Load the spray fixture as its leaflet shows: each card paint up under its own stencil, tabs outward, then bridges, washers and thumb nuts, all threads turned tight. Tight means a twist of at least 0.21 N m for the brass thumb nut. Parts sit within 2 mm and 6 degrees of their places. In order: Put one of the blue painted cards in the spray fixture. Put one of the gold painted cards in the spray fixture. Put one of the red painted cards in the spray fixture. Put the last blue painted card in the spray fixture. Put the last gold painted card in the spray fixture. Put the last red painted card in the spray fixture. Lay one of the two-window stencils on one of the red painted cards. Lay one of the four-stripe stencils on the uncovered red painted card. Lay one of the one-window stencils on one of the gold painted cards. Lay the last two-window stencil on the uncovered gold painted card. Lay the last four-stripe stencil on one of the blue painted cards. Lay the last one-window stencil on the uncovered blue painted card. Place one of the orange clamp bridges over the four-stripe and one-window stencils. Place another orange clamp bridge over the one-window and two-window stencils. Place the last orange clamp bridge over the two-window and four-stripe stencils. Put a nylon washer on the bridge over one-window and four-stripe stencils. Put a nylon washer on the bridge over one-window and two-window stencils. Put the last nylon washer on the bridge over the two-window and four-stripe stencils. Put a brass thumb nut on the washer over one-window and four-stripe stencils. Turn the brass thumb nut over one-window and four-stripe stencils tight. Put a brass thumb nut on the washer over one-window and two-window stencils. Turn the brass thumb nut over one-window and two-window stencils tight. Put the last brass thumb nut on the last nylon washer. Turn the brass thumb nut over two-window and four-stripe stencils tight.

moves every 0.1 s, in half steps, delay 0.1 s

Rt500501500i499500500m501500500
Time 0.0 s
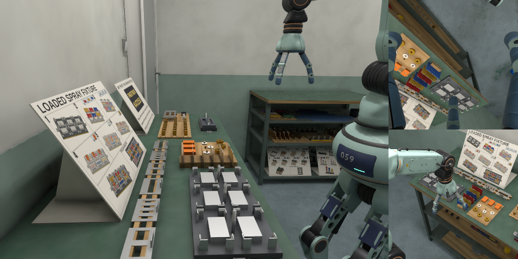C517 R582518467500600500538500407142t500418647i571541647m429541647e663423467

R490502513500506500500t500512500i490494500m510494500
R472502531501516497500
R450504556503528497500t500511499i491495499m509495499
R432508576504540494500t500507499i491495499m509495499
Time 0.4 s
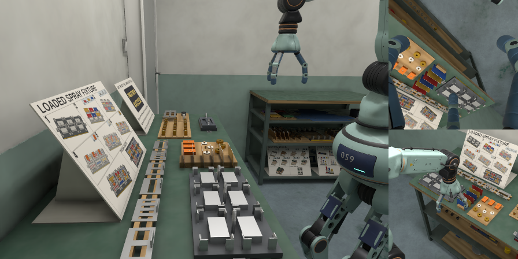C517 R576519474501600501527500404124t500430647i561535647m439535647e656424467

R424510586506546493500t500506500i490495500m510495500
R422510587506544493500t500505500i490494500m510494500
R433508578507540495500t500505500i489494500m511494500
R454506556506528498500t500507500i490494500m510494500
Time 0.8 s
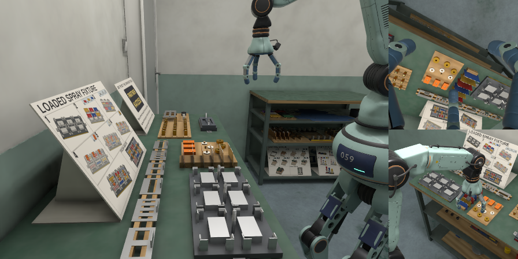C517 R562520490507600502498502400105t500436647i551530647m449530647e640428471

R473502533504516498500t500508500i490494500m510494500
R489500511502506499500t500509500i490494500m510494500
R498500501501502502500t500509500i490494500m510494500
Rt500509500i490494500m510494500
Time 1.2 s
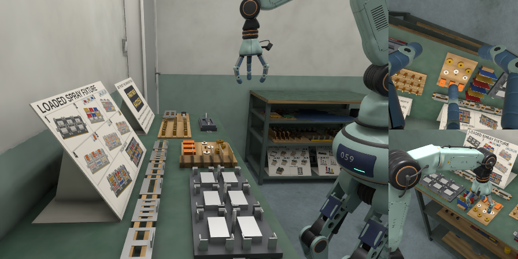C517 R557521496508600503487504401077t500447647i538522647m462522647e632432474

Rt500508500i490494500m510494500
Rt500512500i490494500m510494500 B501501499
Rt500512500i489494500m511494500 B503504498
Rt500512500i489494500m511494500 B505507495
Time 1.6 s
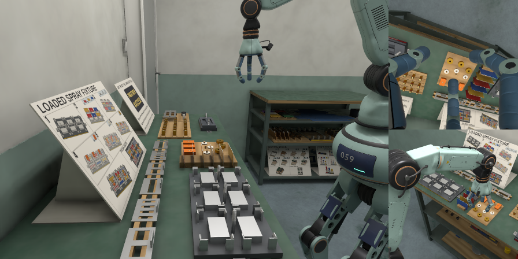C517 R557521496508600503486504401051t500460647i526515647m474515647e632432474

Rt500512500i489494500m511494500 B508511493
Rt500512500i490494500m510494500 B511516490
Rt500512500i495497500m505497500 B514519488
Rt500512500i495497500m505497500 B517522485
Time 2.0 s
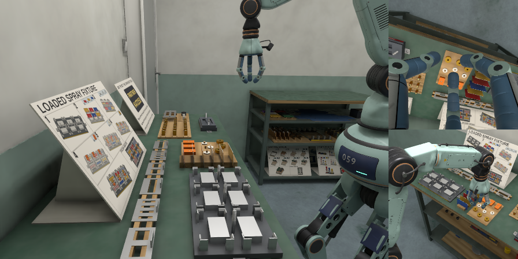C517 R556521492508600503484504401026t500473647i516509647m484509647e631432469

Rt500507500i498499499m502499499 B519525483
Rt500507497i487492494m513492494 B521528482
Rt500504500i499499500m501499500 B523530481
Rt500509496i489493494m511493494 B525533478
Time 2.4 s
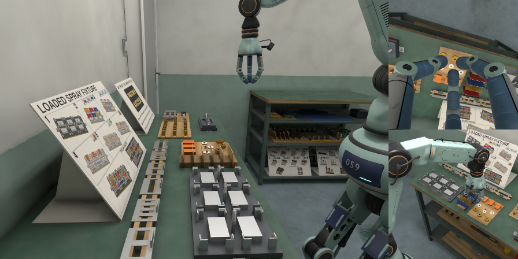C517 R553521483508600502478504402006t500484645i508504644m492504644e626432455

Rt500517491i481489486m519489486 B526535477
Rt500500501i504503502m496503502 B528536476
B528536476
Ri507506504m493506504 B529537475
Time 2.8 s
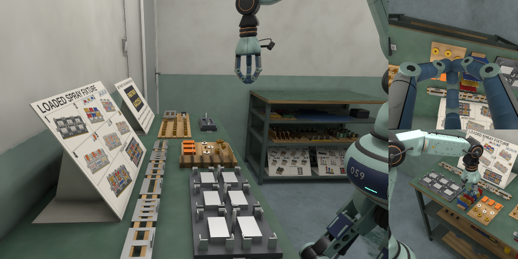C517 R549521472508600502471504404005t500488645i508504645m492504645e620432439

B529538475
B528538476
B528537476
B527535476
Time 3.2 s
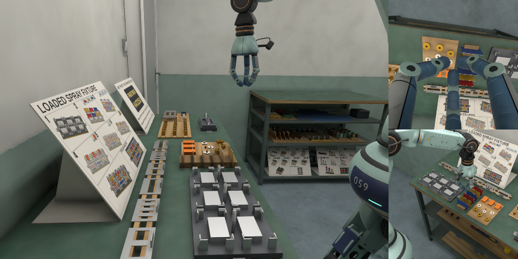C517 R544521461508600501464504407012t500486646i512507647m488507647e612432423

B526534477
B525533478
B523530480
B521528482
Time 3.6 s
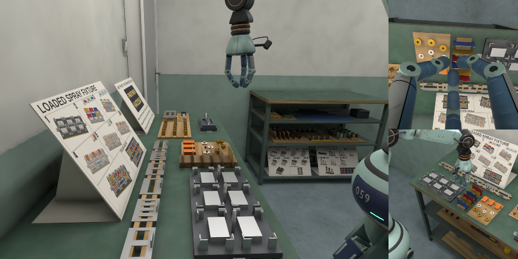C517 R539521452508600501458504409013t500486646i512507647m488507647e604432410

B518525484
B516522486
B514518488
R501500502 B511515490
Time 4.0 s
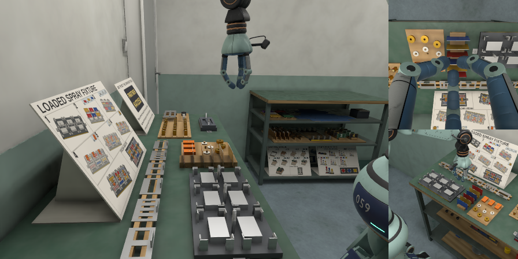C517 R535521447508600500455504411013t500486646i512507647m488507647e600432402

B509512492
B505507495
B502503498
hold
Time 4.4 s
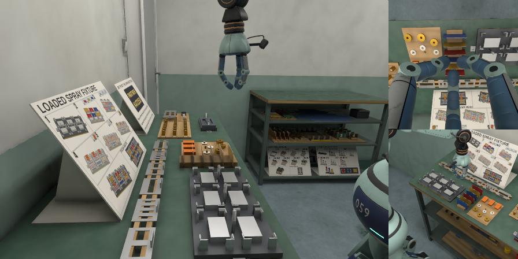C517 R533521444509600500453504412013t500486646i512507647m488507647e596432398

hold
hold
hold
R500502500
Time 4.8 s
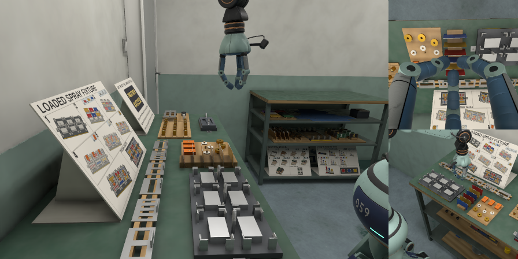C517 R533521445508600500453504412013t500486646i512507647m488507647e596432398

R503512501e500512500
R503528501e500530500
R502540499e501546497
R502544499500500500500e501550497
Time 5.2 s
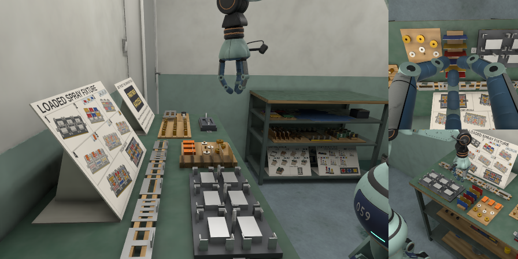C517 R534526445509600500453504412013t500486646i512507647m488507647e596435398

R500548500e499550498
R498548501e500548500
R498540501e499544498
R500538500e499542498
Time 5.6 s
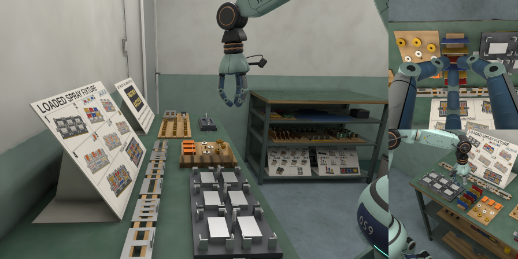C517 R534537445509600500453504412013t500486646i512507647m488507647e596448397

R500538500e499540498
R498538501e499540498
R497540499e499540498
R499542498e499540498
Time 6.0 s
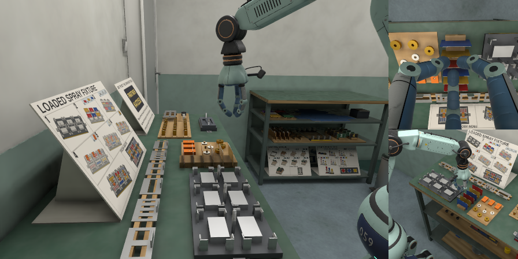C517 R534545445509600500453504412013t500486646i512507647m488507647e596454397

R500538500e499538498
R498540501e499540498
R498536501e499540498
R500526500e502534495
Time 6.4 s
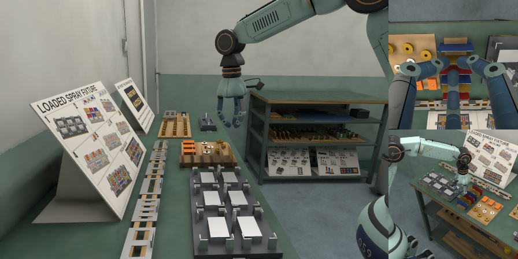C517 R533553445509600500453504412013t500486646i512507647m488507647e596463397

Re503518497
hold
hold
R500502500500500500500
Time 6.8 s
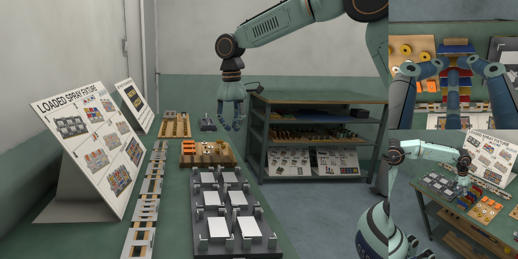C517 R533555445509600500453504412013t500486646i512507647m488507647e596468396

R500502500
R500502500
R498520496
R497544493500498500500
R497556493500496500500
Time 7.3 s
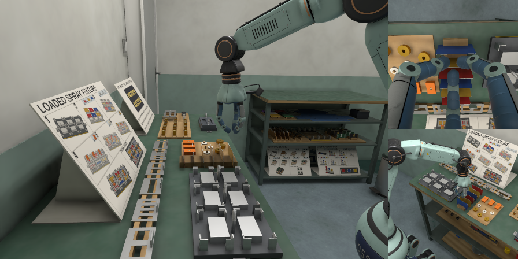C517 R533560444509600500453504412013t500486646i513507647m487507647e595468397

R495552493
R498534494
hold
hold
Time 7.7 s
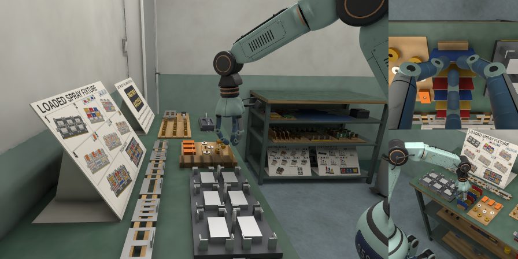C517 R533567443509600500454504411013t500486646i513507647m487507647e593470398

R500500500
R500502500
R500514500500498500500
R502528499t500503500i497498500m503498500
R503534501t500505500i496497500m504497500
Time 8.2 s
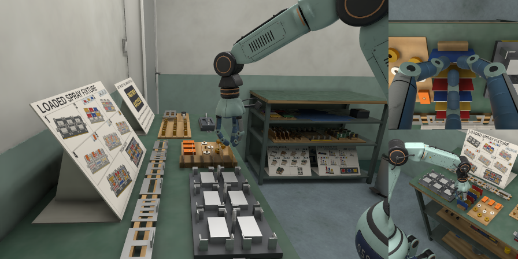C517 R533569443509600500455504411013t500486646i513507647m487507647e592470398

R503534501i495497500m505497500
R502522499t500505500i495497500m505497500
Rt500505500i495497500m505497500
Rt500505500i499500500m500500499
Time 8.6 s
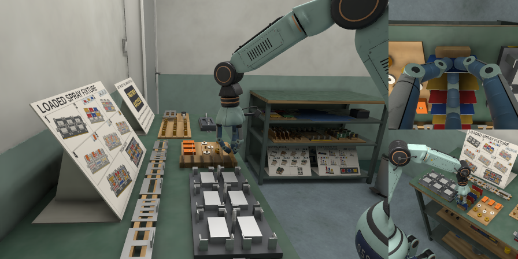C517 R533575443509600500455504411002t500491647i508504647m492505647e591471399

Rt500502499i496498498m504498498
Rt500506496i491495494m510495494
R498484501t500509494i487493491m514492491
R496458500t500507495i490494493m512493493
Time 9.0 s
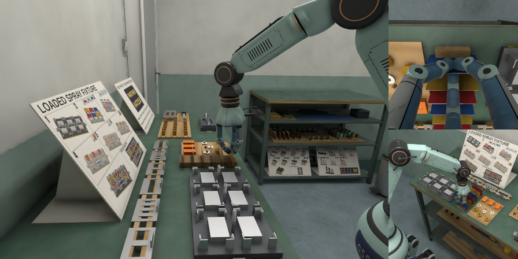C517 R533575443509600500455504411000t500492647i507503647m492505647e591471399

R493434494500508500500
R494420485498520501500i490495494
R496432469497546503500
R499462451494574507500t500508496i489495494m512494493
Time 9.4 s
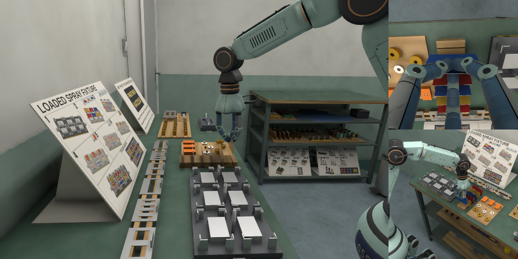C517 R532560440507600499445503417000t500492646i506503646m493504647e596467395

R500486437490590508500t500509496i488494493m514493492
R501498435490594508500t500510495i487493492m515492491
R503504434490594506500
R503504434488598507500
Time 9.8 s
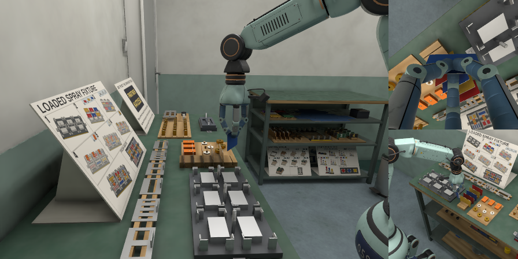C517 R532557429499600492408496460000t500493646i506503646m493504647e601464391

R503504434486598508500
R503502436486594508500
R503502434483596507500
R503504434481596506500
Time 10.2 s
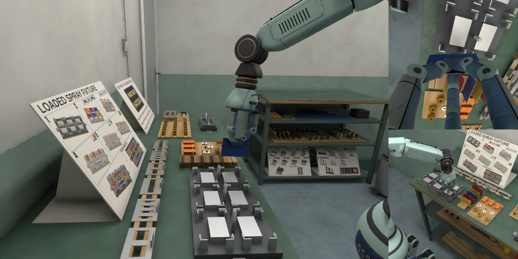C517 R532558412484598488409490541000t500493646i506502646m493504647e613460383

R503504434479594507500
R503502434477592507500
R504504431474596506500
R503504434473594507500
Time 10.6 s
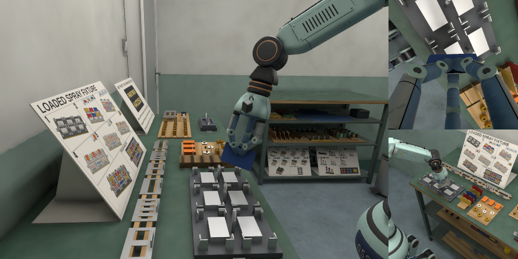C517 R532558399472595488451496587000t500493646i506502646m493504647e621458379

R502504438475588508500
R504504442477582507500
R502506449479570507500
R501522461484554504500
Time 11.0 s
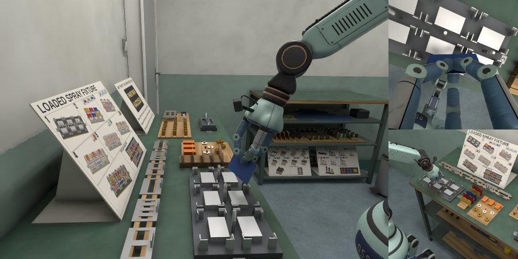C517 R532559386461592494514512598000t500493646i506502646m493504647e630457378

R501532476490534502500
R500522489494516502500
hold
hold
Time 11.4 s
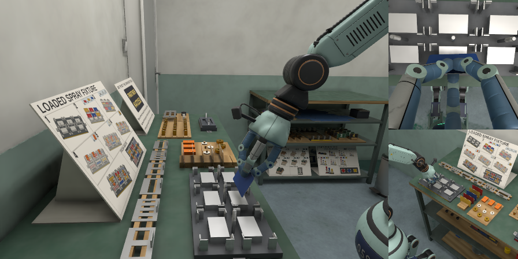C517 R532564380457590498540521589000t500493646i506502646m493504647e630457379

R500500500
R497504499499500498500
R487518501498504496500
R481530501500506494500
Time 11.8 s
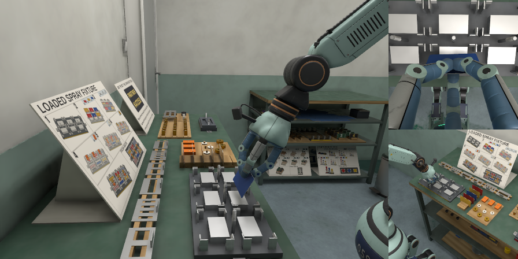C517 R532565380458591498541521589000t500493646i506502646m493504647e627457379

R483528501
R489520500499502498500t500507496i490495494m510494494
R498512501t500502499i497499498m503498498
R504510500t500499500i501501500m499501500
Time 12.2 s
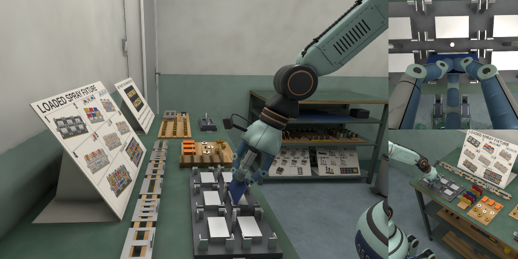C517 R529570380460592499544520587000t500492646i506502646m493504647e621458380

R509514501t500497500i503502500m497502500
R512518502t500495500i505503500m496503500
R512522502t500483500i515509500m485509499
R509522501m485509499
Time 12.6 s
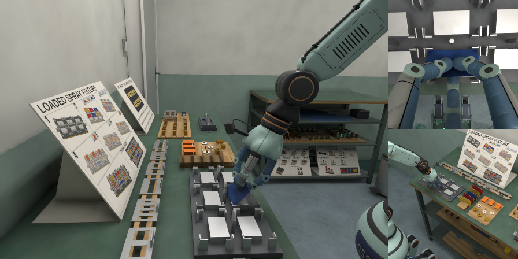C517 R531574381460592499544520587007t500488646i510505646m489506647e620458380

R504520500m490506499
R503518501m496502500
R503514501
R504508500
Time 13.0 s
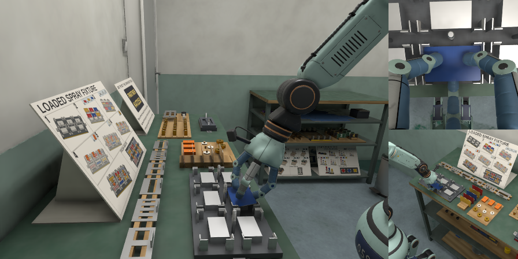C517 R532578381460592499544520587036t500474646i522512646m477514646e618459380

R506504500i500501500
R509500501
R511496500m501499500
R513492501
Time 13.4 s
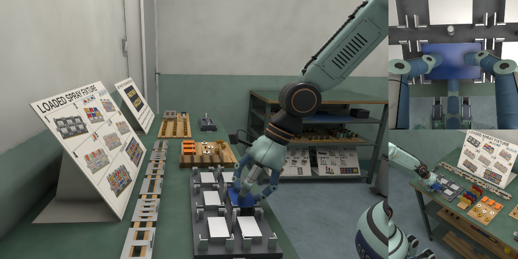C517 R533578381460592499544520587036t500474646i523513646m477514647e619458380

hold
hold
hold
hold
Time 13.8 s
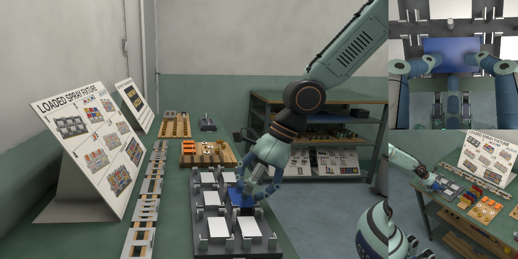C517 R535578381460592499544521587036t500474646i522513646m477513647e620458380

R500474500
R501446502500498500500
R499426509501488502500
R496422517503476501500t500505500i496497500m505497500
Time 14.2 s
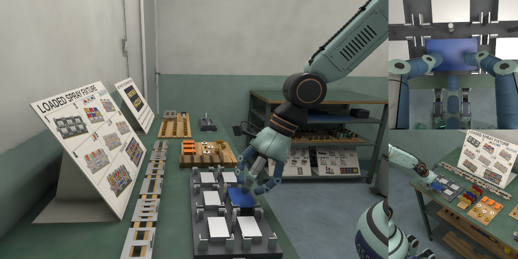C517 R535570381460592498543521588036t500474646i522513646m477513646e628457379

R495442528503460501500t500511500i490494500m510495500
R495472539503446503500t500504500i497498500m503499500
R491486545504440505500t500504499i494497498m506497498
R489492552505430507500t500502500i498499500m502499500
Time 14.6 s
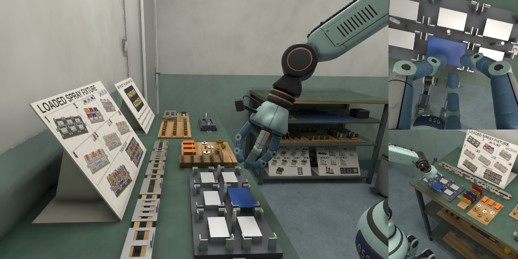C517 R534559388461591487511519598022t500481646i517509646m483510647e629457377

R490496558506420508500t500505499i494497498m506496498
R489500566508410508500t500499501i501501501m499500501
R486500569509406507500t500501500i499499500m502499500
R486500571510404509500t500504498i495497497m506497497
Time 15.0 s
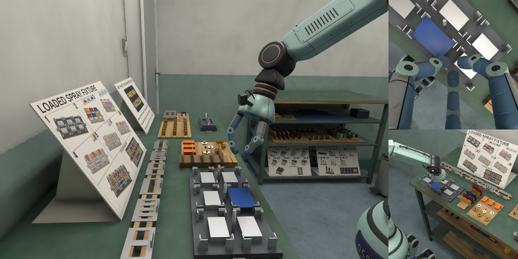C517 R532558400469590469452513587016t500483646i514508646m487508646e614460383

R487500568512406508500t500501500i501500500m500500501
R487500568514406507500t500503499i496498498m504497498
R487500568516406506500t500497501i503502502m497501501
R486500565518408506500t500502499i497498499m504498498
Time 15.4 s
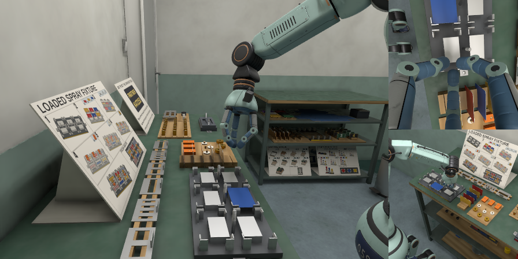C517 R529558415489592462406503535011t500486645i512507644m489506645e599466394

R488498564520408507500t500498501i503502502m498501501
R488498564521408509500t500503499i497498499m504498499
R487498562521410509500t500506497i493496496m507496496
R487500562523408508500t500510496i489494494m511494494
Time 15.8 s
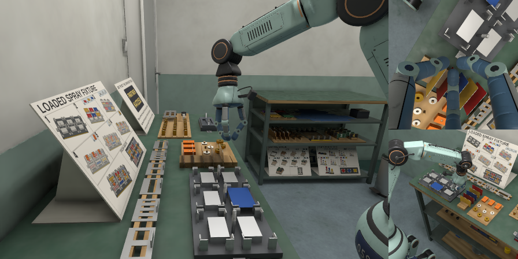C517 R527558430506597475406498467009t500486645i512507645m490505645e591471399

R488500564524408510500t500497502i503502502m497502502
R490498554521422509500t500497502i502501502m498501502
R494498542518438506500t500495503i505503504m493504504
R497498523510464504500i503502502
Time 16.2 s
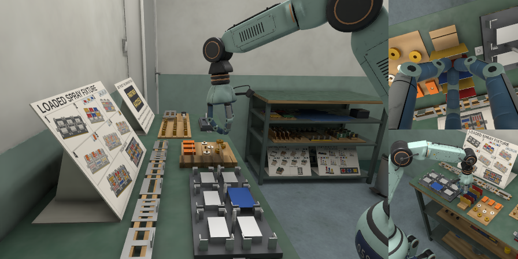C517 R525558443510599496443502418006t500487645i510506645m492504645e589472400

R499500507505486502500
R500500500
hold
hold
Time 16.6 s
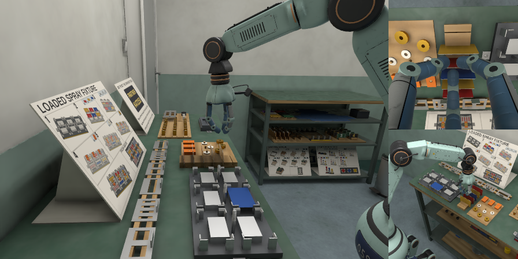C517 R525558445509600500453505412013t500485647i512507646m488507647e589472400

R500500500 B498500504
B496500511
B495500513
B497500508
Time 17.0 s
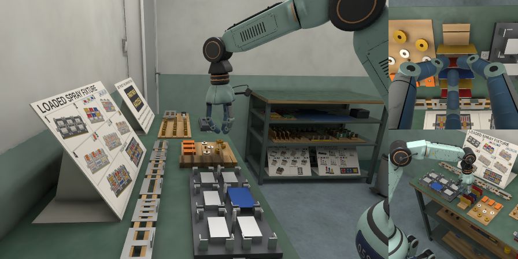C517 R525558443509600501454505411013t500485647i513507647m487507647e590472399

hold
hold
R498520501
R500540500
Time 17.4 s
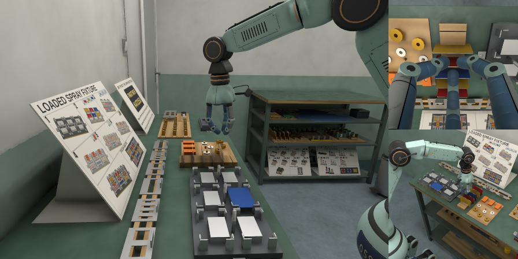C517 R524558442509600501455505411013t500485647i513507647m487507647e590472399

R500546500
R498540501
R500524500
hold
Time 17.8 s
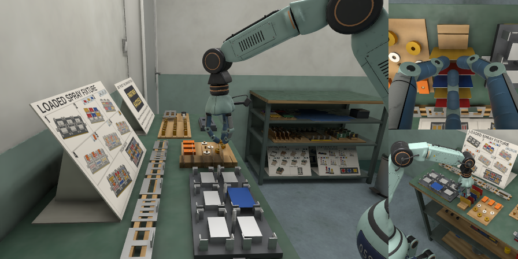C517 R524567442509600500455505411013t500485647i513507647m487507647e588474400

hold
hold
hold
R500516500
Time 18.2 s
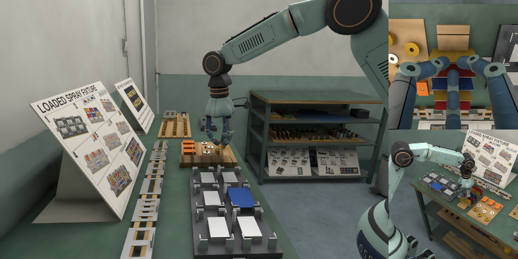C517 R524567442509600501455505411013t500485647i513507647m487507647e588474400

R502530499t500505500i496498500m505498500
R502534499499500498500
R502530499t500505500i496497500m505497500
R500518500t500505500i495497500m505497500
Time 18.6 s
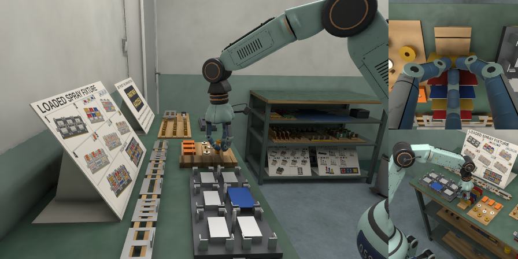C517 R525574442510599500455505411004t500490647i509505647m492505647e586476401

R500506500t500505500m500499500
Ri499500499m501499499
Rt500505497i494497496m507496496
R498498501t500508495i490494493m512493493
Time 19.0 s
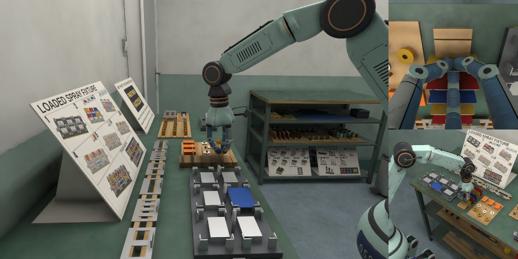C517 R525575442510600500455505411001t500492648i508504647m492505647e586476401

R496478500t500510493i486492491m515491490
R496452500i487493492
R494428496498510501500t500509495i489495494m513492492
R494420490498524501500t500507496i492497495m510494494
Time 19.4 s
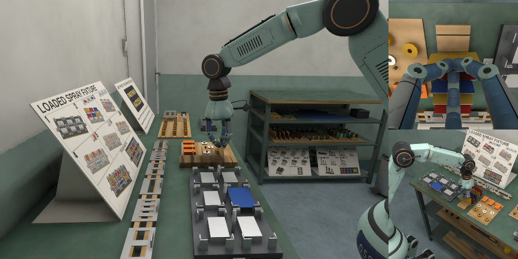C517 R524565442510600499452504412000t500493646i506502645m493504647e588474400

R499438481495550504500t500508496i491496494m511493493
R505468470492578506500t500509495i489495493m513492492
R507490465490594506500t500510495i488494493m514491491
R509500464490598506500
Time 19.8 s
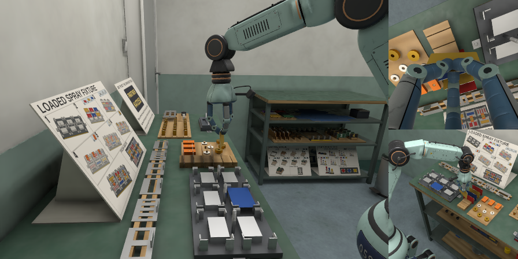C517 R524557436503600491415498448000t500493646i506502645m493504647e593470397

R509502464490596506500
R510502461490596506500
R510502461488594507500t500510494
R510502461485596506500
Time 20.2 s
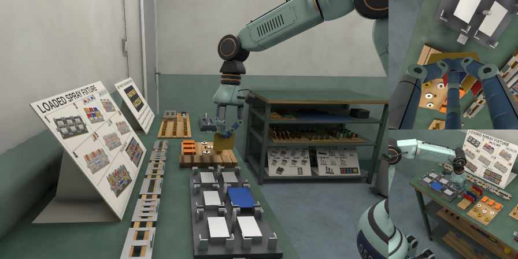C517 R525557428491599486401492510000t500493646i506502645m493504647e599467394

R510504463483594505500
R510504461481596506500
R510502461481594506500
R510502461478594505500
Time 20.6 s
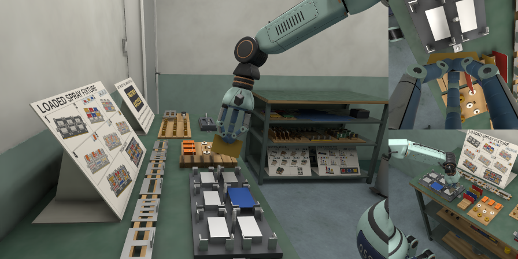C517 R527558420476596486433494574000t500493646i506502645m493504647e608462387

R509502464476592506500
R510504461474592506500
R510504461474594506500
R510506461474592506500
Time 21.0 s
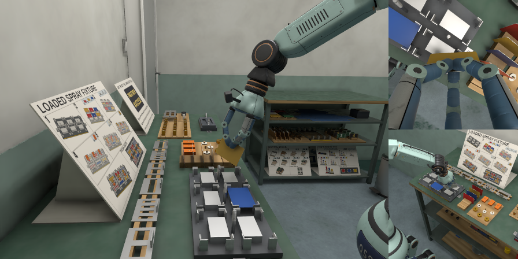C517 R529559411461592492505511599000t500493646i506502645m493504647e620458380

R507518471481570506500
R503532481488544503500
R501528491494522500500
Rt500507496i491496495m510493493
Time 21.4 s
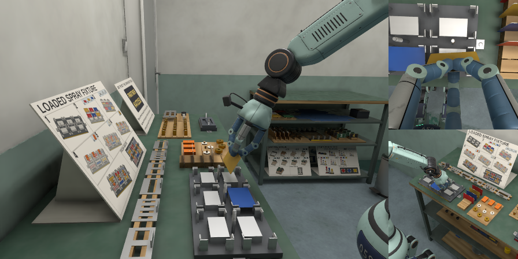C517 R530564406457590498541522589000t500493646i506502645m493504647e622458379

Ri492497496m510494494
hold
Ri492497495
R494512500498504496500
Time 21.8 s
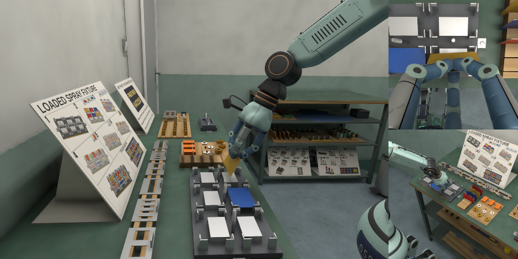C517 R530564406457590498541522589000t500492646i507502646m493505647e622458379

R489526500495510493500
R487528501495508493500
R491520499498504494500t500506497i493497496m508494495
R497516499t500502499i497499499m504498498
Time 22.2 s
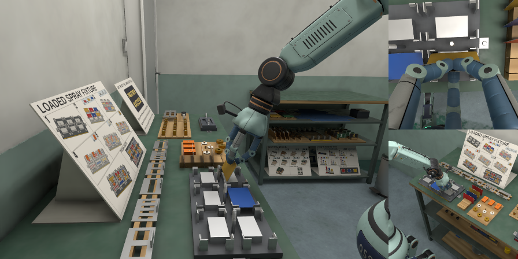C517 R528569406461592497546522586000t500492646i507502645m493505647e616459381

R501514502t500499500i501500500m499500500
R505516502t500497500i502501500m498501500
R510520502t500495500i504503500m496502500
R512522502t500486500i512508500m487507499
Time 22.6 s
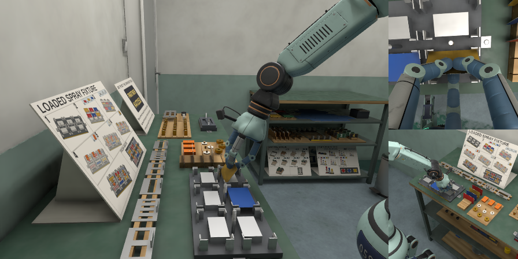C517 R529573407461592497547522586004t500489646i509503645m491506647e615460382

R509522501t500483500i516511501m484509499
R504520500t500488500i512508501m488507499
R504520500m494503500
R503514501
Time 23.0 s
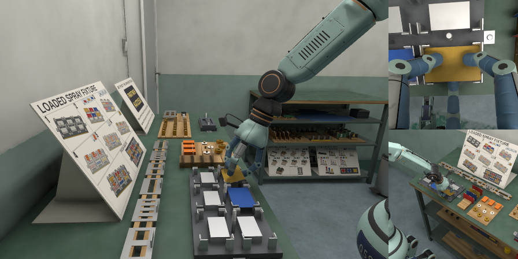C517 R530577407461592497547522586036t500474646i522512646m477514646e613460382

R503510501
R504506500m501499500
R508500499
R511496500i499501500
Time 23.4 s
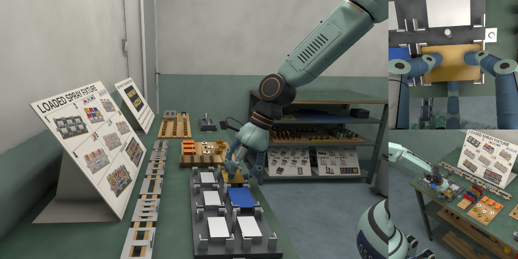C517 R531578407461592497547522586037t500474646i523512646m477513646e613460383

R513494501
R511496500
R504498500
hold
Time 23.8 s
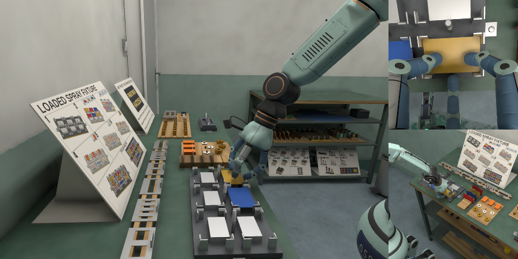C517 R533577407461592497547522586036t500474646i523513646m477513646e615460382

hold
R500474500
R499448503501494502500
R497434512502474504500
R491434521502450504500t500506500i496497500m505498500
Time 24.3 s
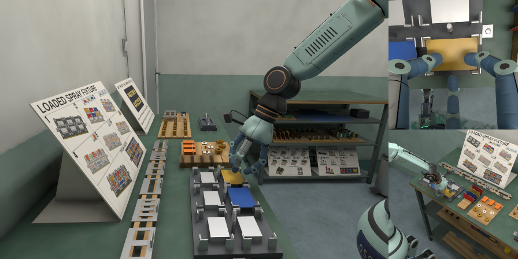C517 R533570407460592496543522588036t500474646i522513646m477513646e620458380

R485458530504428505500t500512500i490494500m510495500
R481484536505412507500t500509500i493495500m507496500
R480500539506408508500t500503499i495497498m505497498
R480502539506406508500t500502500i497498500m503498500
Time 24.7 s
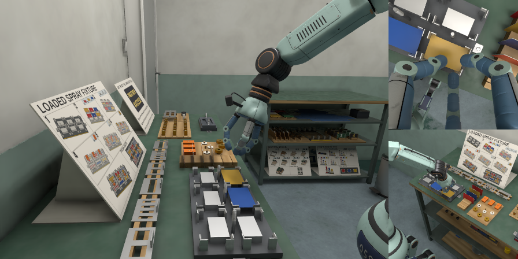C517 R530562414464591478488519597018t500484646i515509646m485509646e611461386

R481500538506404508500t500503499i496498499m504498499
R480500539508404510500t500508497i492495496m508495496
R481502536510408509500t500501501i499500501m501499501
R481502536512406508500t500501499i498499499m502499499
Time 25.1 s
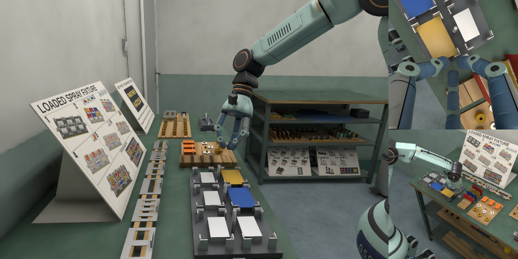C517 R526562422481591463425511566007t500488645i510505644m490506644e597468398

R480500535514408507500t500496502i504503503m496503503
R479500533516408508500t500498501i502501501m498501501
R479500533517408510500
R479500533519406509500
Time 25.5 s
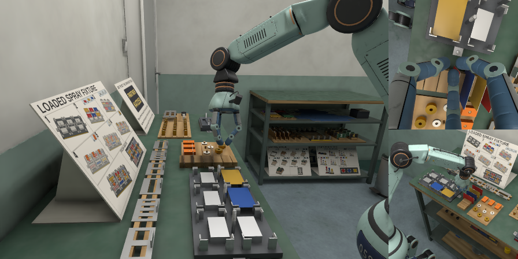C517 R522562429501594467400502502012t500485646i512507646m488507646e588475403

R481500532521410509500
R483500531522408510500
R483502531520410511500
R483504531520412511500
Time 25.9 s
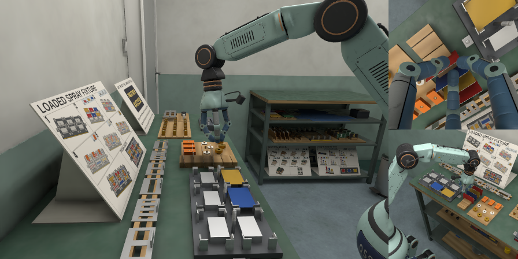C517 R519563437511598486422500438013t500485647i512507646m488507646e584478403

R488518523516434508500
R495528513510462504500
R498522505505482502500
R498508501
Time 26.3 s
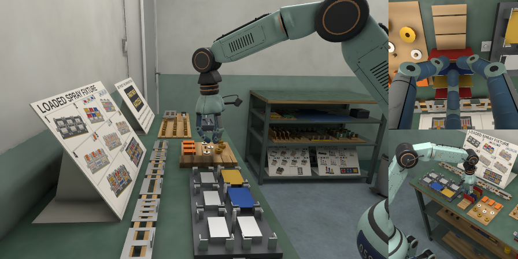C517 R517567442509600500454504411013t500485647i512507646m488507646e583478401

hold
hold
R502516499
R504532500t500505500i497498501m503498501
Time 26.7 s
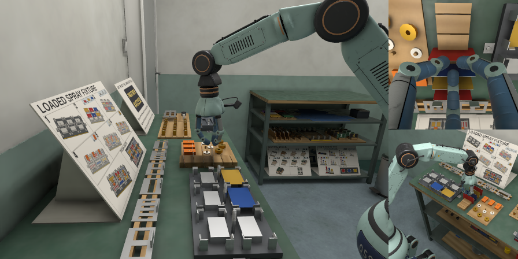C517 R516568442509600501455505411013t500485647i512507646m488507646e583478401

R504536500
R502530499t500505500i496498500m504498500
R502520499t500505500i495497500m505497500
Rt500505500i495497500m505497500
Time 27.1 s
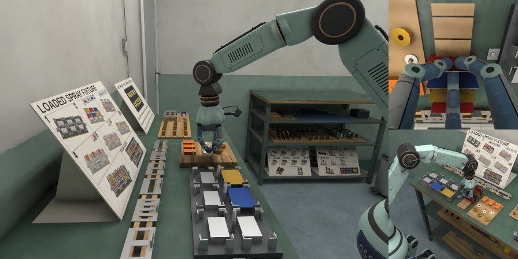C517 R517575442509600501455505411003t500490647i509505647m492505647e582479402

Rt500506500i495497500m500500499
Rt500503498i496498497m505497497
R498498501t500507495i491495493m510494493
R496476500t500510493i487493490m515491491
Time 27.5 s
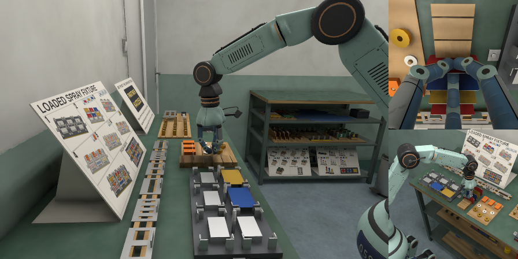C517 R517575442509600501455505411000t500493647i507504647m492505647e582479402

R495450498500502500500t500509495i489494493m513492492
R497428488499512503500i489494493
R501420476497526503500t500509495
R507438449495554504500m513492492
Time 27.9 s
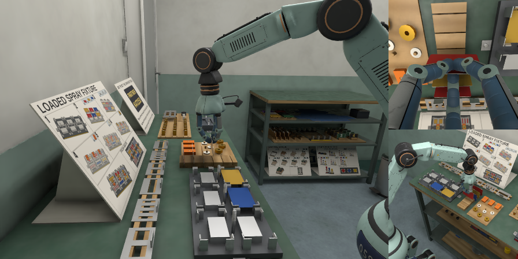C517 R516561439507600499446503416000t500493646i506503646m493504647e586476400

R513468423492580506500t500510494i487493492m514492491
R518490408490594508500
R521498406490598508500
R521502406488596507500
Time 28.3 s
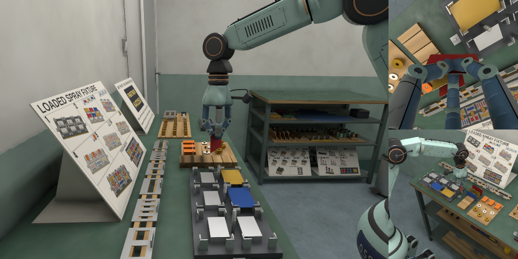C517 R520557421498600491406495466000t500493646i506503646m493504647e596468391

R521504406486598508500
R520504409486596508500
R520502407485596506500
R520502409483594505500
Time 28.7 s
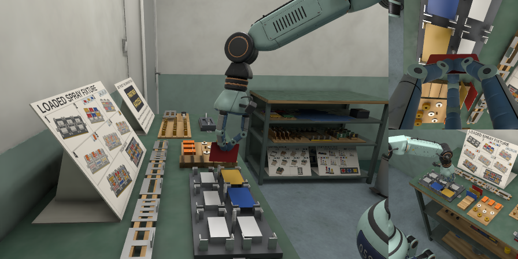C517 R524558400484598488408490538000t500493646i506503646m493504647e609461383

R521502406479596507500
R521502406477596507500
R521504406474594506500
R519504412474590506500
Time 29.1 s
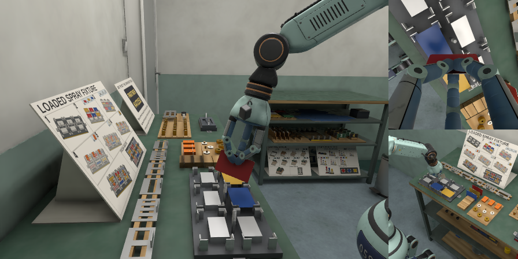C517 R528558380471595489456497590000t500493646i506503646m493504647e623458379

R518502419476584506500
R517502426478576505500
R514502431479568507500
R513504434481564506500
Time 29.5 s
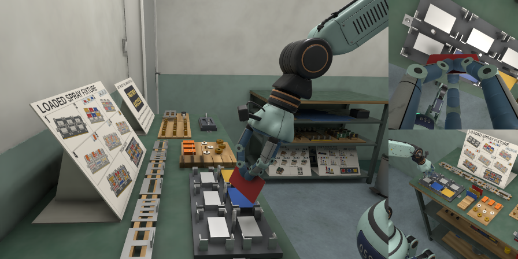C517 R531559363461592494512512599000t500493646i506503646m493504647e629457381

R512512445483554505500
R507528460486540504500
R504530479492524501500
R501516491
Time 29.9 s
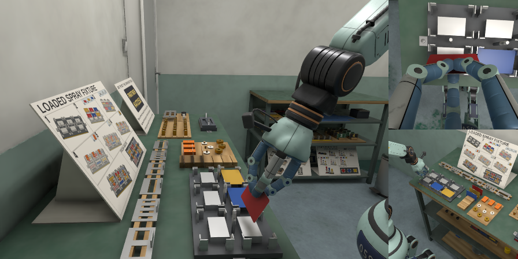C517 R533563355457590498540521589000t500493646i506503646m493504647e627457382

hold
hold
hold
R491518499497502497500
R482532499496504495500
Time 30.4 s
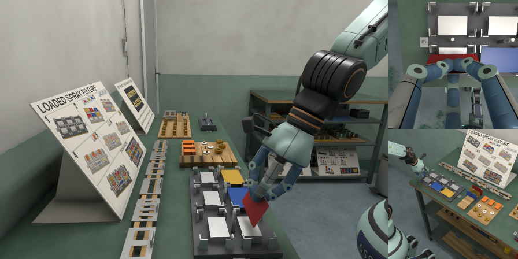C517 R533564354457590498541521589000t500493646i506503646m493504647e626457381

R482532499496504495500
R489524500t500507496i490495494m511494494
R500514500t500502499i497498498m504498498
R507508501t500499500i501501500m499501500
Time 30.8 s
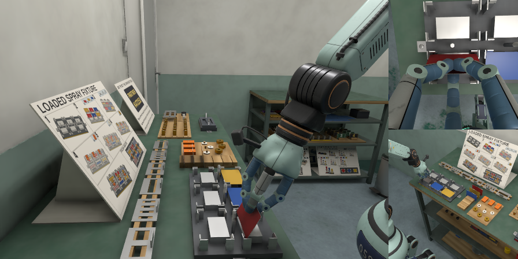C517 R530570354460592496543523587000t500493646i506503646m493504647e619459379

R512512502t500497500i503502500m497502500
R512516502t500495500i504503500m496502500
R509520501t500484500i513508500m486508499
R506522500t500484501i514509501m484509499
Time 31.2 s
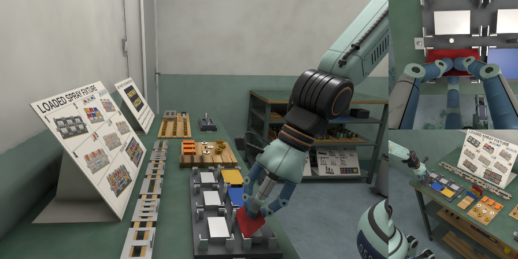C517 R532573354460592496543523587007t500489646i510505646m489507647e618459379

R506522500t500488500m489506499
R504518500t500495500m496502500
R503512501i502501500
R503510501
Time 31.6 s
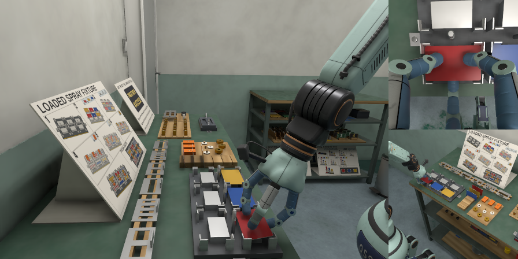C517 R533577354460592496543523587036t500475646i522513647m476514646e616459378

R504504500
R509500501
R513496501
R513494501
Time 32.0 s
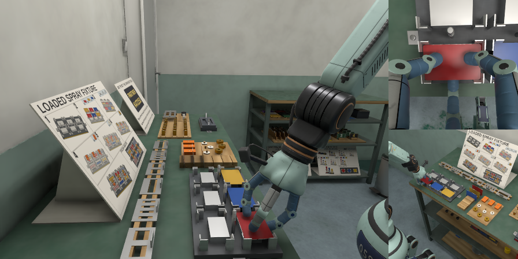C517 R534578355460592496543523587036t500474647i523513647m477513647e617459379

R509496501
hold
R500500500
hold
R500496500
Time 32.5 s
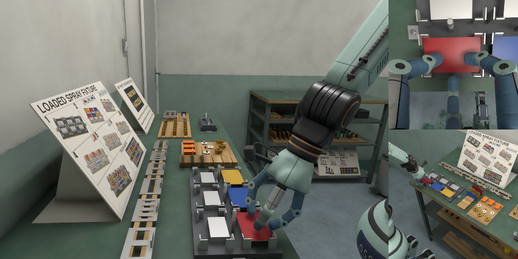C517 R536577355460592496543523587036t500474647i523513647m477513647e619459379

R500474500
R499450503500496500500
R495442519501480502500
R490444537503464501500
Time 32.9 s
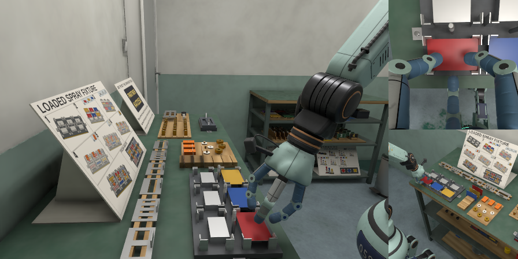C517 R536570355460591495540523589036t500474647i523513647m477513646e626457381

R484456546503454503500t500511500i490494500m510494500
R485480547504450505500
R485494547504450505500t500502499i497499499m502499499
R483498548504448505500t500502500i498499500m502499500
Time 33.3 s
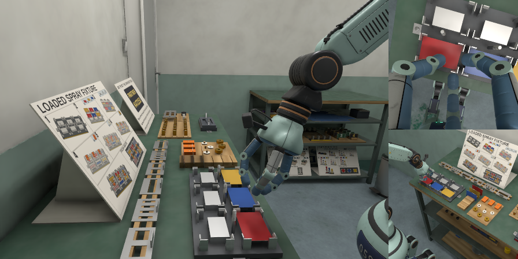C517 R533563365461591484508521597019t500483647i515509647m484509647e628457380

R481500553502442506500t500503499i496498498m503498498
R477500564505434507500t500509497i490494496m510494496
R474500572506426508500t500511495i486492493m514492493
R472500579508418508500t500500501i501500501m500500501
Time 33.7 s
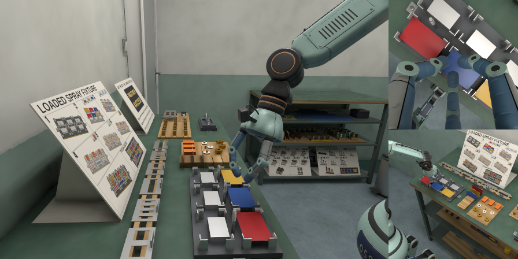C517 R529563378468590470463517591008t500487645i510506644m489506644e617459380

R469500587510410509500t500499501i501501501m498501501
R469502591512406508500t500494503i505503504m494504504
R468502589514406507500t500497501i503502502m497502502
R470500589516406508500
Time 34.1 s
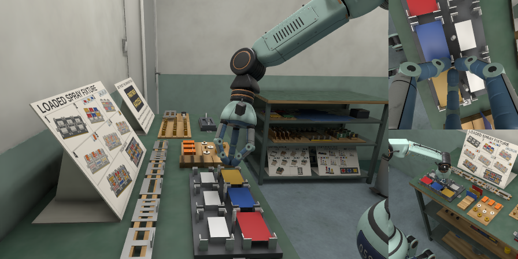C517 R523563394484591461418510556008t500487645i510506645m489506645e603464387

R470500589516408508500t500500501
R468500585519410509500
R468502585522410510500
R470500584522408510500
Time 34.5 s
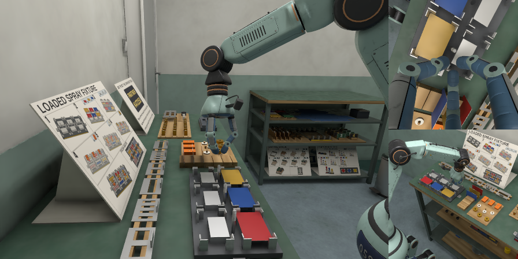C517 R517562416505595470402500481012t500486647i512507646m487507646e585475398

R470500584522408510500
R469502587524406511500
R472508579523414512500
R481520553516440508500
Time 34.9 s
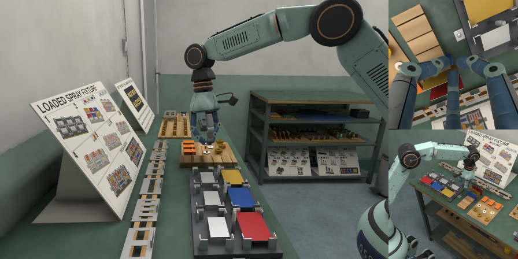C517 R511563436511599492436501423012t500486647i512507646m487507646e579482403

R489528526510468504500
R493520509506486504500
hold
R500500500
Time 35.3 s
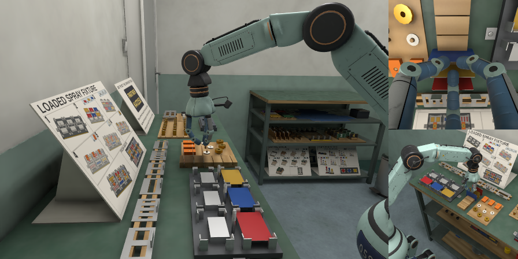C517 R508567442509600500455504411012t500486647i512507646m487507646e578483403

hold
R500504500
R500518500
R502530499t500506500i496498500m503498501
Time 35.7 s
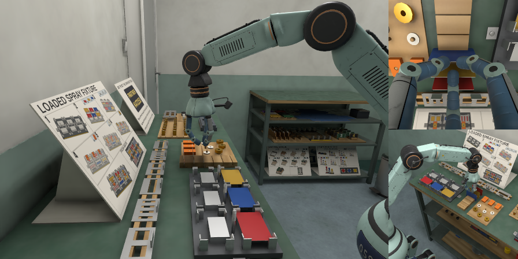C517 R509568442508600500454504411012t500486647i512507646m487507646e578483403

R502534499
R504530498t500506500i496498500m504498500
R502518499t500506500i496497500m505497500
Ri496497500m501500500
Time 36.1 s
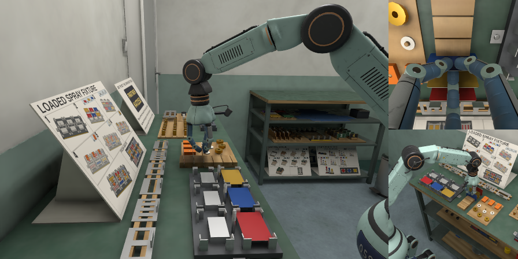C517 R509575441508600500454504411003t500491647i509505647m491505647e577484403

Rt500500499i495497500
Rt500504497i496498497m505497497
R497496499t500508495i491495494m510494494
R496472500t500513493i487493490m515492491
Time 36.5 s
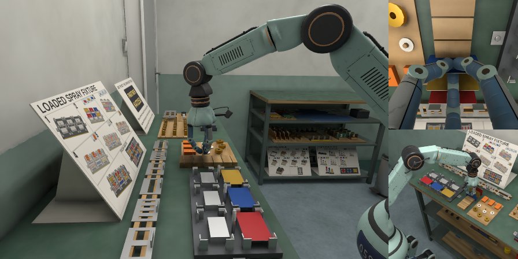C517 R509575441508600500454504411001t500492647i507504647m491505647e577484403

R495444498501500497500
R496424484502500495500t500508496i491495494m510494494
R493422462500498489500t500508496
R492450423500500478500t500509495i490494493m511493493
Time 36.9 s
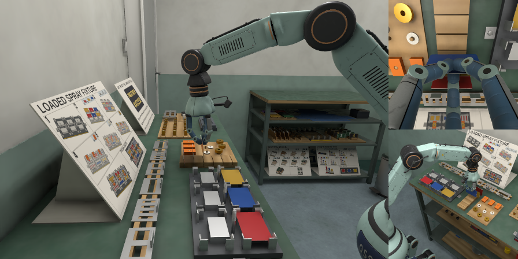C517 R508562439511599501455506411000t500494646i506503646m492505646e578482401

R491482386501500467500t500510494i489494492m512493492
R492504369502500462500t500511494i487493492m514492491
R497514373500500465500
R498530408500500474500
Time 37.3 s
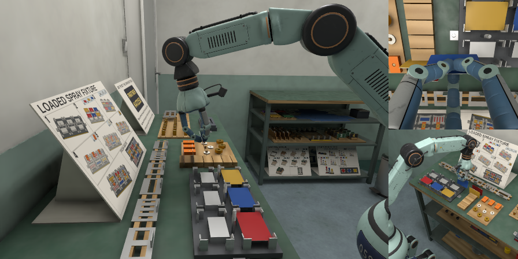C517 R507558415533594502457517411000t500494646i506504646m493505646e569489392

R500540448500500485500
R500528480t500509495i489494493m511493493
Rt500508497i491495495m509494495
R500502500497500499500
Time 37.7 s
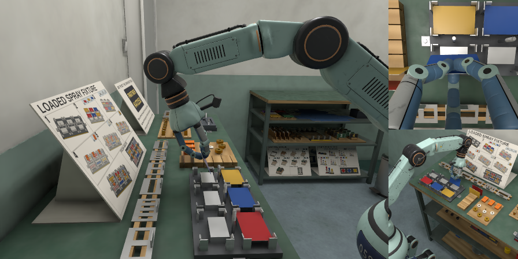C517 R507564405542591503459521411000t500494646i506504646m493505646e566492390

Rt500508496
hold
R502502499
R509514501504502500500
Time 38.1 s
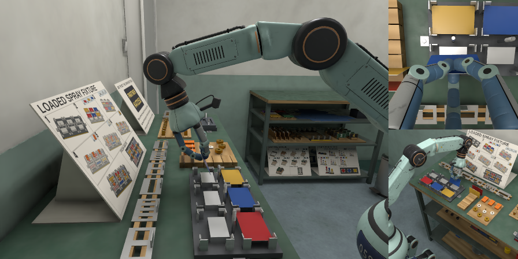C517 R507564405542591502460520411000t500494647i506504646m492505647e566493390

R518528501509506501500
R517530499509504501500
R513524499t500506497i493496496m508495496
R502514499t500502499i497498499m503498499
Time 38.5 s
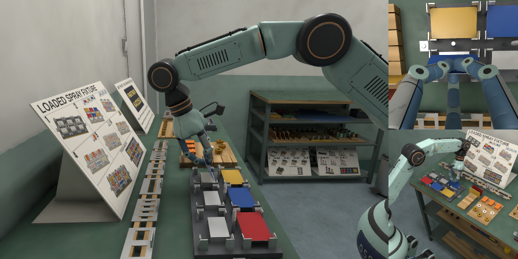C517 R510569405542591505457525413000t500494647i506504646m492505647e567491389

R495510498t500499500i501500500m499500500
R490514498t500497500i503502500m498501500
R488518498t500495499i504503499m496502499
R488520498t500485500i512507500m487508499
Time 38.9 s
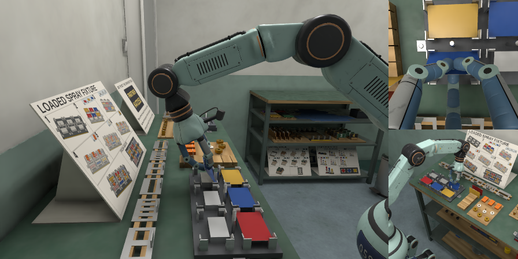C517 R510572405542591505457525413002t500492647i508504647m490506647e566492389

R491522499t500482500i514508500m482510498
R494520500501500502500t500486500m487507500
R496518500t500494500m494503500
R497514499m500500501
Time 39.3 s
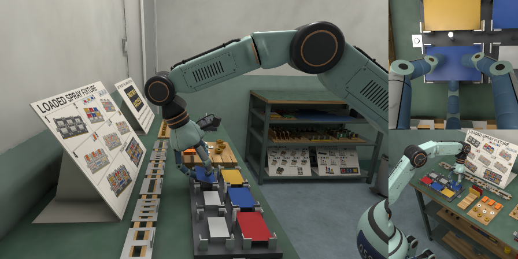C517 R507577405542591506457525413036t500474647i521512646m475514646e564495389

R497510499
R495504498
R493500499
R489496500
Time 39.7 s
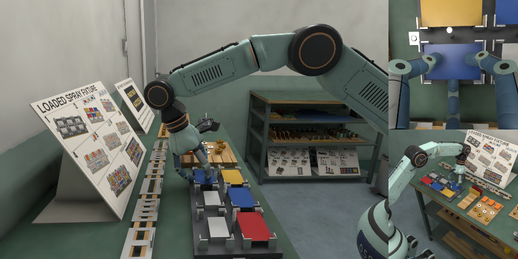C517 R507579404542591506457525413037t500474647i523513646m476514647e563497389

R487492499m502499500
R491496499
R496500500
hold
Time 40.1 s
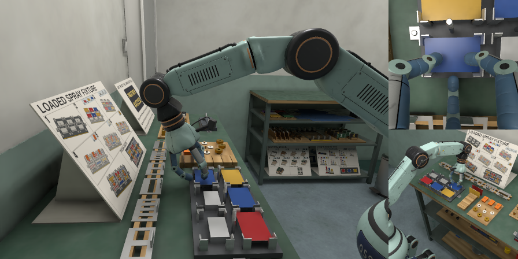C517 R504578404542591506457525413036t500474647i523513646m477513647e561498389

hold
R500472500
R500446504
R498434527499500507500
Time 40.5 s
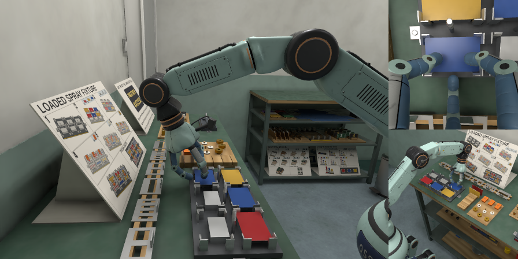C517 R504575404542591506457525413036t500474647i523513646m478513647e562498389

R497438555497500514500t500507500i495497500m506497500
R494458589495498524500t500511500i490494500m510494500
R492484614495498530500t500506500i495497500m505497500
R491498623494498533500t500505498i494497498m506496497
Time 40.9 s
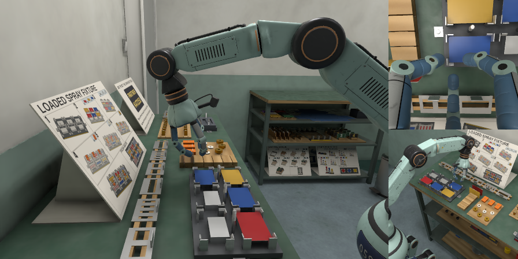C517 R503563419529596503455516412022t500482647i517510647m483510647e569490397

R492504614495496530500t500503500i496498500m503498500
R494516583499498522500t500504498i496497498m505497498
R497530545499500513500t500507497i492495496m509495496
R498524516t500500501i499499501m500500501
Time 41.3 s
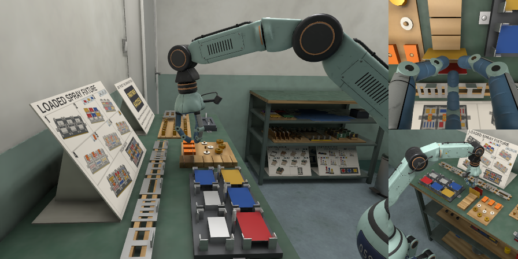C517 R501565440510599500454505411012t500486646i513507645m488507646e572489404

R500508504t500501500i498499500m502499499
Rt500504499i495497498m505497498
Rt500499501i502501501m498501501
R500502500m496502502
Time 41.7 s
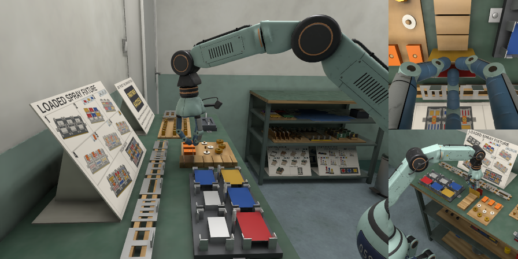C517 R501567441509600500454504411003t500489645i508504644m493504644e572489405

R502516499500498500500
R502530499t500504501i498499502m502499502
R502534499t500505500m503498501
R503532501t500506500i496498500m504498500
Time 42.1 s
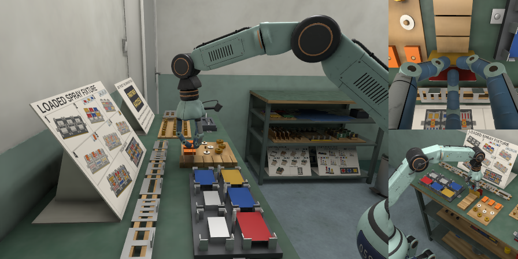C517 R501571441509600500455504411011t500487647i512507646m488507646e572489405

R503518501t500506499i494497499m505497499
Rt500505500i494497500m501500500
Rt500503498i495497497m505497497
Rt500507495i491495493m510494493
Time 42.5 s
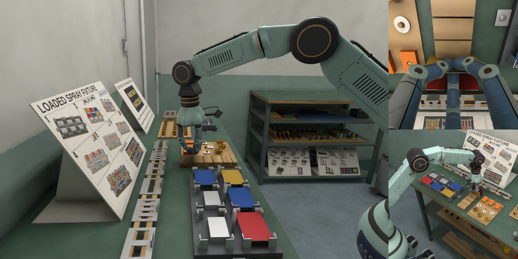C517 R501575441509600501455504411001t500493647i507504647m491505647e572490405

R499498498t500510493i487492489m515492490
R497474499t500507496i491495494m510495494
R495446498
R495428489
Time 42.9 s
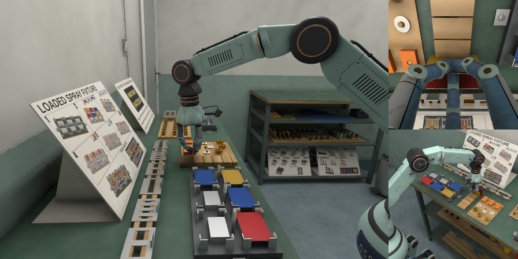C517 R501571441509600501455504411000t500493646i506503646m493505646e572489405

R497422471501500497500m509494495
R503442434501500493500
R508474399502500488500m510494494
R512492378500500485500m509494495
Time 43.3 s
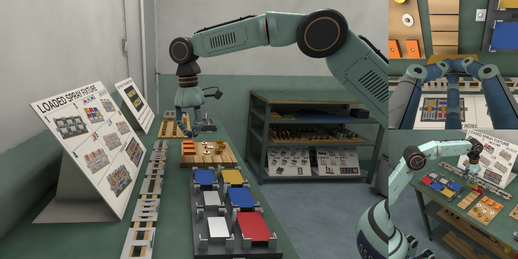C517 R501558431512599501455507411000t500493646i506503646m492504646e574484398

R514500373500500485500t500507496i490495494m511494494
R515504370500500485500t500508495i489494493m512493492
R516506372498500486500t500510495i488493492m513492492
R514506373498500486500
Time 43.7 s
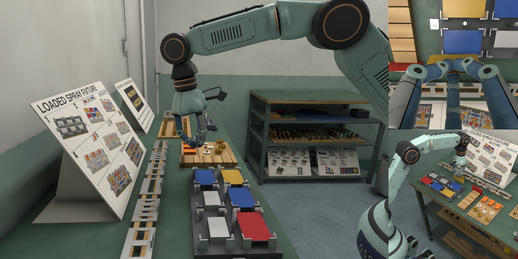C517 R504558403523597502456513411000t500493646i506503646m493504646e575482387

R514506373500500485500
R516506372500500485500
R514506373498500486500
R513506375498500486500
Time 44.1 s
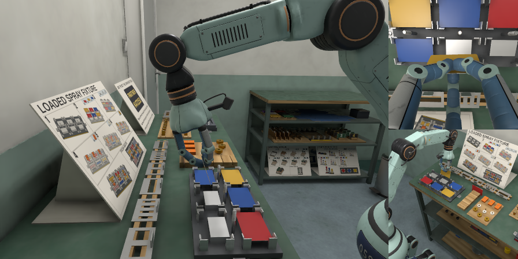C517 R508558375533594503458518411000t500493646i506503646m493504646e572485376

R513510382498500486500
R509522418498500490500
R504532459
R502524488499502498500t500508496i490495494m511493494
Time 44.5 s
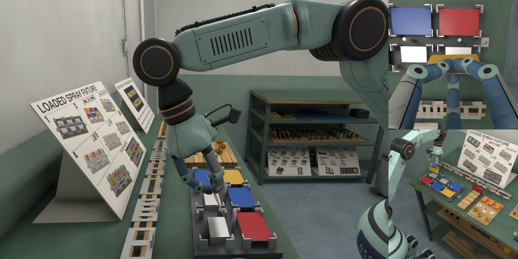C517 R510562354541591503460521411000t500493646i506503646m493504646e568490369

Rt500506497i492496495m509494495
hold
R500500500
hold
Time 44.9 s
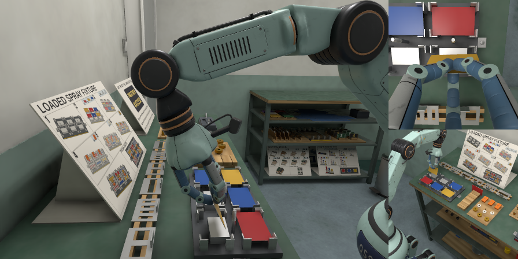C517 R511564353541591503459521411000t500493646i507503646m493504646e568490369

hold
R506516500504502498500
R513532501506506500500
R513532501
R509522501504502500500t500505497i493497496m507496496
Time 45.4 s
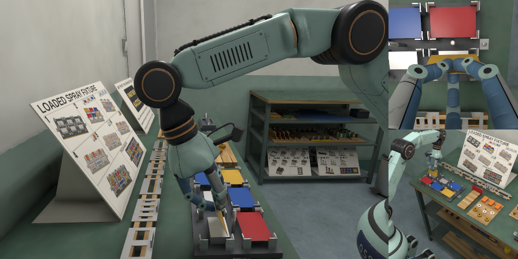C517 R513569353542591504457524413000t500493646i507503646m493504646e569490368

R501514497t500502499i498499499m502499499
R494510496500500500500t500499500i501501500m499501500
R490512498t500497500i503502500m497501500
R488518498t500495500i504503500m496502500
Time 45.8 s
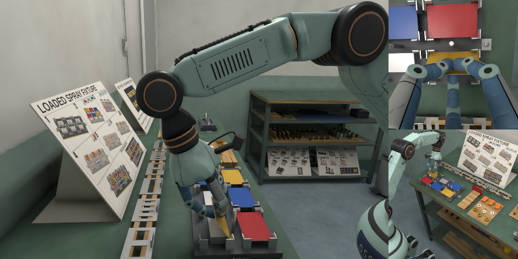C517 R512571353542591505457525413002t500492646i508504646m491505647e568490368

R490522498t500483500i514508500m486508499
R493522499t500484500i514508500m486508499
R494520500i511507501m490506500
R496516500
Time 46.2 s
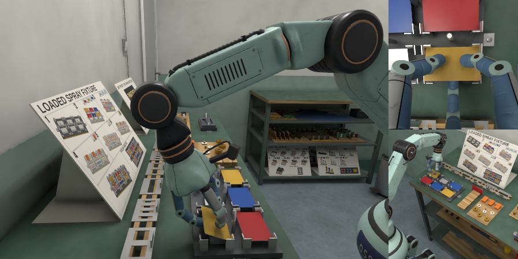C517 R510577352542591505457525413033t500476646i521512646m478513646e565494367

R497512499
R497510499
R496504500
R491500499
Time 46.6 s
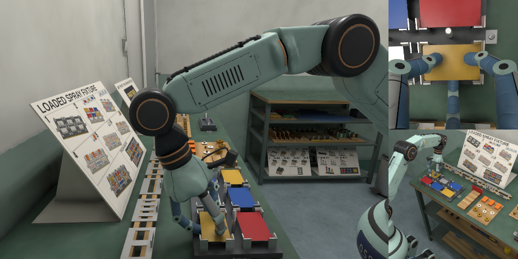C517 R509579352542591505457525413036t500474646i522513647m477513647e564496367

R488496498
R487494499
Rm501500500
hold
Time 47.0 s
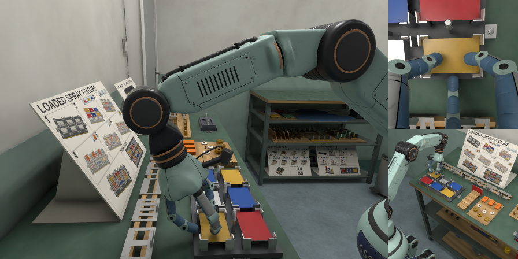C517 R507578352542591505457525413036t500474646i522513647m477513647e563497367

R500500500
hold
R500496500
R500474500
R498452505
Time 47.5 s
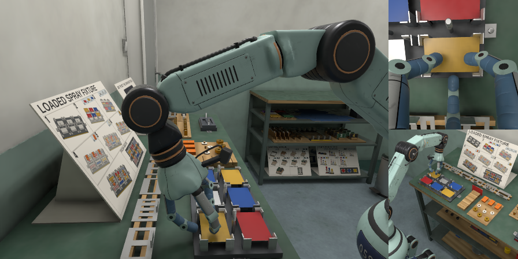C517 R507575352542591505457525413036t500474646i522513647m478513647e563497367

R496438526499500503500
R491436551498500505500t500505500i495497500m505497500
R487458583499500509500t500503500i498499499m502499499
R484482611498498512500t500504498i493496497m507496497
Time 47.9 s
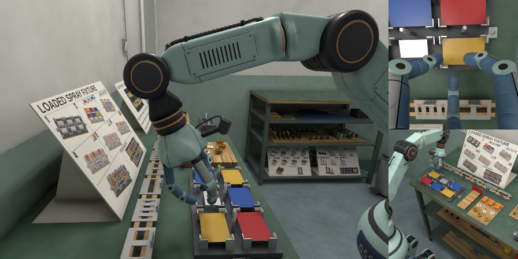C517 R505563363538592504456522413030t500477646i520512647m480512647e566492372

R482496623499498513500t500504500i495497500m504497500
R481500625499498513500i497498501m503498501
R481500621499498513500i498499501
R480500623500498515500t500504500i496498500m503498500
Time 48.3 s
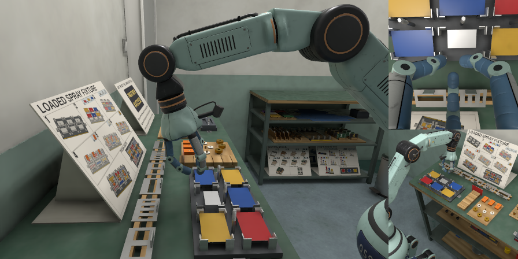C517 R501563390529596503455516412021t500481646i516509647m484510647e568489383

R481500621500498515500t500504500m504498500
R481500621497498514500t500502499i497498498m504498498
R479500621497498514500t500506498i492495496m509495496
R481500621499498513500t500501500i498499499m502499499
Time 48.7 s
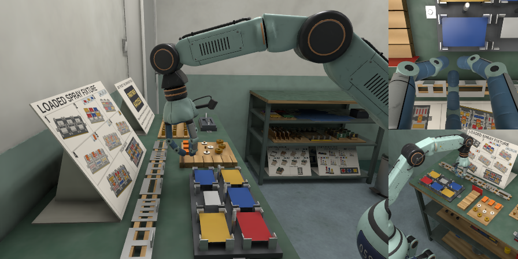C517 R496563417518598501455509411011t500485645i511507645m488507645e568490395

R482502618499498513500t500504499i495497498m505497498
R483504614499498513500t500506497i492495496m508495496
R488518575499500509500t500500501i501501501m499500501
R494530537502500506500t500502499i498499499m502499499
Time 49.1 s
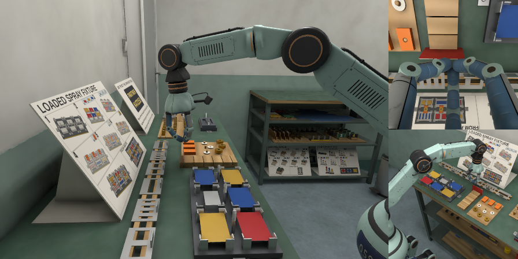C517 R493565439510599499455504411001t500490644i507503643m493503643e566496406

R498522512t500496503i506504504m494504504
Ri505503503m495503503
hold
hold
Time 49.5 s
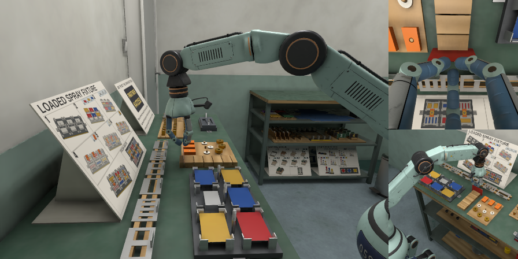C517 R492568441509600501455505411011t500486647i512507646m488507647e567497406

Rt500499500
hold
hold
R499500498
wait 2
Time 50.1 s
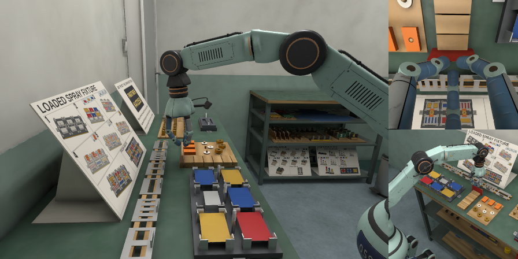C517 R492568440509600501455505411012t500485647i512507647m487507647e566497406

hold
R503516501
R503530501t500505500i496498500m505497500
R503534501
R503530501t500505500i495497500m505497500
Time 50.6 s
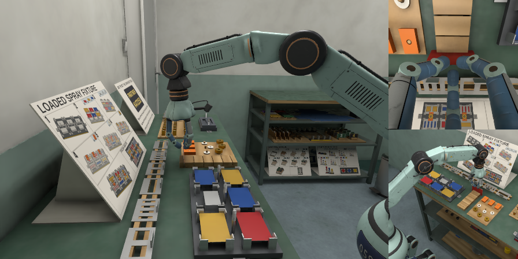C517 R493571440509600501455505411011t500486647i512507647m488507647e566497406

R502518499t500505500i495497500m506497500
Rt500505500i495497500m501500499
R500500500i499500500m503499499
Rt500504497i494497496m508495495
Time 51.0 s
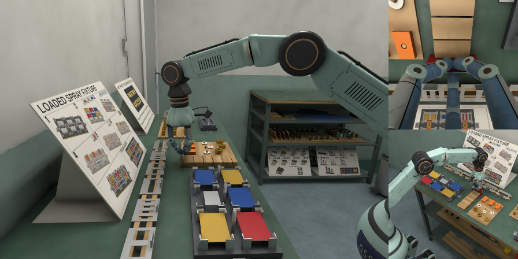C517 R493575440509600501455505411001t500492648i507504648m491505648e566497406

R498496501t500507495i490494493m513492493
R496472500
R495444498m512493493
R498426486499500498500
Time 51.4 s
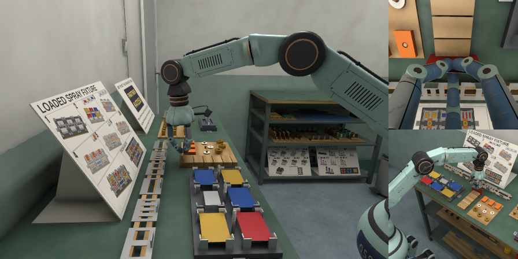C517 R492571440509600501455505411000t500492646i506503646m493504647e566496406

R504424468500500494500i490495494
R514448429499500487500t500508495i489495493m512493492
R524474392501500482500t500509495i488494492m514492491
R532496374502500480500t500510494i487494491m515491490
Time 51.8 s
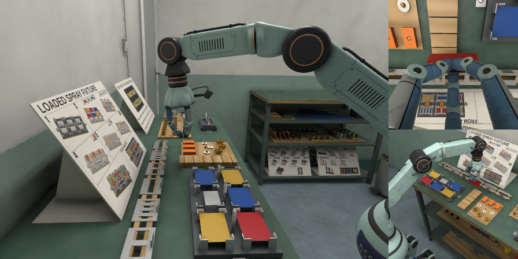C517 R494558429515599501455507411000t500492646i506503646m493504647e568492399

R534504369500500478500i487494492
R534506371500500478500
R534506375500500478500t500510495
R533508373500500478500
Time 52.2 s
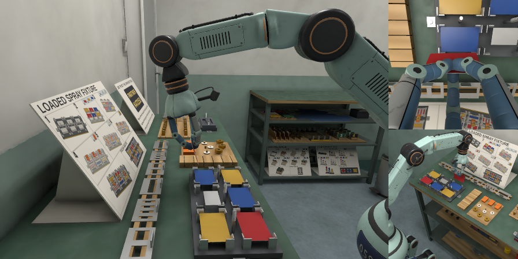C517 R502558401530596502457515411000t500493646i506502646m493504647e569488387

R532512380500500480500
R522524417498500486500
R511534454499500492500
R504526483
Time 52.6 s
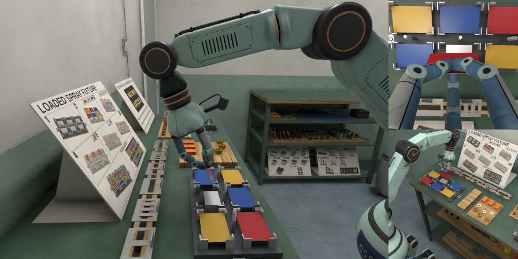C517 R508562380541591503460521411000t500493646i506502646m493504647e568489379

hold
R502500499
hold
R500502500
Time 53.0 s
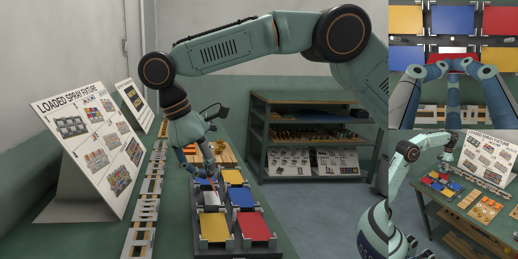C517 R509564378542591502460521411000t500493646i506502646m493504647e568489379

R507518501503504503500
R515532500509506507500
R515528500509504505500
R511522500504502505500t500507496i490495494m511493493
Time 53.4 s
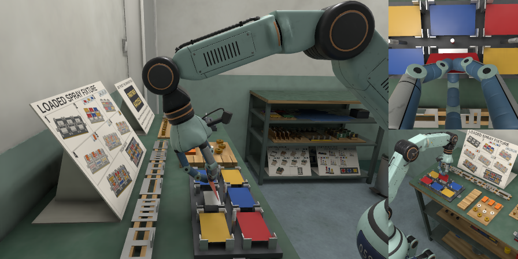C517 R511568379539592505457523413000t500493646i506502646m493504647e570487378

R502516499t500503499i497498498m504498498
R497510499t500499500i501501500m499501500
R491512499t500497500i503502500m497502500
R489518500t500495500i504503500m496502500
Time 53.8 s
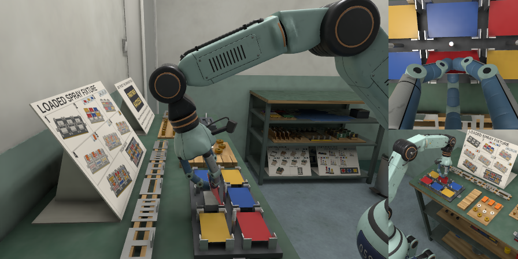C517 R511571379538592506456523413001t500492647i507503646m492505647e570486378

R491522499t500484500i513508500m485508499
R493522499t500485500i516510500m483510498
R495522498i513508501m488507499
R496518500i506504501m496503500
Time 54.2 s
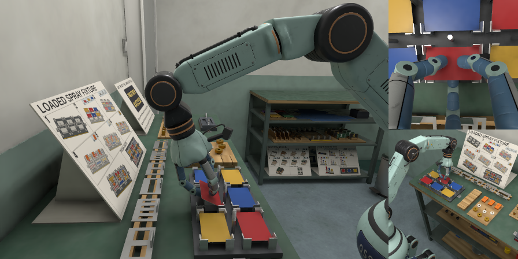C517 R509576378538592506456523413030t500477646i519510646m478512646e567490378

R496514500
R496510500t500499500m502499500
R496504500
R493500499i499501500
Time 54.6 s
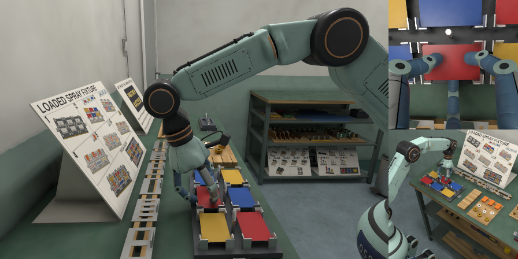C517 R508579378538592506456523413037t500475646i523512647m476514647e566491378

R488496498
R487494499i499501500
R491496499
hold
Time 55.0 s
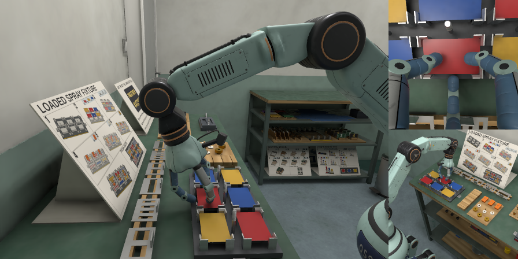C517 R506578378538592506456523413036t500474646i523513647m477513646e565493378

hold
R497472499502506499500
R494446496502518499500
R487446484505546496500
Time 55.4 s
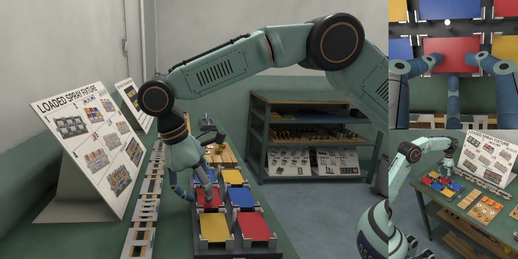C517 R505574378538592505453524415036t500474646i522513647m477513646e565492378

R480462474508576492500t500505500i495497500m505497500
R473480468511594491500t500511500i490494500m510494500
R473494466511598491500t500507500i495497499m505497500
R474500465512600493500t500504499i494496498m505497498
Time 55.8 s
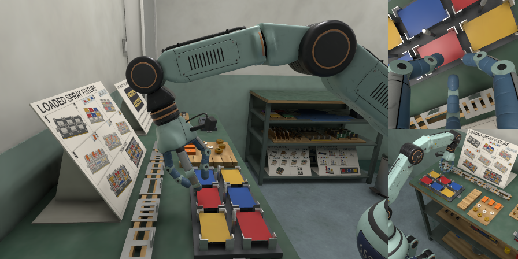C517 R502567373541591491420531448028t500478646i519511647m481511647e562497379

R475502467513598495500t500503500i497498500m504498500
R474500465515600494500t500503499i495497499m504497499
R474500463517598495500t500507497i492495496m508495496
R476500463520598496500t500501500i499499500m501499500
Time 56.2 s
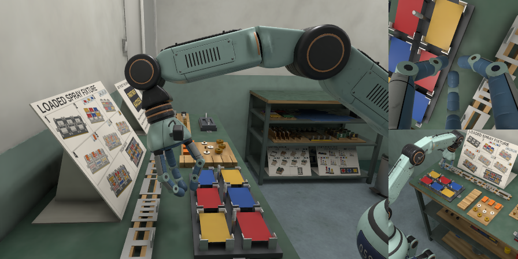C517 R495567363530591471411538527013t500485646i512507646m487507646e563496381

R476500463523598497500t500501500i498499499m502499499
R476498463525598498500t500504499i495497498m505497498
R476498463528596499500t500497501i503502501m497502501
R475500461530596498500t500501500i498499500m502499500
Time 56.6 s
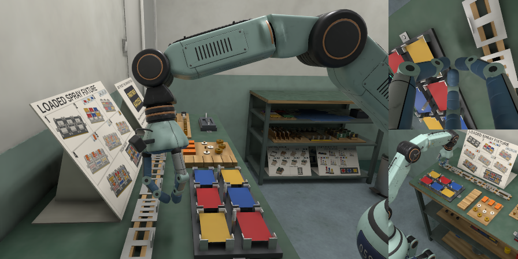C517 R489567355511596473456529585004t500488645i508504644m492505644e568489376

R475500461530594498500t500497502i505503503m495503503
R475504461530594498500
R476512463530590498500
R482528473521562498500m499501501
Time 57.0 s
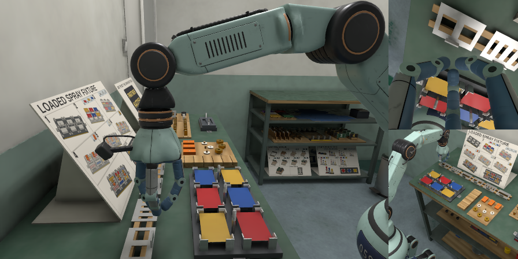C517 R483567347500600492524508597011t500486646i512507646m488507646e566492368

R489540485511534500500
R497528497504514500500
R500510500
hold
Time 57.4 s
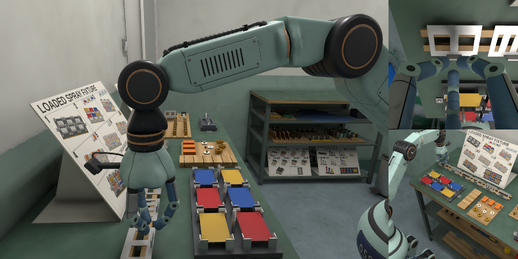C517 R481573345500600500546500589013t500486646i512507646m487507647e564496365

hold
R500514500
R499528503499498498500t500505500i496498500m504497500
R499534503
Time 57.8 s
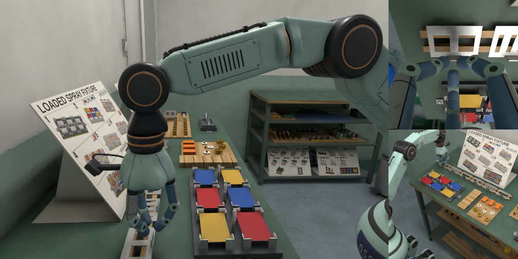C517 R481575345500600500546500589013t500486646i512507646m487507647e564496365

R499530503t500505500i496497500m505497500
R501518502t500505500i496497500m505497500
Rt500505500i495497500m501500499
Rt500505500i495498500
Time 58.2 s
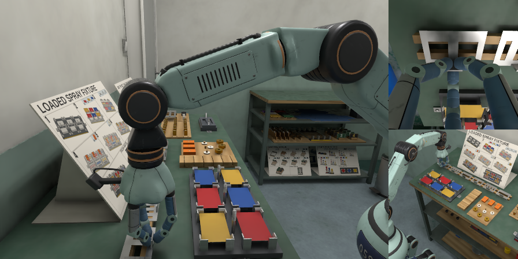C517 R481581345501600499545500589003t500491647i508504647m490506648e563498365

Rt500503498i496498497m507496496
R500496500t500506495i491495493m513492493
R500472500500498500500t500509494i489493491m516491491
R502444504500492500500m514492492
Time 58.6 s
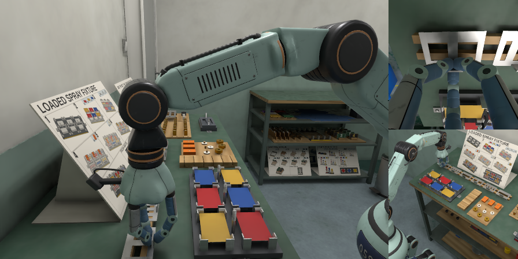C517 R481580345501600499545500589001t500492647i507503647m490506647e563498365

R510436513500464500500i489495493
R518442523500434500500i488495493m514492492
R522464532500414500500t500510495i487494493m515491492
R526486537500404500500t500510494i487494492m515491491
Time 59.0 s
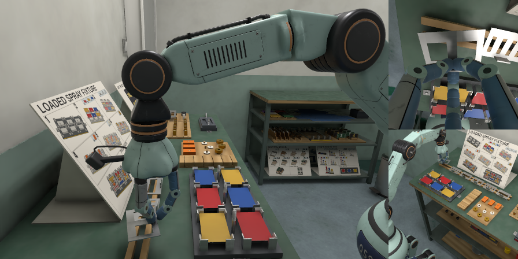C517 R483568348501600500520500598000t500493646i507503646m491505647e567492367

R526500537499400498500
R526500537499398498500
R526500537500398500500
R527500539500396500500
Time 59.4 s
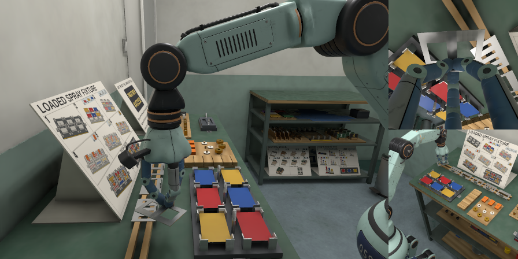C517 R489567357501600500440500580000t500493646i506502646m491505647e573484372

R527498539500398500500
R526498537499398498500
R526500537499398498500
R526500537500398500500
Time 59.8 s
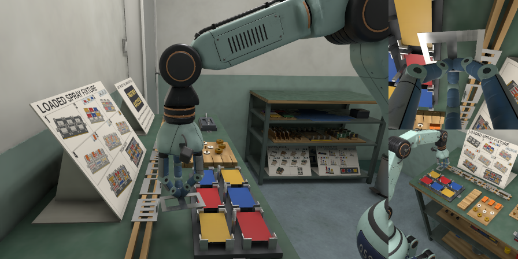C517 R495567365500600500401500516000t500493646i506502646m491505647e579479375

R526500537500396500500
R527500539500398500500
R525500539500398500500t500510495m515490491
R526502535499404498500
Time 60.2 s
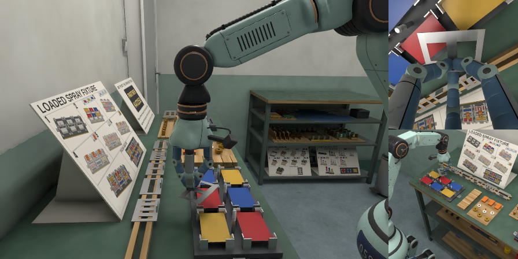C517 R500567372499600500413499450000t500493646i506502646m491505647e583475377

R519518525499424498500
R511532515500454500500
R506524508500478500500
hold
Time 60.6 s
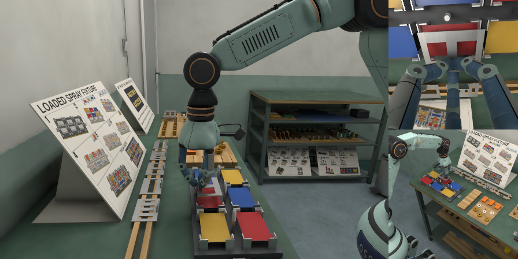C517 R505571378500600499454499411000t500492646i507502646m491505647e585474380

R500500500
hold
R500502500
R500512500504508505500
R502522499506514508500i487493492m514490491
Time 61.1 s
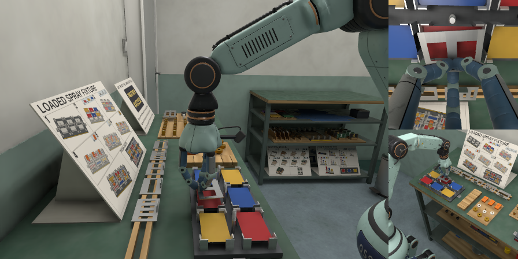C517 R505572378500600499455499411000t500492646i507502646m491505647e584474379

R502524499
R500522500501502502500t500507496i490495493m511492493
R500514500t500503499i497498498m504498498
Rt500499500i501501500m499501500
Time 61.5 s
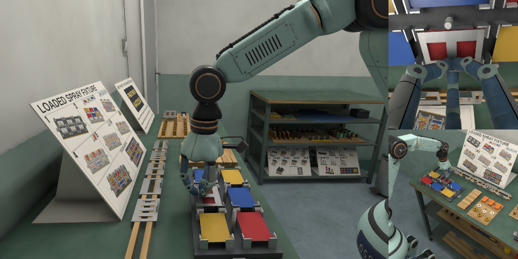C517 R505577379496600502449500414000t500492646i507502646m491504647e584474379

Rt500497500i503502500m497502500
Rt500495500i504503500m496502500
Rt500495500i504503500m497502499
Rt500496500i503503501
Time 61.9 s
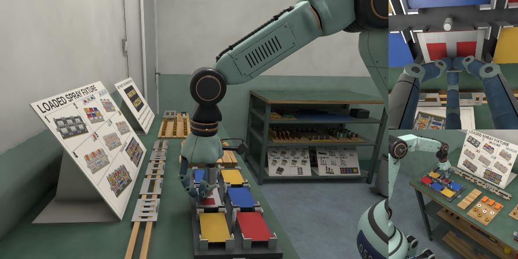C517 R505577378496600502449500414008t500488647i510504646m488506647e584474379

Ri502503501m500501500
hold
Rm501500500
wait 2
R497472499500508500500
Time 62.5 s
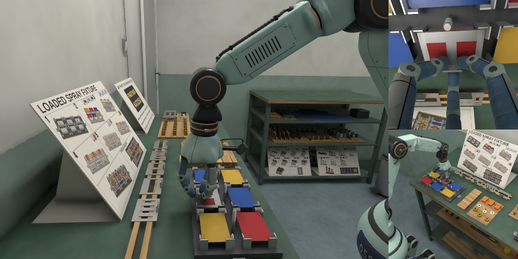C517 R505577378496600502449500414013t500485647i512507647m487508647e584474379

R495448498500520500500
R486448497501548502500
R478466494501576502500
R473484492498592501500
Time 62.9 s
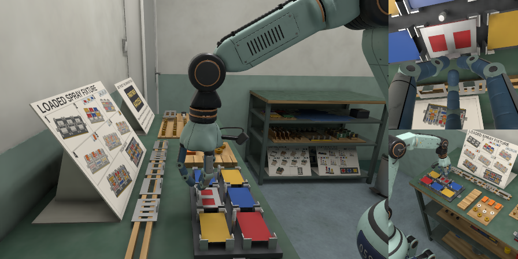C517 R503568378496600503428499430013t500485647i512507647m487508647e585473378

R473496492499596503500
R471498493499598503500
R473500492499598503500
R471502493499600503500
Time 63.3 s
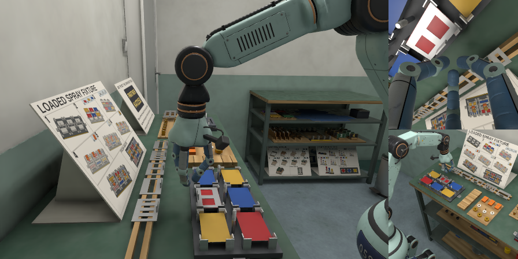C517 R497566376498600504400498495013t500485647i512507647m487508647e580477378

R471502493499600503500
R473500492498598501500
R473500492498596501500
R471500493499600503500
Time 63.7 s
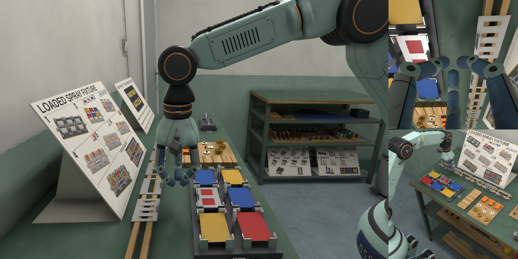C517 R491567375500600504423498564013t500485647i512507647m487508647e574483377

R474500494499598503500
R474500494497598503500
R471502493497598503500
R473506492497598503500
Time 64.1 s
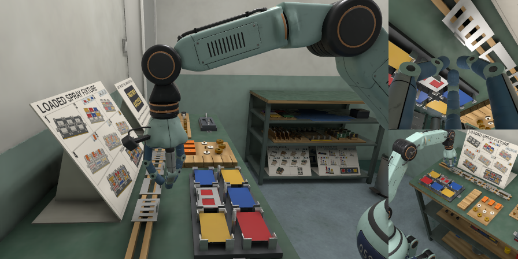C517 R485567373501600502486498599013t500485647i512507647m487508647e568489377

R475512493499594503500
R482526494499566503500
R490540498499534503500
R497528499501514502500
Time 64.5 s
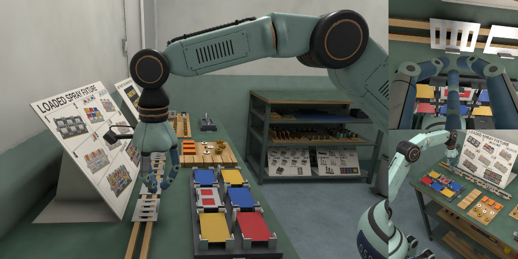C517 R480571372501600500542500591013t500485647i512507647m487508647e565493377

hold
R500500500500500500500
hold
hold
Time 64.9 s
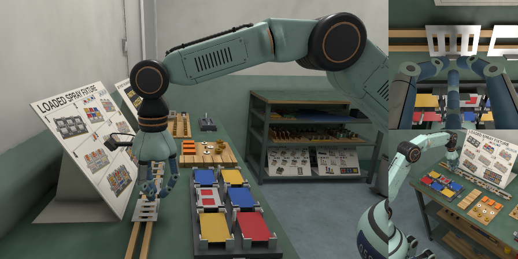C517 R480573372500600500546500589013t500485647i512507647m487508647e565493377

R500516500
R500530500t500505500i495497500m505497500
R498534501499500498500
R498530501t500505500m505497500
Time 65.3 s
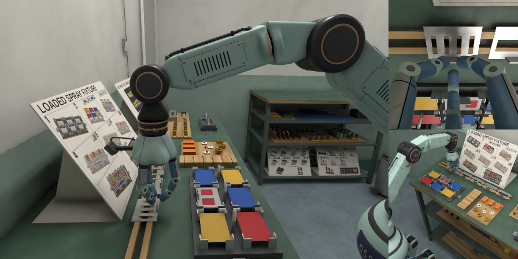C517 R480577372500600500546500589012t500486647i512507647m488507647e564494377

R500518500t500505500i495497499m506497499
R500508500t500505500i499500500m502499499
R500502500t500505500
Rt500504497i494497496m508495495
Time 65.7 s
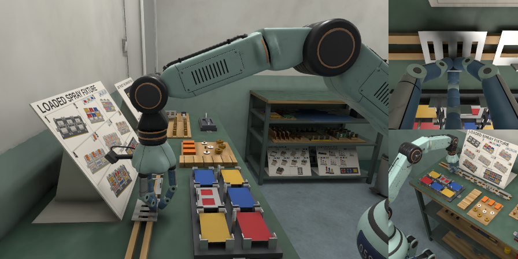C517 R480580372501600500546500589003t500491647i508504647m490506648e563496377

R500496500t500507495i489494493m514491492
R502472499t500508494i487492492m516490491
R509444496t500507496i490495495m512492494
R540434487m511493494
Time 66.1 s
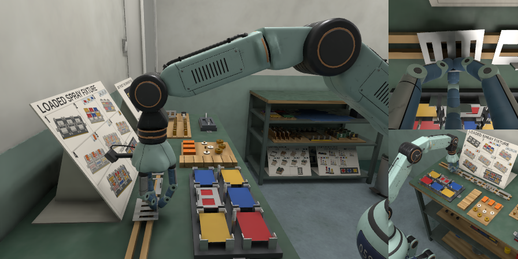C517 R480578372501600500546500589001t500492646i507503646m491505647e564495377

R575440477i491497495
R608462468i490496495m512493493
R625488463500498500500t500509495i488496493m513492491
R631498460i487495492m515491490
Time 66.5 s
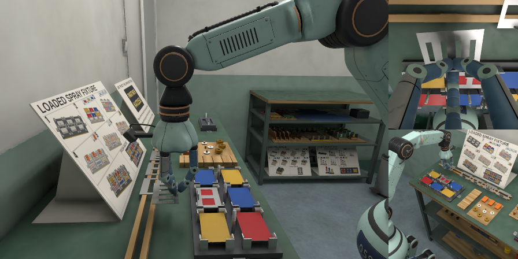C517 R498567366500600500545500589001t500492646i507502646m491505648e583475375

R634500459500500500500t500510494m515490490
R633500461
R627504462i487495492
R592518472
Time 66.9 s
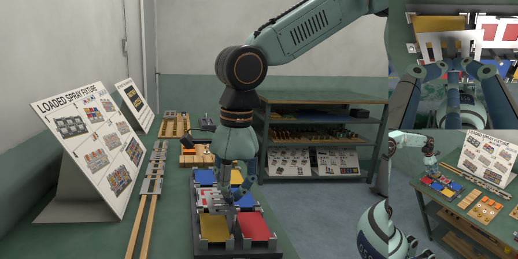C517 R527567357499600500545500589000t500492646i506502646m491505647e605463376

R550532485
R519526494499500498500
hold
hold
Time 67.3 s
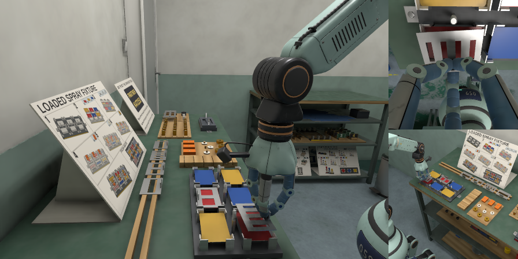C517 R537572354499600500545500589000t500492646i506502646m491505647e608462376

hold
R496512502502506495500
R496522502505512491500
R496524502504508494500
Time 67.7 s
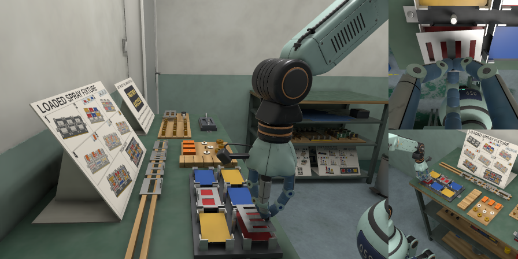C517 R537573354502600501548498588000t500492646i506502646m491505647e604463375

R500522500t500507496i490496494m511492493
Rt500502499i497499498m504497498
R500504500t500499500i501501500m499501500
Rt500497500i503502500m498502500
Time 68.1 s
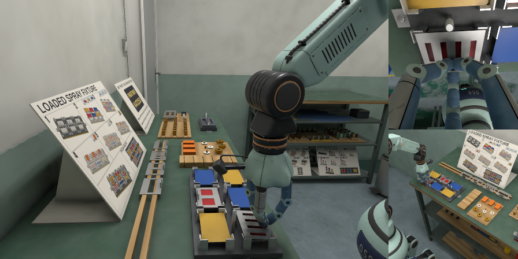C517 R537577355504600502550496587001t500492646i507502646m491505648e602464374

Rt500495500i504503500m496502499
Rt500496500
hold
Ri502501500
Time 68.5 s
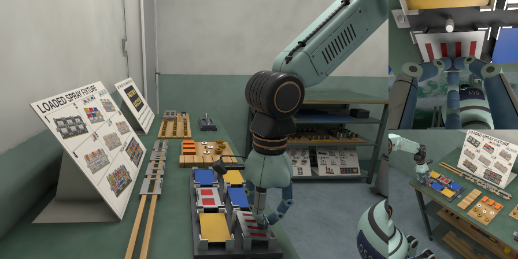C517 R537577355504600502550496587010t500487646i510505646m487507647e602464374

Rt500499500i502501500
Ri501501500m501500500
Ri501501501
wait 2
R500472500i500501500
R498442501
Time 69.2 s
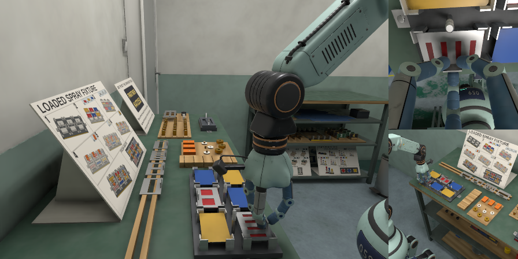C517 R536575355504600502550496587012t500486646i513507647m487507647e603464375

R485424500
R461422499
R421446498500498500500
R386474496499496503500
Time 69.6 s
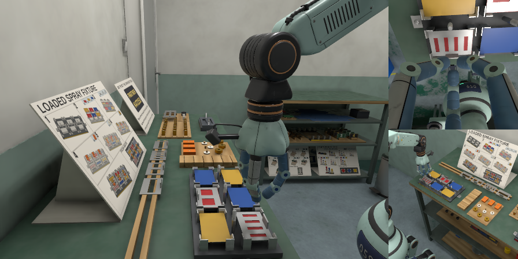C517 R528559354503600502549497587012t500486646i512507647m487507647e603464375

R368492497
R367498498499498503500
R367500498497496503500
R373500497498496505500
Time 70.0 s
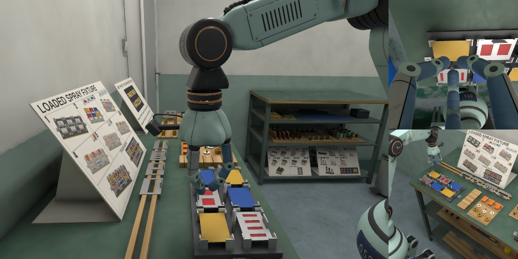C517 R499558354502600501547498588013t500486646i513507647m487507647e581477371

R400500499
R428502500499498503500
R463502500
hold
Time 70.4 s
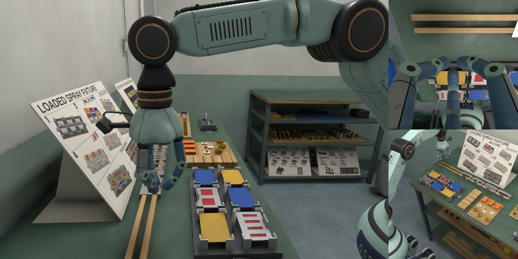C517 R483558353501600500546500589013t500486646i513507647m487507647e568490369

hold
hold
hold
B500497501
B500492501
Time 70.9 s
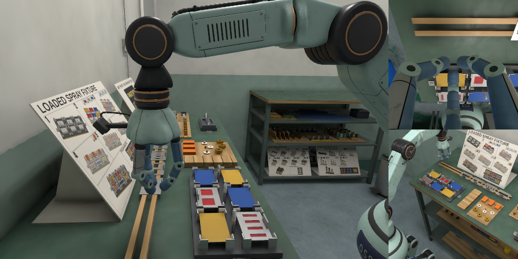C517 R483558353500600500546500589013t500486646i513507647m487507647e568490370

R499500503 B500486500
B501480500
B501476500
B501472500
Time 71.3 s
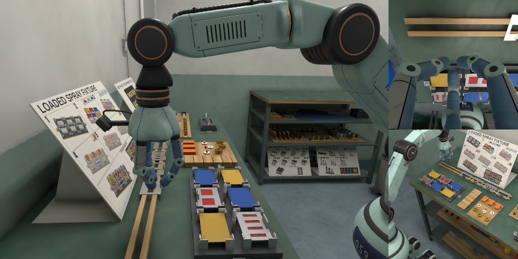C517 R482558360500600500545500589013t500486646i513507647m487507647e567490378

B501469500
B502466501
B502464501
B502464500
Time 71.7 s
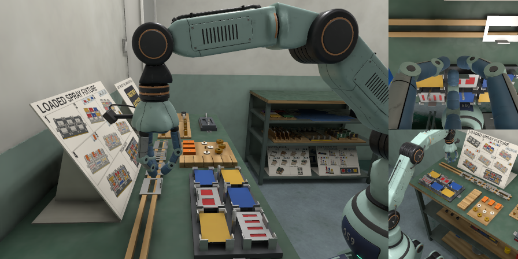C517 R481558374500600500545500589013t500486646i513507647m487507647e566490392

B502465500
B501467500
B501469500
B501472500
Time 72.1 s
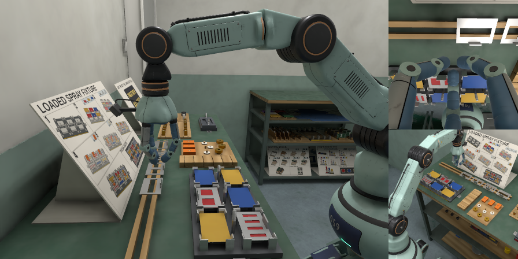C517 R479558389500600500545500589013t500486646i513507647m487507647e564490407

B501477501
B501482501
B501487500
B501492500
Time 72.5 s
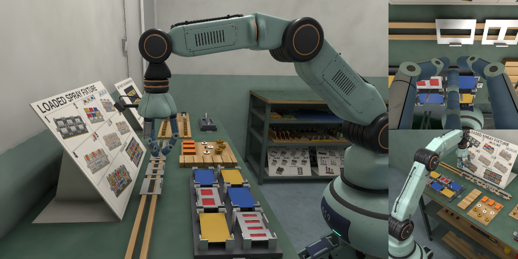C517 R479558398500600500545500589013t500486646i513507647m487507647e563490415

hold
hold
hold
hold
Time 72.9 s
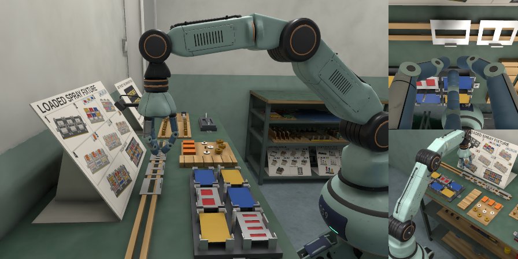C517 R478558399500600500545500589013t500486646i513507647m487507647e563490416

hold
R500518500
R499538498
R498552496
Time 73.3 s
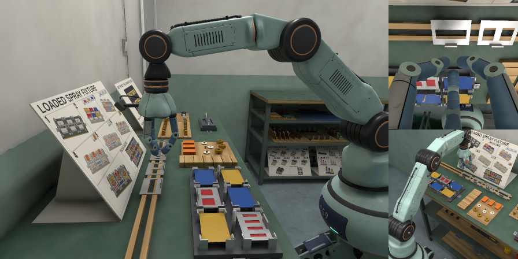C517 R478561399500600500545500589013t500486646i513507647m487507647e563491416

R500556496
R501550497500502500500
R499538498
R499522498
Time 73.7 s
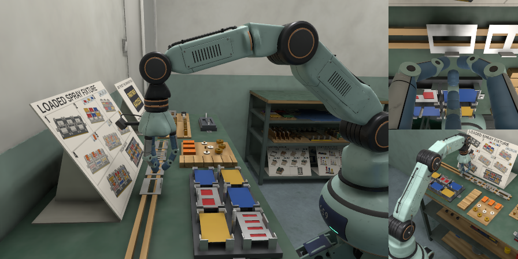C517 R478571398501600500546500589013t500486646i513507647m487507647e561493415

hold
hold
hold
R503514501
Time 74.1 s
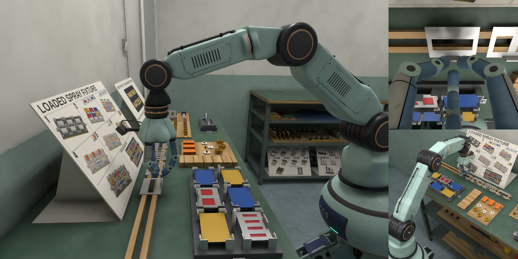C517 R478573398500600500546500589013t500486646i513507647m487507647e561493415

R504530500500498500500t500504500i496497500m505497500
R503534501
R500530500t500504501i495497500m505497500
R500518500t500504500i495497499m505497499
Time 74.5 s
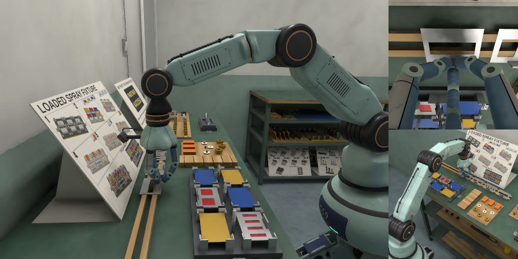C517 R479580398501600500545500589005t500489647i509505647m490506648e560494415

Rt500505500i495498500m501499499
Rt500506500i500501500
Rt500504498i495498497m508496496
R500496500t500507495i491495493m513492493
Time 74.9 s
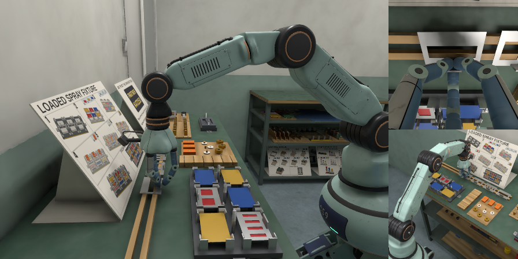C517 R479581398500600500545500589003t500493648i508504647m490506648e560494415

R502472499500498500500i490494494m514492493
R502444495500492500500t500508495i489495494m513492493
R510434483498466501500t500508496i490496495
R519440468500434500500
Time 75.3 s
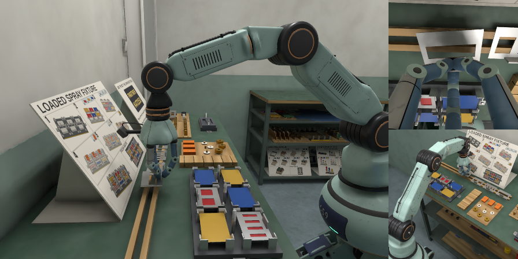C517 R480571397500600499534501594001t500492646i507503646m491505647e563491415

R525466457500414500500i489496495
R528488449499402498500t500509495i488495493m514491492
R530500448499398498500t500511494i487495492m515490490
R530500448500398500500i486494492m516490490
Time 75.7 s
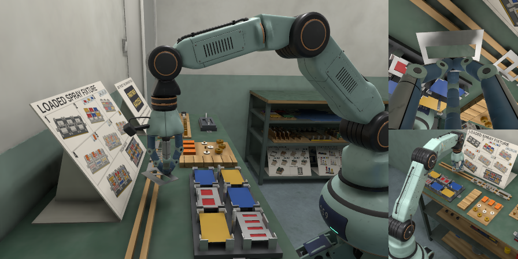C517 R486567386501600500466500594000t500492646i506502646m491505647e567487411

R531498450500398500500
R529500451499400498500
R530500448499398498500
R530500448497398499500
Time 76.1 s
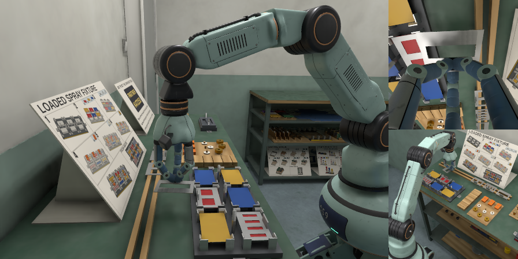C517 R492567375500600501410500543000t500492646i506502646m491505647e571484407

R531498450497400499500
R529500451500400500500
R528500449500400500500
R530500448499398498500
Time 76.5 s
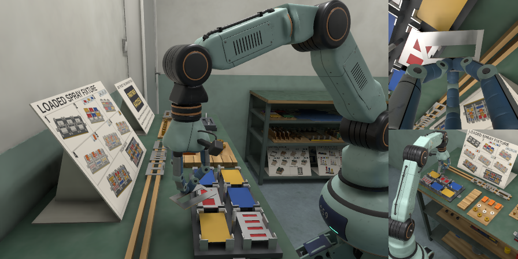C517 R499566364500600500405500469000t500492646i506502646m491505647e574483403

R531500450497398499500
R529504451497402499500
R522518465500428500500
R512532477500454500500
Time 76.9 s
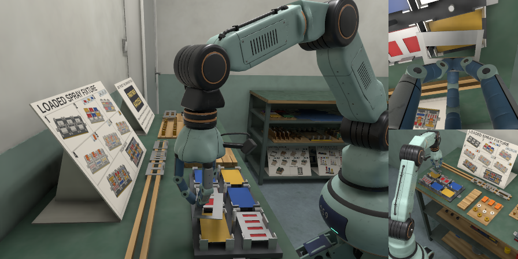C517 R505568354500600500446500416000t500492646i506502646m491505647e576483399

R504524490498478501500t500510495i486495492m516489490
R501508497
R502500499500500500500
hold
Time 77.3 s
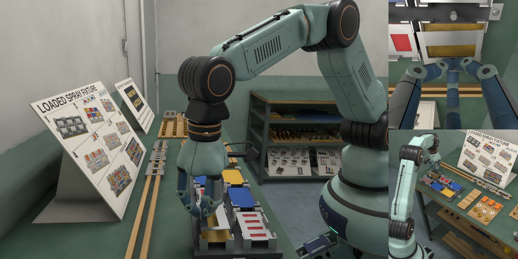C517 R506571353500600499454499411000t500492647i506502646m491504648e575483399

R500502500
R504512498499504503500
R507524497500506506500
R506526498
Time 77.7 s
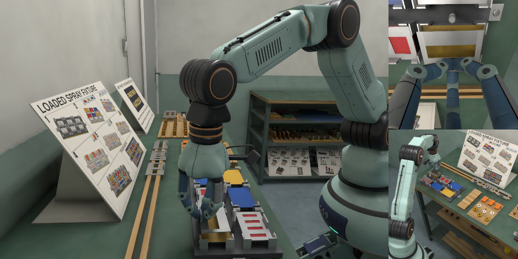C517 R506574352497600500452498412000t500492647i506502646m491504648e576483399

R502522499t500508496i490496494m512491493
R500512500t500503499i496499498m504497498
Rt500499500i501500500m499500500
Rt500497500i503502500m498502500
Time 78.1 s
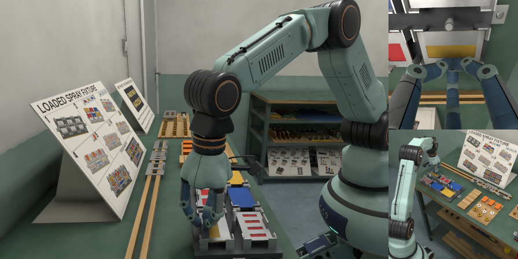C517 R507577352497600500452498412002t500491647i507502646m490505648e576483398

Rt500495500i504503500m496502500
Rt500494500i505504500m496503499
Rm498502498
Rt500498500m500501499
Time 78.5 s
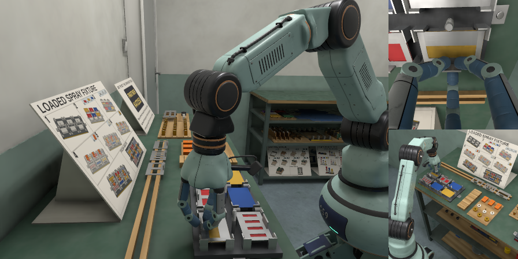C517 R507577352497600500452498412012t500485647i511506646m486507647e576483398

hold
hold
R498474505500508500500i500501500
R493448514500520500500
R484448539500548500500
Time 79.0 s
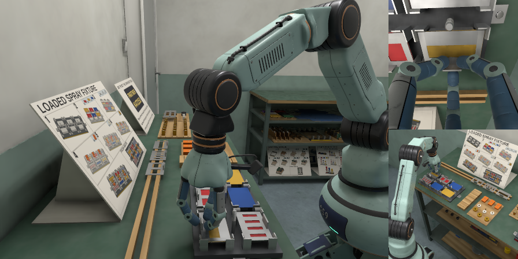C517 R506573353497600500448498415013t500485647i513507647m487508647e577482400

R474464563500578500500
R469482576498592501500
R468494579499598503500
R468500579501598502500
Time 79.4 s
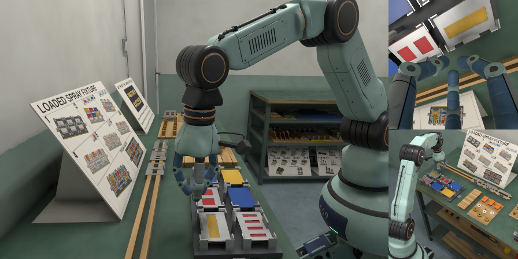C517 R501566367497600500410497457013t500485647i512507647m487508647e576480406

R469500580500600500500
R469500580500598500500
R467500581501600502500
R466500579501600502500
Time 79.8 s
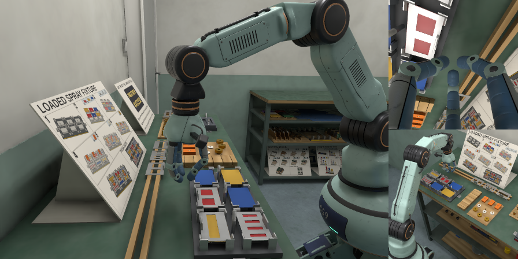C517 R494566384498600502405497531013t500485647i512507647m487508647e573481412

R468500579498598501500
R467500581498600501500
R469500580498598501500
R468500579500598500500
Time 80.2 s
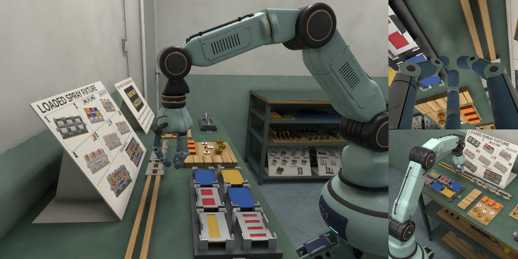C517 R487566402500600502452498587013t500485647i512507647m487508647e569483418

R468500579501598502500
R468506579499596503500
R469512576499594503500
R479528552500566500500
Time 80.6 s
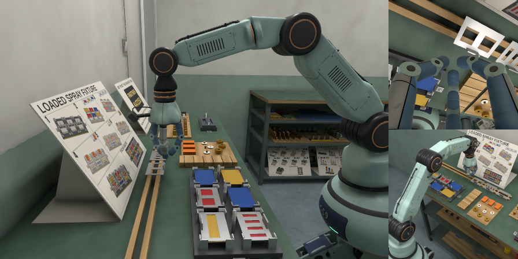C517 R480567419500600500523500597013t500485647i512507647m487508647e564488424

R489538526500534500500
R497528508
R501510502
R500502500501500502500
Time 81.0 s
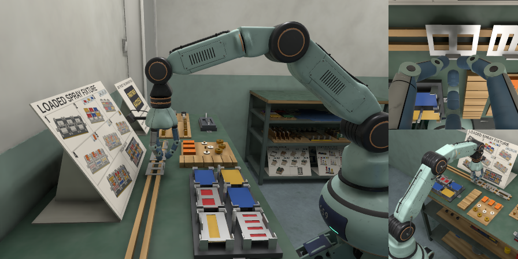C517 R477573425500600500546500589013t500485647i512507647m487508647e562491426

R500500500
R500500500500500500500
R500502500
R500516500
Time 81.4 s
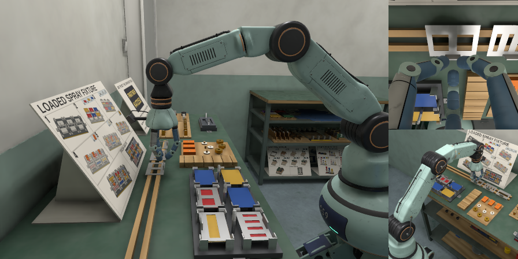C517 R477573425500600500546500589013t500485647i512507647m487508647e562490426

R500528500t500506500i496497500m505497500
R500534500499498498500
R498530501t500506500i496497500m505497500
R500518500t500506500i495497500m505497500
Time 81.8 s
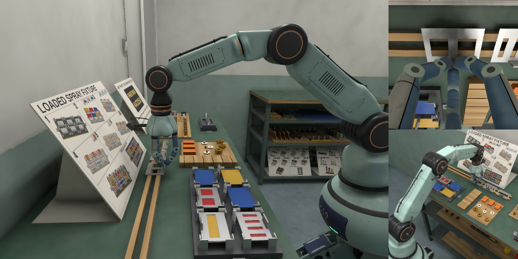C517 R477580425501600500545500589005t500490647i509505647m490506648e560493426

Rt500506499i495498500m501499499
R500502500i495498499
Rt500505497i495497496m508495495
Rt500508495i490494493m514491492
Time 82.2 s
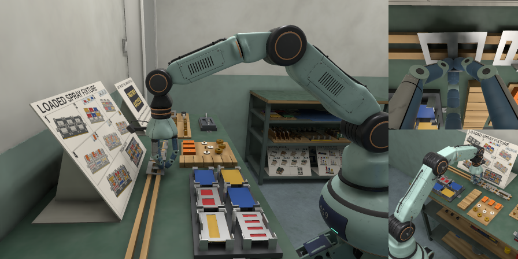C517 R477581425501600500545500589002t500493648i507504648m489507648e560493426

Rt500511493i487492490m518489490
R502484499m516490490
R502454499
R523436493
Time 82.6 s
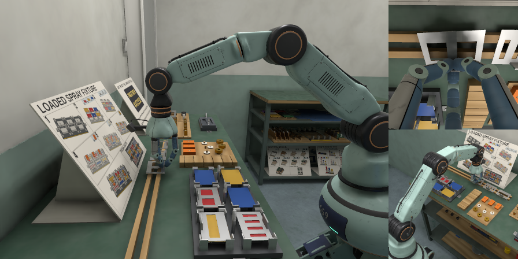C517 R478576425501600500545500589000t500493647i506503646m491505647e561491426

R558436482m515491491
R592452470
R616476462
R631494456
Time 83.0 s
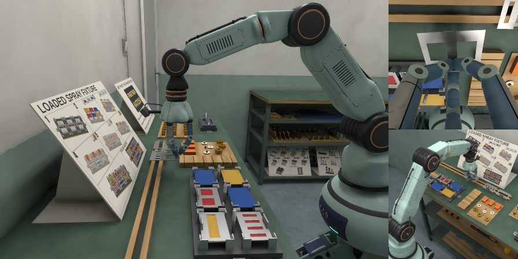C517 R496566419500600500545500589000t500493646i506503646m491505647e578475424

R633500455
R634500457
R632500458500500500500
R611510464
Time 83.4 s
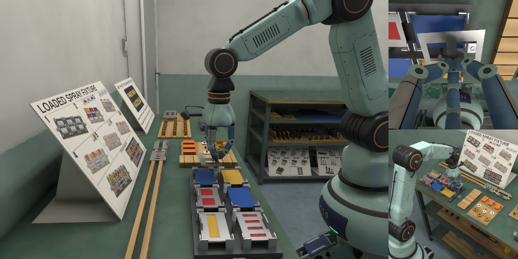C517 R524566409499600500545500589000t500493646i506503646m491505647e600463423

R572528476
R533530491
R511518495
hold
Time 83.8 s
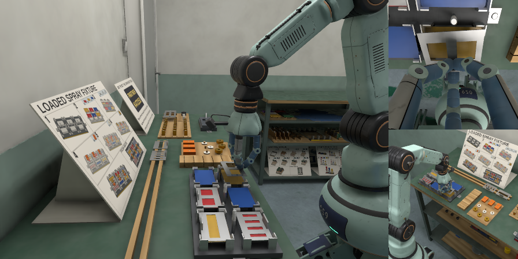C517 R534571406499600500545500589000t500493646i506503646m491505647e606461424

hold
hold
hold
R497512503499508492500
R495522504496514486500
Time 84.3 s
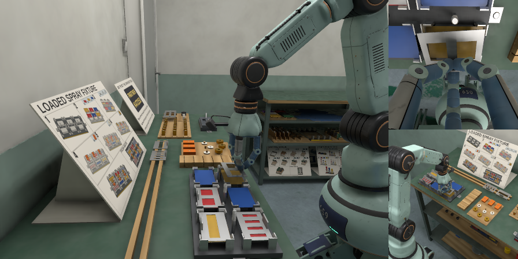C517 R535572406502600500547499588000t500493646i506503646m491505647e604462423

R494524502498512490500
R501522502t500508495i490495494m511492493
R503514501t500503498i497498498m504497498
Rt500499500i501501500m499501500
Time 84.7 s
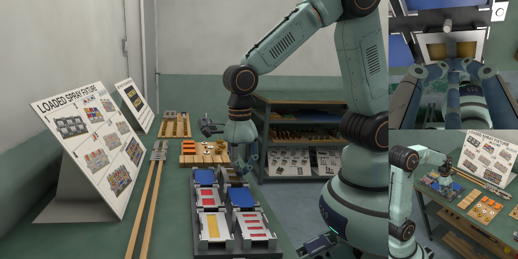C517 R534577407507600498552498586000t500493646i507503646m491505647e599463423

Rt500497500i503502500m497502500
Rt500495500i504503500m496503500
Rt500494500i504503500m496502499
Rm498501499
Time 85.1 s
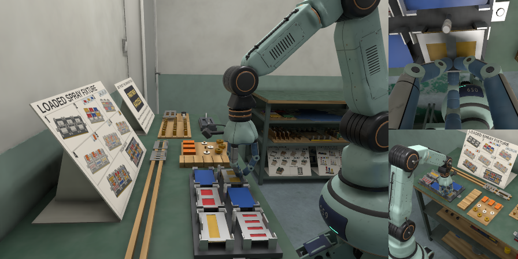C517 R534577407506600498552498586009t500488647i510505646m487508647e599463423

Rm500500499
Rm501499500
Ri501501500
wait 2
R494472502
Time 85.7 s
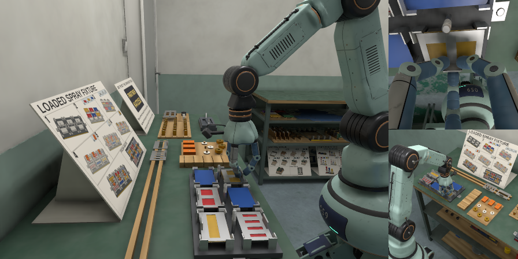C517 R534577407506600498552498586013t500486647i513507646m487507647e599463423

R485448511
R456450534501498502500
R424464558501496502500
R407482572501496502500
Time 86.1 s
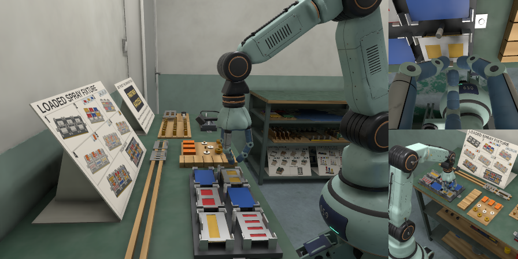C517 R528568412506600499551498586013t500486647i513507646m487507647e600463424

R396496578502498504500
R395502581502498504500
R395502581502496504500
R395502581502496506500
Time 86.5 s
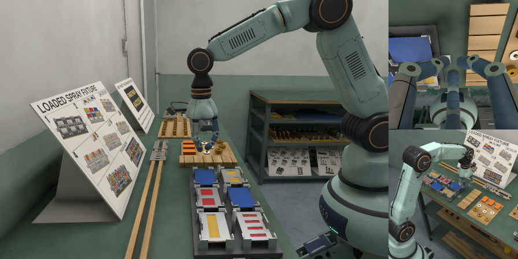C517 R502566431504600499549499587013t500486647i513507646m487507647e581473428

R394502579502496506500
R394508579
R407516572502498504500
R438530548502498506500
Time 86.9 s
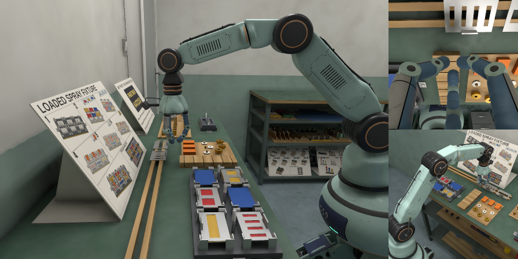C517 R480568448502600499547499588013t500486647i513507646m487507647e564489435

R469542524
R489528505
hold
hold
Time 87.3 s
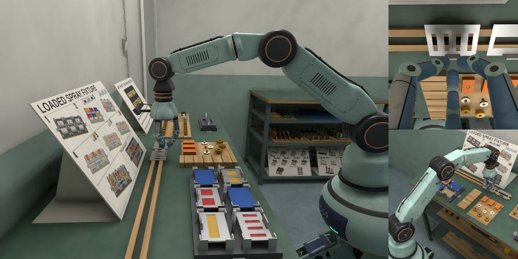C517 R476573451500600500546500589013t500486647i513507646m487507647e560494437

R500500500
R500502500
R500516500
R500528500497498499500t500505500i496498501m505497500
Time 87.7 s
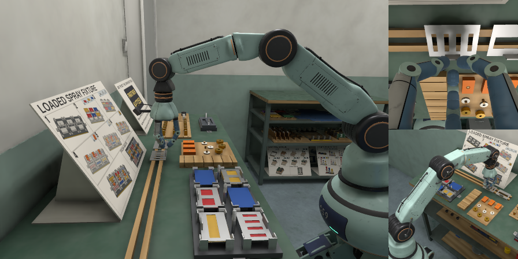C517 R476575451500600500546500589013t500486647i513507646m487507647e560494437

R498534501
R498532501500498500500t500505500i496498500m505497500
R500520500t500505500i495497500m505497500
Rt500506500i494497500m502499499
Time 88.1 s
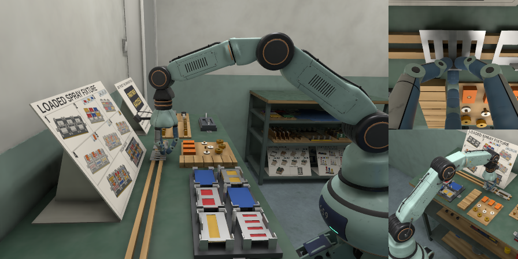C517 R476581451501600500545500589004t500491647i509505647m490506648e559496437

hold
Rt500504498i496498497m508496496
R500498500t500507495i491495493m514492492
R502472499t500509494i488493491m517490491
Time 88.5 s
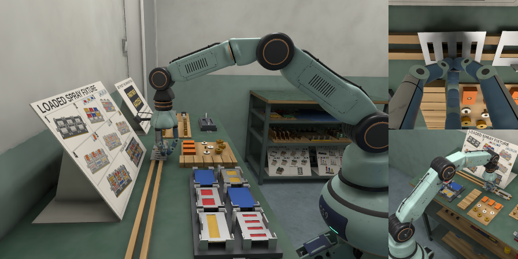C517 R476581451501600500545500589001t500493647i507504647m491506648e559496437

R503444497500492500500t500509494i488494492m515491491
R510434483500466500500
R518440466500436500500m515491491
R526464454499416498500t500510494i488495492m516491490
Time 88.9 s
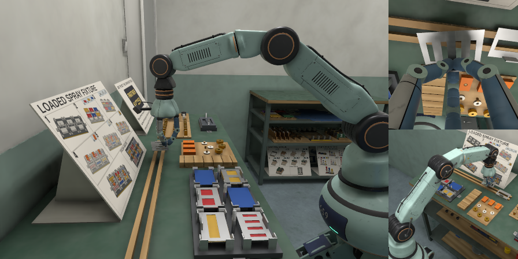C517 R478568447500600500521500598000t500493646i507503646m491505648e563490435

R531488450499404498500i487495492m516490490
R530498448499398498500
R530498448498398501500
R530500448498398501500
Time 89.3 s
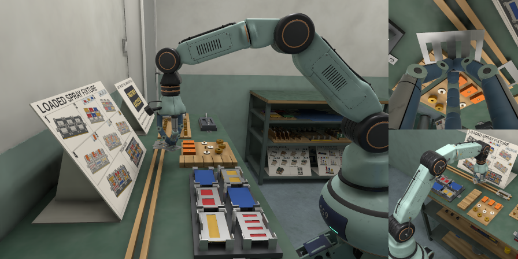C517 R485566436500600500449500586000t500493646i507503646m491505648e569483430

R532500447499396498500
R532500447499396498500
R530500448497398499500
R531498450497400499500
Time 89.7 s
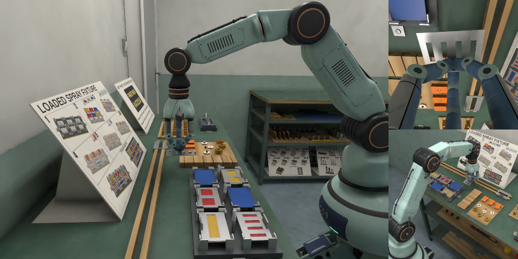C517 R492566425500600500403500525000t500493646i507503646m491505648e575478426

R530500448498398501500
R532500447500398500500
R531500450500400500500
R530498448497398499500
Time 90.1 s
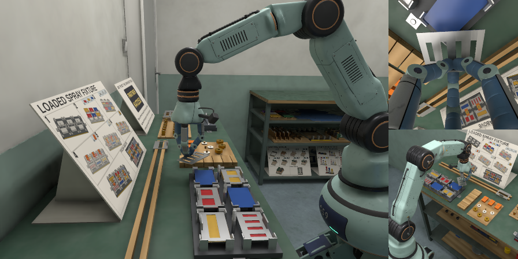C517 R499566413499600500413500450000t500493646i507503646m491505648e580474422

R529502451497404499500
R522518465500428500500
R515534479500454500500
R506526489499478498500
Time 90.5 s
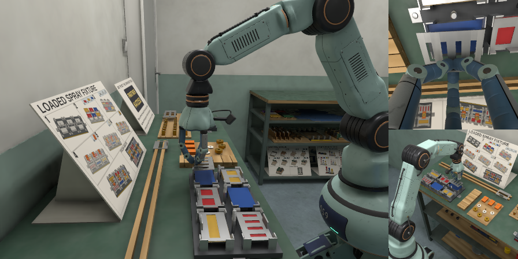C517 R504570405499600500452499412000t500493646i507503646m491505648e582473420

hold
Rt500510495m516489489
hold
hold
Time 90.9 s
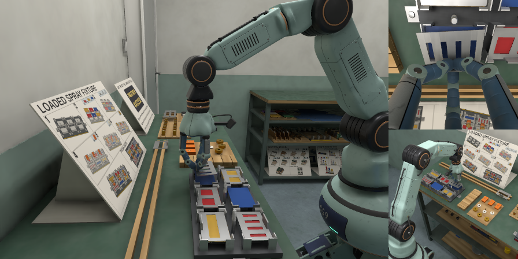C517 R504571405500600499455499411000t500493646i507503646m491505647e582473420

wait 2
R498500501
hold
Ri487496493
hold
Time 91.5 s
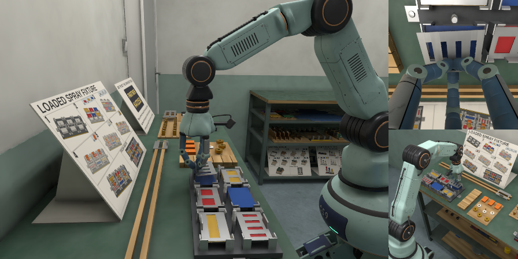C517 R504571405500600499455499411000t500493646i507503646m491505647e581473420

hold
R502514499500506506500
R503526497503510512500
R505526496
R501520497502502504500t500507496i490497495m513492492
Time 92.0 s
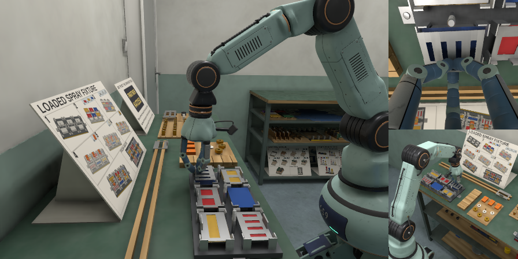C517 R504575405495600501451498413000t500493646i507503646m491505647e582472420

R500514500t500503499i497499499m504497498
Rt500499500i501500500m499500500
Rt500497500i503502500m497501500
Rt500495500i504503500m496502500
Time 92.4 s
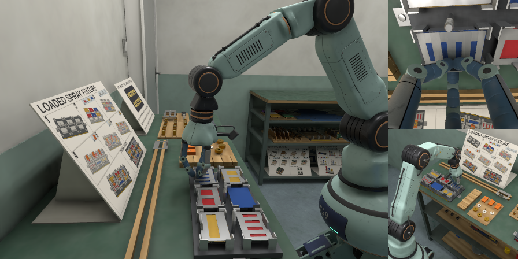C517 R504577405494600501450498413003t500492647i508503647m490506648e582473419

Rt500494500i504503500m496502499
Rt500495500i503503500m498502499
Rt500498500i502502500m500501499
Rm501500499
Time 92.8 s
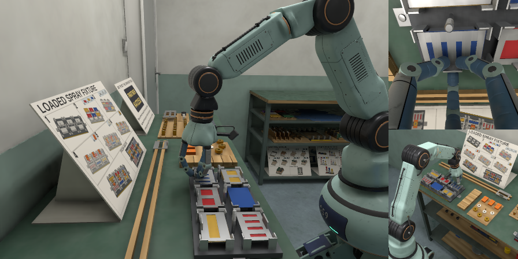C517 R504577405494600501450498413013t500485647i512507646m487508647e582473419

hold
hold
R498472505498506501500
R494448516498518501500
R484448539500548500500
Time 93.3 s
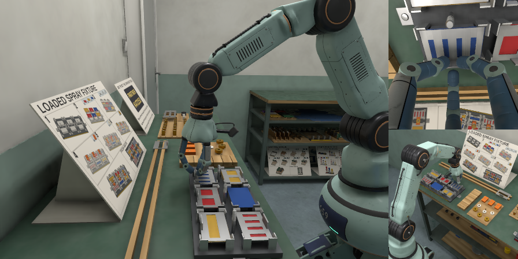C517 R503571406494600501445497416012t500486647i512507646m487508646e584471420

R474464563500578500500
R469482576498594501500
R467494581499598503500
R467500581501598502500
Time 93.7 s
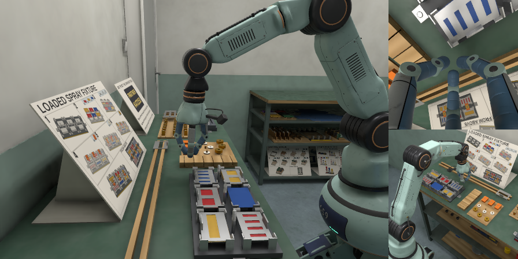C517 R497566421495600503406496467012t500486647i512507646m487507646e581473424

R469500580501598502500
R469500580499598503500
R467500581499598503500
R467500581498600501500
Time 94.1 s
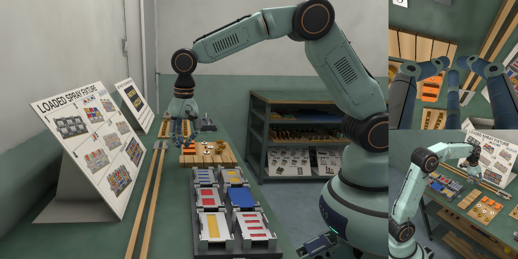C517 R490566439497600505408495539012t500486647i512507646m487508646e575478430

R467500581496600502500
R468500579497598503500
R469500580499598503500
R467502581498598501500
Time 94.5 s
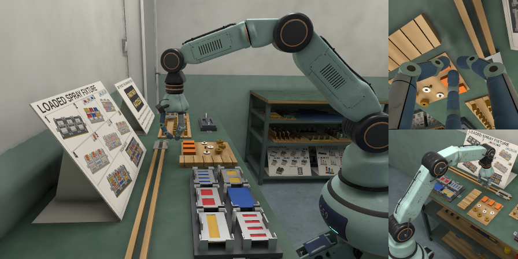C517 R483566457500600503460497592012t500486647i512507646m487507646e567486437

R467502581496598502500
R467506581497598503500
R471512575499592503500
R479528552498566501500
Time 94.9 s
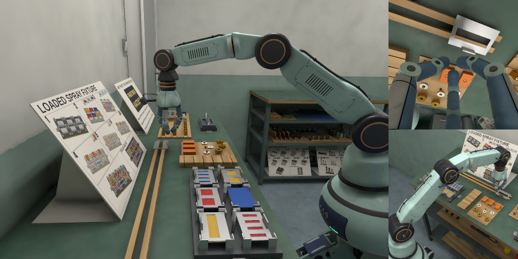C517 R477567472500600501523499597012t500486647i512507646m487508646e560495445

R488540529498536501500
R495528509501514502500
hold
R500500500
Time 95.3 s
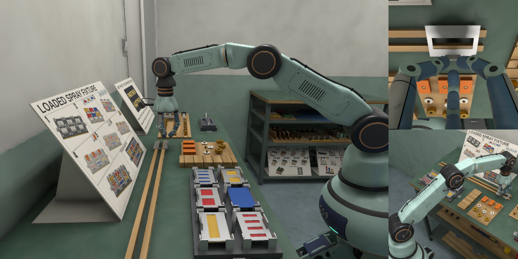C517 R475573478500600500546500589012t500486647i512507646m487508646e557503450

hold
R500502500
R500514500500498500500
R500528500t500505500i496498500m504498500
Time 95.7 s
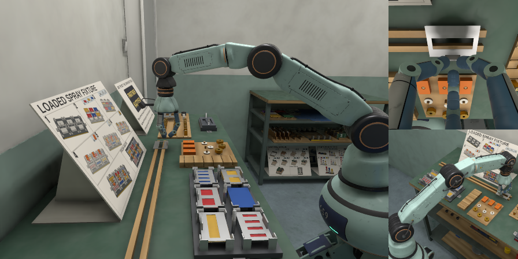C517 R475574478500600500546500589012t500486647i512507646m487508646e557503450

R500536500499498498500
R500532500t500505500i496498500m504498500
R500518500t500505500i496498500m504497500
R500506500t500505500i496498500m500499500
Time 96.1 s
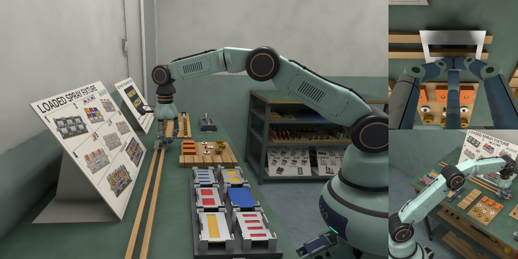C517 R475580478501600499545500589005t500490647i509505647m490506647e556505450

Rt500505500i498499500
Rt500504497i495497497m507496496
R500496500t500507495i490494493m512493493
R502474499t500510493i487492490m516490490
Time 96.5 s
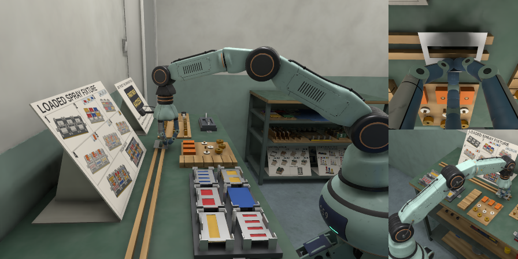C517 R475580478501600500545500589001t500493647i507504646m490506647e556505450

R504448494i487493491m515491491
R520434470
R538438441
R554462412
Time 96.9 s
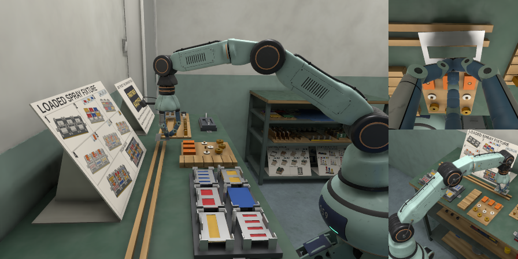C517 R479568471500600500545500589000t500493646i506503646m491505646e561495446

R568486393500500500500
R572498387
R575498384
R573498385
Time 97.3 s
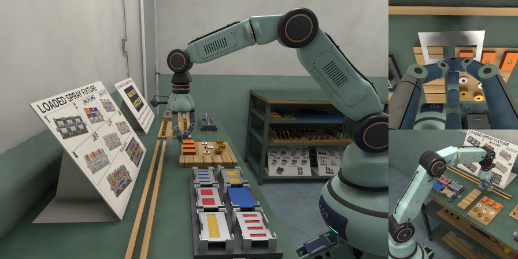C517 R492567450500600500545500589000t500493646i506503646m491505646e572481436

R571500385
R571500385
R572500387
R572498387500500500500
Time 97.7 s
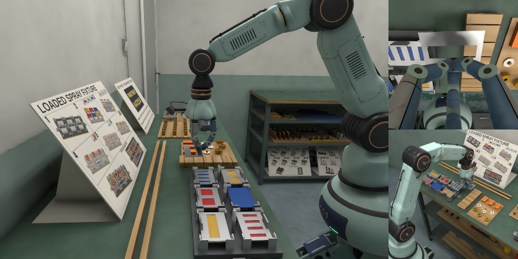C517 R510567422500600500545500589000t500493646i506503646m491505646e589468425

R573498385
R572500383
R571500385
R568502389
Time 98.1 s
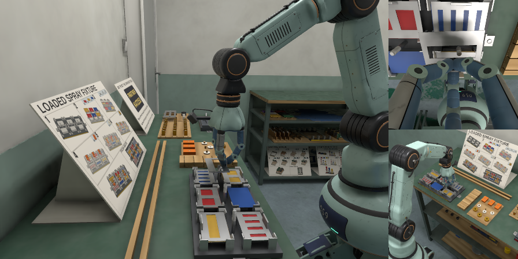C517 R526567397499600501545500589000t500493646i506503646m491505646e599463421

R565504392
R544518425
R523532462497500499500
R505524487
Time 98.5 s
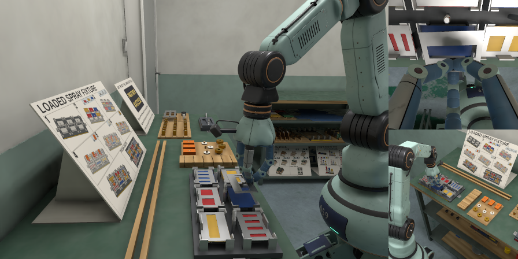C517 R536569381499600501545500589000t500493646i506503646m491505646e602463419

R500510496
hold
hold
R496510502497506499500
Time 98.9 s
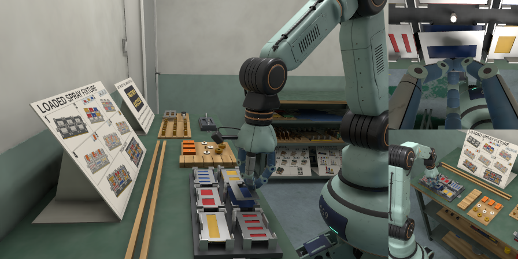C517 R536572380499600500545500589000t500493646i506503646m491505646e601463418

R494522502496510500500
R496526502497506499500
R500520500t500508496i491495494m511494494
R502512499t500503498i497498498m504498498
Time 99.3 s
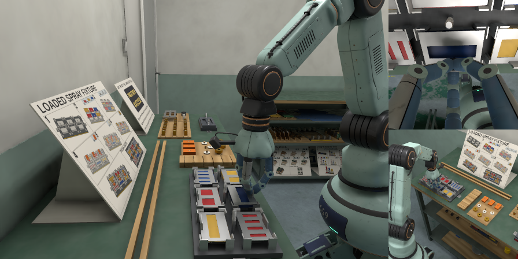C517 R536576381500600498549501587000t500493646i506503646m491505646e598464417

Rt500499500i501501500m499500500
Rt500497500i503502500m497501500
Rt500495500i504502500m496502500
Ri503502500
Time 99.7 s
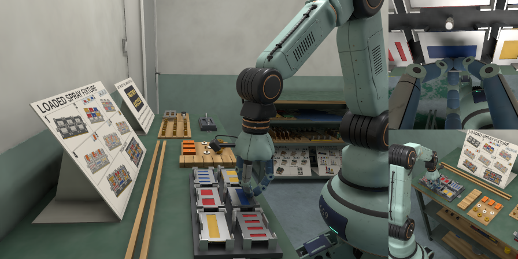C517 R536577381500600498549502587006t500490646i509504646m488507647e598464417

Rm498501500
Rt500498500m501500500
Ri501501500
Rt500498500m501500500
Ri501501501
Ri501501501
hold
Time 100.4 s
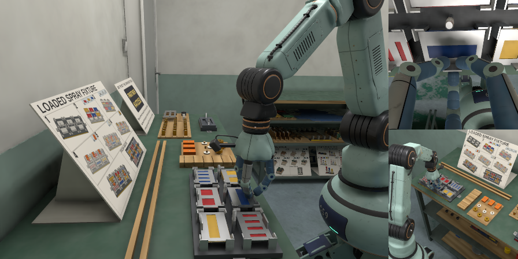C517 R536577381500600498549502587012t500486646i512507647m488508647e598464417

R499496503
R496472506500494500500
R492450516500482500500
R477452544500450500500
R461466573500418500500t500494500i506503500m495503500
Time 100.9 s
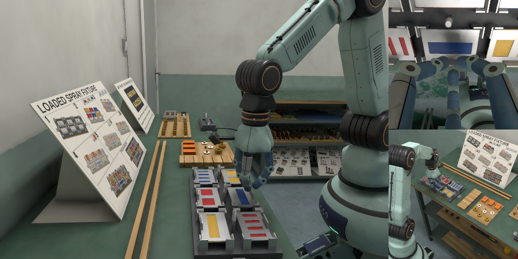C517 R534570383500600498539502592012t500485646i512507647m488508647e601463419

R454482587499402498500t500487500i512507500m488506500
R455494588500400500500m489506500
R451500590500396500500
R451500590500394500500i503502500
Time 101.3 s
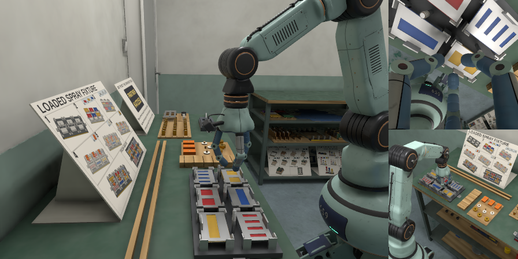C517 R525566402501600498468503595035t500474646i522512647m478513647e598464422

R453500589500396500500
R455502588501398502500
R454502591501396502500
R453500589499396503500
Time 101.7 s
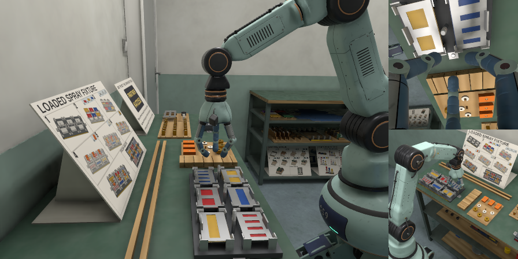C517 R516566419502600499415503553038t500473646i524513647m476514647e593466425

R453500589499396503500
R453500589501398502500
R453500589501396502500
R453502589501396502500
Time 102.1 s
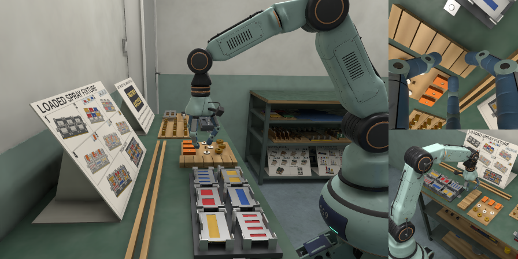C517 R504566442502600499405501469039t500473646i524514647m476514647e582473432

R454514587502400504500
R458526581501408502500
R472540553501438502500
R488546523501470502500
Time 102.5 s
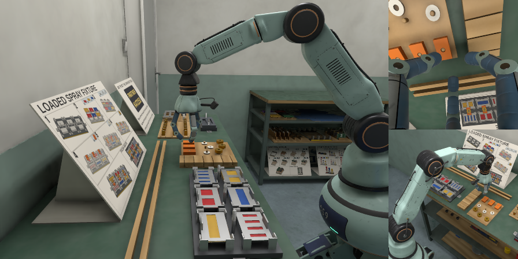C517 R495570460501600500447500415039t500473646i524514647m476514647e573480439

R496532506501488502500
R498510501
hold
hold
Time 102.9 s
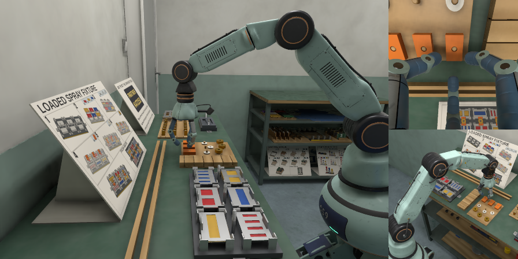C517 R494576461500600500454500411039t500473646i524514647m476514647e572482439

R499516498
R498532496501500502500
R500536496
R501530497499498503500
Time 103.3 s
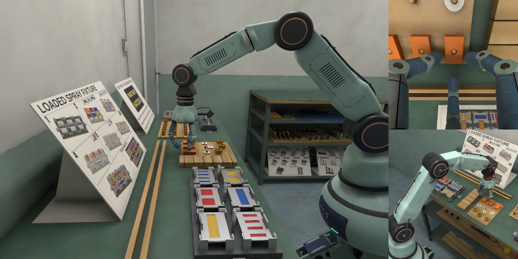C517 R494580461499600500454500411039t500473646i524514647m476514647e570483439

R499518498
hold
hold
Rt500504500i496498500m505497500
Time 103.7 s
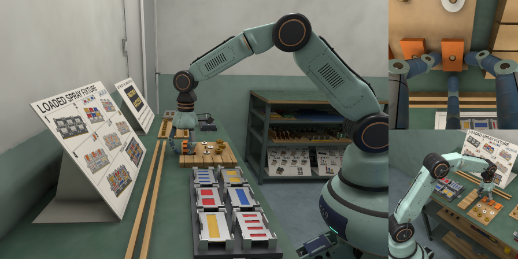C517 R494583461498600500455499411038t500473646i524513647m476514647e570483439

hold
Rt500504500i496498500
Rt500501500i498499499m502499499
Rt500505498i492496497m507496497
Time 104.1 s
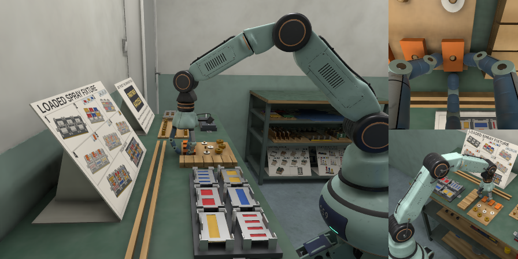C517 R494583461498600500455499411031t500476647i521512647m481511647e570483439

Rt500510495i487492493m512493493
Rt500513494i485490492m514492492
R500500500t500513495i486490493m511494494
Ri487489493m508496496
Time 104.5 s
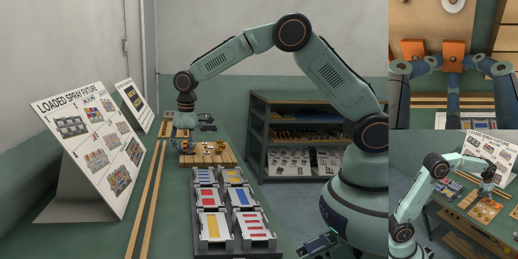C517 R494583461498600500455499411022t500477646i517512645m488507642e570483439

Rm507496497
Rt500508497i492491496m502498500
R500496500
R500472500m503498499
R499444498
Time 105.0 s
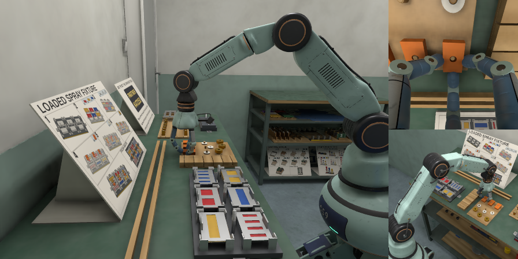C517 R494583461499600500455499411023t500477646i518512646m488507644e571482439

R502422488
R507416471t500509497i492490495m504497498
R517440432t500510496i491489494m505497497
R523470395t500511496i490488494m506496496
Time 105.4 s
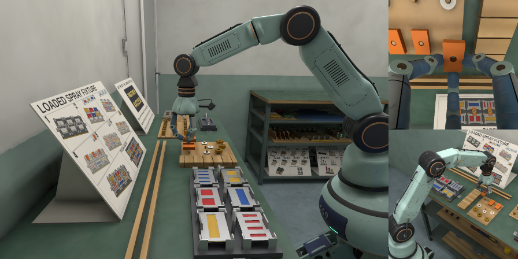C517 R495566456498600500455499411023t500477646i518512646m488507644e577476435

R527488374
R531496368t500513495i488487493m507496496
R531500368499500498500
R530500366
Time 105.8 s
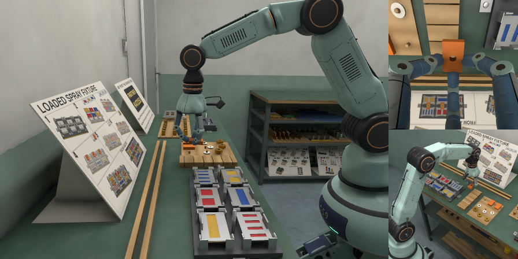C517 R501564429498600500455499411022t500477646i518511646m489507643e584471426

R530500366m506495497
R530500366
R530500366
R529502368
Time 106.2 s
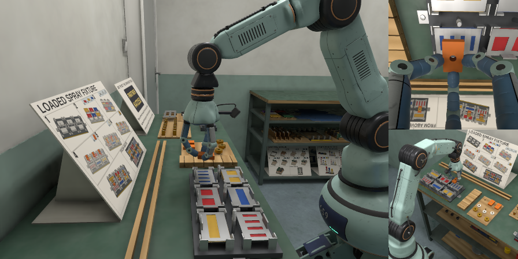C517 R508564400499600501455500411022t500477646i518511646m489507643e587470418

R531502368
R531502368
R530500370i489486493
R528502375
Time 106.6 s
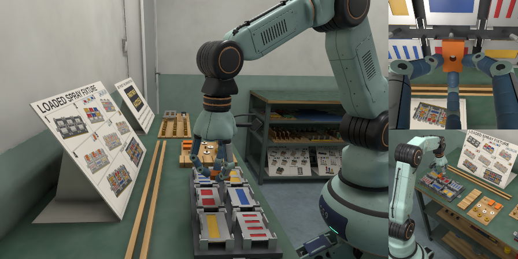C517 R513564375499600500455500411022t500477646i518511646m489506643e587471411

R520510407497500499500
R512518445t500512495m505496498
R505514476
Ri489487493m504497498
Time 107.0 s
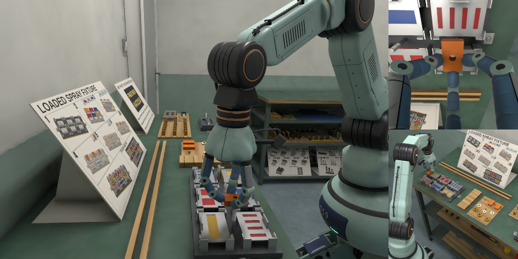C517 R518566353499600500455500411022t500477646i519510646m489506643e584475403

hold
Rt500511495i490488494m502497498
R498502501499500498500t500510496i491489495m501498499
R496510500500502496500
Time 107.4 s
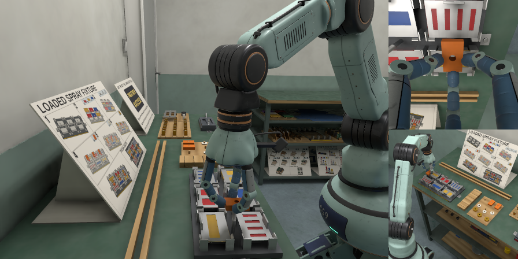C517 R518567353500600499455499411022t500477646i519510646m489506643e584475403

R496520500504502494500t500513495i490488494m503497498
R497530499t500513494
R499532498t500512495
R500536500
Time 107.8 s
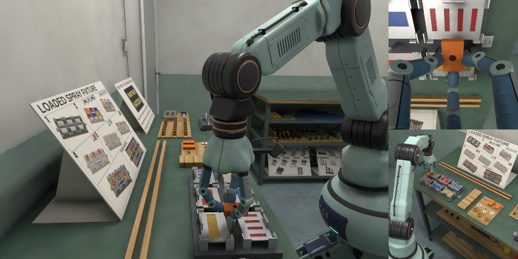C517 R518572353503600501454502411022t500477646i519510646m489506643e581478400

R501534502t500509496i491491495m502498498
R500522500t500503499i497497499m501499500
Rt500499500i501500500m499501500
R500500500t500497500i503501500m497502500
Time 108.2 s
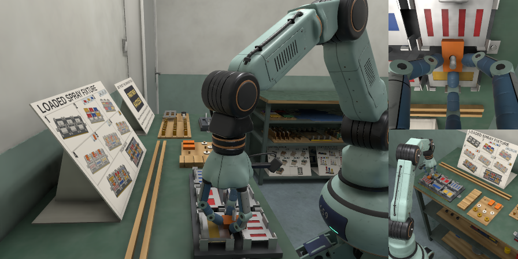C517 R518577353503600501454502411023t500476646i519511646m488507644e580479400

Rt500496500i504502500m496502500
hold
Rm496502501
Rt500501500i502501500m494504502
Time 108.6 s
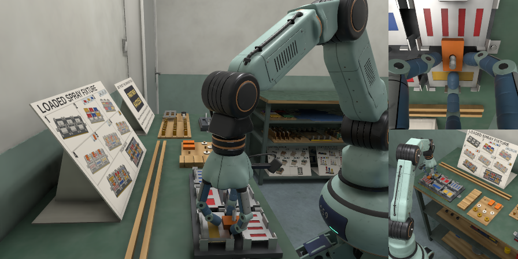C517 R518577353503600501454502411031t500472647i522513646m485508644e580479400

Rt500501500m493504502
Rm494504502
Rt500499500m496502501
Rm497502501
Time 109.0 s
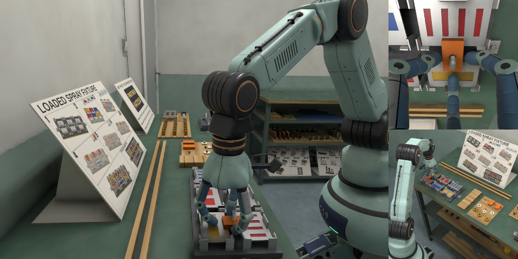C517 R518577353503600501454502411037t500473647i524514647m478513646e580479400

hold
R500496500m497501501
R498472505m498501501
R495450519
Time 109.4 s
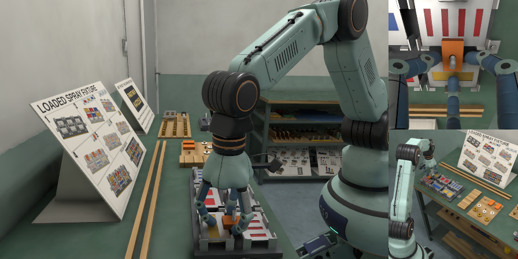C517 R518576353503600501454502411040t500472647i524514647m476514646e581478400

R490450558
R483464598t500501500i499500500m502499500
R477480625i498496499m501500500
R474492635500500500500
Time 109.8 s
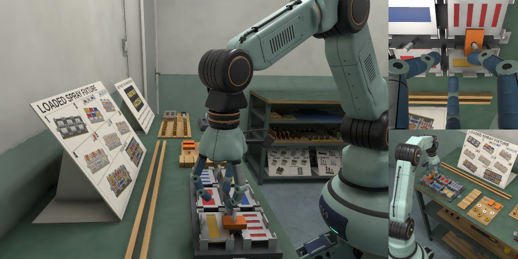C517 R515568365502600501454502411041t500472647i525515647m475514647e584474407

R474500635
R474500635
R473500637501500502500
R473500637
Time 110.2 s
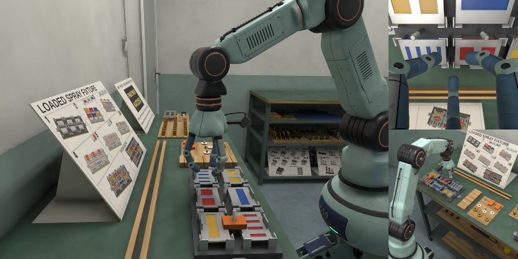C517 R509566398502600500454501411039t500473647i524514647m476514647e586470420

R473500637
R473500637
R473500637
R473502637
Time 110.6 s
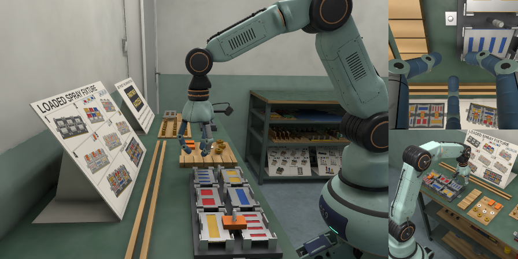C517 R503566428502600499454500411039t500473647i524514647m476514647e583472428

R474502639501500502500
R473502637
R472500635
R472502635
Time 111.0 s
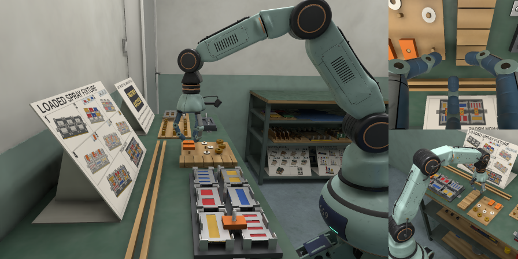C517 R498566458501600499454500411039t500473647i524514647m476514647e576478439

R475516626
R478530613503498501500
R486542571
R495544528
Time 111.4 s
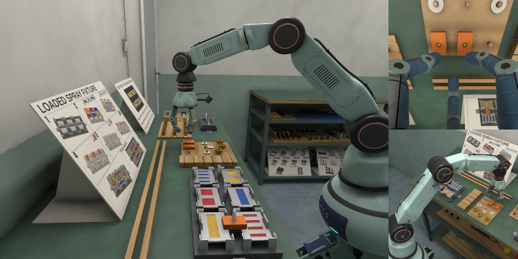C517 R493570482501600499455500411039t500473647i524514647m476514647e570486448

R498530505
R498510501501500502500
hold
hold
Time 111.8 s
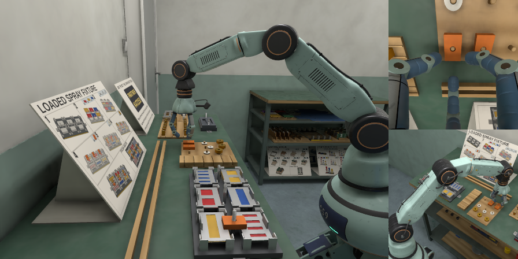C517 R492576486500600500455500411039t500473647i524514647m476514647e568489451

R500514500
R500530500501502502500
R499538498
R501532497501500502500
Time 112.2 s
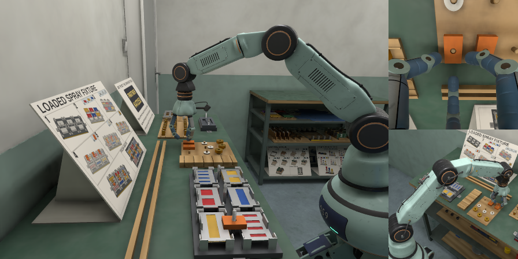C517 R492579486500600500455500411039t500473647i524514647m476514647e567489451

R502518499
R500506500
hold
Rt500505500i496498500m505497500
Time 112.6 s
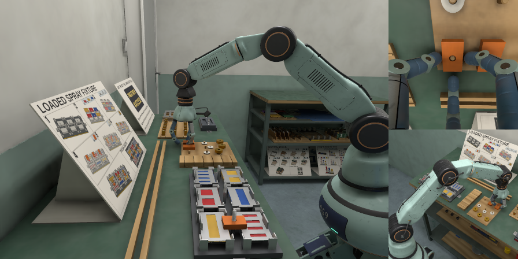C517 R492583486499600500455500411038t500473647i524513646m476514647e567490451

hold
Rt500505500
Rt500502499i497499499m503498498
Rt500507497i492495496m508495496
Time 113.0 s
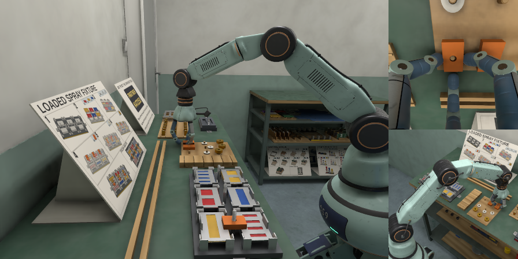C517 R492583486499600500455500411030t500476647i521512647m481511647e567490451

Rt500511495i486492493m513492493
Rt500512494i485491492m513492493
Rt500513495i486490493
Rm508496496
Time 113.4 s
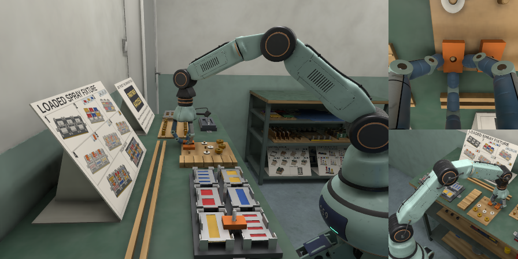C517 R492584486499600500455500411022t500478646i518512645m488507643e567490451

hold
Rt500513495
R500494500
R500472500i487489493
R499444498
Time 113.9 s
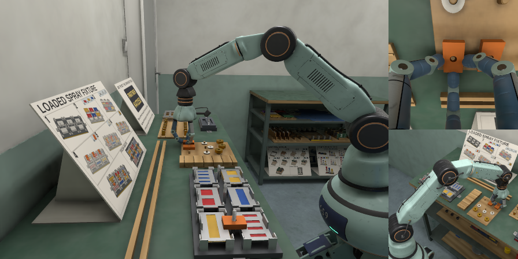C517 R492581486499600500455500411022t500478646i518512645m488507643e567489451

R502424488
R507418471i487487493
R515440433
R523466395
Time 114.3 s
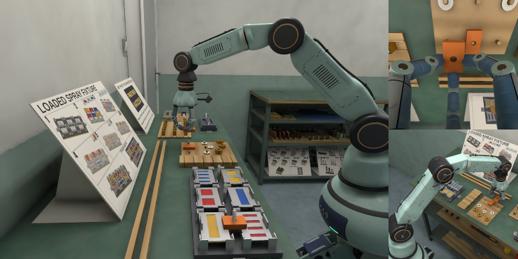C517 R494566478499600501455500411022t500478646i519512646m488507643e573482445

R529486373
R531496368
R529500368
R529500368
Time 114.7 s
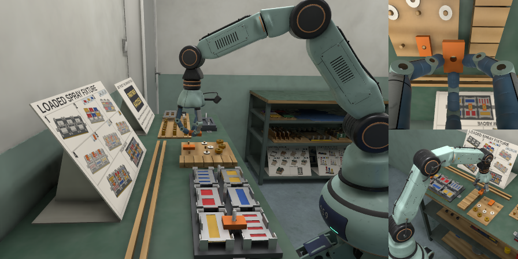C517 R500564450499600501455500411022t500478646i519512646m489507643e582473433

R530500370i488486492m507495496
R531500368
R530500366
R528502367
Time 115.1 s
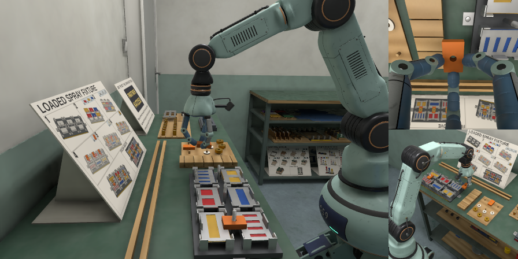C517 R507564421499600501455500411022t500478646i519511646m489507643e588469425

R528502371
R530500370m506496497
R529500368
R526502376
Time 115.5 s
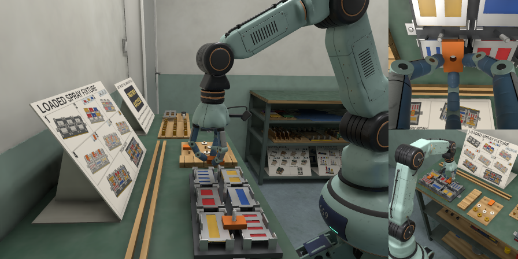C517 R513564393499600501455500411022t500478646i519511646m489507643e590468418

R518512410
R511520448
R503514477m505496497
R502506495497500499500
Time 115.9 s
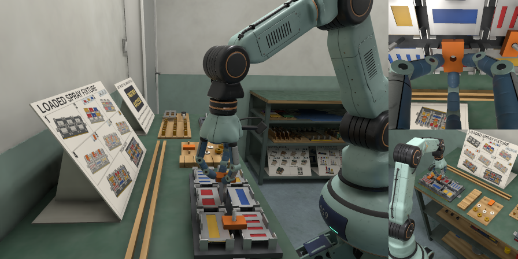C517 R516567379499600501455500411022t500478646i519511646m489507643e589469413

R500500500
hold
R498502501499500498500
R499510503500502496500m504496498
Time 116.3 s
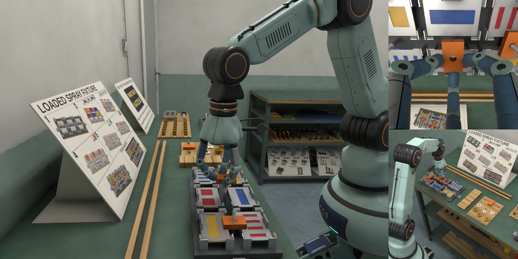C517 R516567379500600500455500411022t500478646i519511646m489507643e589470413

R499520503501504493500
R501528502
R501532502t500512495i489486493m504497498
R500534500
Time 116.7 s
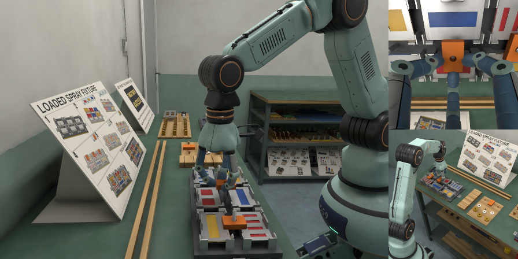C517 R517572379503600500453502412022t500478646i519511646m488507643e586471413

R500534500t500509496i491491495m503498498
R500522500t500503499i497497499m501499500
Rt500499500i501501500m499500500
Rt500497500i503502500m497502500
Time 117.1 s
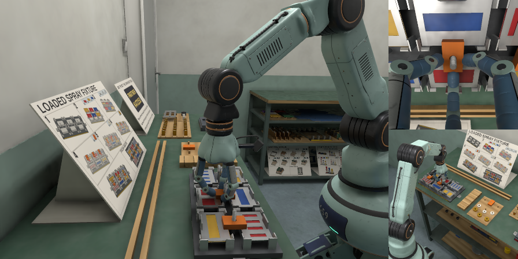C517 R516577379503600500453502412024t500476647i520512646m488507644e584473412

Rt500496500i504502500m496502500
hold
Ri501500500m494503501
Ri501500500m493504502
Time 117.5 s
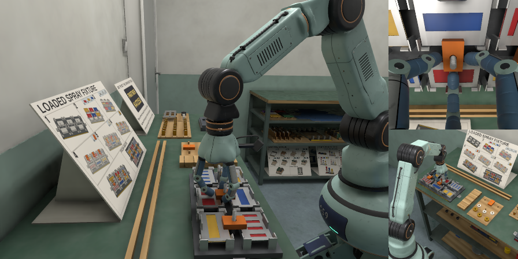C517 R516577379503600500453501412032t500473647i523513646m484509644e584473412

Rm493504502
Ri501501500m495503502
hold
Rm498501501
Rm498501501
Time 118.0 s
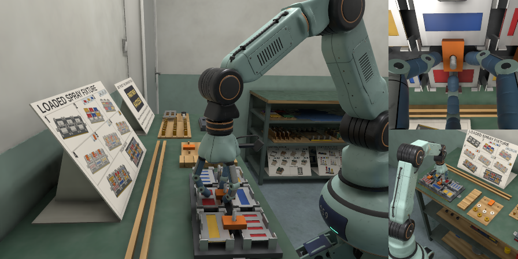C517 R516577379503600500453501412038t500472647i524514646m477513646e584473412

R500496500
R500474504m498501501
R496454517m499501500
R489450550
R478460587i499500500
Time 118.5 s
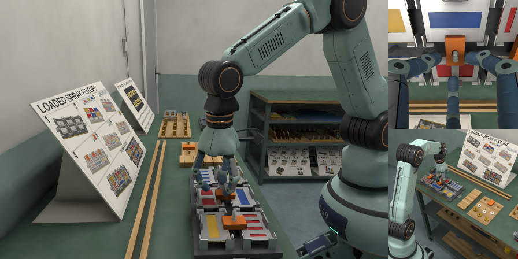C517 R516572381503600500453501412039t500472647i524514646m476514647e586471413

R471480612i499498500
R469494622501498502500
R469500623
R469500623
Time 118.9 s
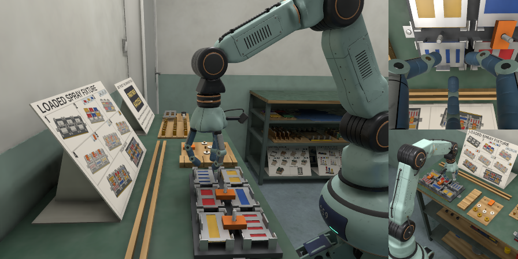C517 R510566407502600499454501411039t500472647i524514647m476514647e587470422

R468500626
R467502629501500502500
R468500624
R468500624
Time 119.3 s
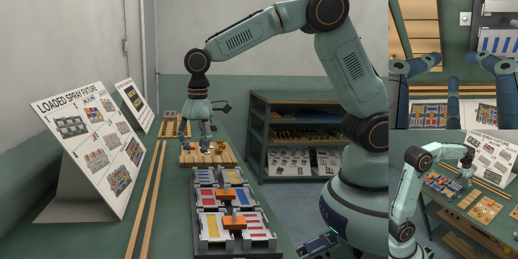C517 R503567434502600499454500411039t500472647i524514647m476514647e582473430

R467500627
R468504626503498501500
R471518616
R475532600501500502500
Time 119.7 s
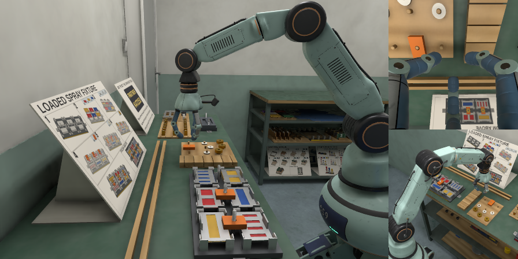C517 R497567458501600499454500411039t500472647i524514647m476514647e576478437

R484542565
R492544527
R498528505
hold
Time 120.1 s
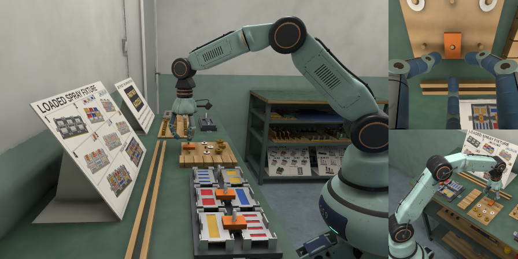C517 R493576473501600499455500411039t500472647i524514647m476514647e569485445

hold
hold
R499516498501500502500
R499532498501498502500
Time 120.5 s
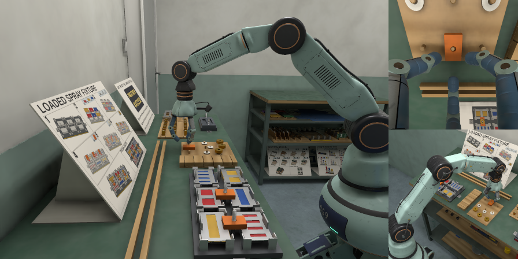C517 R493576473500600500454500411039t500472647i524514647m476514647e569485445

R501536497501498502500
R500530500
R502520499501500502500
hold
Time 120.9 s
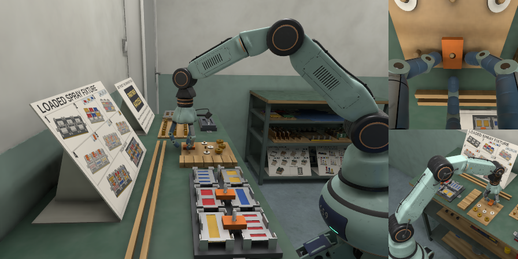C517 R493583473499600500455500411039t500472647i524514647m476514647e568486445

hold
Rt500505500i496498500m504497500
hold
Rt500505500i496498500m504497500
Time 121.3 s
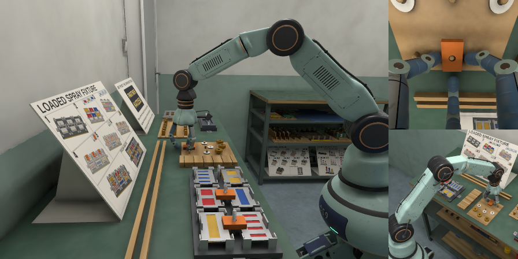C517 R493583473499600500455500411036t500474647i522513646m477513647e568486445

Rt500502499i498499499m502499499
Rt500507497i493496497m507496497
Rt500512494i487492493m513493493
Rt500513494i485491492m514492493
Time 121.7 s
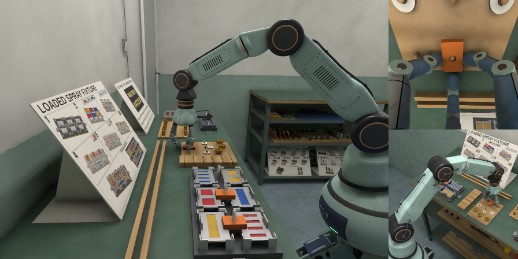C517 R493583473499600501455500411028t500476646i519512646m482510645e568486445

Rt500514495
Ri488490494m507496497
hold
Ri488489494
R499496498
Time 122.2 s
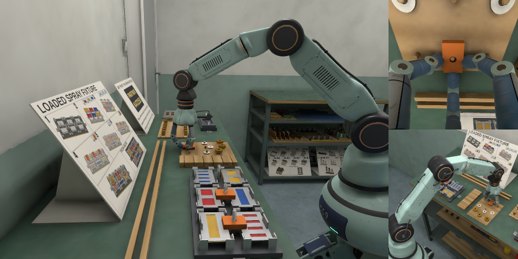C517 R493584473499600501455500410022t500477646i518512645m488507643e568486445

R499474498
R499448498
R501426491
R505420481i488488493m506496497
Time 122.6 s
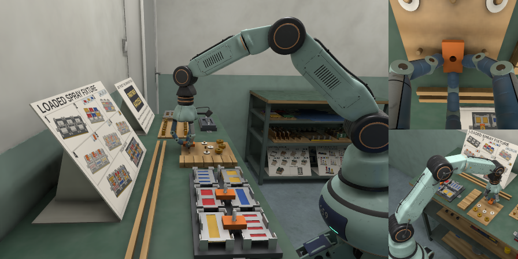C517 R493578473499600500455500410022t500478646i518512646m488507643e570484444

R517436447
R529458414
R537480391t500512495i490488493m505497497
R537494382
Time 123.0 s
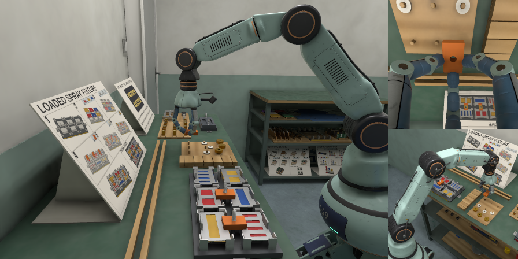C517 R497564459498600501455500411022t500478646i518512646m488507643e580474435

R538500380
R539500382i490487493
R540500383t500513494i489487493m506496497
R540500379i489486493
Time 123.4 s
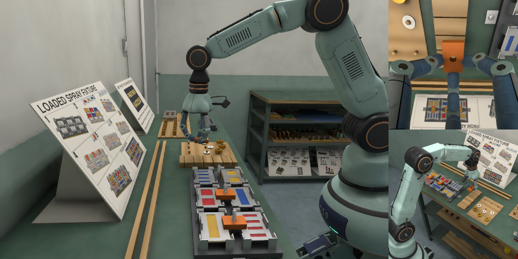C517 R506564433498600501455500411022t500477646i518511646m488507643e589468427

R537500382497502497500
R534502390
R524512423
R516520454
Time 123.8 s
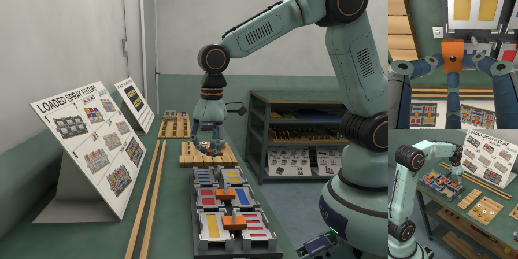C517 R514565409499600500455500411022t500477646i518511646m488507643e593466422

R506514482
R500504496
hold
R500500500
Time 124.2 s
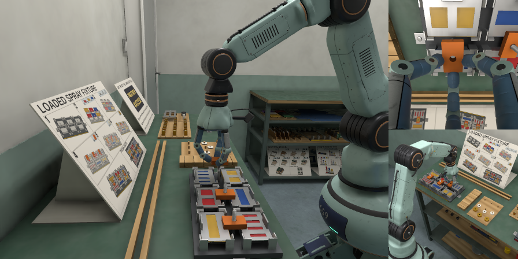C517 R515567405500600500455499411022t500477646i519511646m488507643e592467421

R500502500
R500510500500502496500
R499520503501504493500
R499528503
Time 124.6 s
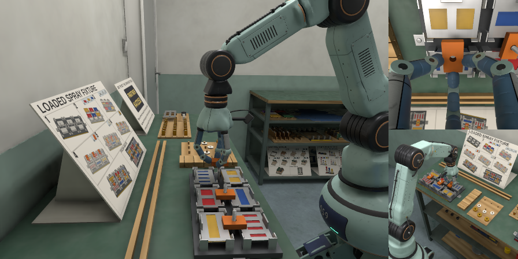C517 R515568405502600500454501411022t500477646i519511646m488507643e591467421

R500532500i489486492m504496497
R500536500
R500534500t500510496i490491495m503497498
R500522500t500504499i497496499m501499500
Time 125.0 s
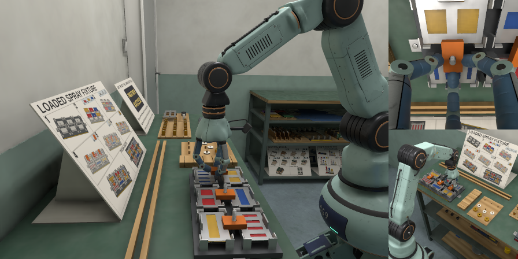C517 R515577405503600500453501412022t500477646i518511646m488507642e587470420

Rt500499500i501501500m499501500
Rt500497500i503501500m498502500
Rt500496500i504502500m497502500
hold
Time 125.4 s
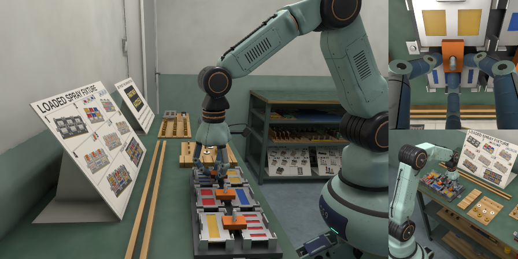C517 R515577405503600500453501412028t500474647i521513646m486508643e586470420

Rm496502501
Rm494503502
Rm493504503
Ri501500501m494503503
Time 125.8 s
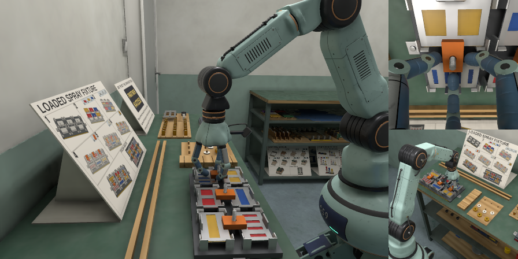C517 R515577405503600500453501412035t500472647i523514646m481511645e586470420

Rm495502502
Ri501500500m496502501
Rm496502501
R500498500
R500476500m496502501
R500452500
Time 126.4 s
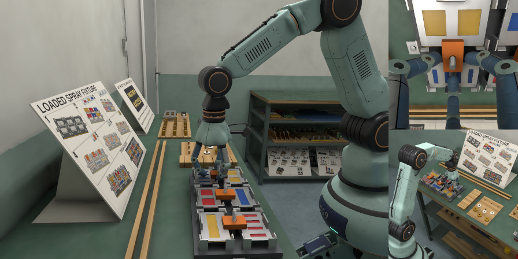C517 R515577405503600500453501412039t500472647i524514646m476514646e587469420

R500444500m500501500
R500450500m501500500
R500470500
hold
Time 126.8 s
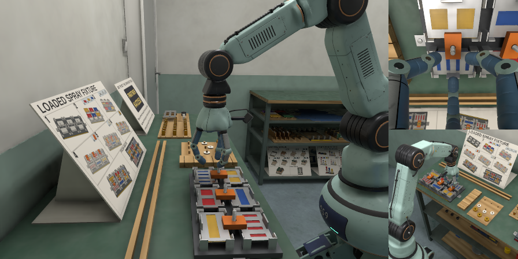C517 R515566405502600500453501412040t500472647i524514646m475515647e591467421

R500500500
hold
Rt500499500i501500500
Rt500492502i507504502m493503502
Rt500475505i522513505m478512505
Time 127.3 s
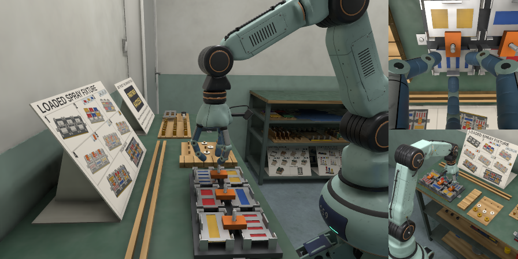C517 R515565405503600500453501412042t500471647i525514647m475515647e591467421

Rt500458503i537522503m463521503
Rt500458498i540523498m461523498
Rt500469495m472517495
Rt500484496
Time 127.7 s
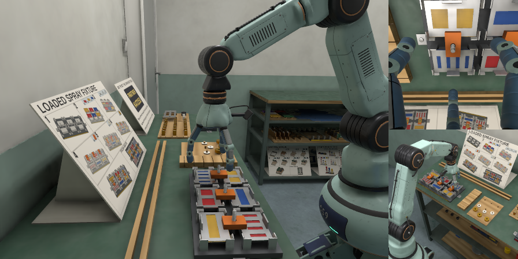C517 R515565405503600500453501412134t500425649i565538649m435538649e591467421

Rt500493498
hold
R499500503t500504500i497498500m503498500
R500500520500498500500t500515500i490494500m510494500
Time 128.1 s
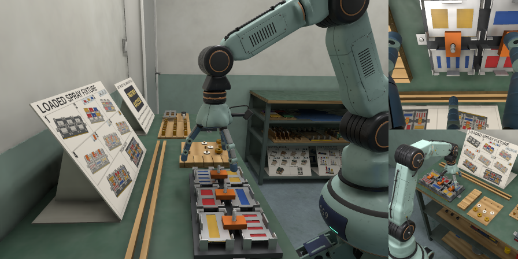C517 R515565405503600500453501412142t500419647i570540647m430541647e591467421

R498500542500494500500t500512500
R498500557500490500500t500510499i491495499m509495499
R499502564500488500500t500505499i491495499m509495499
R499502564500488500500t500505500i491495500m509494500
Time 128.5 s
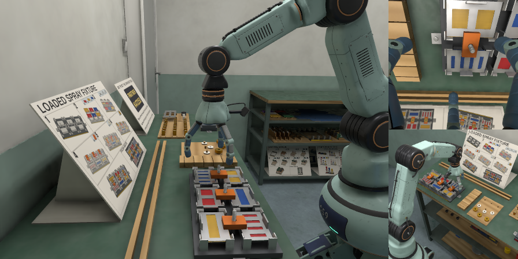C517 R515565417503600500459501409117t500433647i557533647m443534647e592467424

R499500564500488500500t500505500i490494500m510494500
R499500564501490502500t500506500i489494500m511493500
R499500564503490501500t500507500i490494500m510494500
R497500564503488501500t500508500i490494500m510494500
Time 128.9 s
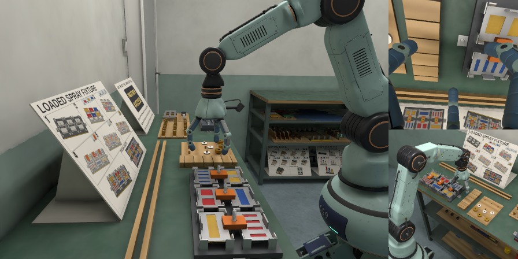C517 R515566431502600500467501406093t500440647i545526647m455526647e592466427

R497502564500488500500t500508500i490494496m510494496
R499502564500490500500t500509500i490494492m510494492
R499500564500490500500t500509500i489494488m511494488
R499500564501488502500t500510498i490494489m510494489
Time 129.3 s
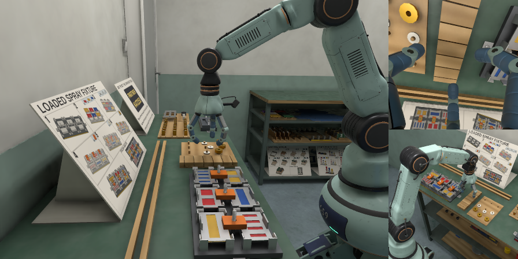C517 R514566444502600500475500403066t500451647i532518640m468519639e591467431

R497500564503488501500t500512492i490494493m510494493
R497500564503488501500t500512489i497498497m503498497
R499502564500490500500t500512488i496498499m504498499
R499502564500490500500t500511493i497499500m503498500
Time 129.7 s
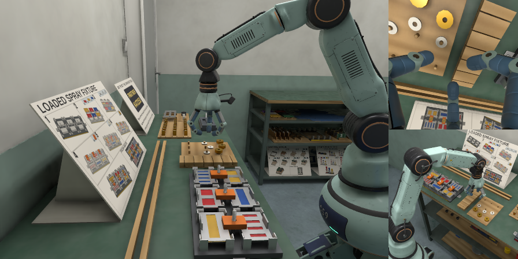C517 R513566457501600500483501402046t500464638i525514633m475514633e589468433

R498500562501488502500t500508496
R498502562501488502500t500503501i499499499m501499499
R497502564500490500500t500497502i495497498m505498498
R497502566500490500500t500498500i500499500m501500500
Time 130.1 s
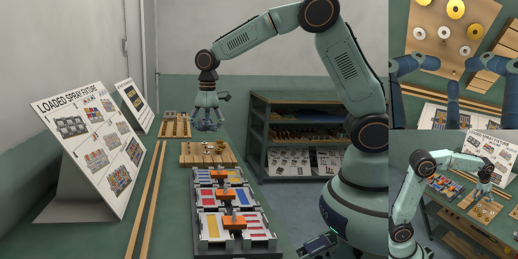C517 R513566473501600500492500400036t500472634i522512632m478512632e586471440

R498506562501490502500t500504498
R498518553503490501500t500505498m498501501
R499530544502492499500
R499538529i500501500
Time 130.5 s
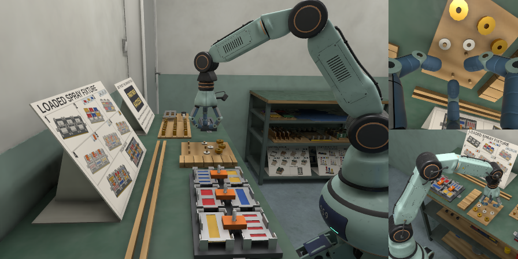C517 R513570485501600500499500400033t500475633i522512633m479512632e582474445

R500542515501498502500
R500542506
R501538502
R500524500
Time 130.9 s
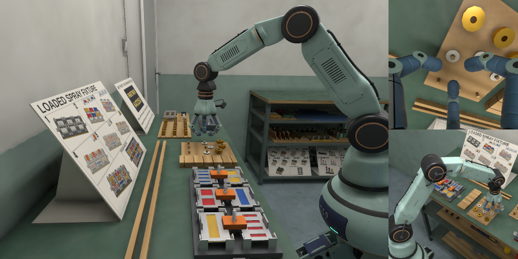C517 R513579487500600500500500400034t500475632i521513633m478513632e580477447

hold
hold
hold
R500518500
R502536499
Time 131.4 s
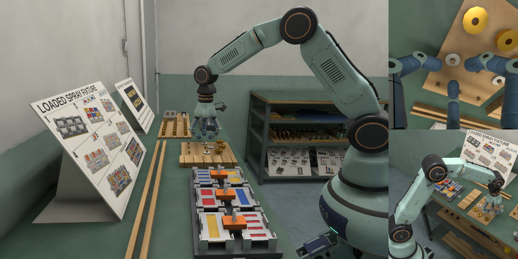C517 R513580487500600500500500400034t500475632i521513633m478513632e579477447

R502536499
R500526500
R500514500
hold
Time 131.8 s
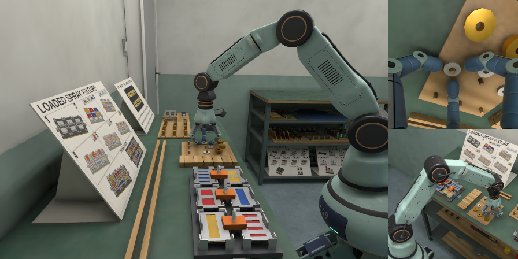C517 R513587487500600500500500400034t500475632i521513632m478513632e577479449

hold
Rt500505500i496497500m504498500
hold
hold
Rt500503500i496498500m504498500
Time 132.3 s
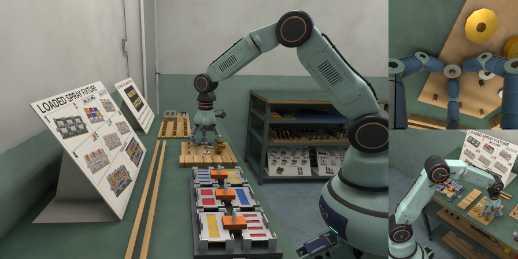C517 R513587487500600500500500400026t500479632i518510632m481511632e577479449

Rt500503500i496498500m504498500
Rt500503500i496498500m504498500
Rt500503500i496498500m504497500
Rt500499500i499500500m500499500
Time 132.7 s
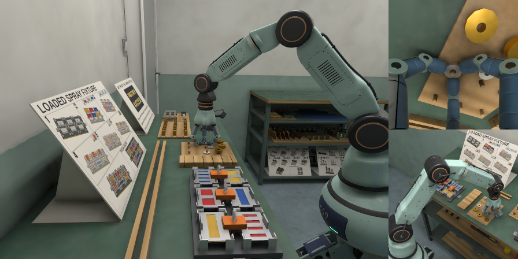C517 R513587487500600500500500400018t500482633i515508633m485509633e577479449

Rt500502498i496498497m504497497
hold
Rt500504498i495497497m505497497
R500500500
R500498500
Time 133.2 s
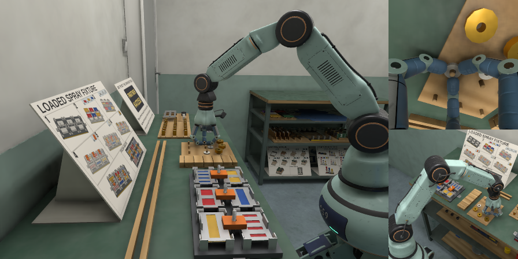C517 R513587487500600500500500400018t500482632i514508632m485508632e577479449

R500496500
R500494500
R500494500
R500492500t500504498i494497497m506497497
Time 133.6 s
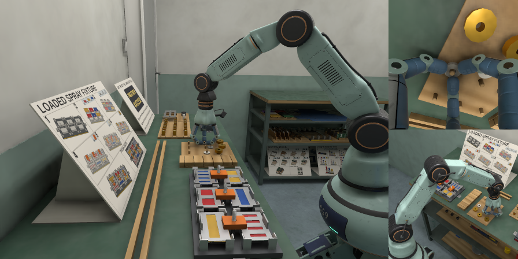C517 R513587487500600500500500400017t500482632i514508632m485508632e577479449

R500488500t500505497i493497496m507496496
R500488500
R500492500t500506497i492496495m508495495
Rt500507496i491495494m509495494
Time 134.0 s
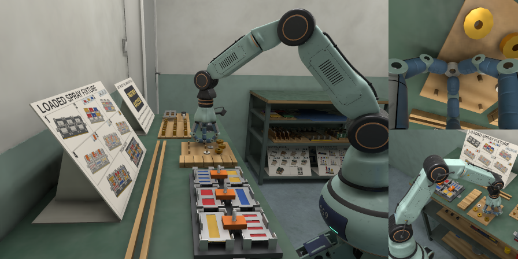C517 R513584487500600500500500400017t500482632i514508632m485508632e578478448

hold
Rt500508495i489495493m510494493
R500496500
R500474500i488494492m512493492
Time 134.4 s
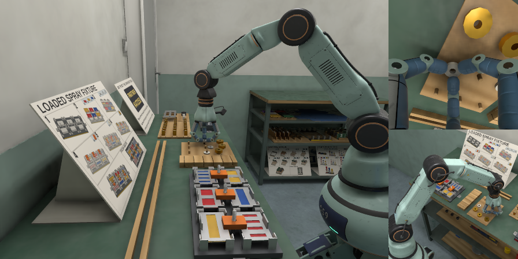C517 R513584487500600500500500400017t500483632i514508632m486508632e578478448

R501448497t500509494i487493491m512493491
R503430486499502498500
R501424467499504498500t500510494i486493490m514492490
R504446427500506500500
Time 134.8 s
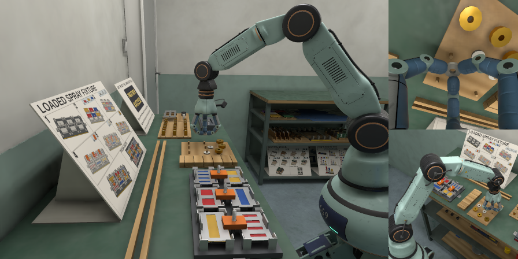C517 R513572485500600500499500400017t500483632i514507632m486508632e583474444

R508472390500510500500
R508492375500512500500
R509500372499514498500
R508502371499514498500
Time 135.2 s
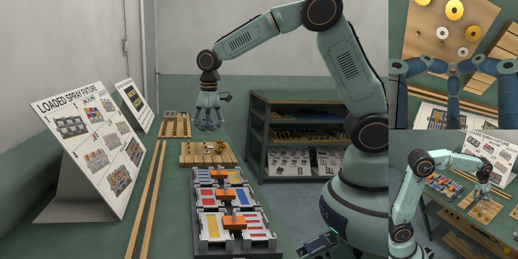C517 R514566464500600501493501400017t500483633i514507632m486508632e589469436

R510500368498514501500
R510500368498512501500
R508502369497512499500
R508502371497514499500
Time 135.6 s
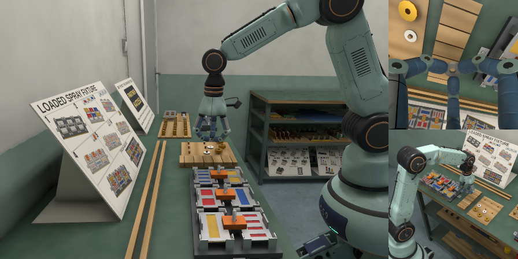C517 R517566432500600501481501402017t500483633i514507632m486508632e595465426

R509502372497514499500
R508500371498512501500
R507502367498512501500
R507502367497514499500
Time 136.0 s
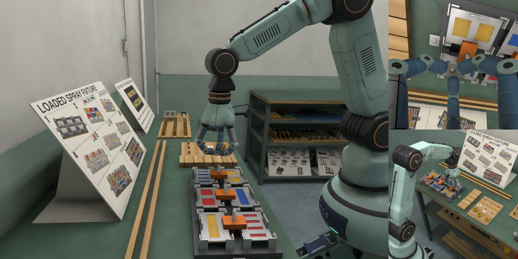C517 R518566404500600501472501404017t500483633i514507632m486508632e594466421

R510502368497514499500
R508502371498512501500
R510502368498512501500
R507502371497514499500
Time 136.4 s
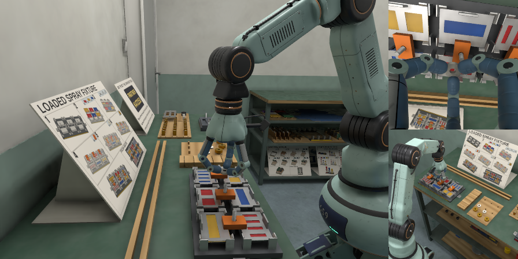C517 R521566376500600501462501407017t500483633i514507632m486508632e590469411

R507504382497512499500
R504516418498508501500
R502526458498504501500
R500520485
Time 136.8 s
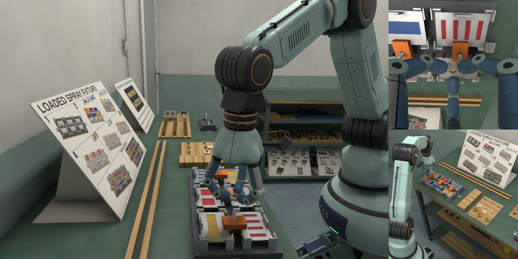C517 R522569354500600501455501411017t500483633i514507632m486508632e585474403

hold
hold
hold
R498508501
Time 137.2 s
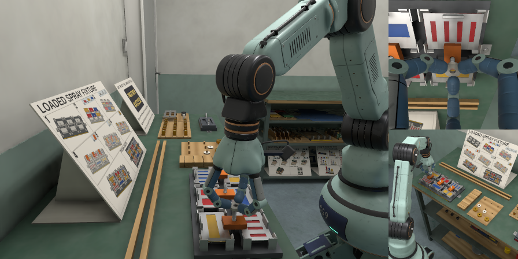C517 R522570353500600500455500411017t500483633i514507632m486508632e585474403

R498516501
R498520501
R500522500
R500524500
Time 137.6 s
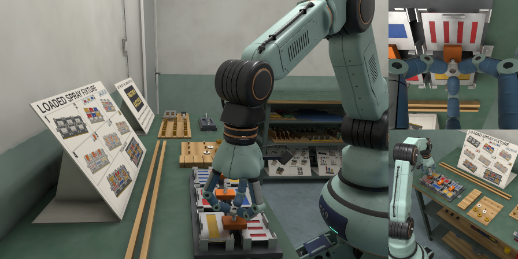C517 R522574353500600500455500411017t500483633i514507632m486508632e584475402

R500524500t500508495i488495493m510493493
R500516500t500503499i496498498m504498498
Rt500499500i501500500m499501500
Rt500496500i503502500m497502500
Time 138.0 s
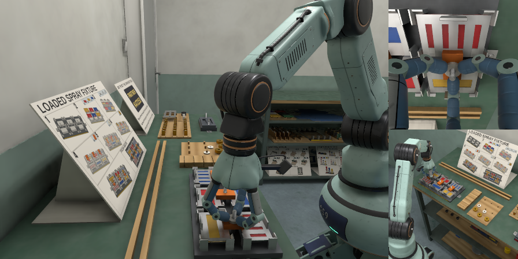C517 R522578353500600500455500411017t500483633i514507633m486508633e583476401

Rt500494500i505503500m495503500
Rt500492500i508505500m493504500
Rt500495500i506504500
Ri503502500
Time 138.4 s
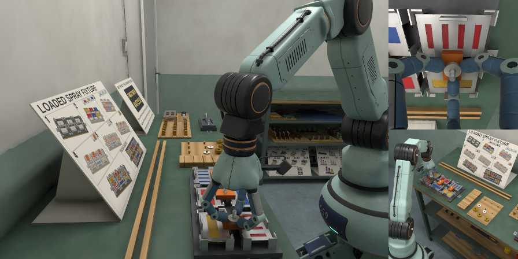C517 R522578353500600500455500411027t500477633i519510633m482511632e583476401

Ri501501500
hold
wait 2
R500474504
R500448515500502500500
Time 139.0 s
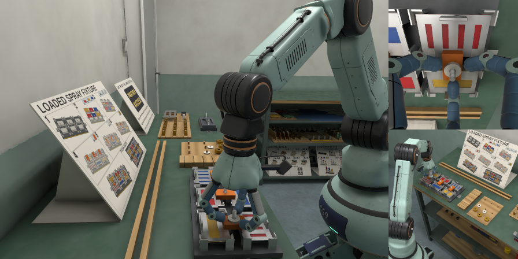C517 R522577353500600500455500411034t500474633i522512633m478513632e584476402

R500446552500508500500
R497458590500512500500
R495476617500514500500
R497492627502516499500
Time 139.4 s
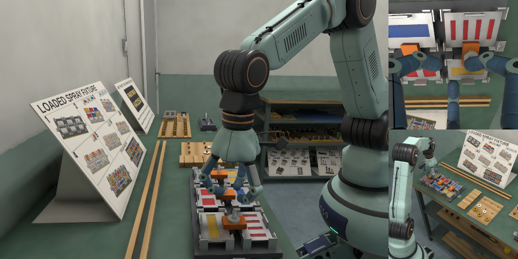C517 R521567367500600500449499414034t500474633i522512633m478513632e590469412

R497500632502516499500
R496502634502516499500
R496500636502516499500
R496500634502516499500
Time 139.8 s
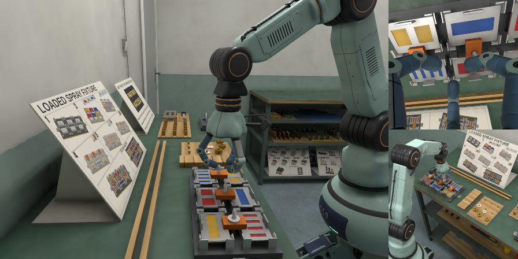C517 R521567396500600499439500420034t500474633i522512633m478513632e596465421

R497500632502516499500
R496500636502518499500
R496502634503518501500
R495502637503516501500
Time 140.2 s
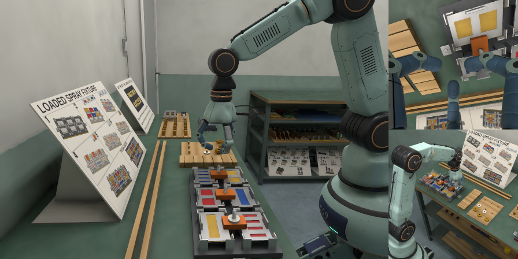C517 R520566425500600499430500429034t500474633i522512633m478513632e597464427

R496502636502516499500
R496500634502518499500
R495502637502518499500
R494508630503516501500
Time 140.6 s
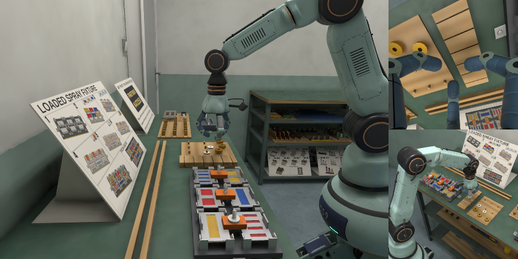C517 R519566451500600499422499437034t500474633i522512633m478513632e595465432

R495532606503512501500
R498558577502508499500
R497564540502506499500
R499552513
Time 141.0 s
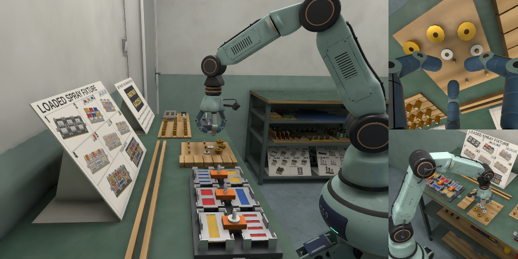C517 R519575475500600499416500445034t500474633i522512633m478513632e586471441

R501528502503500501500
R502510499
hold
hold
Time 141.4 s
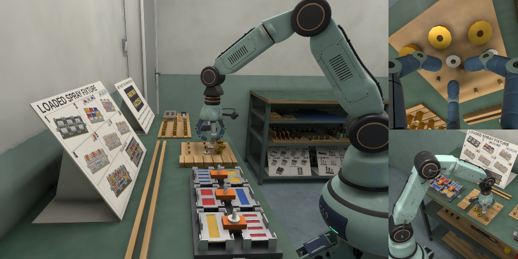C517 R519580476500600500416500445034t500474633i522512633m478513632e585472442

R497518499
R496536500
R497536499
R500528500
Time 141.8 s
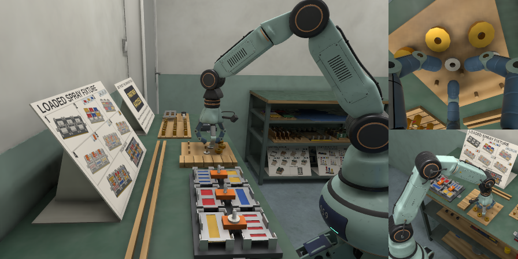C517 R518585476500600500416500445034t500474633i522512633m478513632e582474443

R500514500
hold
Rt500505500i496498500m504498500
hold
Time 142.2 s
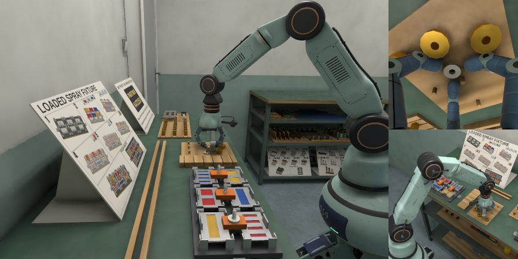C517 R518587476500600500416500445034t500475632i522512632m478513632e581475443

Rt500505500
Rt500503501i496498501m503498501
Rt500503501i496498501m503498501
Rm503498500
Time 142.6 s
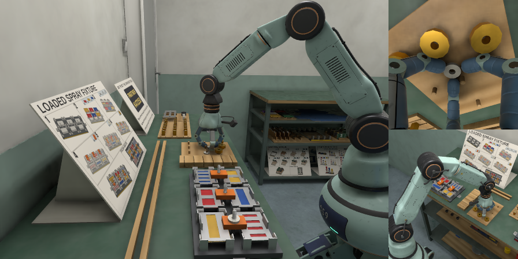C517 R518587476500600500416500445024t500480632i517510632m483510632e581475443

Rt500504500i496498500m504497500
Rt500504500i496497500m504497500
Rt500501499i497498499m502499499
Rt500502498i495497497m504497497
hold
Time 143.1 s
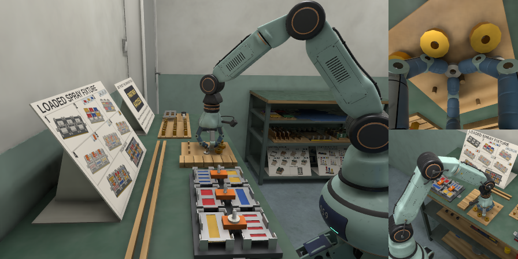C517 R518587476500600500416500445018t500483633i514508633m485509633e581475443

R500502500i496498497m504498497
R500500500
R500498500
R500494500
R500492500
R500490500
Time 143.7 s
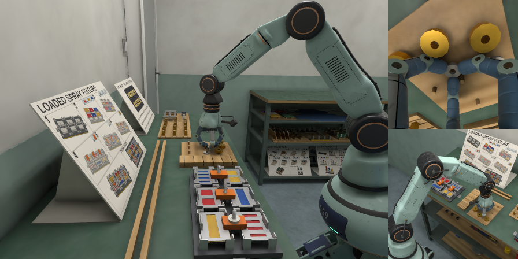C517 R518587476500600500416500445017t500483632i514508632m485509632e581474443

R500488500t500503498i495498497m505497497
R500488500m506497497
Rt500504497i494497496m506496496
R500498500t500505497m507496495
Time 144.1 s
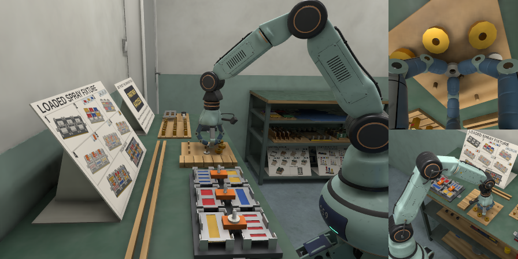C517 R518584476500600500416500445017t500483632i514508632m485509632e583474442

Ri493496495m508495495
Ri492496494m509495494
R500496500t500506496i491495494
R500472500t500507496m510494493
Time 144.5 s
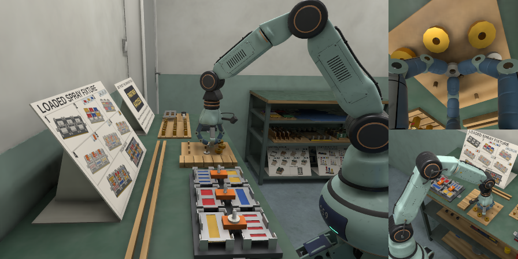C517 R518584476500600500416500445017t500483632i514508632m485509632e583473442

R501444497i490495493m511494492
R501426482500496500500t500508495i489494492
R502424458500492500500m512493491
R503448419500488500500t500509494i488493491
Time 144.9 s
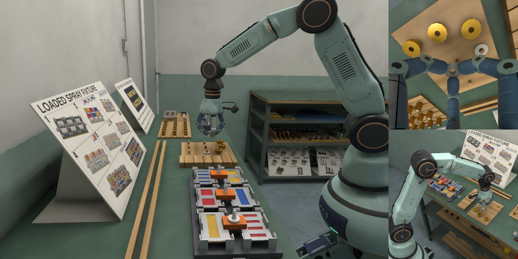C517 R518570471499600500418500443017t500483632i514508632m485509632e589469438

R503478384499482498500i487493491m513492490
R501494369499480498500
R503498362499478498500
R504500366498478501500
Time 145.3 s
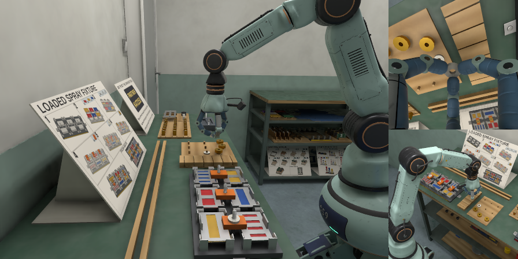C517 R519566444500600501427501432017t500483632i514508632m485509632e595465430

R502502367498480501500
R503502362497480499500
R504502364497478499500
R503502362497478499500
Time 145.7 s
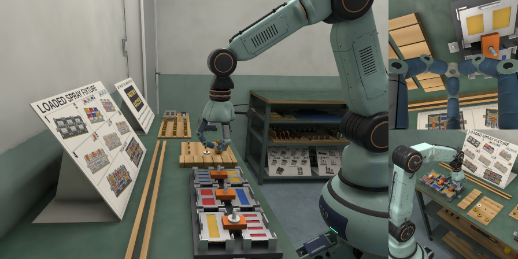C517 R520566415500600501439501421017t500483632i514508632m485509632e597464424

R503502362497478499500
R502502365498480501500
R502504376498480501500
R501516409497486499500
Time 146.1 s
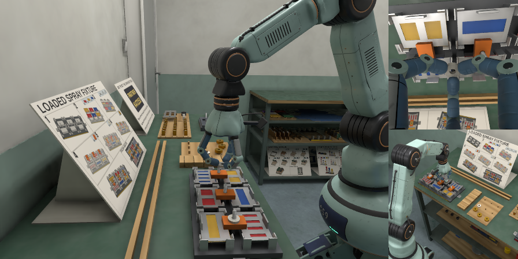C517 R520567389500600501450501413017t500483632i514508632m485509632e594466418

R501528452497492499500
R500520480
hold
hold
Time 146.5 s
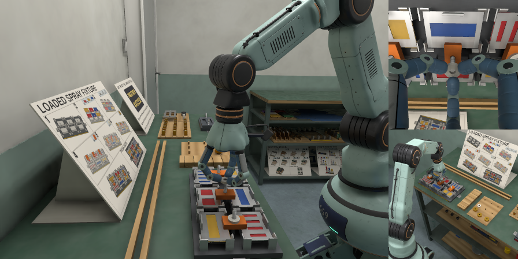C517 R520570379500600500455500411017t500483632i514508632m485509632e590469414

hold
R500508500
R503516501
R501520502
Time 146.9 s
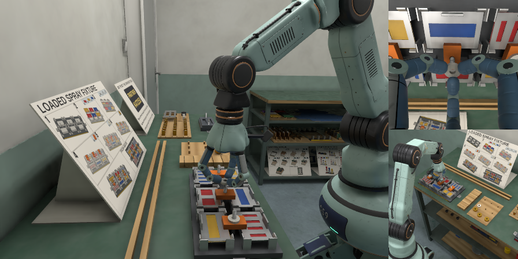C517 R521572379500600500455500411017t500483632i514508632m485509632e589469414

R500522500
R500526500
R500524500t500507496i490494493m510494493
R500514500t500502499i497498498m504498498
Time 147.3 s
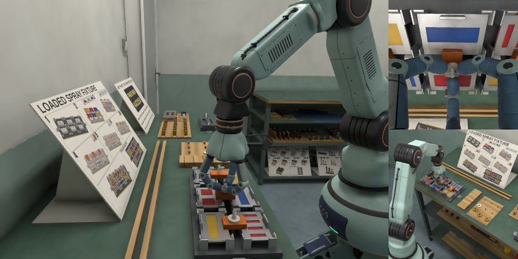C517 R521577379500600500455500411017t500483632i514508632m485509632e587470413

Rt500499500i501501500m499500500
R500502500t500497500i503502500m497502500
Rt500494500i505503500m495503500
Rt500492500i507504500m493504500
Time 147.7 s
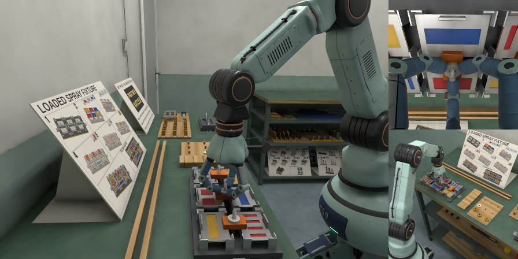C517 R521578379500600500455500411022t500480632i516509632m483510632e587470413

Rt500495500m495503500
hold
hold
hold
hold
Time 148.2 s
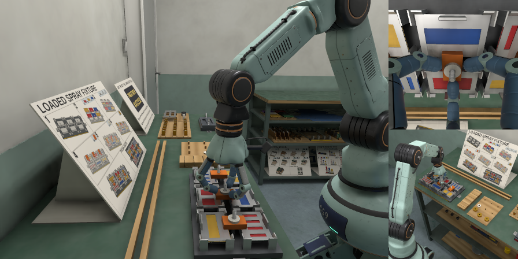C517 R521578379500600500455500411034t500475632i521512632m478513632e587470413

hold
R500472506
R499446518
R495444556500498500500
R492460594500494500500
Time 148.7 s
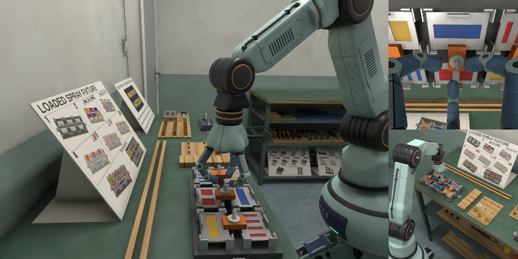C517 R520569385500600500455500411034t500475632i521512632m478513632e591468416

R489478619500492500500
R489494633500492500500
R488500637502492499500
R489502639502492499500
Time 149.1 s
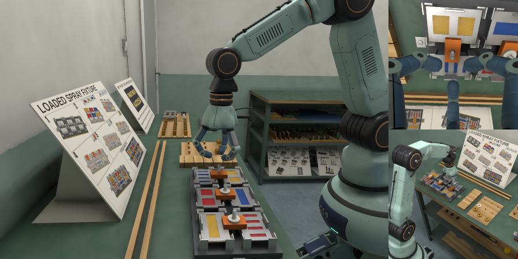C517 R518566412500600499461499408034t500475632i521512632m478513632e595465423

R489500639502492499500
R488500637502494499500
R488502637503494501500
R488508635503492501500
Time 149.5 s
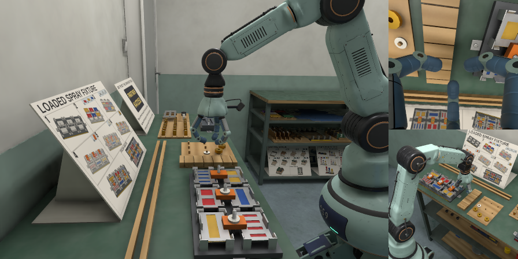C517 R515567443500600499466499406034t500475632i521512632m478513632e593466430

R490530610
R493556586502496499500
R496564547
R498556516503498501500
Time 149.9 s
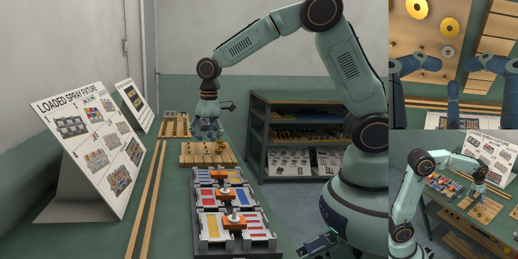C517 R514574461500600499469499405034t500475632i521512632m478513632e587470436

R501534502
R499512498
hold
hold
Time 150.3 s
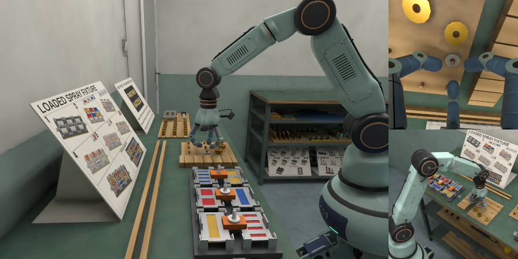C517 R514580462500600500469500405034t500475632i521512632m478513632e584472437

R500518500
R500534500
R500536500
R502526499
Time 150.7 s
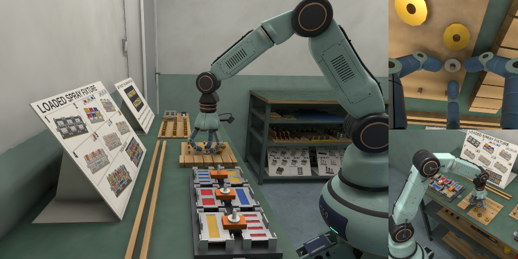C517 R514586462500600500469500405034t500475632i521512632m478513632e581474438

R502512499
R500504500
Rt500505501i496498501m504498501
hold
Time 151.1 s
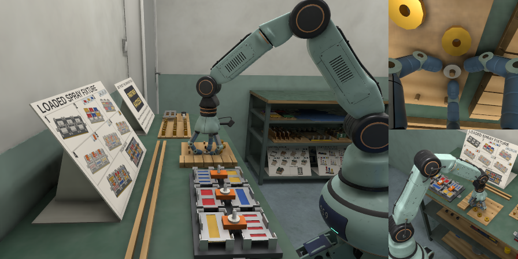C517 R514587462500600500469500405032t500476632i521512632m479512632e581474438

hold
Rt500503500i496498500m504498500
Rt500503500i496497500m504497500
Rt500503500i496497500m504497500
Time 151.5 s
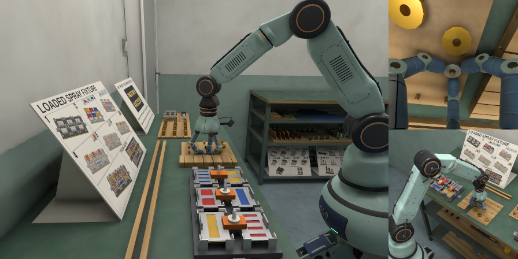C517 R514587462500600500469500405021t500481632i516509632m483510632e581474438

Rt500503500i496498500m504498500
Rt500500499i498499499m502499499
Rt500502498i496498497m504498497
R500502500
R500500500
R500496500
R500494500
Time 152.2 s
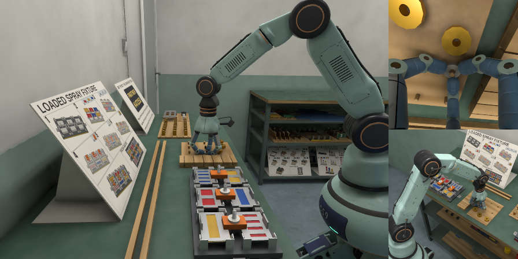C517 R514587462500600500469500405018t500482632i514508632m485508632e581474438

R500492500
R500492500i497497498m504497498
R500490500t500503498i496497497m504497497
R500488500t500504498i495497497m505496497
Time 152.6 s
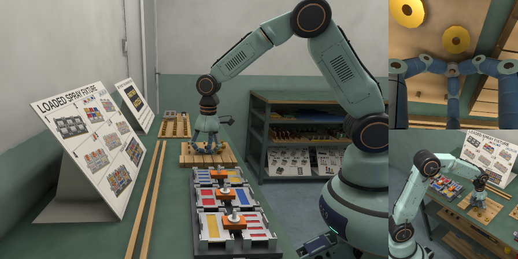C517 R514586462500600500469500405018t500482632i514508632m485509632e581474438

R500490500i494496496m505496496
Rm506496496
Rt500506497i493496495m507495495
Ri492495495m508495495
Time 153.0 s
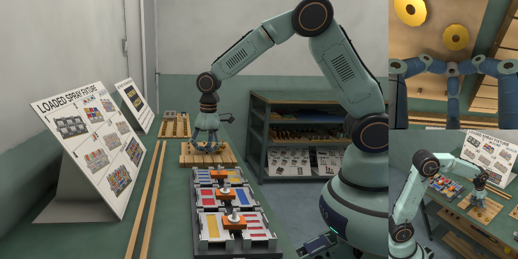C517 R514584462500600500469500405017t500482632i514508632m485508632e582473437

R500496500
R500476500t500507496i491494494m509494494
R500452500t500508495i490494493m510494493
R501432491500502500500
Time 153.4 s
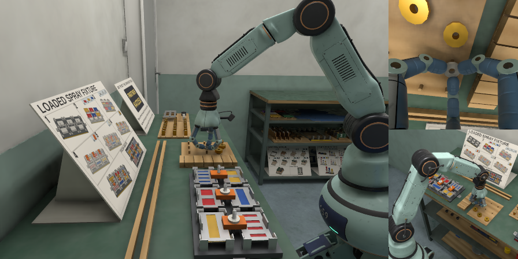C517 R514580462500600500469500405017t500482632i514508632m486508632e583472437

R502426473t500509495i489493492m511493492
R505446439499504498500t500509494i488493491m512492491
R508470406499508498500
R510488385500510500500
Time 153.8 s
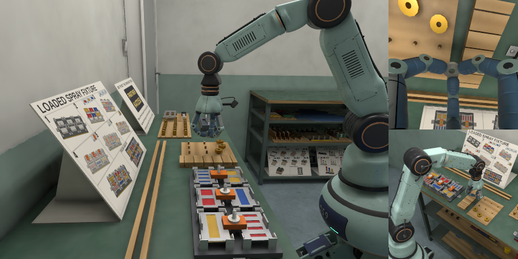C517 R515567452500600500467500406017t500482632i514508632m486508632e590468433

R512496378500510500500
R512500378500510500500
R511502381499510498500
R511502381497508499500
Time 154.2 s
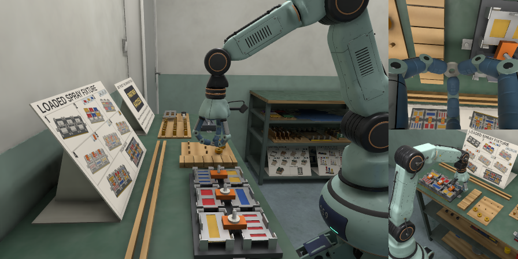C517 R517566423500600501459501409017t500482632i514508632m486508632e595465425

R509504392498508501500
R508516425498506501500
R504526459
R500520485
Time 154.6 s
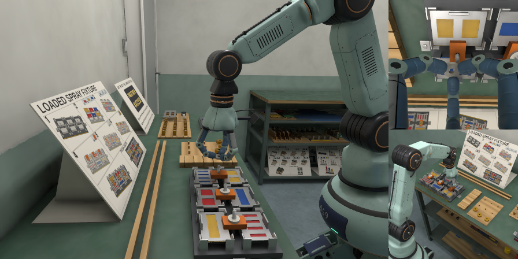C517 R519569406500600501455501411017t500482632i514508632m486508632e594466422

R498508496
hold
hold
R500508500t500510494i488492491
R502516499
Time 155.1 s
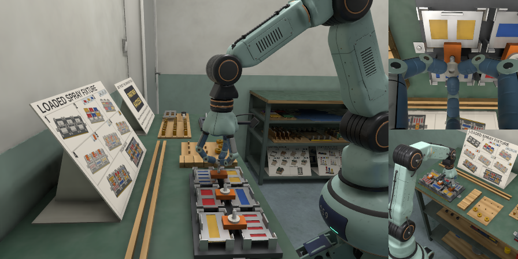C517 R519571405500600500455500411017t500482632i514508632m486508632e593466421

R502520499
R500522500
R500524500
R500524500t500507495i491494493m509493493
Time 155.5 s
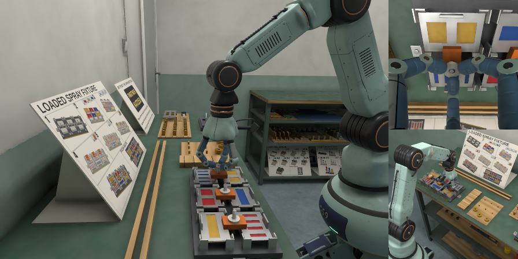C517 R519575405500600500455500411017t500482632i514508632m486508632e591467421

R500516500t500503499i497498498m503498498
Rt500499500i501501500m499501500
Rt500497500i503502500m497502500
Rt500494500i505503500m495503500
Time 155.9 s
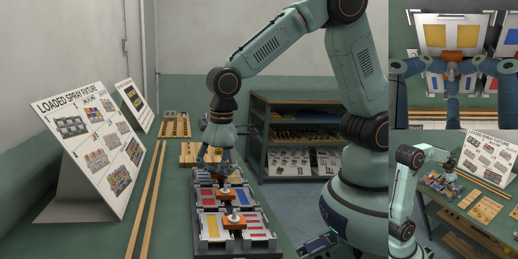C517 R519578405500600500455500411018t500482632i514508632m485508632e590468421

Rt500493500i507504500m494504500
Rt500496500
Ri504502501m497502501
hold
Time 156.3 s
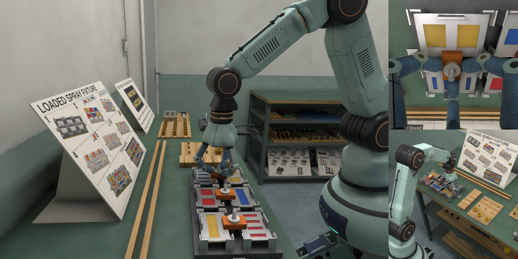C517 R519578405500600500455500411032t500475632i520512632m480512632e590468421

hold
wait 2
R500476504500504500500
R501452513500508500500
R505446543500526500500
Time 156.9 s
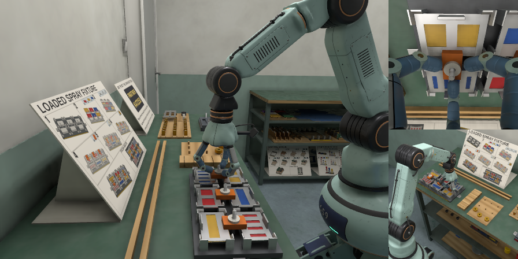C517 R519576405500600500454500411033t500475632i521512633m479513633e591467421

R508456577500548500500t500496500i504502500m496502500
R510474602500564500500
R513490618500574500500i503502500
R513500625501578497500
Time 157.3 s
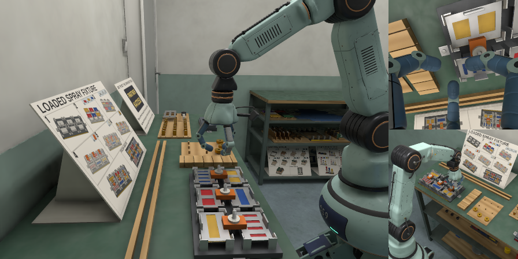C517 R521566423499600499424499435040t500472632i524514633m476514633e599463426

R511502625502578499500
R511502625502578499500
R514508620502574499500
R509532594502558499500
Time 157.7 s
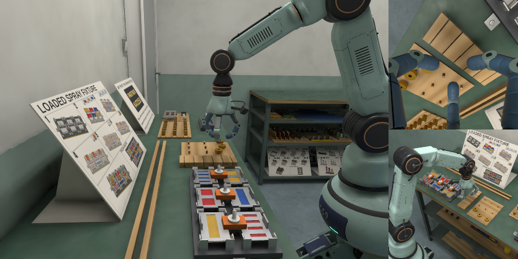C517 R524567451500600499401500489042t500471632i525514633m475515633e598464431

R506556567502542499500
R504560535502522499500
R501552513503508501500
R500530500
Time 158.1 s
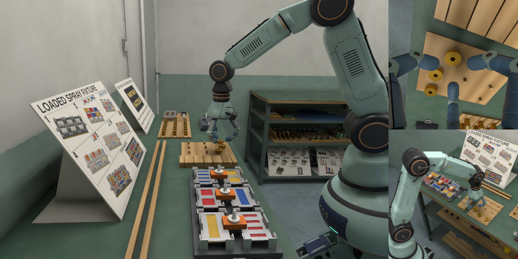C517 R525577463500600499401501515042t500471632i525514633m475515633e591467436

hold
R500500500
hold
R500502500
R498514501
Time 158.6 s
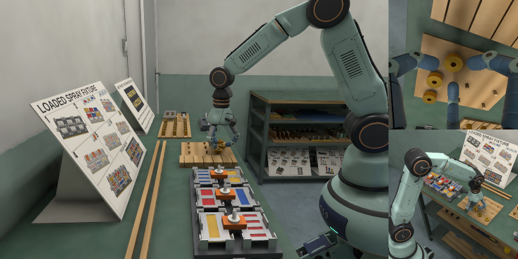C517 R525580463500600500401500515042t500471632i525514633m475515633e591467436

R498528501
R498534501
R498530501
R500518500
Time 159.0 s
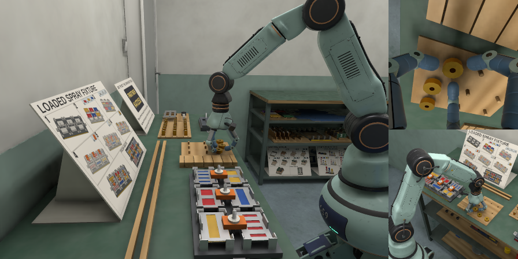C517 R525586463500600500401500515042t500471632i525514633m475515633e588470437

hold
hold
Rt500506500i496498500m504497500
hold
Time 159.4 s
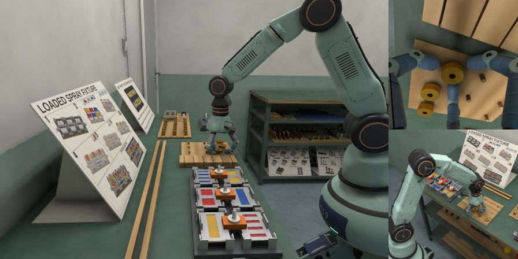C517 R525587463500600500401500515041t500471632i525514633m475514633e587470437

Ri496498500m504497500
Rt500503500i496497500m505498500
Ri496497500m505498500
Rt500502500i496497500m505498500
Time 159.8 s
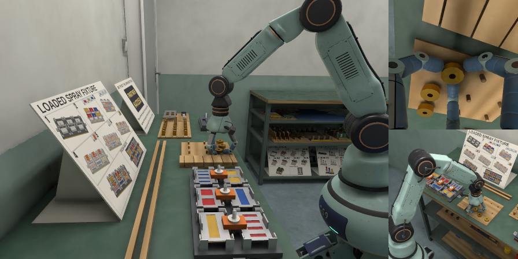C517 R525587463500600500401500515030t500477632i520511633m480511633e587470437

Rt500503500i495498500m504497500
Rt500499500i499500499m501499499
Rt500502498i495498496m505497496
Rt500506496i490495493m510494493
Rt500509495i488493492m513493492
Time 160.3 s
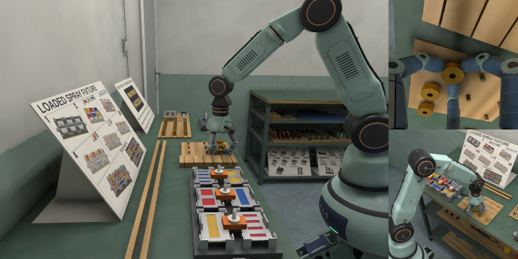C517 R525587463500600500401500515026t500478632i518510632m482510633e587470437

hold
hold
R500474500i489495494
R500446500
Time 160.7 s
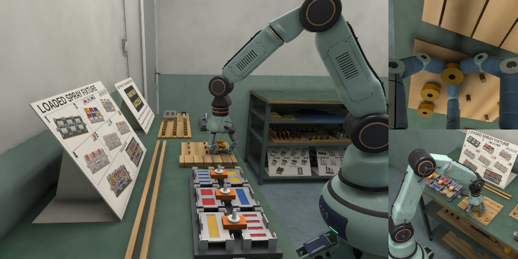C517 R525587463500600500401500515023t500479631i517508631m484509632e588469437

R500424494500494500500
R499416483500484500500
R498432455499456498500
R498458427499430498500
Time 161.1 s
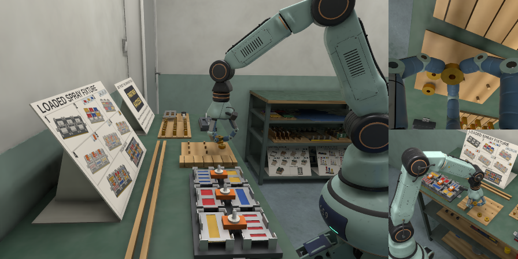C517 R525570460499600500400499505023t500479631i517508631m484510632e597465433

R497480410500414500500
R499494405500408500500
R498498401499404498500
R496500404499406498500
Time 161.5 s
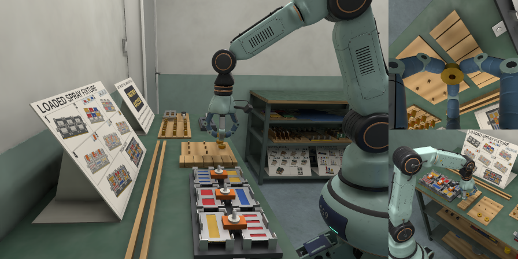C517 R524566440500600501418500443023t500479631i517508631m484510632e600463428

R496500404497406499500
R498500403497404499500
R498500403498406501500
R498502401498404501500
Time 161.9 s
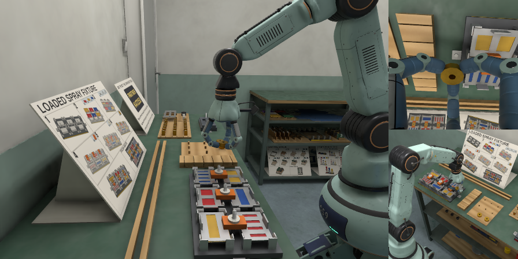C517 R524566422501600501467501406023t500479631i517508631m484510632e600463425

R498500401497406499500
R496500404497406499500
R496500404497404499500
R496500404497408499500
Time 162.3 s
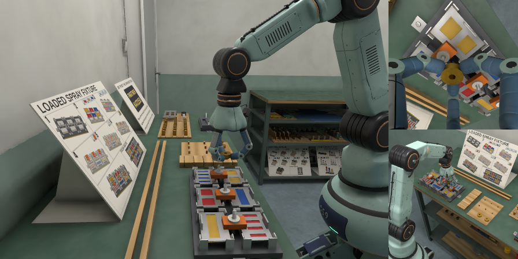C517 R523566398500600501546501411023t500479631i517508631m484510632e596465420

R498500401497406499500
R498500401498404501500
R498500403498404501500i489496494m511493492
R498500403497406499500
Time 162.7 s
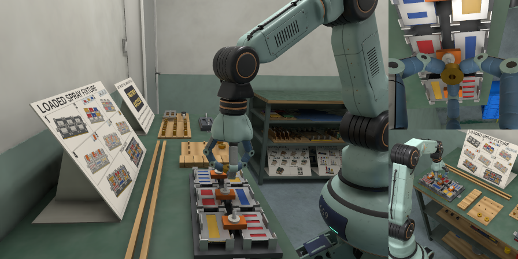C517 R523566376500600501593500464023t500479631i517508631m484510632e591468413

R496502404497406499500
R497504410498412501500
R497516436498438501500
R499526466498464501500
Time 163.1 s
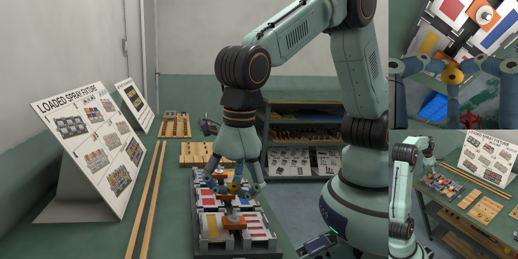C517 R522567356500600501595500530023t500479631i516509631m483509632e586473404

R499520487498484501500
hold
hold
hold
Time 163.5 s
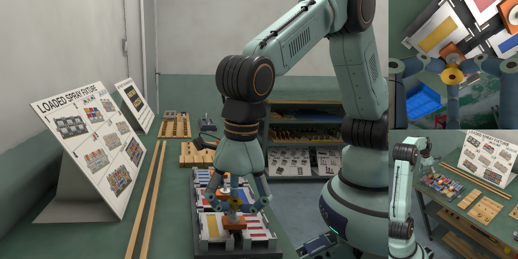C517 R522571353500600500591500541023t500479631i516509631m483509632e585474403

R501510502
R501520502
R501524502
R500524500
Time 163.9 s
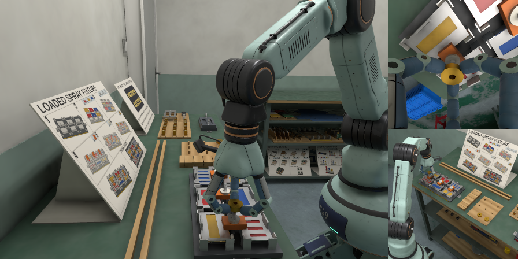C517 R522573354500600500592500540023t500479631i516509631m483509632e584475402

R500516500
hold
hold
R500502500500546500500t500509495i487494492m513492491
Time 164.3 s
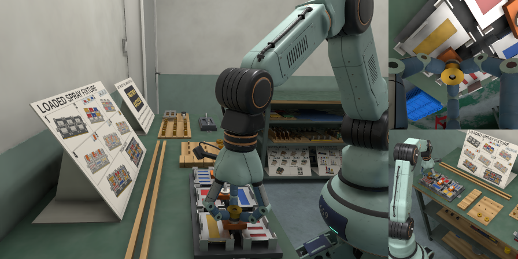C517 R522576354500600500592500540023t500479631i517509632m483509632e584475402

R500502500500592500500
R500502500500608500500m513491491
R500502500500612500500
R500502500500610500500
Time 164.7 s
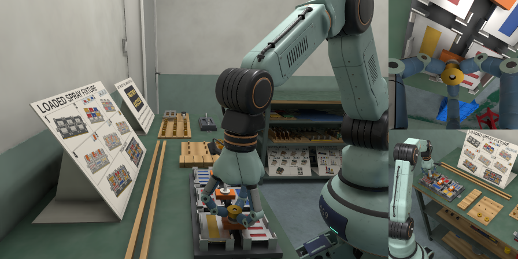C517 R522576354500600500597500477022t500480631i517509631m483509632e584475402

R500502500500612500500
R500500500502610499500
R500500500502610499500
R500502500500610500500
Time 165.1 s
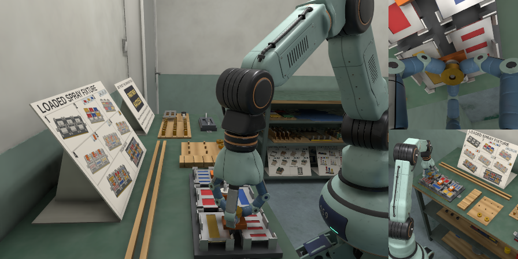C517 R522576353500600500547500412022t500480631i516509631m483509632e584476402

R501502502498610501500
R501500502500610500500
R501502502500610500500
R501502502500610500500
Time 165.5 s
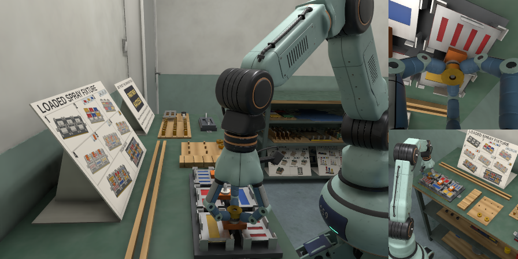C517 R522576353500600500467500406022t500480631i516509631m483510632e584475402

R501500502500612500500
R501502502500612500500
R501502502500610500500
R501500502500608500500
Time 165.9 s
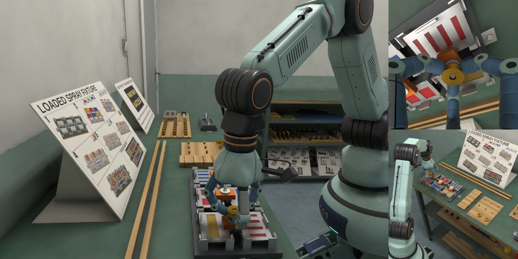C517 R522576353500600500408500461022t500480631i516509631m483510632e584476402

R501502502500612500500
R503502501500612500500
R503500501500612500500
R503502501500610500500
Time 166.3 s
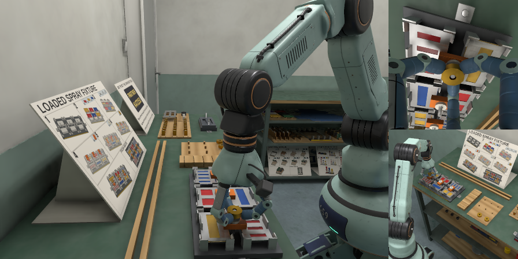C517 R522576353500600500405500533022t500480631i517509631m484510632e583476402

R503502501501610502500
R503500501501610502500
R503500501500612500500
R503502501500610500500
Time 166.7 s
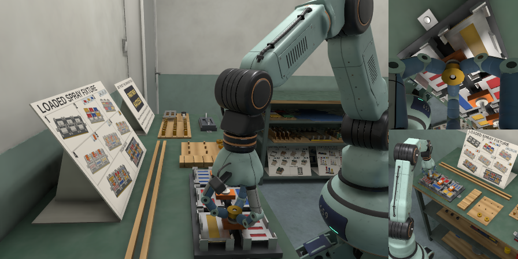C517 R522576354500600500470500595022t500480631i517509632m484510632e584476402

R502502499500610500500t500506497i489496494m510493493
R502502499500610500500t500502499i496499498m504497498
R502502499501598502500t500499500i501500500m499500500
R502502499501518502500t500497500i502502500m497501500
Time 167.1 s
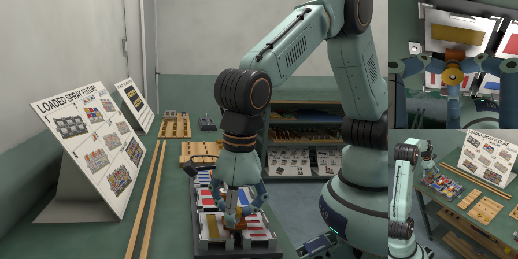C517 R522576354500600500549500587023t500479631i517509632m483510632e584476402

R502502499500436500500t500497500i502502500m497501500
R502502499499396498500m498501500
R500500500500390500500
R498498501500390500500t500501500
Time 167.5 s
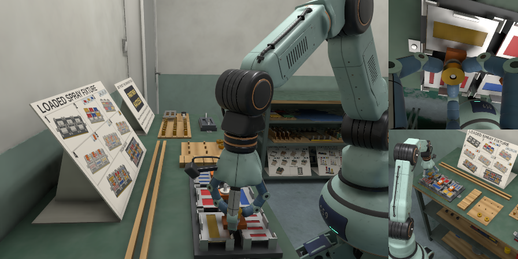C517 R522577354500600500516500599029t500476631i520511632m481511632e584476402

R500500500500388500500
R500500500499388498500
R500500500499388498500t500500501i501500500m499501500
R500500500500388500500
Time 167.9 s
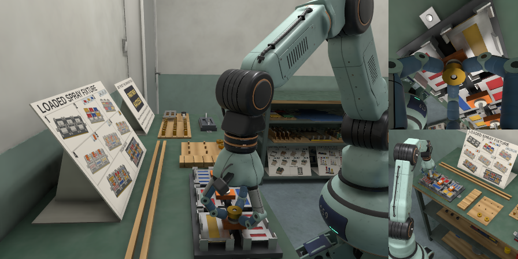C517 R522576354500600500430500571029t500477631i520511632m480511632e584476402

R500500500500390500500t500499500i501500500
R500500500499388498500
R500500500499388498500t500499500i500501500
R499500498500390500500
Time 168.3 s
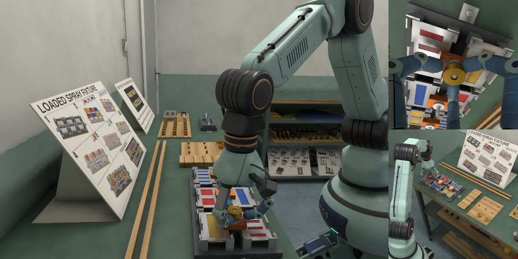C517 R522576354500600500400500495031t500476631i521511632m480512632e584476402

R499500498500392500500
R500500500499390498500t500500501m499500501
R500500500499388498500
R500500500500388500500
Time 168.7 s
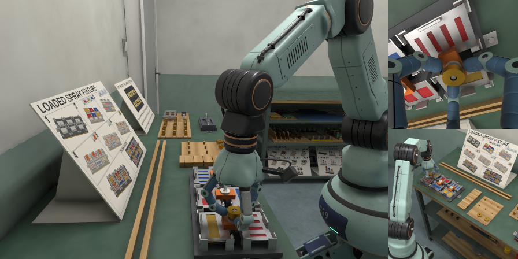C517 R522576354500600500428500431032t500476632i521512632m480512632e583476402

R500500500500390500500
R500500500500390500500
R500500500500390500500
R500500500499390498500
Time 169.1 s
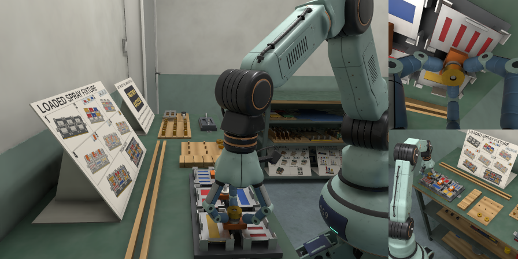C517 R522576354500600500515500401032t500476633i521512632m479512633e584476402

R500500500499392498500
R500500500500392500500
R500500500500388500500
R500500500500390500500
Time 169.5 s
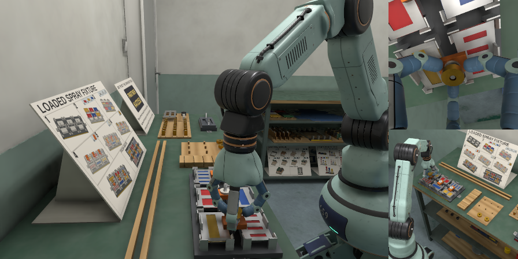C517 R522576354500600500583500445032t500476633i521512632m479512633e583476402

R500500500498392501500t500505500i496498501m505498500
R500500500497390499500
R500500500500398500500t500505500i496498500m505497500
R500500500500434500500t500499500i499500500m505497500
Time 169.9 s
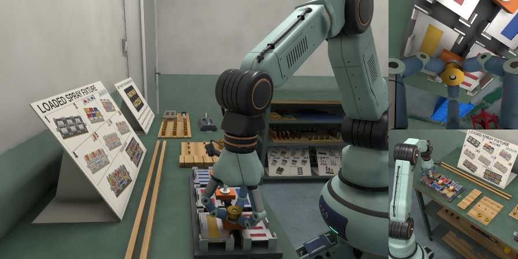C517 R522576354500600500599500513027t500479633i519511633m482511633e584476402

Rt500503497i495496496m506496496
Rt500507495i489493492m511494492
Rt500509495
R500500500500508500500t500508496
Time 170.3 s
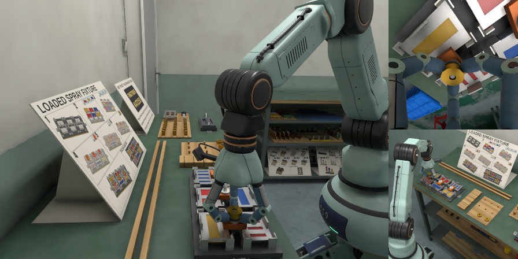C517 R522577354500600500591500541024t500479632i518510632m484509633e584476402

R500498500500542500500t500507496i490495494
R500498500500582500500
R500498500503600501500t500507496i489495494m510493493
R500498500503604501500t500508495i487494492m511492491
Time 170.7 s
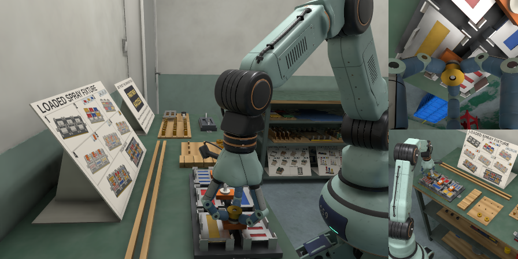C517 R522577354500600500600500501023t500480632i517509632m484510632e584476402

R500498500500606500500t500509494i486493491m512491490
R500498500500604500500t500510494i485493490m513491490
R500498500500602500500
R500498500500604500500
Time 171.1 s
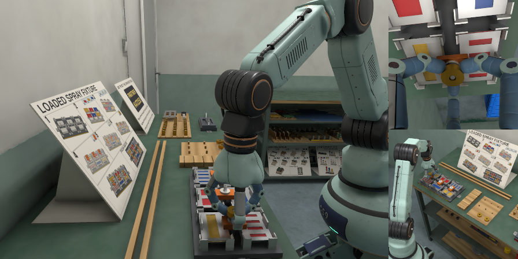C517 R522577353500600500572500430022t500480632i517509632m484510632e583476402

R501498502500604500500
R501498502501604502500
R501498502501604502500
R501498502500602500500
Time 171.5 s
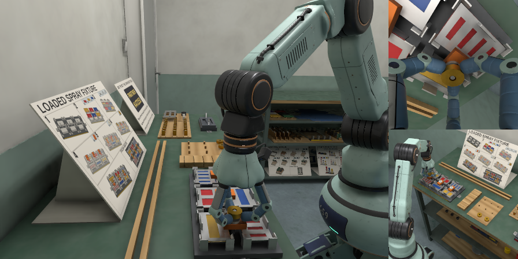C517 R522577353500600500502500400022t500480632i517509632m484510632e584476402

R501498502500604500500
R501498502500604500500
R501498502500602500500
R501498502500602500500
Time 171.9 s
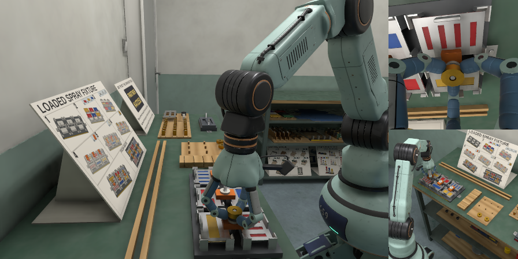C517 R522577353500600500431500428022t500480632i517509632m484510632e583476401

R501498502500604500500
R501498502500602500500
R501498502500604500500
R503498501500602500500
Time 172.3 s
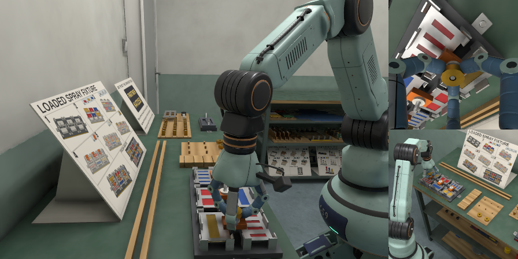C517 R522577353500600500400500497022t500480632i517509632m484510632e583476401

R503498501500602500500
R503498501501604502500i486494491m513490490
R503498501501602502500
R503498501500604500500
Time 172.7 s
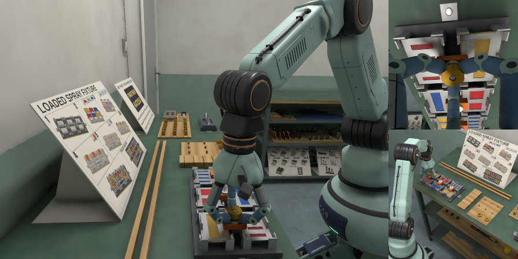C517 R522577353500600500427500568022t500480632i517509632m484510632e583476402

R503498501500602500500
R503498501500604500500
R503498501500602500500
R503498501501604502500t500507496i489495493m510492492
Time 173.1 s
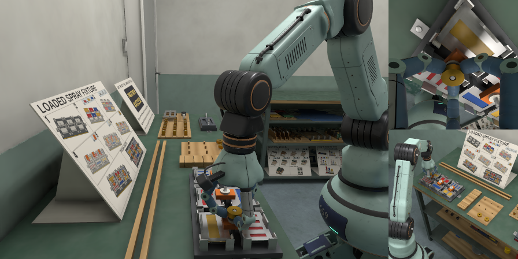C517 R522577354500600500497500600022t500480632i517509632m484510632e583476402

R502498499501602502500t500502499i496498498m504497498
R502498499500588500500t500499500i501500500m499501500
R502498499500514500500t500497500i502502500m498502500
R502500499500434500500t500497500i502502500m497502500
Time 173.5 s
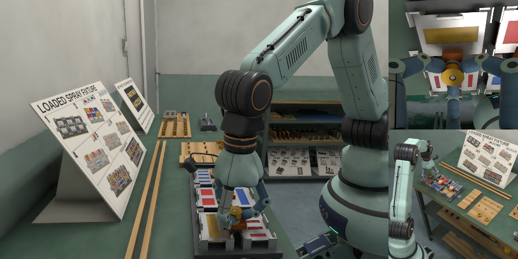C517 R522577354500600500556500583024t500479632i518509632m483510633e584476402

R502500499500396500500t500498499
R500500500500390500500
R500500500500390500500m499500500
R500500500499390498500
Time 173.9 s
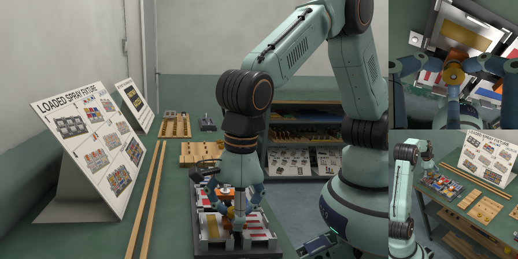C517 R522577354500600500486500599030t500476632i520511633m480512633e584475402

R500500500499388498500
R498500501500388500500t500500501i501500500m499500500
R500500500500390500500
R500500500500390500500
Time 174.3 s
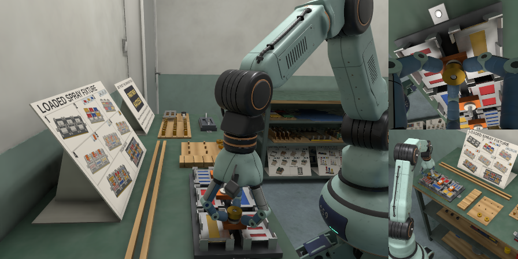C517 R522577354500600500423500564031t500476632i520511633m480512633e584476402

R500500500500390500500i500501500
R500500500500390500500i500501500
R500500500499388498500
R500500500499388498500
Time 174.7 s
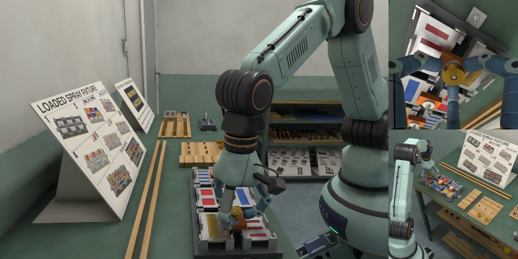C517 R522577354500600500401500487032t500476632i521512633m479512633e584476402

R500500500500388500500
R500500500500390500500
R500500500500390500500
R500500500500388500500
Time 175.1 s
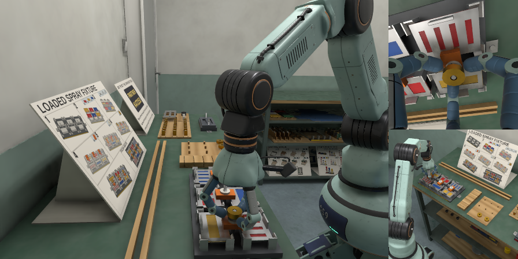C517 R522577354500600500453500412032t500476632i521512633m479512633e584476402

R500500500500388500500
R500500500500388500500
R500500500500392500500
R500500500500390500500
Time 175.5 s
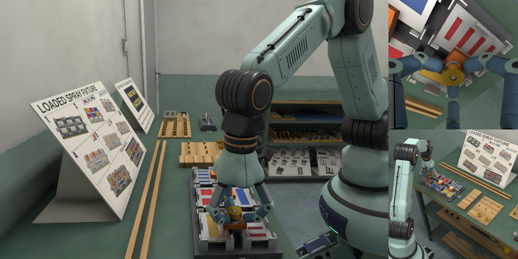C517 R522577354500600500534500406032t500476632i521512633m479512633e584476402

R500500500500388500500
R500500500500390500500
R500500500500388500500
R500500500500390500500t500505500i496497500m505498500
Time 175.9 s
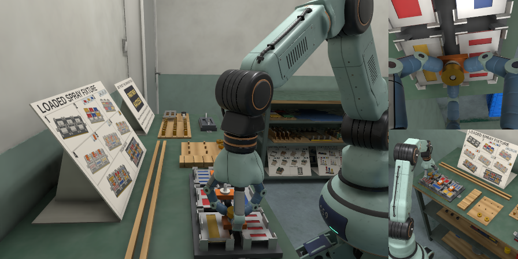C517 R522577354500600500593500462032t500476632i521512633m479512633e584476402

R500500500500390500500
R500500500500398500500i496497500m504498500
R500500500500436500500t500499500i499500500m501499500
R502500499500476500500t500503497i494497496m506496496
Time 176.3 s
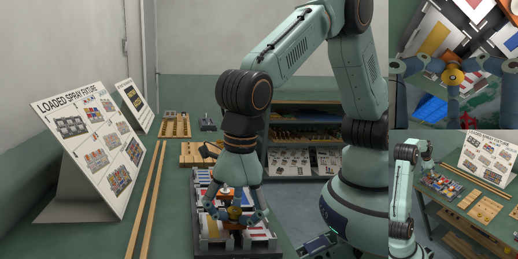C517 R522577354500600500593500537025t500479633i518510633m482510633e584476402

Rt500508495i489493492m512493492
Rt500511493i485491489m515492489
R500500500500508500500
R500500500500546500500
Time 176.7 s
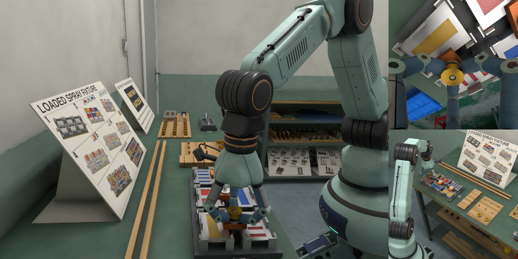C517 R522577354500600500592500540023t500480632i517509632m484509632e584476402

R500498500500588500500i487493491
R500498500500608500500i486493491m513492491
R500498500500610500500
R500498500500612500500
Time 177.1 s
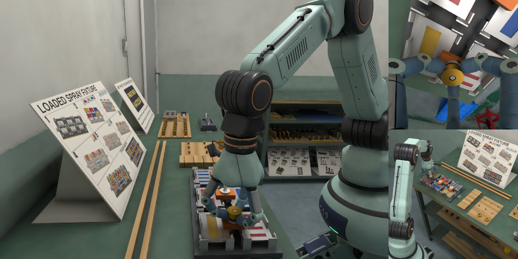C517 R522577354500600500599500488022t500480631i517509632m484510632e584476402

R500498500502610499500
R500498500502610499500
R500498500500610500500
R501498502501612502500
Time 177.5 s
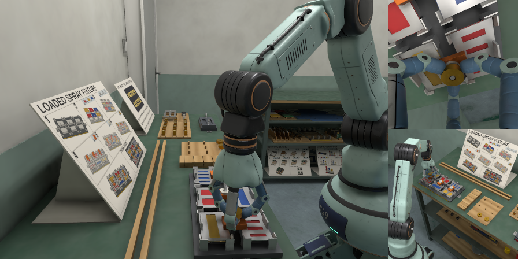C517 R522577353500600500549500413022t500480631i517509632m484510632e583476401

R501498502501612502500
R501498502500610500500
R501498502500612500500
R501500502500610500500
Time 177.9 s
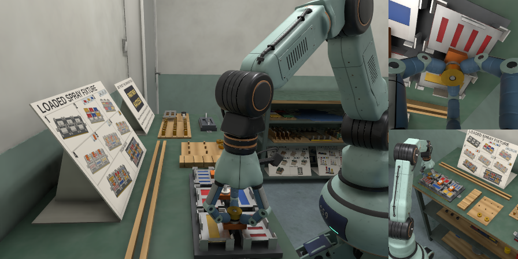C517 R522577353500600500467500406022t500480631i517509632m484510632e583476401

R501498502500610500500
R501498502500612500500t500509495m512491491
R501500502500610500500
R501498502501612502500
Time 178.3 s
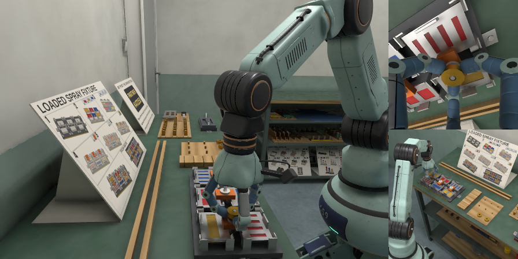C517 R522577353500600500413500451022t500480631i517509632m484510632e583476401

R503498501501612502500
R503500501500612500500
R503498501500608500500
R503498501500610500500
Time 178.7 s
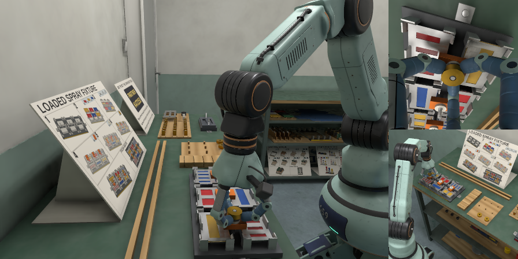C517 R522577353500600500409500542022t500480631i517509632m484510632e583476401

R503500501500610500500
R503498501500612500500
R503498501501612502500
R503500501501612502500
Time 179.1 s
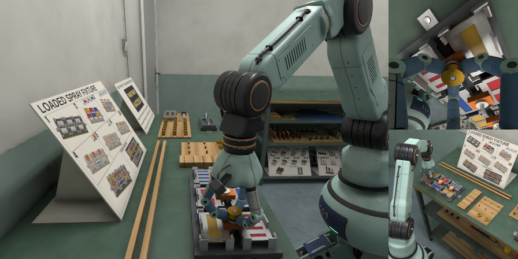C517 R522577354500600500470500596022t500480631i517509632m484510632e583476402

R502500499500610500500t500507496i489495493m509493493
R502498499500612500500t500502499i496498498m503497498
R502498499500594500500t500499500i501500500m499500500
R502500499500520500500t500497500i503501500m498502500
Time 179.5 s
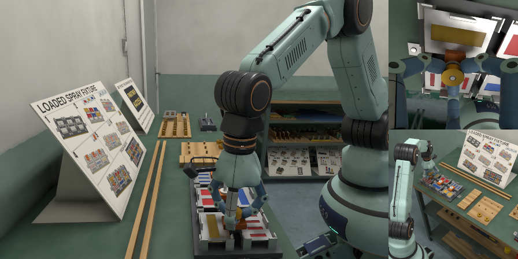C517 R522577354500600500549500587024t500480632i518509632m483510632e583476402

R502500499500436500500t500497500i502502500m497502500
R500500500500396500500
R500500500500390500500i501501500
R500500500500390500500m499500500
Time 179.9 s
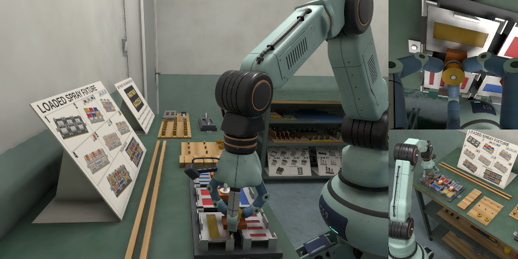C517 R522577354500600500506500600030t500476632i520511632m481512632e583476402

R500500500500390500500i501501500m499500500
R500500500500390500500
R500500500500390500500
R500500500499388498500
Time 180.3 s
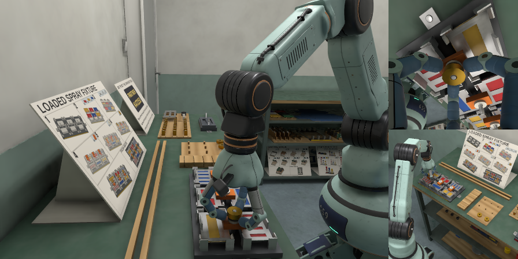C517 R522577354500600500438500579031t500476632i521512632m480512632e584476402

R500500500499390498500m499500500
R500500500500388500500
R500500500500390500500
R500500500500388500500
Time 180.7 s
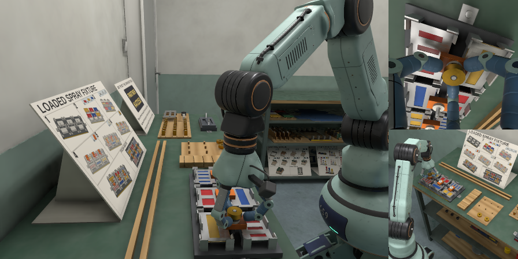C517 R522577354500600500400500497032t500476632i521512632m479512632e584476402

R500500500500388500500
R500500500500392500500
R500500500499388498500
R500500500499388498500
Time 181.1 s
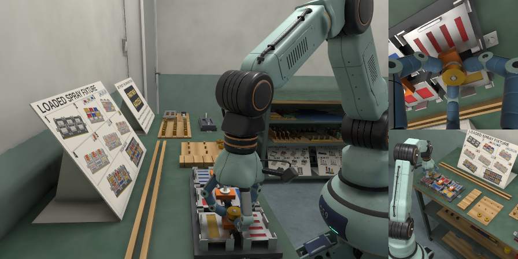C517 R522577354500600500436500423032t500476632i521512632m479512632e583476402

R500500500500390500500
R500500500500390500500
R500500500500388500500
R500500500500388500500
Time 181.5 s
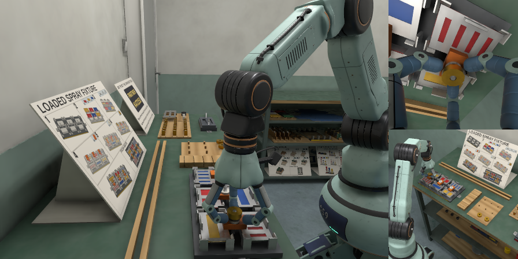C517 R522577354500600500513500401032t500476632i521512632m479512632e583476402

R500500500500388500500
R500500500500390500500
R500500500500390500500
R500500500500388500500
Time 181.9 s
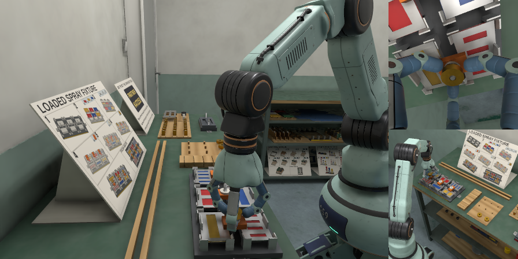C517 R522577354500600500583500444032t500476632i521512632m479512632e583476401

R500500500500392500500t500505500i496498500m504498500
R500500500500392500500
R500500500499396498500i496498500m504498500
R500500500499434498500t500498500i496498500m504498500
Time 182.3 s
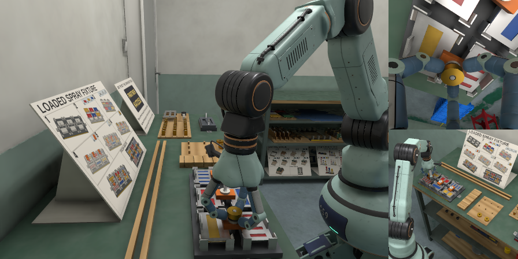C517 R522577354500600500597500523026t500479632i518511633m481510632e583476401

Rt500501499i497498498m503499498
Rt500505497i492495495m508495495
Rt500511494i487492490m513493490
R500500500500508500500t500511494i486492490m514492490
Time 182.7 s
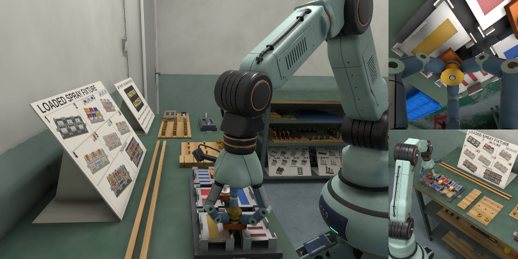C517 R522577354501600500591499541024t500479632i517510632m483509632e583476401

R500498500501542502500
R500498500501582502500
R500498500500598500500
R500498500500602500500
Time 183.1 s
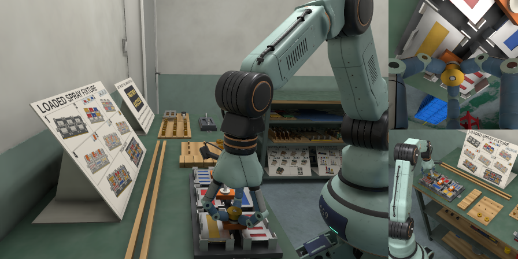C517 R522577354500600500600500501023t500480632i517509632m484510631e583476401

R500498500500604500500
R500498500500602500500
R500498500500604500500
R500498500500604500500
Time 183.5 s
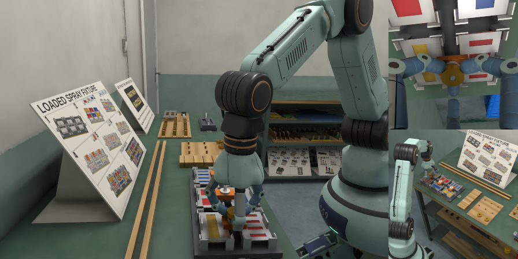C517 R522577353500600500572500431023t500480632i517509632m484510631e583476401

R501498502500604500500
R501498502500604500500
R501498502500604500500
R501498502500604500500i487492491m512491492
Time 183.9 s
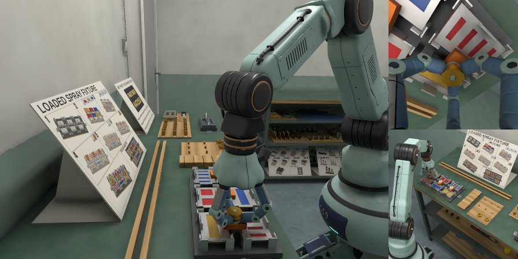C517 R522577353500600500502500400022t500480632i517510632m484510631e583476402

R501498502502604499500
R501498502502604499500
R501498502500604500500
R501498502501604502500
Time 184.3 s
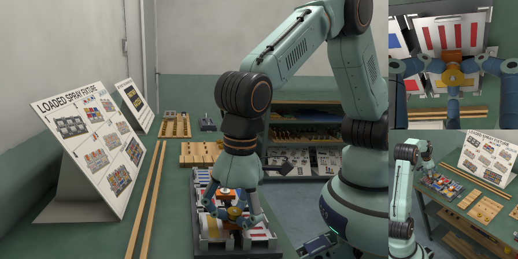C517 R522577353500600500431501427023t500480632i517509632m483510632e583476401

R501498502501604502500
R501498502500604500500
R501498502498604501500
R503498501500604500500
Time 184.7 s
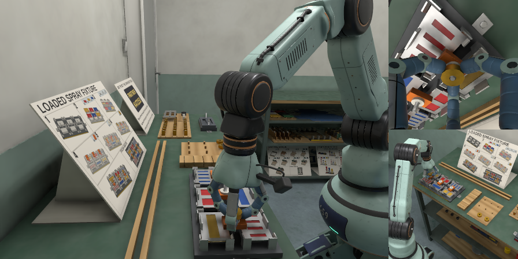C517 R522577353500600500400500498022t500480632i517509632m484510632e583476401

R503498501500602500500
R503498501500602500500
R503498501501604502500
R503498501501604502500m511490491
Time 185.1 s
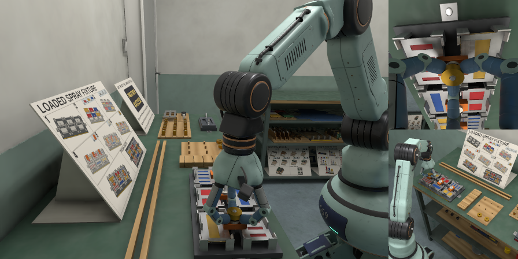C517 R522577354500600500427500568022t500480632i517509632m484510632e583476401

R503498501500604500500
R503498501500604500500
R502498499500602500500
R502498499501604502500t500507496i489494494m509493494
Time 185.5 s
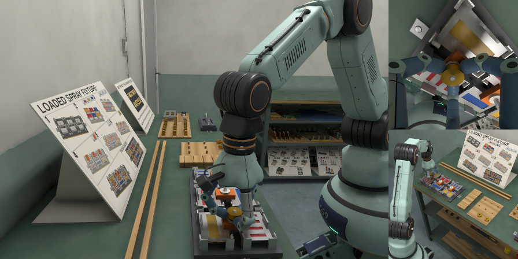C517 R522577354500600500496500600023t500480632i517509632m483509632e583476402

R502498499501602502500t500502499i496498498m503497498
R502498499500588500500t500499500i501500500m499500500
R502498499500514500500t500497500i503501500m497501500
R502498499500434500500t500497500i502502500m497501500
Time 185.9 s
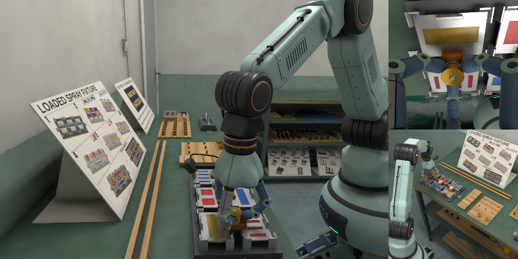C517 R522577354500600500556500583025t500479632i518510632m483510632e583476402

R502500499500396500500i502501499
R500500500500388500500m499501500
R500500500500390500500i501501500m499501500
R500500500500390500500m499501500
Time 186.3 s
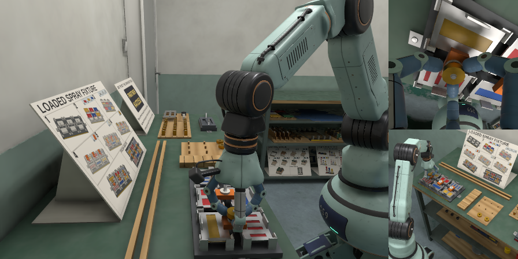C517 R522577354500600500486500599030t500476632i521511632m480511632e584476402

R500502500499388498500
R500500500501390497500
R498500501500390500500
R500500500498390501500
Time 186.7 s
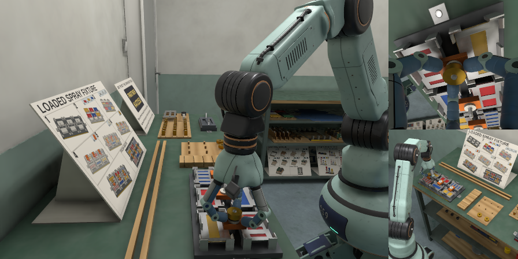C517 R522577354500600500423500564032t500476632i521512632m479512632e583476401

R500500500500390500500
R500500500500388500500
R500500500499388498500m500501500
R500500500499392498500
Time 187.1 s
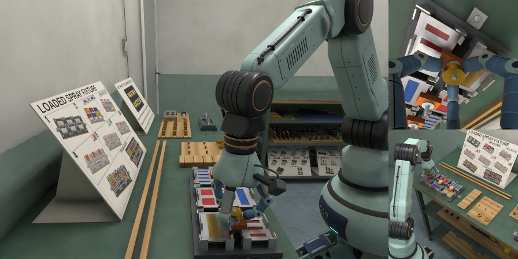C517 R522577354500600500401500485032t500476632i521512632m479512632e584476402

R500500500500388500500
R500500500500388500500
R500500500500390500500
R500500500500388500500
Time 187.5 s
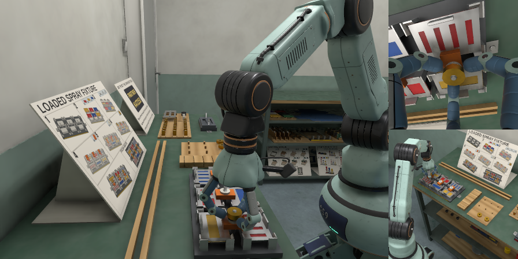C517 R522577354500600500454500411032t500476632i521512632m479512632e583476402

R500500500500392500500
R500500500500390500500
R500500500500388500500
R500500500500390500500
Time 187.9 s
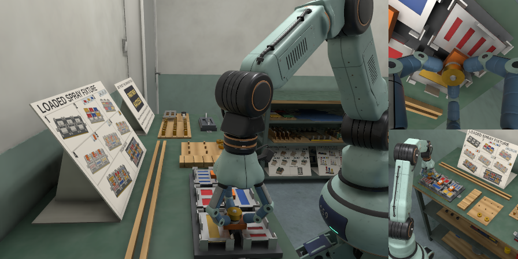C517 R522577354500600500524500403032t500476632i521512632m479512632e583476402

R500500500500390500500
R500500500500390500500
R500500500500390500500
R500500500500390500500t500505500i496498500m504497500
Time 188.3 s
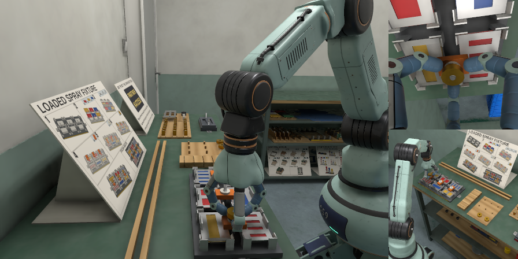C517 R522577354500600500593500462032t500476632i521512632m479512632e583476402

R500500500500390500500
R500500500499396498500
R500500500500436500500t500498500i500500501
R500500500500476500500t500503498i495497497m505497497
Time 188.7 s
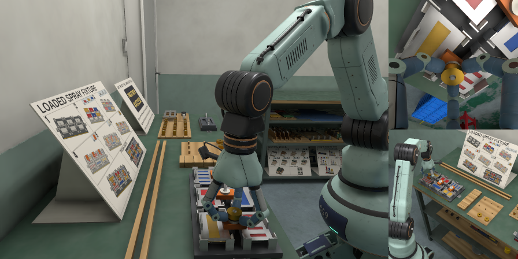C517 R522577354500600500593500537026t500479633i518511633m482510633e583476402

Rt500507495i490493493m511494493
Rt500510494i487492491m513494491
R500500500500510500500t500510495i488492492m513494492
R500498500500548500500
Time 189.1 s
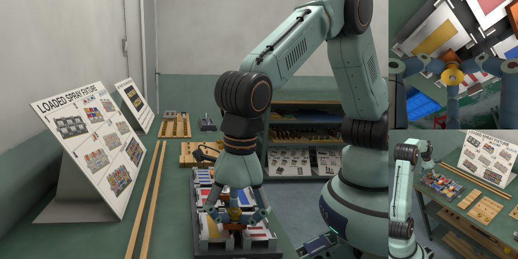C517 R522577354500600500591500540023t500480631i517510632m483509632e583476401

R500498500500588500500
R500498500501608502500t500510495i487493492m512492492
R500498500501612502500t500510494i485492490m513491491
R500498500500610500500
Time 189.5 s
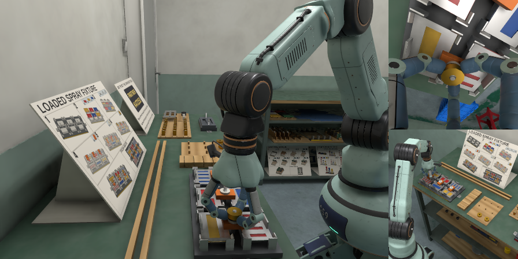C517 R522577354500600500597500477023t500480632i517509632m484510632e583476402

R500498500500610500500
R500498500500608500500
R501498502500612500500
R501498502500612500500
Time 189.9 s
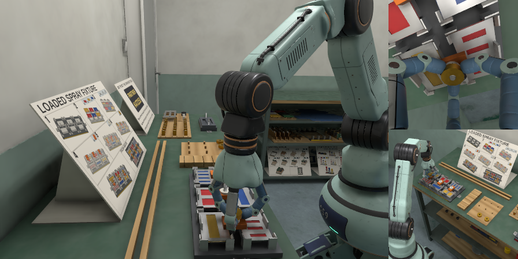C517 R522577353500600500548500412022t500480632i517509632m484510632e583476402

R501498502500610500500
R501498502500610500500
R501498502500612500500
R501498502500612500500
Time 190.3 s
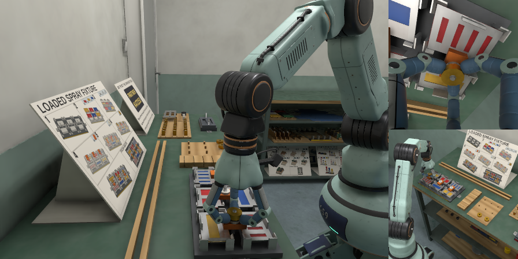C517 R522577353500600500468500405022t500480632i517510632m484510632e583476401

R501498502500610500500
R501498502500610500500
R501498502500608500500
R501498502500596500500
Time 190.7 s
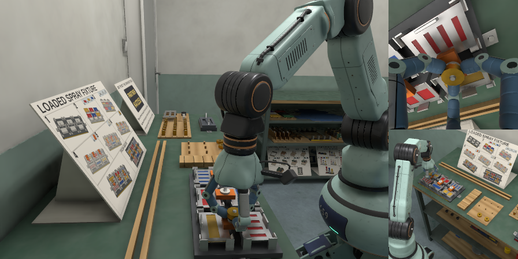C517 R522577353500600500408500460022t500480632i517509632m484510632e583476401

R503498501500584500500
R503498501500576500500t500510494m512490490
R503498501500574500500
R503498501500572500500
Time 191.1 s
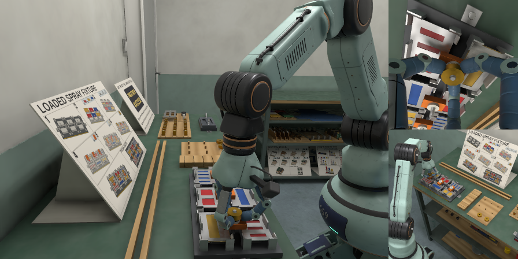C517 R522577354500600500402500521022t500480632i517509632m485511632e583476401

R503498501500576500500
R502498499500576500500m511488491
R502498499501576502500
R502498499501574502500
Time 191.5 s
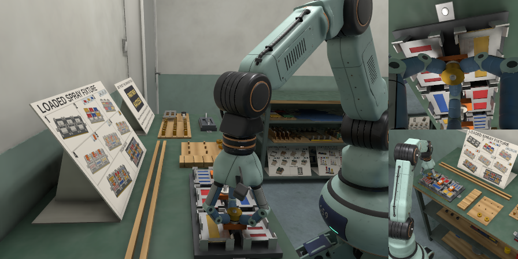C517 R522577354500600500429500570022t500480632i518507632m486512631e583476402

R502498499500570500500i483496490m509486491
R502498499500554500500
R502498499500536500500m507484491
R500500500500494500500
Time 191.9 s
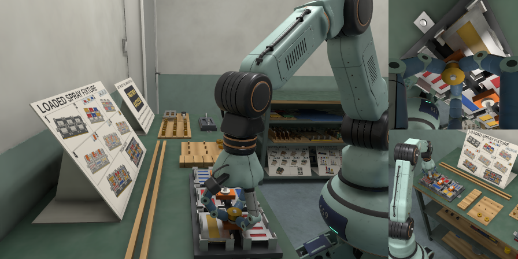C517 R522577354500600500466500594022t500480632i519506632m487513631e583476402

Ri482498490m506483491
hold
hold
Ri483497490m507483491
Rt500508495i488496493m507489493
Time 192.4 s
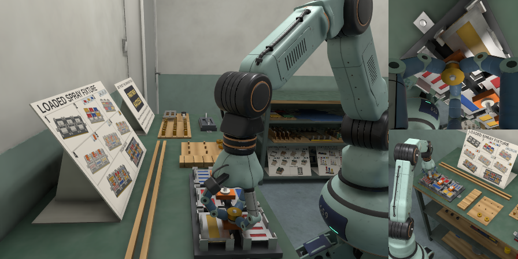C517 R522577354500600500460500592022t500480632i518508632m486512632e583476402

Rt500503499i495499498m502496498
Rt500499500i501500500m499500500
Rt500497500i502502500m497501500
Rt500496500i503502500m496501500
hold
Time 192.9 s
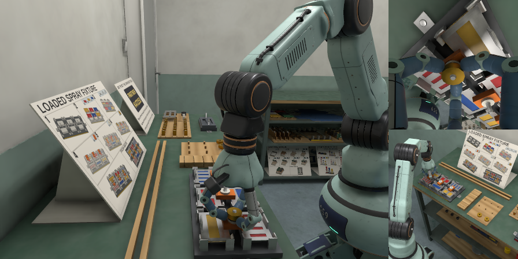C517 R522577354500600500460500592027t500478632i520508632m485514632e583476402

Rt500499500
Ri500501500m498500500
Ri500502500m497499500
hold
Rm498499501
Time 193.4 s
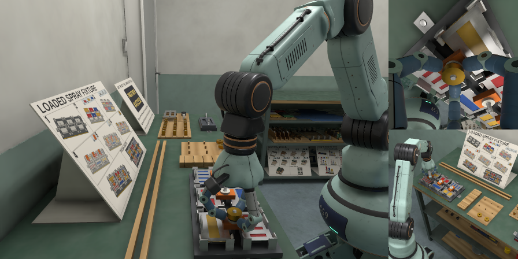C517 R522577354500600500461500592032t500476632i521511632m480513632e583476402

Ri500501501
hold
R500496500
R500474504500498500500
R503452516500494500500
R505448552500484500500
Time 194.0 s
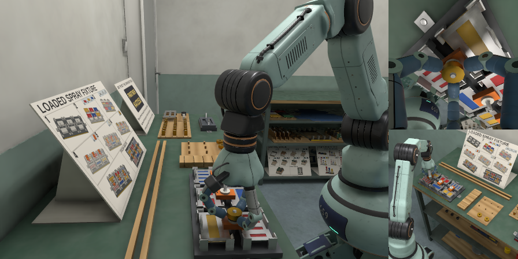C517 R522575354500600500460500592032t500476632i521512633m479513633e584475402

R505460589500472500500t500495501i504503500m496502500
R506476617500464500500
R507492625502460499500
R509500631502458499500
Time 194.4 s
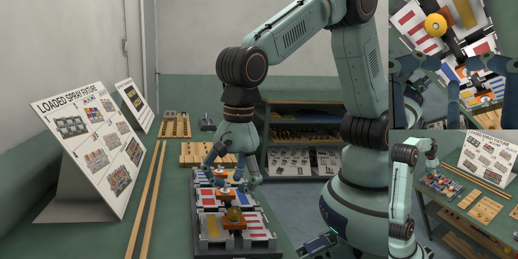C517 R523566375500600499441500581040t500472633i524514633m476514633e593467415

R510502632502458499500m499500500
R509500635502458499500
R508500633502458499500
R508500633502458499500
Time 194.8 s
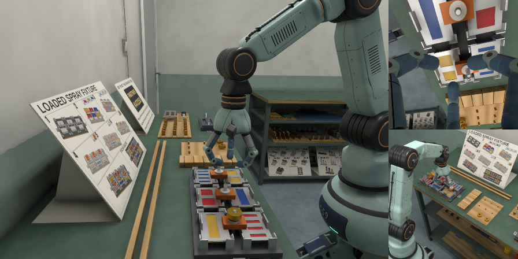C517 R525566404500600499418500558042t500471633i525515633m475515633e601463423

R509500631502458499500
R508500633502458499500
R508502633502458499500
R508502631502458499500
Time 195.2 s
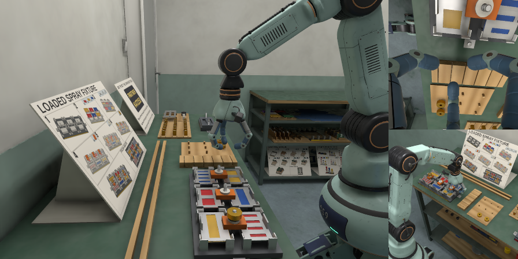C517 R527566432500600499404500529042t500471633i525515633m475515633e603462428

R508500633502458499500
R508500631502458499500
R507508630503458501500
R506532606504466500500
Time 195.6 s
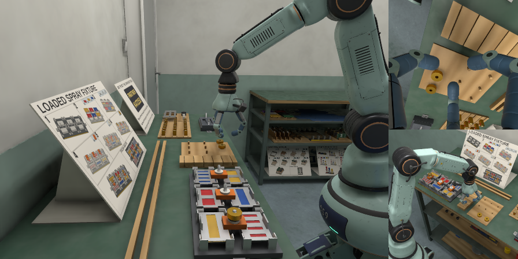C517 R529566457500600498400500502042t500471633i525515633m475515633e601463431

R505556578504476498500
R502562545502486499500
R500550515
R500530500
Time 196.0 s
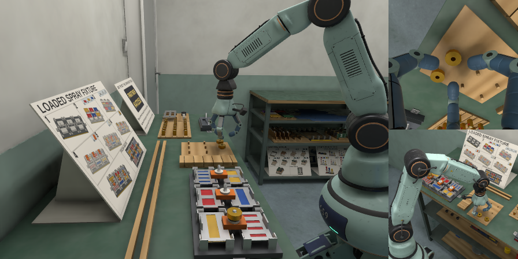C517 R530577475500600499402500482042t500471633i525515633m475515633e592467439

hold
hold
hold
R498514501
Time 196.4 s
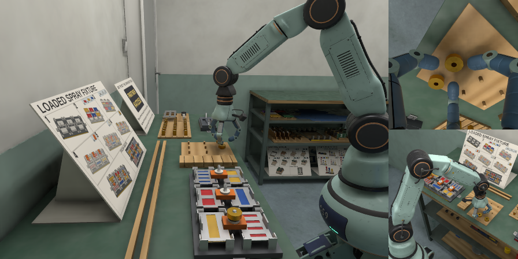C517 R530580475500600500402500482042t500471633i525515633m475515633e592468439

R496530502
R496534500
R497530499
R498518501501498502500
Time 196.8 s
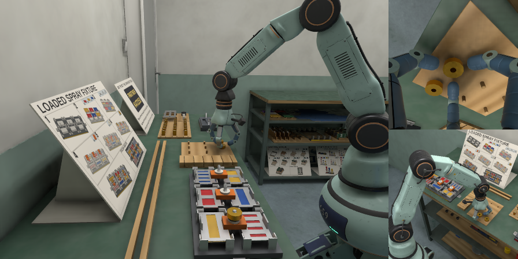C517 R529586475500600500402500482042t500471633i525515633m475515633e588470441

hold
hold
Rt500506500i495497500m505497500
hold
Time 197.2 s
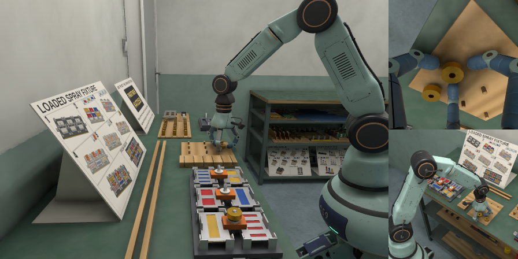C517 R529587475499600500402500482042t500471633i525515633m475515633e588470441

hold
Rt500503500i495497500m505497500
Rt500503500i495497500m505497500
Ri495497500
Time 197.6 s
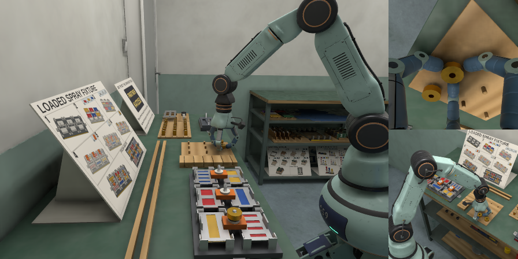C517 R529587475499600500402500482029t500477633i520511633m481511633e588470441

Rt500499499i495497499m500500499
Rt500501498i497498497m503498497
Rt500505496i492496494m508495494
Rt500507496i492495494m511494494
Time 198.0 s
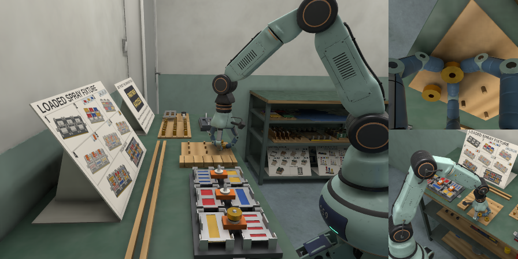C517 R529587475499600500402500482026t500477632i517509633m482510632e588470441

Ri492496495m509495495
hold
Rm508496496
hold
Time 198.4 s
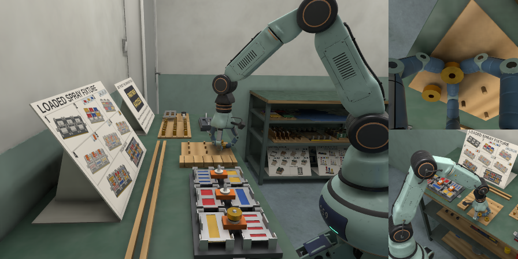C517 R529587475499600500402500482023t500478632i517509632m483509632e588470441

hold
R500472500
R501442497
R501422491500494500500
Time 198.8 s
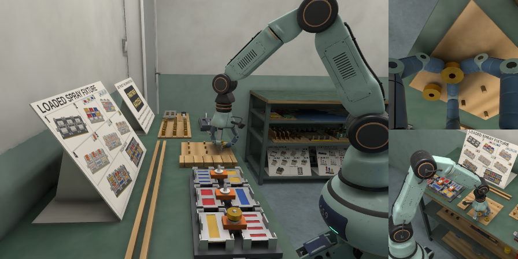C517 R529583475499600500402499481023t500478632i516509632m483509632e591468439

R498416479500480500500i492495495m509495495
R494434448499450498500t500507497i490494494m511495494
R491462417501422497500t500508496i489494493m512494493
R490484400500406500500i488494492m512494492
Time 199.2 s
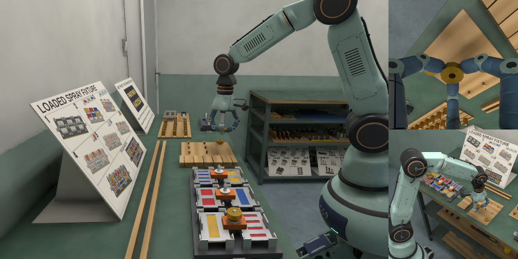C517 R528568467500600500410500456023t500478632i517509632m484509632e599464433

R492496397499404498500
R491500395499400498500
R492502397497400499500
R492500397497402499500
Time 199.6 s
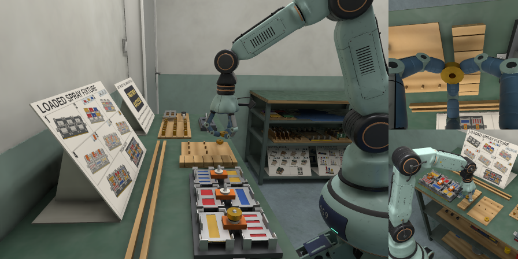C517 R526567444500600501464501407023t500479632i516509632m484509632e601462428

R492500397497402499500
R490500398498402501500
R489500396498400501500
R492500397497402499500
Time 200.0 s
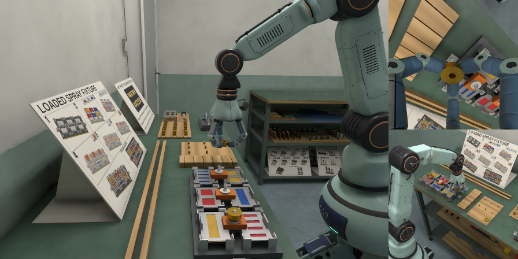C517 R524567422500600501537501407023t500479632i516509632m484509632e601463425

R492502397499402498500
R490502398497404499500
R488500394497400499500
R490500398497400499500
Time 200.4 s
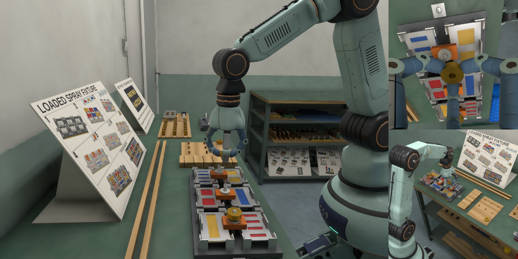C517 R523567402500600501586500449023t500479632i516509632m484509632e597464421

R492504404498408501500
R494518429498432501500
R495528457497460499500
R497520482498484501500
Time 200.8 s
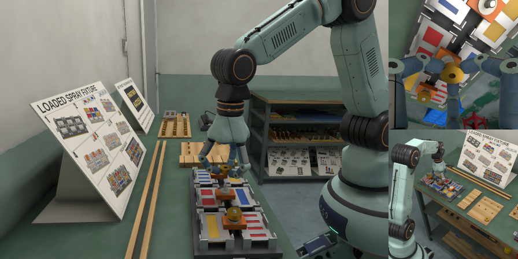C517 R521569381500600501599500516023t500479632i516509632m484509632e590468414

R500508496498494501500t500506497i490494494m509495494
Rt500505498i492495496m508496496
hold
R498500501500502500500i492495495
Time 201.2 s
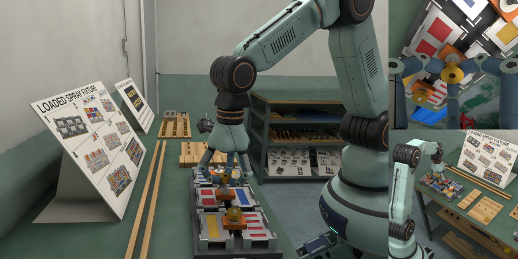C517 R521571380500600500598500521023t500478632i517509632m484509632e590469414

R500508500
R502516499
R502522499
R500522500
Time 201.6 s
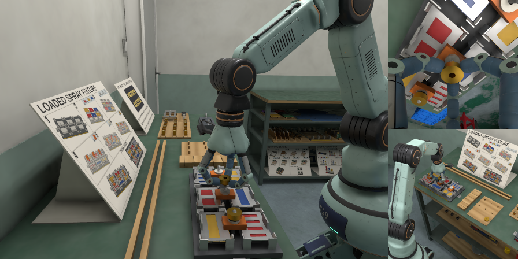C517 R521573379500600500598500520023t500478632i517509632m484509632e589469413

R501516502
hold
Rt500506497i491495494m508495494
Ri490495494m510494494
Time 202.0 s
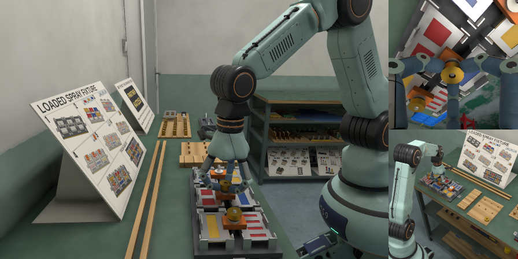C517 R521576379500600500598500520023t500478632i517509632m484509632e588470413

R500502500500508500500t500509495i487493491m512492491
R498502501500546500500t500510495i486492491m514492491
R498502501500586500500i486492490
R500500500500606500500
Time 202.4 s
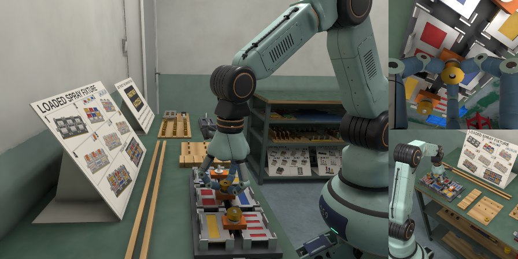C517 R521576379500600500599500487022t500479632i517509632m484509631e588470413

R501500502500610500500
R501502502500610500500
R501502502500610500500
R501500502500612500500
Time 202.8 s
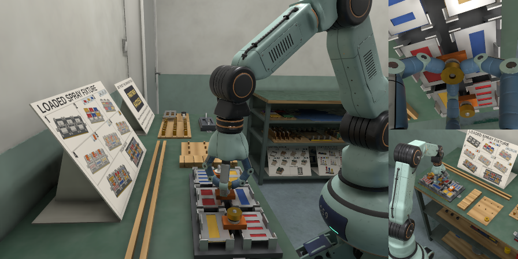C517 R521576379500600500557500418022t500479632i516509631m484509632e588470413

R502500504500612500500
R503502503500610500500
R503502503500610500500
R503502503500610500500
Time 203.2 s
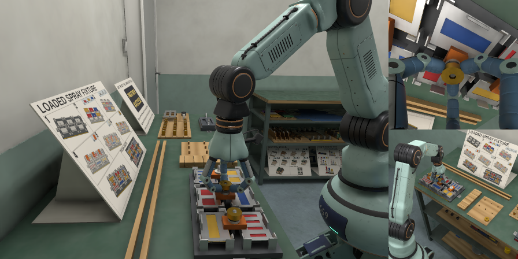C517 R520576379500600500478500403022t500480632i516509632m483509632e588470413

R503502503500610500500
R504500500500612500500
R504500500500612500500
R504502500500610500500
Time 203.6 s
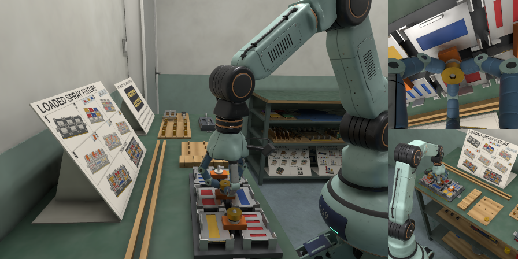C517 R520576379500600500413500451022t500480632i516509632m484509632e588470413

R504502500500610500500
R504502500501612502500
R504502500501612502500
R504500498500610500500
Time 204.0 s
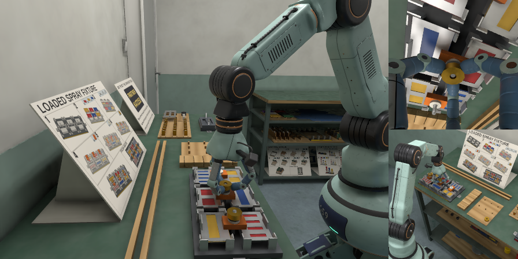C517 R520576380500600501405499531022t500480632i517509632m484509632e588470413

R504500498500610500500
R504502498501610502500
R504502498499612503500
R502500499498612501500
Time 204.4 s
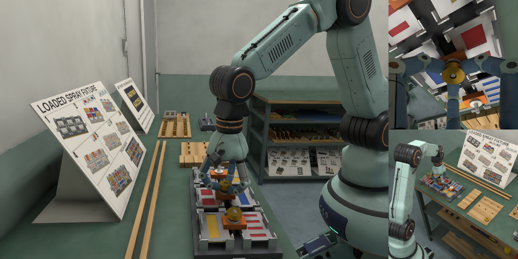C517 R521576380500600501450499586022t500480632i517509632m484509632e588470413

R501500497500612500500
R501502497501610502500
R501502497501610502500t500507496i489493493m511494493
R500502500500612500500t500502499i496498498m504498498
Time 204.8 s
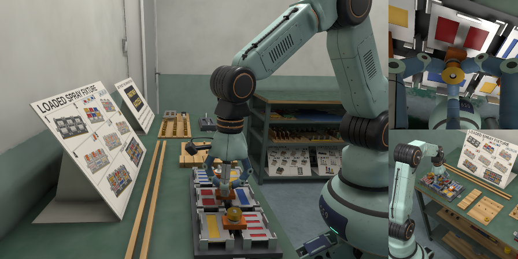C517 R521576380499600500540500592022t500480632i517509632m484509632e588470413

R500502500500596500500t500499500i500501500m499500500
R500502500500518500500t500497500i502502500m497501500
R500502500500434500500t500497500i502502500m497501500
R500502500500396500500i502501500
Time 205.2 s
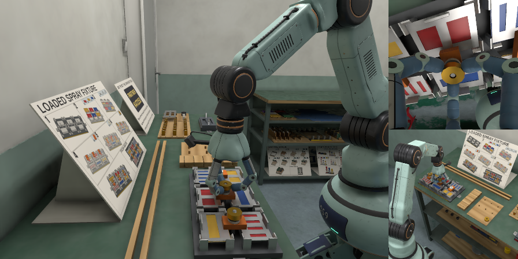C517 R521576380500600500554500584028t500477632i519511632m482510632e588470413

R500500500500390500500t500499500m499501500
R500498500500388500500
R498500501502388499500
R498500501501390497500m498501500
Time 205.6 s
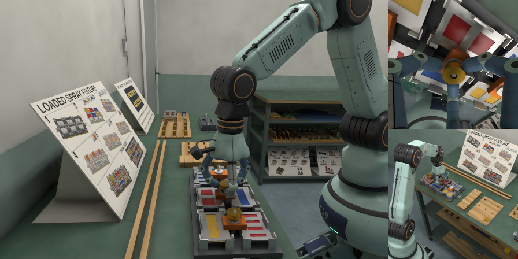C517 R521576380499600500483500599030t500476632i520511632m481511632e588470413

R500500500499392498500
R500500500500392500500m499501500
R500500500500388500500i501501500
R500500500499388498500
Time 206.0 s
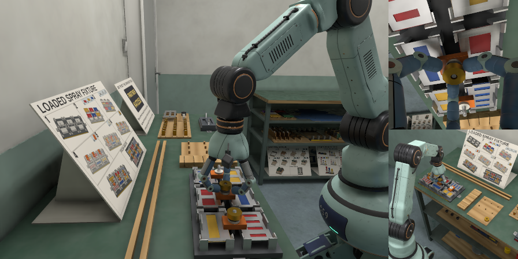C517 R521576380499600501411499546032t500476632i521511632m479512632e588470413

R500500500499388498500m499500500
R500500500500390500500
R500500500500390500500
R500500500499390498500
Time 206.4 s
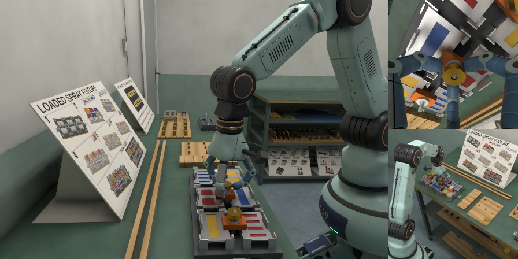C517 R521576380499600500407499464033t500476632i521512632m479512632e588470413

R500500500501390497500
R500500500502388499500
R500500500500390500500
R500500500500388500500
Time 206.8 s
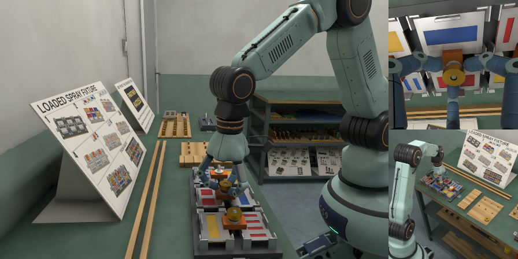C517 R521576380500600500463500407033t500476632i521512632m479512632e588470413

R498500501499388498500
R500500500499390498500
R500500500500388500500
R500500500500390500500
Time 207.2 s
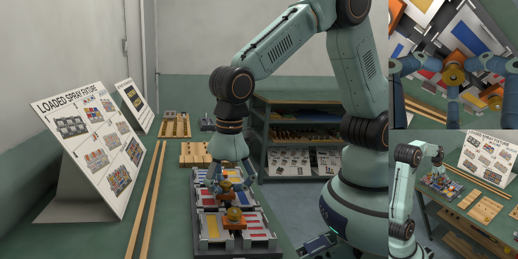C517 R521576380500600500545500411033t500476632i521512632m479512632e588470413

R500500500500390500500
R500500500500388500500
R500500500500390500500t500505500i496498500m504498500
R500500500500390500500
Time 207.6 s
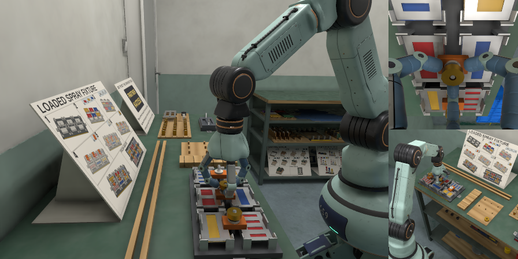C517 R521576380500600500596500473032t500476632i521512632m479512632e588470413

R500500500500396500500
R500500500500434500500t500498500i496498500m500501500
Ri496498500m500501500
Rt500503498i495497497m506497497
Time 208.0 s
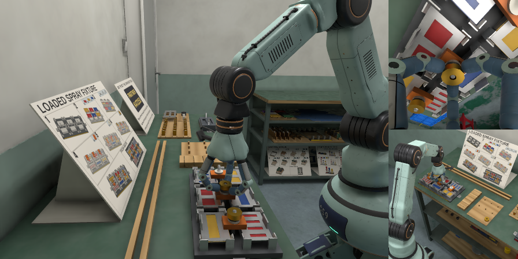C517 R521576380500600500597500523027t500477632i517510633m481511633e588470413

Rt500508496i492495494m511494494
R500500500500506500500i491494493m511494493
R500500500500540500500t500507497
R500498500500578500500m509494494
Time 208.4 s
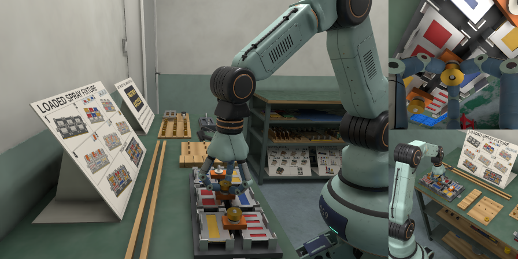C517 R521576380499600500599501510023t500479631i516509632m483511632e588470413

R498498501500598500500i491495494m509493494
R498500501500604500500t500508496i489494493m511492493
R498498501500602500500t500509495i488493492m512491492
R498498501500604500500i487492491m513491491
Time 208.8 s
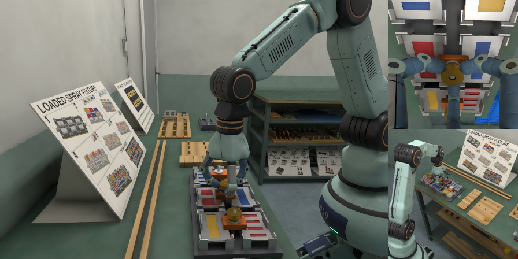C517 R521576380500600500579500439022t500480632i516510632m483511632e588470413

R498500501500604500500
R499498503500606500500
R499498503500604500500
R499500503500602500500
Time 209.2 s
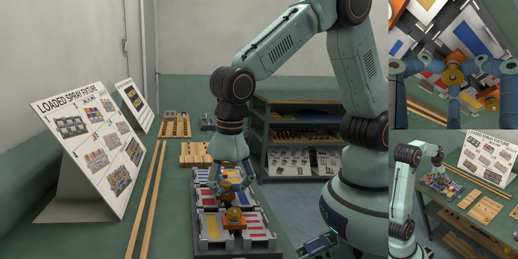C517 R521577379500600500522500403022t500480631i516510632m484511632e588470413

R499498503500602500500
R499498503500602500500
R499500503500604500500
R502498504500604500500
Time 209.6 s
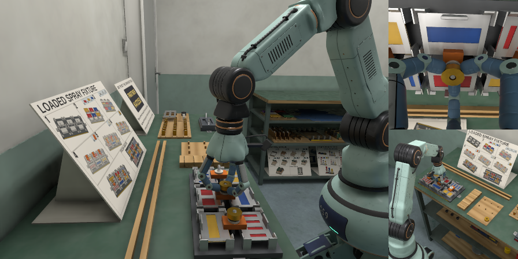C517 R520577379500600500440500420022t500480631i516510632m484511632e588470413

R502498504501602502500
R502500504501604502500
R502498504500604500500
R502498504500604500500
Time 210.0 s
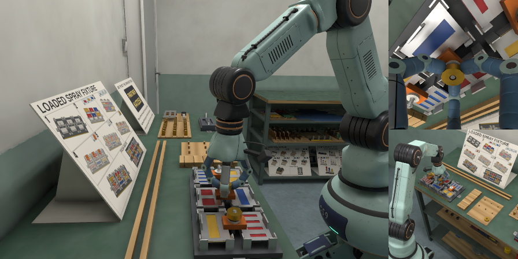C517 R520577379500600501401500485022t500480632i516510632m484511632e588470413

R501500502500604500500
R503498501499604503500
R503498501501604502500
R503500501500604500500
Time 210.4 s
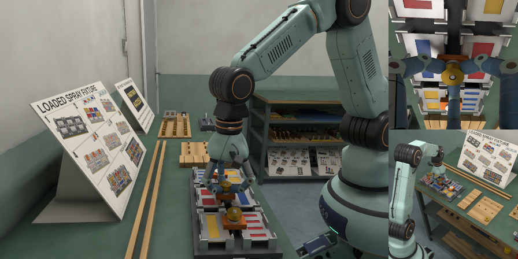C517 R520577380500600501420500560022t500480632i516509632m484511632e588470413

R503498501500602500500
R503498501501604502500t500509494i487493491m511490491
R503500501501604502500
R503498501501604502500
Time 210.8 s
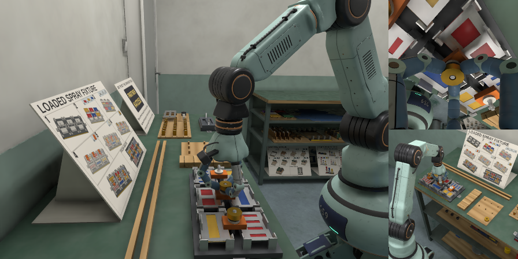C517 R520577380500600500485500599022t500480631i516510632m484511632e588470413

R503498501500604500500
R502498499500604500500t500508495i489495493m509492493
R500498500501602502500t500503499i496498498m504497498
R500498500501592502500t500499500i501500500m500501500
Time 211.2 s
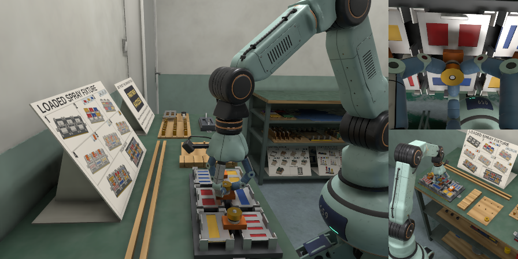C517 R521577380500600500551500586022t500480631i516510632m484510632e588470413

R500498500500524500500t500497500i503501500m498501500
R500500500500440500500t500497500m498501500
R500500500500398500500m498501499
R500500500499390498500t500499500i501501500
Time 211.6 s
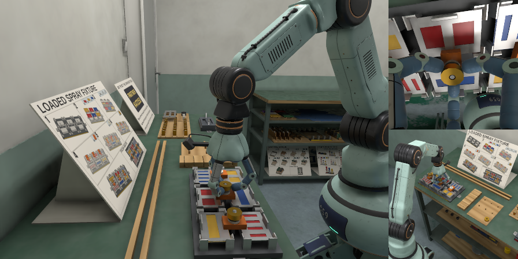C517 R521577380499600500538500592029t500476632i518511632m481512632e588470413

R500500500499388498500
R500500500500388500500i502501500m499500500
R500500500500388500500m499500501
R500500500500390500500
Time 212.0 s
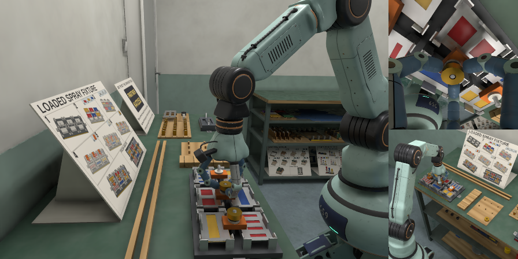C517 R521576380500600500457500590031t500476632i520512632m480512632e588470413

R500500500499388498500t500500501i501500501m499500501
R500500500499390498500
R500500500500390500500
R500500500500388500500
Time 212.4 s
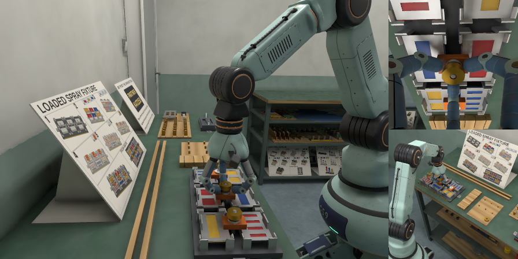C517 R521577380500600500404500528032t500476632i521512633m479512632e588470413

R500500500500390500500t500499500
R500502500502388499500
R500500500502388499500
R500500500499390498500
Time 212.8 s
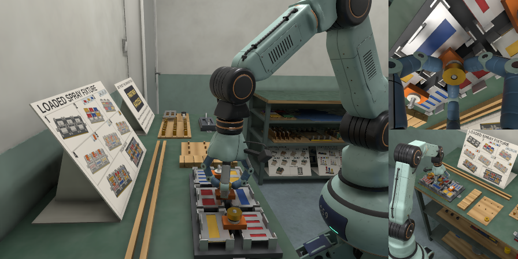C517 R521577380500600501415500448032t500475632i521512633m479512633e588470413

R500500500499390498500
R500500500500388500500
R500500500500390500500
R500500500500390500500
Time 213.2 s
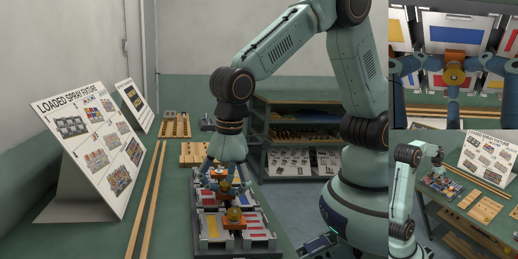C517 R521577380500600500481500402032t500475632i521512633m479512633e588470413

R500500500502388499500
R500500500502388499500
R500500500499390498500
R500500500499390498500
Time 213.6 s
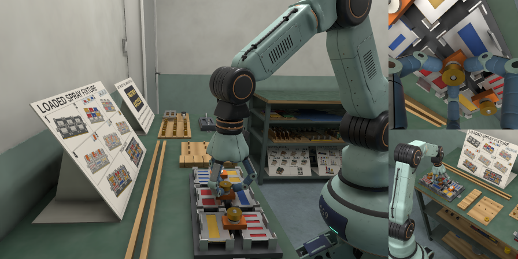C517 R521577380500600500560500420032t500475632i521512633m479512633e588470413

R500500500500390500500
R500500500500390500500t500505500i496497500m504498500
R500500500500388500500i495497500m504497500
R500500500500396500500t500505500m504497500
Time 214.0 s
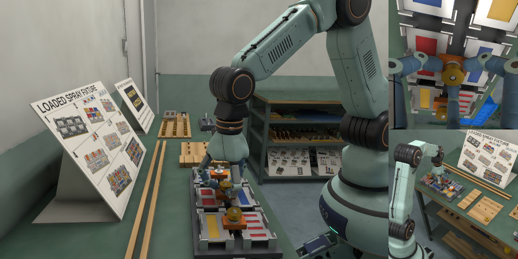C517 R520577380500600500600500491027t500479633i518510633m481511633e588470413

R500500500500430500500t500504500i495498500m500501500
Rt500502498i495496496m506498496
R500500500500496500500t500506495i490493492m511494492
Rt500506495i490492492m512493492
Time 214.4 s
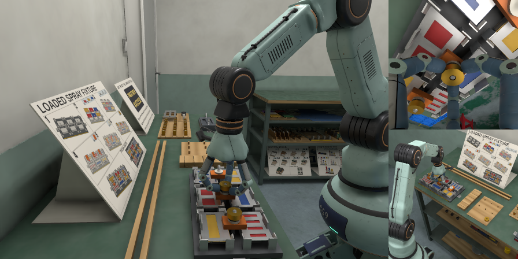C517 R520577380500600500598500522024t500480633i516511633m482511633e588470413

R500498500500506500500i491493493m510494494
R500498500500542500500
R500498500500584500500
R498498501500604500500t500507496
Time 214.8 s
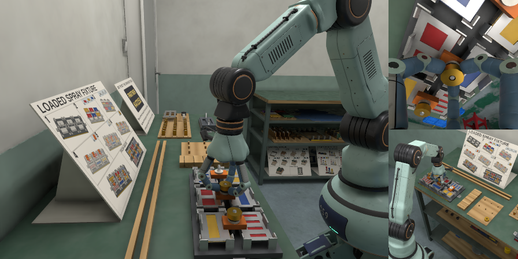C517 R521577380500600500600500500023t500480632i516509632m483510632e588470413

R498498501500610500500t500508495i489493492m511493493
R498498501501610502500t500509495i487492491m512491492
R498498501501610502500i487491490m513491491
R499498503500610500500
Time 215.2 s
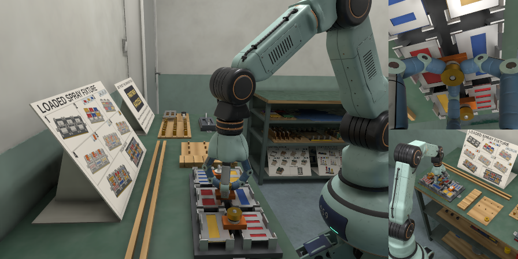C517 R521577379500600501560501420022t500480632i516509632m484511632e588470413

R499498503500612500500m512490491
R499498503500610500500
R499498503500612500500
R499498503501610502500
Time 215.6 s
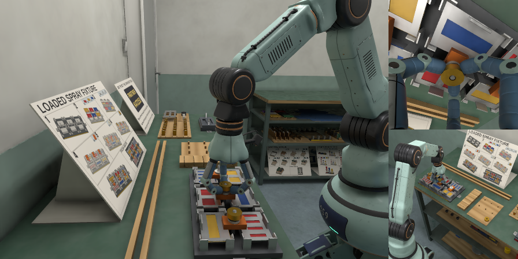C517 R521577379500600500481500402022t500480632i516509632m484510632e588470413

R502498504501612502500
R502498504498612501500
R502498504498612501500
R502498504500610500500
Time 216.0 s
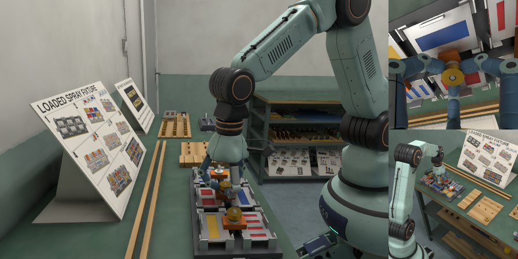C517 R520577379500600500420500440022t500480632i516509632m484510632e588470413

R502498504500612500500
R502498504500612500500
R503498503501614502500t500509494m510489492
R503498501501610502500
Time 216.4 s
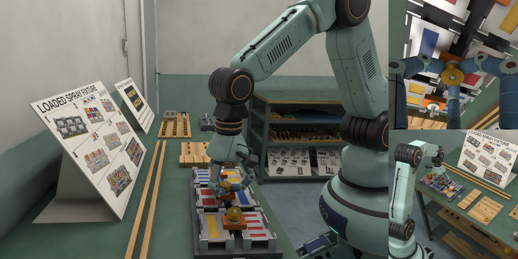C517 R520577380500600500405500530022t500480632i517509632m484510632e588470413

R503498501500608500500
R503498501500610500500
R503498501500612500500
R503498501501610502500
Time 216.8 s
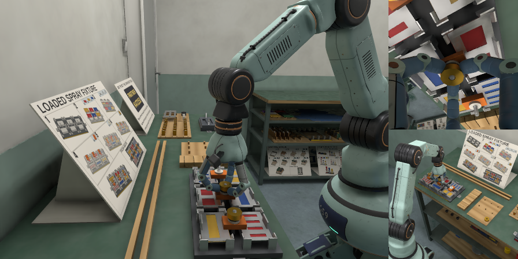C517 R520577380500600500458500591022t500480632i516509632m483509632e587470413

R503498501501610502500
R502498499501610502500
R502498499500612500500t500508495i490493492m509492493
R502498499500612500500t500503499i496497498m504497498
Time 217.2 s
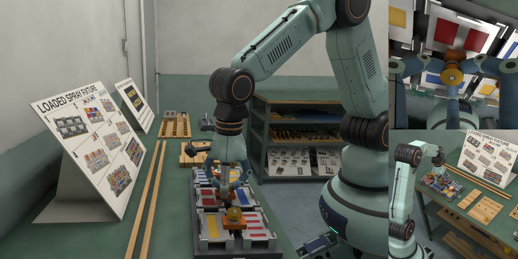C517 R521577380500600500539500592022t500479632i516509632m483509632e588470413

R500498500501600502500t500499500i501500500m499500500
R499498498501528502500t500497500i502502500m498501500
R499500498500442500500t500497500i503502500m497501500
R500500500499398498500i502501499
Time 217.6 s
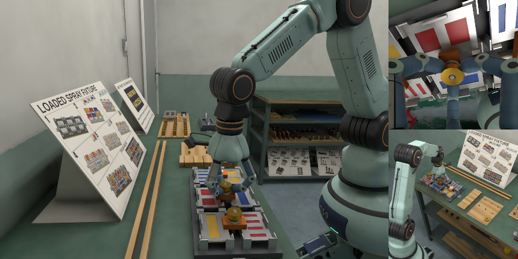C517 R521577380500600500556500583028t500477632i518511633m481510632e588470413

R500500500499390498500
R500500500500388500500i502501500m499501500
R500500500500390500500m499501500
R500500500500390500500
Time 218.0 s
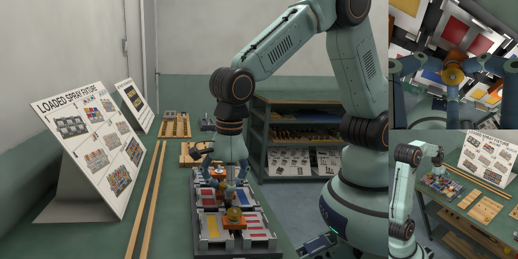C517 R521577380500600500476500597031t500476632i520511632m479511632e588470413

R500500500500390500500
R500500500499388498500
R500500500499390498500
R500500500500390500500
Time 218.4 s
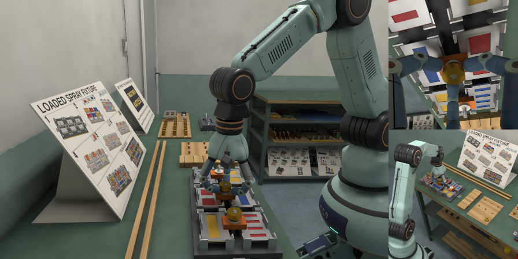C517 R521577380500600500412500548032t500475632i521512632m479512633e588470413

R500500500500388500500
R500500500502390499500
R500500500502390499500
R500500500499390498500
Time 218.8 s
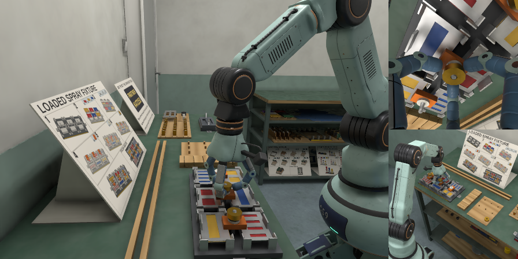C517 R521577380499600501406500467032t500475632i521512632m479512633e588470413

R500500500499388498500
R500500500500390500500
R500500500500390500500
R500500500500388500500
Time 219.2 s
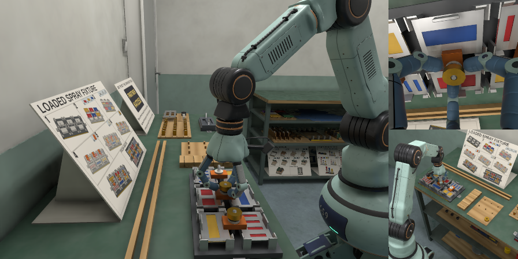C517 R521577380500600500462500408032t500475632i521512632m479512633e588470413

R500500500501390497500
R500500500502388499500
R500500500500390500500
R500500500499390498500
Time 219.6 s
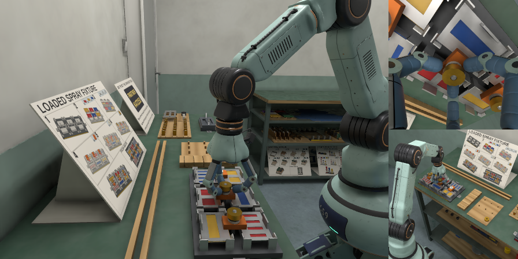C517 R521577380500600500543501410032t500475632i521512632m479512633e588470413

R500500500499390498500
R500500500500388500500
R500500500500392500500t500505500i496498500m504498500
R500500500500388500500
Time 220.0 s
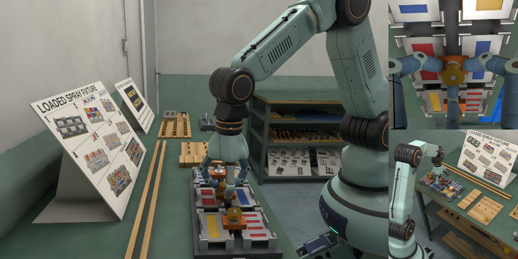C517 R521577380500600500596500471031t500476632i520512632m479511633e588470413

R500500500500394500500t500505500i496498500m504498500
R501500502500432500500t500499500i496498500m500501499
R500500500500474500500t500502498i496497497m505498497
R500500500500496500500t500506496i491494494m511494493
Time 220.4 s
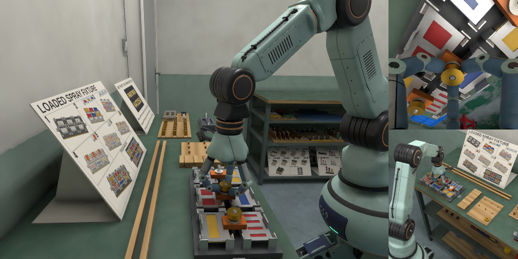C517 R521577380500600500598500522026t500479632i517511633m481511632e588470413

Rt500508496i491493493
R500500500500506500500t500508496m510494494
R500498500500542500500
R500498500500584500500
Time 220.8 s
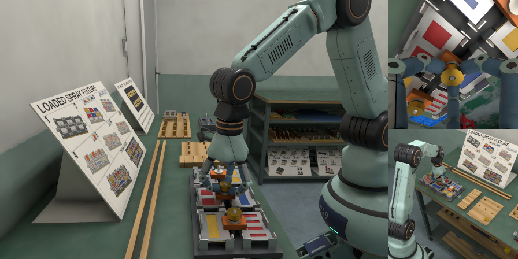C517 R521577380500600500600500509023t500480632i516509632m483510632e588470413

R498498501500606500500t500508496i490494494m509493494
R498498501500612500500t500509495i489493492m511491493
R498498501501610502500t500510494i488492491m512490491
R498500501501612502500i487491490
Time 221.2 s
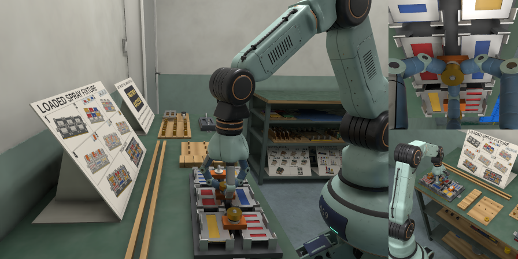C517 R521577380500600500575500434022t500480632i516510632m484511632e588470413

R499500503500612500500
R499498503500610500500m512489491
R499498503500610500500
R499498503500612500500
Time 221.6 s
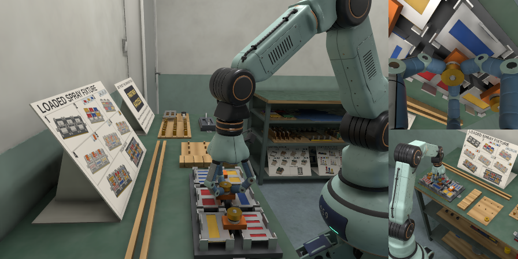C517 R521577379500600500502500400022t500481631i516510631m484511632e588470413

R499498503500612500500
R499498503501610502500
R502498504501612502500
R502498504498608501500
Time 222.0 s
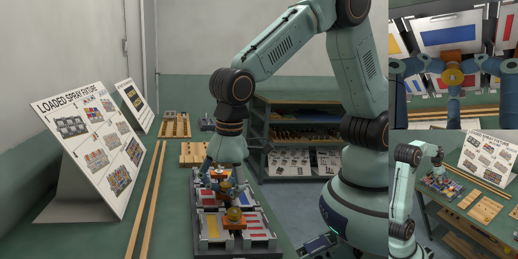C517 R520577379500600501427500432022t500480632i516509632m484511632e588470413

R502498504498612501500
R502498504500612500500t500510494m511488491
R502498504500610500500
R502498504500612500500
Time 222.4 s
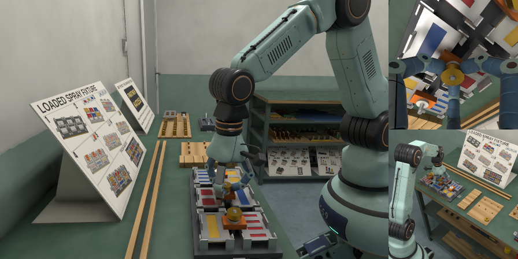C517 R520577379500600500400500509022t500480632i516509632m484510632e588470413

R503498503500610500500
R503498501501610502500
R503498501501610502500
R503498501500612500500
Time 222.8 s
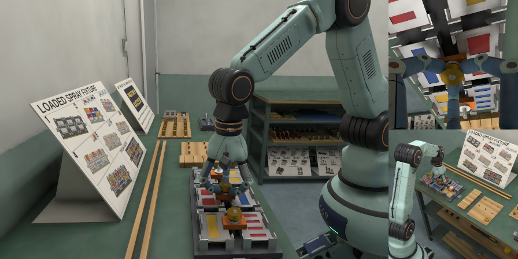C517 R520577380500600501439499579022t500480632i516509632m484510632e588470413

R503498501500612500500
R503498501501612502500i487491491m510488492
R502498499501612502500
R502498499501610502500t500509495i490493493m509492494
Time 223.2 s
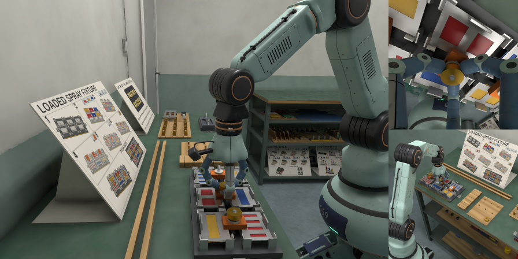C517 R520577380500600500519500598022t500480632i516509632m484509632e588470413

R502498499501610502500t500503498i496497497m504496497
R502498499500600500500t500499500i501500500m500501500
R500500500500526500500t500497500i502502500m498501500
R500500500500440500500t500497500i502502500m497501500
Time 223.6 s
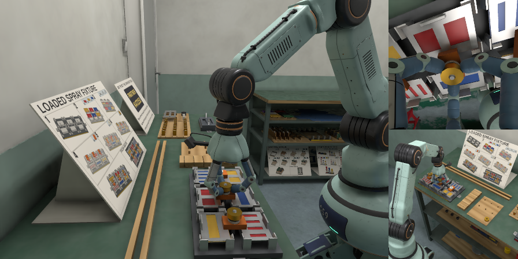C517 R521577380500600500569500572026t500478632i518510632m483511633e588470413

R500500500500398500500
R500500500500390500500
R500500500500388500500
R500500500499392498500i502501500m498501500
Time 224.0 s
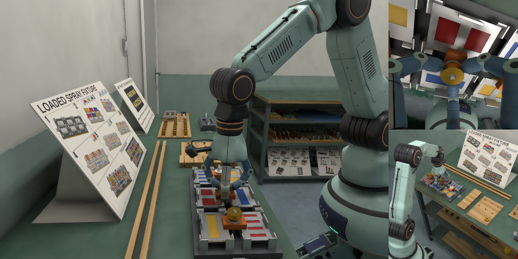C517 R521577380500600500496500600030t500476632i519511632m481511632e588470413

R500500500499390498500
R500500500500388500500
R500500500500388500500
R500500500500390500500
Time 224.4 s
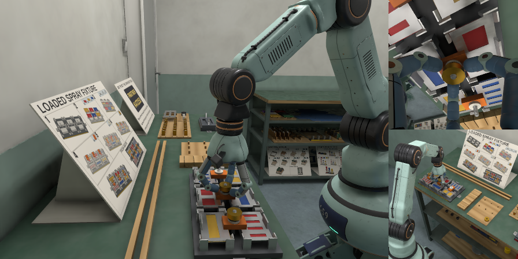C517 R521577380500600500431499572032t500476632i521512632m479512633e588470413

R498500501499388498500
R500500500499390498500
R500500500500390500500
R500500500500392500500
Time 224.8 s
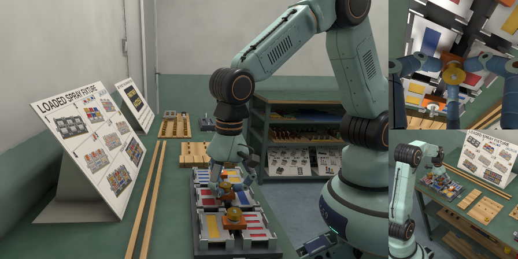C517 R521577380500600500401500487032t500476632i521512632m479512633e588470413

R500500500502390499500
R500500500502388499500
R499500498499388498500
R500500500499388498500
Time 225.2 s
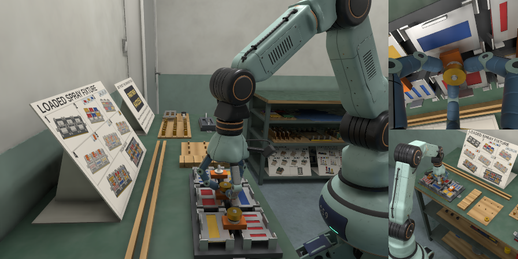C517 R521577380500600500443500418032t500476632i521512632m479512633e588470413

R500500500500388500500
R500500500500388500500
R500500500500390500500
R500500500500390500500
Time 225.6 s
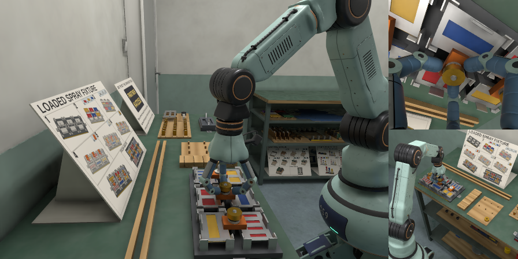C517 R521577380500600500523500403032t500476632i521512632m479512633e588470413

R500500500500388500500
R500500500502390499500
R500500500502390499500
R500500500499390498500t500505500i496498500m504498500
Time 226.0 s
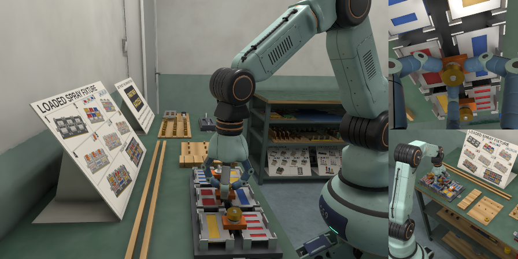C517 R521577380500600501588501452032t500476632i521512632m479512633e588470413

R500500500499390498500
R500500500500394500500m504498500
R500500500500432500500t500499501i496498501m499500500
Rt500502498i496497497m505497497
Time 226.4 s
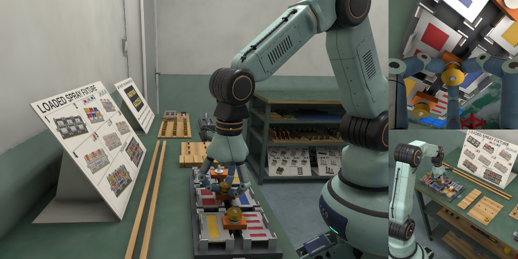C517 R520577380500600500598500520026t500479633i518511633m481511633e588470413

R500500500500496500500t500506496i491494493m511494493
Rt500508495i490493492m512494492
R500498500500506500500t500507496i491494494m510495494
R500498500500542500500
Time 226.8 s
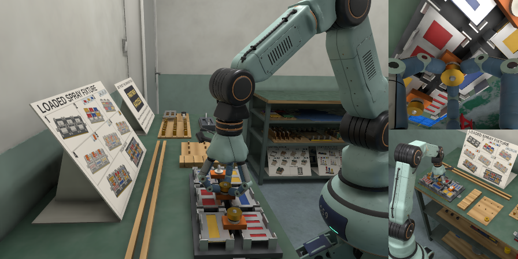C517 R521577380500600500598500522023t500480631i517509632m483510632e588470413

R500498500500584500500t500506497
R500498500501606502500i490495494m510494494
R500498500501610502500t500508496i489494493m511493493
R500498500500612500500t500509495i487493492m512492492
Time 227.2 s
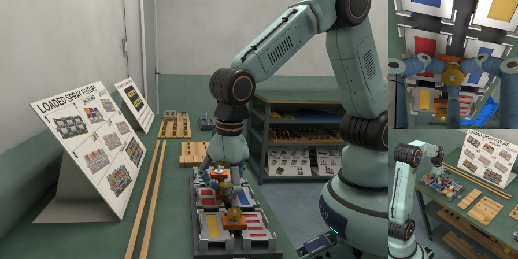C517 R521577380500600501587501451023t500480632i517509632m483510632e588470413

R498498501500610500500i487493491m513491491
R498498501500610500500
R500498500501610502500
R498498501501612502500m512491491
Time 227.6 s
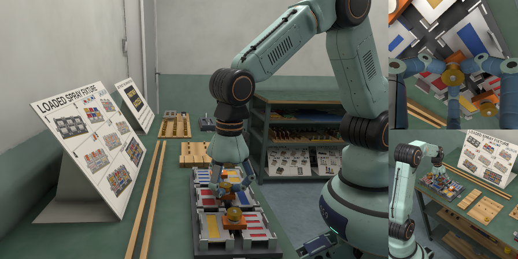C517 R521577380500600501522501402022t500481631i517509632m483510632e588470413

R499498503500610500500
R499498503498612501500
R499498503500612500500
R499498503500612500500
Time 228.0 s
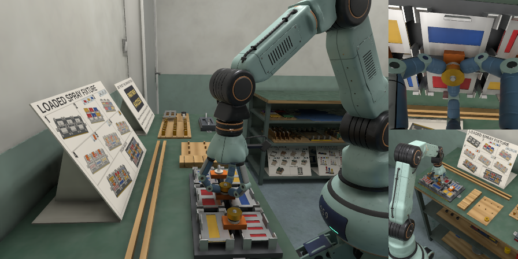C517 R521577379500600500443500418022t500481631i517509632m483510632e587470413

R499498503501610502500
R501498502501610502500i486494491m511490492
R501498502500610500500
R502498504498596501500
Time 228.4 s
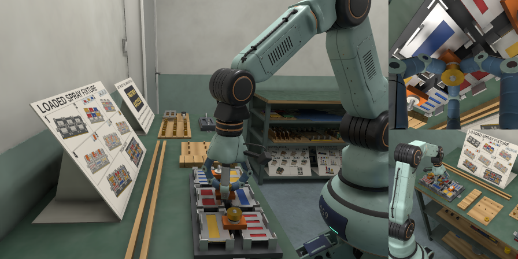C517 R520577379500600501401500487022t500481632i517508632m484511632e587470413

R502498504500582500500
R502498504500576500500
R501498502501574502500t500509494i484495490m510489492
R503498501501574502500
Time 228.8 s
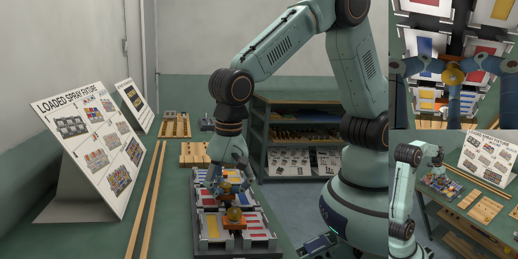C517 R520577380500600501411500545022t500480632i518507632m486512632e587470413

R503498501500572500500i484496490m508488492
R501496502500558500500
R500496500500538500500i483497490m506485492
R500500500500496500500
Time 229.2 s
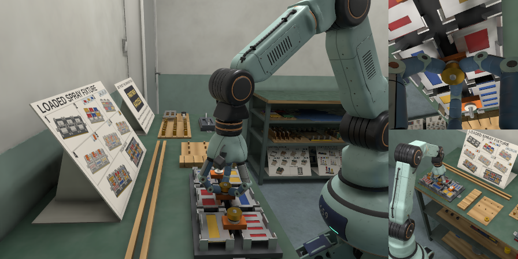C517 R520577380500600500436500577022t500480632i518507631m487513632e587470413

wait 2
Ri485497491m506485492
hold
Rt500509495i488496493m505487493
Rt500504498i494499497m503495498
Rt500499500i501500500m500501500
Rt500497500i502501500m498501500
Rt500496500i502502500m497501500
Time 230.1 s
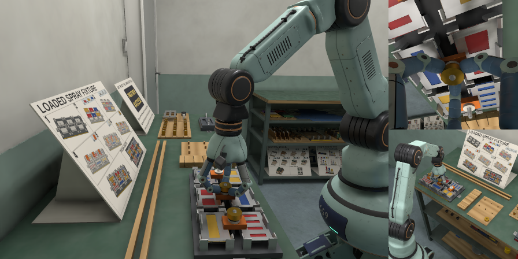C517 R520577380500600501430500572025t500479632i519508632m486513632e587470413

hold
Rt500499500m498500500
hold
Rt500501500
hold
Ri501501500m498500500
Rm497500500
Rt500499501i501502501
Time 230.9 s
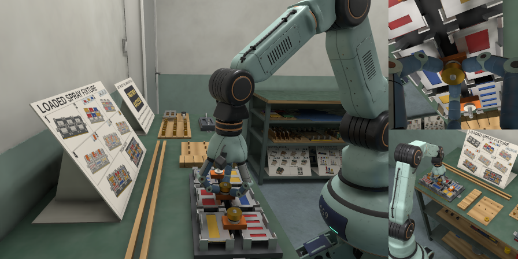C517 R520577380500600501431500572030t500476632i520511632m481513632e587470413

R500498500m498499501
R502478504
R502454510m499499500
R503448544500492500500
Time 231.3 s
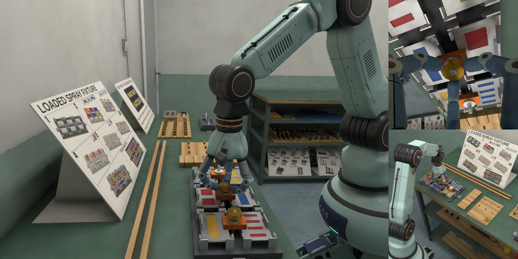C517 R521572381500600500431500572032t500475633i521512632m479512633e590469414

R507456584500484500500t500497500i503502500m497502500
R511474613500480500500t500496500i504503500m496502500
R511490630500478500500t500496500i504502500
R511498634501476497500m498501500
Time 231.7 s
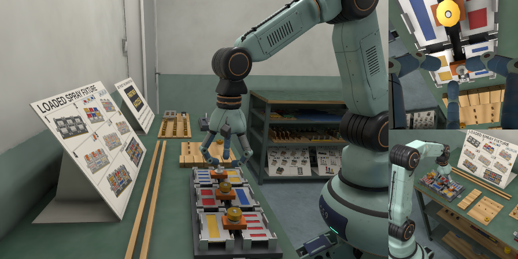C517 R523566403499600500421500562040t500472633i524514633m476514633e598464422

R511500634502476499500
R512500636502476499500
R511502634502476499500
R510502632502476499500
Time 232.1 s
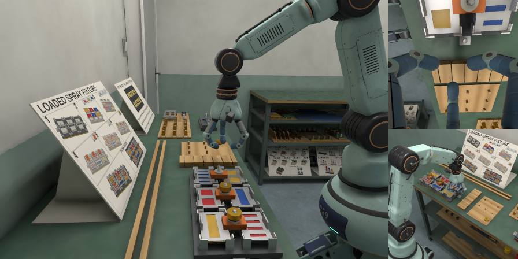C517 R525566432500600499412500547041t500471633i525514633m475514633e602462427

R511502634502476499500
R512500636502476499500
R511500634503478501500
R509502635503478501500
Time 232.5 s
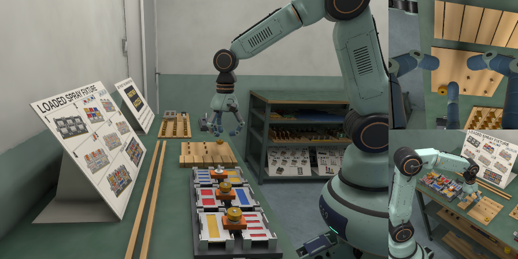C517 R528566462500600499405500530041t500471633i525514633m475514633e599464433

R509504631502476499500
R508526612502480499500
R506554586502484499500
R503564553
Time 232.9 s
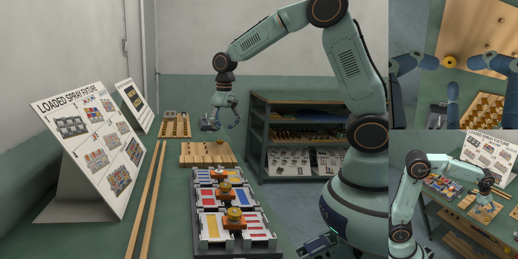C517 R530571486500600499401500516041t500471633i525514633m475514633e592468442

R500558522
R501536502503500501500
hold
hold
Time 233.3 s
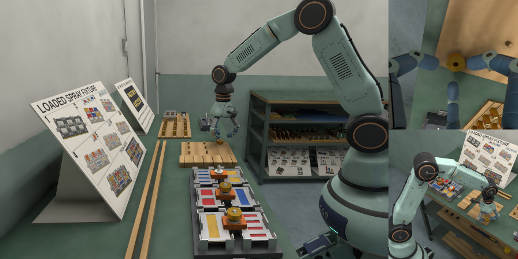C517 R530580488500600500401500514041t500471633i525514633m475514633e589470445

hold
R496516500500498500500
R494530500
R492534501502498499500
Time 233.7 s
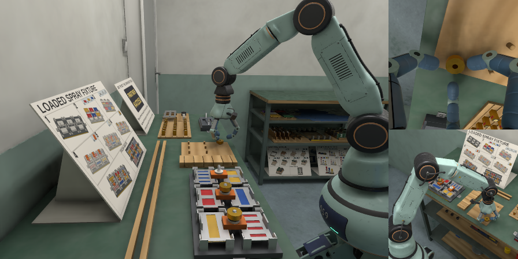C517 R529583489500600500401500514041t500471633i525514633m475514633e587471446

R494530500
R496518500
hold
hold
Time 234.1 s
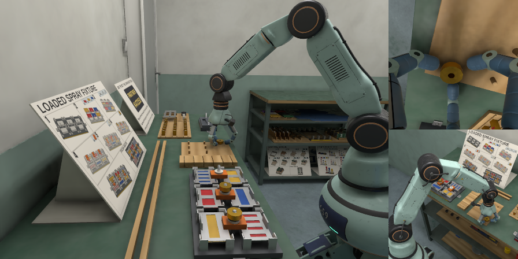C517 R528587489500600500401500513041t500471633i525514633m475514633e585473447

Rt500507500i496498500m505498500
hold
Ri496498500m505498500
Rt500503500i496498500m504497500
Rt500502500i496498500m504497500
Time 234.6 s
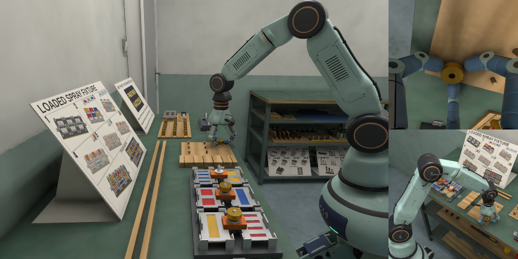C517 R528587489500600501401500513031t500477633i521512633m480512633e585473447

Rt500502500i496497500m504497500
Rt500503500i496497500m505497500
Rt500499499i499500499m501499499
Rt500503497i495498496m505497496
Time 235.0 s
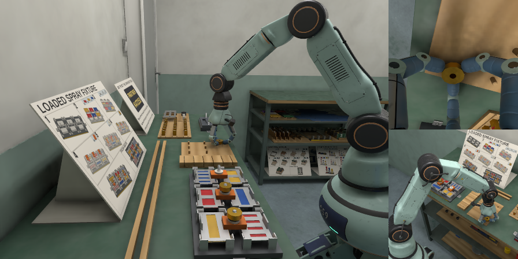C517 R528587489500600501401500513025t500479633i518510633m482510634e585473447

Rt500506495i490495493m510494492
Rt500509495i488493492m513493491
hold
Rt500505498i493497497m508496496
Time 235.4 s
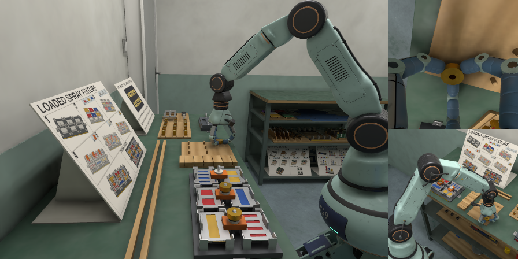C517 R528587489500600501401500513023t500480631i517509631m483509632e585473447

hold
hold
R500472500i492497496m508495495
R502442499500498500500
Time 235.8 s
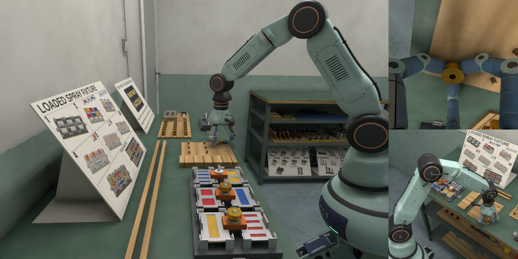C517 R528585489500600500401500513023t500480632i517510632m483510632e586472446

R501418493500492500500
R499414481500480500500
R493434453500448500500i492496495m509495494
R491462426499416498500t500506496i491495494m511494493
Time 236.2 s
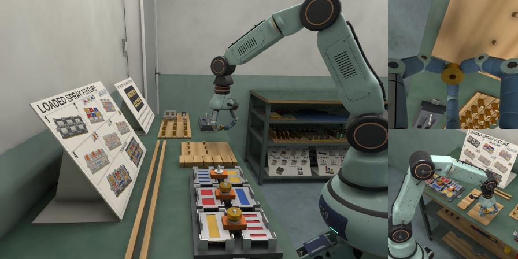C517 R528568484499600501400500494023t500480632i517510632m483509632e593467440

R491484411499402498500t500507496i490494493m512493492
R491496411499402498500t500508496i489494493
R490500409497398499500
R491500411497400499500t500507496i489496494
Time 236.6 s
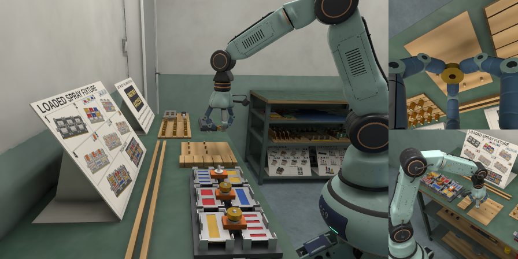C517 R526567464500600501432501427022t500480632i517507631m483509632e597464434

R490500413498402501500
R491500411497400499500
R491500411499400498500i489498495
R490500413498400501500
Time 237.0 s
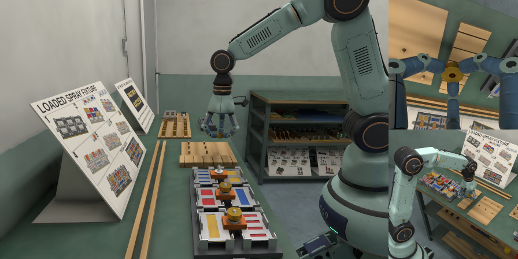C517 R524567447500600501491501400022t500480631i517507631m483510632e599464430

R491500412498400501500
R491500411497400499500
R491500411497400499500
R489500411497398499500
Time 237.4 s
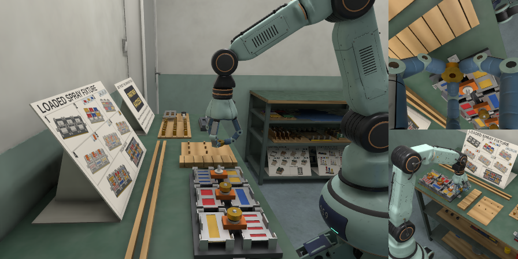C517 R521567425500600501569500428022t500480631i516508631m483510632e598464426

R489500411498400501500
R490504415498406501500
R495518437500430500500
R497528462499458498500i489499494m512492491
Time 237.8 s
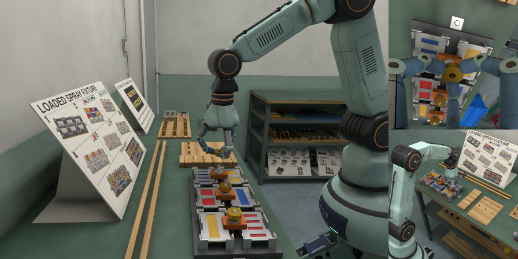C517 R520568408500600501599500487022t500480631i516508631m483510632e595465422

R497522484497480499500
hold
hold
hold
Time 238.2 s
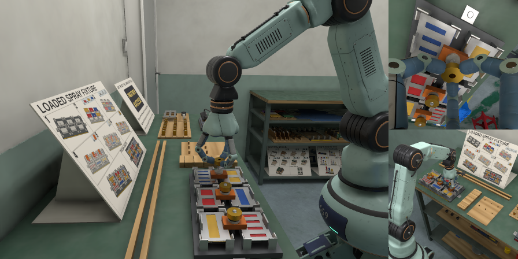C517 R519571406500600500600500496022t500480631i516508631m482509632e593466421

R501506502
R501512502
R498518501
R500522500
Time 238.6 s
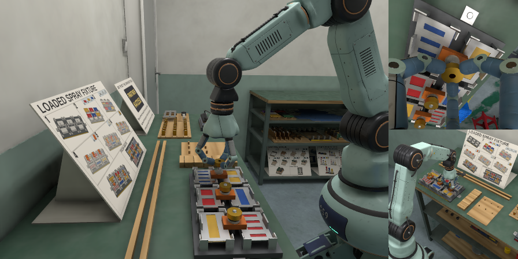C517 R519573406500600500600500495022t500480631i516509631m482509632e592467421

R500514500
hold
hold
R500502500501546502500t500508496i488497494m515491490
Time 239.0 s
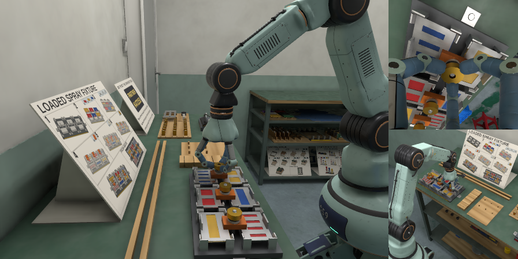C517 R519575406500600500600500495022t500480631i516509631m482509631e592467421

R500502500501592502500i487497493m516491489
R499502498500610500500
R499502498500610500500
R500502500502612499500
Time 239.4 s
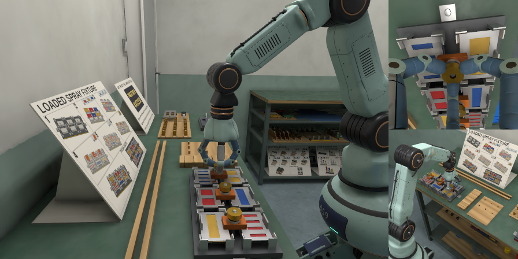C517 R519575406500600500577500436022t500481631i516509631m482510631e592467421

R500502500502610499500
R498502501500610500500
R498502501501610502500
R498502501500612500500
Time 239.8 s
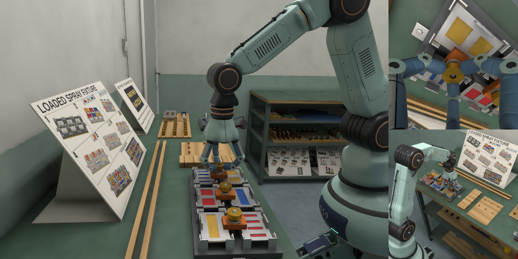C517 R519575406500600500493500400022t500481631i516509631m483510631e592467421

R498502501500610500500
R498502501500612500500
R499502503500610500500
R499502503500608500500
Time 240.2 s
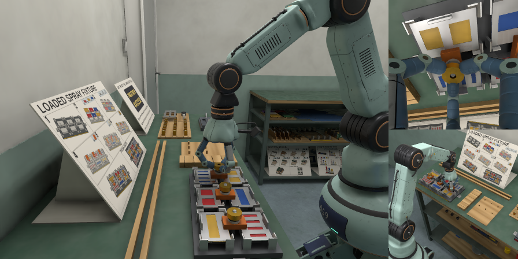C517 R519575405500600500429500430022t500481631i516509631m483510631e592467421

R499502503500612500500
R499502503500610500500
R500502504500610500500
R500502504500612500500
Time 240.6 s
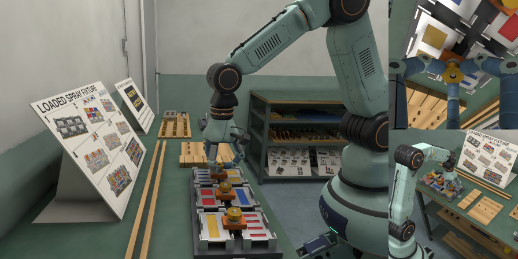C517 R519575405500600500401500516022t500481631i516509631m483510631e592467421

R500502504500612500500
R502502504500610500500
R502502504500612500500i486498493m516489489
R502502504500608500500
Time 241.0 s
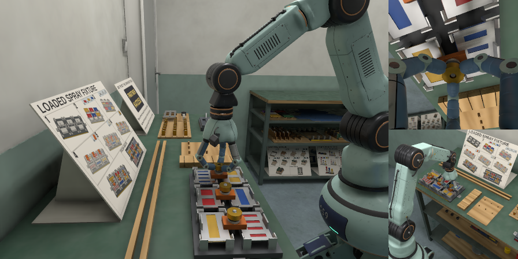C517 R519575405500600500438500578022t500481631i516509631m483510631e591467421

R502502504501608502500
R503502503501612502500m515490489
R503502503500612500500
R503502501500610500500
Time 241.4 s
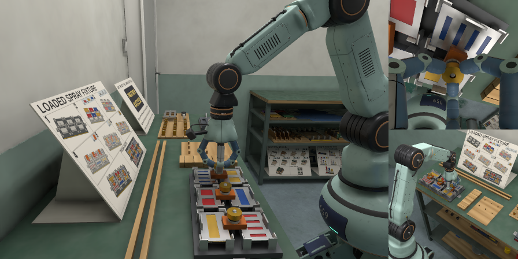C517 R519575406500600500526500597022t500481631i516509631m483509631e592467421

R503502501502612499500t500506497i491498495m512492492
R503502501502612499500t500502499i496499499m505497498
R503502501500594500500t500499500i501500500m499500500
R502502499500518500500t500497500i502502500m498501500
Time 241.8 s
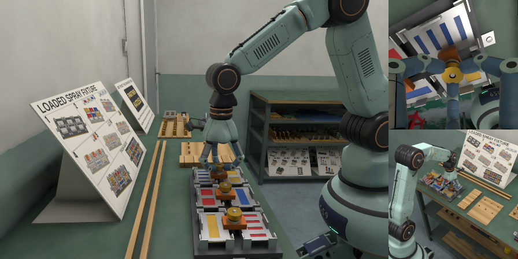C517 R519575406500600500587500550024t500480631i517508631m482510632e591467421

R502502499500436500500t500497500i502502500m498501500
R502502499500394500500
R500500500500386500500i501501500m499501500
R500500500500388500500
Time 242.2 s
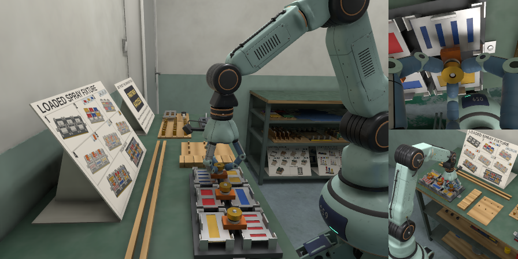C517 R519576406500600500541499591029t500477631i519510631m480511632e591467421

R500500500499388498500
R500500500499390498500
R500500500500390500500
R500500500498390501500
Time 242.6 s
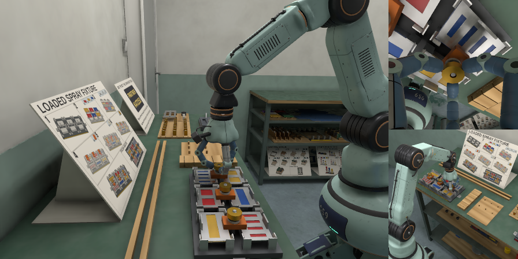C517 R519576406500600501459499591030t500477631i519511631m480511632e592467421

R500500500499390498500
R500500500499390498500
R500500500499392498500
R500500500500390500500
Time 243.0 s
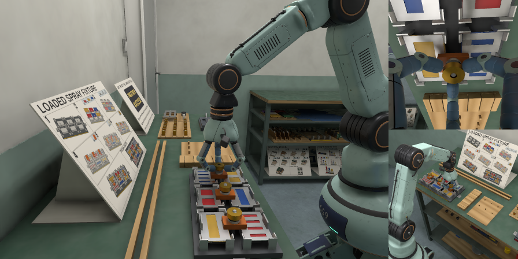C517 R519576406500600500405500531030t500477631i520511632m480511632e591467421

R500500500500390500500
R500500500499390498500
R500500500499388498500i501500500
R500500500500388500500
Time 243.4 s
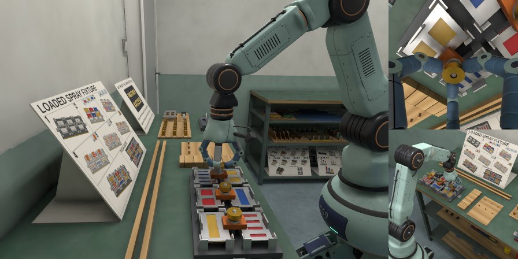C517 R519576406500600500413500451030t500477631i520511631m480511632e591467421

R500500500500388500500
R502500499499392498500t500499501i501501501m500501501
R500500500499390498500
R500500500500388500500
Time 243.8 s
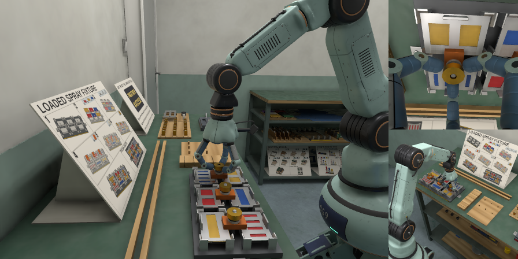C517 R519576406500600500469500405031t500476632i521511632m479511632e591467421

R500500500500392500500m499500500
R500500500500390500500
R500500500499390498500
R500500500499390498500
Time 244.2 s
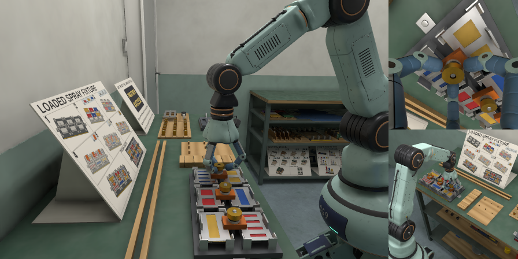C517 R519576406500600500549500413032t500476632i521512632m479512632e592467421

R500500500500388500500t500505500i496498500m504498500
R500500500500390500500
R500500500500398500500t500505500i496498500m504498500
R500500500500436500500t500499500i496498500m504498500
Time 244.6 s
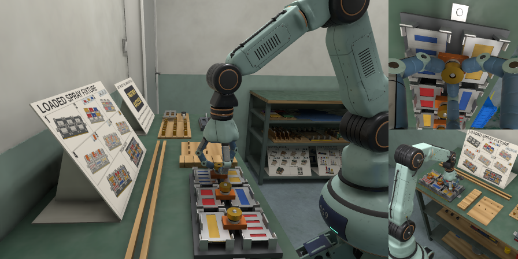C517 R519576406500600501599500486026t500479633i518510633m481510633e591467421

R502500499500476500500t500501499i497498498m503499498
Rt500505496i492495494m509495494
Rt500511493i487493490m514493490
R500500500500508500500t500511493i486492490m514493490
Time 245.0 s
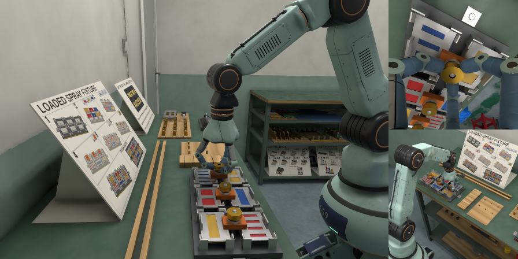C517 R519576406500600501600500496023t500479632i517509632m483509632e592467421

R500500500500546500500t500510494i487493491
R500498500500588500500
R500498500500608500500t500509495m513492491
R500498500501610502500
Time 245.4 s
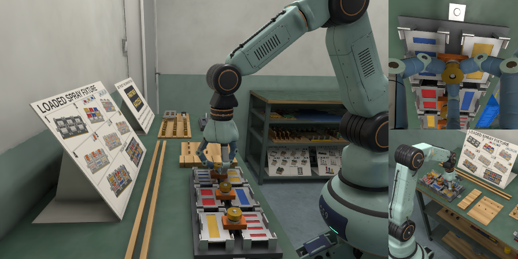C517 R519576406500600500589500454022t500480631i517508631m483510631e591467421

R500498500501610502500
R500498500500608500500
R500498500500610500500
R501498502500612500500
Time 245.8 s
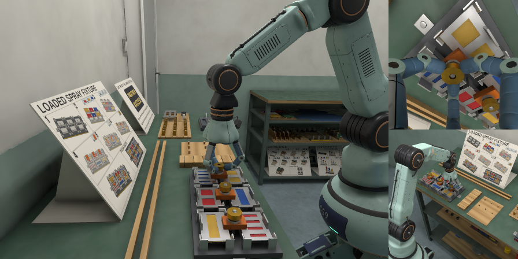C517 R519576405500600500515500401022t500480631i517508631m483510631e591467421

R501498502500608500500
R501498502500612500500i486494491m512491491
R501498502501612502500
R501498502501610502500
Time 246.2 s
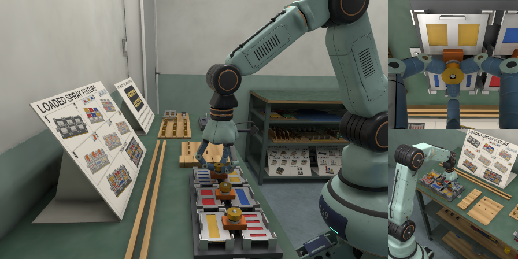C517 R519576405500600500437500422022t500480631i517509631m483510631e591467421

R501498502500610500500
R501498502500610500500
R501498502500612500500
R501498502500612500500
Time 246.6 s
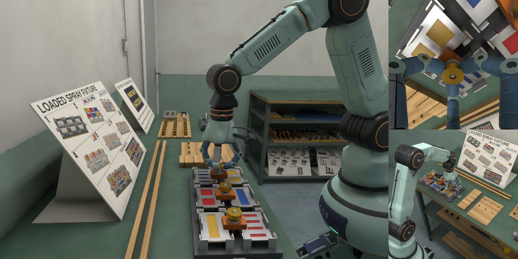C517 R519576405500600500400500494022t500480631i517509631m483510631e591467421

R503498501500612500500
R503498501501612502500
R503498501501610502500
R503498501500610500500
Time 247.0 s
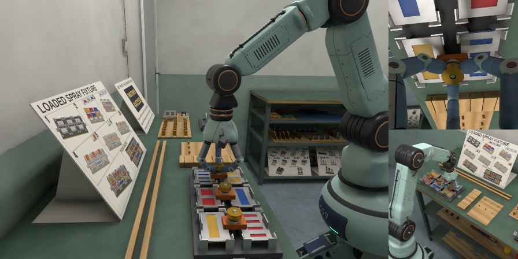C517 R519576405500600500421500562022t500480631i517509631m483510631e591467421

R503498501500612500500
R503498501501612502500
R503498501501610502500i486495491m512490491
R503498501500612500500
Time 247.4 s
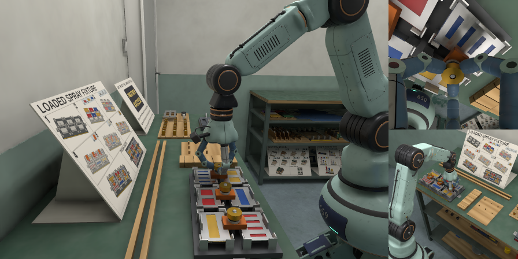C517 R519576406500600500493500600022t500480631i517509631m483510631e591467421

R503498501500612500500
R504498498500612500500t500507497i489496494m510493494
R504498498500610500500t500502499i496498498m504498498
R502500499502596499500t500499500i501500500m500501500
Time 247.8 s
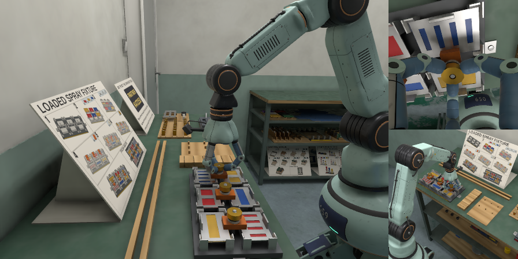C517 R519576406500600500577500564023t500480632i517509632m483509632e591467421

R502500499502518499500t500497500i503501500m498502500
R502500499500434500500m497501499
R502500499500396500500
R500500500500388500500t500499499i501501500
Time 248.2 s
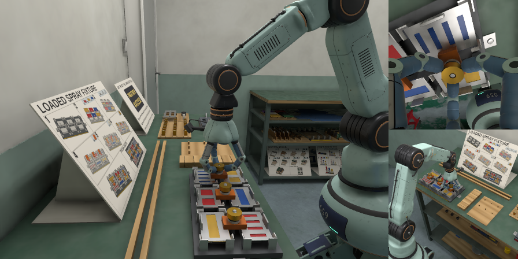C517 R520576406500600501558499582029t500477632i519510632m480511631e591467421

R500500500500390500500t500500499
R500500500499388498500
R500500500499388498500
R500500500499390498500
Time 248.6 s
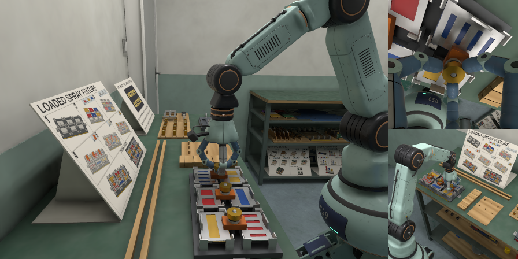C517 R519576406500600501478499597030t500477631i520511632m479511631e591467421

R500500500499392498500
R500500500497390499500
R500500500498390501500
R500500500500388500500t500499501m500501501
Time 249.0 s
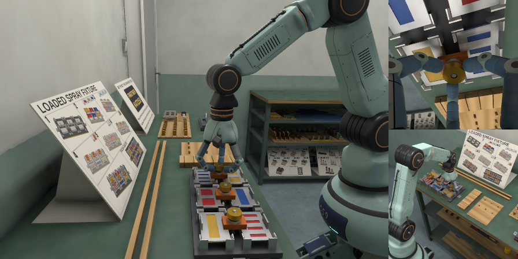C517 R519576406500600500413500549030t500477631i520511632m479511631e592467421

R500500500500390500500i500501500
R500500500499390498500
R500500500499388498500i501501500
R500500500500392500500
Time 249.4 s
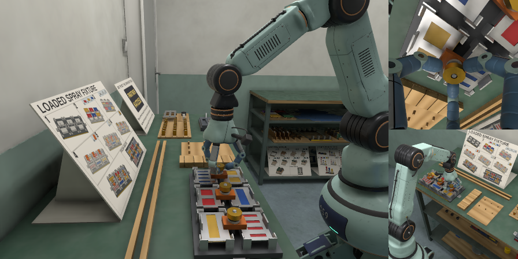C517 R519576406500600500405500469031t500476632i520512632m479512632e591467421

R500500500500390500500
R500500500500390500500
R500500500499388498500m499500500
R500500500499390498500
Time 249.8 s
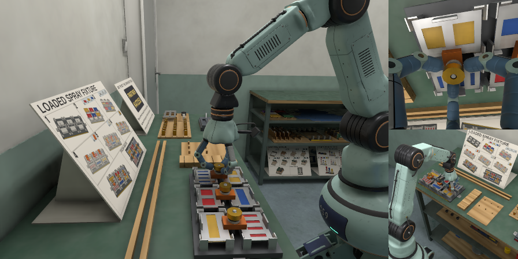C517 R519576406500600500459500409032t500476632i521512632m479512632e591467421

R500500500500388500500i500500501
R500500500500392500500
R500500500500392500500
R500500500500388500500
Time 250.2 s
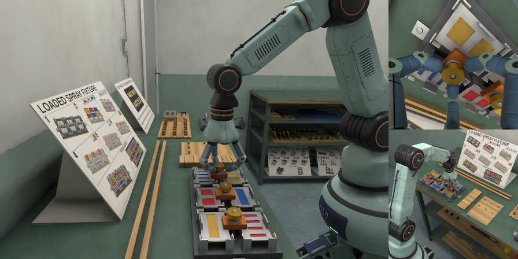C517 R519576406500600500541500409033t500476632i521512633m478512632e591467421

R500500500500390500500
R500500500500390500500t500505501i495497500m504498501
R500500500499388498500
R500500500499396498500m504498500
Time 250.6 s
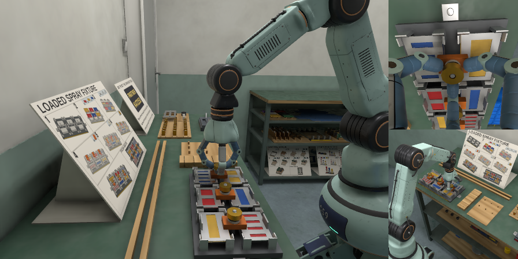C517 R519576406500600500595500468027t500479633i518511633m481511633e591467421

R500500500500434500500t500499500i499500500m505498500
R502500499500478500500t500501498i496498498m504498498
Rt500506496i491494494m509495494
Rt500509495i488493492m511495492
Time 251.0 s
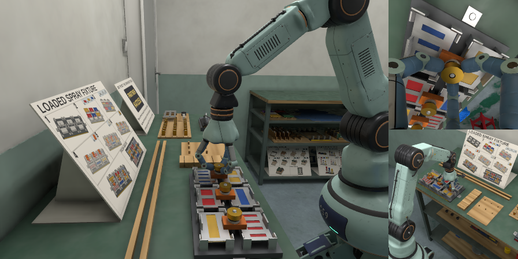C517 R520576406500600500600500498024t500478633i517510633m482509633e591467421

R500500500501508502500
R500500500501544502500
R500498500500582500500i490495494
R500498500500600500500i489495493m510494494
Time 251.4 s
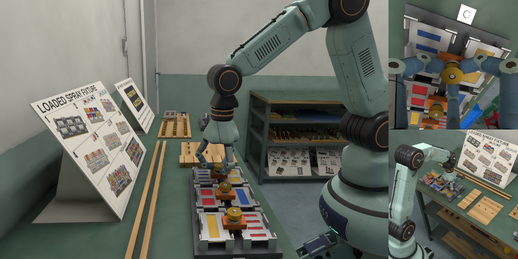C517 R519576406500600500597500476023t500479632i517508632m483510632e591467421

R500498500500604500500t500509495i487494492m512492492
R500498500500604500500t500510494i486493490m513491491
R500500500501604502500i485493490m514491490
R500498500501606502500
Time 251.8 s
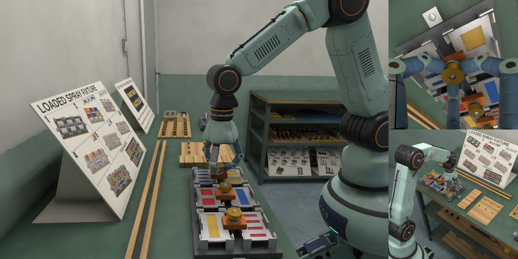C517 R519576406500600500543500410022t500480632i516509632m483510632e591467421

R500498500500602500500
R498498501500602500500
R499498503500604500500
R501498502500602500500
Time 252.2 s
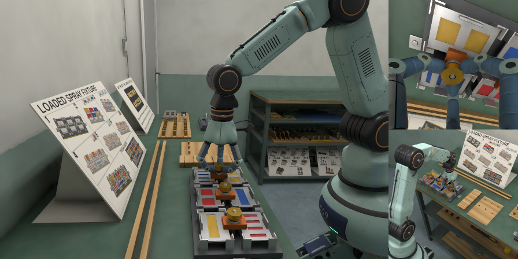C517 R519576405500600500467500406022t500480632i516509632m483510632e591467421

R501498502500602500500
R501498502500604500500
R501498502500604500500
R501498502500604500500
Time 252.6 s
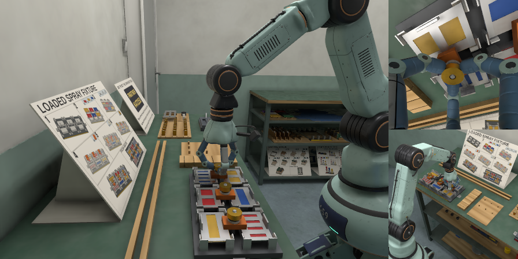C517 R519576405500600500410500456022t500480632i516509632m483510632e591467421

R502498504501606502500
R502498504501604502500
R503498503500602500500
R503498503500604500500
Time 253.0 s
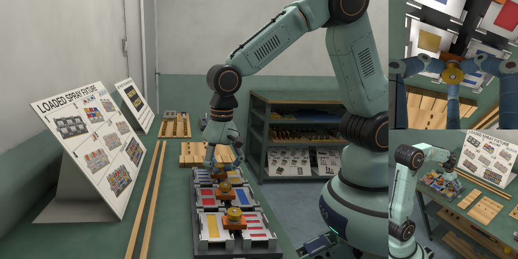C517 R519576405500600500405500533022t500480632i516509632m483510632e591467421

R503498501500602500500
R503498501500604500500m513490490
R503498501500602500500
R503498501501604502500
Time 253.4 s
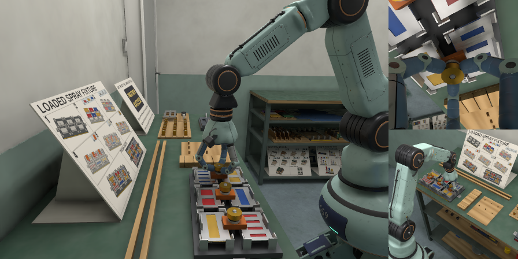C517 R519576406500600500455500589022t500480632i516509632m483509632e591467421

R504498500501604502500
R504498500500604500500
R503498501500602500500
R504498498500604500500
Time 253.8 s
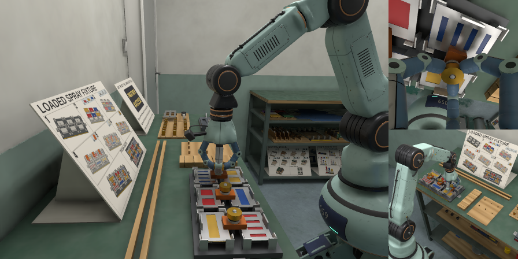C517 R519576406500600500531500595022t500480632i516509632m483509632e591467421

R504498498500604500500t500507496i489495493m510492493
R502498499500604500500t500503499i496498498m504497498
R502498499503590501500t500499500i501500500m499500500
R502500499502514499500t500497500i503501500m498502500
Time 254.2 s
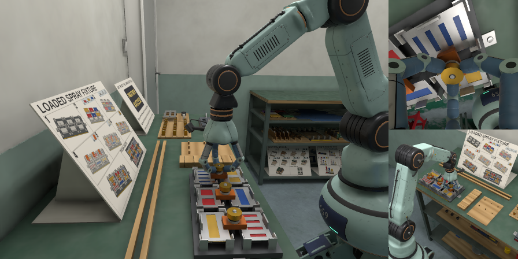C517 R519576406500600500587500549024t500479633i517509633m482510633e591467421

R502500499500434500500t500496499i503502499m497502499
R500500500500398500500
R500500500500388500500i501501500m498501500
R500500500499388498500t500500501i501502500
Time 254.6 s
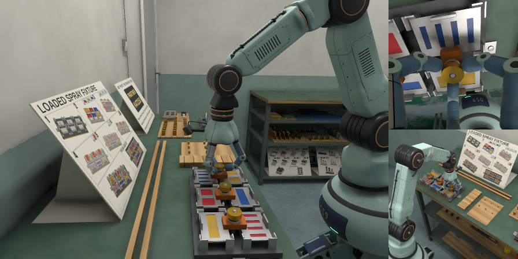C517 R519576406500600501541499591031t500475632i520511632m480511632e591467421

R500500500499390498500i501501501
R500500500499388498500t500501500
R500500500499388498500
R500500500500388500500m500501500
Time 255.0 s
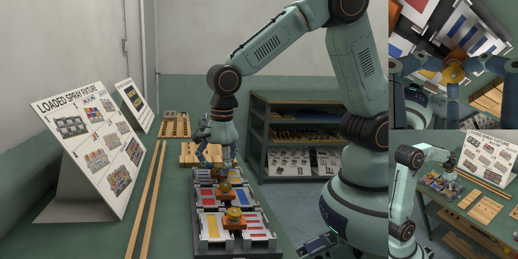C517 R519576406500600501460500592032t500476632i521512633m479511632e591467421

R500500500498388501500i500501500
R500500500499390498500
R500500500499390498500
R500500500499388498500
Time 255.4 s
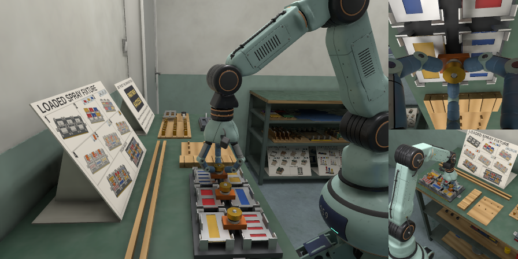C517 R519576406500600500405500531032t500476632i521512633m479512632e591467421

R500500500500390500500
R500500500500390500500
R500500500499388498500
R500500500499390498500
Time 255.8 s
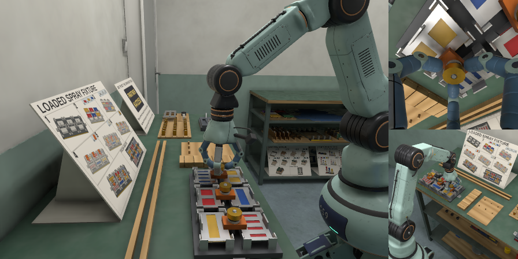C517 R519576406500600500413500450032t500476632i521512633m479512632e591467421

R500500500500390500500
R500500500500392500500
R500500500499392498500
R500500500499390498500
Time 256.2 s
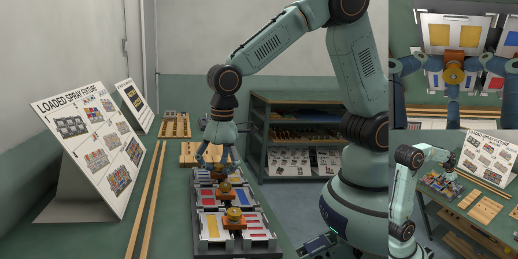C517 R519576406500600500479500402032t500476632i521512633m479512632e591467421

R500500500500390500500
R500500500500390500500
R500500500500388500500
R500500500500390500500
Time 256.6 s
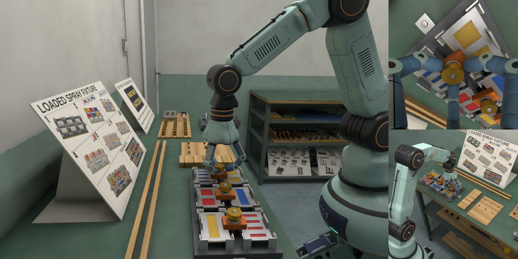C517 R519576406500600500549500413032t500476632i521512633m479512632e591467421

R500500500499390498500t500505501i496497500m504497501
R500500500499390498500
R500500500500396500500i496497500m504497500
R500500500500434500500t500499500m501500500
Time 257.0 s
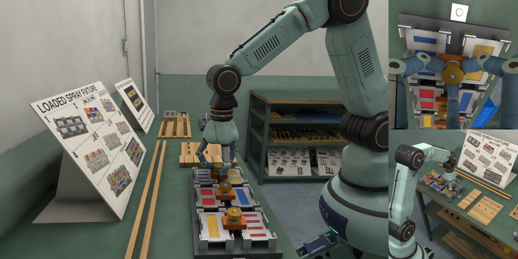C517 R519576406500600500599500486026t500479633i518510633m482510634e591467421

Rt500503497i494497496m507497496
R500500500500496500500t500508494i489494492m512494492
Rt500512492i485492489m516491488
Ri486492490m515492489
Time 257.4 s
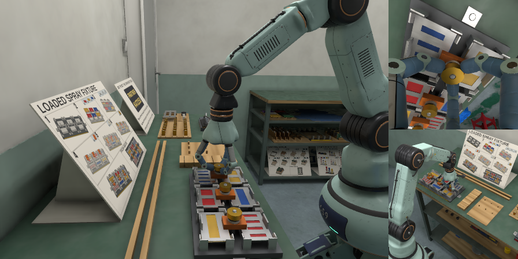C517 R519577406500600501600500497022t500480632i516509632m483509632e591467421

Rt500510494
hold
R502496499i487493491
hold
R502496499
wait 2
R502496499500546500500
R502496499500594500500
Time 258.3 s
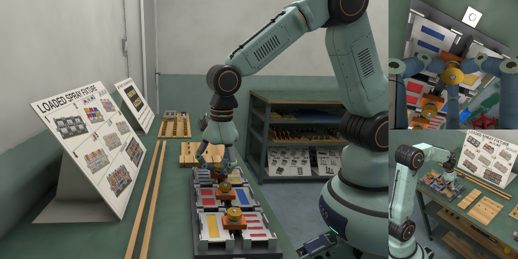C517 R519576406500600500599500483022t500480632i517508632m483510632e591467421

R502496499501610502500
R500496500501610502500
R500496500500612500500
R500496500500610500500
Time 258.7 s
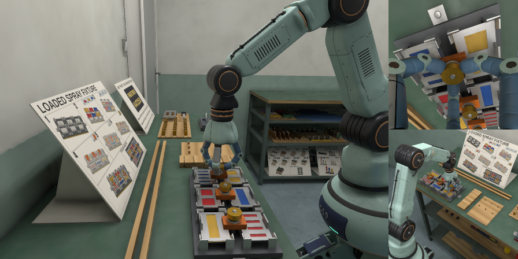C517 R519577406500600500562500421022t500480632i517508632m483510632e591467421

R500496500501608502500
R501496502501612502500i486494491m514490490
R501496502500612500500
R501496502500610500500
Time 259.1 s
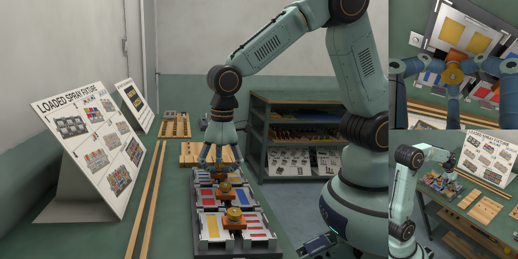C517 R519577405500600500473500404022t500481632i516509632m483510632e591467421

R501496502500610500500
R501496502500610500500
R501496502500610500500
R501496502501612502500
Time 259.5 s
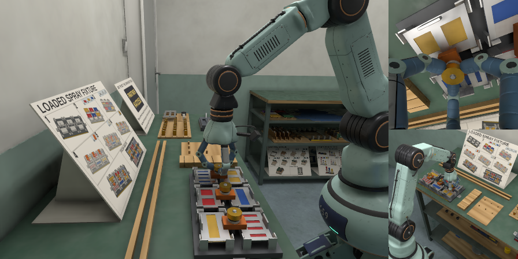C517 R519577405500600500411500454022t500481632i517509632m483510632e591467421

R503496501501612502500
R503496501500610500500
R503496503500610500500
R503496503500612500500
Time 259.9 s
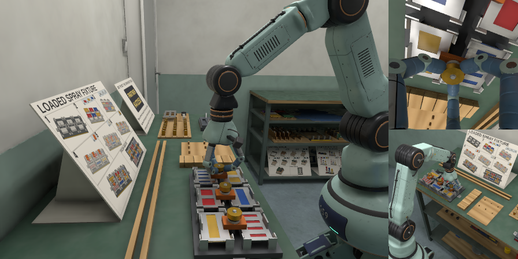C517 R519577405500600500406500535022t500481632i517509632m483510632e591467421

R503496503500614500500
R503496501500610500500
R503496501501610502500
R504496500501612502500
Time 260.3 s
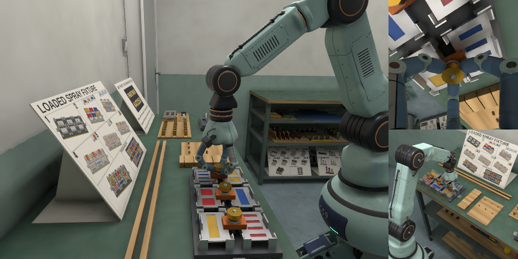C517 R519577406500600500463500593022t500481632i517509632m483510632e591467421

R504496500500612500500
R503496501500610500500
R503496501500610500500
R504496500501610502500t500507496i488496493m510492492
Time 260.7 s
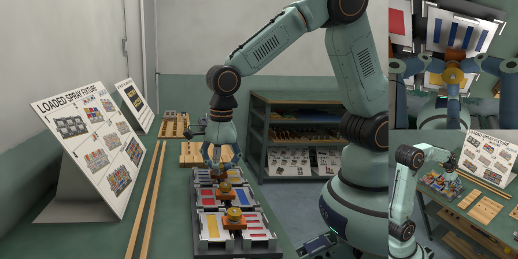C517 R519577406500600500545500589022t500480632i517509632m483510632e591467421

R504496498503610501500t500503499i496499498m504497498
R502496499500594500500t500499500i501500500m499501500
R502498499500520500500t500497500i503501500m498502500
R502498499500436500500t500496499i503502499m497502499
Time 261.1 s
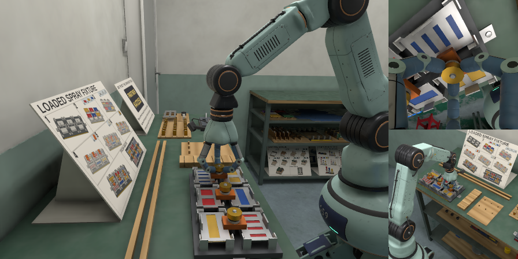C517 R519576406500600500585500553026t500478633i519509633m482511633e591467421

R502498499499396498500
R500500500499390498500i501501500m498501500
R500502500500388500500i501501500m498501500
R500500500500390500500
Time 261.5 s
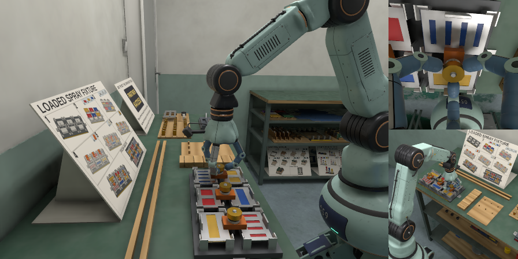C517 R519576406500600500520500598031t500475632i521511632m480512632e591467421

R500500500499390498500i500501500
R500500500499390498500
R501500502500390500500t500500501
R501500502500390500500
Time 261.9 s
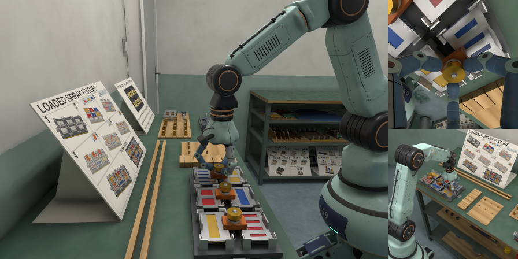C517 R520576406500600501441499581033t500475632i521512632m479513632e591467421

R500500500499390498500
R499500498499388498500
R500500500499388498500
R500500500499388498500
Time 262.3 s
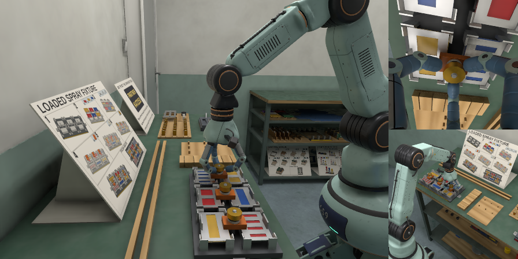C517 R519576406500600501402500521033t500475633i521512632m479513632e591467421

R500500500500388500500
R500500500500390500500
R500500500499390498500
R500500500499388498500
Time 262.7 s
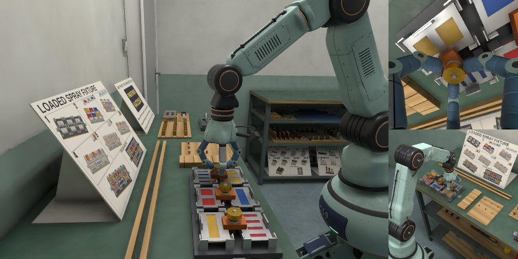C517 R520576406500600500425500434033t500475633i521512632m479513632e591467421

R500500500499388498500
R500500500500388500500
R500500500500388500500
R500500500500390500500
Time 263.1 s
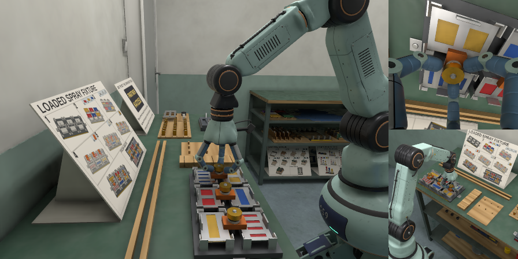C517 R520576406500600500501500400033t500475633i521512632m479513632e591467421

R500500500499392498500
R500500500499390498500
R500500500500388500500
R500500500500390500500t500505500i496498501m504497500
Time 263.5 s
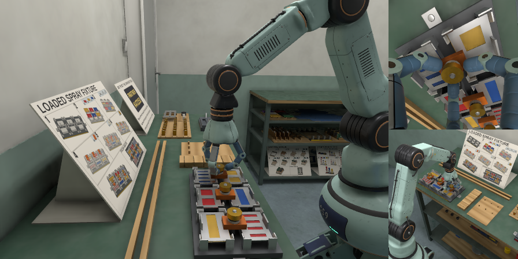C517 R519576406500600500574500433033t500475633i521512632m479513632e591467421

R500500500500390500500
R500500500499396498500t500505500
R500500500499436498500t500499500i495497500m504498500
R500500500500476500500t500501498i497498497m503499498
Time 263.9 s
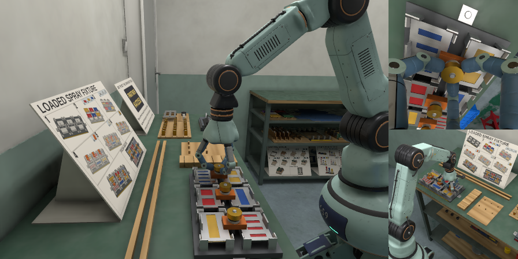C517 R519576406501600500600499495026t500479633i518510633m482510633e591467421

Rt500506496i491495494m509496495
Rt500511493i487492489m513493490
Rt500511494i486492490m514492490
Ri486492490
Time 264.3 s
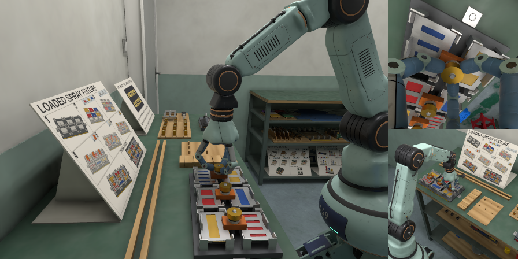C517 R519576406500600501600500497023t500480632i516509632m483509631e591467421

R502498499500526500500
R502498499500570500500
R500498500501598502500
R500498500501608502500
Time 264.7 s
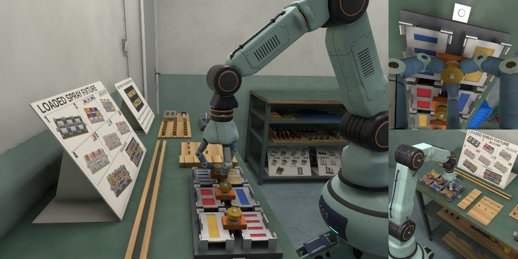C517 R520576406500600500593500464022t500480632i516508632m483510631e591467421

R500498500500612500500
R500498500500612500500
R500498500500612500500
R500498500500610500500
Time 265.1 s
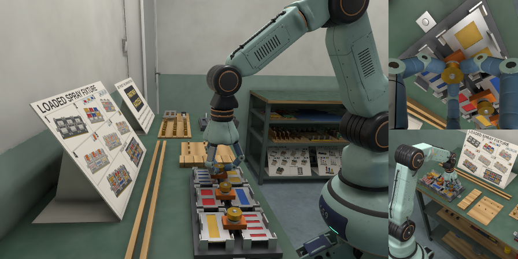C517 R519577405500600500526500403022t500480632i516508632m483510631e591467421

R501498502500610500500
R501498502501610502500
R501498502501612502500
R501498502500610500500
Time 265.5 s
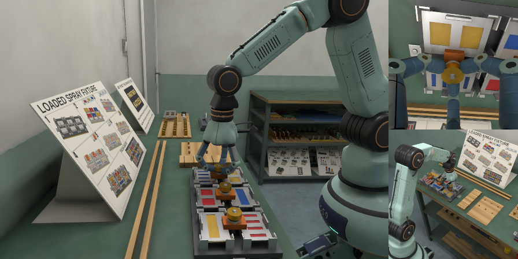C517 R519577405500600500446500416022t500480632i516509632m483510632e591467421

R501498502500612500500
R502498504500610500500i486494491m513490491
R503498503500612500500
R503498503500612500500
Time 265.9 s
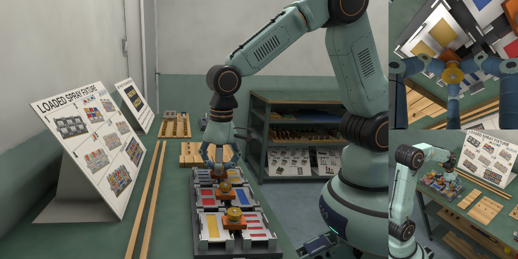C517 R519577405500600500401500484022t500481632i516509632m483510632e591467421

R503498503501602502500
R503498503501588502500
R503498501500578500500
R503498501500574500500
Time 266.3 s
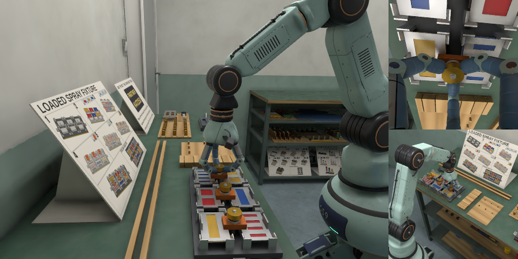C517 R519577405500600500414500550022t500480632i517509632m484510632e591467421

R503498503500574500500
R504498500500572500500
R504498500500574500500
R504498500501574502500i483495490m511488490
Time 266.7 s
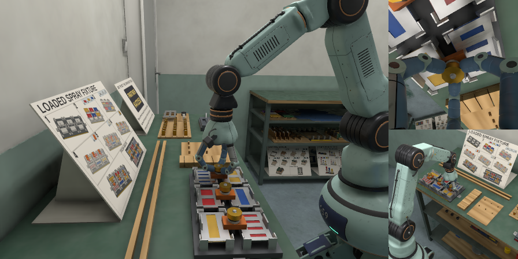C517 R519577406500600500453500588022t500480632i518508632m485511632e591467421

R503498501501576502500
R502498499500574500500
R502498499500562500500i483497490m508486491
R502498499500544500500
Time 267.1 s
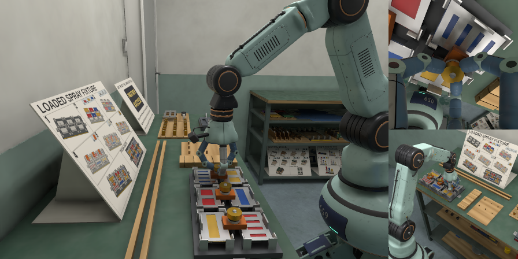C517 R519577406500600500503500600022t500480632i518507632m487513631e591467421

R502498499500532500500i483497490m506484490
R500500500500488500500
hold
hold
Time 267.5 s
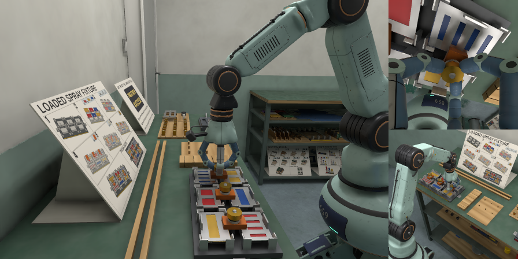C517 R519577406500600500504500600022t500479632i516509632m486511631e591467421

hold
Ri485496491m507484491
Rt500506497i491498495m505492495
Rt500501500i499500500m501499500
Rt500498500i501501500m499501500
Rt500496500i503502500m496501500
hold
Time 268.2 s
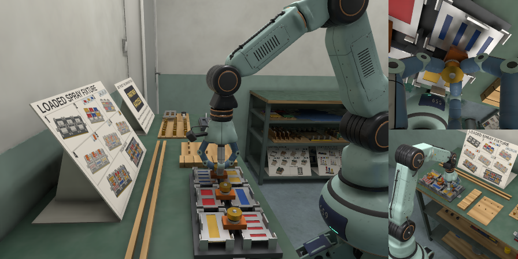C517 R519577406500600500504500600025t500478632i518509632m485513632e591467421

hold
Rt500500499
Rt500501500i501501500m499500500
Rm498500500
Rt500500501m497500501
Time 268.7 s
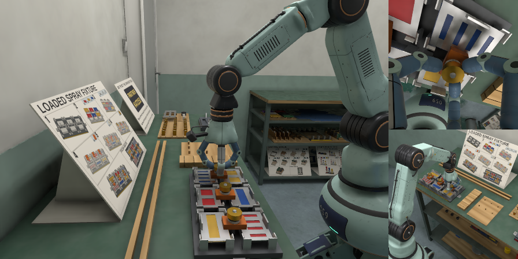C517 R519577406500600500504500600031t500476632i520511632m481513632e591467421

Ri501501501
hold
hold
Rm499499500
hold
R500502500
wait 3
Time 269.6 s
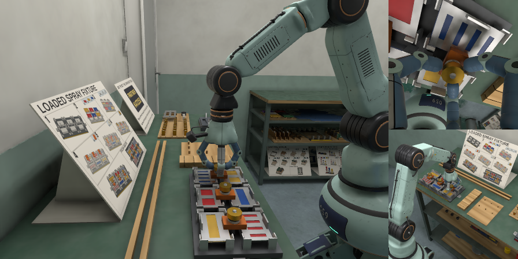C517 R519577406500600500504500600032t500476633i521512633m479512632e591467421

R500474500
R499446498
R496430491
R488424477t500494500i505503500m495503500
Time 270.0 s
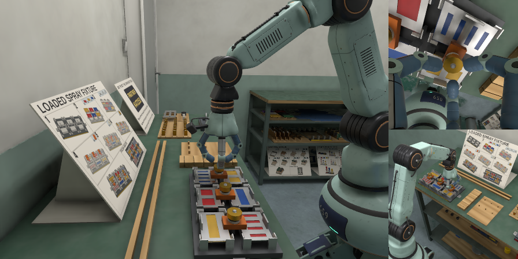C517 R519569405500600500504500600032t500476633i521512633m479512632e594466422

R475430450t500490505i516509512m485509512
R461434423t500485512i514508512m487508512
R454440411t500487512i512507510m489507511
R455446413
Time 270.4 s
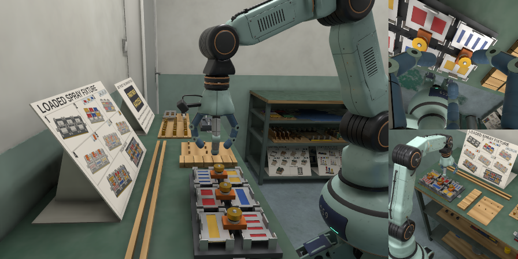C517 R512552391500600500504500600064t500461643i535520644m465520644e591467418

R465458428t500497502
R476472449
R487486473
Rt500499500
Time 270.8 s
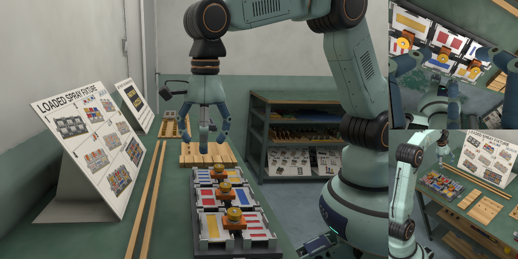C517 R506545379500600500504500600069t500458645i537521645m463521646e585472413

hold
hold
hold
hold
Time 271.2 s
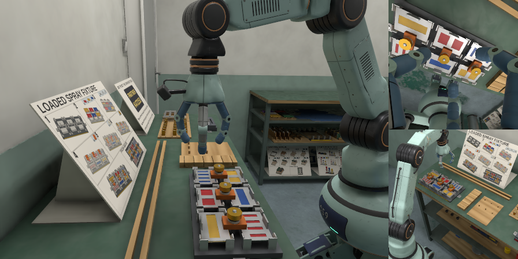C517 R506545379500600500504500600069t500457645i537521645m463521646e585472413

hold
hold
hold
hold
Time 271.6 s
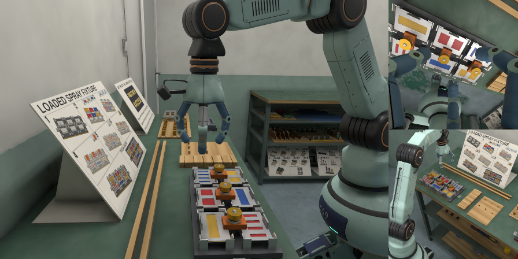C517 R506545379500600500504500600069t500457645i537521645m463521646e585472413

hold
hold
hold
hold
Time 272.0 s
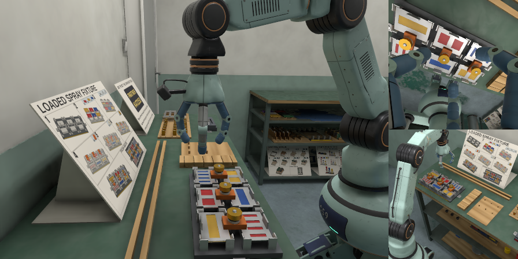C517 R506545379500600500504500600069t500457645i537521645m463521646e585472413

done
